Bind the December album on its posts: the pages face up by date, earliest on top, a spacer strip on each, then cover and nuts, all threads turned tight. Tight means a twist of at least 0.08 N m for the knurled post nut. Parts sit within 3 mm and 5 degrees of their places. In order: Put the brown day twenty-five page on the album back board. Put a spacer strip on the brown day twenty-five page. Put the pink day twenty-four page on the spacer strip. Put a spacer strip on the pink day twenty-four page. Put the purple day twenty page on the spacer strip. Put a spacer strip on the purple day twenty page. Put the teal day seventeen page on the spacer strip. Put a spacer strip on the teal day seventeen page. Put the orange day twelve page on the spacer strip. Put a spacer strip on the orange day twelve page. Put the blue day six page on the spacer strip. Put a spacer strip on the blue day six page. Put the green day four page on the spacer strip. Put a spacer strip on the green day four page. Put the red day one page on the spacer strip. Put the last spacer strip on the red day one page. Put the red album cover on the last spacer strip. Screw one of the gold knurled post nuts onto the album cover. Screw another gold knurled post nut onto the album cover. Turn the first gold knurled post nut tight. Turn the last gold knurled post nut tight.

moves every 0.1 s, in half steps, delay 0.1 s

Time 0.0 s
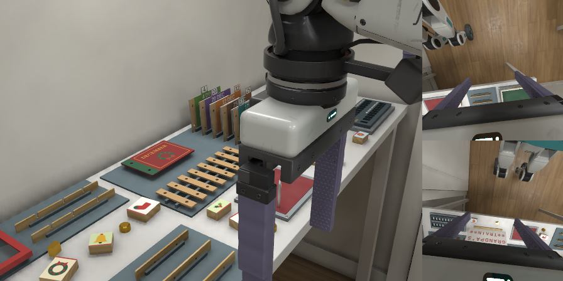C525 R609563474500600500441500419128e676507505 L521571333500600500441500419128e569517276

hold
B504500505
B513500518
B524501535
R494502500 L497504500 B534502550
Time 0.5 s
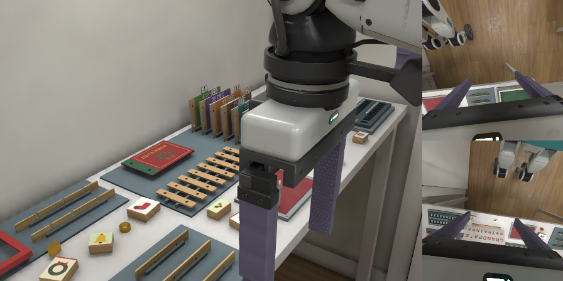C525 R603562474500600500445500417128e672507507 L520570329500600500444500417128e570517276

L497502497 B541502560
L500500497 B544502563
B542502561
B537502553
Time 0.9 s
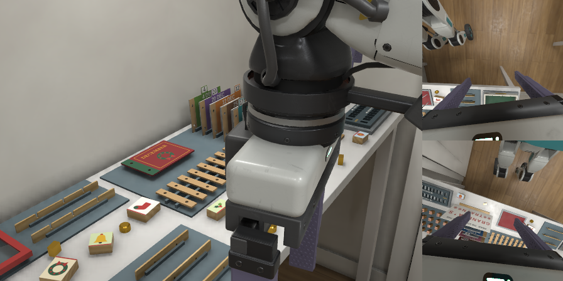C525 R570563471500600500461500408128e634507515 L515571313500600500460500408128e574518270

B528501541
B517501525
L501498501 B507501507
R504498502 L501498501 B510500489
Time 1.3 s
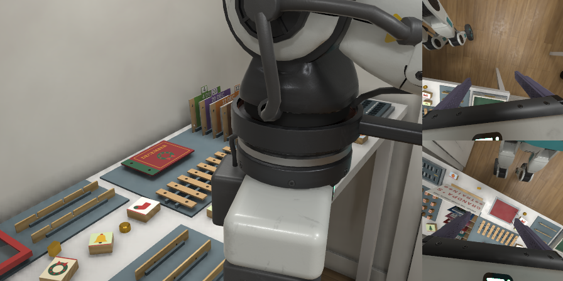C525 R551563466501600500471500404128e605507517 L514571304500600500471500404128e578518266

B524499472
L494502505 B540498459
R494504505 L491504505 B550498449
B555498445
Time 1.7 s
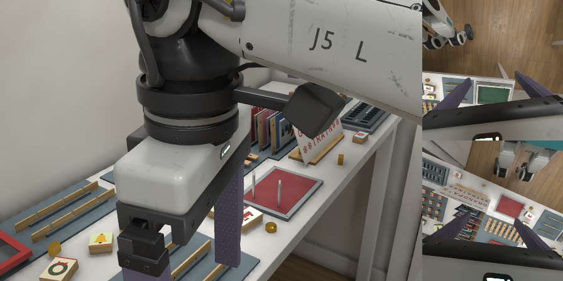C525 R547563478500600500462500408128e605507523 L494571320500600500462500408128e559517274

B553498447
B546498454
B534498465
B519499480
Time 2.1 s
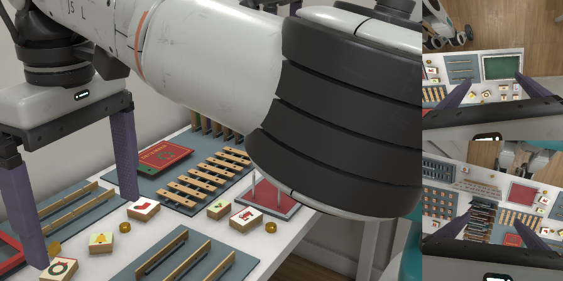C525 R540563499500600499448500415128e605507534 L463571351500600500448500415128e519516296

R502498496
L503498494
hold
hold
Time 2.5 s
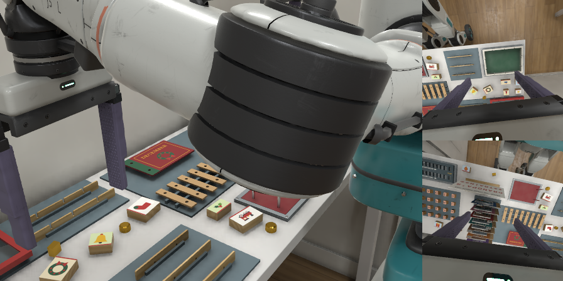C525 R540562501500600500446500416128e606507536 L461571355500600500446500416128e512516302

hold
hold
hold
hold
L501502501
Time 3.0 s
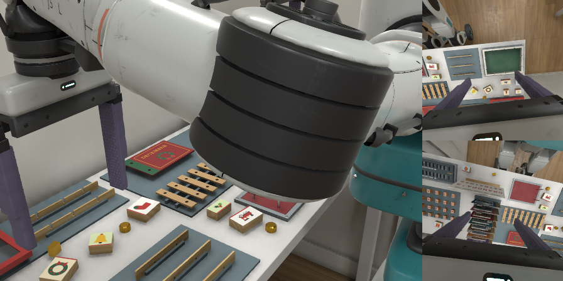C525 R540563501500600500446500416128e606507536 L461571355500600500446500416128e512517302

L503504503504502499500
L503506506506506497500
L504510507507508496500e502512496
L505514511510508496500e502516496
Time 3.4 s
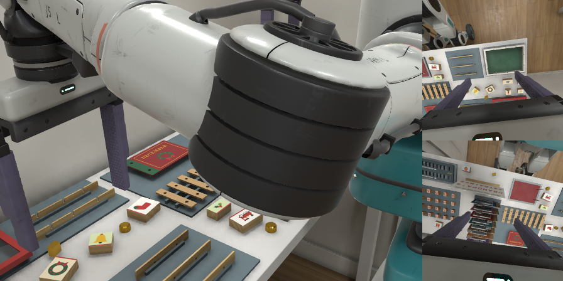C525 R540563501500600500446500416128e606507536 L461572356501600503443503418128e512519301

L505514517511512498500e500526494
L508516523513516496500e499530496
L510518529517518495500e497534497
L512520536520520495500e492540500
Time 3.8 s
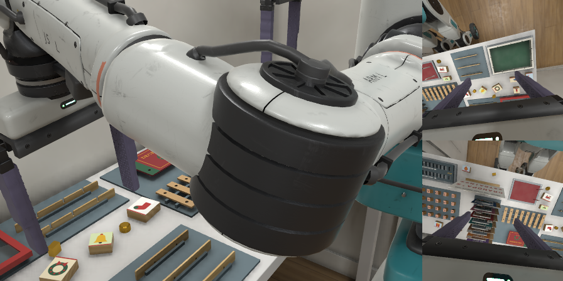C525 R540563501500600500446500416128e606507536 L463575360505599512436513425128e512524300

L511518544519524496500
L513518554520528498500e484546509
L515516563523532498500e481540512
L518510571523536498500e474538519
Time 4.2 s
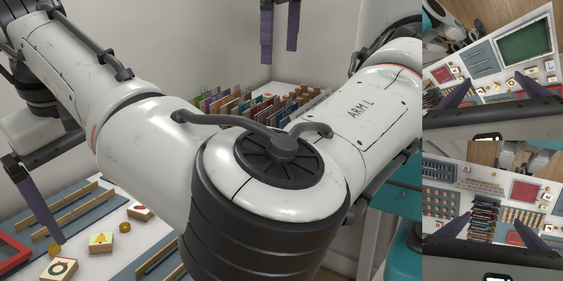C525 R540563501500600500446500416128e606507536 L465579371512596526423526442128e509534301

L517506580524538499500e468540530
L521500587524542502500e465538536
L527494590524546505500e463528540
L531486594524548508500e460520546
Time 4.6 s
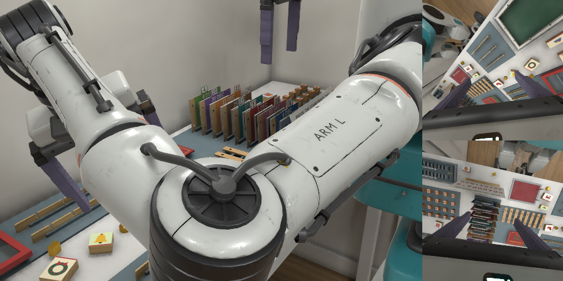C525 R540562501500600500446500416128e606507536 L470580389522590538409533474128e502543308

L533482596522550509500e457512551
L537478594519552512500e454502559
L541474590517554515500e456492561
L546472583515554516500e460480560
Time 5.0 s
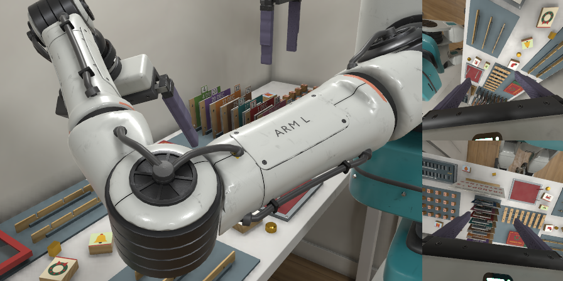C525 R540563501500600500446500416128e606507536 L478576410531586540405526517128e492546320

L544470576514554517500e463472563
L546470569511554520500e466462565
L545472562506552521500e471454560
Re499498499 L542474551504550521500e477446560
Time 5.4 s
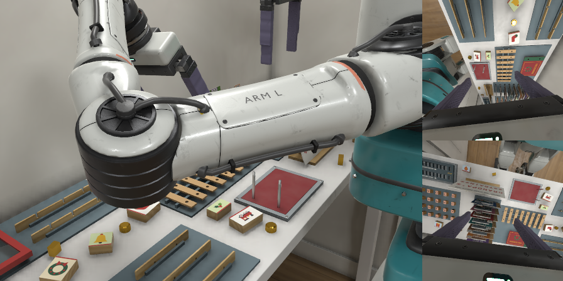C525 R540563501500600500446500416128e606507536 L489570427534588533419510558128e484540335

L538478544502548523500e484440556
L533480535499544523500e490440553
L529482528497540523500e496438551
L522486520495538524500e503432544
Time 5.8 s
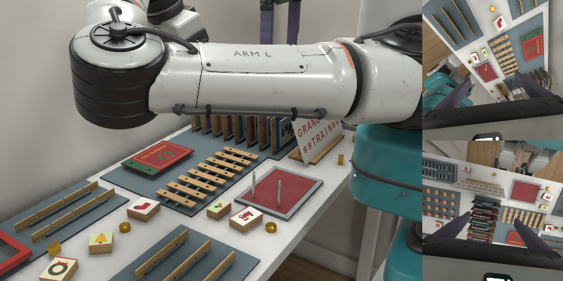C525 R540562501500600500446500416128e606507536 L497565436528593522444498583128e480526348

L517488515494534522500e509432538
L511490509492530521500e512438533
L507490504492526518500e515444530
L503490503492524518500e516448526
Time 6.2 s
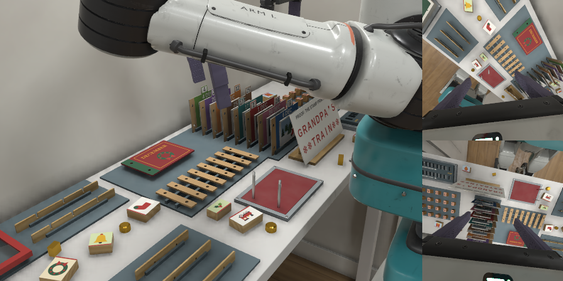C525 R540562501500600500446500416128e606507536 L500562439516598510468495595128e481512358

L500492503492520518500e516454523
L499494501492516515500e516458517
L497494497494512511500e515466513
L497494497494508508500e514474509
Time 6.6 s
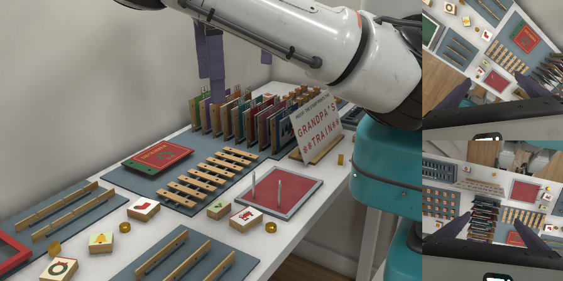C525 R540563501500600500446500416128e606506536 L500560439504600502484498599128e486499363

L497496497496506507500
L497496500498504504500e507488504
hold
hold
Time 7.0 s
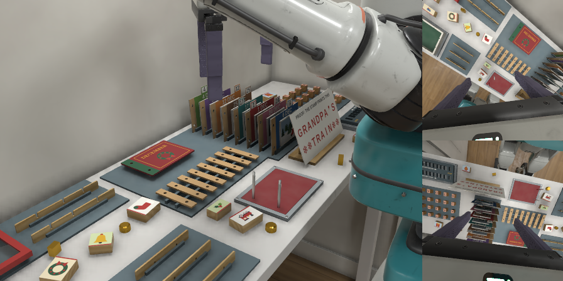C525 R540562501500600500446500416128e606507536 L500560439500600500487500599128e487497364

hold
R496506507500510500460
R491512514500520500460
R487520524500534500460
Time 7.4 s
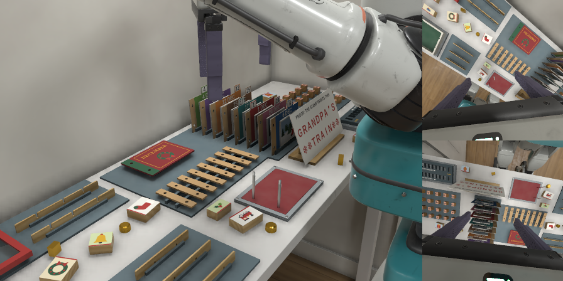C525 R540563502500600500442500419128e606507536 L500560439500600500487500599128e487497364

R482526531500544500500
R481528535500550500460
R479530536500552500460
R478530538501552501460
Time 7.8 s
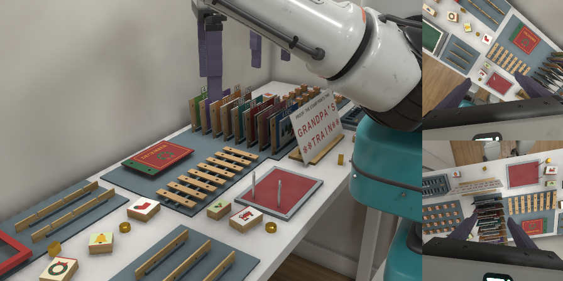C525 R536569509501600499418500443088e605509537 L500560439500600500487500599128e487497364

R478530535501552501460e494504500
R478528535500554500460e494502500
R478528538500554500464e492506500
R478530538501552501500
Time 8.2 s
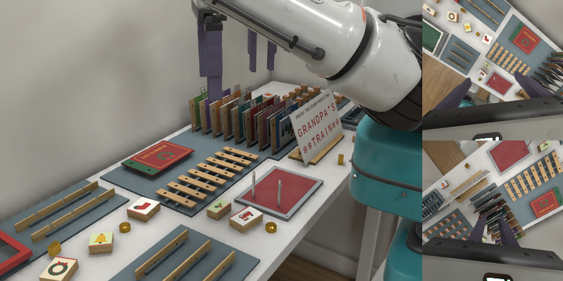C525 R530577518501600499401501487018e603511537 L500560439500600500487500599128e487497364

R478530535501552501500
R479530536500552500500
R479530536500552500500 L500500500499502501500
R479530536501552501500
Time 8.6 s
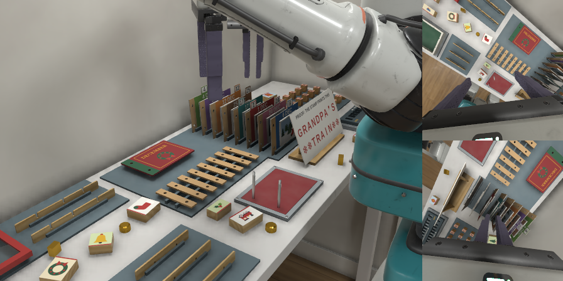C525 R526583525501600499403501522018e600513537 L500560439500600500487500599128e487497364

R479528533501548501500 L500500500500500500500
R484522526501538501500
R490514518500528500500
R494508511500516500500
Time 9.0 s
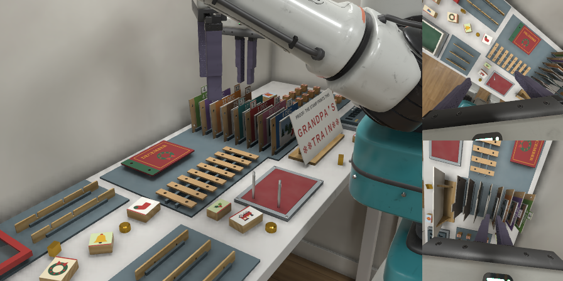C525 R522588532500600500415500553018e597516537 L499560439500600500487500599128e487496365

R496506507501508501500
R497504503501504501500
hold
hold
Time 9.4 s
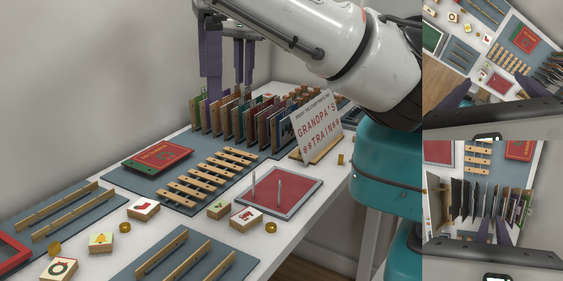C525 R521589533500600500419500559018e596517537 L500560439500600500487500599128e487496365

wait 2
R500518503e497500500
R498538504
R497548503
R497546503
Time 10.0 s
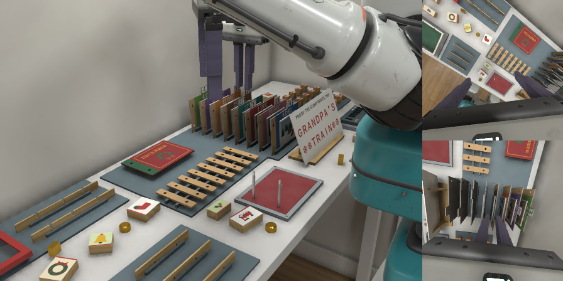C525 R521593534500600500419500559018e596517537 L500560439500600500487500599128e487496365

R499534501
R500520500
R500508500
hold
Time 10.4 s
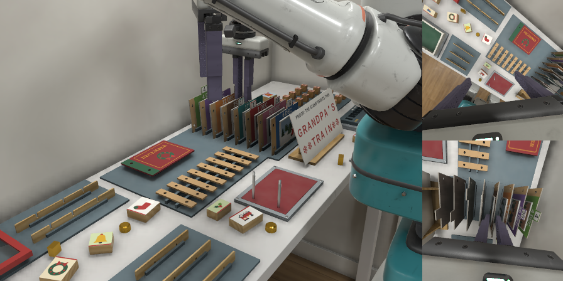C525 R521601534500600500419500559018e595521537 L500560439500600500487500599128e487496365

R500500500500500500482
hold
hold
hold
hold
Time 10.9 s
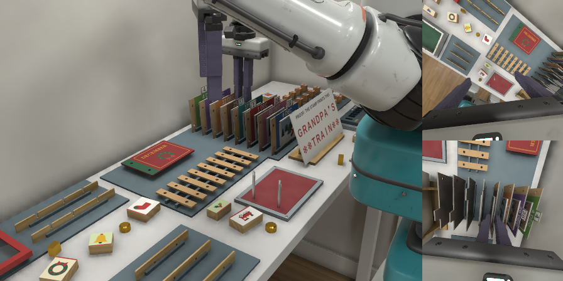C525 R521602534500600500419500559004e595521537 L500560439500600500487500599128e487496365

hold
R499496501
R499480501
R497460503
R499432501
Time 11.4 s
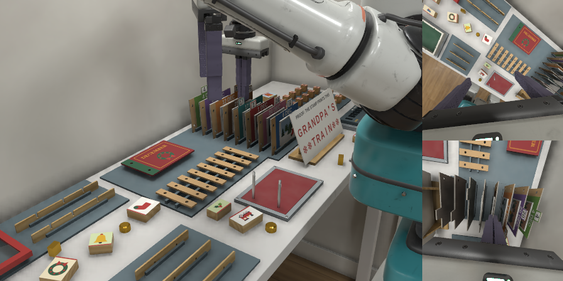C525 R521600534501600500419501558001e595520537 L499560439500600500487500599128e487496365

R501410499
R501402499
R500406500e499458487
R500424500
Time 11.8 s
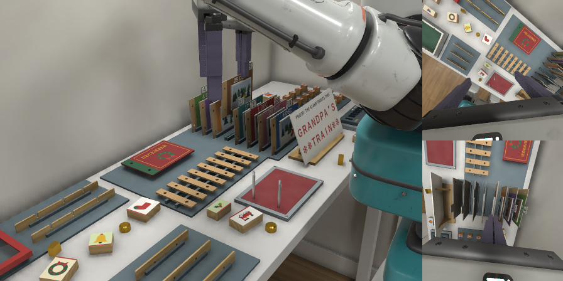C525 R521582534500600500419500559001e596514536 L500560439500600500487500599128e487496365

R500448500
R500468500
R500482500
R500492500
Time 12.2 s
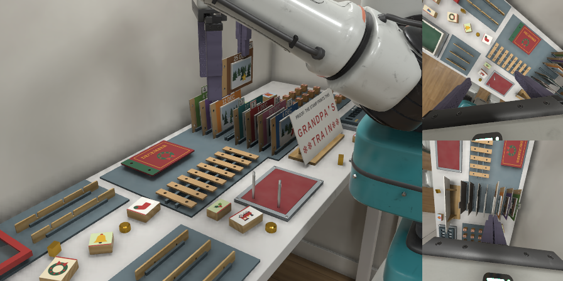C525 R521569534500600500419500559001e596508534 L500560439500600500487500599128e487496365

hold
hold
hold
hold
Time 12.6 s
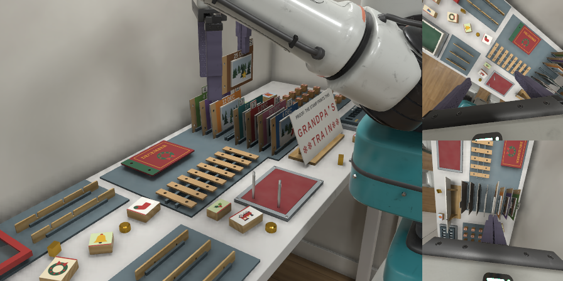C525 R521568534500600500419500558001e596507534 L500560439500600500487500599128e487496365

hold
R511502479492504494500 L507504510500500500488
R521502453482508490500 L512510522
R532502423471514484500 L512512524
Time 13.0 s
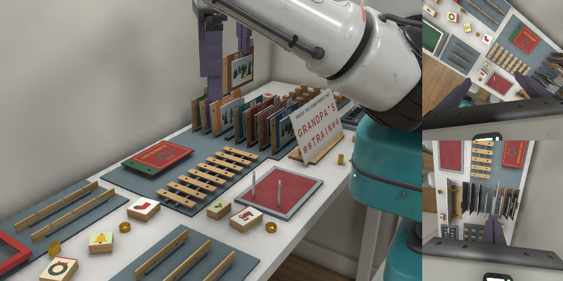C525 R522568532502600498420503559001e595508534 L500560439500600500487500599128e487496365

R541502401462518478500 L512510522
R543504388457518475500e496516504 L509506516
R539508387454520472500e496520504 L507504510
R532508388454522472500
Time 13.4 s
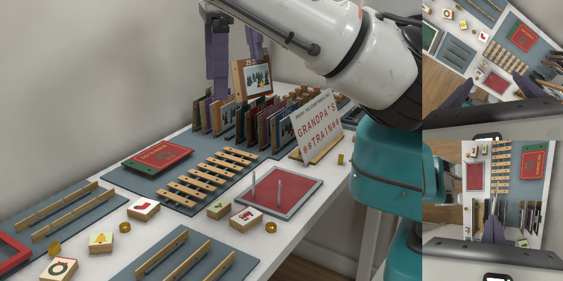C525 R530569512515594470430531564001e595511534 L503562444500600500487500599116e488497371

R524510389453520473500
R517508396454520475500 L500500500
R510506403456522473500
R501504408454522472500
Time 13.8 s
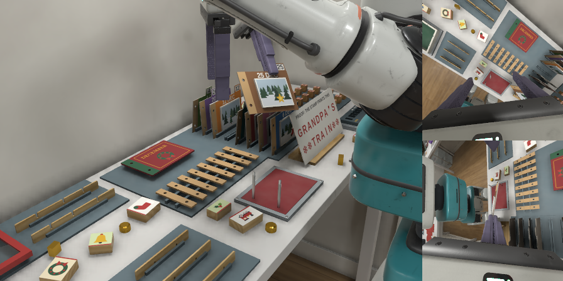C525 R535570487525574438450565557001e593519536 L503563445500600500487500599116e488497371

R494502415453522473500
R485500426454522475500
R478498436455520476500e486552497
R470498445457520475500
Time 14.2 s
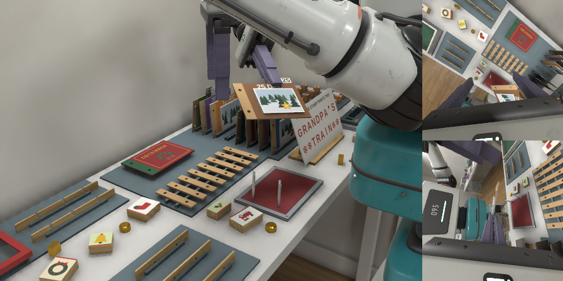C525 R534571469525542413474590536001e591531537 L503563445500600500487500599116e488497371

R467500457457520475500
R470500471465516481500
R475500482475512485500
R485500490485508490500
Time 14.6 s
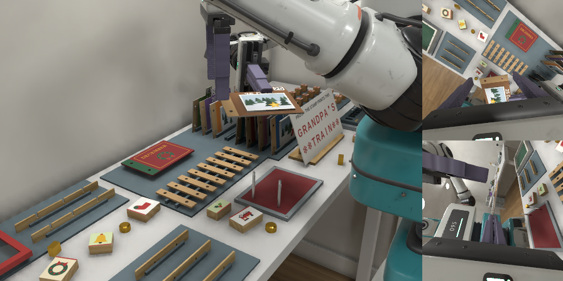C525 R527571459517509402495600508001e588543535 L503563445500600500487500599116e488497371

R492500494493506496500
R497498497497504500500
hold
R500500500
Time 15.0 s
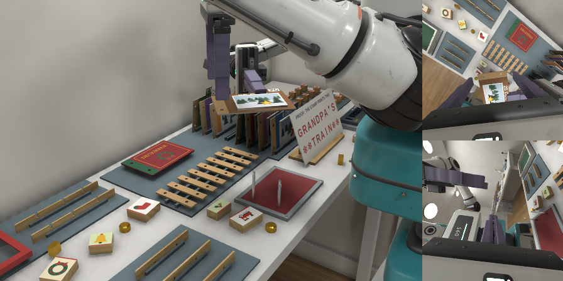C525 R525570457512500401500600500001e588547534 L503562445500600500487500599116e488497371

hold
hold
L499514499
L497530497
L497534497e496508498
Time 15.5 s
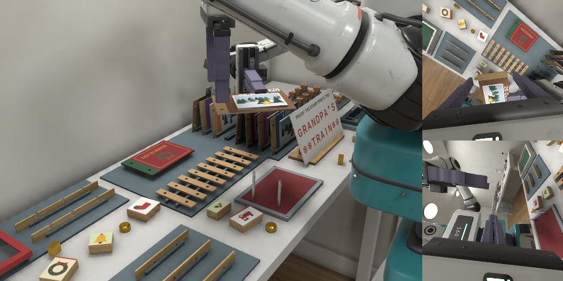C525 R525570457512500401500600500001e588547534 L503565444500600500488500599116e487497371

L499530499
L500522500
L500514500500498500480
L500508500
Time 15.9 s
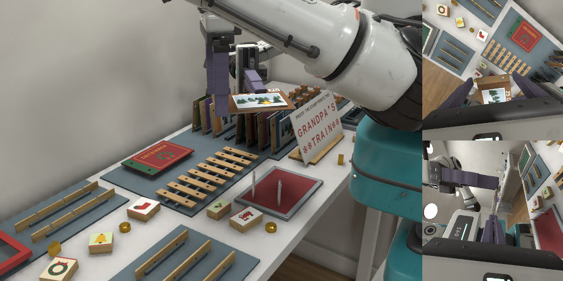C525 R525571457512500401500600500001e588547534 L503571444500600500487500599116e486499371

hold
hold
hold
hold
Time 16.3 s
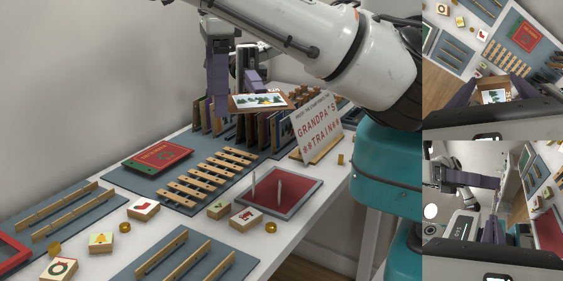C525 R525571457512500401500600500001e588547534 L503571444500600500487500599099e486500371

R500500500499498499519
L500500500500502500496
R500500500500500500500 L500500500500502500500
hold
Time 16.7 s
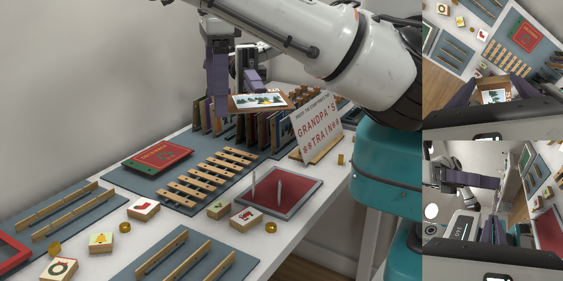C525 R525571457512500401500600500020e587547534 L503571444500600500487500599099e486500371

R500500503
R498498521
R496496539 L503500497
R493496551 L514500489500494500500
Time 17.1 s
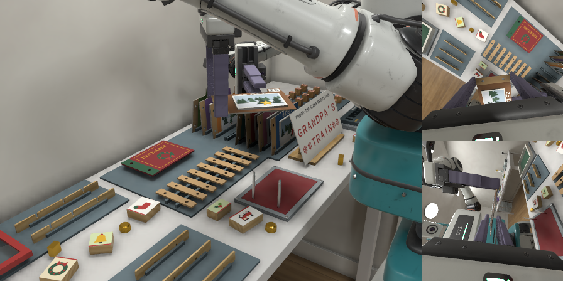C525 R525570460512500401500600500020e587547534 L503571444500600500487500599099e486500371

R494496552 L527502480500486500500
R495496538 L539514477500474500500
R498498521 L547526477500464500500e504488493
R500498508 L546538482499456499500e506488503
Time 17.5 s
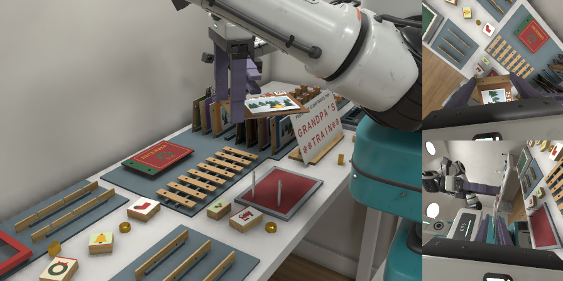C525 R523569470512500401500600500020e587547534 L510574440499600500472500596099e486499369

R500500503 L543544490500452497500e504494513
L541548494501450499500e504496519
L541550494500450500500e505496523
L540546493500452500500e505498526
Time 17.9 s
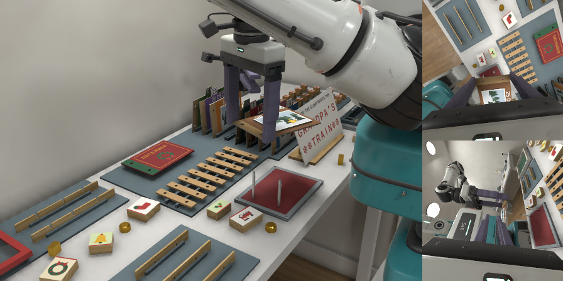C525 R523569471512500401500600500020e587547534 L519584437500600500439500579099e488497371

L536544494501458499500e505498526
L524540496501470499500
L514532498499482499500
L507522499
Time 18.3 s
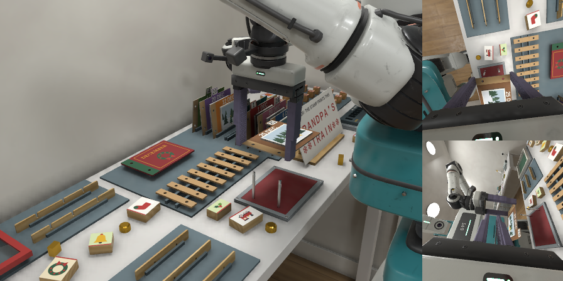C525 R523569471512500401500600500020e587547534 L526593436500600500420500560099e489496377

L500516500
hold
L500502500
hold
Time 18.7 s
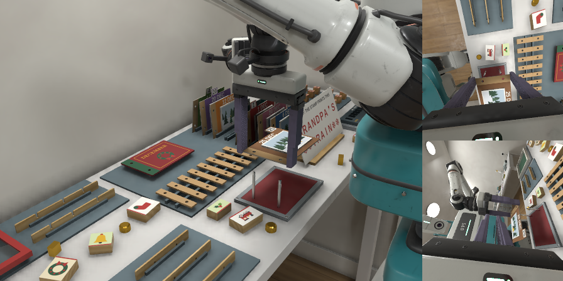C525 R523569471512500401500600500020e587547534 L526596436500600500419500558099e488498379

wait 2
L501520499503498500500
L500540497
L500544497
L501538499
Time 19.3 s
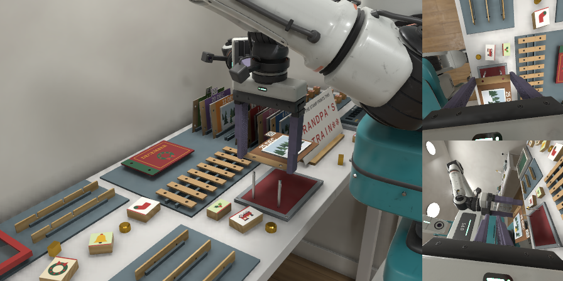C525 R523569471512500401500600500020e587547534 L526601436500600501418500557099e487500380

L501532499
L500530500e501506513
L499540501e501512518
L500552500e497526523
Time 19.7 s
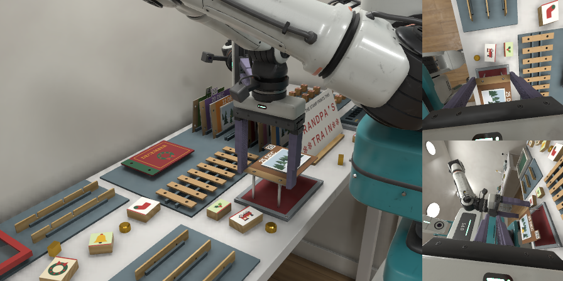C525 R523569471512500401500600500020e587547534 L526609436500600501418500558099e487503384

L500554500e494532522
L500546500
L500532500
L500520500500500500510
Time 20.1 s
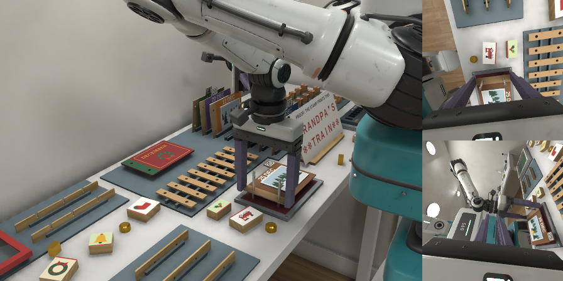C525 R523569471512500401500600500020e587546534 L526620436500600500418500558099e486510389

L500510500500500500507
hold
hold
hold
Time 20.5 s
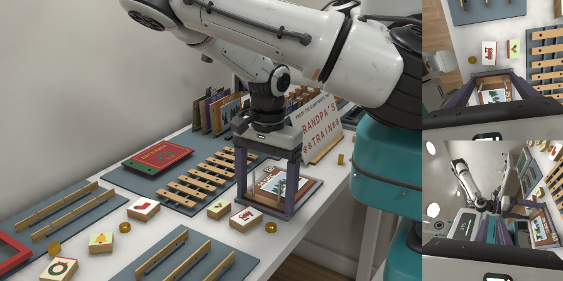C525 R523569471512500401500600500020e587546534 L526623436500600501418500558100e486512390

hold
hold
hold
R511504498507496504497 L500476500
R527510497518492510500 L500450500
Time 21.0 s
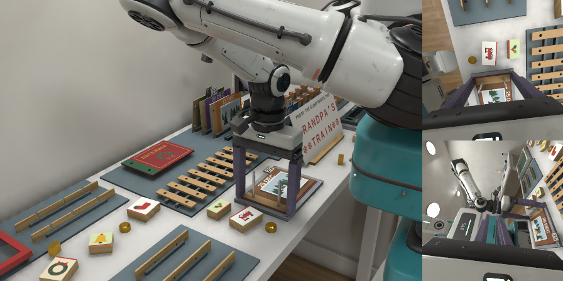C525 R523569471512500401500600500020e587547534 L526623436500600501418500558106e486512390

R544518497531486518500 L494422500
R554524499539482524500e528448518 L483406502
R554524504543480525500e529442516 L445430505
R550526516543480525500e529446514 L405466507e490496443
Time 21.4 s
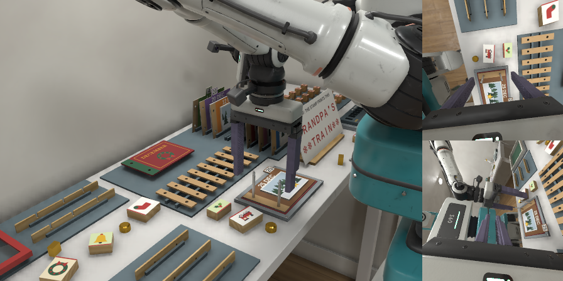C525 R532573470520523405486597520017e591539537 L525607436500600501418499558106e486503382

R542526527544478527500 L384490508e487514454
R534526536546478525500 L379504509499502501500e485524467
R527524543546480525500 L384524508e485534481
R520524550544480527500 L391538510e486538494
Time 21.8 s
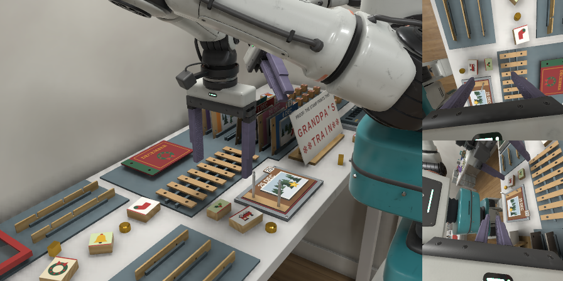C525 R542579475526558423463580547017e598527539 L501603438501600500419500558106e484505371

R511522558543478525500 L415542506e489534502
R505520564545478524500 L440538504e493526507
R498520568546480525500 L463528502
R491520572544480527500 L480516502
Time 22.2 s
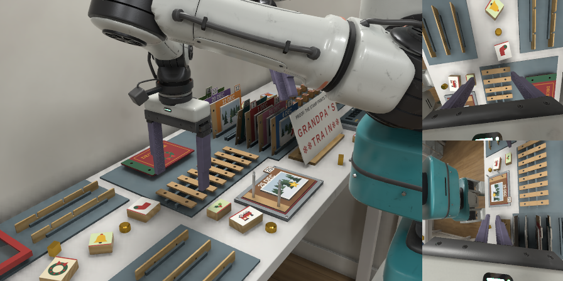C525 R545584490520588456438546563017e604518539 L481612439500600500419500558106e481514371

R484516573543480525500 L491506503
R480514572542480524500
R480512557535484519500
R483508541525488515500
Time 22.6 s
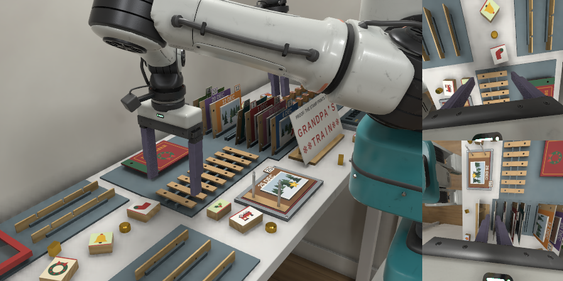C525 R542588504508599485424516563017e607515539 L479613439500600500419500558106e481514371

R491504525515492510500
R495502515508496506500
R498502507504500502500
hold
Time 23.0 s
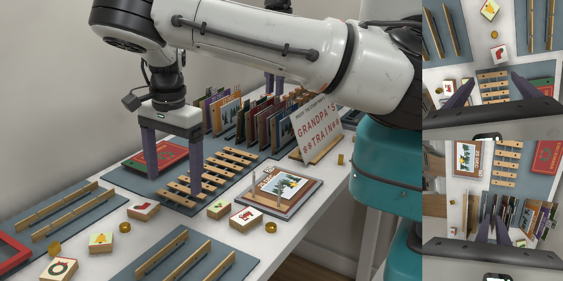C525 R539589511500600499419501558017e609514539 L479613439500600500419500558106e481514371

hold
hold
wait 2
R497520503 L500514500499500499500
R497540506501498501500 L499530499
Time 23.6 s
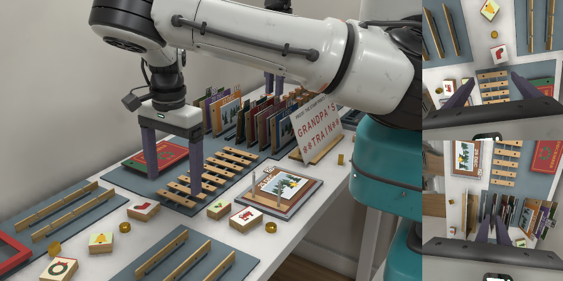C525 R539589511500600500419500559017e608514539 L479613439500600500419500558106e481514371

R497548506 L499534499
R497544503 L500530500
R500534500 L500522500
R500522500499500501483e500500500 L499514499500500500489
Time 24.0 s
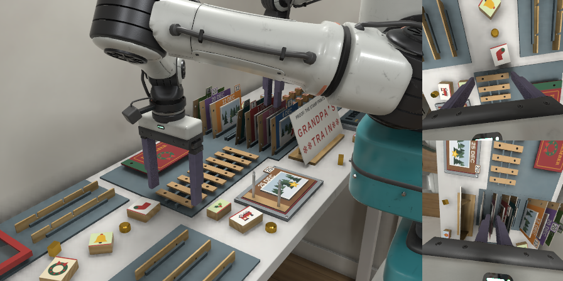C525 R539599512500600500419500558017e607518540 L479620439500600499419501558106e480518373

R500510500e499496499 L501508499
R500502500500500500500
L500500500
hold
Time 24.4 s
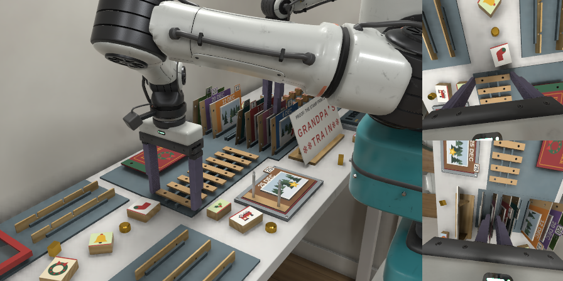C525 R539602512500600500419500558011e607518540 L479622439500600499419501558099e480519373

hold
R499496501 L500496500
R499482501 L500476500
R497460503 L501452501e505472487
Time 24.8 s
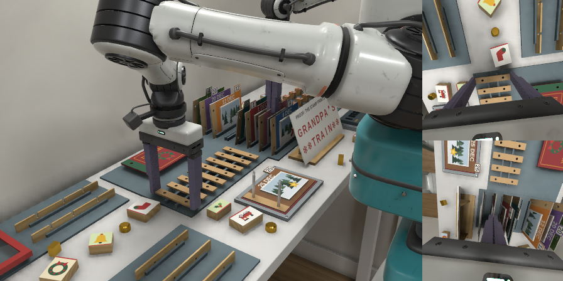C525 R539601512501600500419501558001e607518540 L479621439500600499419501558099e480518372

R499432501 L511424500e509456483
R500410500 L528404498e513446479
R501400499 L562414496e516448485
R501404499 L594440494e516454496
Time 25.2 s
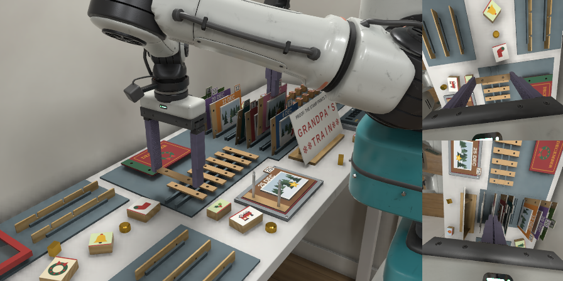C525 R539587512500600500419500558001e609513539 L482605439500600500419500558099e482510369

R500426500 L612464493e515462510
R500448500 L620480494e516468523
R500470500 L623488494e517470533
R500482500 L618490494e519474540
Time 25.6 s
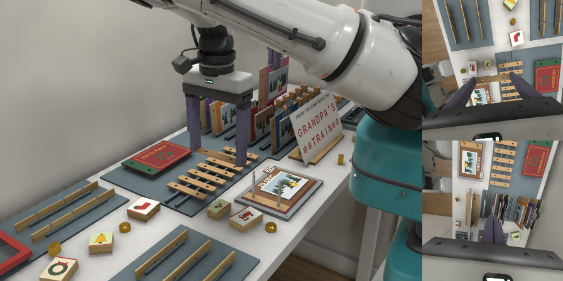C525 R539569512499600500419500558001e610507537 L509596437499600500419500558099e487499373

R500492500 L588500497e516482537
L555510497e510492529
L527516499
L508516500
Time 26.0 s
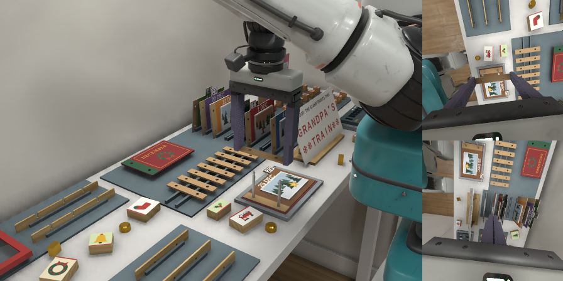C525 R539568512500600500419500558001e610506537 L526596436500600499419500558099e489496379

L500510500
hold
hold
hold
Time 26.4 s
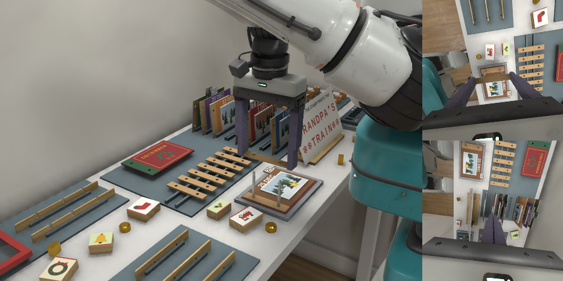C525 R539568512500600500419500558001e610506537 L527598436500600499419501558099e489497381

hold
L501518501
L503536500503500500500
R500500500 L500540500
L500534500
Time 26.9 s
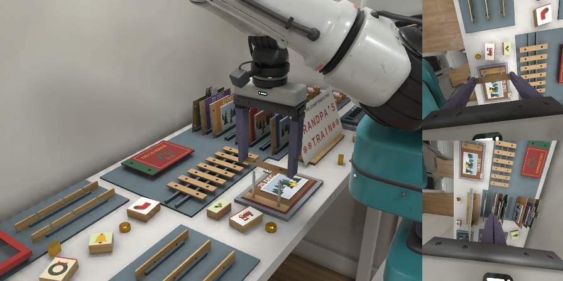C525 R539568512500600500419500558001e610506537 L527603436500600500419500558099e488499382

L500528500
L500528500
L500540500e501514521
L500552500
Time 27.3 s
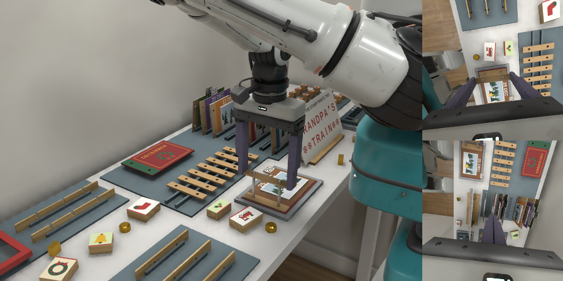C525 R539568512500600500419500558001e610506537 L527610436500600501419500558099e487503385

L500550500
L500542500
L500530500
L500518500500500500510
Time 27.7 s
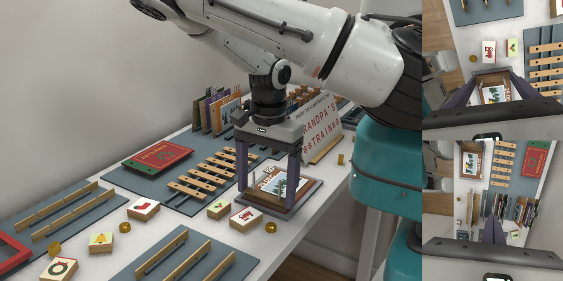C525 R539568512500600500419500558001e610506537 L527621436500600500419500558099e487508390

L500508500500500500507
hold
hold
hold
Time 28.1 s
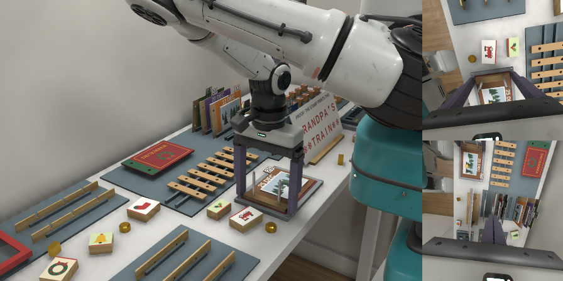C525 R539568512500600500419500558001e610506537 L527622436500600501419500558109e487510391

hold
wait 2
R503498483493504496500 L500478500
R508498462482508490500 L500450500
R515498440472514482500 L499418501e509448466
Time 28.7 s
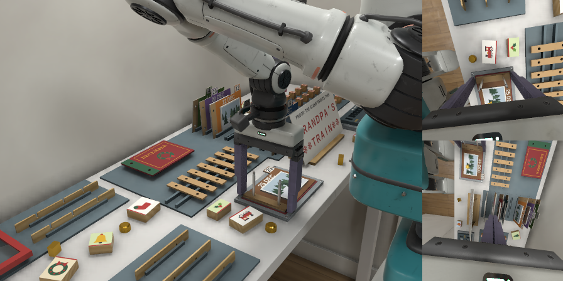C525 R539568510501600498419502559001e609506537 L527620436500600500419500558106e487509390

R518498420462518478500 L499394499
R514500410457520475500 L496382501499504501500
R508504410456520473500 L489384502499512501509
R503510412454520472500 L471402510500530500500e504474455
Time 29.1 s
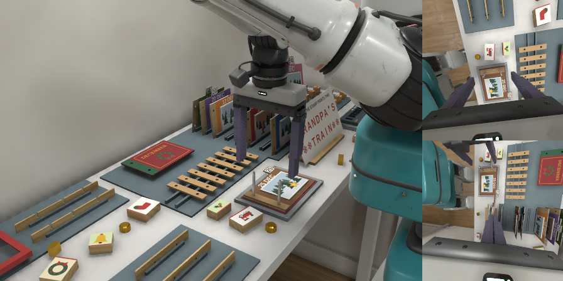C525 R542567494515594470430531564001e604509537 L526598437500600501419499559106e489497380

R497514415454522475500 L453420517499546499500e500492467
R488514420454522475500 L444430520497554500500e495502474
R481512427456520473500 L443436521499556501500e493508484
R474506434456520473500 L443438521500556500500e495506489
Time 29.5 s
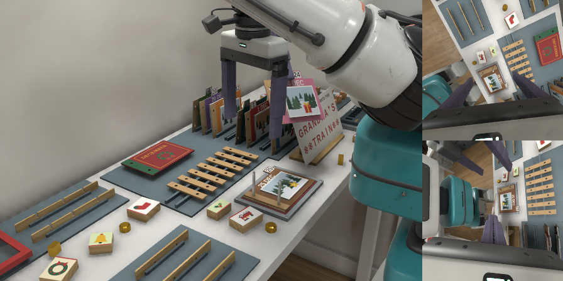C525 R541570475525574437450566557001e597518537 L518579440500600500442500581115e489494372

R465502440456522473500 L446442518500552500500
R458500449456522473500 L456452514500542503500
R450500459455520476500 L469464510500532503500
R444498470455520476500e468560483 L480478508500522500500
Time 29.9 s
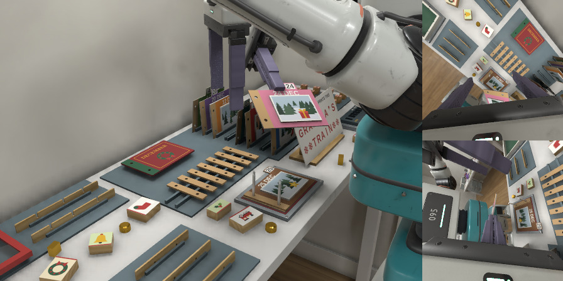C525 R534571461525542413475590536001e589531536 L506566444500600500476500597115e488496370

R440498480458520476500 L489488505500512500500
R448500489467516479500
R461500493475512485500
R475498496485508490500
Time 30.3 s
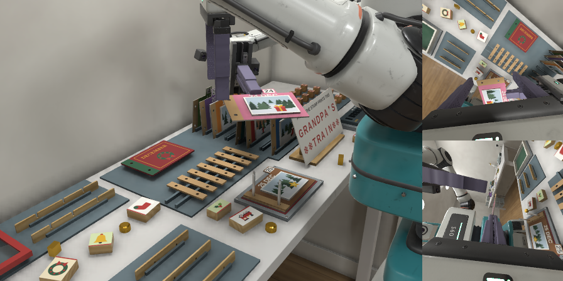C525 R521571457517509402495600508001e582544531 L503563445500600500487500599115e488496371

R486498500492506494500
R493500498
hold
hold
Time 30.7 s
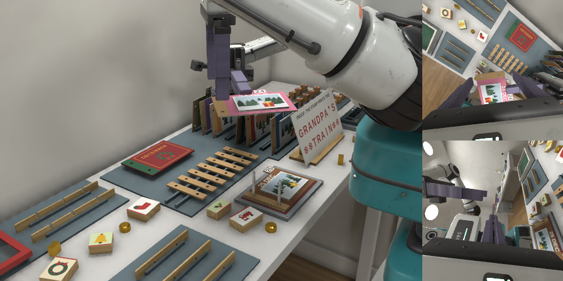C525 R517570456513500401500600500001e580548530 L503563445500600500487500599115e488496371

hold
hold
L499514493
L498528486
L498534489500502500500
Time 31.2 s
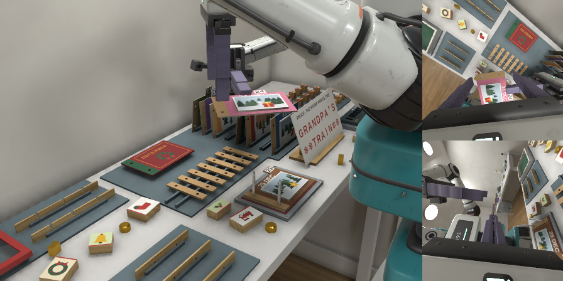C525 R517570456513500401500600500001e580548530 L503564444500600500487500599115e488497370

L499530493e496506496
L500524497
L499514499500500500480
L500508500
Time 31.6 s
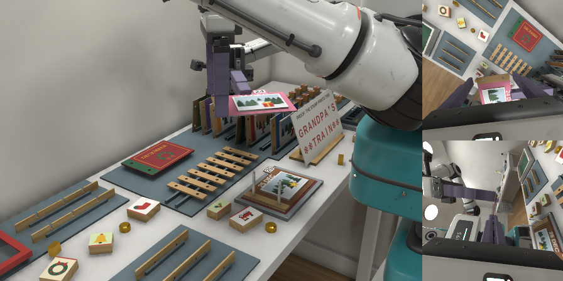C525 R517570456513500401500600500001e580548530 L503570442500600500488500599115e486499369

hold
hold
L500500500
hold
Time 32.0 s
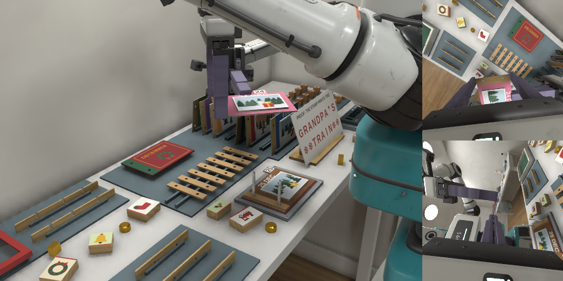C525 R517570456513500401500600500001e580548530 L503571442500600500488500599099e486499369

R500500500500500500519
hold
hold
hold
R501500504
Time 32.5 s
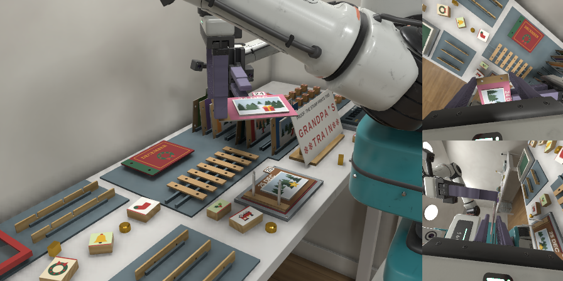C525 R517570456513500401500600500020e580548530 L503571442500600500488500599095e486499369

R500498514
R498498513
hold
R500500500
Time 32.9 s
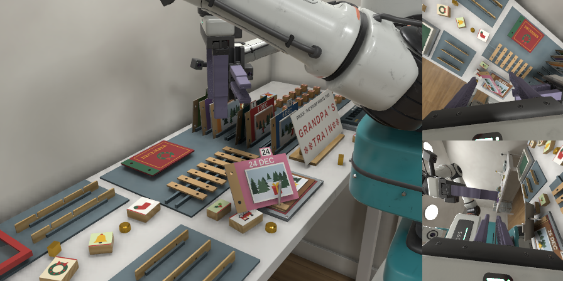C525 R517570458513500401500600500020e580548530 L503571442500600500488500599095e486499369

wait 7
R501502499 L500498497500500500520
R503508492508498503500 L500484486
R506518483517494506500 L502470476
R512528472527490511500 L501462469
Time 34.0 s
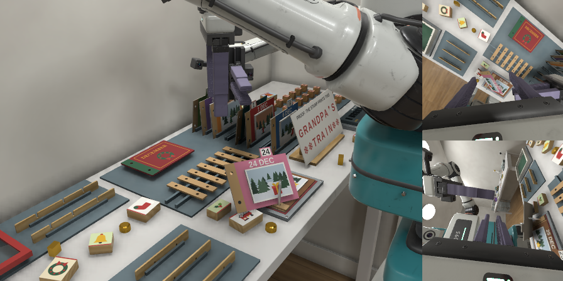C525 R518572457514505401499600505020e580547530 L503569440500600500488500599099e486499368

R515538466536486515500 L501462469
R514544468542484518500 L502472476499498499500
R509544475543484520500 L502484484
R505536485543484520500 L499492493
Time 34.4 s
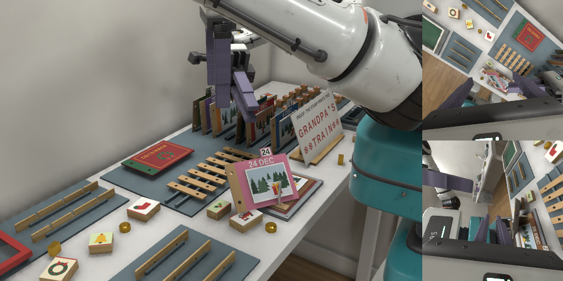C525 R521580450522534408485594531020e577540529 L503562434500600500487500599115e487497361

R500530492545486518500
R494536500543486517500e477440478
R491544505539486515500
R491540508529488514500
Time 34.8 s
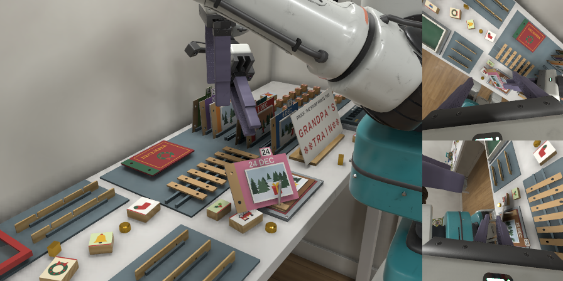C525 R520588449525565428468576557020e572528525 L503561434500600500487500599115e487497361

R493532507520492509500
R496522504514496506500
R497512503508498503500
R499506501
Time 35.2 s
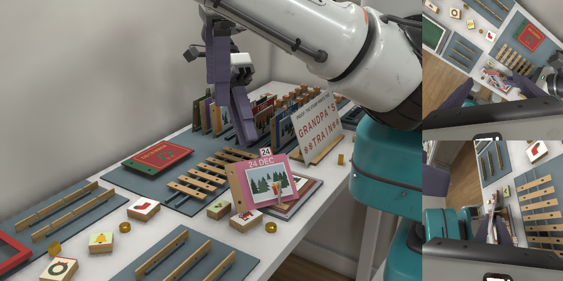C525 R519595450524576439460565565020e568523522 L503561434500600500487500599115e487497361

hold
R500500500
hold
hold
R505514487
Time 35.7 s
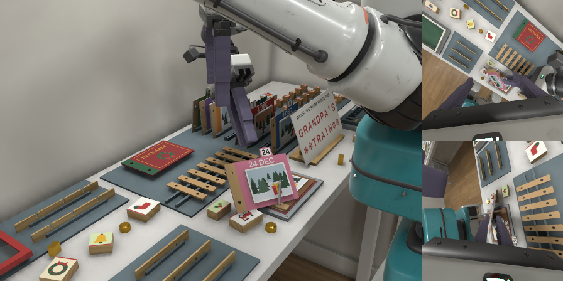C525 R519595450524576440460564565020e568523521 L503561434500600500487500599115e487497361

R511528476501500499500
R511534473
R508530476
R508522482
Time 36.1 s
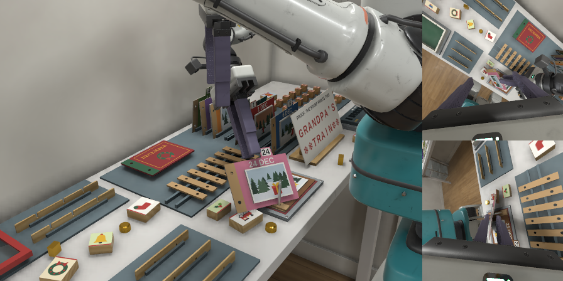C525 R521602445525576440460564566020e566526520 L503561434500600500487500599115e487497361

R506514489
hold
R500502500
R500500500500500500480
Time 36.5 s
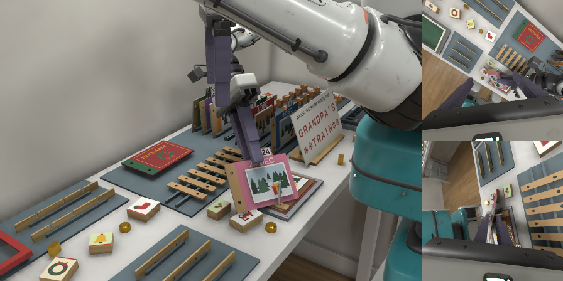C525 R522604443525576440460564566020e566527520 L503561434500600500487500599115e487497361

R500500500
hold
hold
R499498501
R497480506
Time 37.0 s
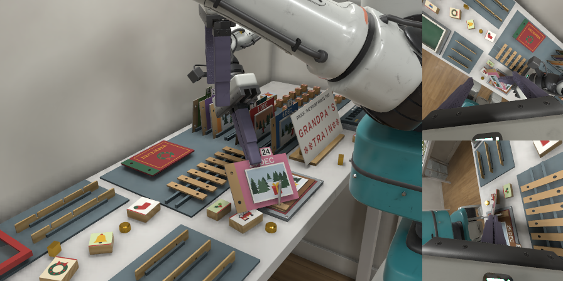C525 R522604443525576440460564566001e566527520 L503561434500600500487500599115e487497361

R495458510
R494432514
R495414515e513452502
R495420513
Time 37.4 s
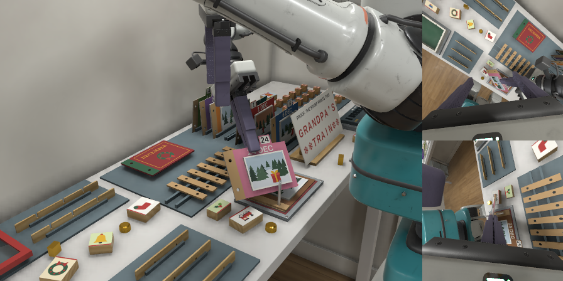C525 R521595445525576440460564566001e567523521 L503561434500600500487500599115e487497361

R497438508
R497460506
R498478504
R500490500
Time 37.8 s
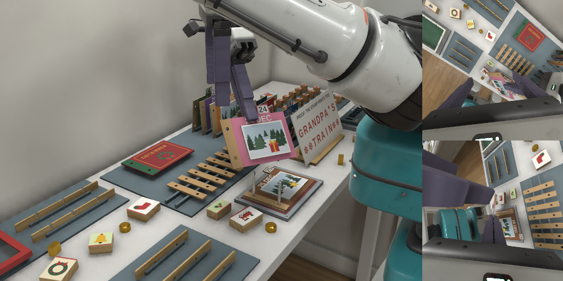C525 R520581447524577440460564566001e569515521 L503561434500600500487500599115e487497361

R500496500
hold
hold
hold
R500498503492502497500 L501502518
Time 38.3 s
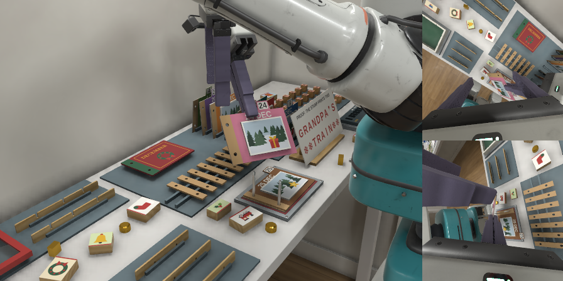C525 R520579448525576440460564566001e570515520 L503561434500600500487500599115e487497361

R498496504483506494500 L500504535e505490534
R498492510473510489500 L502504542
R500488511464514485500 L502504540501500501500
R497486511459516483500 L501504530
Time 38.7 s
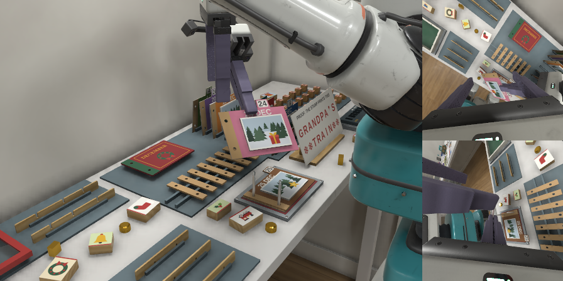C525 R520577449525561425471579554001e572523525 L503562442500600500487500599115e488495369

R495484513457516483500 L498502518
R497484514455516482500 L500500508
R497482517455516482500
R497482517457514483500
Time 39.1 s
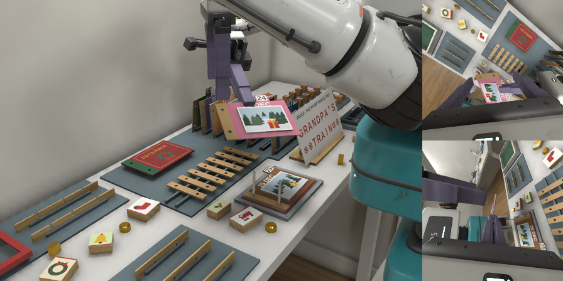C525 R519574453521529406488596527001e577538529 L503562445500600500487500599115e488496371

R495484515461514485500
R495488513469512488500e511534503
R495492510479508492500e510520502
R497496506487504495500
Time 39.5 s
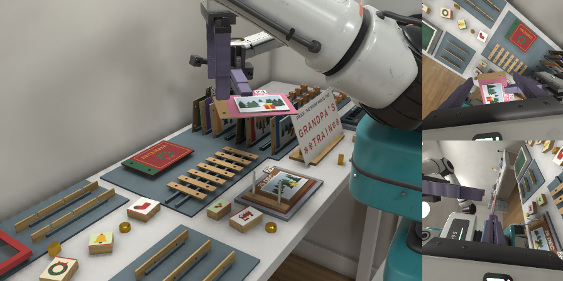C525 R518571456514505401497600505001e580545530 L503562445500600500487500599115e488495371

R500496503493502496500
R500498500
hold
hold
R500500500
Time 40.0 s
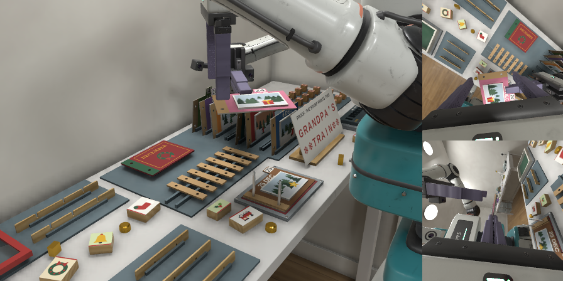C525 R517570456512500401500600500001e580548530 L503562445500600500487500599115e488496371

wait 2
L499516499500502500500
L499530499
L499534499
L499530499
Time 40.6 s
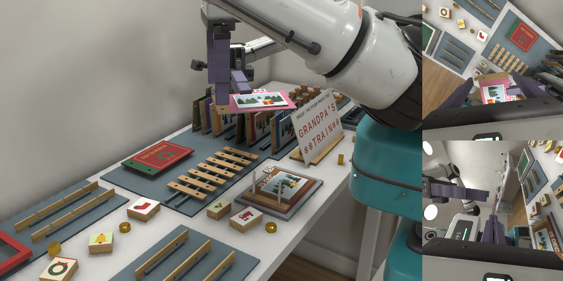C525 R517570456513501401500600501001e580548530 L503566445500600500488500599115e487497371

L500524500
L500514500500500500480
L500506500
hold
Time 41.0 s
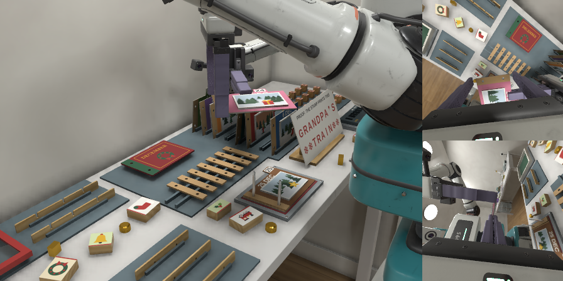C525 R517570456513501401500600501001e580548530 L503571445500600500488500599115e486500371

hold
hold
hold
R500500500500500500519
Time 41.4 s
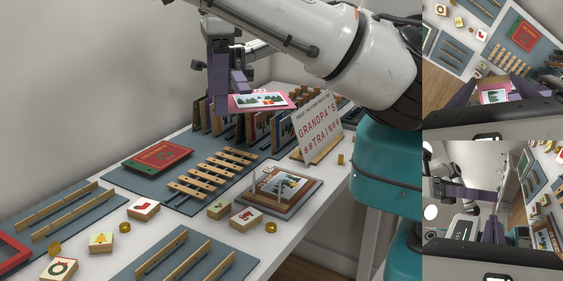C525 R517570456513501401500600501001e580548530 L503571445500600500488500599099e486500371

hold
hold
hold
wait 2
R500500503
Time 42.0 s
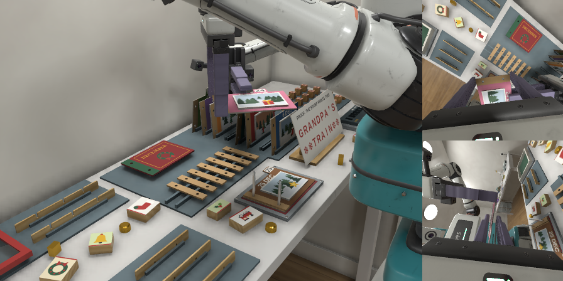C525 R517570456513501401500600501020e580548530 L503571445500600500488500599099e486500371

R498498521
R495496541 L503502497
R493496551 L514502489500494500500e504490493
R493496551 L527504480500486500500
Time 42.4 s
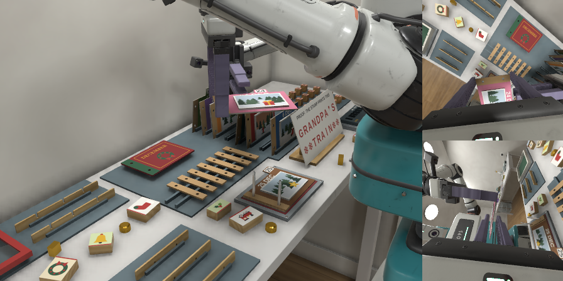C525 R517570462512501401500600501020e580547530 L504572444500600500487500599099e486500371

R495494538 L540512476500474500500
R497496523 L547526475499464499500
L546538482499456499500
R501500501 L541546488500452500500e507492513
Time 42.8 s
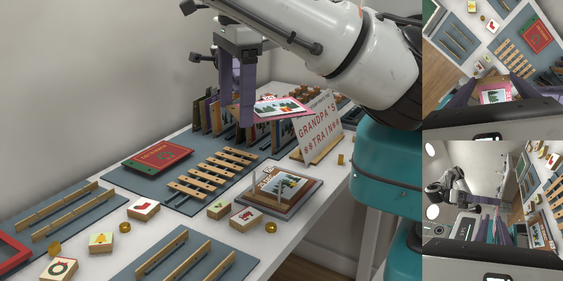C525 R516569470512501401500600501020e579547529 L513576439500600500465500594099e487497369

L541548491500452500500e507490519
L540548493501450499500e505494520
L537548493500452497500e504498524
L537544493500456497500
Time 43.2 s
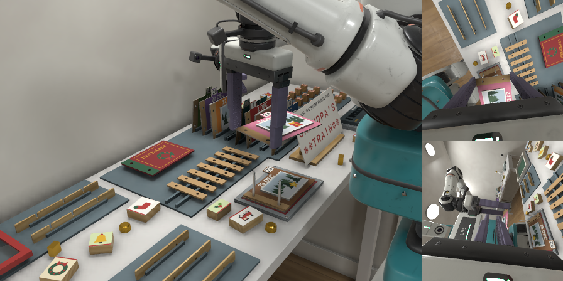C525 R516569470513501401500600501020e579547529 L522587437499600500433500574099e488496373

L526538495500468500500
L514532498500484500500
L506524500500494500500
L500516500
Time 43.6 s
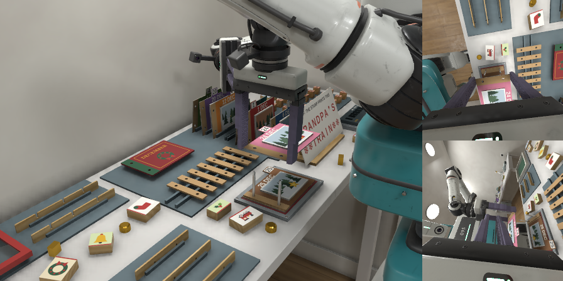C525 R516569470513501401500600501020e579547529 L527595436500600500419500559099e489496378

L500508500
hold
hold
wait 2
L500518497501498499500
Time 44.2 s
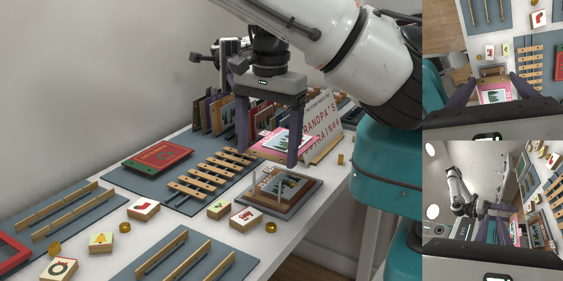C525 R516569470513501401500600501020e579547529 L526596436500600500419500559099e489497380

L500538497
L499544499e497516514
L500538500e498512516
L500530500e497512511
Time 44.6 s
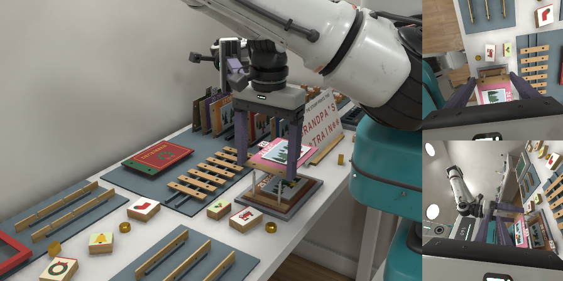C525 R516569470513501401500600501020e579547529 L526604435500600500419500558099e488500381

L499528499
L500536500
L500546500
L500548500
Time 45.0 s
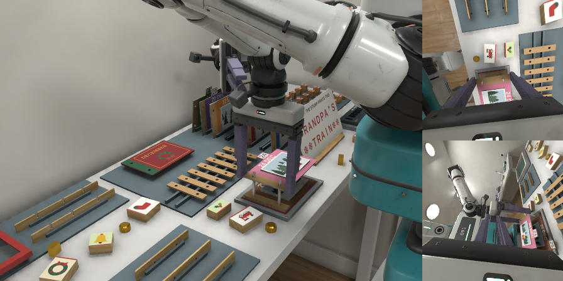C525 R516569470513501401500600501020e579547529 L526612435500600500419500558099e487504385

L500542500
L500532500
L500520500500500500510
L500508500500500500507
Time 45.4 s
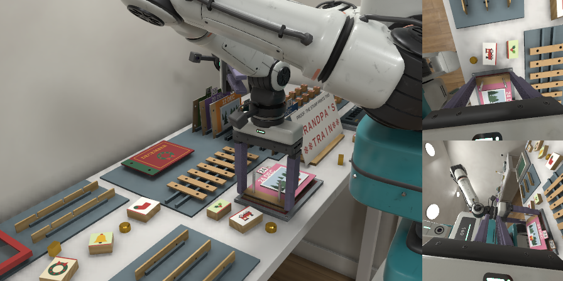C525 R516569470513501401500600501020e579547529 L526621435500600500419500558099e486510388

hold
hold
hold
hold
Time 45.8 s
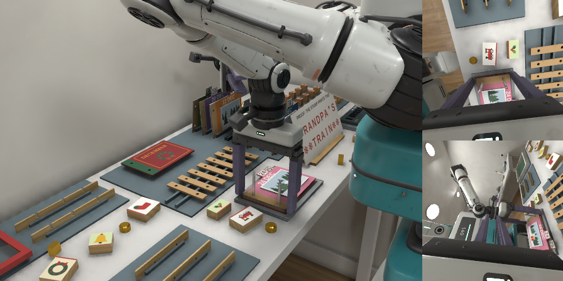C525 R516569470513501401500600501020e579547529 L526621435500600500419500558109e486510389

hold
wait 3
R507506507507496504497 L500480500e503484494
R515512513517492512497 L499454501e506466483
R523518522528486518500 L494428503e507458469
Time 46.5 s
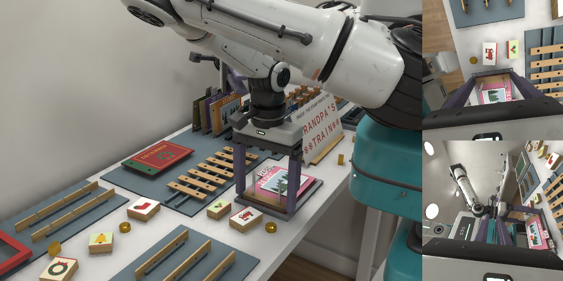C525 R516570470514503401499600502020e579547529 L526619435500600500419500558106e486509388

R529524531538482522500 L484416504e506456456
R527524543543480525500 L449436513e499476452
R522526553546480525500 L413466524e490502460
R514528564546480525500 L394492528e485520473
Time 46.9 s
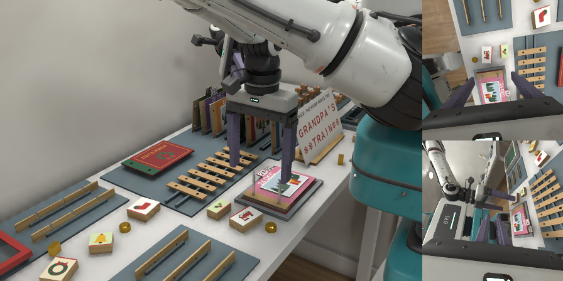C525 R523575479524536410478592531017e580535531 L518603438500600500419500558106e486502377

R506526574544478527500 L389508528e485530487
R498524582544478527500 L396526527e486534500
R490522589544478527500 L406540526e488536508
R483524596544480527500 L427542519
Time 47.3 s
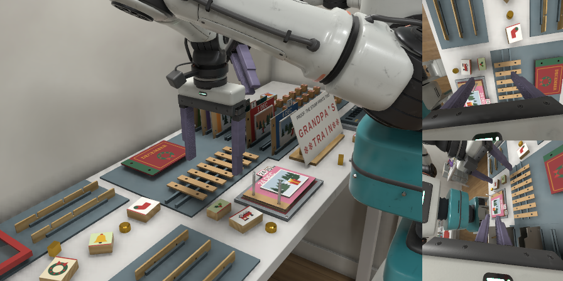C525 R524580493526565429457574552017e580527531 L498605443501600500419501558106e483507376

R476522600546480525500 L452536513
R470520605546478525500 L471524508
R461520608544478527500 L486514505
R456518610544480527500e500476494 L493508504
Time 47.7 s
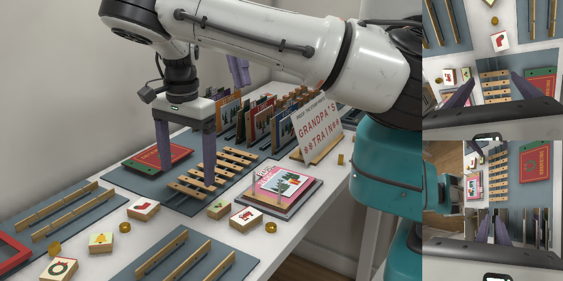C525 R519585516519590460435542563017e580521530 L486612446501600500419501558106e482514378

R454516606543482525500e502478496
R458512586535484522500
R466510563525488515500
R479506539517494509500
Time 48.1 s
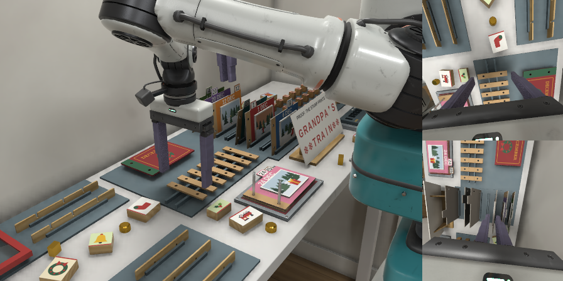C525 R509588540504600493420507560017e579517529 L485613447500600500419500558106e482514378

R489504521510496507500
R495500510
hold
hold
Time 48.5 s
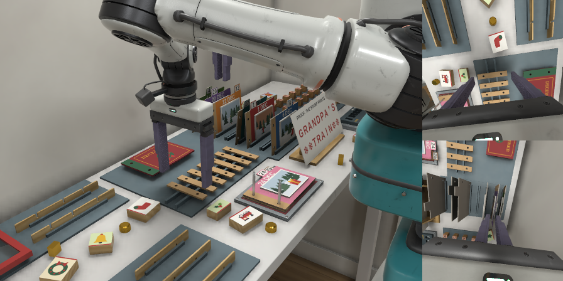C525 R507589544500600499418500558017e580517529 L485613447500600500419500558106e482514378

R499500499
hold
hold
R499522501501502499500 L500514500
R499542501 L501528499
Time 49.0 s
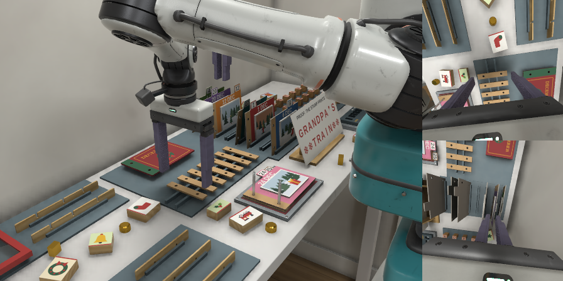C525 R506589544500600500419500558017e580517529 L485613447500600500419500558106e482514378

R499550501 L501534499
R499546501 L500530500
R500534500 L500522500501502501500
R499520501501500501483 L500514500501502501489
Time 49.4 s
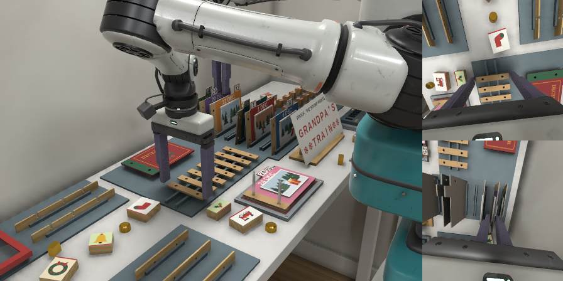C525 R506600545501600500419501559017e578522529 L485620446500600500419500558106e481518380

R500510500 L500506500500500500500
hold
hold
R500496500 L500496500
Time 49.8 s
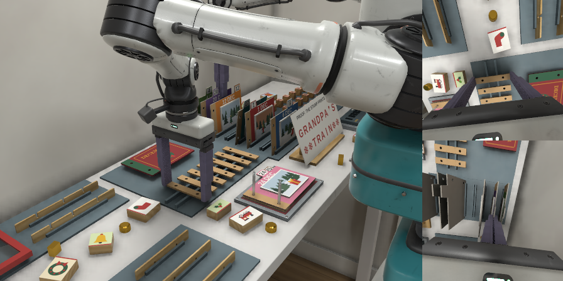C525 R506602544500600500419500559001e579523529 L485621446500600500419500559099e481519380

R499482501 L500480500e503484497
R499460501 L500456500500500500496e506468492
R499430501 L509426497
R500410500 L521408494
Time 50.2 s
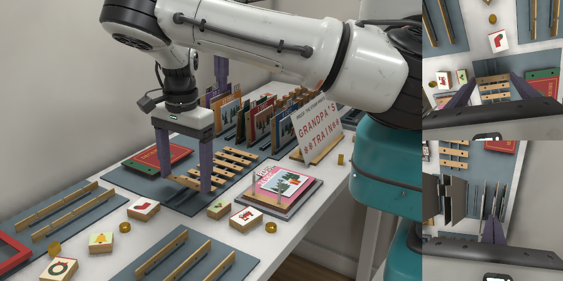C525 R506596545500600500419500559001e579521529 L485614446500600500419500559099e482515379

R499400499 L551416487
R500404500 L583434480e516448485
R501426499 L603458475e519452496
R501448499 L613478474e517464506
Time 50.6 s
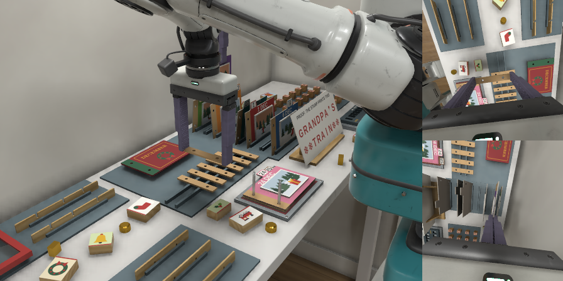C525 R506574545500600501419500559001e579512527 L499597443499600501419499559099e484504374

R499468501 L613488474e518470516
R499482501 L605490475e519472520
R500492500 L578500481
L548510490
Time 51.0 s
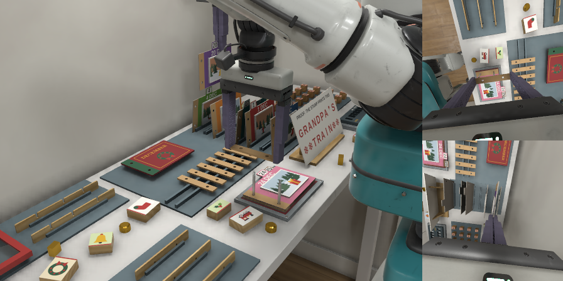C525 R506568544500600500419500559001e578509525 L522595437499600500419499559099e489496377

L523516495
L507516499
L501510501
hold
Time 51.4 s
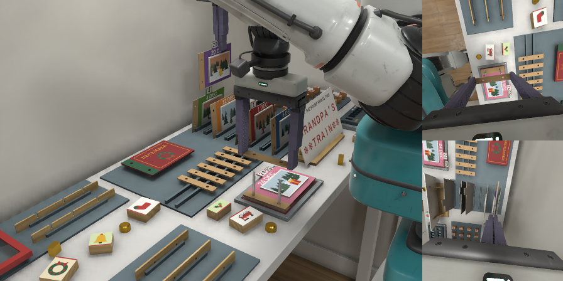C525 R506568544500600501419500559001e578509525 L527598436500600500419500559099e489496380

L500500500
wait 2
L500518500
L500534500
L500536500
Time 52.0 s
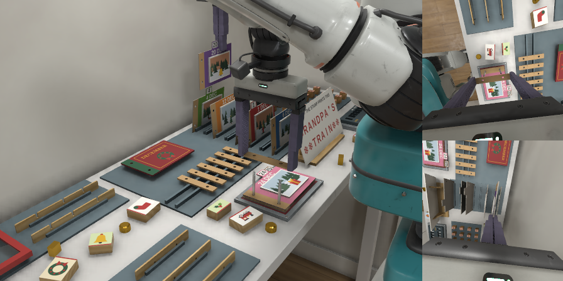C525 R506568544500600501419500559001e578509525 L527599436500600500419500559099e489497381

L500532500
L500528500
L500526500e501506513
L500536500
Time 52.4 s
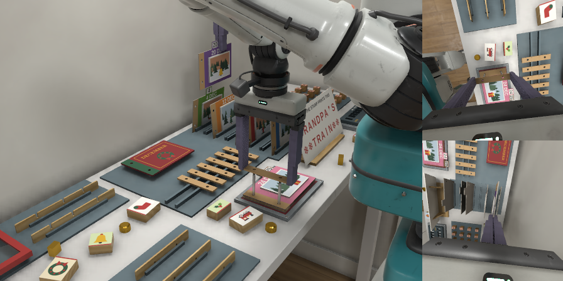C525 R506568544500600501419500559001e578509525 L527607436500600500419500559099e488501384

L500546500
L500546500
L500540500
L500528500
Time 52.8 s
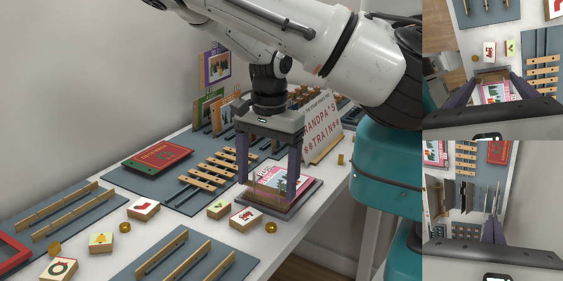C525 R506568545500600501419500559001e578509525 L527616436500600500419500559099e487506388

L500516500500500500510
L500508500500500500507
hold
hold
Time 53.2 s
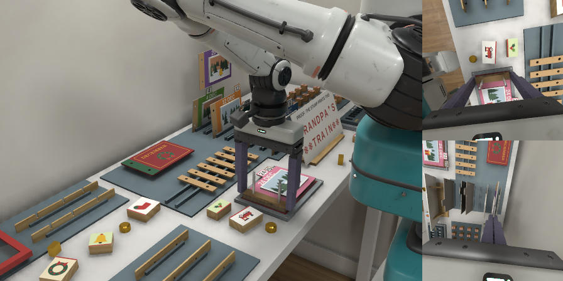C525 R506568545500600501419500559001e578509525 L527620436500600500419500559109e487509390

hold
hold
R512500478492504494500 L500476500
R527500450482508490500 L500450500
R542500419472512485500e513498507 L500422500e509448469
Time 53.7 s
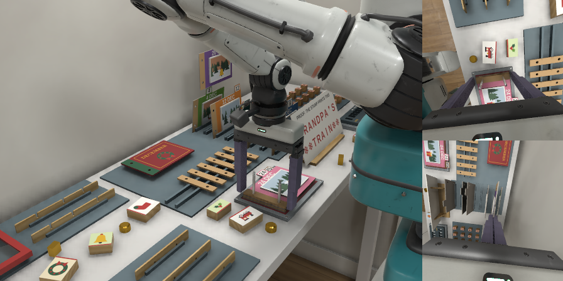C525 R507568543502600498420503560001e578509525 L527618436500600500419500559106e487507389

R554500394462518478500 L500398500
R559502379457520475500 L494384503500506500500
R555506374456520473500 L484386504500514500509
R549508374454520472500 L469404510499530501500
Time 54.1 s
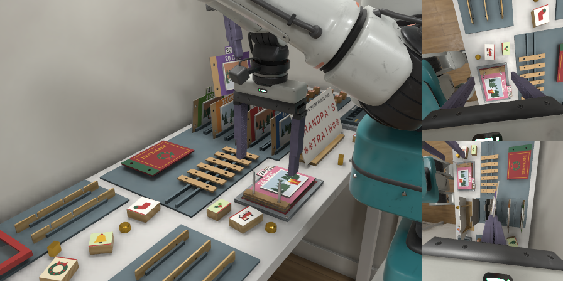C525 R518568521515595471430530565001e582510528 L526597436500600501420499560106e489496380

R543510377453522473500e515536519 L453424517499546501500e498494469
R535510382453522473500e515538519 L446434521499554499500e495502477
R527508386453522473500e509546516 L444438520499556499500e493506484
R519504394451522472500e507552513 L444440520500554500500e496506490
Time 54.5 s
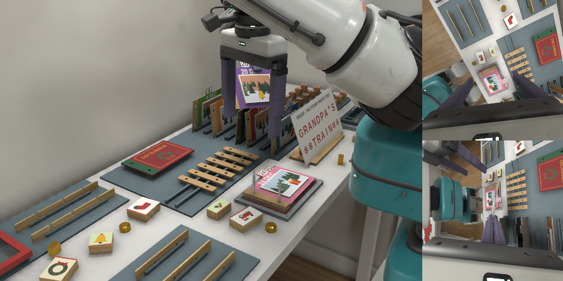C525 R527570494525575439450564558001e585518532 L517578440500600501443500582115e489494372

R513500403451522472500 L447442520501552501500e497504497
R504500411453522473500 L457452516500542503500
R494498421454520475500 L469466510499530501500
R486498433454520475500 L481480507500520500500
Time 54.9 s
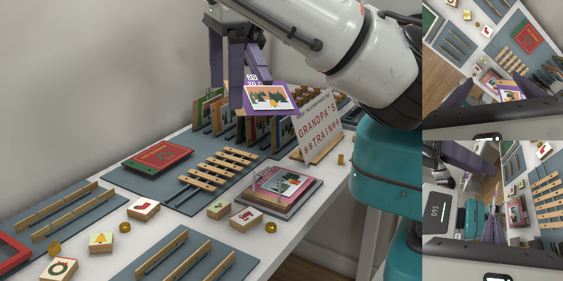C525 R530571472525543413474590536001e587529535 L506565444500600501477499597115e488495370

R482498446457520475500 L490490504501510501500
R481500460465518478500 L494496503501504501500
R485500473475514485500 L499498501
R491498484483508491500
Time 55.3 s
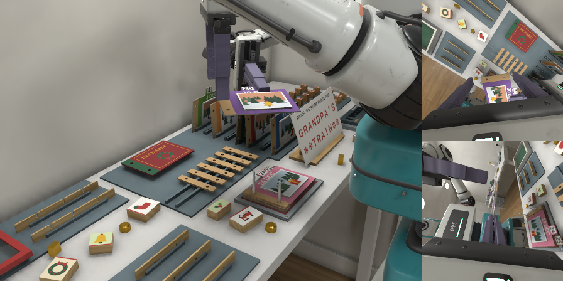C525 R526571459516506401497600506001e587545534 L503562445500600501487499599115e488496371

R495498491490504495500
R497500497496502498500
hold
hold
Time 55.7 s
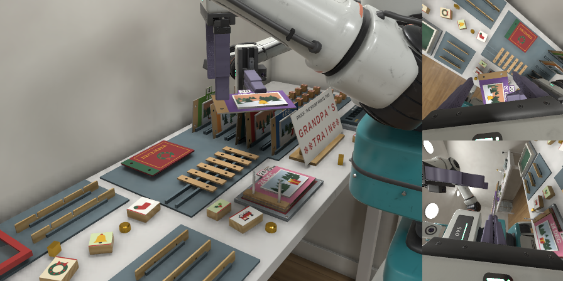C525 R525570457513499401500600499001e587547534 L503562445500600501487499599115e488496370

hold
hold
L500514500497500500500
L499530499
L497534500
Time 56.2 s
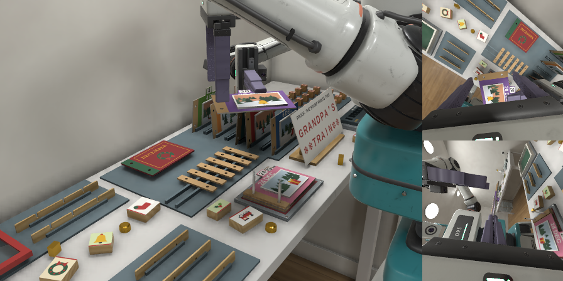C525 R525570457513500401500600500001e587547534 L503566445500600499487501599115e487497371

L497530500
L500522500
L500514500500500500480e500500500
L500508500
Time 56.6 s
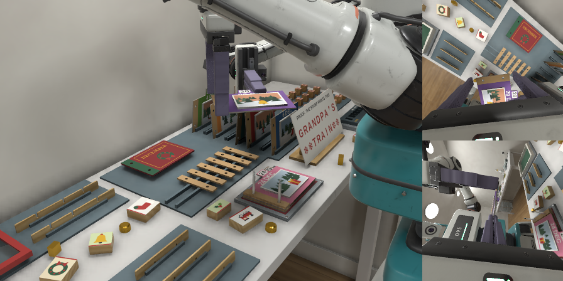C525 R525570457513500401500600500001e587547534 L503570445500600500487500599115e486499372

L500502500
hold
hold
hold
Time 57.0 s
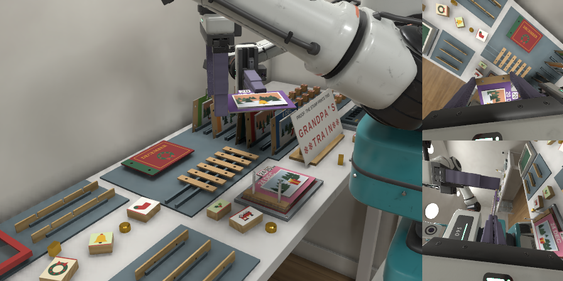C525 R525570457513500401500600500001e587547534 L503571445500600499487501599099e487499372

R500500500500500500519
hold
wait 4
R500500503
R498498521
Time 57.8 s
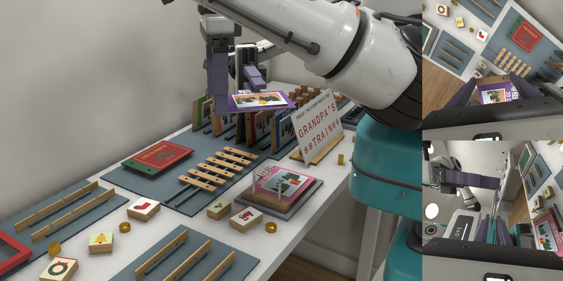C525 R525570457513500401500600500020e587547534 L503571445500600499487501599099e487499372

R495496541 L503500497
R493496551 L514500489500494500500
R493496551 L527504480500486500500
R495496538 L540514476500476500500
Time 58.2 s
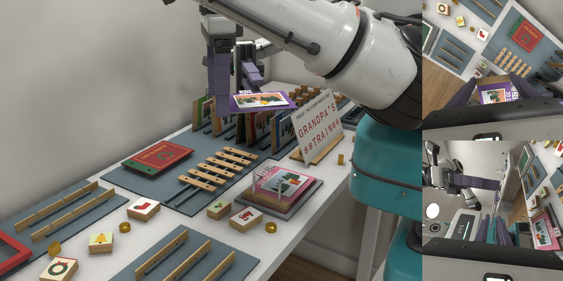C525 R524570465513500401500600500020e587546534 L504571444500600500485500599099e487498371

R498498521 L547526475500464500500e506488492
R500500508 L547538480499456499500e507488502
R500500503 L544546489500452497500e505494511
L541550491500450497500
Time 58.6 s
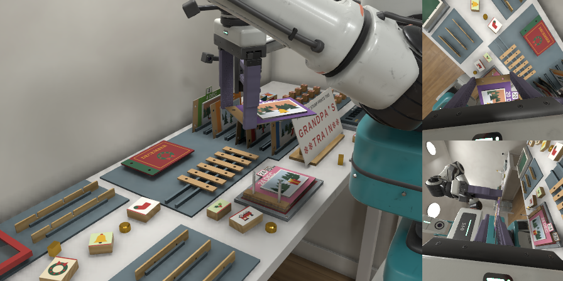C525 R523569471513500401500600500020e586546534 L514577438499600500460500592099e488496370

L541550491500450500500
L541548491500452500500
L537544493500456500500
L526538495500470497500e505498523
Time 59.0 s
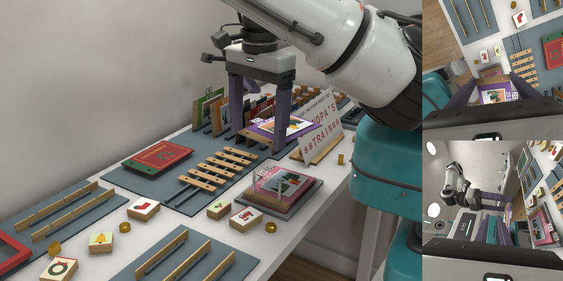C525 R523569471513500401500600500020e586546534 L523588437500600500429500570099e489495375

L513534496500484497500e502502517
L504524499500492500500e500506511
R500500500 L501516501
Re497494500 L500508500
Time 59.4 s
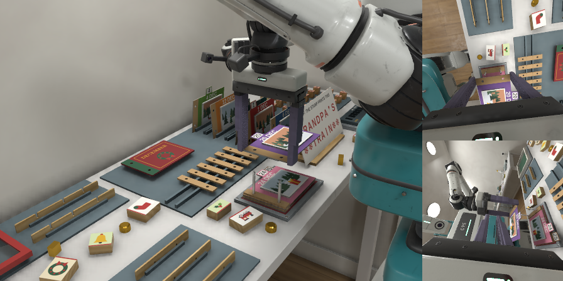C525 R523569471513500401500600500020e586547533 L527595436500600499419501558099e489496379

hold
hold
hold
hold
L500516500
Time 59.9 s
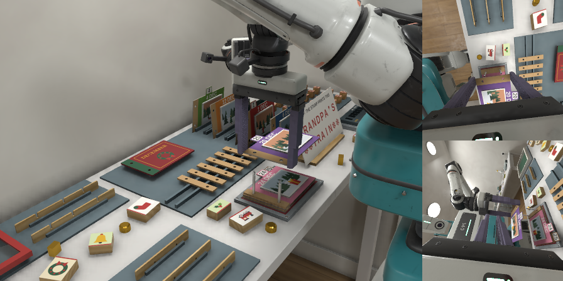C525 R523569471513499401500600499020e586546533 L527596436500600499419501558099e489496380

L499536499503500500500
L499542499
L501538499
L501532499
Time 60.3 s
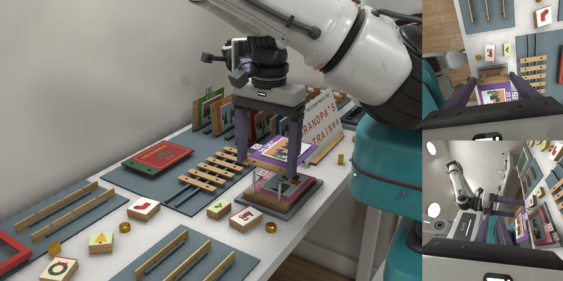C525 R523569471513500401500600500020e586546534 L526603436500600500419500558099e488499381

L500528500
L500532500
L500540500
L500542500e501518521
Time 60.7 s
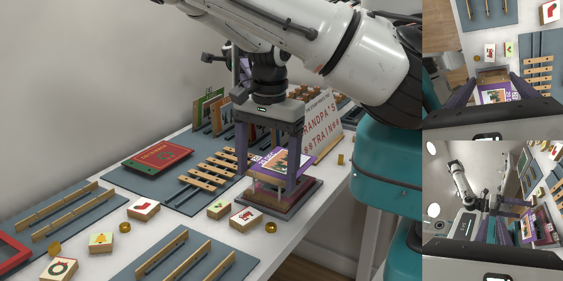C525 R523569471513500401500600500020e586546534 L526610435500600500419500558099e487503385

L499538501
L501528501
L500518500500500500510
L500508500500500500507
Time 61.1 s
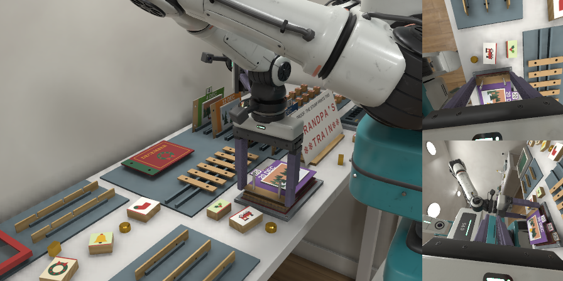C525 R523569471513500401500600500020e586546534 L527618435500600500419500558099e487507389

hold
hold
hold
hold
R510506502507496504497 L500480500
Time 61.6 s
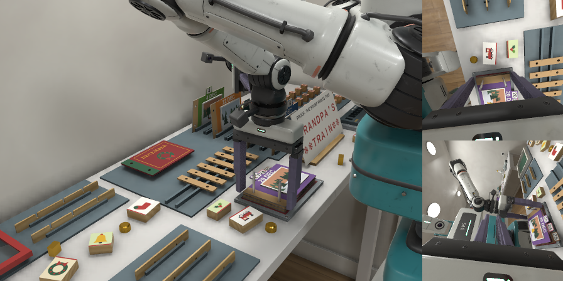C525 R523569471513500401500600500020e586546534 L527619435500600500419500558106e487508389

R523510503518492510497 L499458501
R535516508531486518500 L493434504
R543524514539482524500 L483422508
R542526524543480525500 L453440523e502478468
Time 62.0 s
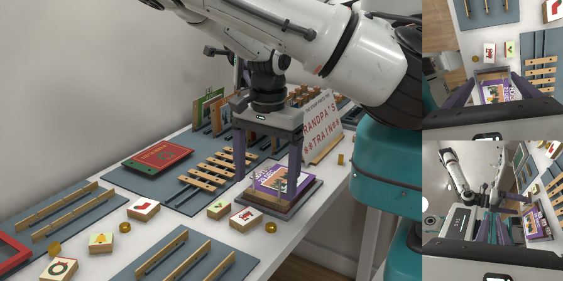C525 R528572472518514403492599513017e588541535 L526611436500600501419500558106e487503385

R539526535544480527500e521444511 L421470539e496500481
R531526545544480527500 L404496547e490520495
R522526553546480525500 L402512548500502500500e488530508
R515526563545478524500 L410526544
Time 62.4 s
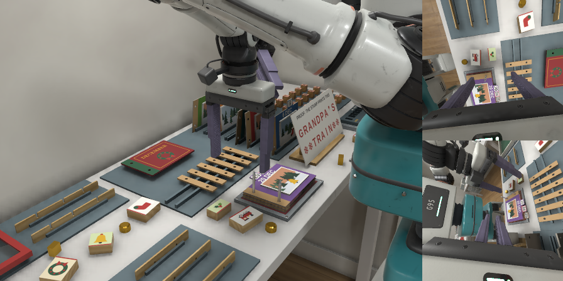C525 R537577479525549417469585541017e593530538 L511602443501600500419501558106e486503380

R508522570543478525500 L420538540500500503500
R501522576544478527500 L441540531
R492522582544480527500 L461534520
R485520586544480527500 L476524512
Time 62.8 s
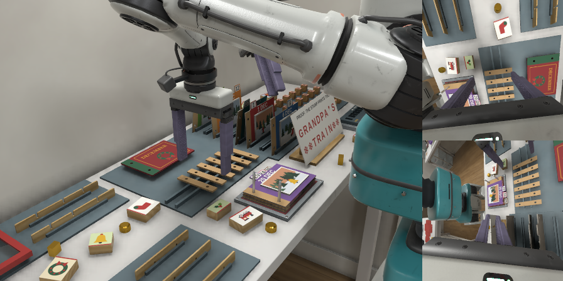C525 R539583494524579444445559559017e597522538 L494609452501600500419501559106e484511384

R480518590546480525500 L487514507
R473518591546480525500e514474498 L494506503
R468516588543480525500 L499502501
R472510573533484521500
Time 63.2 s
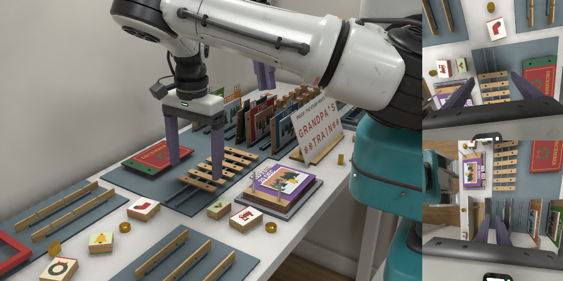C525 R534587514512597477427524564017e601516538 L490613454500600500419500559106e483515386

R479506553525488515500
R485506534517492509500
R491504517510496505500
R497502508
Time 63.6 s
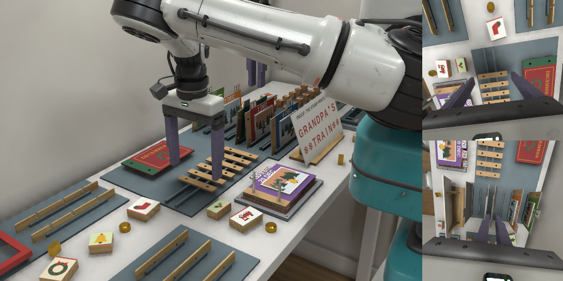C525 R529589527501600498419502559017e603515538 L490613454500600500419500559106e483515386

R500500503501500501500
hold
hold
hold
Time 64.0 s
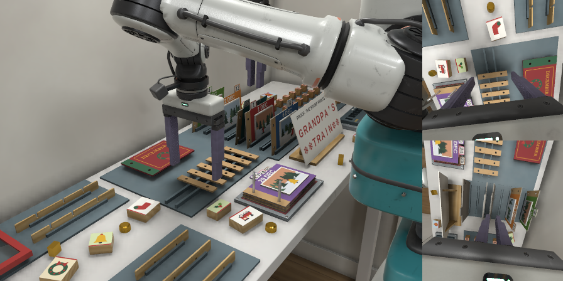C525 R529589528500600500419500558017e603515538 L490613454500600500419500559106e483514386

R503520497 L500516500e501502507
R507540496 L500530500
R507548499 L501534501
R504544499 L500530500
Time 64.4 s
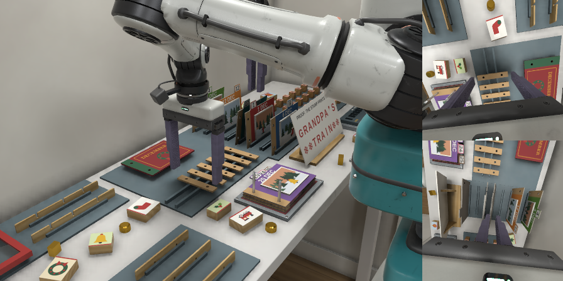C525 R530594527500600500419500558017e603516539 L490616454500600500419500559106e484515387

R501534499 L500522500
R501522499500500500483 L500516500500500500489
R501510499
hold
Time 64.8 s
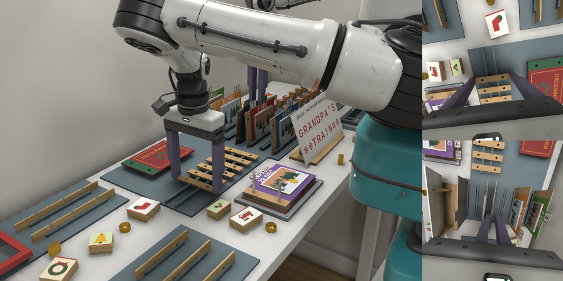C525 R530601527500600500419500559017e603520539 L490622454500600500419500559106e483519388

hold
L500500500
R500500500
R500496500 L500496500
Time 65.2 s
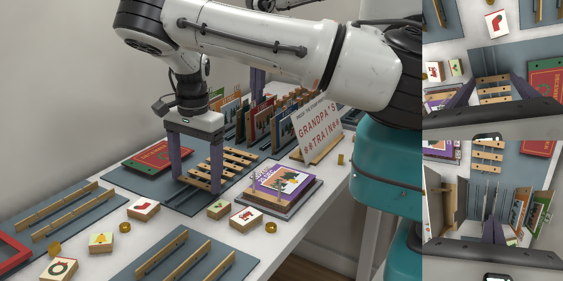C525 R530602527500600500419500558001e603520539 L490622454500600500419500559099e483519388

R501482499 L500480500
R501460499 L501456499
R501432499e506470495 L507428496e506458483
R500410500e506460492 L519412491e509446478
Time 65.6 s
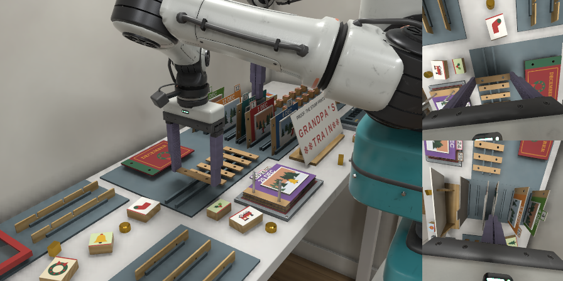C525 R530595527500600500419500558001e604518539 L490615454500600500419500559099e483516386

R500400500e505460490 L546416479e511444473
R500404500 L572432465e512448472
R500424500 L590456456e513456476
R500448500 L599476451e513462482
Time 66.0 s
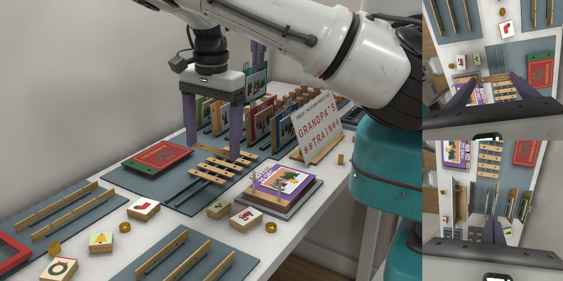C525 R530574527500600500419500558001e605510537 L502598448499600501419499559099e486504381

R500468500 L600486452e514468492
R500482500 L595490455e514472500
R500492500 L569500468e510484507
L542512483e504496510
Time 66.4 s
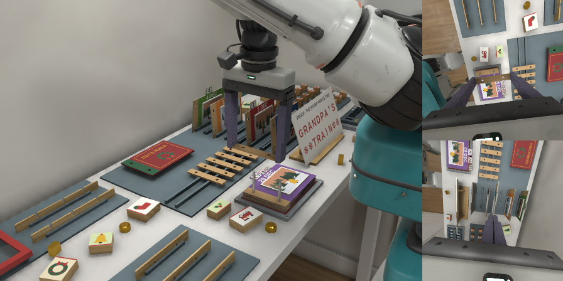C525 R530568527500600500419500558001e605507536 L523595438499600500419499559099e489496378

L519518493e500504508
L506516497
hold
L500502500
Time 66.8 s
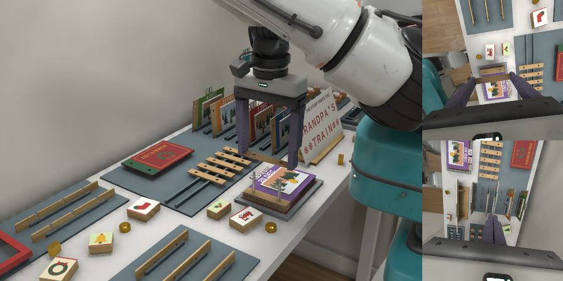C525 R530568527500600500419500558001e605507536 L527598436500600500419500559099e490496380

hold
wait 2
L500516500
L500534500
L500536503
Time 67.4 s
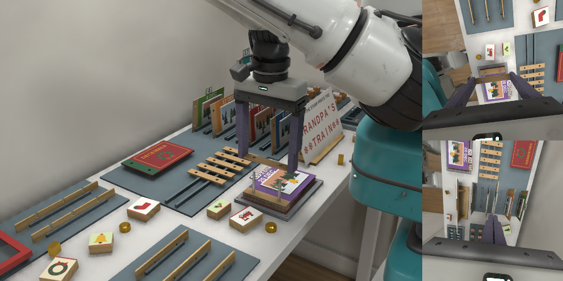C525 R530568527500600500419500558001e605507536 L527600436500600500419500559099e489497381

L500532500
L500526500
L500524500
L500532500500498500500e498512516
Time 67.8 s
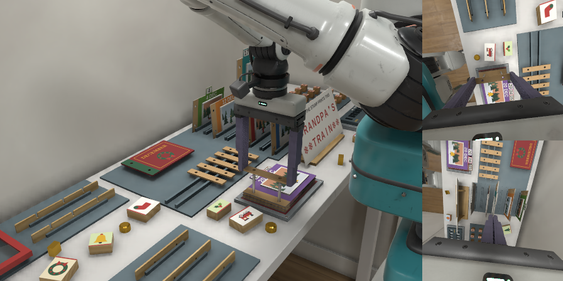C525 R530568527500600500419500558001e605507536 L527607436500600500419500559099e488501384

L500544500e498518521
L500542500e497520520
L500534500e497518514
L500524500
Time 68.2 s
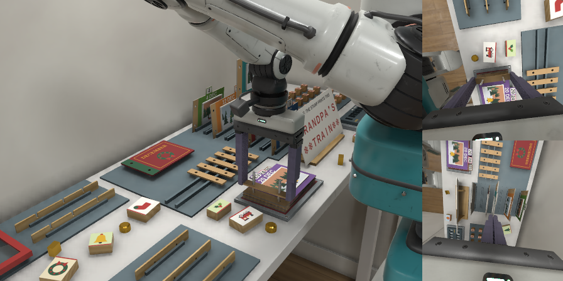C525 R530568527500600500419500558001e605507536 L527616436500600500419500558099e488505389

L500516500500500500510
L500506500500500500507
L500502500
hold
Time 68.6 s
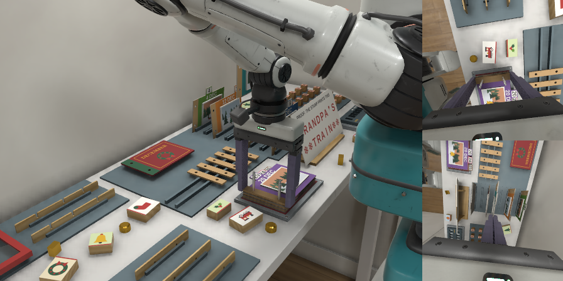C525 R530568527500600500419500559001e605507536 L527619436500600500419500558108e488507390

hold
hold
hold
hold
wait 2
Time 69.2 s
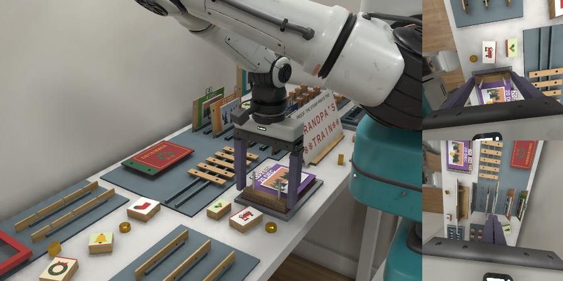C525 R530568527500600500419500558001e605507536 L527619436500600500419500558106e488507390

hold
R506500480492504494500 L500478500
R517500457482510490500 L500452500
R526500429471514484500 L500422500
R532502406462518478500 L500398500500502500500e511446454
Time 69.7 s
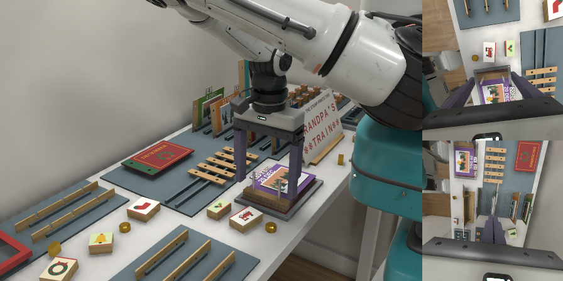C525 R533568520505599490422510562001e604507536 L527612436500600500419500558106e488504388

R531504396457520475500 L491388503500508500500e514448448
R529508393456520473500 L483390505500518500509e510462449
R520510396456520473500 L467406512499532499500e501482458
R511510398454520475500 L453426517499546499500e495500469
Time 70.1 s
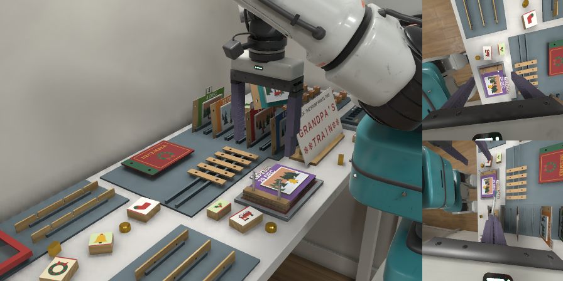C525 R539569497520588458437545564001e600511537 L524587437500600501425499566107e490494376

R506508404453522473500 L447438520500554500500e494508479
R500506409453522473500 L444440520500556500500e495508486
R491504418454520475500 L444440520500554500500
R482502426456520473500 L449442518500550500500
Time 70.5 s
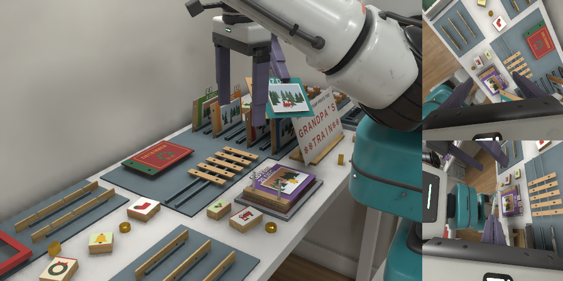C525 R540571476526562427459576550001e597520538 L512573441501600500457500590115e489494371

R474500434456520473500e477550497 L459454514500540503500
R468498442457522475500 L471468510500530503500
R462498454457522475500 L481480507500520500500
R459500465458520476500 L489490505500510500500
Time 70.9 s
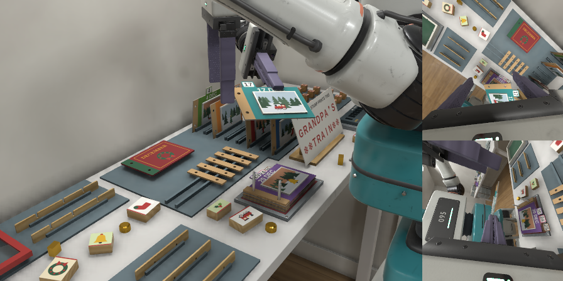C525 R532570461521524405487597522001e590536536 L504563444501600500486500599115e488496371

R461500476465516481500 L494496503
R471498486475512485500
R482498492483508491500
R489500494490506495500
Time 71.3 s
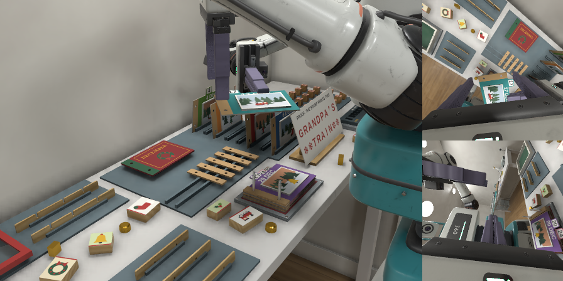C525 R526570458514503401499600503001e587544534 L503562445500600500487500599115e488496371

hold
hold
hold
L500500500500502500500
hold
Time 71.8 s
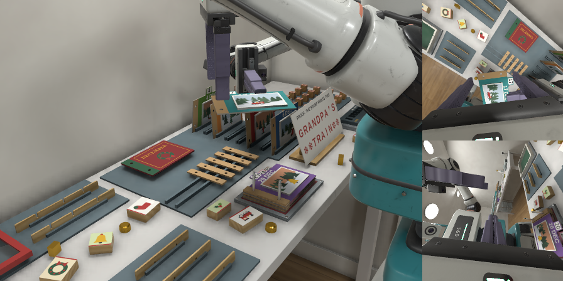C525 R525570457512500401500600500001e587546534 L503562445500600500487500599115e488496371

hold
L499514499
L497530497
L497534497
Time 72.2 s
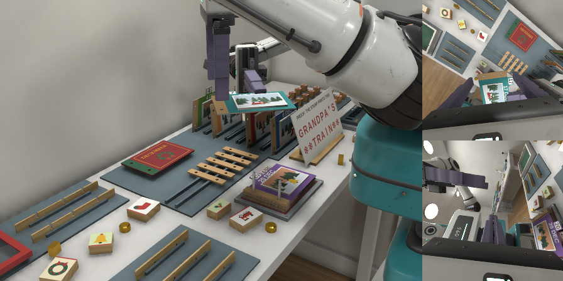C525 R525570457512500401500600500001e587546534 L503565444500600500488500599115e487497371

L499530499e497506497
L501522499
L500514500500502500480
hold
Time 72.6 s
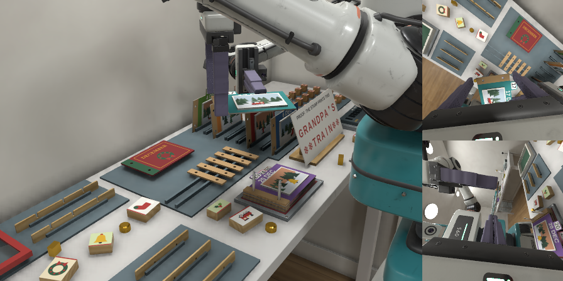C525 R525570457512500401500600500001e587546534 L503570444500600500488500599115e487498371

L500502500
hold
hold
hold
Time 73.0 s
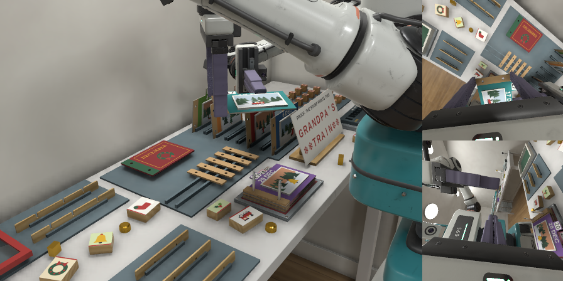C525 R525570457512500401500600500001e587546534 L503571444500600500489500599099e487499371

R500500500500500500519
L500500500500500500496
hold
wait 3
R498500504
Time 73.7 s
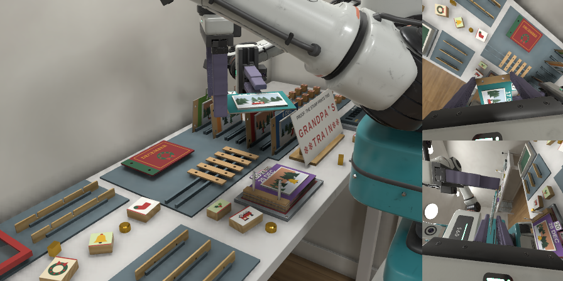C525 R525570457512500401500600500020e587546534 L503571444500600500489500599099e487499371

R498498521
R496496539 L503500497500498500500
R494496552 L514500489500494500500
R493496554e489492497 L527504480500486500500
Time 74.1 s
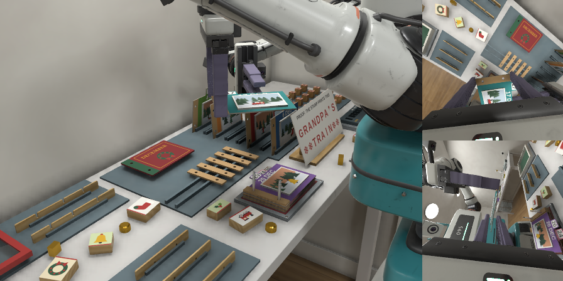C525 R524570462512500401500600500020e587546534 L503571444500600500488500599099e487499371

R495496538 L540514476500474500500
R497496520 L547526475500464500500
R500498508 L546538482500456500500
R500500503 L543546490499452499500e507490516
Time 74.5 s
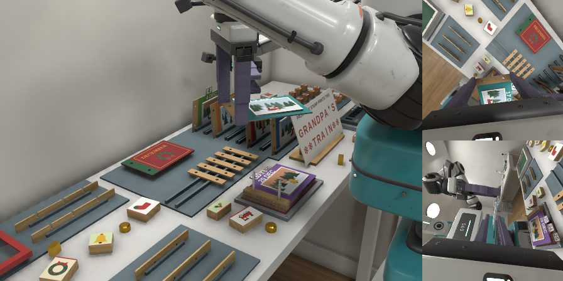C525 R523569470512500401500600500020e586545534 L511574439499600500470499595099e487497368

L543548493499450499500
L541548494500450500500
L540546493501452499500
L537544493501456499500
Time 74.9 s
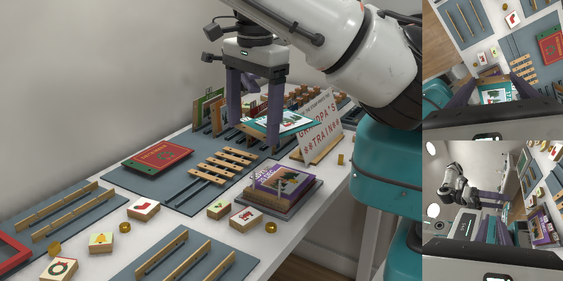C525 R523569471512500401500600500020e586545534 L520585437499600500436500577099e489495373

L526540495500468500500e506498524
L514534498499482499500e504500519
L504524499501492499500
L501516499
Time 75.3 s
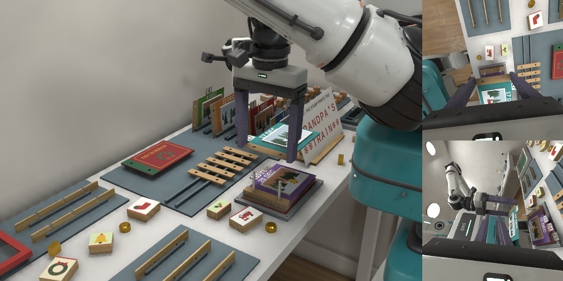C525 R523569471512500401500600500020e586545534 L526594436500600500419500559099e490495379

L500508500500500500500
hold
hold
hold
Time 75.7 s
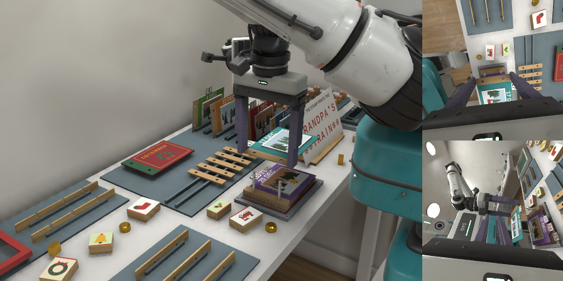C525 R523569471512500401500600500020e586545534 L526596436500600500419500558099e489496379

hold
L500516500
L499534499500502500500
L500540497
L501538499
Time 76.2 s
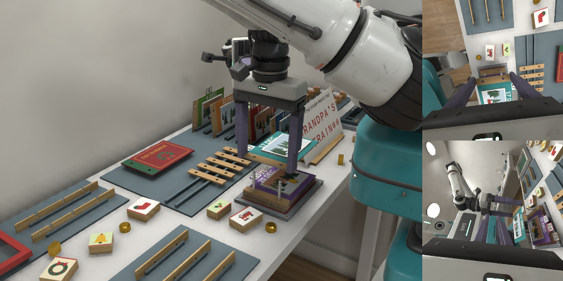C525 R523569471512500401500600500020e586545534 L526601436500600500419500559099e488499382

L500532500
L500526500
L500528500
L500536500e500514517
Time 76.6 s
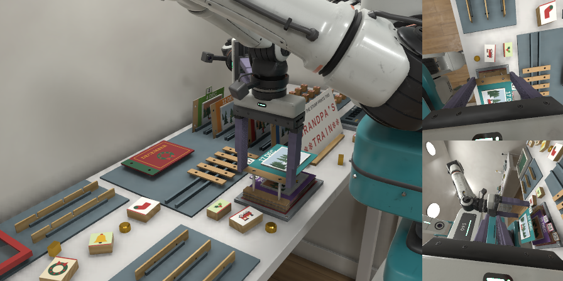C525 R523569471512500401500600500020e586545534 L526608435500600500419500559099e488502384

L499538501e498512516
L499534501
L500526500
L500516500500500500510
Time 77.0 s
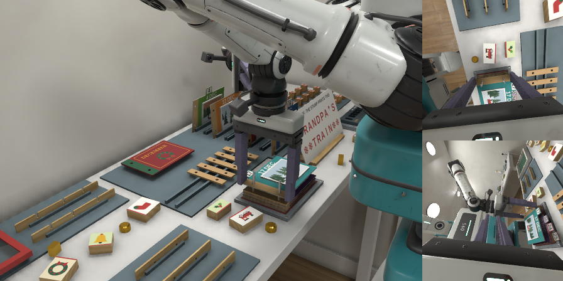C525 R523569471512500401500600500020e586545534 L526616436500600500419500559099e487505388

L500506500500500500507
hold
hold
L500500500
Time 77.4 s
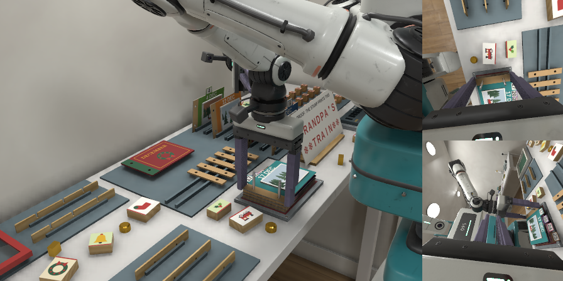C525 R523569471512500401500600500020e586545534 L526618436500600500419500559099e487507389

hold
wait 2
R507504504507496504497 L500482500
R515510508518492510497 L499460501
R524518516531486518500 L493438504
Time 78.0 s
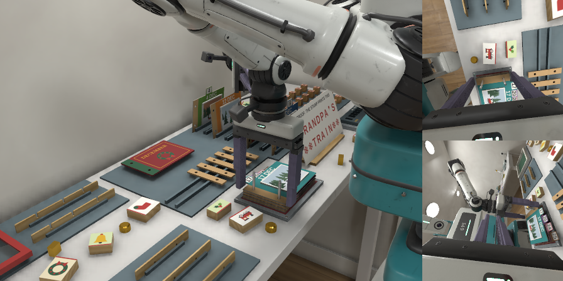C525 R524570471514502401499600502020e586544534 L526616436500600500419500559106e487506388

R529524525539482524500 L483428514
R529526536543480525500 L457448536e502484482
R523526547545478524500 L433476557e497506503
R514526558544478527500 L420498567e494522517
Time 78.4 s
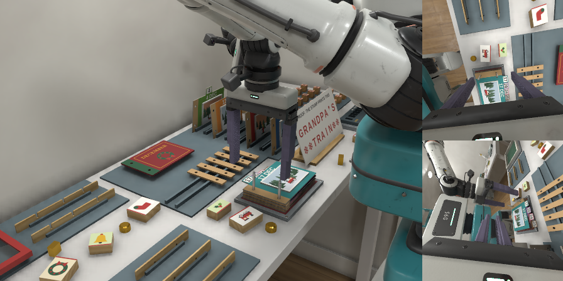C525 R530574476523532408481594528017e588536535 L521603439500600500419500559106e488501382

R507526565544478527500 L419514566e494532525
R498526574546480525500 L425528560e495538532
R491524580544480527500 L433540555501498501500e496544537
R483522587544478527500 L451540541e498538530
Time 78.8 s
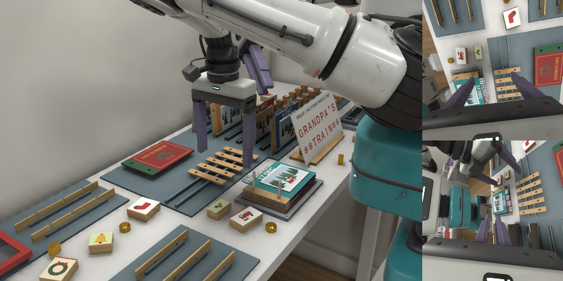C525 R531580491526566429457574552017e588526535 L504605454501600499419501559106e486508388

R476522594546478525500 L467534526501500501500e499526520
R469520598546480525500 L481522515
R462518602544480527500 L490512510
R457518603544480527500 L497506506
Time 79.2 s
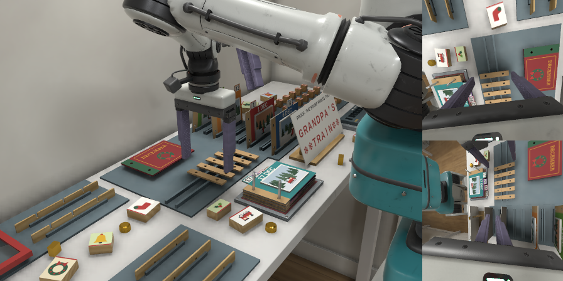C525 R525585515518592464433538564017e588518534 L496612461501600500419501559106e486515393

R453516599543480525500e500480494
R458512581535484519500
R467508558525488515500
R479504536517492512500
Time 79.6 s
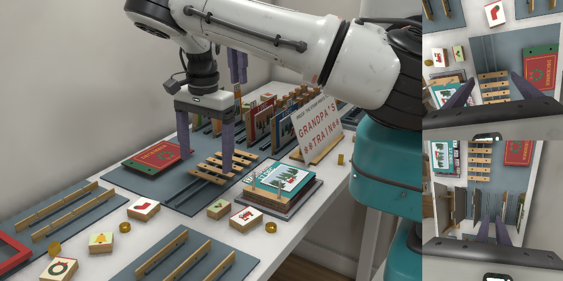C525 R517588533506599491421510561017e588515533 L495613461500600500419500559106e486515393

R489502521510496507500
R495502510
hold
hold
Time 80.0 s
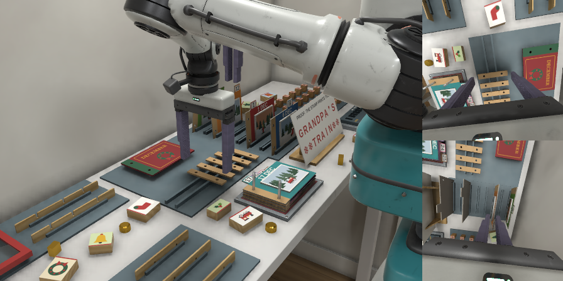C525 R514589539500600500419500558017e588515533 L495613461500600500419500559106e486515393

hold
hold
R499520501 L499516501
R497542503 L497530500
R496550504 L499534499
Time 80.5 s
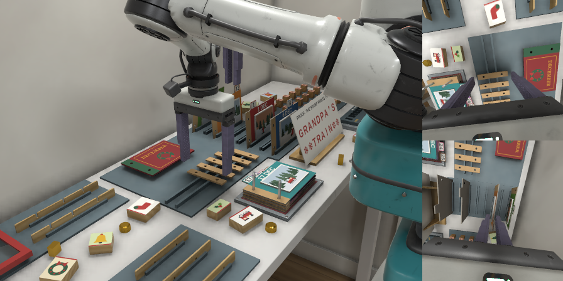C525 R514592539500600500419500558017e588516533 L495615461500600500419500559106e486516393

R497546503 L500532500
R499534501 L500524500
R500520500501500501483 L500514500500500500489
R500508500 L500506500
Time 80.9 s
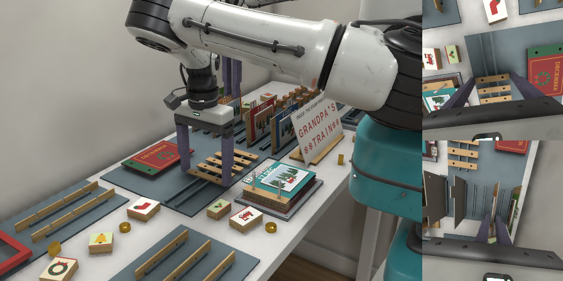C525 R513601539500600500419500558017e587521534 L495621461500600500419500559106e486520395

hold
hold
R500498500 L500496500
R499482501 L500480500e503480497
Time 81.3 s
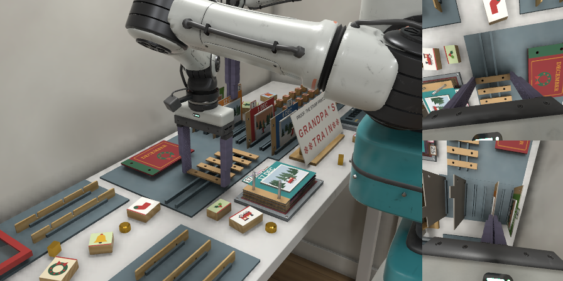C525 R513602539500600500419500558001e587521534 L495622461500600500419500559099e486520395

R499460501 L501458499
R499430501 L506430495
R500410500 L514410489
R501400499e499454487 L538414470e505440465
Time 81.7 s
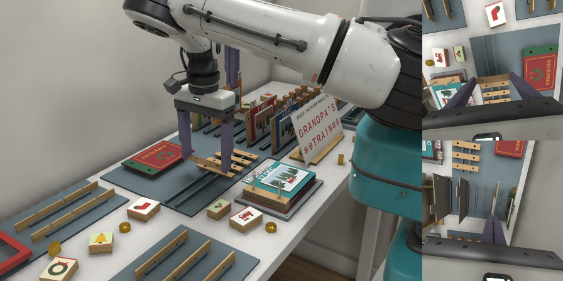C525 R513590540500600500419500558001e588517534 L496610460500600500419500559099e486514393

R501404499 L561432451e508440459
R499424499 L577456439e507452461
R500448500 L587476432e507464466
R500468500 L587486432e509466472
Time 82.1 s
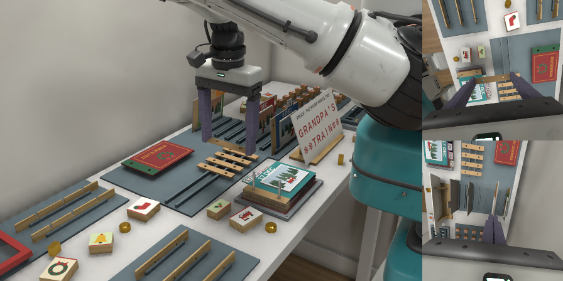C525 R513571539499600500419499558001e588508531 L510596449499600501419499559099e488502384

R500482500 L583490436e511470479
L561500454
R500498500 L535512473
L514518489
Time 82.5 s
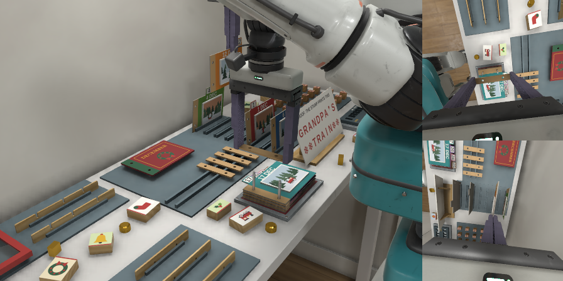C525 R513568539500600500419499558001e588507530 L525595437499600500419499559099e490495379

L506516497
L503508500
hold
hold
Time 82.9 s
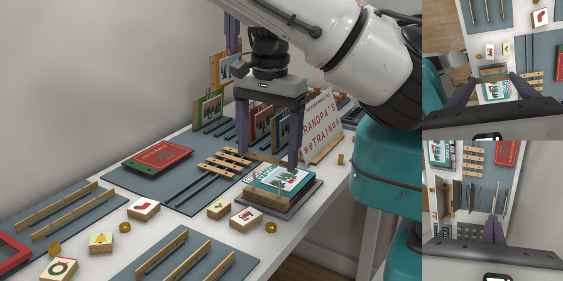C525 R513568539500600500419500558001e588506530 L527598436500600500419500559099e489497380

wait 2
L500520500
L499540499
L500542500
L500534500
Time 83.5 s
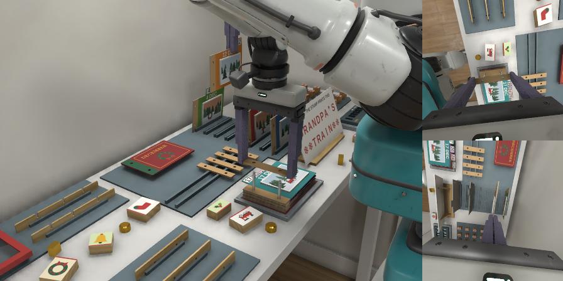C525 R513568539500600500419500558001e588506530 L527604436500600500419501559099e488500383

R500500500 L500530500e500508514
L500530500
L500538500
L500542500
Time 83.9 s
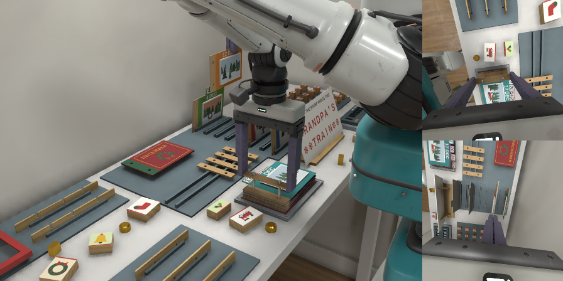C525 R513568539500600500419500558001e588506530 L527611436500600500419500559099e488502386

L500534500
L499520501501500501510
L500510500500500500507
hold
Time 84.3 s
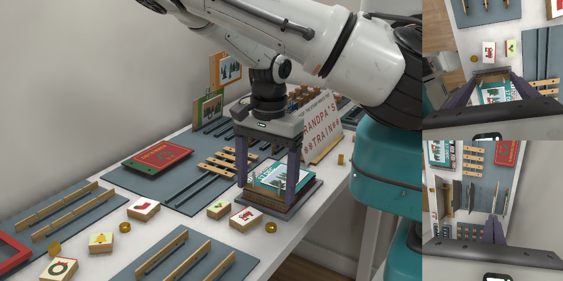C525 R513568539500600500419500558001e588507530 L527617436500600500419500559099e487506389

hold
hold
hold
hold
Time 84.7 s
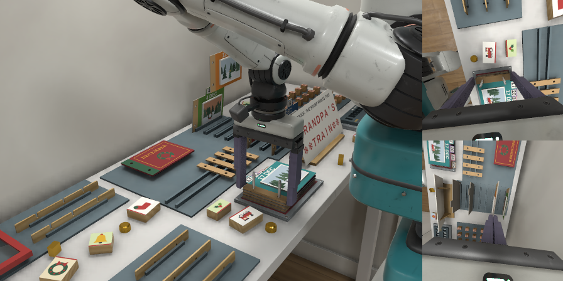C525 R513568539500600500419500558001e588507530 L527617436500600500419500559106e487507389

hold
R512500478492504494500 L500478500
R524500450483508488500 L500454500
R538500420472514482500 L499424499e509454466
R548500394461518476500 L497402500e514446457
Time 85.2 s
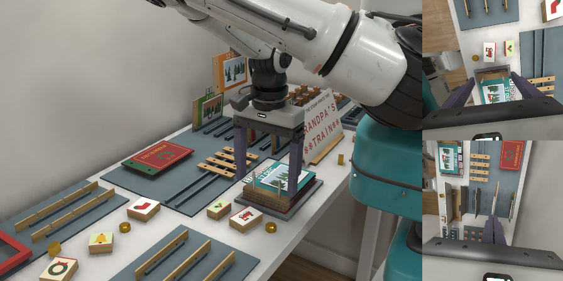C525 R517568532506599491422510562001e588507530 L527610436500600500419500559106e488504387

R552502383457520475500 L493392504500508500500e511454451
R546508380456520473500 L481394507500520500509e509468451
R539510381453522473500 L466410513500534500500e501486460
R535510385453522473500 L453428517499546499500e495500472
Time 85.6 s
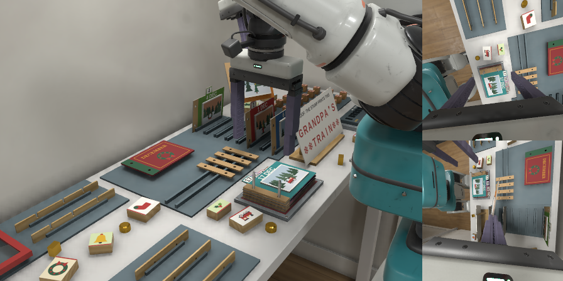C525 R527569506520589458437544564001e589511532 L524587437500600501426499567106e490494376

R526508390454520472500 L446438518499552499500
R519508394453520473500 L444440520500554500500
R509504401453522473500 L447442520500554503500
R503500410454522472500e497550506 L451446518500550503500
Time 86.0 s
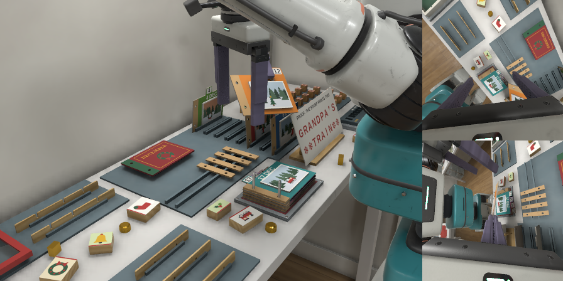C525 R532571482527563427459576551001e589521535 L512572441501600500458500591115e488495370

R495500419453522473500e494550503 L460456516500540500500
R486500430454522475500e496556501 L470468509500528500500
R479498440456520473500e492566497 L481480507501518501500
R475498450457520475500e492564494 L490490504500510503500
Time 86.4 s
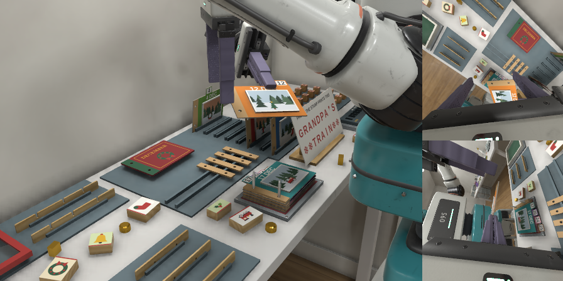C525 R530570463522524405486597521001e587536535 L504563444501600501485499599115e488496370

R476500465465516481500 L496496501
R481498480476512487500 L499498501500500500500
R488498487485508490500
R493500493492506494500
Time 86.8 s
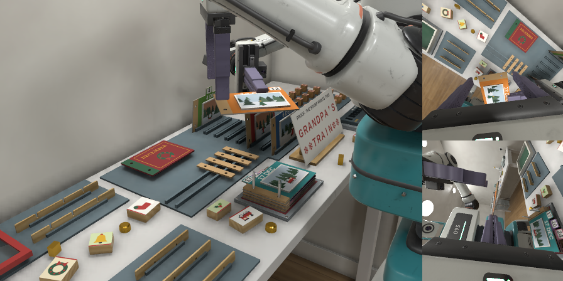C525 R526570458515503401499600503001e586544534 L503562445500600500487500599115e488496371

R497500497496502498500
hold
hold
hold
hold
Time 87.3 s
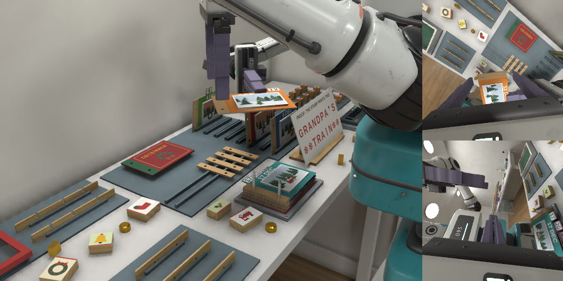C525 R525570457513499401500600499001e586546534 L503562445500600500487500599115e488496371

L500516497
L499530496e496506498
L499532496
L500528497
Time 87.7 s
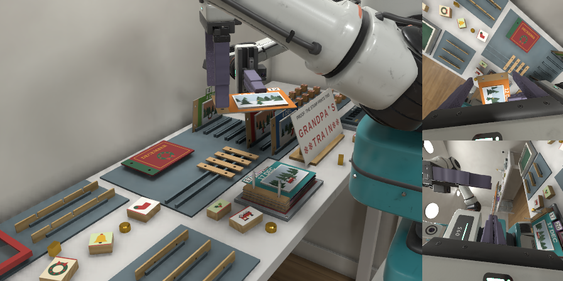C525 R525570457513500401500600500001e586546534 L503567444500600500487500599115e487497370

L500524500499500501500
L500516500499500501480
hold
hold
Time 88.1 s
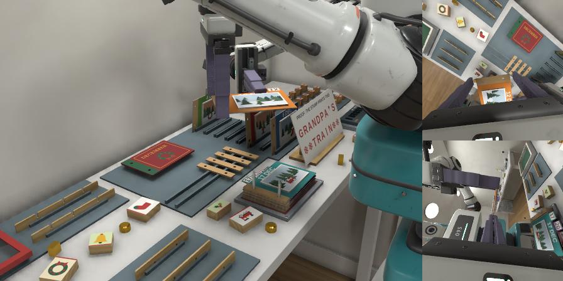C525 R525570457513500401500600500001e586545534 L503571444500600500487500599115e487498371

hold
R499500501500500500519
hold
hold
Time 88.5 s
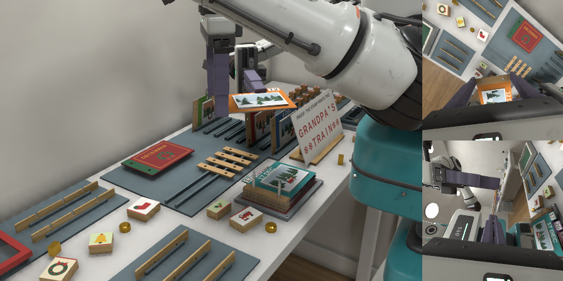C525 R525570457513500401500600500002e586546534 L503571444500600500487500599099e487499371

hold
R500500503
R498498521
R495496541 L503500500
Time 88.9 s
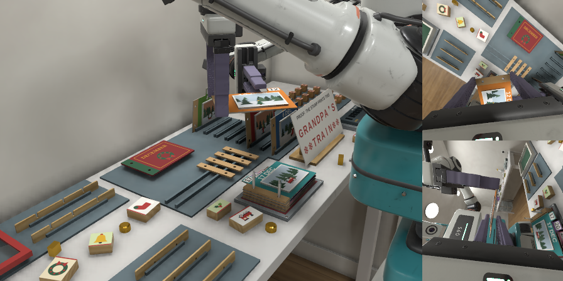C525 R525570458513500401500600500020e586546534 L503571444499600500487500599099e487498371

R493496551 L513502490500494500500
R493496551 L527504480500486500500
R496496537 L540514476501476499500e506488486
R498498521 L547526475501464499500
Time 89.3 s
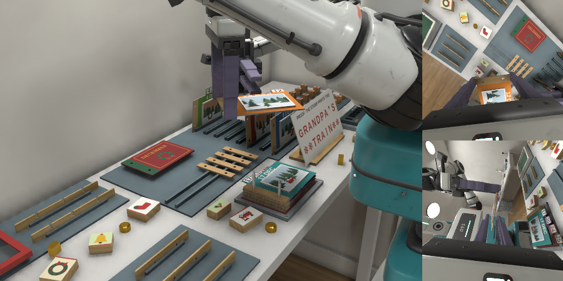C525 R523569469513500401500600500020e586545534 L507572441499600500479500598099e487498369

R498500510 L546538482499456499500
L543546490499452499500
R500500500 L543550493499452499500
L543550493500452500500e508492526
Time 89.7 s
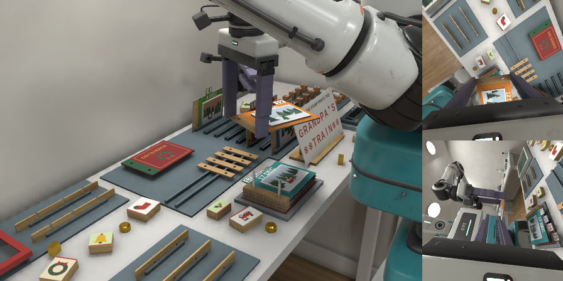C525 R523569471513500401500600500020e585546533 L517581438499600500447500585099e488496370

L540548493500452500500e509490527
L536544494501456499500e506496527
L523538495501470499500e502502520
L513532496499484499500
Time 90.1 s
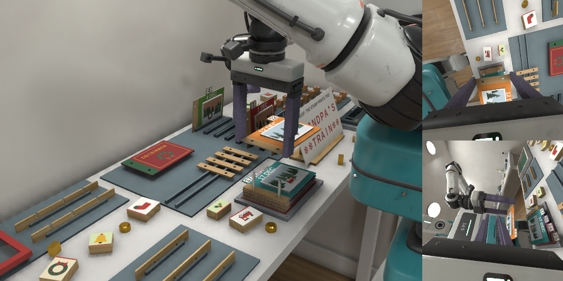C525 R523569471513500401500600500020e585545533 L525592436499600500422500563099e490495376

L506524500499492499500
L501516501
L500508500
hold
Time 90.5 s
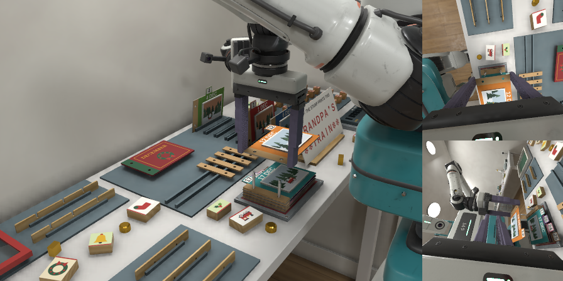C525 R523569471513500401500600500020e585546533 L527596436500600499419501558099e489496380

hold
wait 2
L499516499
L497532497503502500500
L500540497
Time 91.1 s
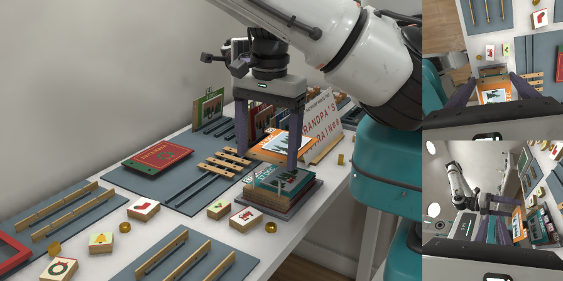C525 R523569471513500401500600500020e585545533 L526599436500600500419500559099e489497380

L500538497
L500532500e500510517
L500524500
L500524500
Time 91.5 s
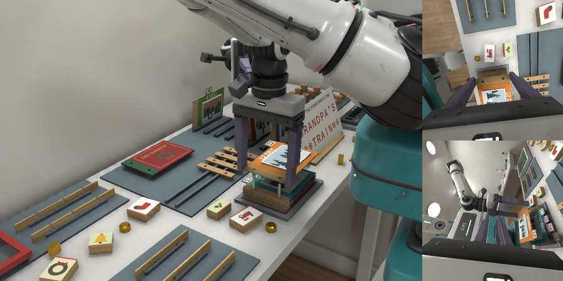C525 R523569471513500401500600500020e585545533 L526607435500600500419500559099e488501383

L500530500
L500532500
L500530500
L500522500
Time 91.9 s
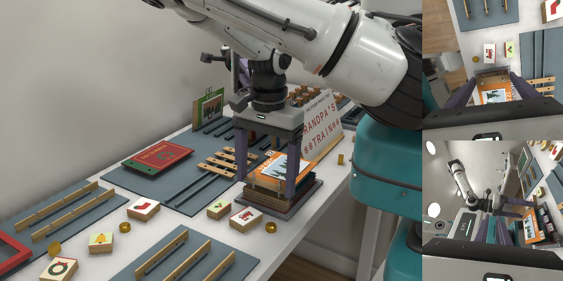C525 R523569471513500401500600500020e585545533 L526613435500600500419500559099e487504386

L500514500500500500510
L500508500500500500507
hold
hold
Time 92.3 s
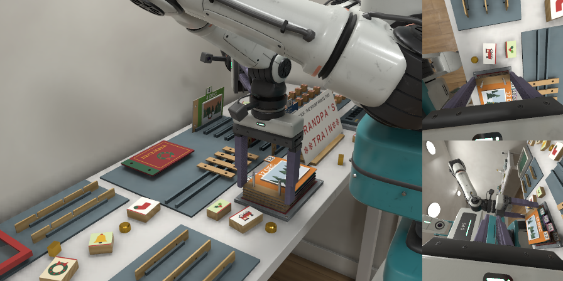C525 R523569471513500401500600500020e585545533 L526616435500600500419500559099e487506387

hold
hold
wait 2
R514506498508496506497 L500480500
R531512495518492510500 L499460501
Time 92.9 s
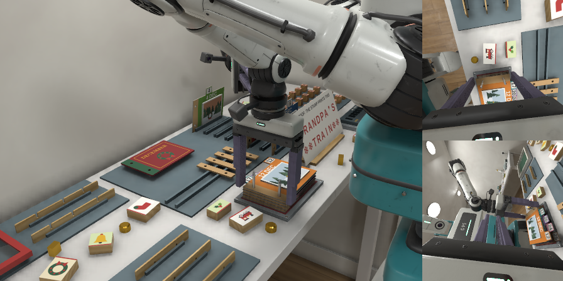C525 R524570470515502401499600502020e586545534 L526614435500600500419500559106e487505386

R548516493529488516500 L493442510e509468480
R560522493539482524500 L481436523e510468482
R564526500543480525500 L462454550
R559528510543480525500 L444482572
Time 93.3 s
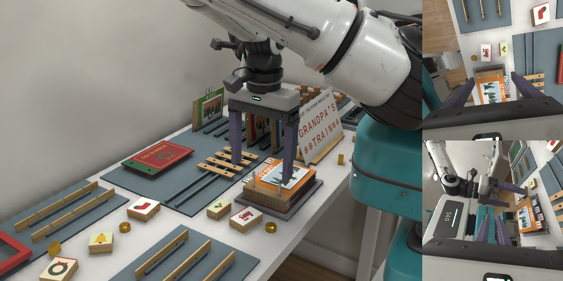C525 R535574469522527406484596524017e591538537 L523603439500600501419500559106e488500383

R550526521544478527500e534444509 L435502583
R544524530544478527500 L435514586499500501500
R536524538544480527500 L440528579e507536554
R527524546544480527500 L446540568e507538551
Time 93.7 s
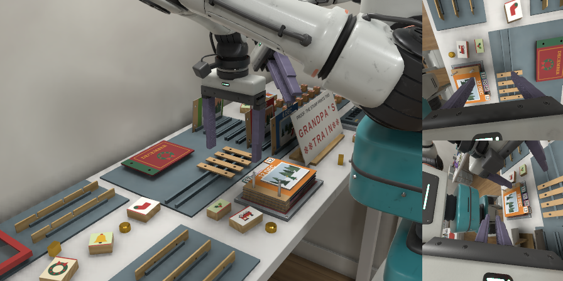C525 R546579474526562426460577550017e600526540 L509604458501600499419501559106e488506390

R520522553544478527500 L459540550
R514522556543478525500 L474534533
R505520561543480525500 L484522521
R498518565544480527500 L491514511
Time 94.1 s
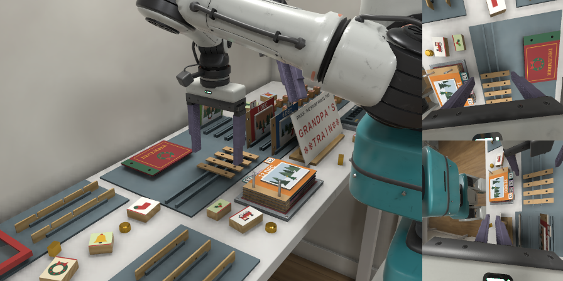C525 R550585486520587455437547563017e607518540 L501612467500600499419501559106e489515399

R491518566546480525500 L497506506
R488516563543480525500 L499502501
R487510553535484519500
R489506541525488515500
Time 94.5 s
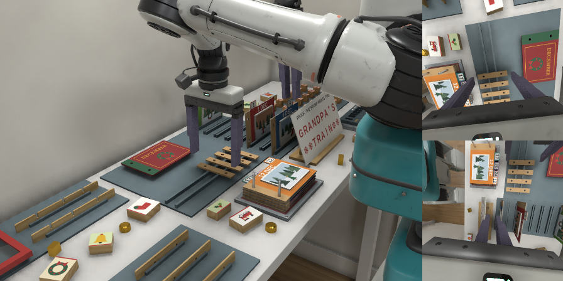C525 R548588500506599489422512562017e612515540 L500613469500600500419500559106e489516401

R494506525517492509500
R497504514508496506500e506492497
hold
hold
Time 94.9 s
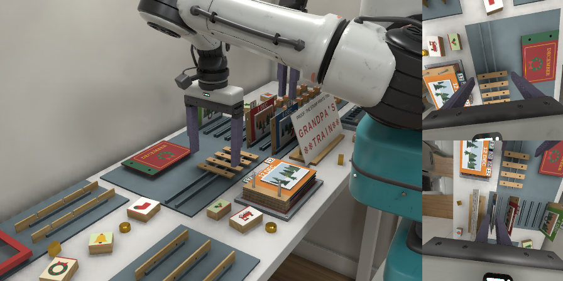C525 R547589506500600500419500558017e614513540 L500613468500600500419500559106e489516400

hold
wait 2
R497520503501502499500 L500516500500498500500
R496540504 L500530500
R497548503 L500534500
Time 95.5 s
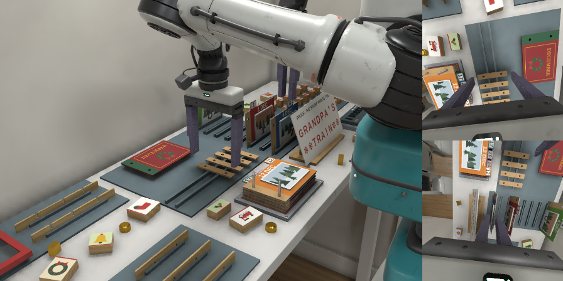C525 R547591506500600500419500559017e613513540 L500614468500600500419500559106e489517401

R497546503 L500530500e501512507
R499534501 L501522499e503508509
R500520500500500500483 L500514500501498499489e500506503
R500510500
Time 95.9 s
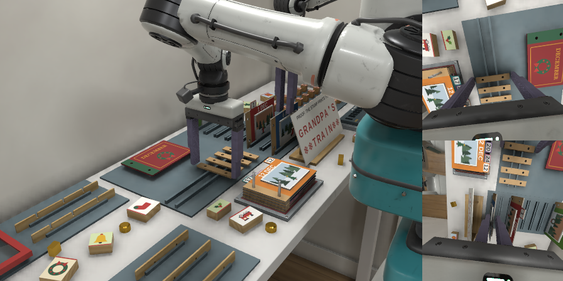C525 R546600506500600500419500559017e611517540 L501621468500600500419500558106e489520402

L500502500500500500500
hold
R499496501 L500496500
R499480501 L500478500
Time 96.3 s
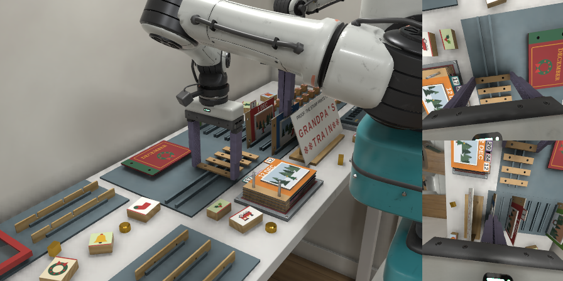C525 R546602506501600500419501558001e611518540 L501622468500600500418500558099e489521402

R499460501 L500456500500500500496
R499432501 L504428496
R500410500 L513410485e502444473
R500400500 L532416459e501436460
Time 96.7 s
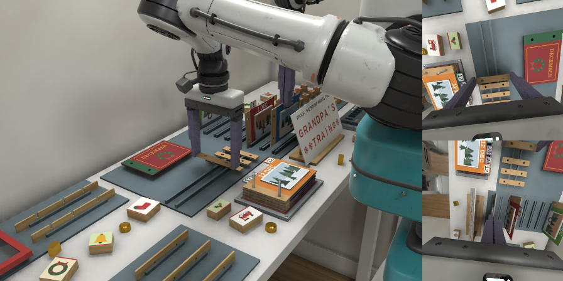C525 R546593506500600500419500559001e612515540 L501612468500600500419500558099e489515400

R501404499 L551434435e497442448
R501424499 L563458421e497452445
R500448500 L570476414e500460448
R499470501 L573486412e501466452
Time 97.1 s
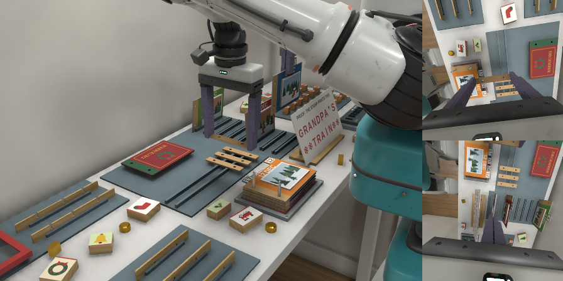C525 R546573506500600500419500559001e614507538 L511597455499600501419499558099e489502389

R500482500 L568490417e503472459
R500492500 L550500439e502484476
L529512464
L513518485
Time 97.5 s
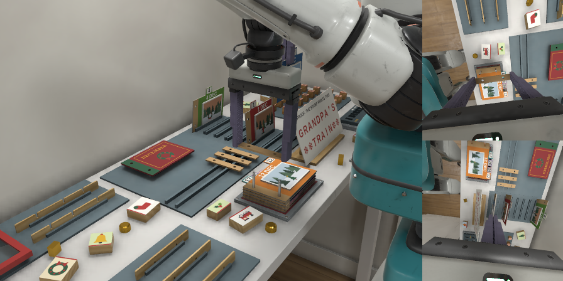C525 R546568506500600500419500559001e614506537 L525595438499600501419499558099e490496380

L504516496
L501508499
hold
hold
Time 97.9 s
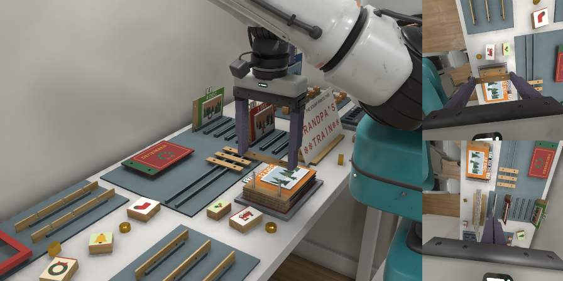C525 R546568506500600500419500559001e614506537 L527598436500600500418500558099e489497380

hold
hold
L500520500
L500538500
L499540501
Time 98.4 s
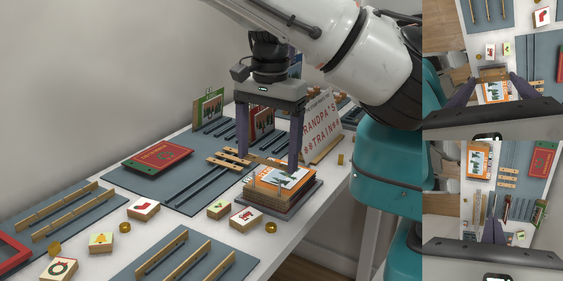C525 R546568506500600500419500559001e614506537 L527601436500600500419500558099e489498381

L499534501
L500528500e501510516
L500526500e501506513
L500532500
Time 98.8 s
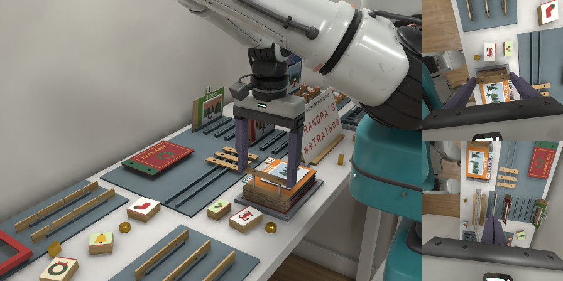C525 R546568506500600500419500559001e614506537 L527608436500600500419500558099e488501385

L500538500
L500530500
L500518500500500500510
L500508500500500500507
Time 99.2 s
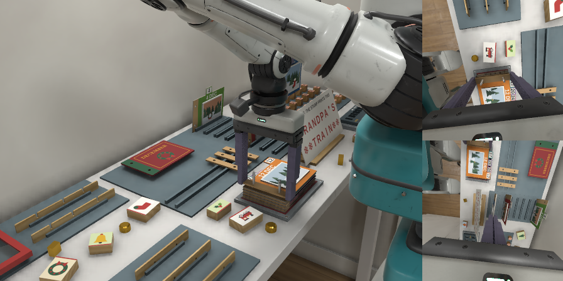C525 R546568506500600500419500559001e614506537 L527615436500600500419500558099e487505388

hold
hold
hold
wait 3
R502498484493504496500 L500480500
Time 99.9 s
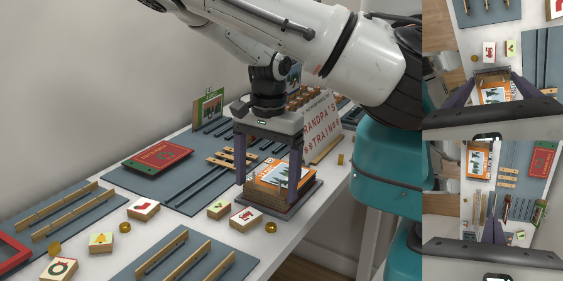C525 R546568506500600500419500559001e614506537 L527616436500600500418500558106e487506388

R505498465482508490500 L500454500
R509498442472512482500 L500426500e509458466
R509498425462518478500e470504498 L499404501500502500500e513450458
R505500418457520475500e469510499 L490394504500510500500e510456452
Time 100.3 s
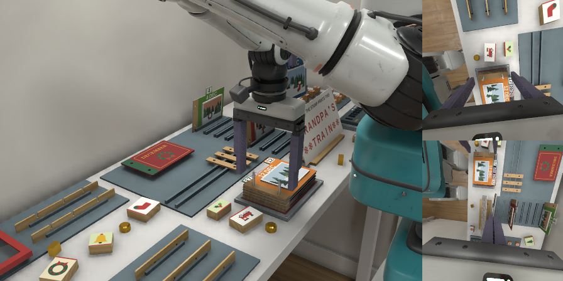C525 R547568499508599487423514563001e611506537 L527606436500600500418500558106e488500384

R501506417456520473500 L477398508500522500509e507470452
R494510418456520473500 L463416513500536500500e500488459
R487512422454522475500 L451432518500548500500e494504473
R480514426455522476500 L447440520499554501500e492508483
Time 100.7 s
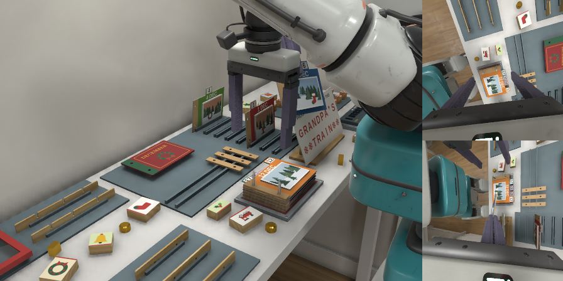C525 R547568480522586453440550562001e603511537 L522584438500600501429499571106e490493373

R472512433457520475500 L447442520499552501500e495506489
R465506440456520473500 L449442518500552500500e496506493
R456502448454522475500 L450446517500550500500e497504497
R449500457455522476500 L461458514500538500500e500500503
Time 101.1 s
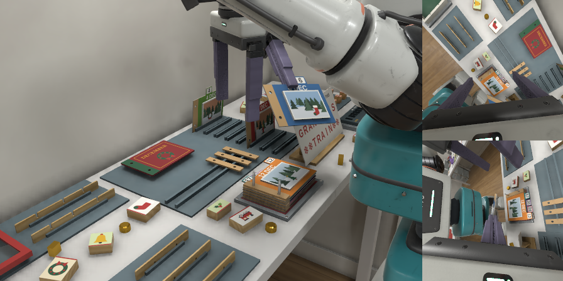C525 R541571465527559424463579548001e595522537 L510571442500600500463500593115e488495370

R443498466457520475500 L474470511499528501500
R436498475457520475500 L481480507500518503500
R433500484458520476500 L489490502501510501500
R442500491465518481500 L496496501
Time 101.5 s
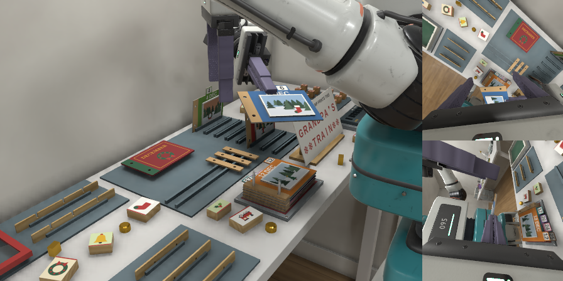C525 R528571457522524405486597521001e585536534 L504563445500600500486500599115e488495371

R458498496475512485500
R472498499486508491500
R483500500493504496500 L500500500
R494500500496502498500
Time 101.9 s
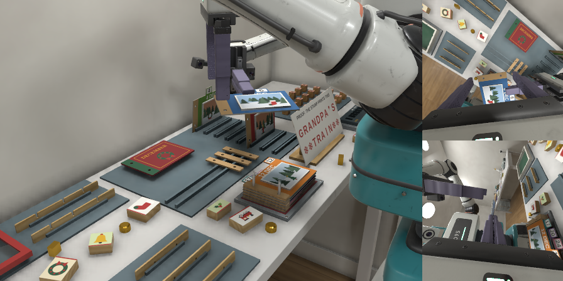C525 R518570456514502401499600502001e580546530 L503563445500600500487500599115e488495371

hold
R500500500
hold
hold
hold
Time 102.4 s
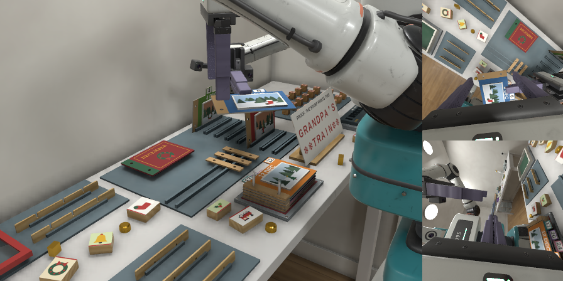C525 R517570456513500401500600500001e580547530 L503562445500600500487500599115e488495371

L499514499
L497530497
L497534497
L499530499
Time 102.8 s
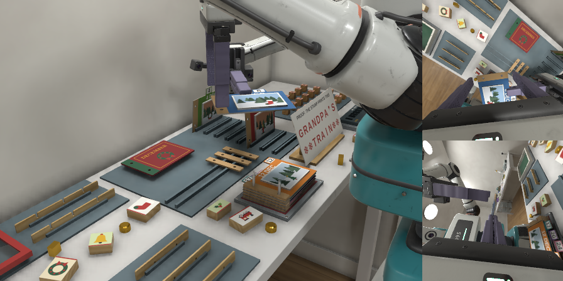C525 R517570456513500401500600500001e580547530 L503567444500600500487500599115e487497371

L500522500
L499514499500500500480
L499508499
hold
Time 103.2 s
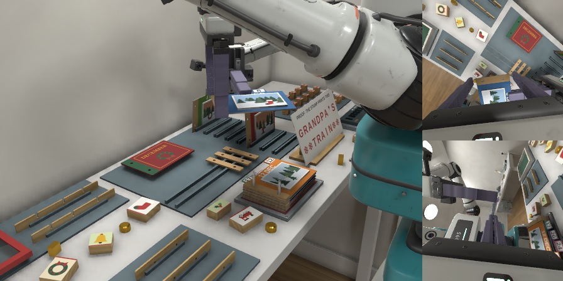C525 R517570456513500401500600500001e580547530 L503571444500600500487500599115e486499371

hold
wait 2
R500500500500500500519
hold
hold
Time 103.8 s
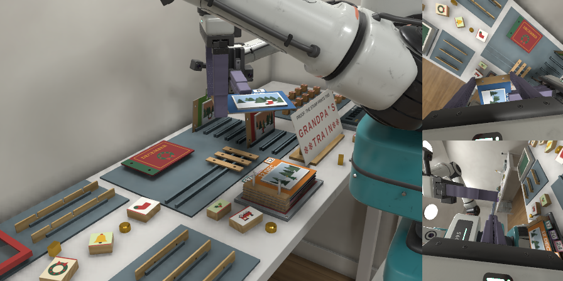C525 R517570456513500401500600500001e580547530 L503571444500600500487500599099e486499371

hold
hold
hold
R500500503
R498498521
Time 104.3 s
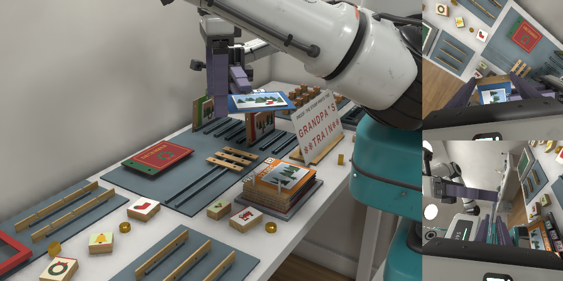C525 R517570456513500401500600500020e580547530 L503571444500600500487500599099e486499371

R495496541 L504500499
R493494551 L514500489499494499500e506490495
R493494551 L527502480500486500500
R496496539 L540514476500474500500
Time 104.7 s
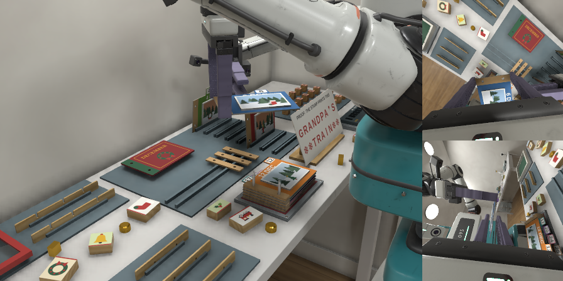C525 R516569467513500401500600500020e579547529 L506572442500600500482500598099e487498369

R497498523 L547526475500464500500
R498500510 L546538482499458499500
L543546490499452499500e504492516
L541550494499450499500e506492524
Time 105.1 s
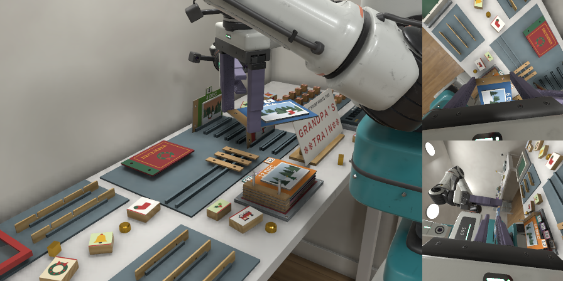C525 R516569470513500401500600500020e578547529 L515578438500600500456500590099e487497369

L541548494500450500500e505494523
L540548493501452499500e505496523
L536544491501458499500
L526538495500470500500
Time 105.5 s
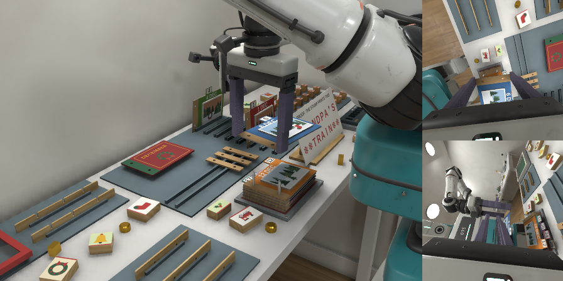C525 R516569470513500401500600500020e578547529 L524589436500600500426500568099e489495375

L514532498500482500500
L504524499
L501516499
L500508500
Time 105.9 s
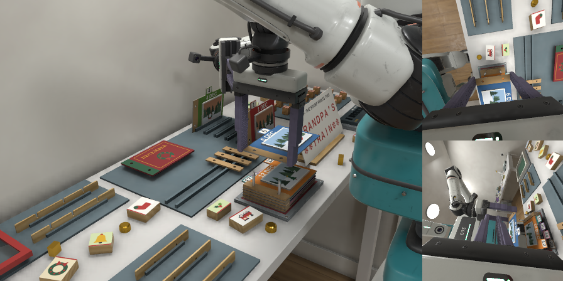C525 R516569470513500401500600500020e578547529 L526596436500600500419500558099e489496379

hold
hold
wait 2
L500520500
L499538499
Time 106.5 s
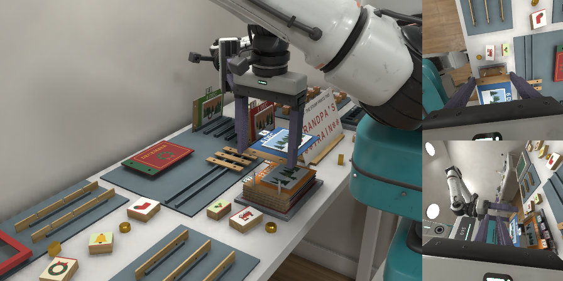C525 R516569470513500401500600500020e578547529 L526596436500600500419500559099e489497379

L499544499
L500540500e497512514
L501532501
L500526500
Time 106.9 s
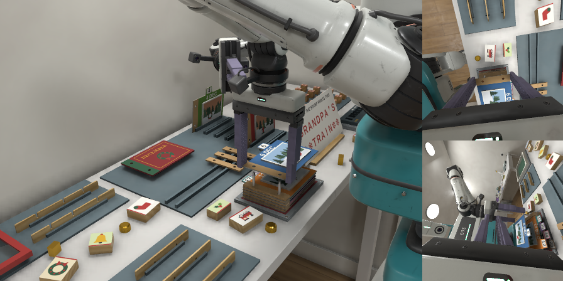C525 R516569470513500401500600500020e578547529 L526605435500600500419500559099e488501383

L500528500
L500532500
L500528500
L500518500500500500510
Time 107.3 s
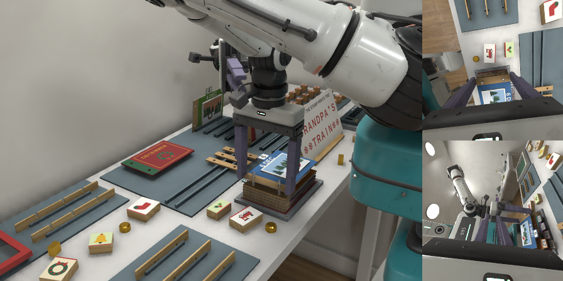C525 R516569470513500401500600500020e578547529 L526612436500600500419500559099e487504386

L500508500500500500507
L500502500
hold
hold
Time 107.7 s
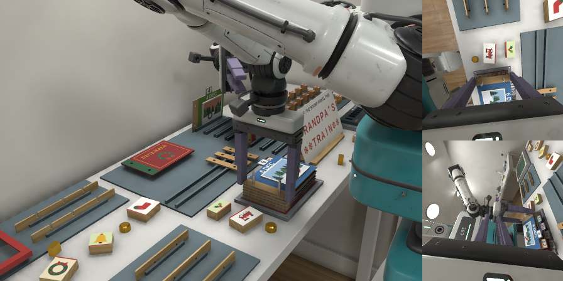C525 R516569470513500401500600500020e578547529 L526615436500600500419500559099e487506387

hold
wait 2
R506504503507498504497 L500482500
R514510509518494510500 L500460503
R522516518529488516500e503458509 L491446517e508472485
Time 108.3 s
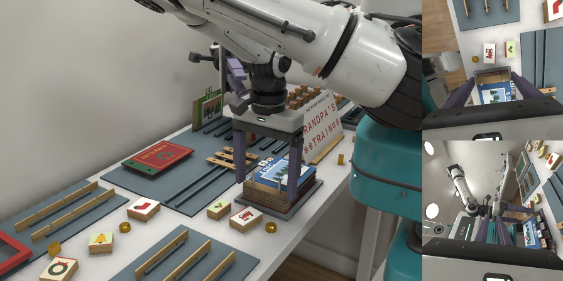C525 R516570470514503401499600502020e579546529 L526613436500600500419500559106e487505386

R526522528538484522500e507448510 L482444536e507478493
R524524538543484525500e510446510 L467464564e507496516
R518526546543484525500e510448507 L455488586e506516541
R512526557543482525500 L449504598e507528554
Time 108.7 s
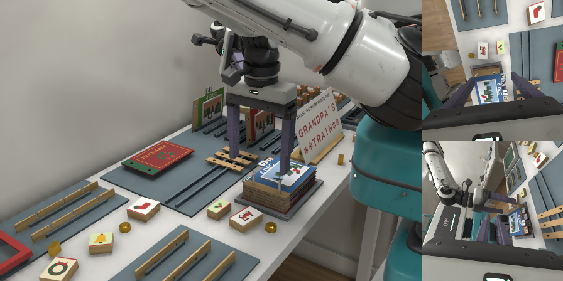C525 R522575477521536409479592532017e581533532 L521602446500600500419500559106e489503389

R507524565544482527500 L449514598e510536560
R499522572544482527500 L453528591e512542560
R492522579544482527500 L461540581e514546556
R483522587544482527500 L470540561e513542546
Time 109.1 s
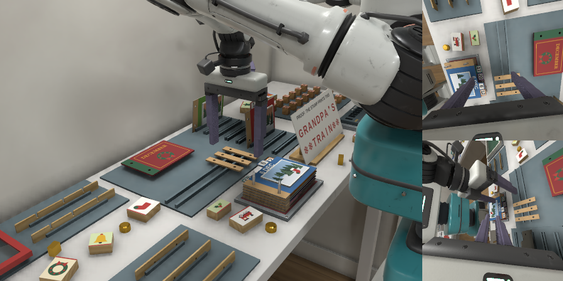C525 R523579490522565427458574553017e582526532 L511605465501600499419501559106e491509399

R477520593544484527500 L478532540e508534529
R472520595546484525500 L487522524e504520513
R465518599546484525500 L494514514e504508507
R459516602543482525500 L496506507
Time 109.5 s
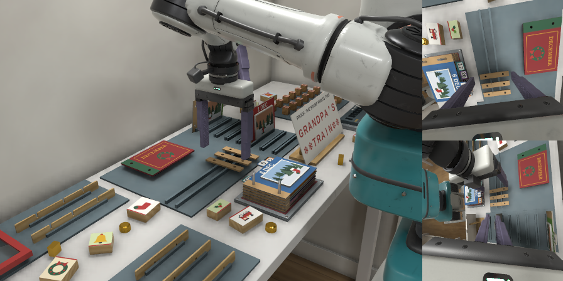C525 R518584510514589456438542566017e583518531 L506612475500600499419501559106e493517407

R456516605543482525500
R452514603544484527500
R449512598542484527500
R458508578533488521500
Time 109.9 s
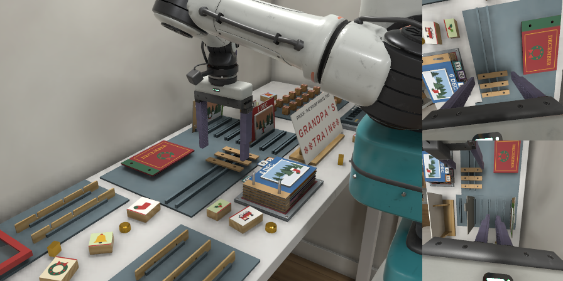C525 R509588534499599489425506565017e584515531 L506613476500600500419500559106e493518407

R467506556525492515500
R479504533515494510500
R490504518508496506500
R494502508
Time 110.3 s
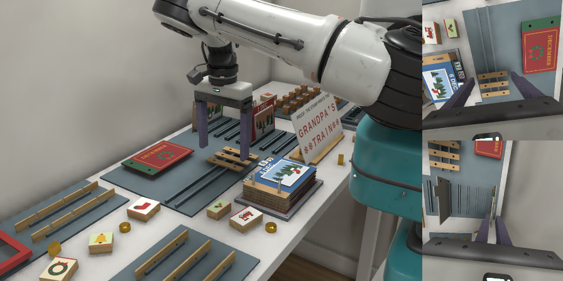C525 R501589547487599508420485558017e584515531 L506613476500600500419500559106e493518407

hold
hold
R501500499
hold
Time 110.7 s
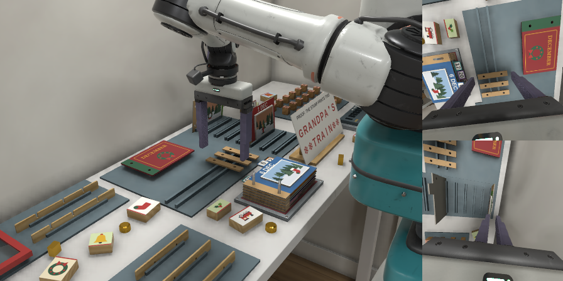C525 R500589548486599510420483557017e584516531 L506613476500600500419500559106e493518407

hold
hold
R501520501497502494500 L500516500
R501542501493502490500 L500530500501498499500
R501550501493500490500 L500534500
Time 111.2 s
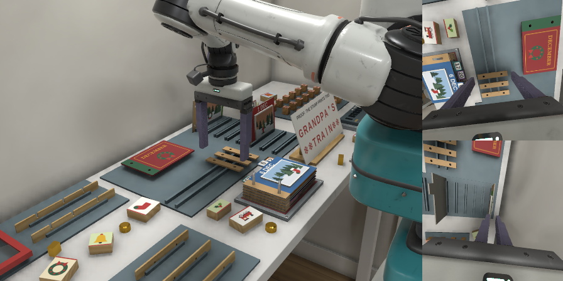C525 R501591548487599509420485558017e583516531 L506614476500600500419500559106e493518407

R501546501496500493500 L500530500500500500500
R500534500 L501522501
R499520501500500500483e494502497 L500514500500500500489
R499508501 L500506500
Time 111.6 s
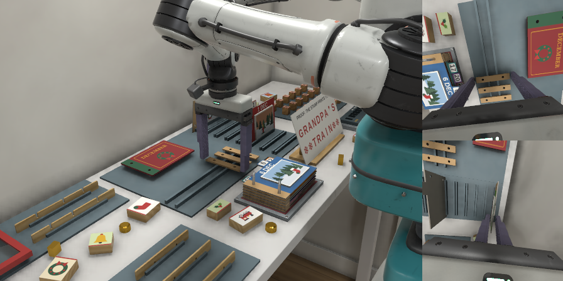C525 R501601549493600505420491559017e578522529 L506621476500600500419500558106e493523408

L500502500
hold
hold
hold
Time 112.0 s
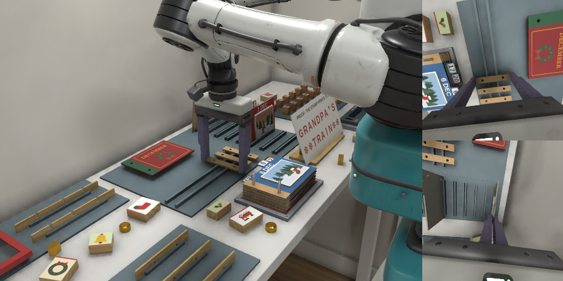C525 R501602549493600505419491559001e578522529 L506622476500600500419500558099e493523408

R500498500 L500496500
R501482499 L500478500
R503460497 L501454499e502468493
R506422497 L505424490e499450482
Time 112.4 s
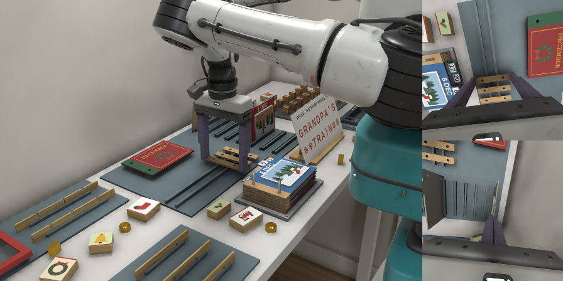C525 R501601549493600505419492558001e578522529 L506620476501600500419500558099e493522408

R509400495 L513406476e497438467
R507402493 L527416450
R506406495 L540436423
R504424496 L550460404
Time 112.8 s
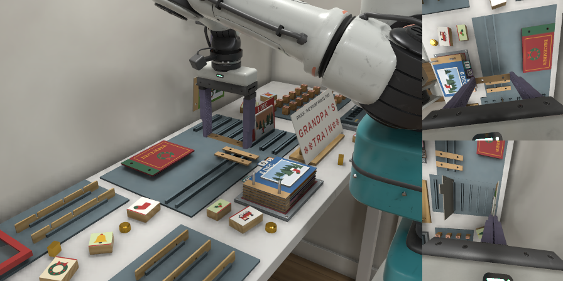C525 R502582548493600505420491559001e581513528 L509602470500600501419500558099e492509401

R504448496 L555478396e489460433
R501470499 L555488396e495460436
R501482501 L552490401e497468442
R500490500 L540500426
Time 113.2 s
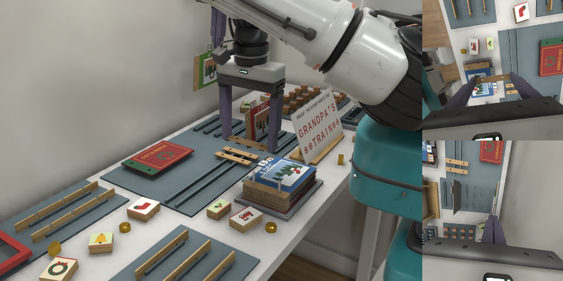C525 R503569547493600505420491559001e581508526 L520595448500600501419499558099e490499385

L525512454
R500502500 L512518478
L504516493
L501510499
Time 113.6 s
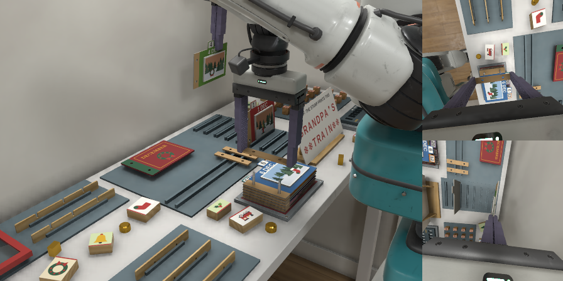C525 R503568547493600505419491559001e581507526 L526597436500600500418500558099e489497379

hold
hold
hold
hold
L501518501
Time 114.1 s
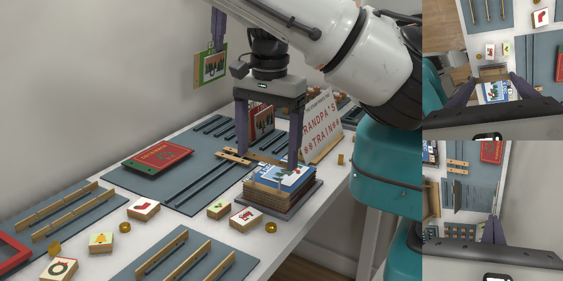C525 R503568547493600505420491559001e581507526 L527598436501600500418500558099e489498380

L501536501
L500536500
L500532500501500501500
L500528500e504504516
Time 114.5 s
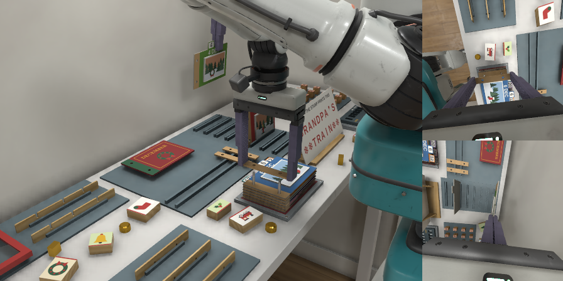C525 R503568547493600505420491559001e581507526 L527605436500600500419500558099e488501383

L500524500e502506514
L500526500
L500530500
L500524500
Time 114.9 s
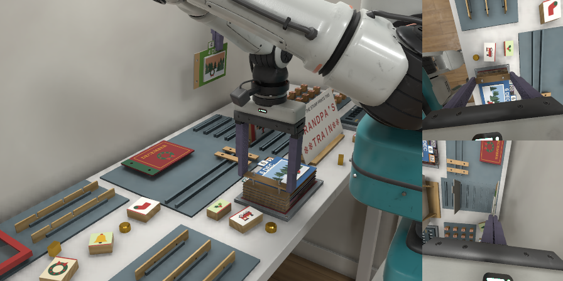C525 R503568547493600505420491559001e581507526 L527611436500600500419500558099e488503386

L500516500500500500510
L500508500500500500507
hold
L500500500
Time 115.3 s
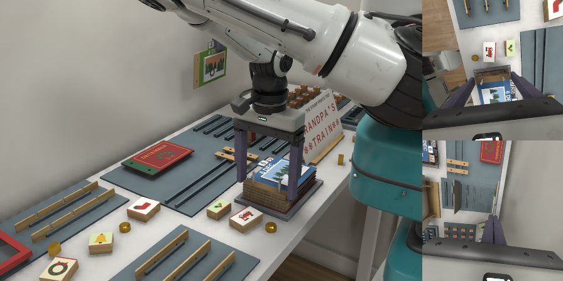C525 R503568547493600505420491559001e581507526 L527614436500600500419500558109e487505387

hold
hold
hold
hold
R512498481493502496500 L500480500
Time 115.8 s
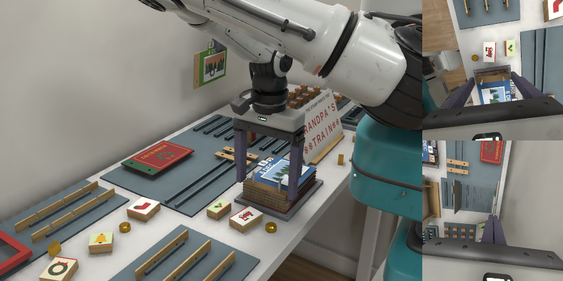C525 R503568547493600505420491559001e581507526 L527614436500600500419500558106e487505387

R524498455485506490500 L500456500
R539496428475512485500 L500428500
R552498404465516481500 L497406500499502501500e514452462
R557500388460516478500 L487398504499514501500e514456457
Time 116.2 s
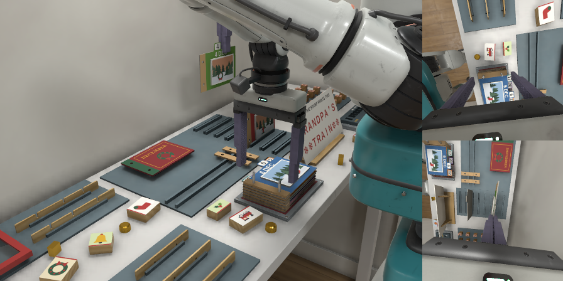C525 R510568535501600491424507564001e582507527 L527602436500600501419499558106e488501383

R556504384457516475500 L476402509499526499509e506472456
R552508383456518473500 L461418514499538499500e500490465
R546510383456518473500e511526514 L450436517500548500500e495502474
R542512387456518473500e508530514 L449442518499552501500
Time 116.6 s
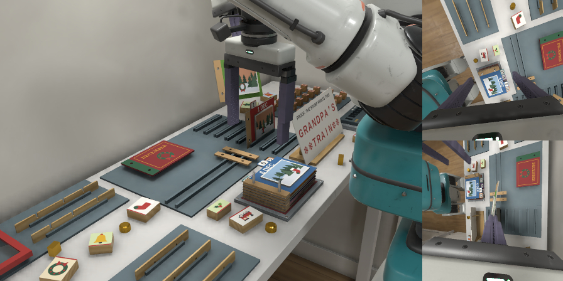C525 R521569509516590459437541566001e585510530 L520582439500600500434500575115e489494374

R534512391456518473500 L447442517499552501500
R527510395456518473500 L449444518500550500500
R521506400456518473500 L451448518500548500500
R514502407454520475500 L463460513499538501500
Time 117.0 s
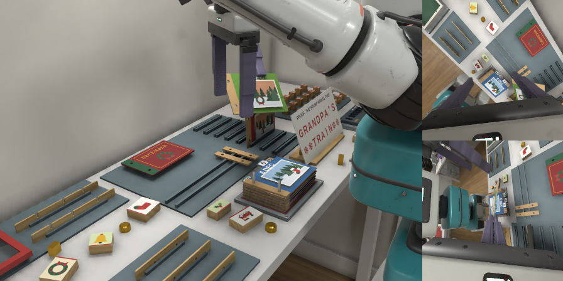C525 R528571485524567430456572554001e587518533 L509569443500600500468500595115e488496371

R508500415454520475500 L474472511499526501500
R499498426457518475500 L484482507501516501500
R493498435457518475500e496552501 L490490504501510501500e504494499
R488498443457518475500e499552499
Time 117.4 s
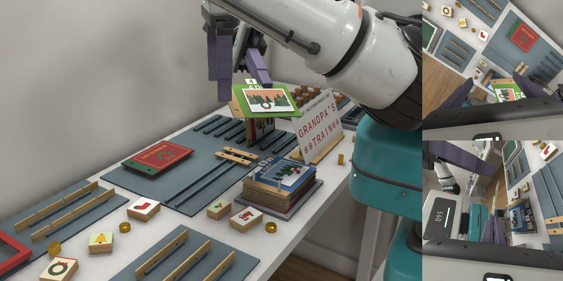C525 R529571468523535409479593530001e587530535 L504563445500600500486500599115e488496371

R484498454460518478500 L499498501
R484498468469514482500
R486500480479508487500
R490498487485506492500
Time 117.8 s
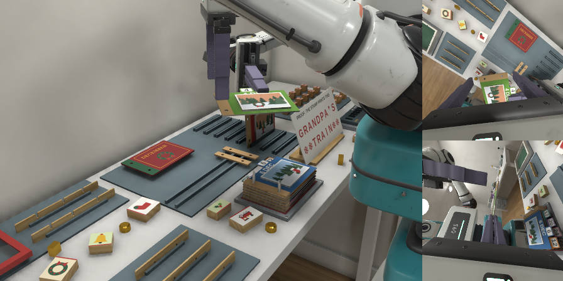C525 R526570459515506401497600506001e587542534 L503562445499600500488500599115e488495371

R496498493492504497500
hold
R500500500499500499500
hold
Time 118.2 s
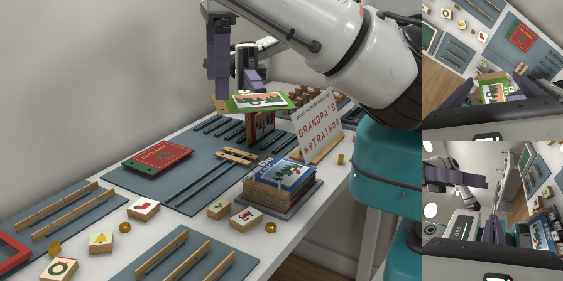C525 R525570457513500401499600500001e586545534 L503563445499600500487500599115e488495371

R500500500500500500500
hold
R500500500
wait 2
L499514496
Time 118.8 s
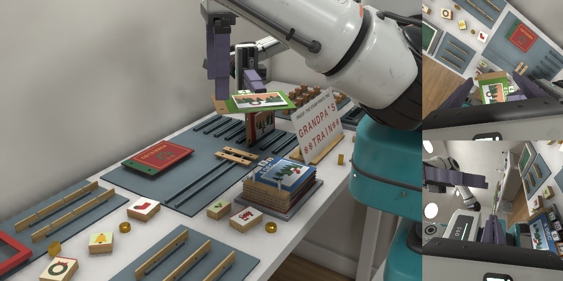C525 R525570457513500401500600500001e586545534 L503563445499600500487500599115e488496371

L499528493499498499500
L499532496
L499530499500498500500
L501522499
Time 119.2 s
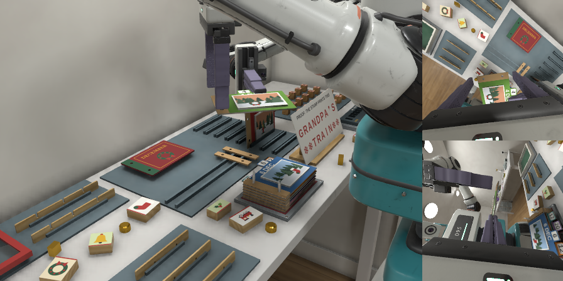C525 R525570457513500401500600500001e586545534 L503567444500600499487501599115e487498371

L500514500501500499480
hold
L499502499
hold
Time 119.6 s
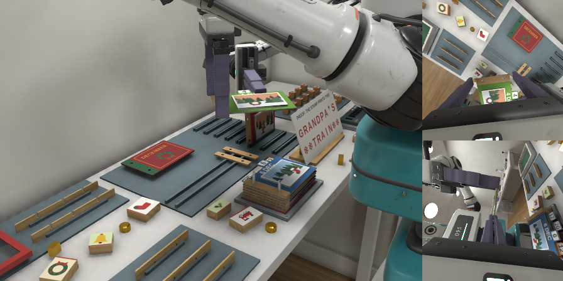C525 R525570457513500401500600500001e586545534 L503571444501600500486500599115e486500370

hold
hold
hold
hold
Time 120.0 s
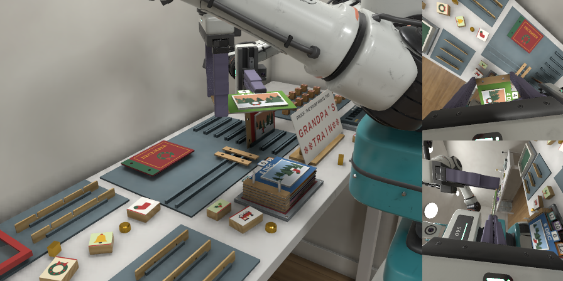C525 R525570457513500401500600500001e586545534 L503571444501600500486500599099e486500370

R500500500500500500519
L500500500499500501496
hold
hold
hold
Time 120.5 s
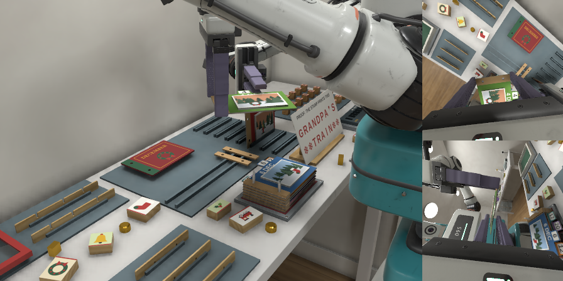C525 R525570457513500401500600500020e586545534 L503571444500600499486501599099e486499371

hold
R500500503
R498498521
R495496541 L504500499
R491496552 L514502489500494500500
R493496551 L526504481500486500500e505488485
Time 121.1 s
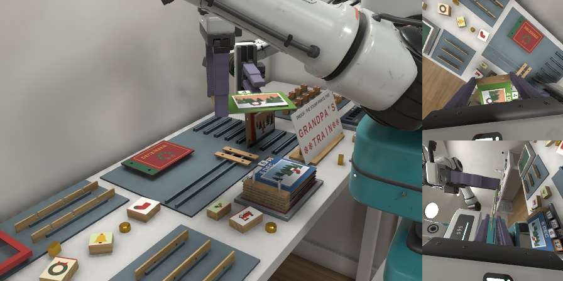C525 R524570462513500401500600500020e587545534 L503571444500600499486501599099e486499371

R496496537 L539512477501476499500e506486486
R498496521 L549526476501464499500
R498498510 L547538483500456500500
L543546490499454499500
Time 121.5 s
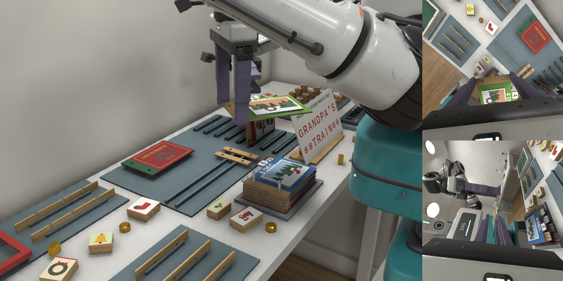C525 R523569470513500401500600500020e586545534 L511574439500600500468500595099e487497368

L543550493499452499500
L543550493501450499500e506494524
L538548494501452499500e509492524
L536544494500458500500
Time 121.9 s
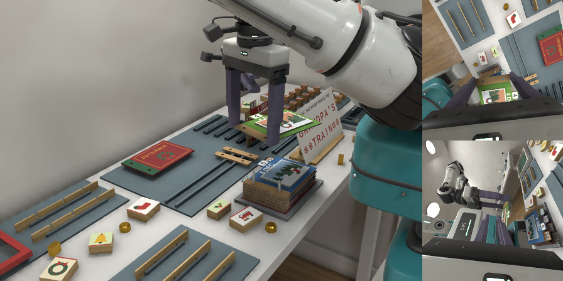C525 R523569471513500401500600500020e586545533 L521585437500600500435500576099e488496373

L524540496500470500500
L514532498500484497500
L504524499500494497500
L500516500500498500500
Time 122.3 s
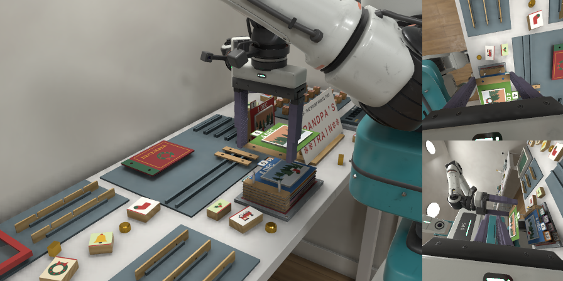C525 R523569471513500401500600500020e586545534 L526594436500600500419500559099e489497378

hold
hold
L500500500
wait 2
L500518497
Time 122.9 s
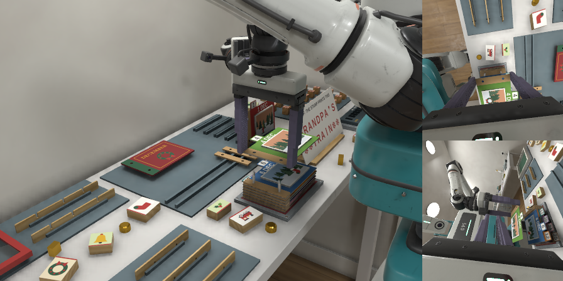C525 R523569471513500401500600500020e586545534 L526596436500600500419500558099e488498379

L500536497500502500500
L499542499e497514517
L500538500
L500532500
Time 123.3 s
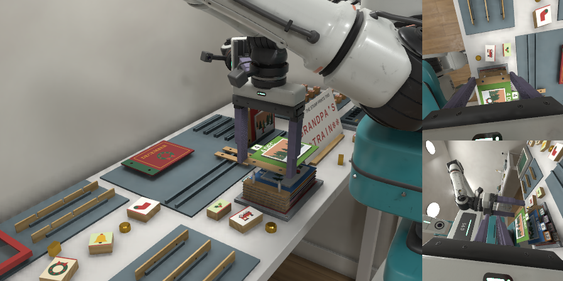C525 R523569471513500401500600500020e586545534 L526603435500600499419501559099e488500381

L500526500
L500526500
L500526500
L500522500
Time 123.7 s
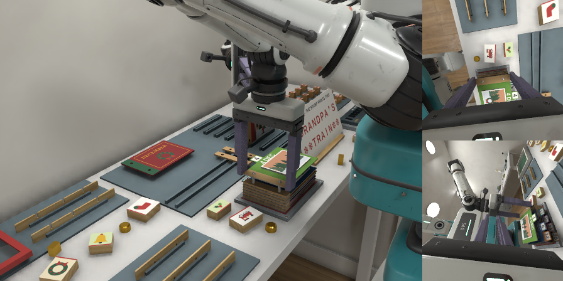C525 R523569471513500401500600500020e586545534 L526609435500600500419500559099e487504384

L500516500500500500510
L500508500500500500507
hold
hold
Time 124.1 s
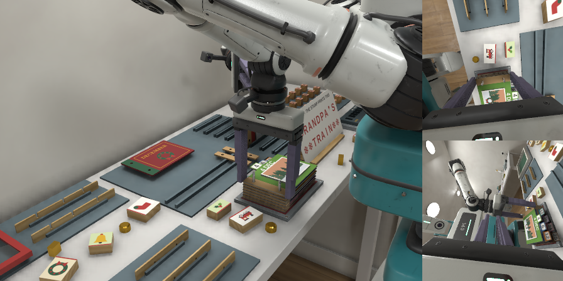C525 R523569471513500401500600500020e586545533 L526613435500600499419500559109e487506386

hold
hold
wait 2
R511506500507496504497 L500480500
R525512504518492510500 L498458504
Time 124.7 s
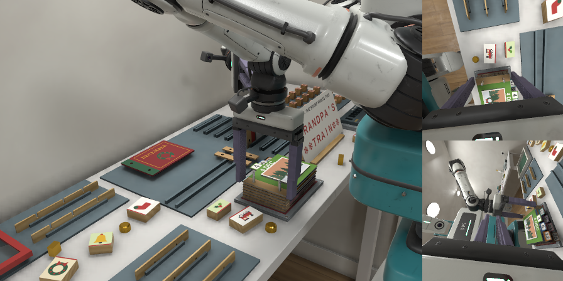C525 R524569471513501401499600501020e586545533 L526613435500600499419501559106e486506386

R541518505531488518500 L492450527e509474495
R551524510539482524500 L483452552e512482513
R552526520543480525500 L474472580500500500500e512502536
R546526528544480527500e528442512 L469492601e514518558
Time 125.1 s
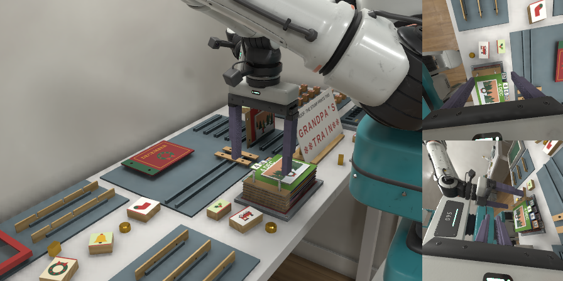C525 R533574472522527406483596524017e590537536 L524602444500600500419500559106e488501385

R540526539544478527500 L466504609501498501500
R533526549544478527500 L466514609501498501500
R524526557545480524500 L467528602
R517524564545480524500 L469540592
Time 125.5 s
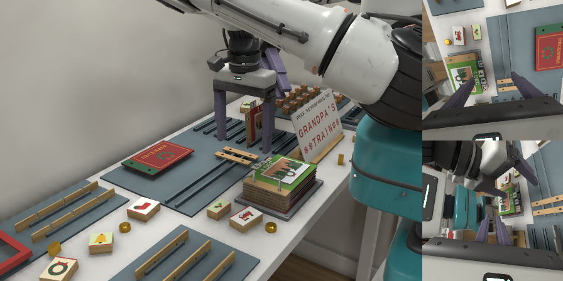C525 R541580482526562426459577550017e597526539 L516604468501600499419501558106e492508400

R508522570544478527500 L477540571e524540552
R501520576544478527500 L483534549
R493520580544480527500 L489524529
R488520583544480527500e521472499 L494516517
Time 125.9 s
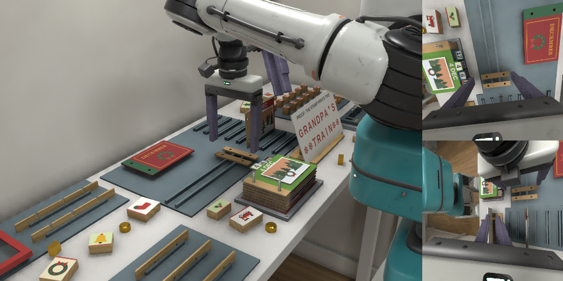C525 R543584498520587456437546563017e602519539 L512612482501600499419501558106e497518412

R481518584545480524500 L497506508
R476514583542482524500
R478512567533484521500
R483508549525488515500
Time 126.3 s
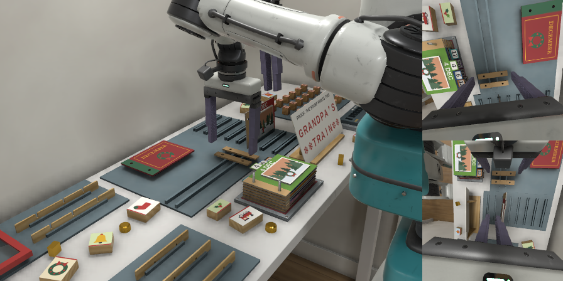C525 R538588516506599488422512562017e607514539 L511613483500600500419500558106e498520414

R488504531517492509500
R494502517510496505500
R498502507
R500500503501500501500
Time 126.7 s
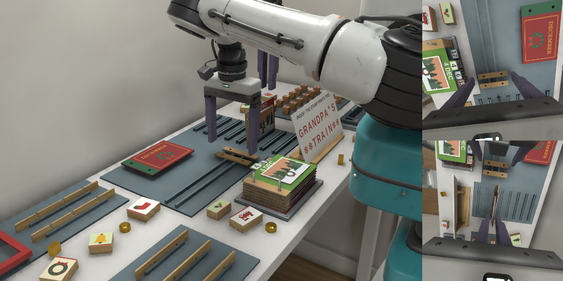C525 R536589522500600499419501558017e609514539 L511613483500600500419500558106e498520414

R500500500
hold
hold
R499520501 L500516500
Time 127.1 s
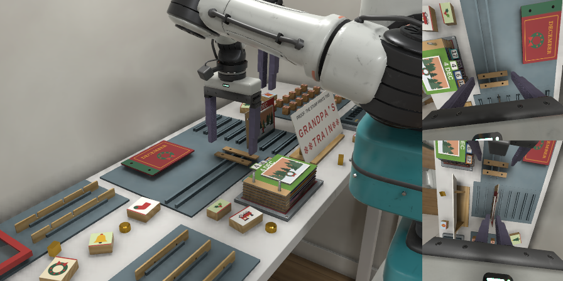C525 R536589523500600500419500558017e609514539 L511613483500600500419500558106e498519414

R497540503 L500530500
R498548504 L499534501
R497546503 L497530500
R499534501 L500524500
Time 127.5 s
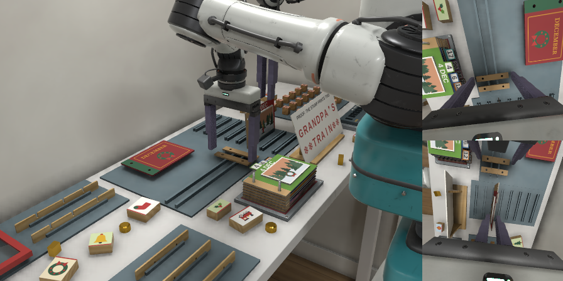C525 R536598523500600500419500558017e608517540 L511619483500600500419500558106e498523414

R500520500500500500483e496500498 L501516499500500500489
R501510499 L500506500
R500502500
L500500500
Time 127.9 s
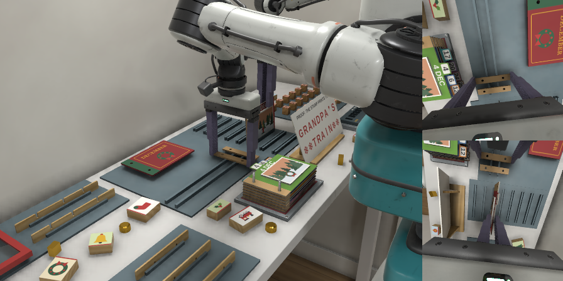C525 R536602523500600500419500558002e607518540 L511622483500600500419500558099e498525415

R499496501 L500498500
R499482501 L500482500
R499460501 L500460500e500472494
R500432500 L503434494e499454487
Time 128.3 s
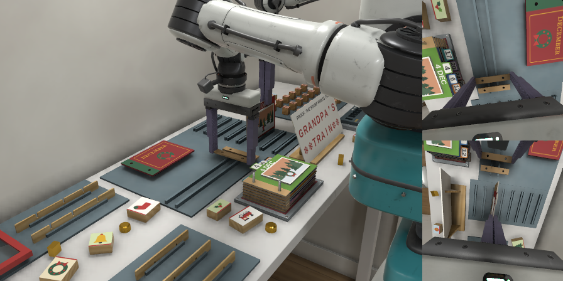C525 R536599523501600500419501558001e607518540 L511619483500600500419500558099e498524414

R500410500 L505416485e495444477
R500400500 L514416459
R500404500 L523430431
R501426499501500499500 L529454412
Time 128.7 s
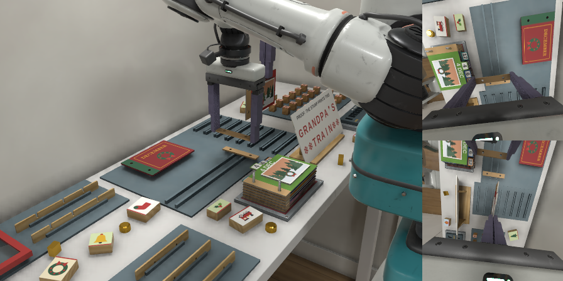C525 R536579523500600500419500558001e609511539 L513602477499600501419499558099e496512409

R501448499 L534476399e478456430
R499468499 L536486395e482460429
R500482500 L536490395e484468430
R499492501 L533492398e488474432
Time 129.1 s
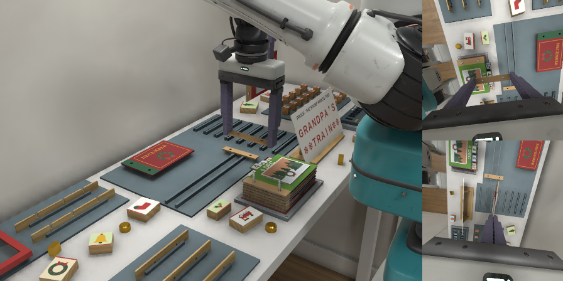C525 R536568523500600500419500558001e609507537 L521596455499600501419499558099e491502393

L531494408e492478439
L523504434
L512514464
L505518485
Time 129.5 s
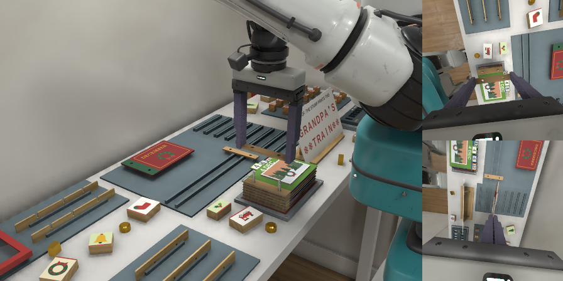C525 R536568523500600500419500558001e609506537 L526595437500600501419499558099e489497380

L502516496
hold
hold
hold
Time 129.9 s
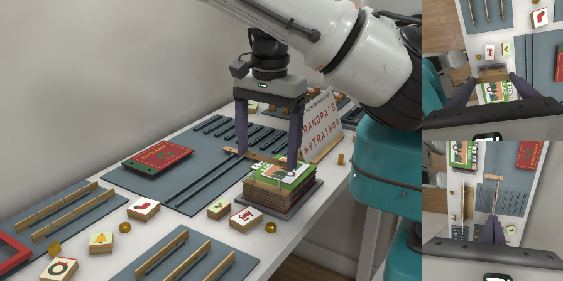C525 R536568523500600500419500558001e609506537 L527598436500600500419500558099e488498380

L500500500
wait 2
L501516499
L501532499
L500536500
L500532500
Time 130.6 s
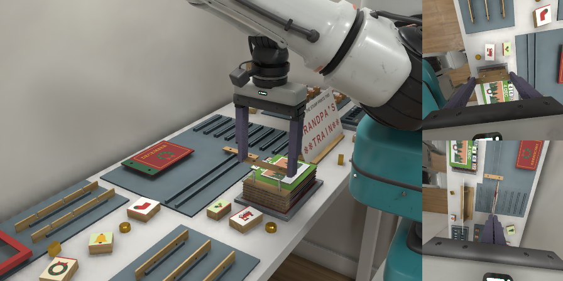C525 R536568523500600500419500558001e609506537 L527602436500600500419500558099e488500381

L500528500
L500524500
L500522500e500504508
L500522500
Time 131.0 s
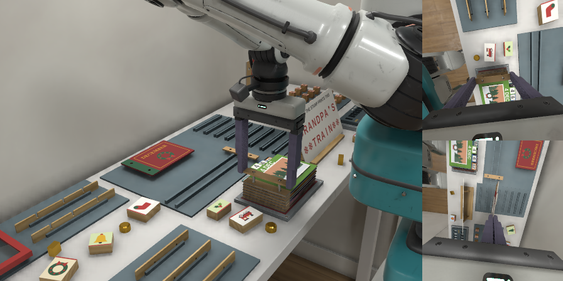C525 R536568523500600500419500558001e609506537 L527609436500600500419500558099e487503384

L500518500
L500514500500500500510
L500508500500500500507
hold
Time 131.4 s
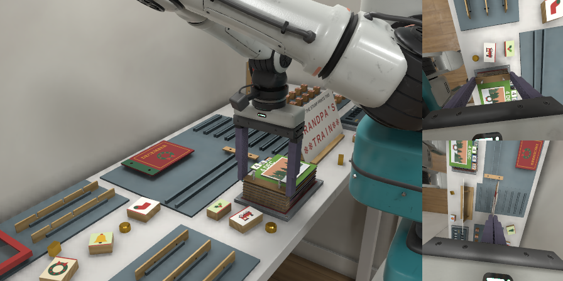C525 R536568523500600500419500558001e609506537 L527612436500600500419500558099e487505386

hold
hold
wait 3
R506500480490504495500 L500480500
R515500458482508490500 L500458500
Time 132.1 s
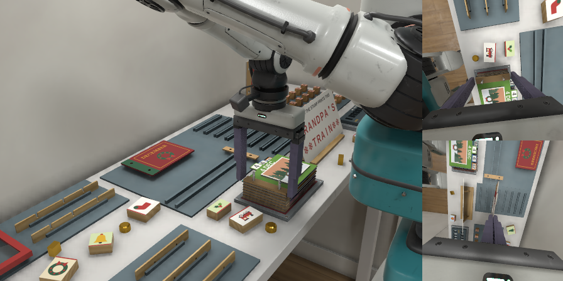C525 R536568523500600500419500558001e609506537 L527612436500600500419500558106e487505386

R523500431472514482500 L500430500
R527500409462518478500e482506498 L497408500500502500509e512454461
R526504399457520475500e480512499 L486402505500514500500e511460456
R521508397456520473500e479522504 L473408509500528500500e505476459
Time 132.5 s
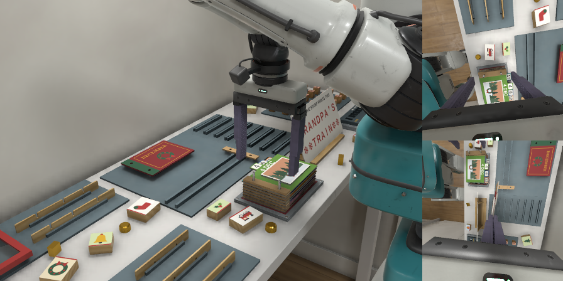C525 R540568509512597479426523564001e606507537 L526598436500600500419500559106e488498380

R514510401456520473500e477530505 L459422514499540499500e498492469
R506510404454522475500e479536506 L451436518499548499500e495502477
R500510409454522475500e477542505 L449442518500550500500
R494506415456520473500e476546504 L449444518499550501500
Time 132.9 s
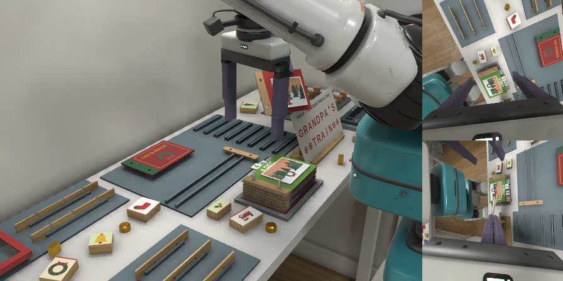C525 R543570486524580445445558560001e601513538 L518580439501600500439500579115e488495372

R484504422456520473500e474550502 L450446520499550501500
R477502429454522475500e476552501 L454450518500548500500
R471500440454522475500 L463460513500536500500
R463498449457520475500 L473472509501524501500
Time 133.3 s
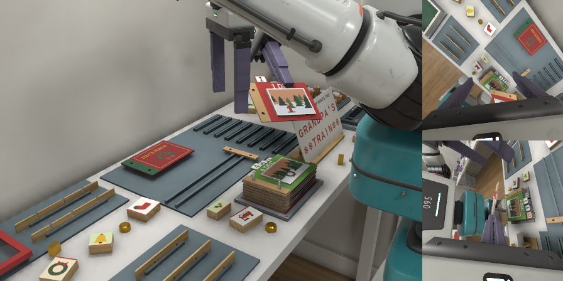C525 R540571469526550418468585542001e595524538 L507567443501600500473500596115e488496371

R455498458457520475500 L484482507501516501500
R451498466458520476500 L491490503500510500500
R458498479465518481500 L497496503
R468500489475514485500
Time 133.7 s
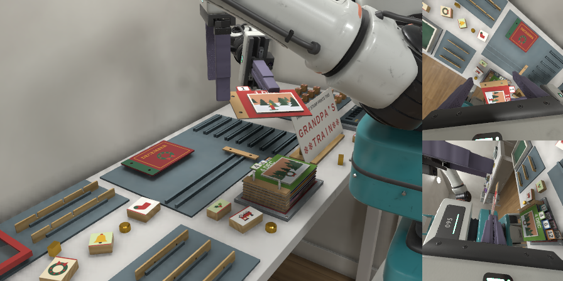C525 R531571459519515403491599514001e589538536 L503563445501600500487500599115e488496371

R478500494485508490500
R487500495492504494500
hold
hold
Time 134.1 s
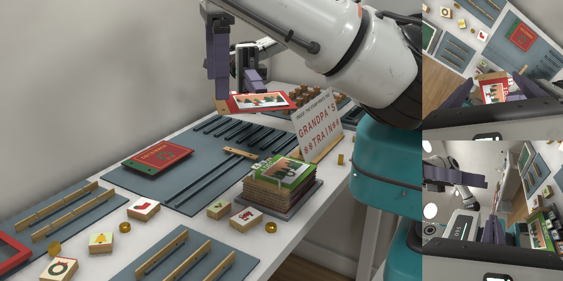C525 R525570457513500401501600500001e587545534 L503562445501600500487500599115e488496371

hold
hold
hold
L500514497500500503500
L499530496
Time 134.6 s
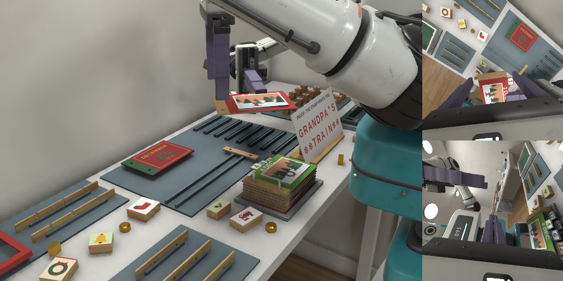C525 R525571457513500401501600500001e587545534 L503562445501600500487500599115e488496371

L499534496
L500532497
R500498500499500501500 L500524500
L500516500500500500480
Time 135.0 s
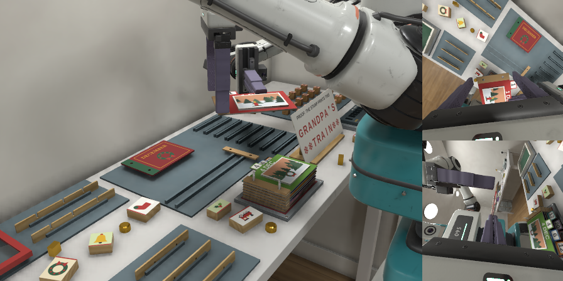C525 R525571457513500401501600501001e587545534 L503569444499600500487500599115e486499371

R500500500
hold
hold
hold
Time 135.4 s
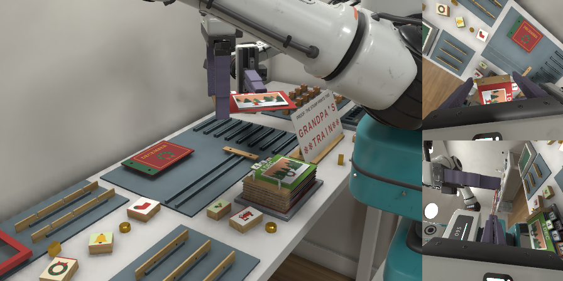C525 R525570457513500401500600500001e587545534 L503571444499600500487500599107e486500371

hold
R500500500500500500519
L500500500500500500496
hold
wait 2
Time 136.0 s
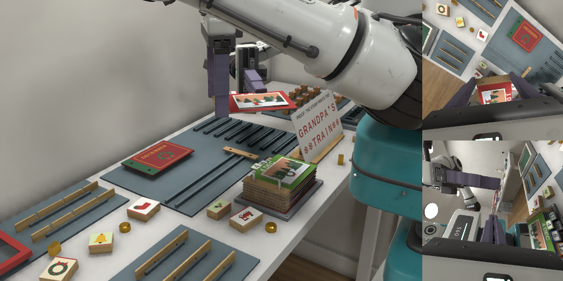C525 R525570457513500401500600500020e587545534 L503571444499600500487500599099e486500371

hold
R498500504
R498498521
R496496539 L501500499500498500500
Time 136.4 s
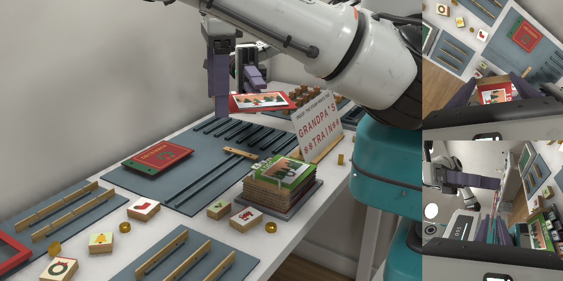C525 R525570458513500401500600500020e587545534 L503571444499600500487500599099e486500371

R493496551 L513500490500494500500
R491496552e493492498 L527504480500488500500e506488486
R495496538 L540514476500476500500e507486487
R498496521 L547526475500464500500e504490493
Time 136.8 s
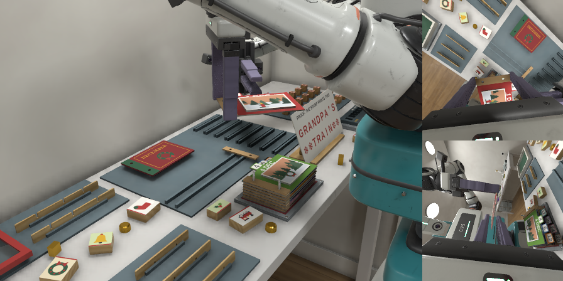C525 R524569469513500401500600500020e586544534 L508573440499600500476500597099e487498369

R498498510 L546538482499456499500e503494506
R500500503 L543546490500452497500e502496514
L541548494500450497500e504496519
L540548493500450500500
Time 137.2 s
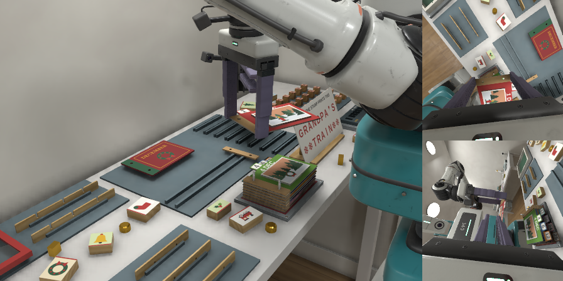C525 R523569471513500401500600500020e586544534 L517581437499600500447500585099e487497370

L538546491500452500500
L537544493500458500500
L526538495500470500500
L513532499501484499500
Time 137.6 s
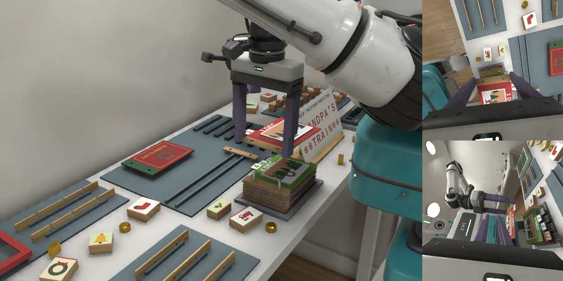C525 R524569471513500401500600500020e586544534 L525591436499600499422500563099e489496376

L504524499
L501516499500498500500
L500508500
L500502500500500500500
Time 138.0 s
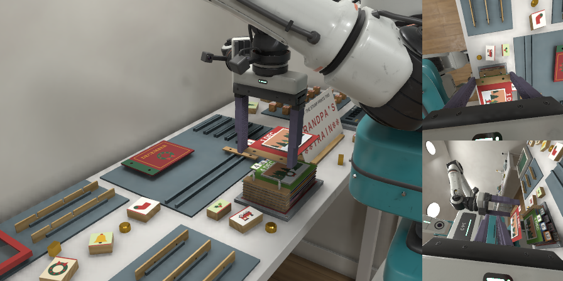C525 R523569471513500401500600500020e586544534 L526596436499600499419500559099e488498379

hold
hold
hold
L500518500e500504506
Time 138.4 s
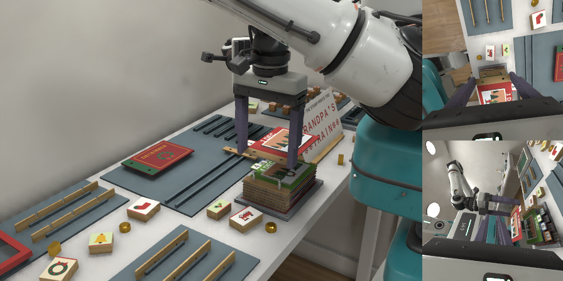C525 R524569471513500401500600500020e586544534 L526596436499600500419500559099e488498379

L500536500501500499500e497512511
L500542500e493516510
L500538500
L500530500500502500500
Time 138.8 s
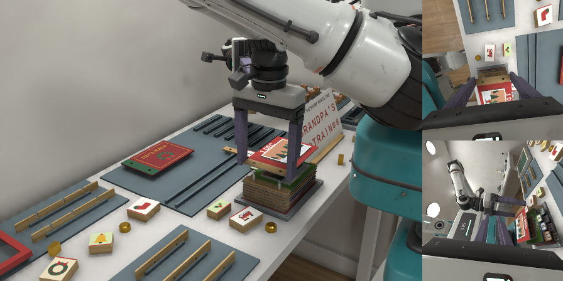C525 R523569471513500401500600500020e586544534 L526604435500600500419500559099e487501381

L500522500
L500518500
L500518500
L500516500
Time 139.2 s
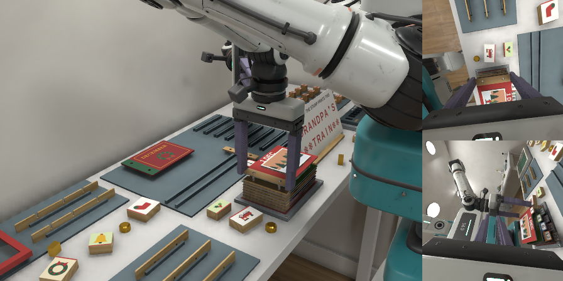C525 R524569471513500401500600500020e586544534 L526610435500600500419500559099e486505384

L499512501500500500510
L500508500500500500507
hold
L500500500
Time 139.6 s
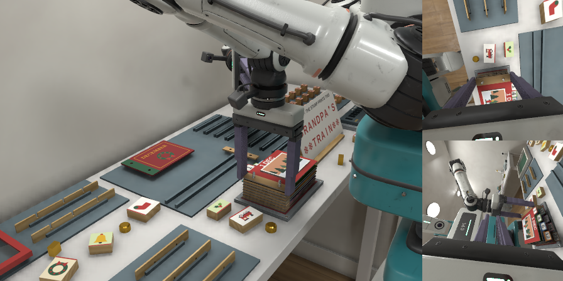C525 R524569471513500401500600500020e586544534 L526611436500600500419500559108e486506385

hold
hold
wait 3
R514504498510496505500
R533508497518492510500
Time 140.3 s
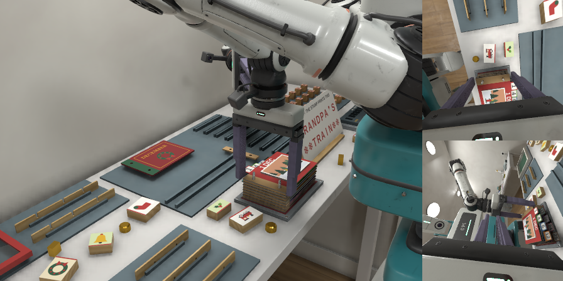C525 R524569471513500401500600500020e586544534 L526611436500600500419500559106e486506385

R551512496528488518500
R564516498538482522500 L500496500
R568518505543480525500 L501480501
R563518515544480527500 L500462508
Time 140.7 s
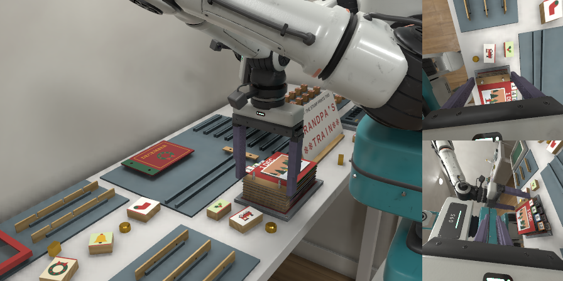C525 R534572470521523405487597520020e592536537 L526611436500600500419500559106e486506385

R556518524544480527500 L493458537
R549518534546478525500e538446505 L485464569e515490533
R541518544546478525500e535450502 L482480597500498500500e520504559
R533516549543478525500e537458501 L480494613e523520574
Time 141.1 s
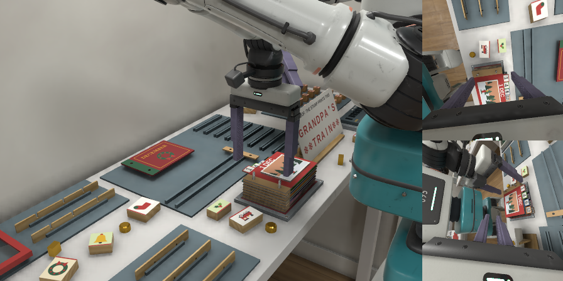C525 R548576476526562426460576550020e605522540 L524602447500600500419500559106e489503391

R525514556543480525500 L480506618e526532580
R517514561546480525500 L480512618e530538582
R511512567546478525500 L480526613e533548579
R504510571543478525500 L480540604e537556575
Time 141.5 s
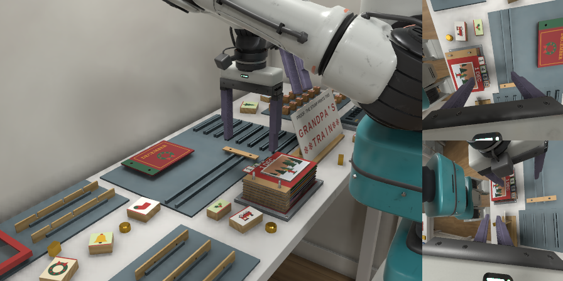C525 R553580489520588456438545564020e613514540 L520604472501600499419501558106e496512409

R496510572543480525500 L483542582
R492508568542482524500 L488536558
R491504555535484519500 L491524534
R492504541525488515500 L492514518
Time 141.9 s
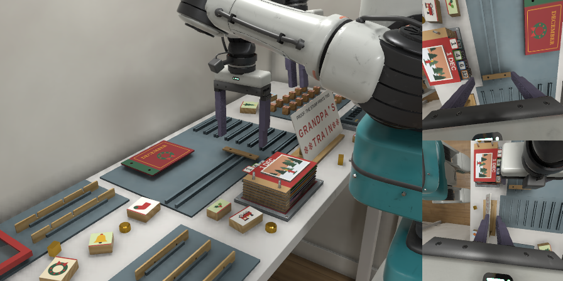C525 R553582503507599485424515563020e618512540 L517611488501600499419501559106e502521418

R494502525517492509500 L495508510
R497502514510496505500
R498500507
hold
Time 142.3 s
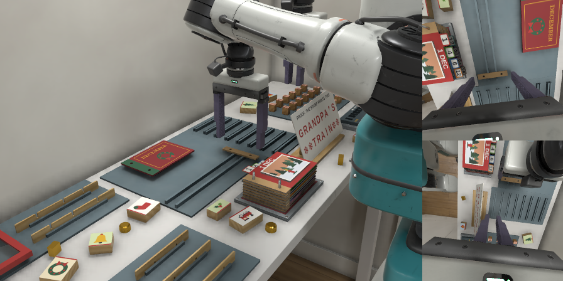C525 R551582509500600500419500559020e620512540 L516613490500600500419500559106e503523420

hold
hold
hold
L500514500
L500528500
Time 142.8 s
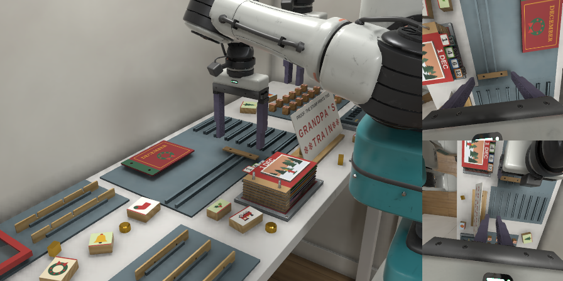C525 R551582509500600500419500559020e620512540 L516613490500600500419500559106e503523420

L500534500
L500530500
L500522500
L500514500500500500489
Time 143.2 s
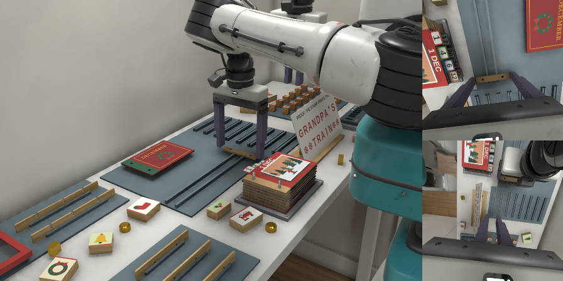C525 R551582509500600500419500559020e620512540 L516620490500600500419500559106e503527421

L500508500
hold
hold
hold
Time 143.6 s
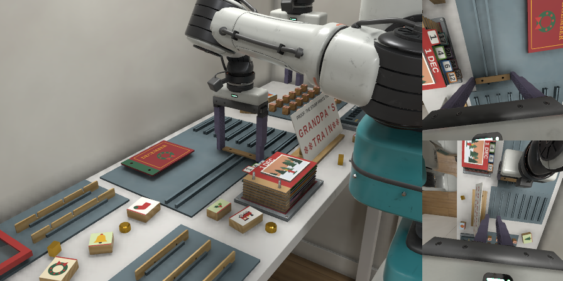C525 R551582509500600500419500559020e620512540 L516622490500600500419500559099e503528421

hold
L500496500
L500478500e501480499
L501456499
R500500500 L502428493
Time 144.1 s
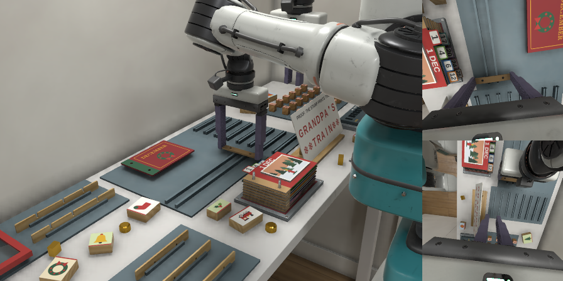C525 R551582509500600500419500559020e620512540 L516620490500600500419500558099e503527421

L502410479
L510416449e476430454
L517436418
L521460397
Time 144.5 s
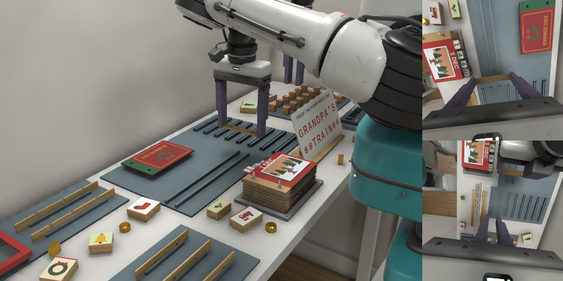C525 R551582509500600500419500559020e620512540 L518600482500600501419499559099e498510410

L523480387
L522490383e473460421
L522490383
L523490387
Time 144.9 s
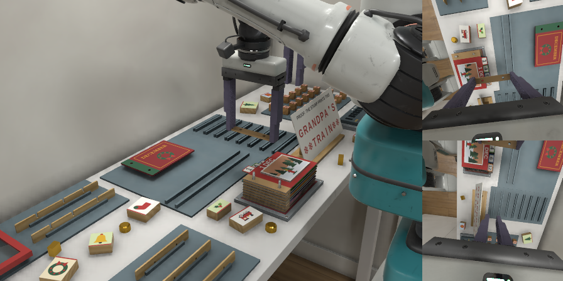C525 R551582509500600500419500559020e620512540 L522596457500600501419499559099e491501391

L521494395
L516504421
L508514454
L505518479
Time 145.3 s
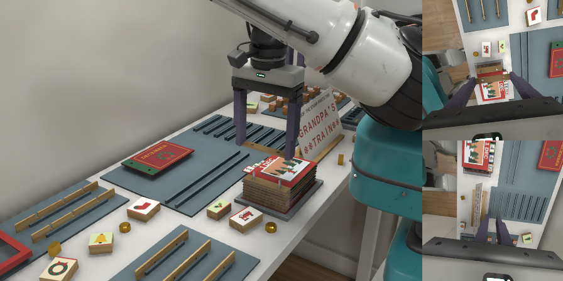C525 R551582509500600500419500559020e620512540 L526595439500600501419499559099e488498380

L502516493
L500510497
L500504500
hold
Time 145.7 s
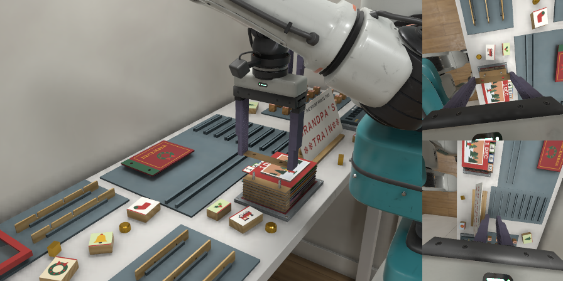C525 R551582509500600500419500559020e620512540 L527598436500600500419500559099e487500380

hold
hold
L500516500e503500509
L500532500
L499536501
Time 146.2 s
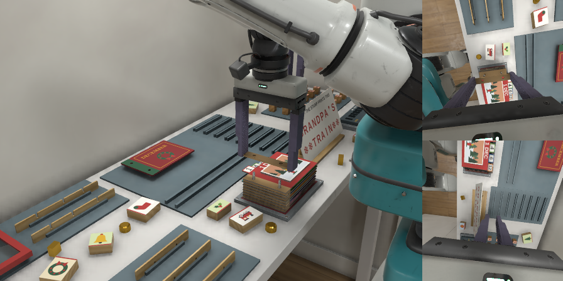C525 R551582509500600500419500559020e620512540 L527599436500600500419500558099e488500380

L499530501
L500524500
L500518500
L500516500
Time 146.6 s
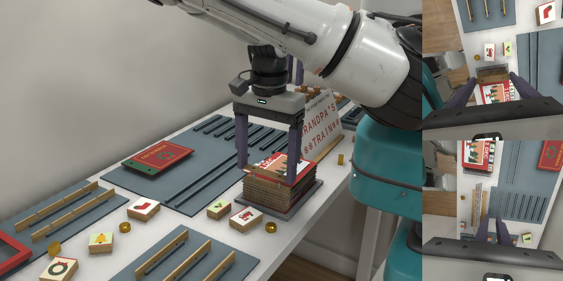C525 R551582509500600500419500559020e620512540 L527606436500600500419500559099e487503383

L500518500
L500516500
L500512500501500501510
L500506500501500501507
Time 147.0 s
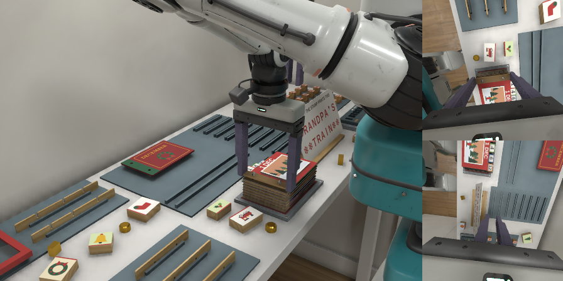C525 R551582509500600500419500559020e620512540 L527610436500600500419500559099e486505385

hold
hold
hold
hold
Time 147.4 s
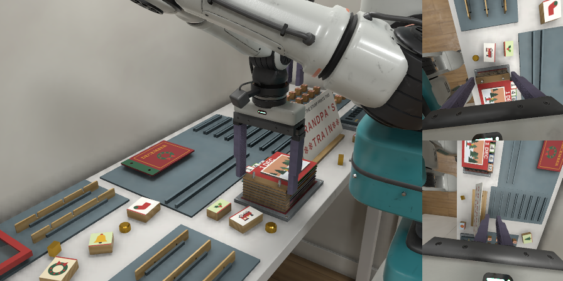C525 R551582509500600500419500559020e620512540 L527611436500600501419499558106e486506385

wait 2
L499482501
L491466505500500500511
L468462516
L440466529e498492477
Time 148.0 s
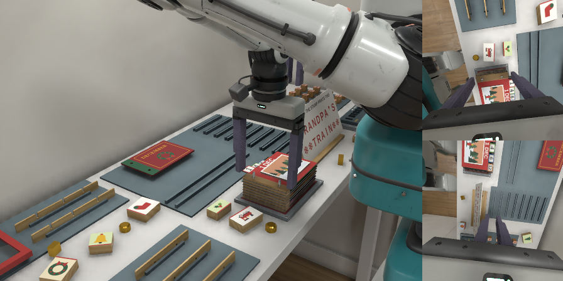C525 R551582509500600500419500559020e620512540 L526607437500600501419499559106e486504383

L417480540e496508490
L402494551499500499500e492520500
L397502554e493526513
L395502552e495526518
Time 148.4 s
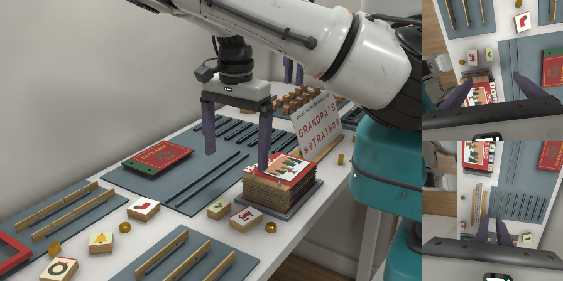C525 R551582509500600500419500559020e620512540 L509602446501600500419500559117e485505380

L395502552e496528525
L397502554e499532534
L397510554500500503500e503540547
L398522552e508544555
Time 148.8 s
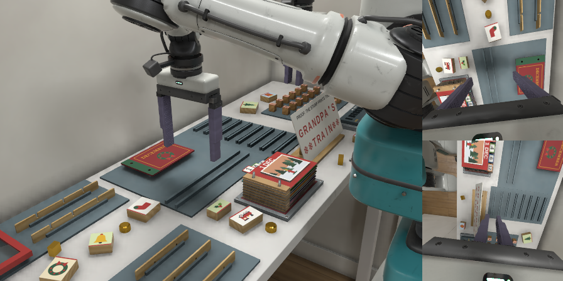C525 R551582509500600500419500559020e620512540 L485602457501600500419501559117e484512386

L404530550
L412536547
L430532539
L450526528
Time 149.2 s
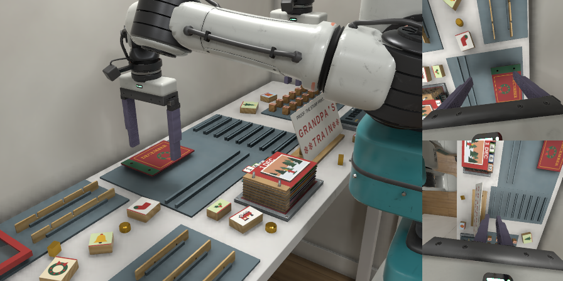C525 R551582509500600500419500559020e620512540 L464608468501600499419502558117e487524399

L467516520
L481510512
L490506507
L497502503
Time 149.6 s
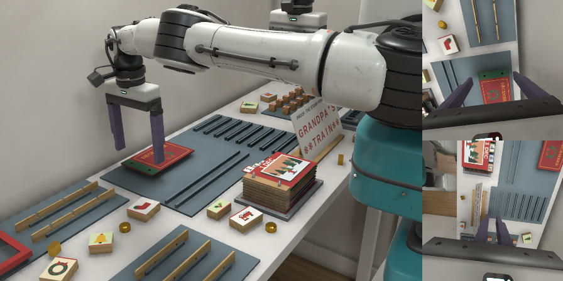C525 R551582509500600500419500559020e620512540 L456612472501600499419501559117e492532408

hold
hold
hold
L500514500
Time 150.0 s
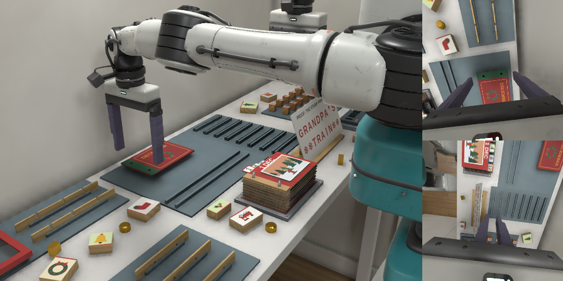C525 R551582509500600500419500559020e620512540 L456612472500600500419500559117e492532408

L499528499
L501534499
L500530500
L500522500
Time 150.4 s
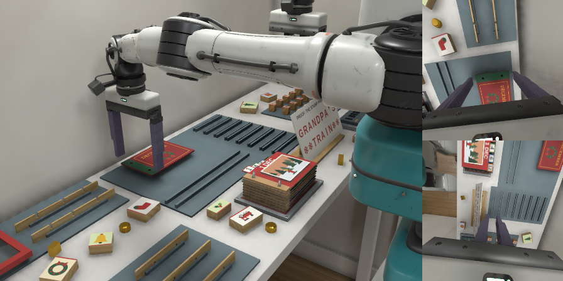C525 R551582509500600500419500559020e620512540 L455617472500600499419500559117e492535409

L500514500500500500484
hold
hold
hold
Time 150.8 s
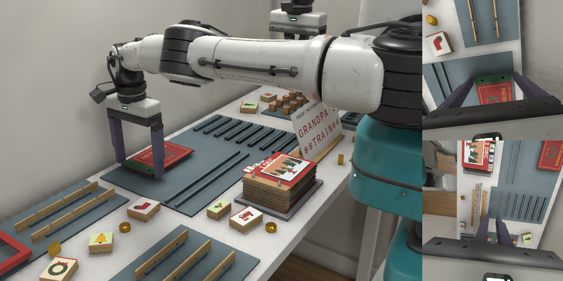C525 R551582509500600500419500559020e620512540 L455621472500600499419500558117e493538409

L500500500
hold
L500496500
L500480500500500500495
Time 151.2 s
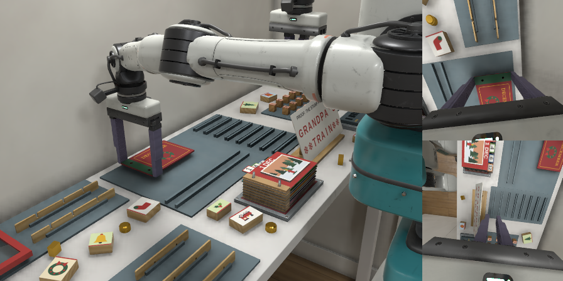C525 R551582509500600500419500559020e620512540 L456621472500600499419500558105e493537409

L500456500e490466490
L504424499e492444483
L511404495e489434474
L536410483e482428451
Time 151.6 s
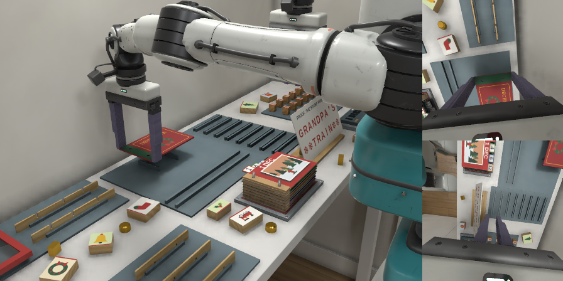C525 R551582509500600500419500559020e620512540 L456608472499600500419500558105e491530407

L560426471e478428436
L582454459e480438426
L598476452e484448430
L605488448e491456437
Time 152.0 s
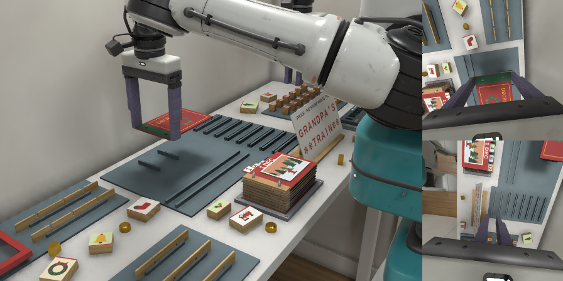C525 R551582509500600500419500559020e620512540 L471595465499600500419499558105e487515394

L608492448e496464449
L608494448e500468456
L608494448e504468466
L608494448e506470472
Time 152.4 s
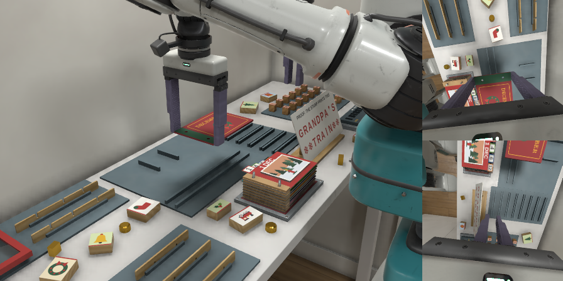C525 R551582509500600500419500559020e620512540 L494593453499600500419499558105e486505382

L606494449e508472479
L605492451e510472488
L600492452e513474496
L577502463e510484505
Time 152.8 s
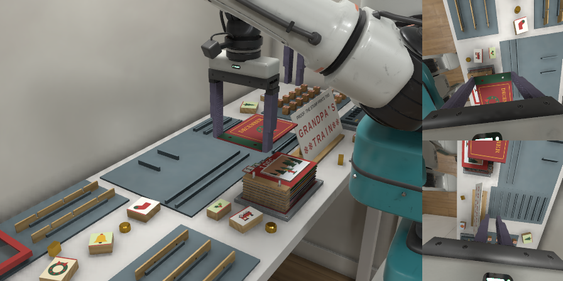C525 R551582509500600500419500559020e620512540 L517591441499600500419499558105e488498378

L550514477
L524518491
L509516497
L503510500
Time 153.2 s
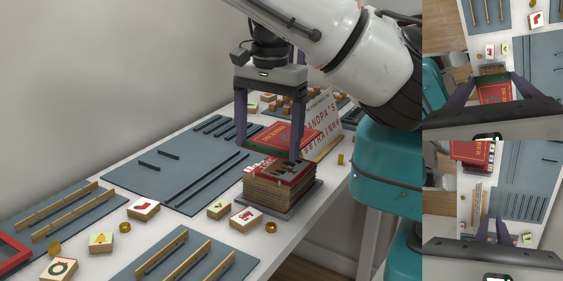C525 R551582509500600500419500559020e620512540 L527593437500600499419500558105e489496379

hold
hold
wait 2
L499516499
L499534499503498500500
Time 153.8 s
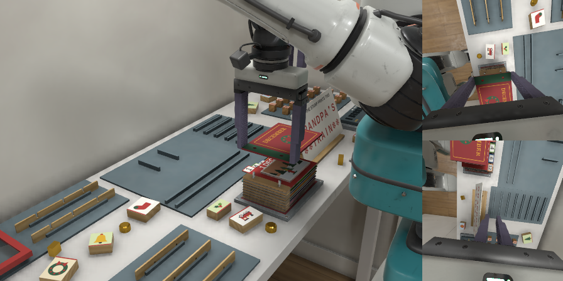C525 R551582509500600500419500559020e620512540 L527594437500600499419500558105e489497380

L499544499
L499544499
L501536499e500510517
L500524500
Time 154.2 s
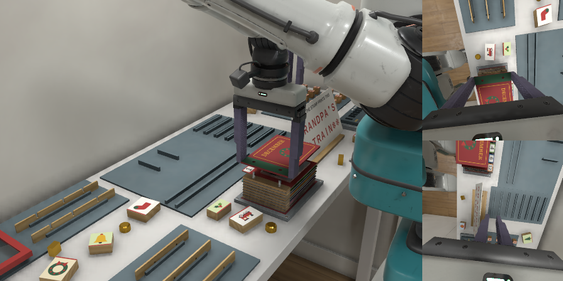C525 R551582509500600500419500559020e620512540 L527603436500600500418500558105e487501382

L500518500
L500516500
L500514500
L500512500500500500510
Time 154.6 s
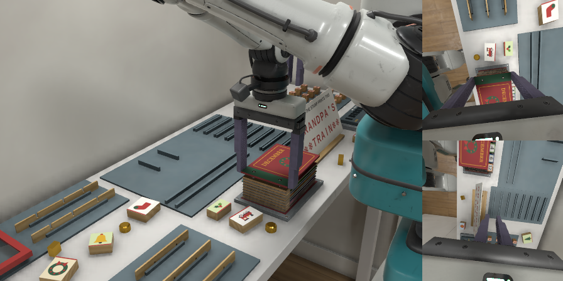C525 R551582509500600500419500559020e620512540 L527608436500600501418500558105e487503384

L500508500500500500507
hold
hold
hold
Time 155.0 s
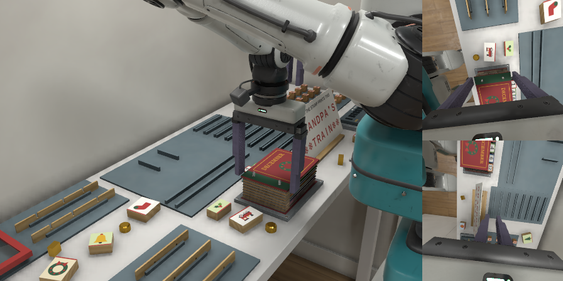C525 R551582509500600500419500559020e620512540 L527610436500600500418500558112e487504385

hold
L499480499500492500500
R499500496500498500516 L496458498499482501460
R495502480500492500500 L489446497499468501460
R491506459500482500500 L475448494500454500460
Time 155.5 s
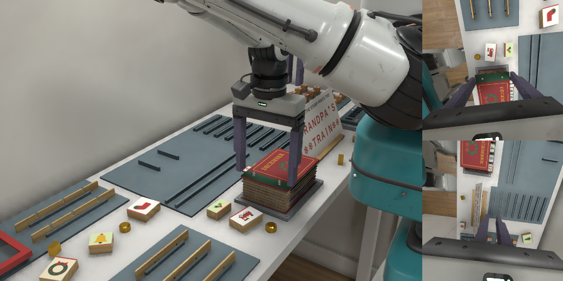C525 R551582509500600500419500558020e620512540 L526605436500600500415500552091e488501383

R482508429500470500500 L454468489500436500463e501476452
R474510406500458500500 L437488483499422499500e500486453
R472512394500452500500 L430498481499416499500e497494453
R471512390499452501500 L427500481500416500500e497498456
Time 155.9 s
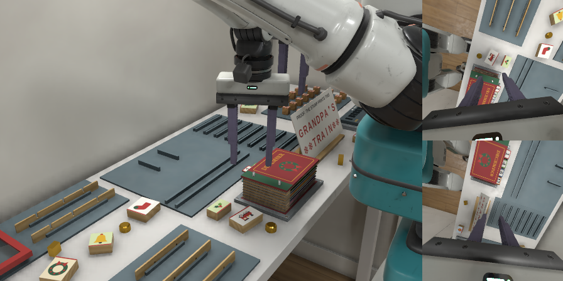C525 R547584494500600500408500539036e608509538 L517598434500600500400500507045e488497373

R472514389499452501500 L427500481500416503500
R471512387499452501500e398486447 L427500481499416501500e490518457
R471512387499452499500e401490439 L427500481500416500500e484530457
R469512389499450499500e404500434 L427502481500414500500e486532459
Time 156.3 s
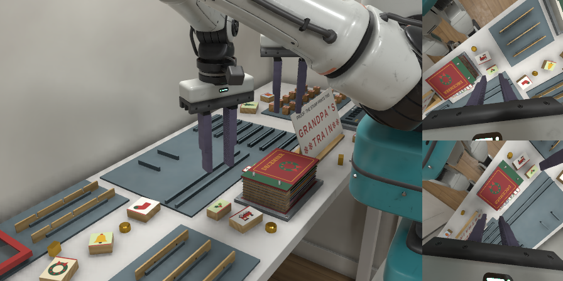C525 R541587470500600500400500502036e585506528 L501598430500600500417500445035e486498363

R469512389499450501500e410506428 L428500482500414500500e488530464
R472514389499452501500e417510421 L430500481499416501500e491528467
R472512389499452501500e426514416 L428500480499416501500
R472516392499452501500e433518412 L427500481500416503500e496520479
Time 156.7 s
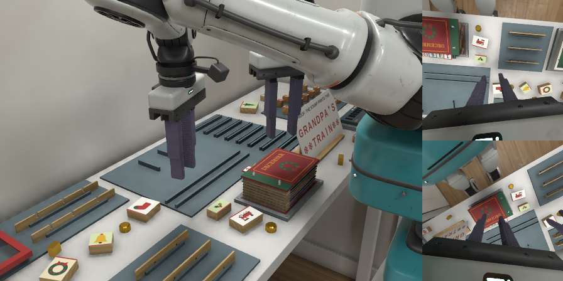C525 R534590445500600500407500464036e564506511 L484598425501600500469500405035e484505355

R472528397499452501500e440526411 L427500484501416501500e495524480
R474546406499454501500e449538416 L428502482500414500500
R481568433499462501500e462546437 L430504481500416500500e496514493
R490582463499474501500e474548461 L435512484499420501500e493526493
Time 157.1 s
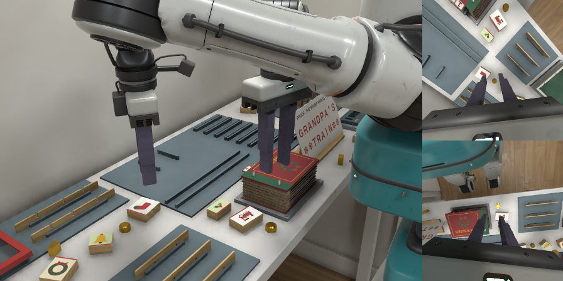C525 R528596421500600500426500433036e551512491 L468598421501600500534500406035e483509351

R495576486499484501500e486538483 L451536489499430501500
R497558497499492501500e493530496 L469560493500444503500
R499536501500496500500e496522498 L485562495500460503500
R500520503500498500500e497510500 L496554498501474501500e493530504
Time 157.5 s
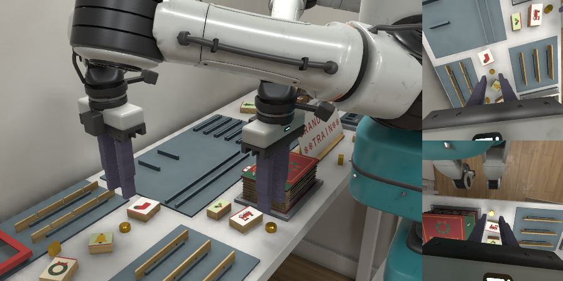C525 R527612416500600500436500423036e547521485 L457606418501600500578499437035e481515351

R501510501 L499538501501486501500e494530497
L499522501500492500500e496522501
R500500500 L500508500
L500502500
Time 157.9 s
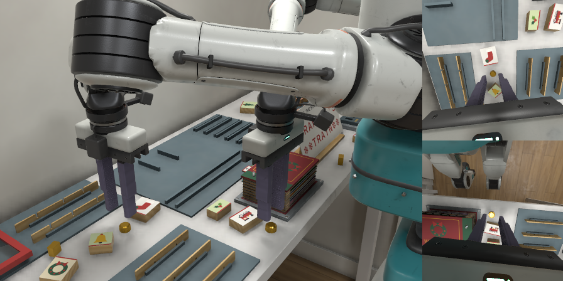C525 R527615416500600500437500422036e546523485 L456615418501600500586499449035e480521352

hold
hold
hold
R501514501
R503530503
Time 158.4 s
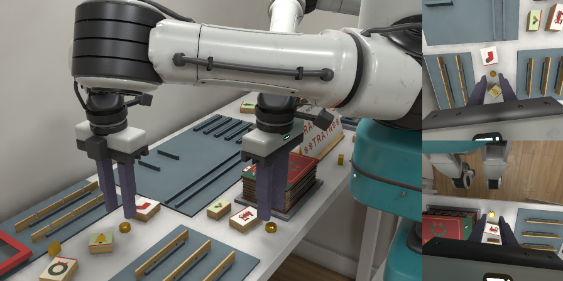C525 R527615416500600500437500422036e546523485 L456615418501600500586499449035e480521352

R503534503500498500500
R503530500
R501524501
R501516501500500500476
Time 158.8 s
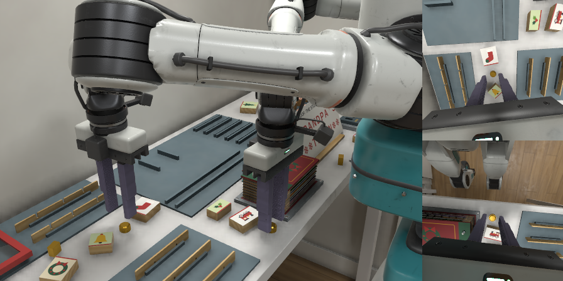C525 R528622417500600500438500422036e546526484 L456615418501600500586499449035e480521352

R500508500
hold
hold
hold
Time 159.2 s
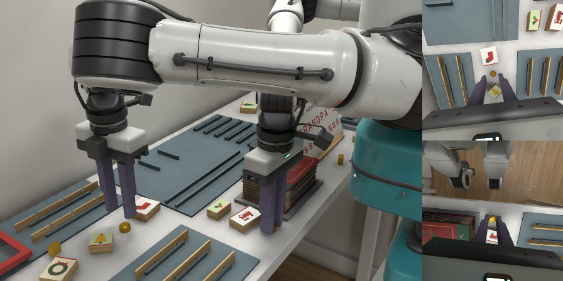C525 R528624417500600500438500422020e545528484 L456615418501600500586499449035e480521352

hold
R499496501
R500480500500492500500
R500460500500482500500
R500430500500468500500
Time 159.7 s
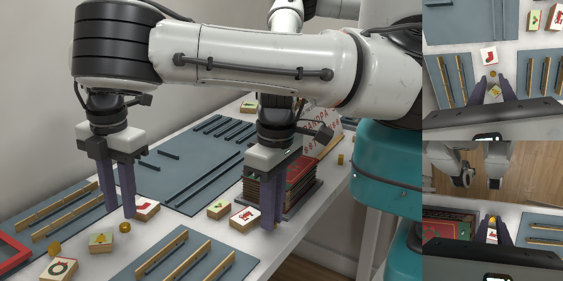C525 R528621417500600500441500419020e546527484 L456615418501600500586499449035e480521352

R501406501500456500500
R503396506501446499500
R504400510501436499500
R506424521500428500500
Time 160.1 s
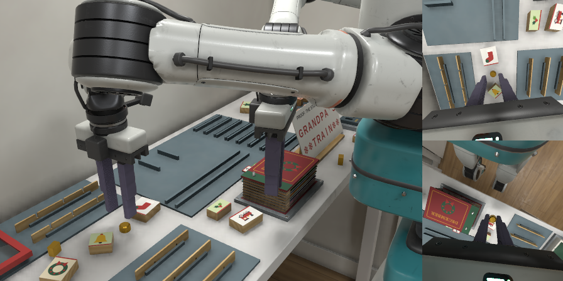C525 R528600417500600500475500403020e548518488 L456615418501600500586499449035e480521352

R512454533500424500500
R514480541501422499500
R514496544501424499500
R513502540501434499500
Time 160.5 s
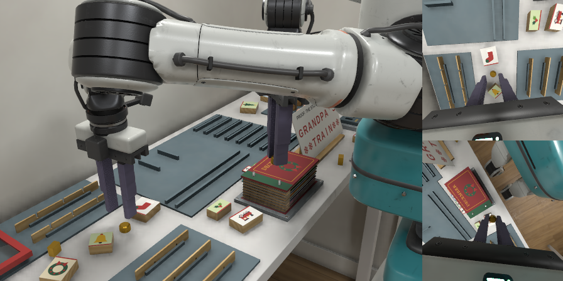C525 R530591425500600499532499405020e552515496 L456615418501600500586499449035e480521352

R510502534503446500500e513504529
R508506523500460500500e511502520
R504512513500472500500
R501514504500484500500
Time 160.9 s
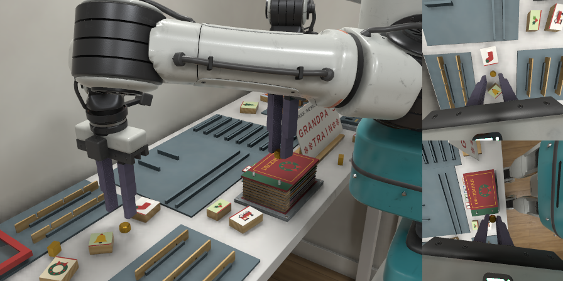C525 R533593432500600500567500426020e555517503 L456615418501600500586499449035e480521352

R501512501500492500500
R500508500500496500500
hold
hold
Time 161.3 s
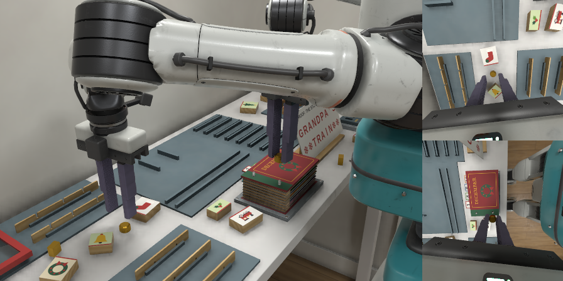C525 R533594432500600500570500428020e555518503 L456615418501600500586499449035e480521352

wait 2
R501518501 L501516501501500501500
R504538502 L503530503
R504544502 L503536500
R500538500 L501532501
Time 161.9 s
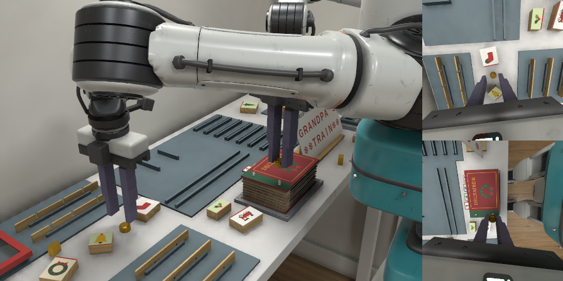C525 R533599432500600500570500428020e554521504 L456618418500600500586500449035e479522352

R500528500 L501524501
R500520500 L500514500
R500514500 L500508500
R500512500
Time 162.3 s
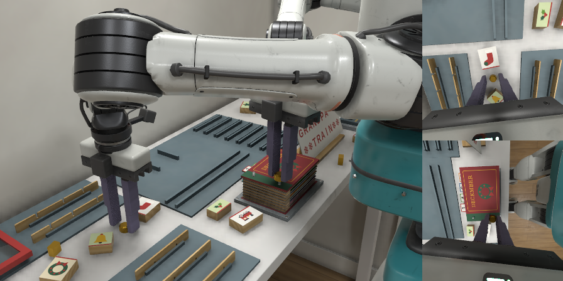C525 R533606432500600500570500428020e554524503 L457624418500600500586500449035e479525354

hold
hold
L500498500500500500476
hold
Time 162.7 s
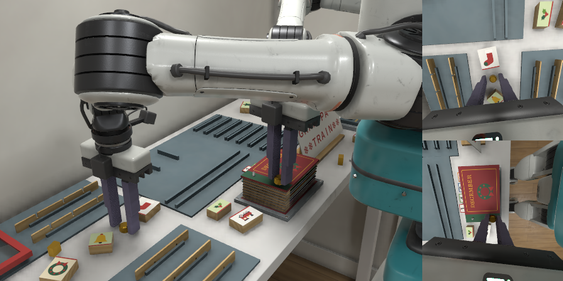C525 R533607432500600500570500428020e554525503 L457624418500600500586500449035e479525354

hold
hold
hold
hold
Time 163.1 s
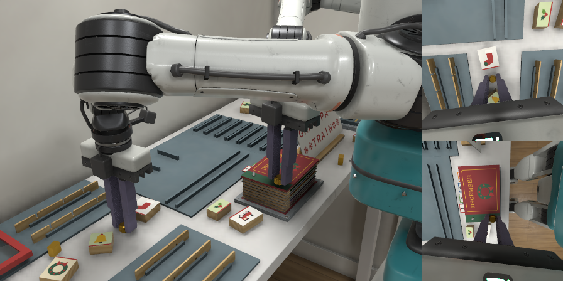C525 R533607432500600500570500428020e554525503 L457624418500600500586500449021e479525354

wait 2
R500502500501534501500 L499484499
R500502500500572500500 L499462499
R500502500500590500500 L501436499
R500502500500598500500 L504420496e509462483
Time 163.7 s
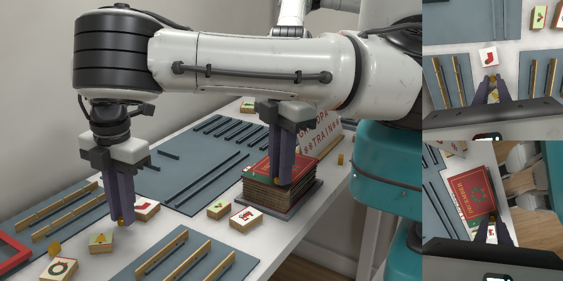C525 R533607432500600500540500408020e554525503 L457618418500600501586500449021e479523352

R500502500500602500500 L510418482e514458471
R500502500500604500500 L521426464
R500502500500604500500e500488497 L531448443500502500500
R500502500500604500500 L540470429500504500500
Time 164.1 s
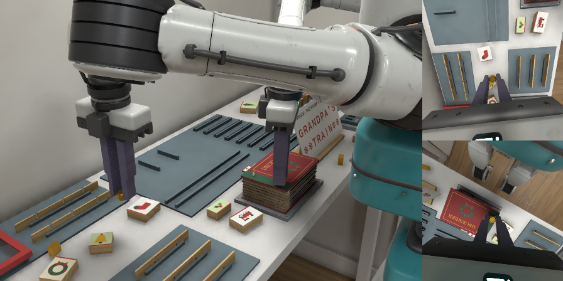C525 R533607432500600500464500407020e553524503 L460601413499600501586501448021e482516345

R500502500500602500500 L543488423499504499500
R500502500500602500500 L542498428
R500502500500602500500 L533502442499502499500
R500502500500602500500 L524500455
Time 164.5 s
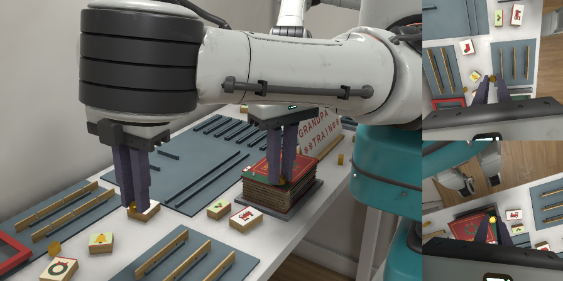C525 R533607432500600500408500460020e553522502 L469598396499600501584501446021e489517326

R500502500499602501500e501488499 L515500472499502499500
R500502500499602501500 L509502483
R500502500500602500500
R500502500500604500500
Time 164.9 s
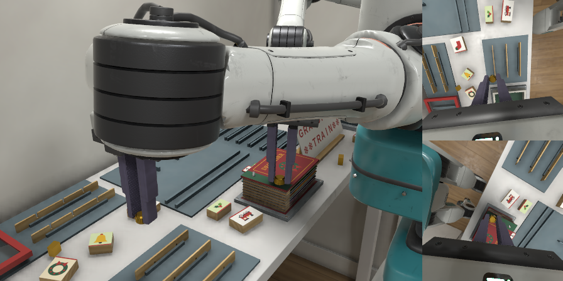C525 R533607432500600500407500536020e554520502 L472598391500600501584501445021e493520319

R501502501500604500500
R501502501500602500500e502486496
R500502500500602500500
R501502499500602500500 L500498500
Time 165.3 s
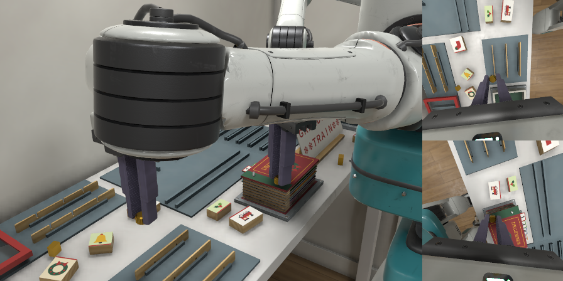C525 R533607432500600500461500592020e554517501 L472599391500600501584500445021e493520319

R501502499500602500500
R501502499497602500500
R501502499497602500500e503484497
R501502499500602500500
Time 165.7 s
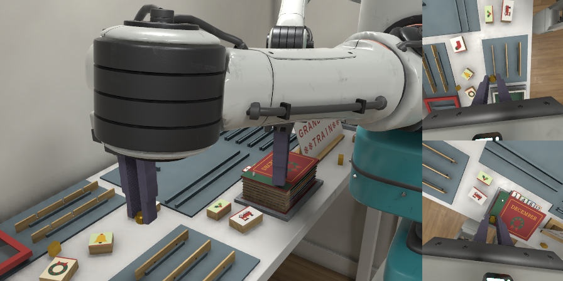C525 R533607432500600500538500593020e554515500 L472598391500600501584500445021e493521319

R501502499500602500500
R501502499499602499500
R501502499499594499500
R501502499500580500510
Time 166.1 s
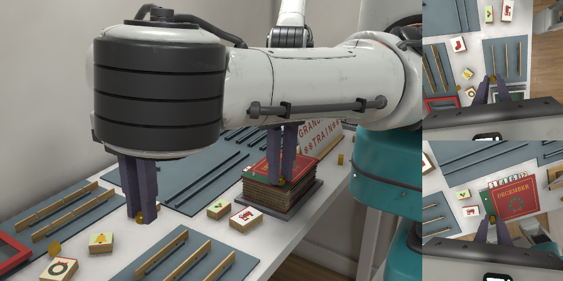C525 R533607432500600500592500540020e554511499 L472598391500600501584500445021e493520319

R501502499500548500500
hold
hold
R500500500500492500500
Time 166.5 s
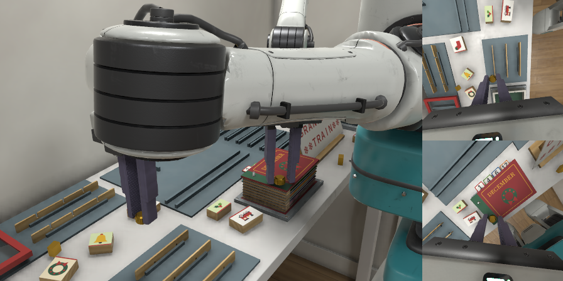C525 R533607432500600500599500511030e554510498 L472598391500600501584500445021e493520319

R499500501500462500500
R499500501500430500500
R500500500500408500500
R500500497500398500500
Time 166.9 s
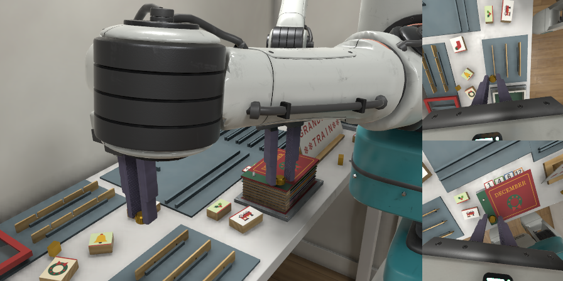C525 R533607432500600500588500547030e554511499 L472598391500600501584500445021e493520319

R500500500500394500500
R500500500500392500500
R500500500500392500500
R500500500500392500500e500506503
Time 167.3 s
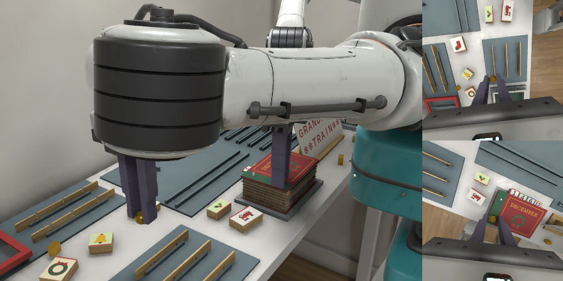C525 R533607432500600500526500597030e554515500 L472598391500600501584500445021e493520319

R500500500500392500500
R500500500501394501500
R499500501499394501500
R500500500500392500500
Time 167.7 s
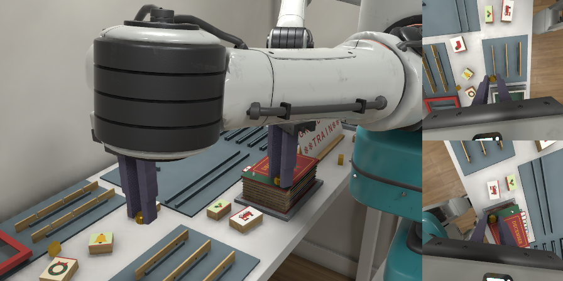C525 R533607432500600500447500585030e554517501 L472598391500600501584500445021e493521319

R500500500500392500500
R500500500500392500500
R500500500500394500500
R501500499500394500500
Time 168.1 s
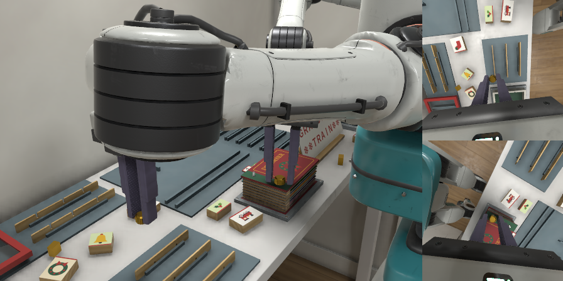C525 R533607432500600500402500518030e554520502 L472598391500600501584500445021e493521319

R500500500500392500500
R500500500500392500500e500500500
R500500500501392501500
R500500500501392501500
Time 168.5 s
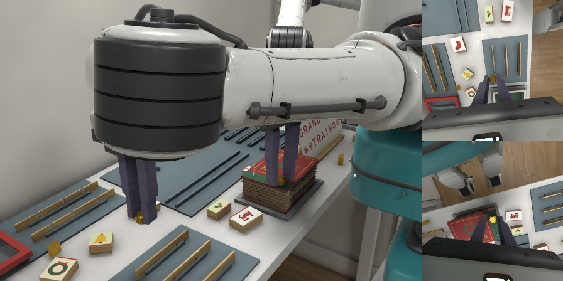C525 R533607432500600500420500440030e554522503 L472598391500600501584500445021e493520319

R500500500500392500500
R500500500501394499500
R500500500501394499500
R500500500500392500500
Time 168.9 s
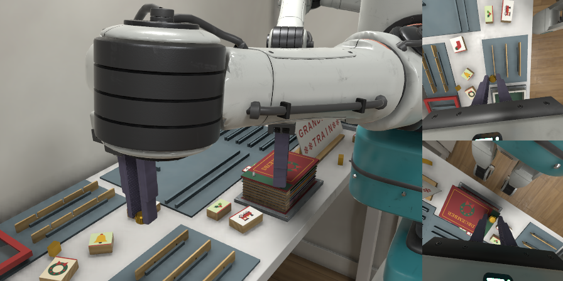C525 R533607432500600500490500400030e553523503 L472598391500600501584500445021e493520319

R500500500500392500500
R500500500500394500500
R500500500500402500500
R499500501501416501500
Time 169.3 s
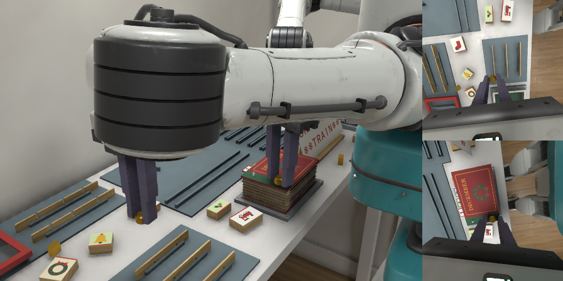C525 R533607432500600500566500425030e553525503 L472598391500600501584500445021e493520319

R500500500501450501500
R500500500500484500500
hold
R500500500500502500487
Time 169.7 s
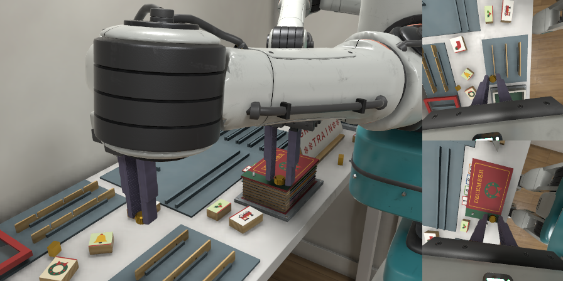C525 R533607432500600500586500449030e553526503 L472598391500600501584500445021e493520319

hold
hold
hold
hold
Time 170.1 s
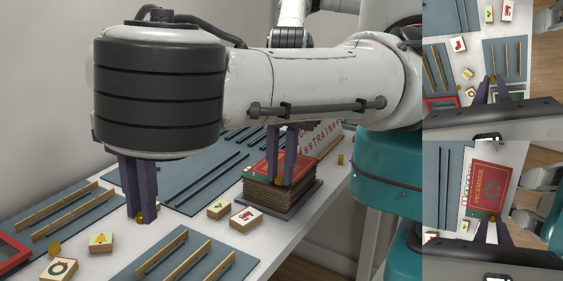C525 R533607432500600500586500448021e553526503 L472598391500600501584500445021e493520319

hold
R500500500500536500495e500490497
R500500500500574500500 Le501494499
R500500500500594500500
R500500500500602500500
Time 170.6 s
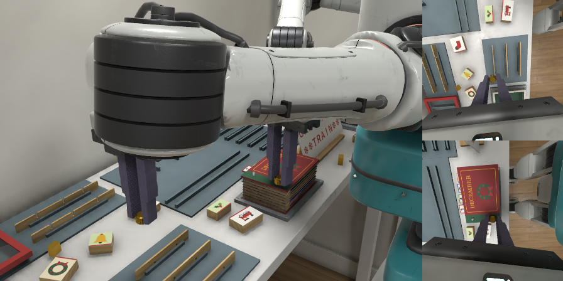C525 R533607432500600500561500421021e553524503 L472598391500600501584501445021e493520319

R500500500500606500500
R500500500499608501500
R500500500499608501500
R500500500500606500500
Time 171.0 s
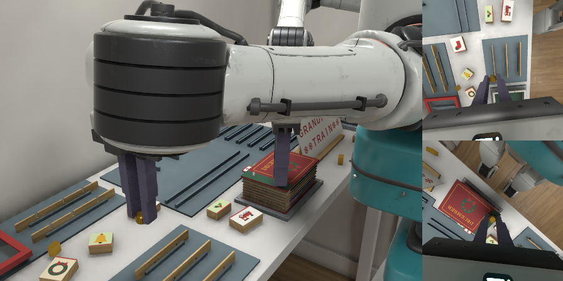C525 R533607432500600500484500401021e553524503 L472598391500600501584500445021e493520319

R500500500499606499500
R500500500499608499500e501488499
R500500500500608500500
R500500500500608500500
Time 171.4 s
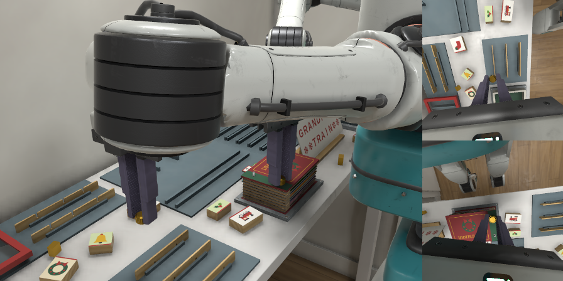C525 R533607432501600500416500445021e553522502 L472598391500600501584500445021e493520319

R500500500500608500500
R500500500500606500500
R500500500500606500500
R500500500500608500500
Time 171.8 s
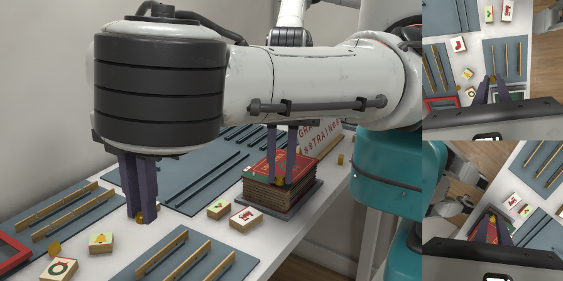C525 R533607432500600500403500524021e554520502 L472598391500600501584500445021e493520319

R500500500500608500500
R500500500500606500500
R500500500500606500500e502482496
R500500500500608500500
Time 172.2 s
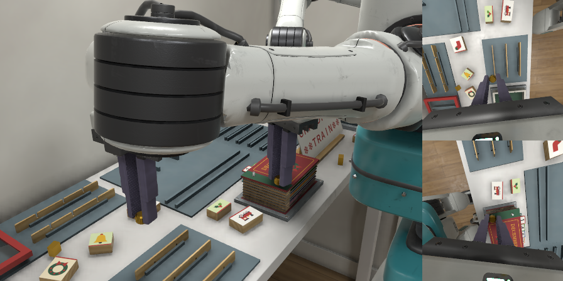C525 R533607432500600500461500592021e554517501 L472598391500600501584500445021e493520319

R500500500500608500500
R500500500500608500500
R500500500500608500500
R500500500500606500500
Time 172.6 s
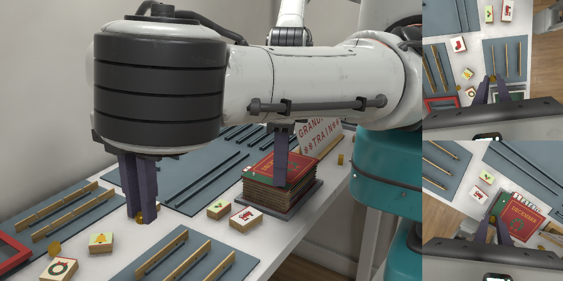C525 R533607432500600500532500595021e554515500 L472598391500600501584500445021e493520319

R500500500500606500500
R500500500500606500500
R500500500500598500500
R500500500500584500510
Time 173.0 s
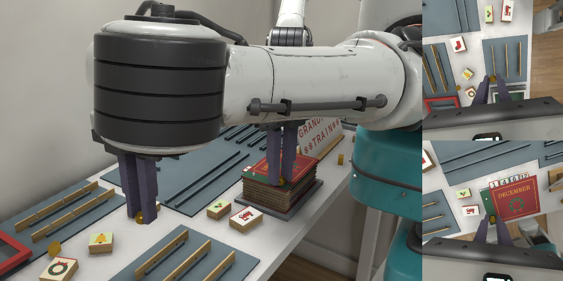C525 R533607432500600500591500542021e554513499 L472598391500600501584500445021e493520319

R500500500500550500509
hold
R500500500500502500500
hold
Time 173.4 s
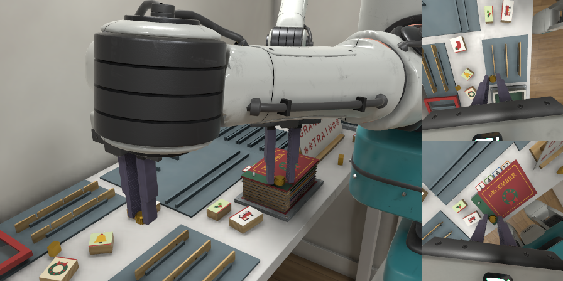C525 R533607432500600500599500512030e554511498 L472598391500600501584500445021e493520319

hold
R500500500500494500500
R500500500500464500500
R500500500500428500500
R500500500500406500500
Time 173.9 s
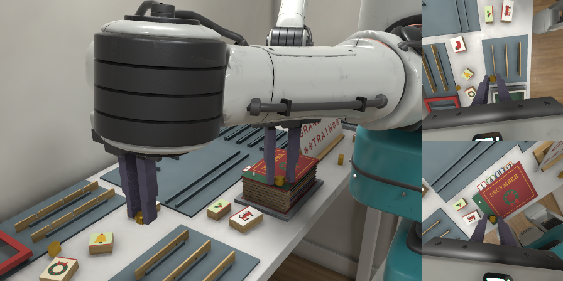C525 R533607432500600500597500524030e554512499 L472598391500600501584500445021e493520319

R500500500500398500500e500508506
R500500500500394500500
R500500500500392500500
R500500500499392501500
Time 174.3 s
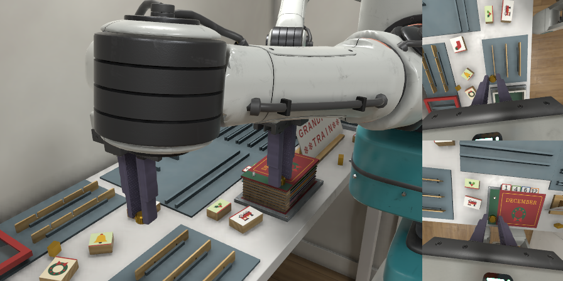C525 R533607432500600500554500584030e554514500 L472598391500600501584501445021e493520319

R500500500499394501500
R500500500501394501500
R500500500501392501500
R500500500500392500500
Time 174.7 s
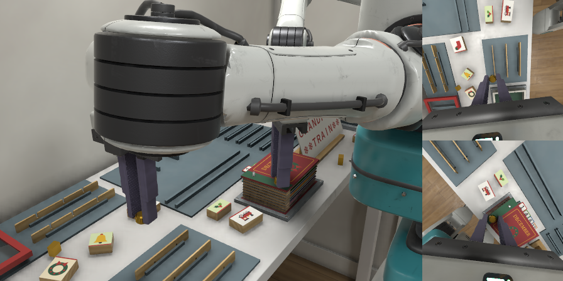C525 R533607432500600500464500593030e554518501 L472598391500600501584500445021e493520319

R500500500500392500500
R500500500500392500500
R500500500500394500500e499506499
R500500500500394500500
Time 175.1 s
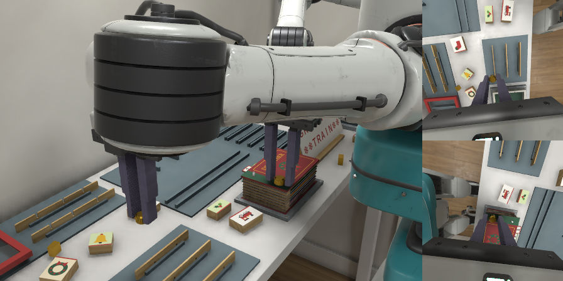C525 R533607432500600500411500546030e554520502 L472598391500600501584500445021e493520319

R500500500500392500500
R500500500500392500500
R500500500501392501500
R500502500501392501500
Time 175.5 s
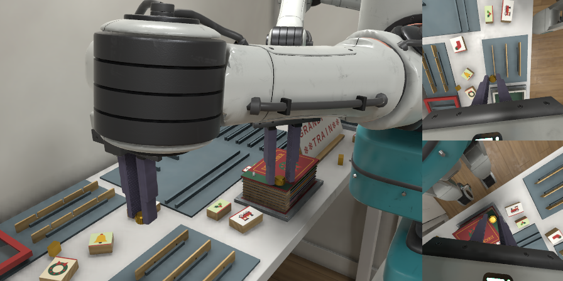C525 R533607432500600500406500466030e554522503 L472598391500600501584500445021e493520319

R500500500500394500500
R500500500501394499500
R500500500501392501500
R500500500500392500500e500500500
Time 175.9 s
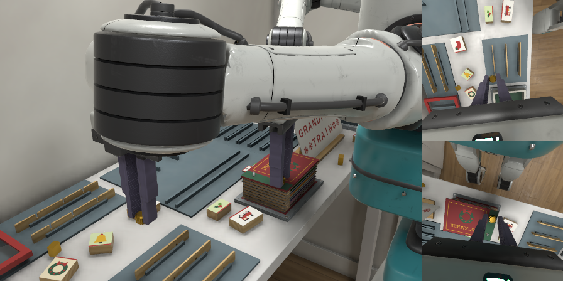C525 R533607432500600500471500404030e553524503 L472598391500600501584500445021e493520319

R500500500500392500500
R500500500500394500500
R500500500501394501500
R500500500501402501500
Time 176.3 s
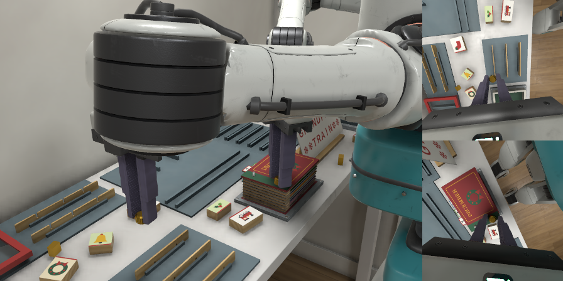C525 R533607432500600500542500409030e554525503 L472598391500600501584501445021e493520319

R500500500500416500500
R500500500500450500500
hold
R500500500
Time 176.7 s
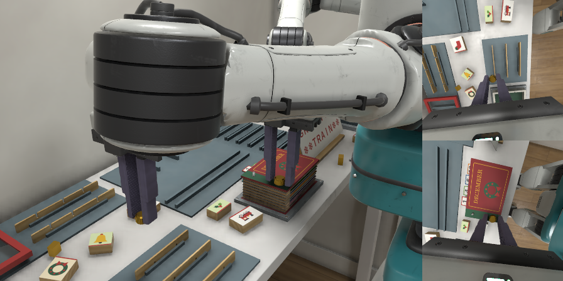C525 R533607432500600500586500449030e554526503 L472598391500600501584500445021e493520319

R500500500500500500487
hold
hold
hold
hold
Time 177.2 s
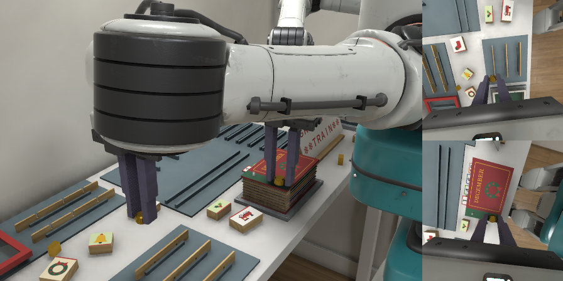C525 R533607432500600500586500450021e553526503 L472598391500600501584500445021e493520319

hold
hold
R500500500500500500495
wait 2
R500500500500538500500
R500500500500576500500
R500500500500594500500e500488497
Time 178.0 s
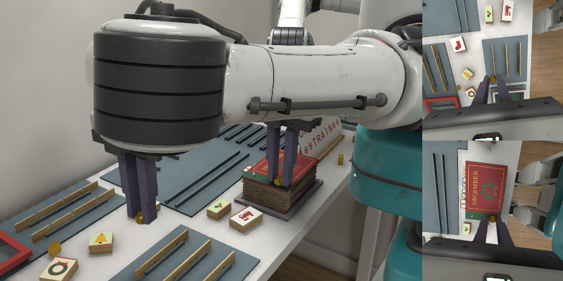C525 R533607432500600500574500433021e553526503 L472598391500600501584500445021e493520319

R500500500500602500500
R500500500499606499500
R500500500499608499500
R500500500500608500500
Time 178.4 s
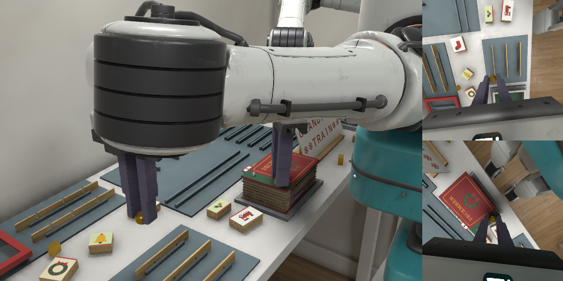C525 R533607432500600500505500400021e553524503 L472598391500600501584500445021e493520319

R500500500500606500500
R500500500500606500500
R500500500500608500500
R500500500500608500500e500488497
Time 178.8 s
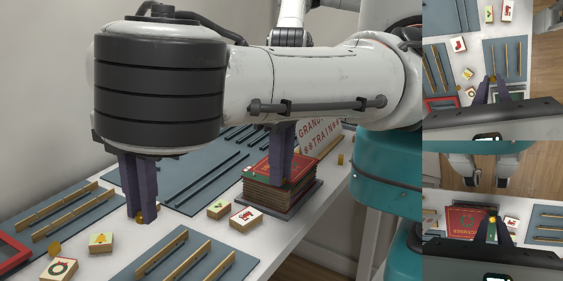C525 R533607432500600501430501428021e553523502 L472598391500600501584500445021e493520319

R500500500499608501500
R500500500499608501500
R500500500499608499500
R500500500499608499500
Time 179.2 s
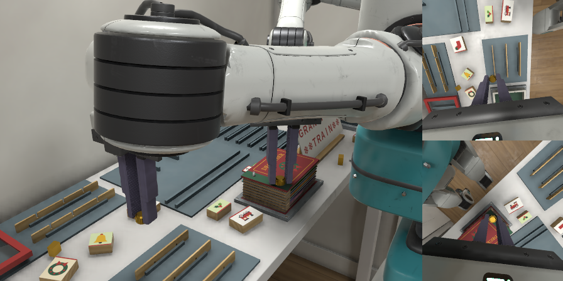C525 R533607432500600500400500504021e553521502 L472598391500600501584500445021e493520319

R500500500500608500500
R500500500500606500500e500484494
R500500500500606500500
R500500500500608500500
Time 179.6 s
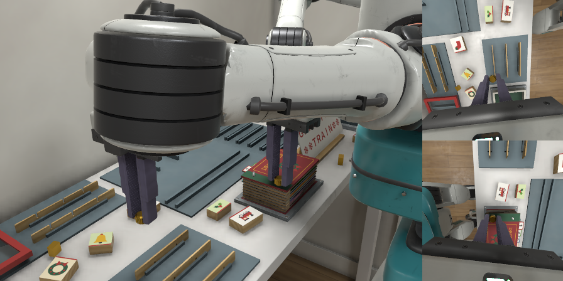C525 R533607432500600500435500576021e554519502 L472598391500600501584500445021e493520319

R500500500500608500500
R500500500500608500500
R500500500500608500500
R500500500500608500500
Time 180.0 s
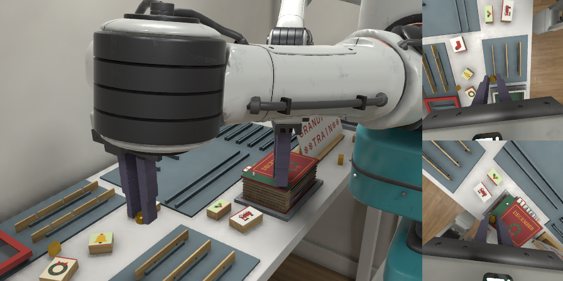C525 R533607432500600500512500599021e554517501 L472598391500600501584500445021e493520319

R500500500500608500500e502480493
R500500500500606500500
R500500500500606500500
R500500500500598500500
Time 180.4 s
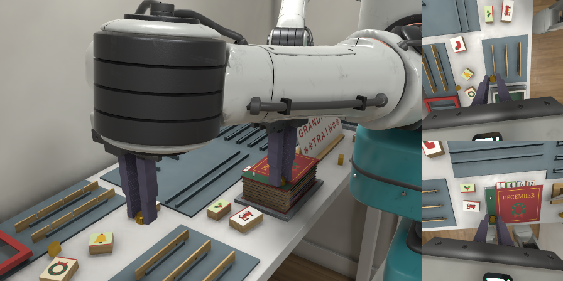C525 R533607432500600500581500559021e554514500 L472598391500600501584500445021e493520319

R500500500500584500510
R500500500500550500509
R500500500500516500500
hold
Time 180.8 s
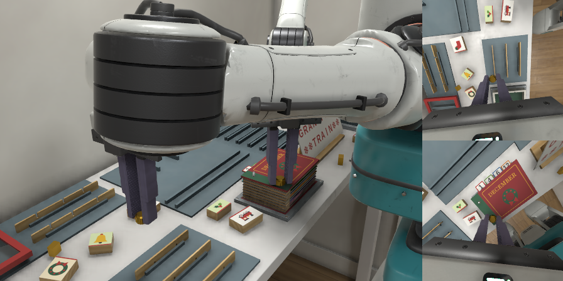C525 R533607432500600500599500512021e554511498 L472598391500600501584500445021e493520319

hold
hold
R500500500500494500500
R500500500500464500500
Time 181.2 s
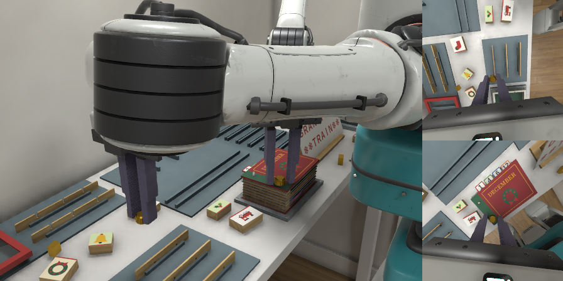C525 R533607432500600500599500513030e554511498 L472598391500600501584500445021e493520319

R500500500500430500500
R500500500500408500500
R500500500500396500500
R500500500500392500500
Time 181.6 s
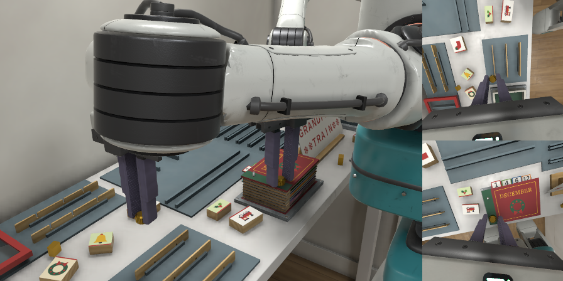C525 R533607432500600500577500564030e554514499 L472598391500600501584500445021e493520319

R500500500500392500500
R500500500500394500500
R499500501500394500500
R500500500500392500500e501502504
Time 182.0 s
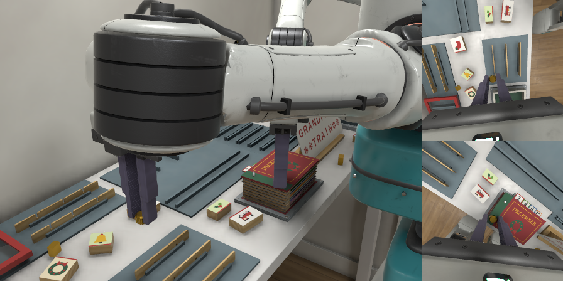C525 R533607432500600500505500600030e554517501 L472598391500600501584500445021e493520319

R500500500500392500500
R500500500500392500500
R500500500500394500500
R500500500500394500500
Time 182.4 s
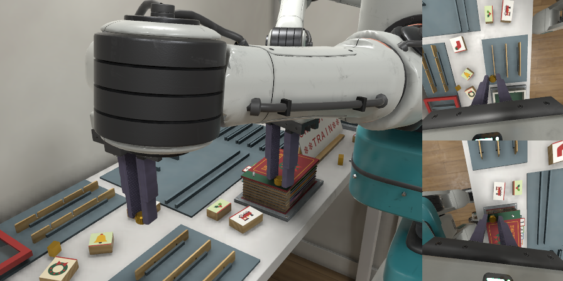C525 R533607432501600500430500571030e554519501 L472598391500600501584500445021e493520319

R500500500500392500500
R500500500500392500500
R500500500500392500500
R500500500500392500500
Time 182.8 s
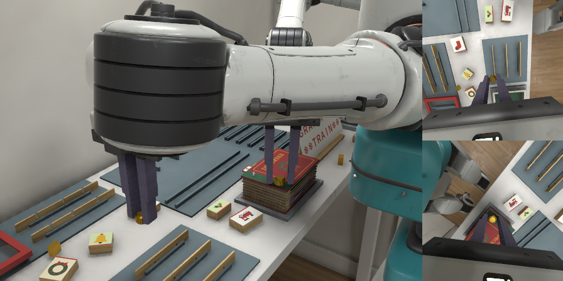C525 R533607432500600500400500497030e553521502 L472598391500600501584500445021e493520319

R500500500500394500500
R500500500500394500500e500502500
R500500500500392500500
R500500500500392500500
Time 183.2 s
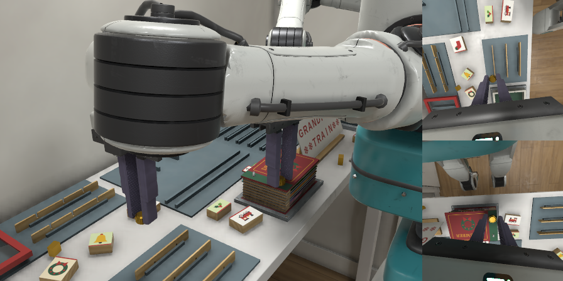C525 R533607432500600500435500424030e553523503 L472598391500600501584500445021e493520319

R500500500500392500500
R500500500501392501500
R500500500500394500500
R501500499500394500500
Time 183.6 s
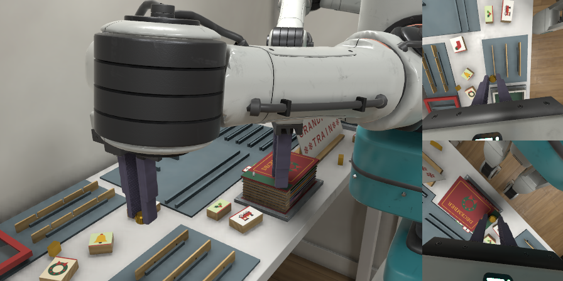C525 R533607432500600500512500401030e553525503 L472598391500600501584500445021e493520319

R500500500500394500500
R500500500501402501500e500496500
R499500501501416501500
R500500500500450500500
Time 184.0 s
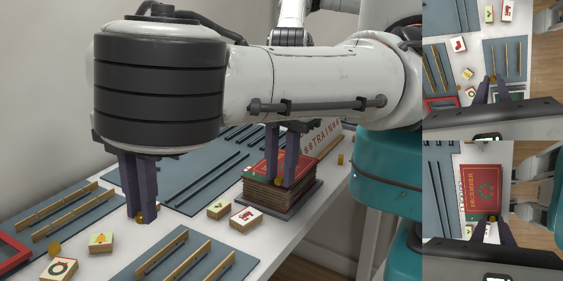C525 R533607432500600500578500437030e553525503 L472598391500600501584500445021e493520319

R500500500500484500500
hold
R500500500500500500487
hold
hold
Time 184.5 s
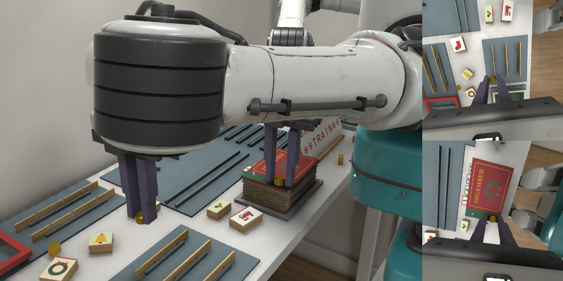C525 R533607432500600500586500449030e553525503 L472598391500600501584500445021e493520319

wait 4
R500500500500500500495
hold
hold
R500500500500538500500
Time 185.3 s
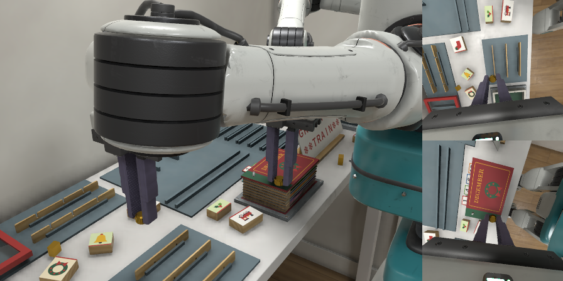C525 R533607432500600500586500449021e553525503 L472598391500600501584500445021e493520319

R500500500500576500500
R500500500500594500500
R500500500500602500500
R500500500500606500500
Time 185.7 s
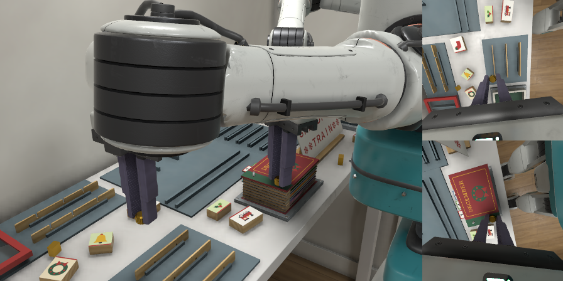C525 R533607432500600500544500410021e553525503 L472598391500600501584500445021e493520319

R500500500499608499500e500490497
R500500500499608499500
R500500500500606500500
R500500500500606500500
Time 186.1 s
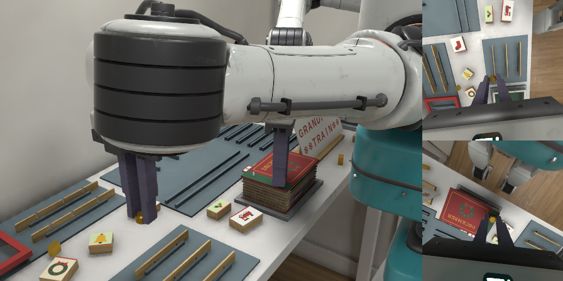C525 R533607432500600500464500407021e553523503 L472598391500600501584501445021e493520319

R500500500499608501500
R500500500499608501500
R500500500500608500500
R500500500500608500500e500490497
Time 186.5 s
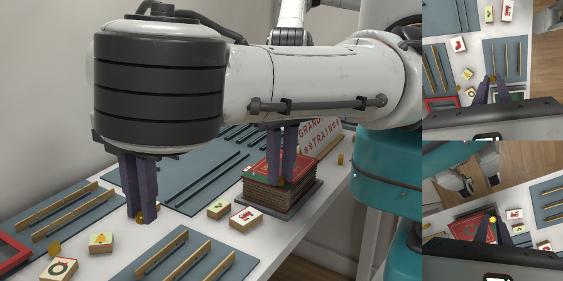C525 R533607432500600500404500473021e553522502 L472598391500600501584500445021e493520319

R500502500500608500500
R500500500500608500500
R500500500499606501500
R500500500499606501500e501490499
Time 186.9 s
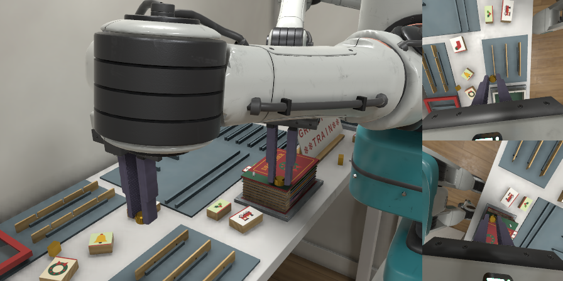C525 R533607432500600500410500544021e553521502 L472598391500600501584500445021e493520319

R500502500500608500500
R499502499500608500500
R500500500500608500500e500488494
R500500500499608499500
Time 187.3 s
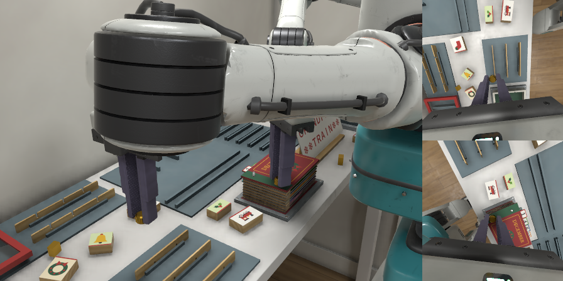C525 R533607432500600500471500596021e554519501 L472598391500600501584501445021e493520319

R500502500500608500500
R500500500500608500500e502484496
R500500500499606501500
R500502500500606500500
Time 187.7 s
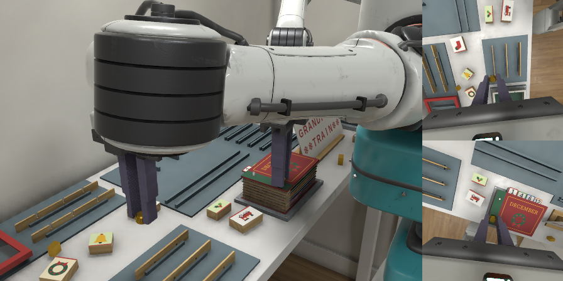C525 R533608432500600500551500586021e554516500 L472598391500600501584500445021e493520319

R500500500500606500500
R500500500500600500500
R500500500500584500510
R500500500500550500509
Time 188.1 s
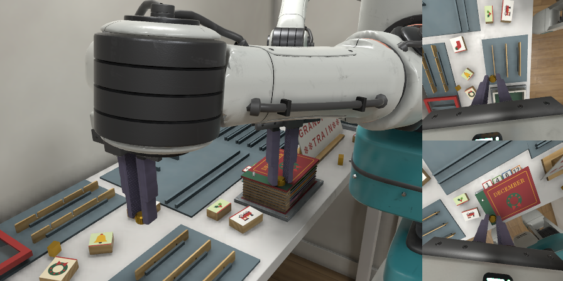C525 R533608432500600500597500526021e554513499 L472598391500600501584500445021e493520319

hold
hold
R500500500500494500500
R500500500500466500500
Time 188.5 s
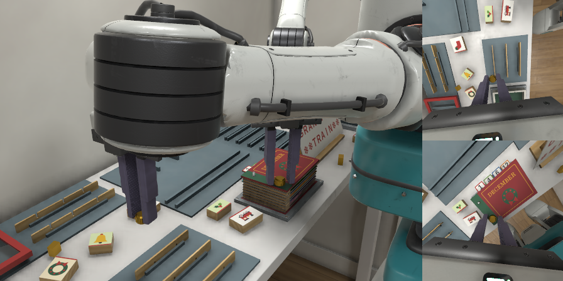C525 R533608432500600500599500512030e554512499 L472598391500600501584500445021e493520319

R500500500500434500500
R500500500500414500500
R500500500500406500500e499508501
R500500500500402500500
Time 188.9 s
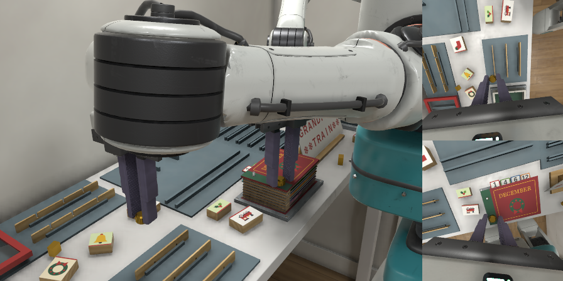C525 R533608432500600500574500567030e554515500 L472598391500600501584500445021e493520319

R500500500500400500500
R500500500500402500500
R500500500501402501500
R500500500501400501500
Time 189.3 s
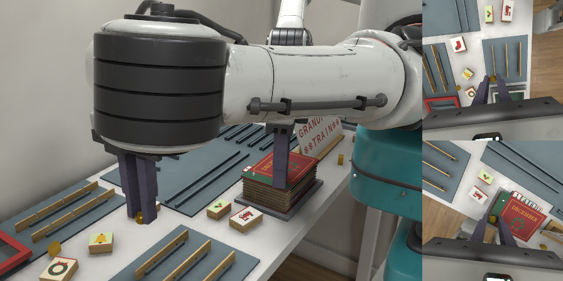C525 R533608432500600500516500599030e554517501 L472598391500600501584500445021e493520319

R500500500500400500500
R499500501500402500500
R499500501500402500500
R500500500500402500500
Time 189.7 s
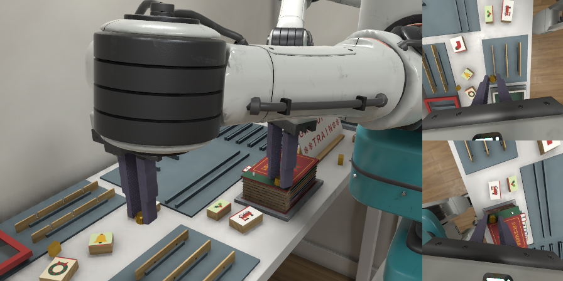C525 R533608432500600500443500582030e554519502 L472598391500600501584500445021e493520319

R501500499500402500500
R501500499500400500500
R500500500500400500500
R500500500500402500500e499500496
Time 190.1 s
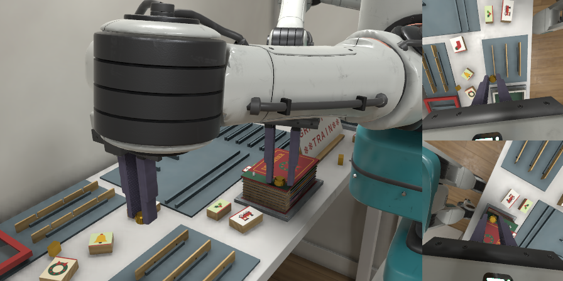C525 R533608432500600500402500520030e554521502 L472598391500600501584500445021e493520319

R500500500500402500500
R500500500500408500500
R500500500500422500500
R500502500501456501500
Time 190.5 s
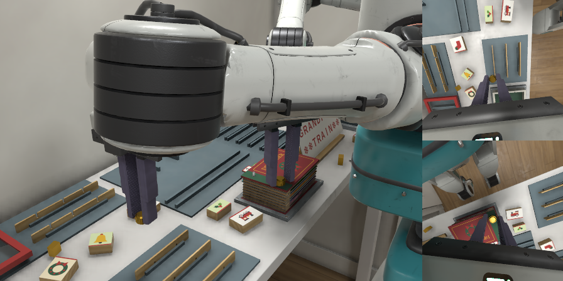C525 R533608432500600500413500451030e554522503 L472598391500600501584500445021e493520319

R500502500501486501500
R500500500
R500500500500500500470
R500500500
hold
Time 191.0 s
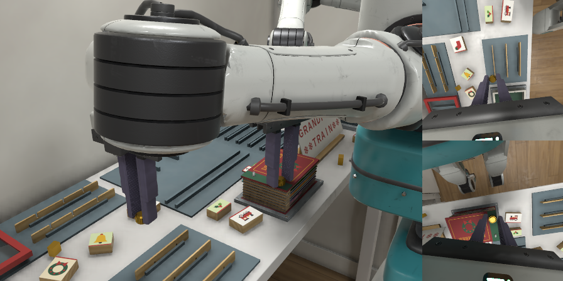C525 R533608432500600500420500440030e553523502 L472598391500600501584500445021e493520319

hold
hold
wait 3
R500500500499538499500
R500500500499576499500
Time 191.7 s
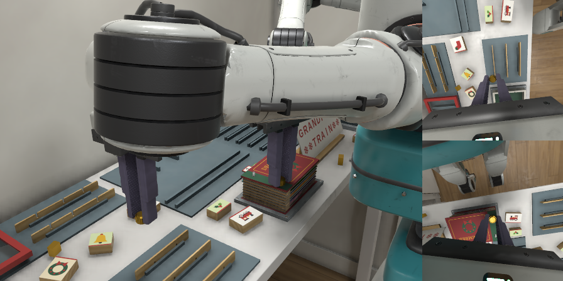C525 R533608432500600500420500440020e553523502 L472598391500600501584500445021e493520319

R500500500500594500500
R500500500500602500500
R500500500500606500500e500488497
R500500500500608500500
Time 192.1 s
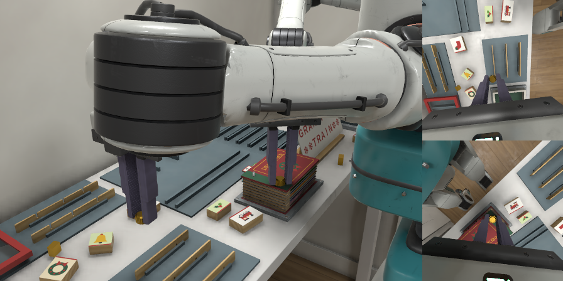C525 R533608432500600500401500514020e553521502 L472598391500600501584500445021e493520319

R500500500500608500500
R500500500500608500500
R500500500500608500500
R500500500499608499500e502486496
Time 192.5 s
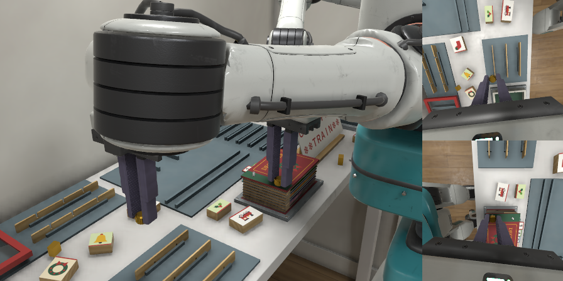C525 R533608432500600500435500576020e553520502 L472598391500600501584500445021e493520319

R500500500499608499500
R500500500500606500500
R500500500500606500500
R500500500500608500500
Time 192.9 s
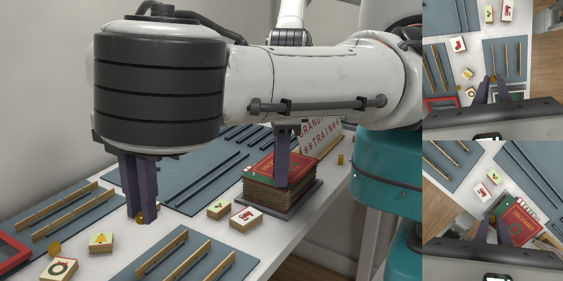C525 R533608432500600500512500599020e554517501 L472598391500600501584500445021e493520319

R500500500500608500500
R500500500500606500500
R500500500500600500500
R500500500500586500513
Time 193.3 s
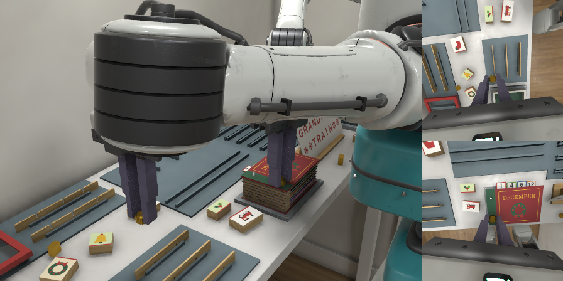C525 R533608432500600500581500559021e554515500 L472598391500600501584500445021e493520319

R500500500500552500500
hold
R500500500500504500500
hold
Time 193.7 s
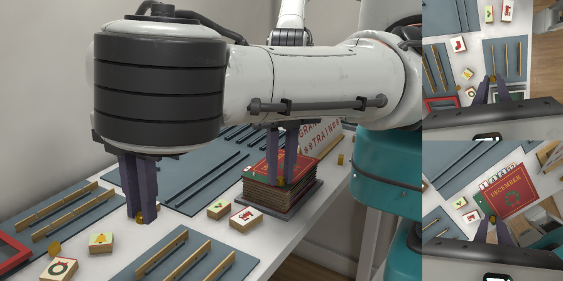C525 R533608432500600500598500522021e554513499 L472598391500600501584500445021e493520319

hold
hold
hold
R500478500 L503482503500502500500
R500452500500502500500 L510466510500506500500
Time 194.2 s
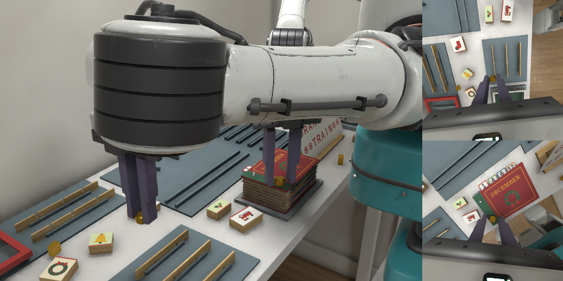C525 R533607432500600500598500521034e554513499 L472598391500600501584500445021e493520319

R501424501500504500500 L532466533499512501500
R503402509500504500500 L555476555499520501500
R506400533500508500500 L571488573500524500500e474464560
R514414561500512500500 L581496583501526499500e472460578
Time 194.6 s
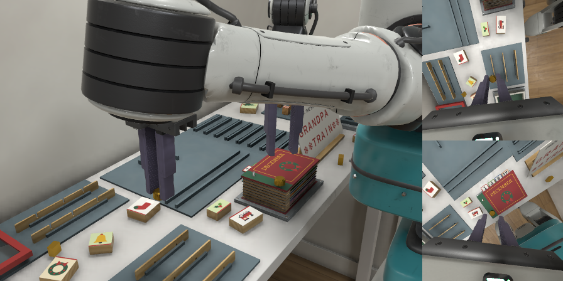C525 R534589434499600500598501518034e558505502 L481591400499600500577501436021e491516324

R520448588500514500500 L582498587501526499500e472464593
R527480607501516499500 L584500589501526499500e476468600
R526496615501516499500 L584500586501526499500e483472607
R526500615501516499500 L584500586500526497500e490478611
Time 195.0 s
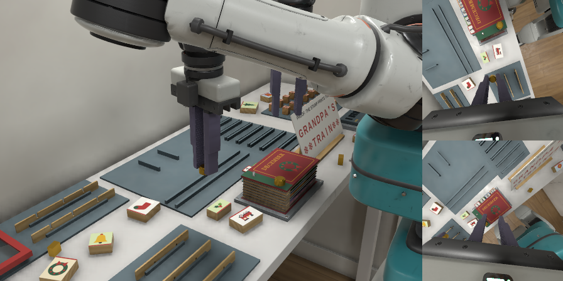C525 R538579454499600500600501507034e573500517 L499591419499600500562501422021e485507345

R528500617501516499500e596516566 L581500586501526499500e498482615
R528500617501516499500e600518557 L578502580501524499500e505488608
R526500615500516500500e598524548 L559504563501518499500e509494582
R526500615501516499500 L537508539501514499500
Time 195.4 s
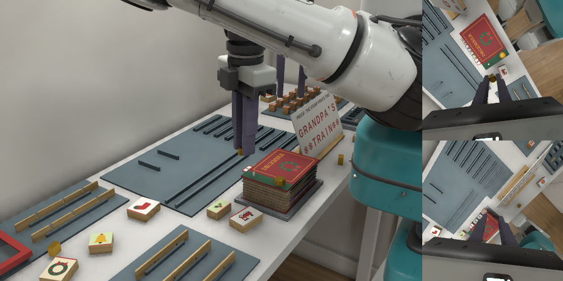C525 R545579480500600499600500495034e595505532 L517592437499600500546500411021e485503370

R526500613501514499500 L518512519
R524500604503514500500 L505514506
R519506581503512500500
R511510553501508499500 L500502500500502500500
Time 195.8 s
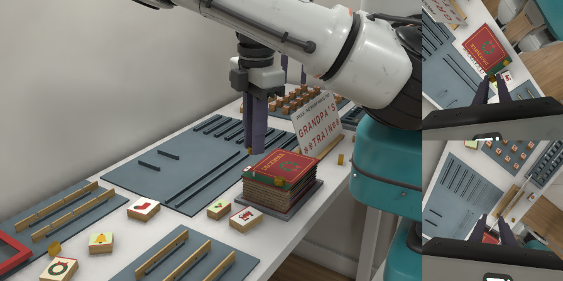C525 R550579504499600499599501483034e616512539 L521594441500600500542500409021e485503378

R503512527
R501514510
hold
hold
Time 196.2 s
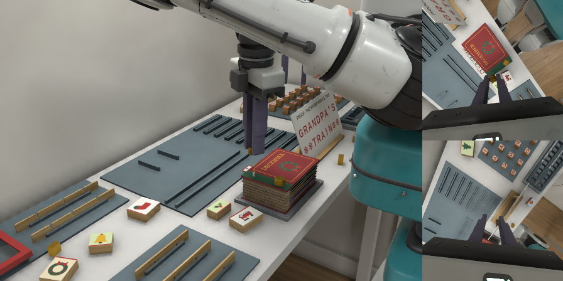C525 R552582509500600499598500481034e620515540 L521594441500600500541500409021e485503378

R499500499
hold
hold
hold
L500520500
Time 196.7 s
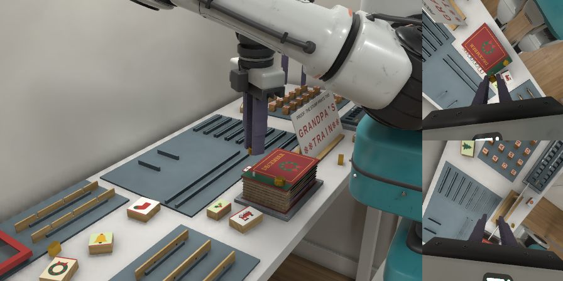C525 R551582509500600500598500481034e620515540 L521594441500600500541500409021e485503378

L501540501
L501544504
L500538503
L500530500
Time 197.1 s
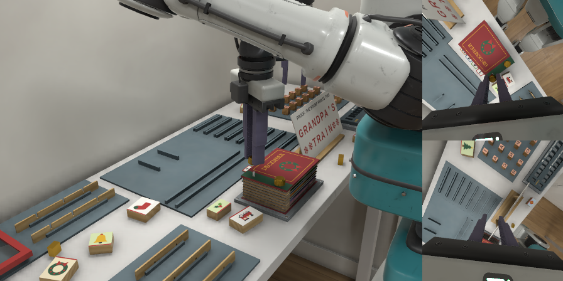C525 R551582509500600500598500481034e620515540 L521601441500600500541500409021e485507381

L500520500
L500514500
L500512500
L500514500
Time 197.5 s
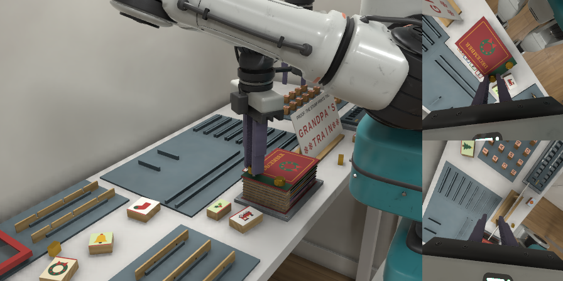C525 R551582509500600500598500481034e620515540 L521605441500600500541500409021e484509382

hold
hold
hold
L501502501500534500500e501498501
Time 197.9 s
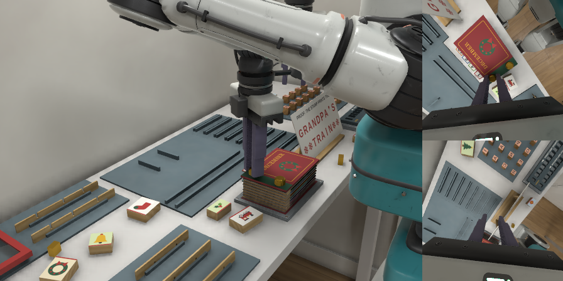C525 R551582509500600500598500481034e620515540 L521607441500600500541500409020e484510382

L501502501500572500500
L501502501500592500500
L501502501500600500500
L501502499500604500500e497510500
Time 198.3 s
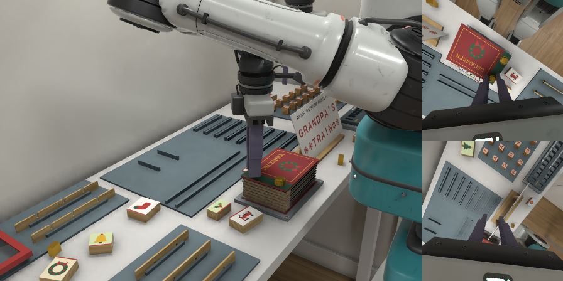C525 R551582509500600500598500481034e620515540 L521607441500600500498500400020e484511382

L501502499500606500500
L501502499500606500500
L501502499499604499500e497508500
L501502499499604499500
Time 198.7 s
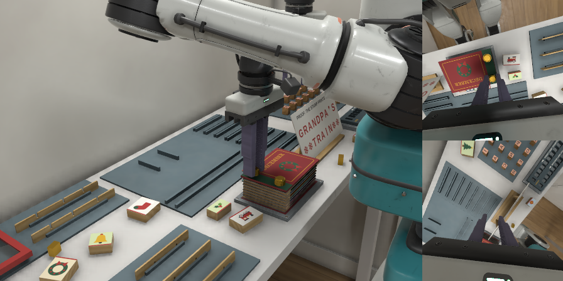C525 R551582509500600500598500481034e620515540 L521607441500600500427500432020e483514382

L501502499500604500500
L501502499500604500500e497508497
L500502497500604500500
L500502497500604500500
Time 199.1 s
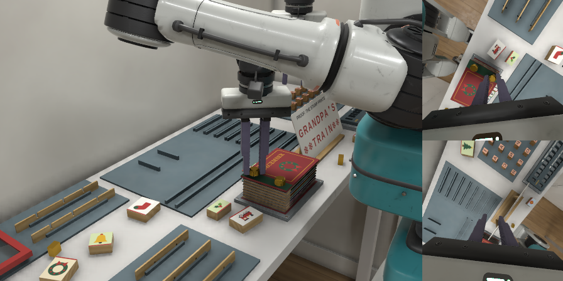C525 R551582509500600500598500481034e620515540 L521607441500600500400500505020e482516381

L499502499500604500500e500508503
L499502499499604501500
L499502499499604501500
L499502499500604500500e500504500
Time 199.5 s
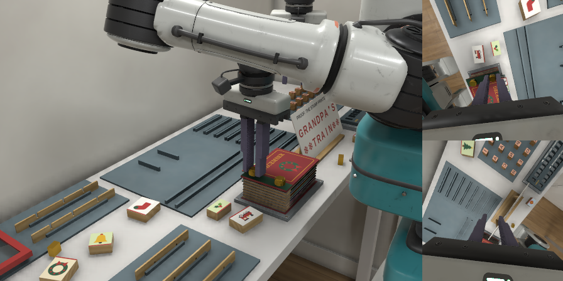C525 R551582509500600500598500481034e620515540 L521607441500600500434500576020e482517381

L499502499500604500500
L499502499500604500500
L497502500500604500500
L497502500500604500500e500504500
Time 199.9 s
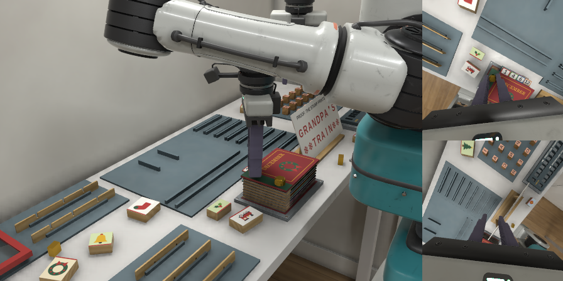C525 R551582509500600500598500481034e620515540 L521607441500600500509500600020e481519381

L499502501500604500500
L499502501500604500500
L499502501500604500500e500504503
L499502501500602500500
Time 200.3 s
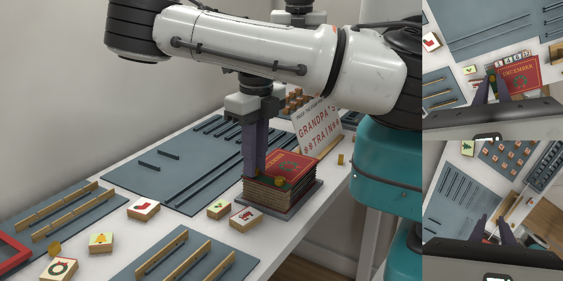C525 R551582509500600500598500481034e620515540 L521607441500600500578500563020e481520381

L499502501500602500500
L499502501500596500500e500502500
L499502501500582500510
L500502500500548500509
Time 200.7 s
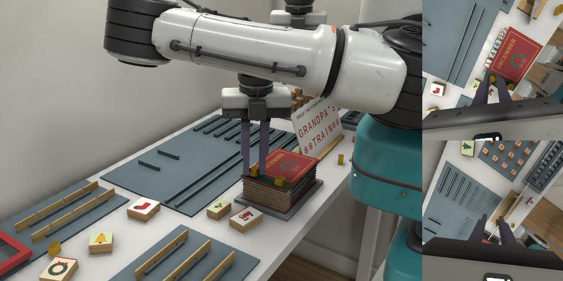C525 R551582509500600500598500481034e620515540 L521607441500600500600500491020e481521381

hold
hold
hold
hold
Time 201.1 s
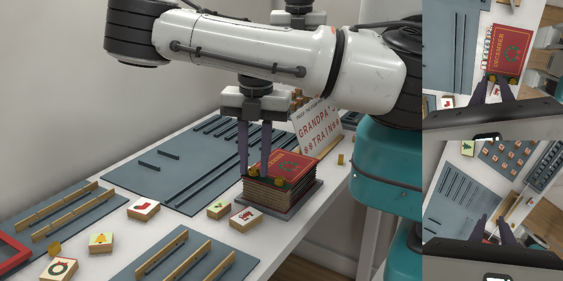C525 R551582509500600500598500481034e620515540 L521607441500600500595500470029e481521381

L500498503500494500500
L500498503501464501500
L500500500501430501500
L500500500500408500500e501494501
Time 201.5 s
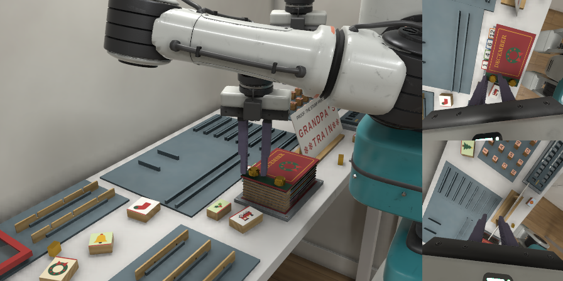C525 R551582509500600500598500481034e620515540 L521607441499600500598500482029e481521381

L500500500500396500500
L500500500500392500500
L499500499500392500500e500490497
L499500499500392500500
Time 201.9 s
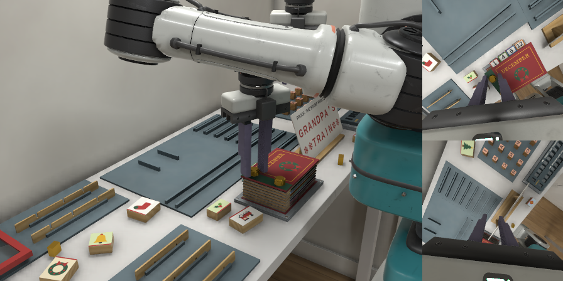C525 R551582509500600500598500481034e620515540 L521607441500600500584501555029e481521381

L500500500500394500500
L500500500500394500500e501494501
L500500500500392500500
L500500500500392500500
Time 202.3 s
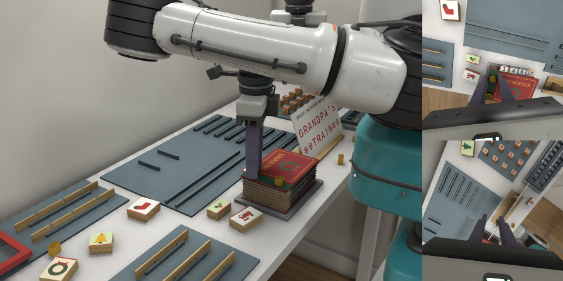C525 R551582509500600500598500481034e620515540 L521607441500600500516500599029e481519381

L500502500500392500500e503494503
L500500500500392500500
L500500500500394500500
L500500500500394500500e504492504
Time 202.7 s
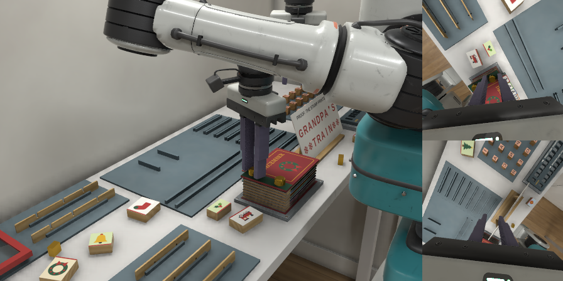C525 R551582509500600500598500481034e620515540 L521607441500600500438500578029e481518381

L500500500500392500500
L500498500500392500500e503488500
L501500499500392500500
L500500500500392500500
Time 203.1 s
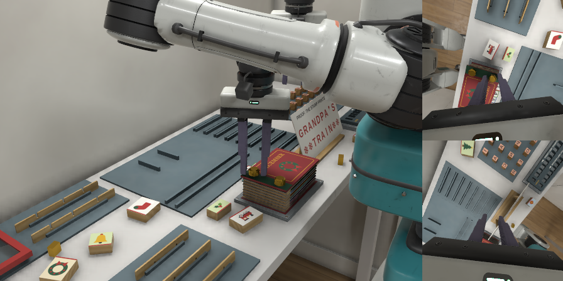C525 R551582509500600500598500481034e620515540 L521607441500600500400500508029e482516381

L500500500500394500500e503490503
L500500500499394499500
L500500500500392500500e503486500
L500502500500392500500
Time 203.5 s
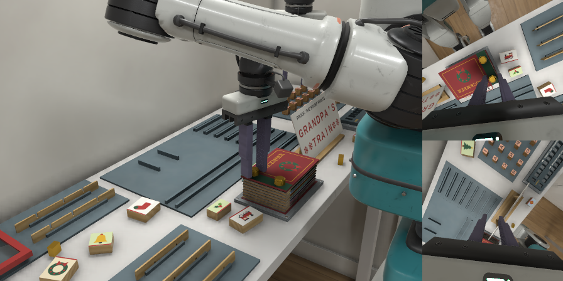C525 R551582509500600500598500481034e620515540 L521607441500600500434500425029e483513382

L500500500500394500500
L500500500500392500500e503486500
L500500500500394500500
L500500500500402500500
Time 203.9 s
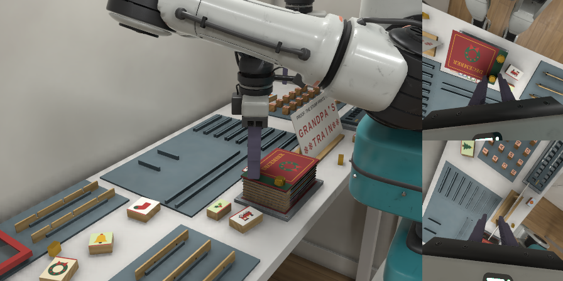C525 R551582509500600500598500481034e620515540 L521607441500600500501500400029e483512382

L499500501500416500500
L500500500500450500500e503490500
hold
hold
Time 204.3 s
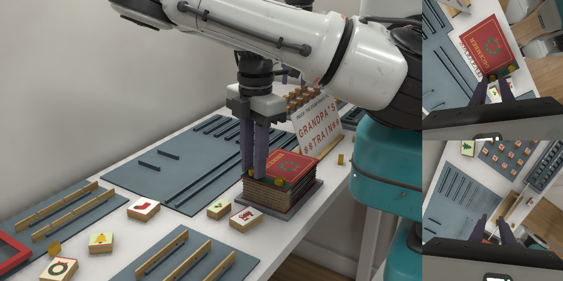C525 R551582509500600500598500481034e620515540 L521607441500600500557500418029e484510383

L500500500500500500488
hold
hold
hold
hold
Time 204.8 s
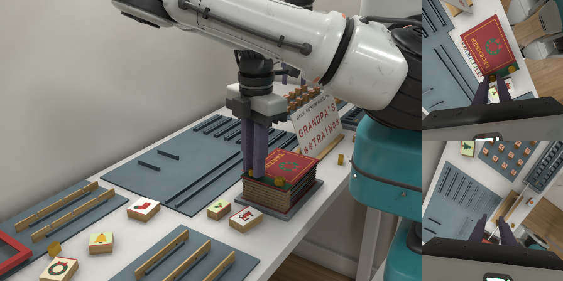C525 R551582509500600500598500481034e620515540 L521607441500600500558500418021e484509383

hold
L500500500500500500495
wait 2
L500500500500538500500
L500500500500576500500
L500500500500594500500e496508496
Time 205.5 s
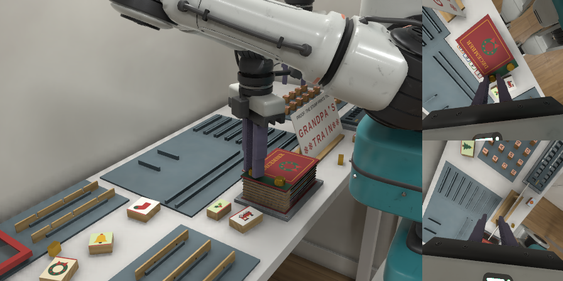C525 R551582509500600500598500481034e620515540 L521607441500600500540500408021e484510383

L500500500500602500500
L500500500500606500500
L500500500500608500500e495508494
L500500500500608500500
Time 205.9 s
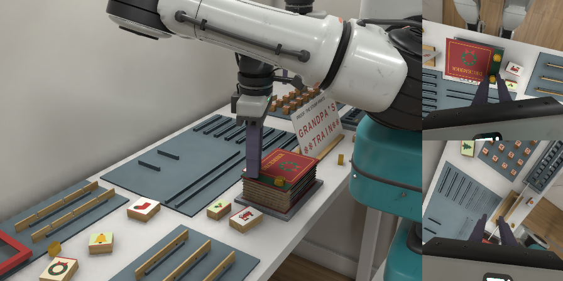C525 R551582509500600500598500481034e620515540 L521607441500600500464500407021e483513382

L500500500500608500500
L500500500500608500500e497508497
L499500499500608500500
L499500499500608500500
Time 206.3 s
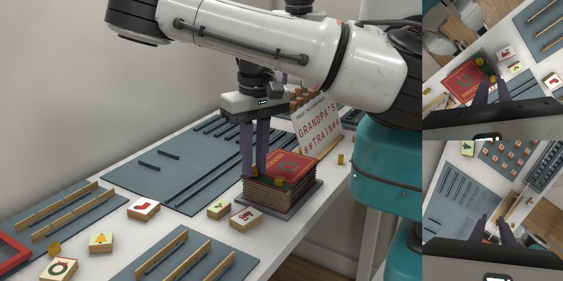C525 R551582509500600500598500481034e620515540 L521607441500600500407500464021e482515381

L500500500500606500500e500506503
L500500500500606500500
L500500500500608500500
L499500499500608500500e500504500
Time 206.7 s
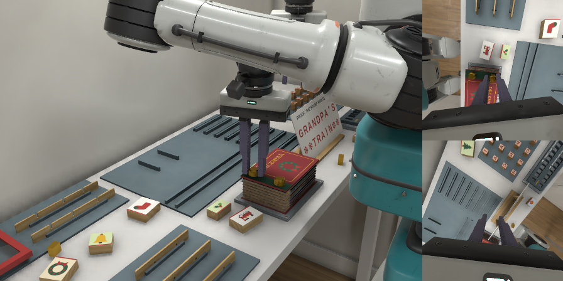C525 R551582509500600500598500481034e620515540 L521607441500600500410500544021e482517381

L499500499500608500500
L500500500500608500500
L500500500500608500500e500504503
L500500500501608501500
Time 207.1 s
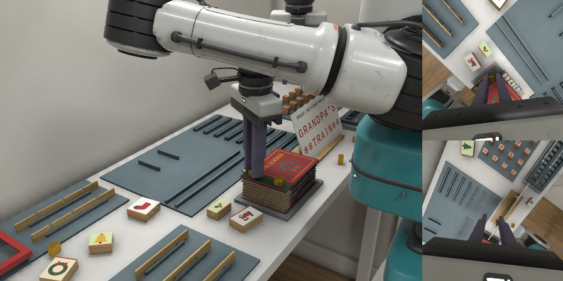C525 R551582509500600500598500481034e620515540 L521607441501600500472501596021e481519381

L500500500501608501500
L499500501500606500500
L499500501500606500500e500502500
L500500500500608500500
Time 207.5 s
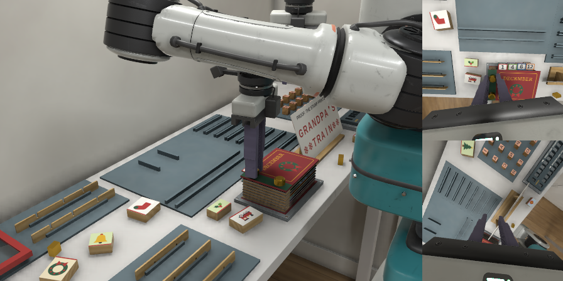C525 R551582509500600500598500481034e620515540 L521607441500600500552500585021e481520381

L500500500500608500500
L500500500500608500500e500502500
L500500500500606500500
L500500500500598500500
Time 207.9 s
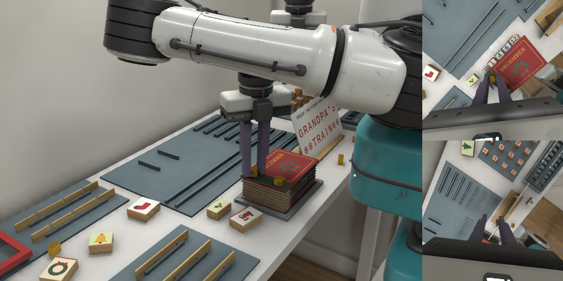C525 R551582509500600500598500481034e620515540 L521607441499600500598501519021e481521381

L500500500500584500510
L500500500500550500509
hold
L500500500500502500500
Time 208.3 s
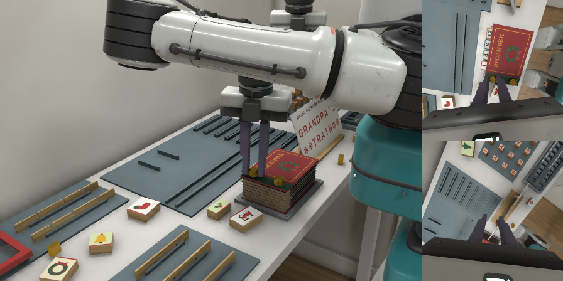C525 R551582509500600500598500481034e620515540 L521607441500600500595501470022e480522380

hold
hold
L500500500500494500500e501492501
L500500500500464500500e501492501
L500500500500428500500
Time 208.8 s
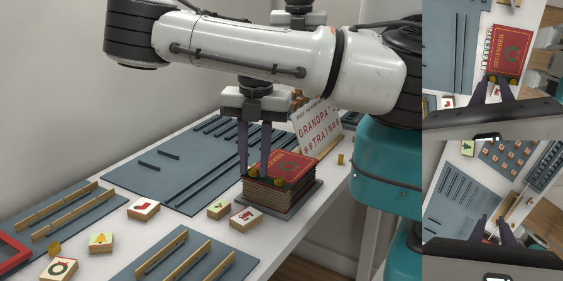C525 R551582509500600500598500481034e620515540 L521608441500600500596501471030e481521380

L500500500500406500500
L500500500500398500500e501494501
L500500500500394500500
L500500500500392500500e501492501
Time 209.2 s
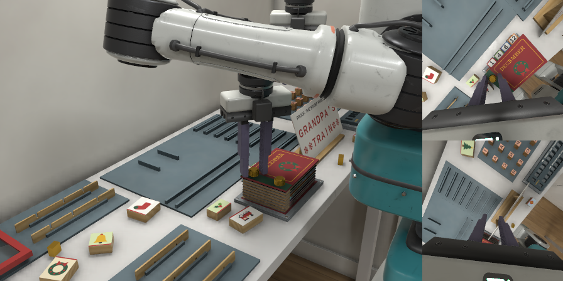C525 R551582509500600500598500481034e620515540 L521608441500600500593500536030e481521380

L500500500500392500500
L500500500500394500500
L500500500500394500500e503492503
L500500500500392500500
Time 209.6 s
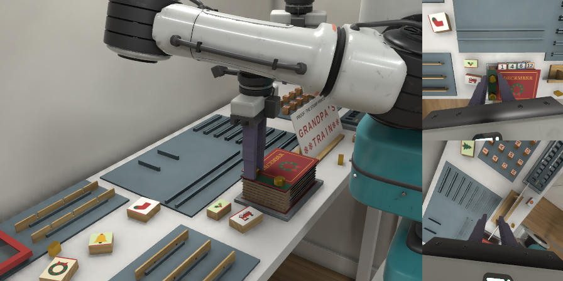C525 R551582509500600500598500481034e620515540 L521608441500600500537500593030e481520381

L500500500500392500500
L500500500500392500500e503492503
L500500500500392500500
L500500500500394500500
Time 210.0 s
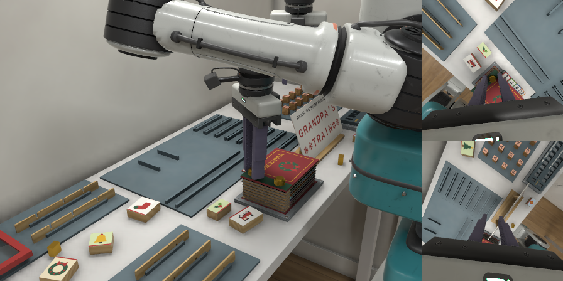C525 R551582509500600500598500481034e620515540 L521608441500600500456500590030e481518381

L500500500500394500500e503492503
L500500500500392500500
L500500500500392500500
L501500499500392500500e501490499
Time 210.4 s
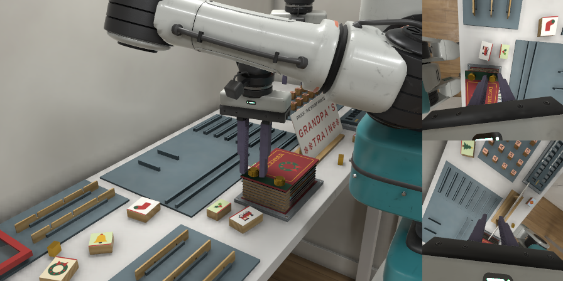C525 R551582509500600500598500481034e620515540 L521607441500600500404500529030e482517381

L500500500500392500500
L500500500500394500500
L500500500500394500500e503486500
L500500500500392500500
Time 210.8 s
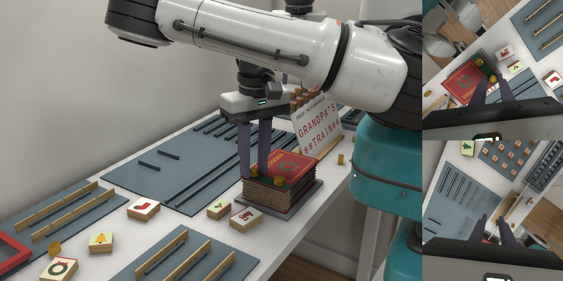C525 R551582509500600500598500481034e620515540 L521608441500600500414500449030e482515381

L500500500500392500500
L500500500500392500500e501488499
L500500500500392500500
L501500501500394500500
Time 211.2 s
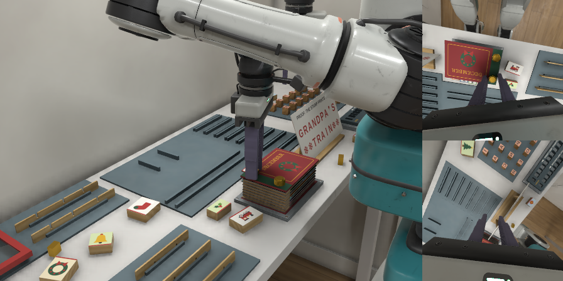C525 R551582509500600500598500481034e620515540 L521608441500600500480500402030e483513382

L500500500500402500500e504488502
L499500499500416500500
L500500500500452500500
L501500501500484500500
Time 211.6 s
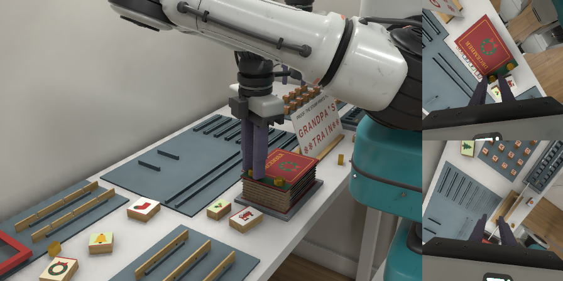C525 R551582509500600500598500481034e620515540 L521608441500600500551500414030e484510383

hold
L500500500500500500488
hold
hold
hold
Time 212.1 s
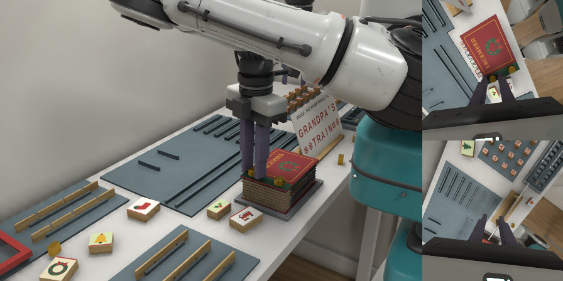C525 R551582509500600500598500481034e620515540 L521608441500600500558500418030e484510383

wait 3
L500500500500500500495
hold
hold
L500500500501538499500
L500500500501576499500
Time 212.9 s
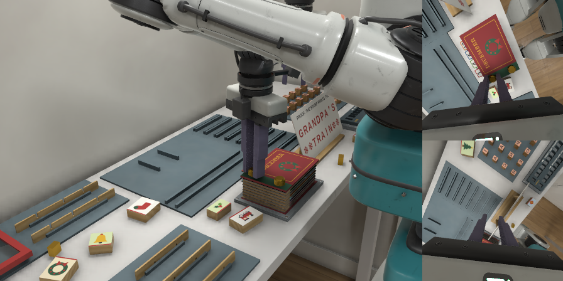C525 R551582509500600500598500481034e620515540 L521608441500600500557500418021e484510383

L500500500500594500500e499506501
L500500500500602500500
L500500500500606500500
L500500500500608500500e496506496
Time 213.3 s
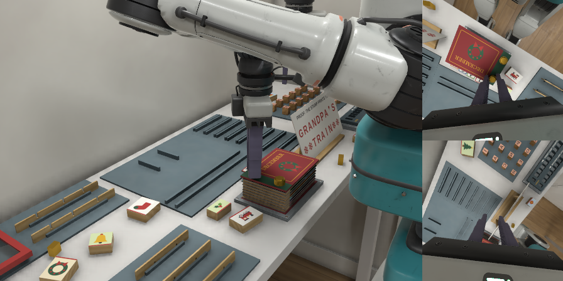C525 R551582509500600500598500481034e620515540 L521608441500600500493500400021e483512382

L500500500500608500500
L500500500500608500500
L500500500500608500500
L500500500500608500500e499504499
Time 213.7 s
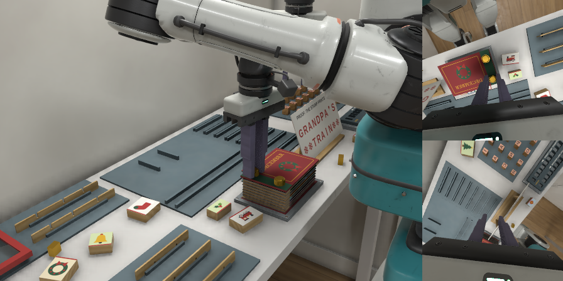C525 R551582509500600500598500481034e620515540 L521608441500600500422500438021e482515382

L500500500500608500500
L500500500500608500500
L500500500500606500500e497506497
L500500500500606500500
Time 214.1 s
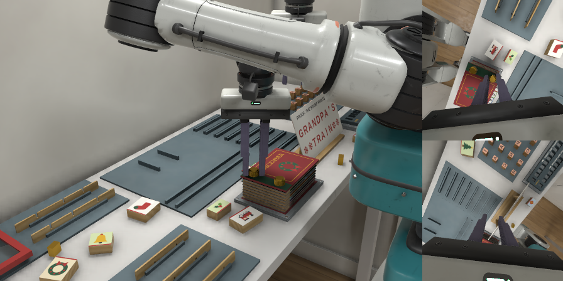C525 R551582509500600500598500481034e620515540 L521608441500600500401500516021e482517381

L500500500500608500500
L500500500500608500500e497504497
L500500500500608500500
L500500500500608500500
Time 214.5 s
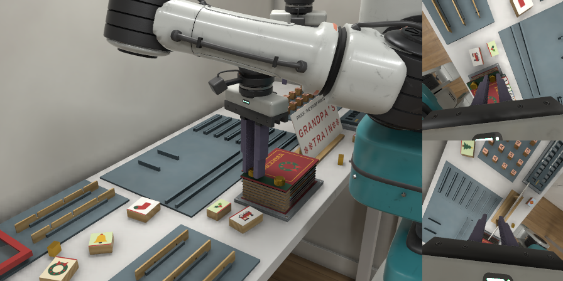C525 R551582509500600500598500481034e620515540 L521608441500600500445500583021e481518381

L500500500500608500500e499504499
L500500500500608500500
L500500500500606500500
L500500500499606499500e500502500
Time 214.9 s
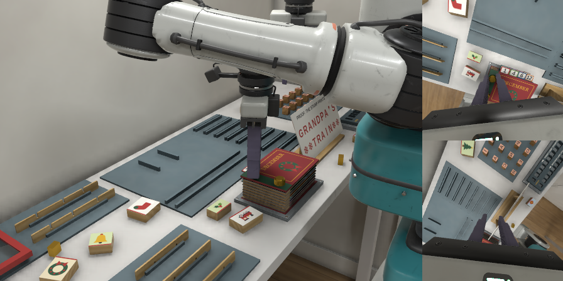C525 R551582509500600500598500481034e620515540 L521608441500600500524500597021e481520381

L500500500500608500500
L500500500500608500500
L500500500500608500500e499506499
L500500500500606500500
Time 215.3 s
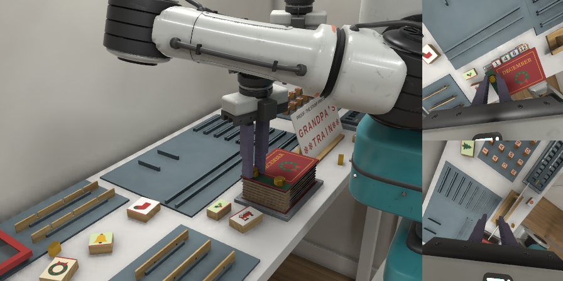C525 R551582509500600500598500481034e620515540 L521608441500600500588500548021e481521380

L500500500500598500500
L500500500500584500510e501496501
L500500500500550500509
hold
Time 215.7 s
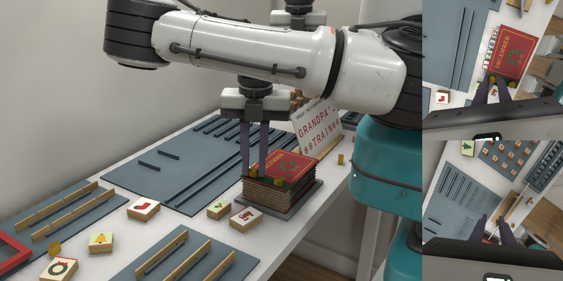C525 R551582509500600500598500481034e620515540 L521608441500600500597500476021e481521380

L500500500500502500500
L500500500500494500500
L500500500500464500500
L500500500500428500500
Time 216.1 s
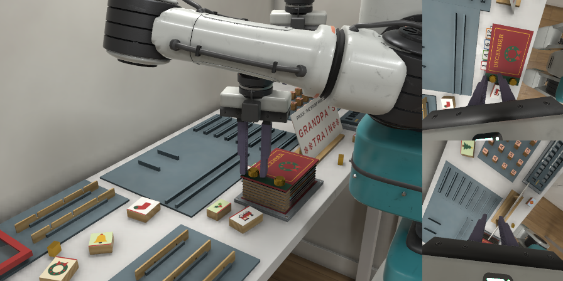C525 R551582509500600500598500481034e620515540 L521608441500600500596500471030e481521380

L500500500500406500500
L500500500500398500500e501494501
L500500500500394500500
L500500500500392500500
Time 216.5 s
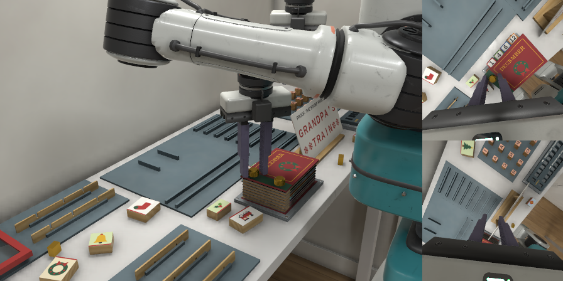C525 R551582509500600500598500481034e620515540 L521608441500600500594500535030e481521380

L500500500500392500500e501492501
L500500500500392500500
L500500500500394500500
L500500500500394500500e503492503
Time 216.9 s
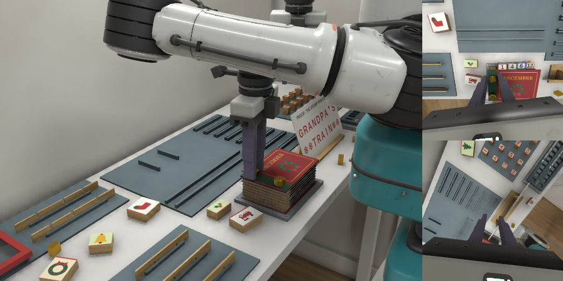C525 R551582509500600500598500481034e620515540 L521608441500600500537500593030e481520381

L500498500500392500500
L500498500500392500500
L500500500500392500500e501494501
L500502500500392500500
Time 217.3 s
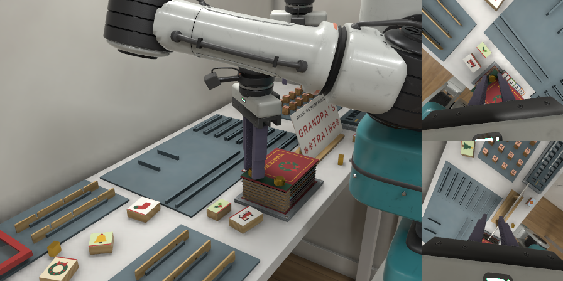C525 R551582509500600500598500481034e620515540 L521608441500600500457500590030e481519381

L500500500500394500500e503492503
L500500500500394500500
L500500500500392500500e503492503
L500500500500392500500
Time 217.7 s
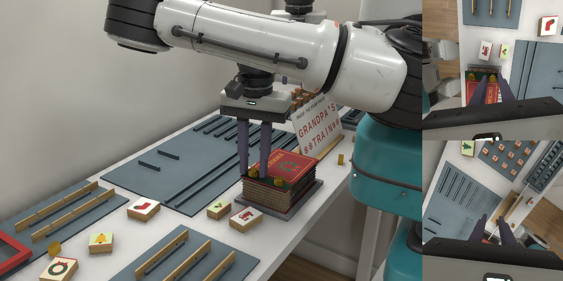C525 R551582509500600500598500481034e620515540 L521608441500600500404500529030e482517381

L500500500500392500500e501488499
L500500500500392500500
L500500500500394500500
L500500500501394499500e503490500
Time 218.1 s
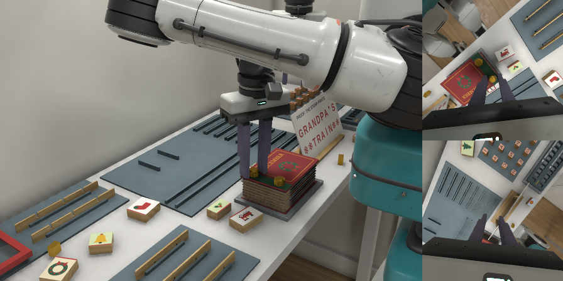C525 R551582509500600500598500481034e620515540 L521608441500600500420500440030e482515382

L500500500501392499500
L501500499500392500500
L500500500500392500500e505490506
L500500500500394500500
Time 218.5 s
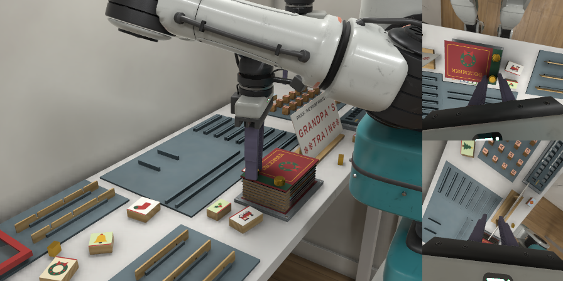C525 R551582509500600500598500481034e620515540 L521608441500600500479500402030e483513382

L500500500500402500500
L500500500500416500500e503488500
L500500500500450500500
hold
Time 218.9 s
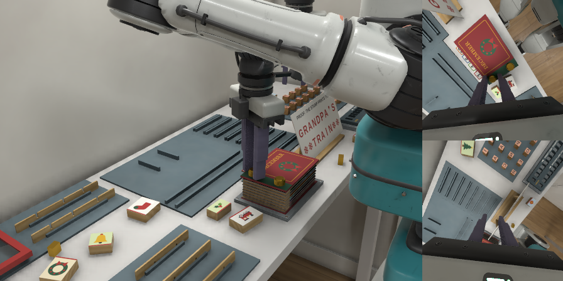C525 R551582509500600500598500481034e620515540 L521608441500600500551500414030e484511383

hold
L500500500501500499487
hold
hold
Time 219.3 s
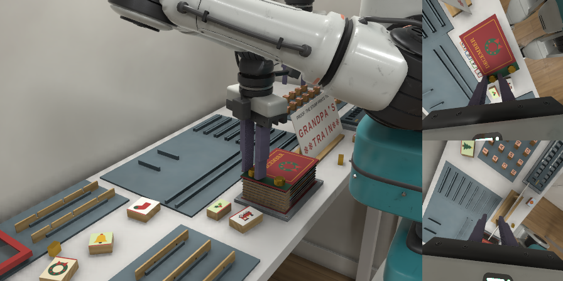C525 R551582509500600500598500481034e620515540 L521608441500600500557500418030e484511382

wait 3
L500500500500500500495
hold
hold
L500500500500538500500
L500500500500576500500
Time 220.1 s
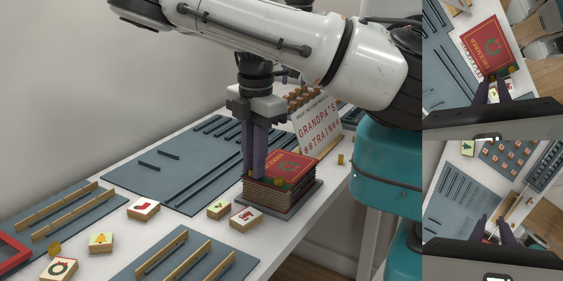C525 R551582509500600500598500481034e620515540 L521608441500600500557500418021e484511382

L500500500500594500500e499508501
L500500500500602500500
L500500500500606500500
L500500500500608500500e499510501
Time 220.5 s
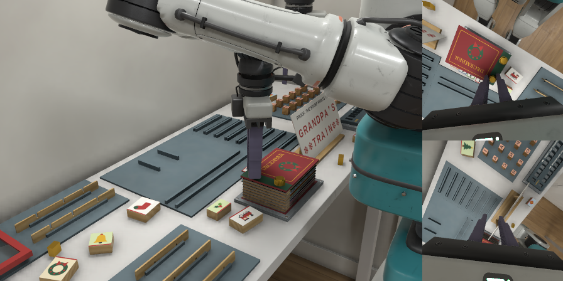C525 R551582509500600500598500481034e620515540 L521608441500600500493500400021e483513382

L500500500500608500500
L500500500500608500500
L500500500500608500500e499504499
L500500500500608500500
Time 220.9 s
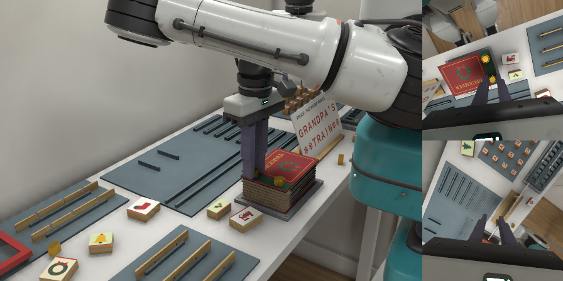C525 R551582509500600500598500481034e620515540 L521608441500600500421500438021e482516381

L500500500500608500500
L500500500500606500500e497504497
L500500500500606500500
L500500500500608500500
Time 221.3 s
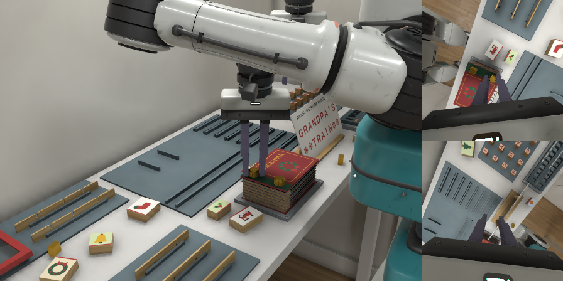C525 R551582509500600500598500481034e620515540 L521608441500600500401500516021e482517381

L500500500500608500500e497504497
L500500500500608500500
L500500500500608500500
L500500500501608499500e499504496
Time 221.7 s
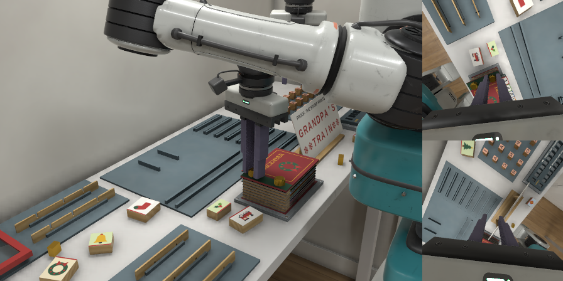C525 R551582509500600500598500481034e620515540 L521608441500600499445500584021e481518381

L500500500500608500500
L500500500500606500500
L500500500500606500500
L500500500500608500500e499502499
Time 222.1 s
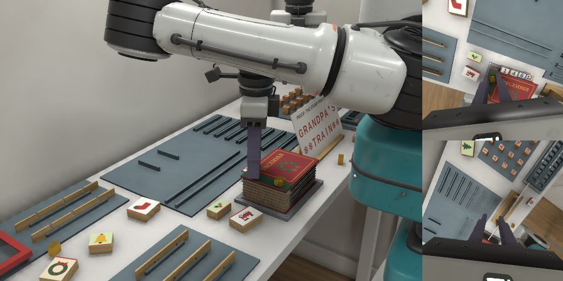C525 R551582509500600500598500481034e620515540 L521608441500600500524500597021e481520381

L500500500500608500500
L500500500500608500500
L500500500500608500500e500502500
L500500500500606500500
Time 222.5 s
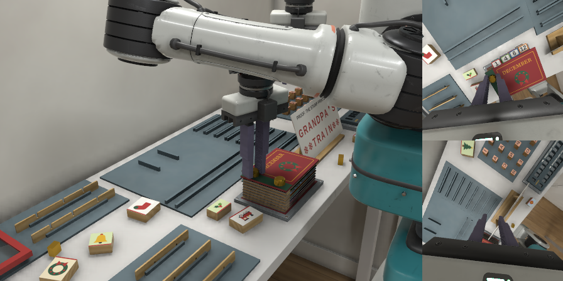C525 R551582509500600500598500481034e620515540 L521608441500600500588500548021e481521381

L500500500500598500500
L500500500500584500510
L500500500500550500509
hold
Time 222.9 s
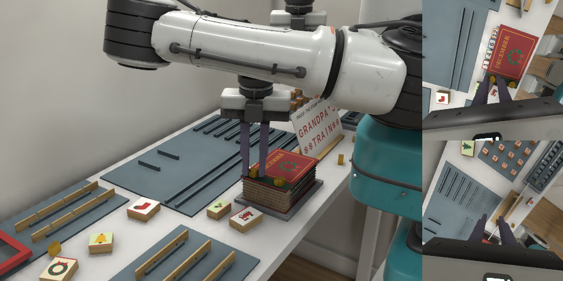C525 R551582509500600500598500481034e620515540 L521608441500600500597500476021e480522380

hold
hold
hold
L500500500500494500500
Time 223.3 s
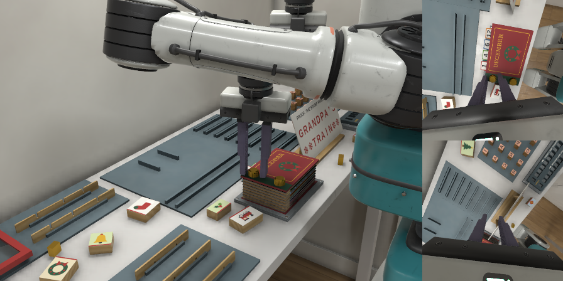C525 R551582509500600500598500481034e620515540 L521608441500600500595500469030e480522380

L500500500500468500500e503490503
L500500500500436500500
L500498500500416500500
L500500500500408500500
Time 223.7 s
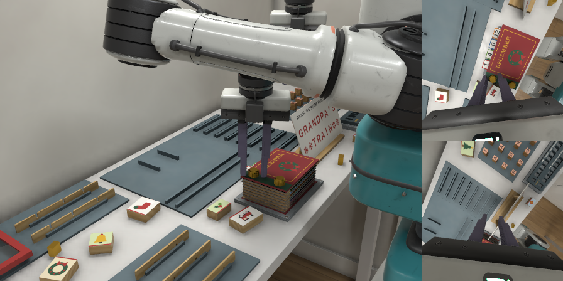C525 R551582509500600500598500481034e620515540 L521608441500600500600500494030e481521380

L500500500500404500500e501492501
L500500500500402500500
L500500500500404500500
L500500500500404500500e501496501
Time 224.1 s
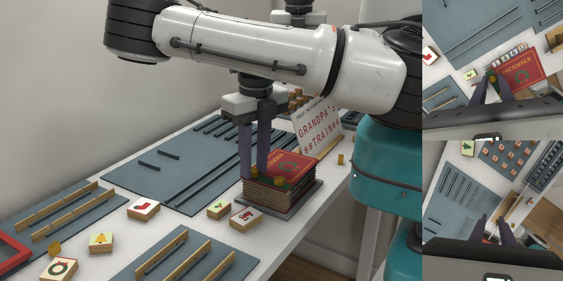C525 R551582509500600500598500481034e620515540 L521608441500600500578500562030e481520381

L500500500500402500500
L500500500500402500500
L500500500500404500500e501492501
L500500500500404500500
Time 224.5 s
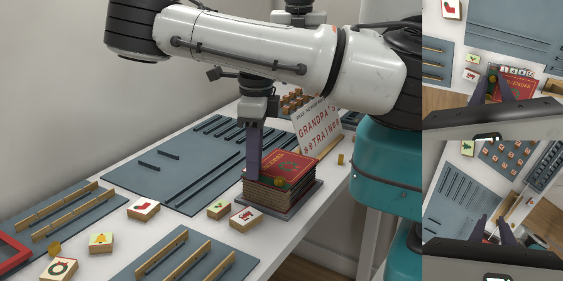C525 R551582509500600500598500481034e620515540 L521608441500600500515500599030e481520381

L500500500500402500500
L500500500500402500500e501494501
L500500500500404500500
L500500500500404500500e503492503
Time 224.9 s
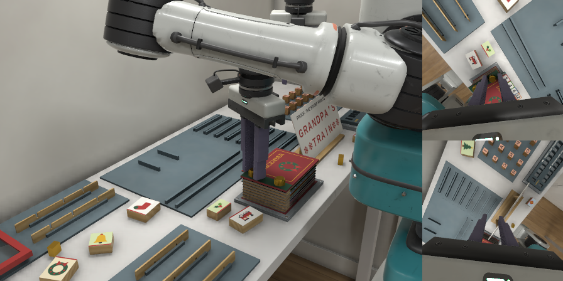C525 R551582509500600500598500481034e620515540 L521608441500600500444500583030e481519381

L500500500500404500500
L500500500500404500500
L500500500500410500500e503492503
L500500500500424500500
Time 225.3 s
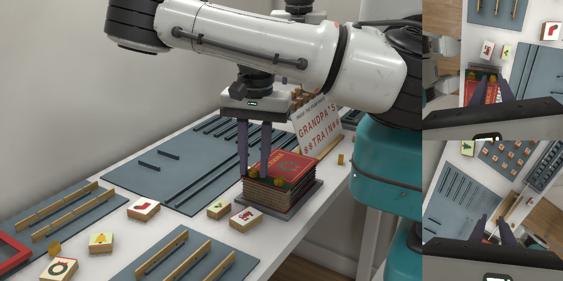C525 R551582509500600500598500481034e620515540 L521608441500600500403500523030e482517381

L500500500500456500500
hold
L500500500
L500500500500500500470
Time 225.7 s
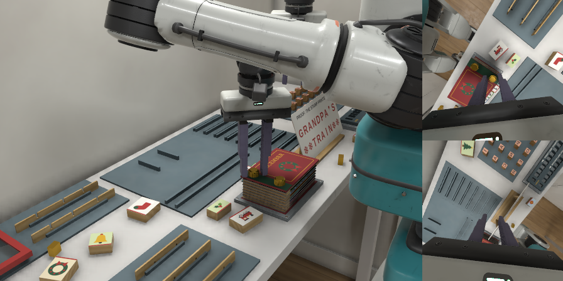C525 R551582509500600500598500481034e620515540 L521608441500600500401500487030e482516381

hold
hold
hold
hold
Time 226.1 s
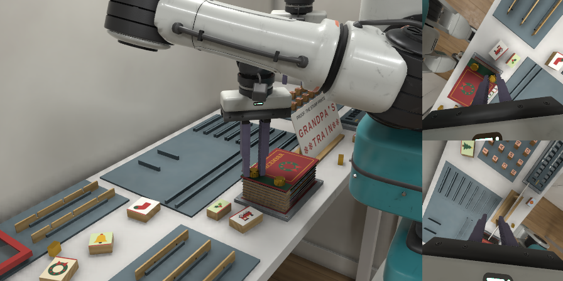C525 R551582509500600500598500481034e620515540 L521608441500600500401500487020e482516381

hold
L500500500500536500500
L500500500500574500500
L500500500500592500500e499502499
L500500500500600500500
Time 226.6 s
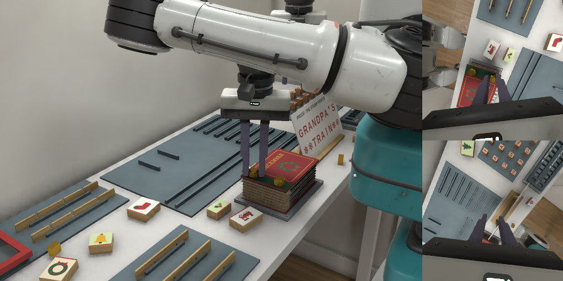C525 R551582509500600500598500481034e620515540 L521608441500600500403500523020e482517381

L500500500500604500500
L500500500499606499500e499506499
L500500500500606500500
L500500500500606500500
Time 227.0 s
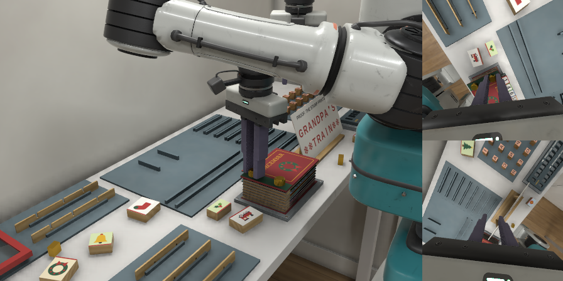C525 R551582509500600500598500481034e620515540 L521608441500600500449500586020e481518381

L500500500500606500500e499500499
L500500500500604500500
L500500500500604500500
L500500500500606500500
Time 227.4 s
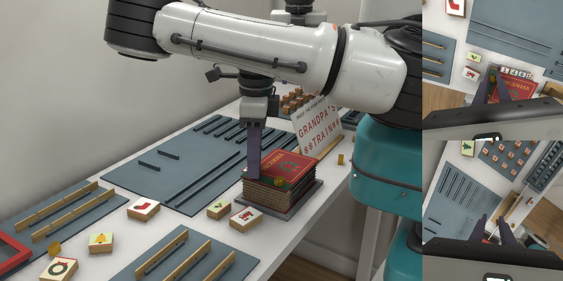C525 R551582509500600500598500481034e620515540 L521608441500600500527500596020e481519381

L499500501500606500500e500502500
L499500501500606500500
L500500500500606500500
L500500500500604500500e499502499
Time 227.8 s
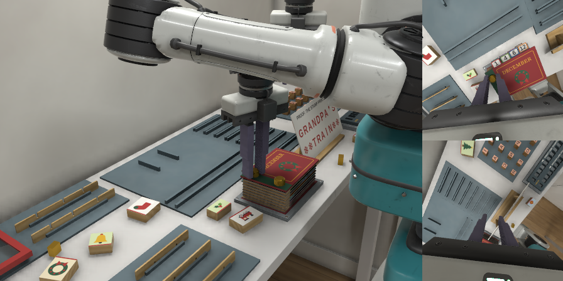C525 R551582509500600500598500481034e620515540 L521608441500600500593500537020e481521381

L500500500500596500500
L500500500500584500513
L500500500500552500500
hold
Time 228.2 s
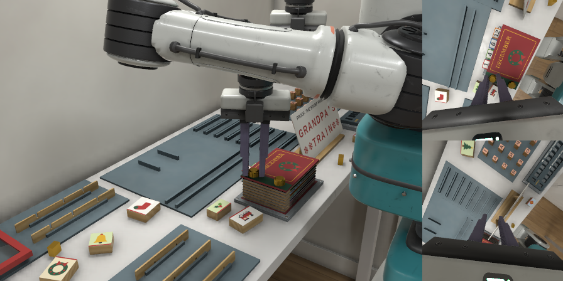C525 R551582509500600500598500481034e620515540 L521608441500600500598500480021e481522380

hold
hold
hold
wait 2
L500480500
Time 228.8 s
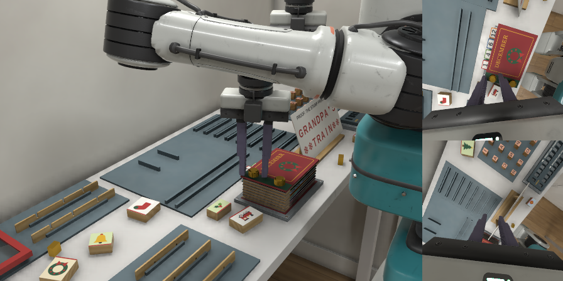C525 R551582509500600500598500481034e620515540 L521608441500600500598500479034e480522380

L500454500
L497426497500498500500e505456482
L492408488500494500500e507446469
L478406468500480500500e506452448
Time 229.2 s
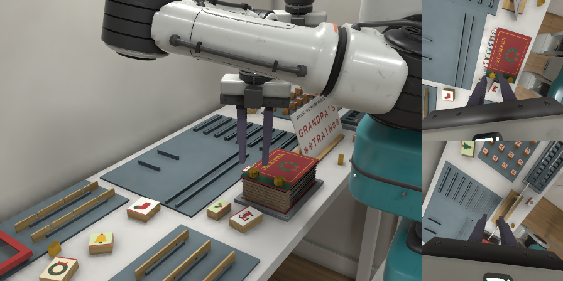C525 R551582509500600500598500481034e620515540 L520595440500600500598500480034e482514376

L465418451499466499500e502464424
L454446436499454499500e503480412
L447472429497448500500e503496404
L447486426499450501500e508504407
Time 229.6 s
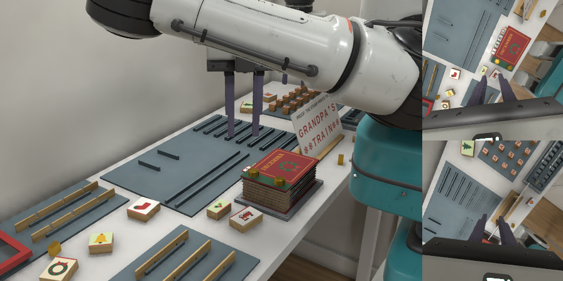C525 R551582509500600500598500481034e620515540 L513581431500600501600500504034e482509362

L450488432499452501500e511508410
L461490446500462500500e513508432
L471494461497474500500
L482496475497482500500
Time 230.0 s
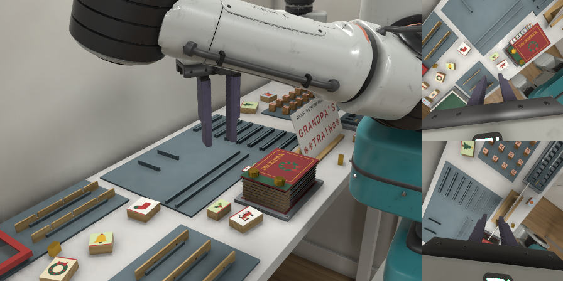C525 R551582509500600500598500481034e620515540 L503578416500600501592500538034e484510343

L490498487499490501500
L495500494
L499500499500500500500
hold
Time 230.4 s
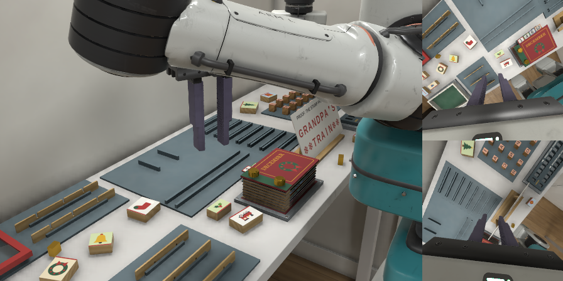C525 R551582509500600500598500481034e620515540 L500577412500600500589500546034e485511339

hold
hold
hold
hold
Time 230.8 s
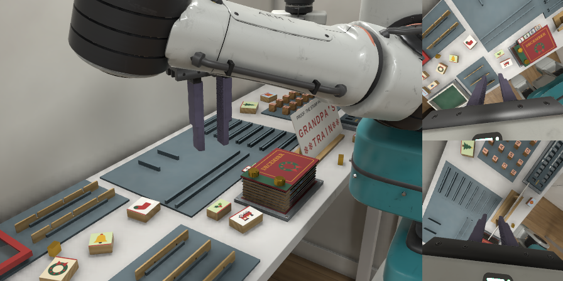C525 R551582509500600500598500481034e620515540 L500577413500600500589500546034e485511339

hold
hold
hold
hold
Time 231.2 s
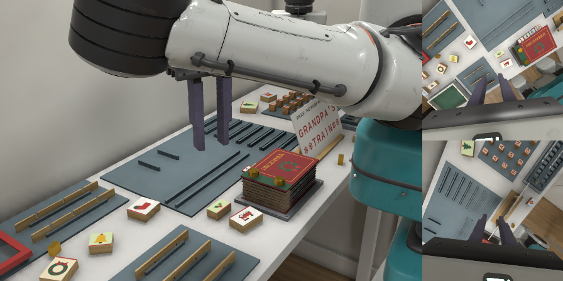C525 R551582509500600500598500481034e620515540 L500577413500600500589500546034e485511339

done
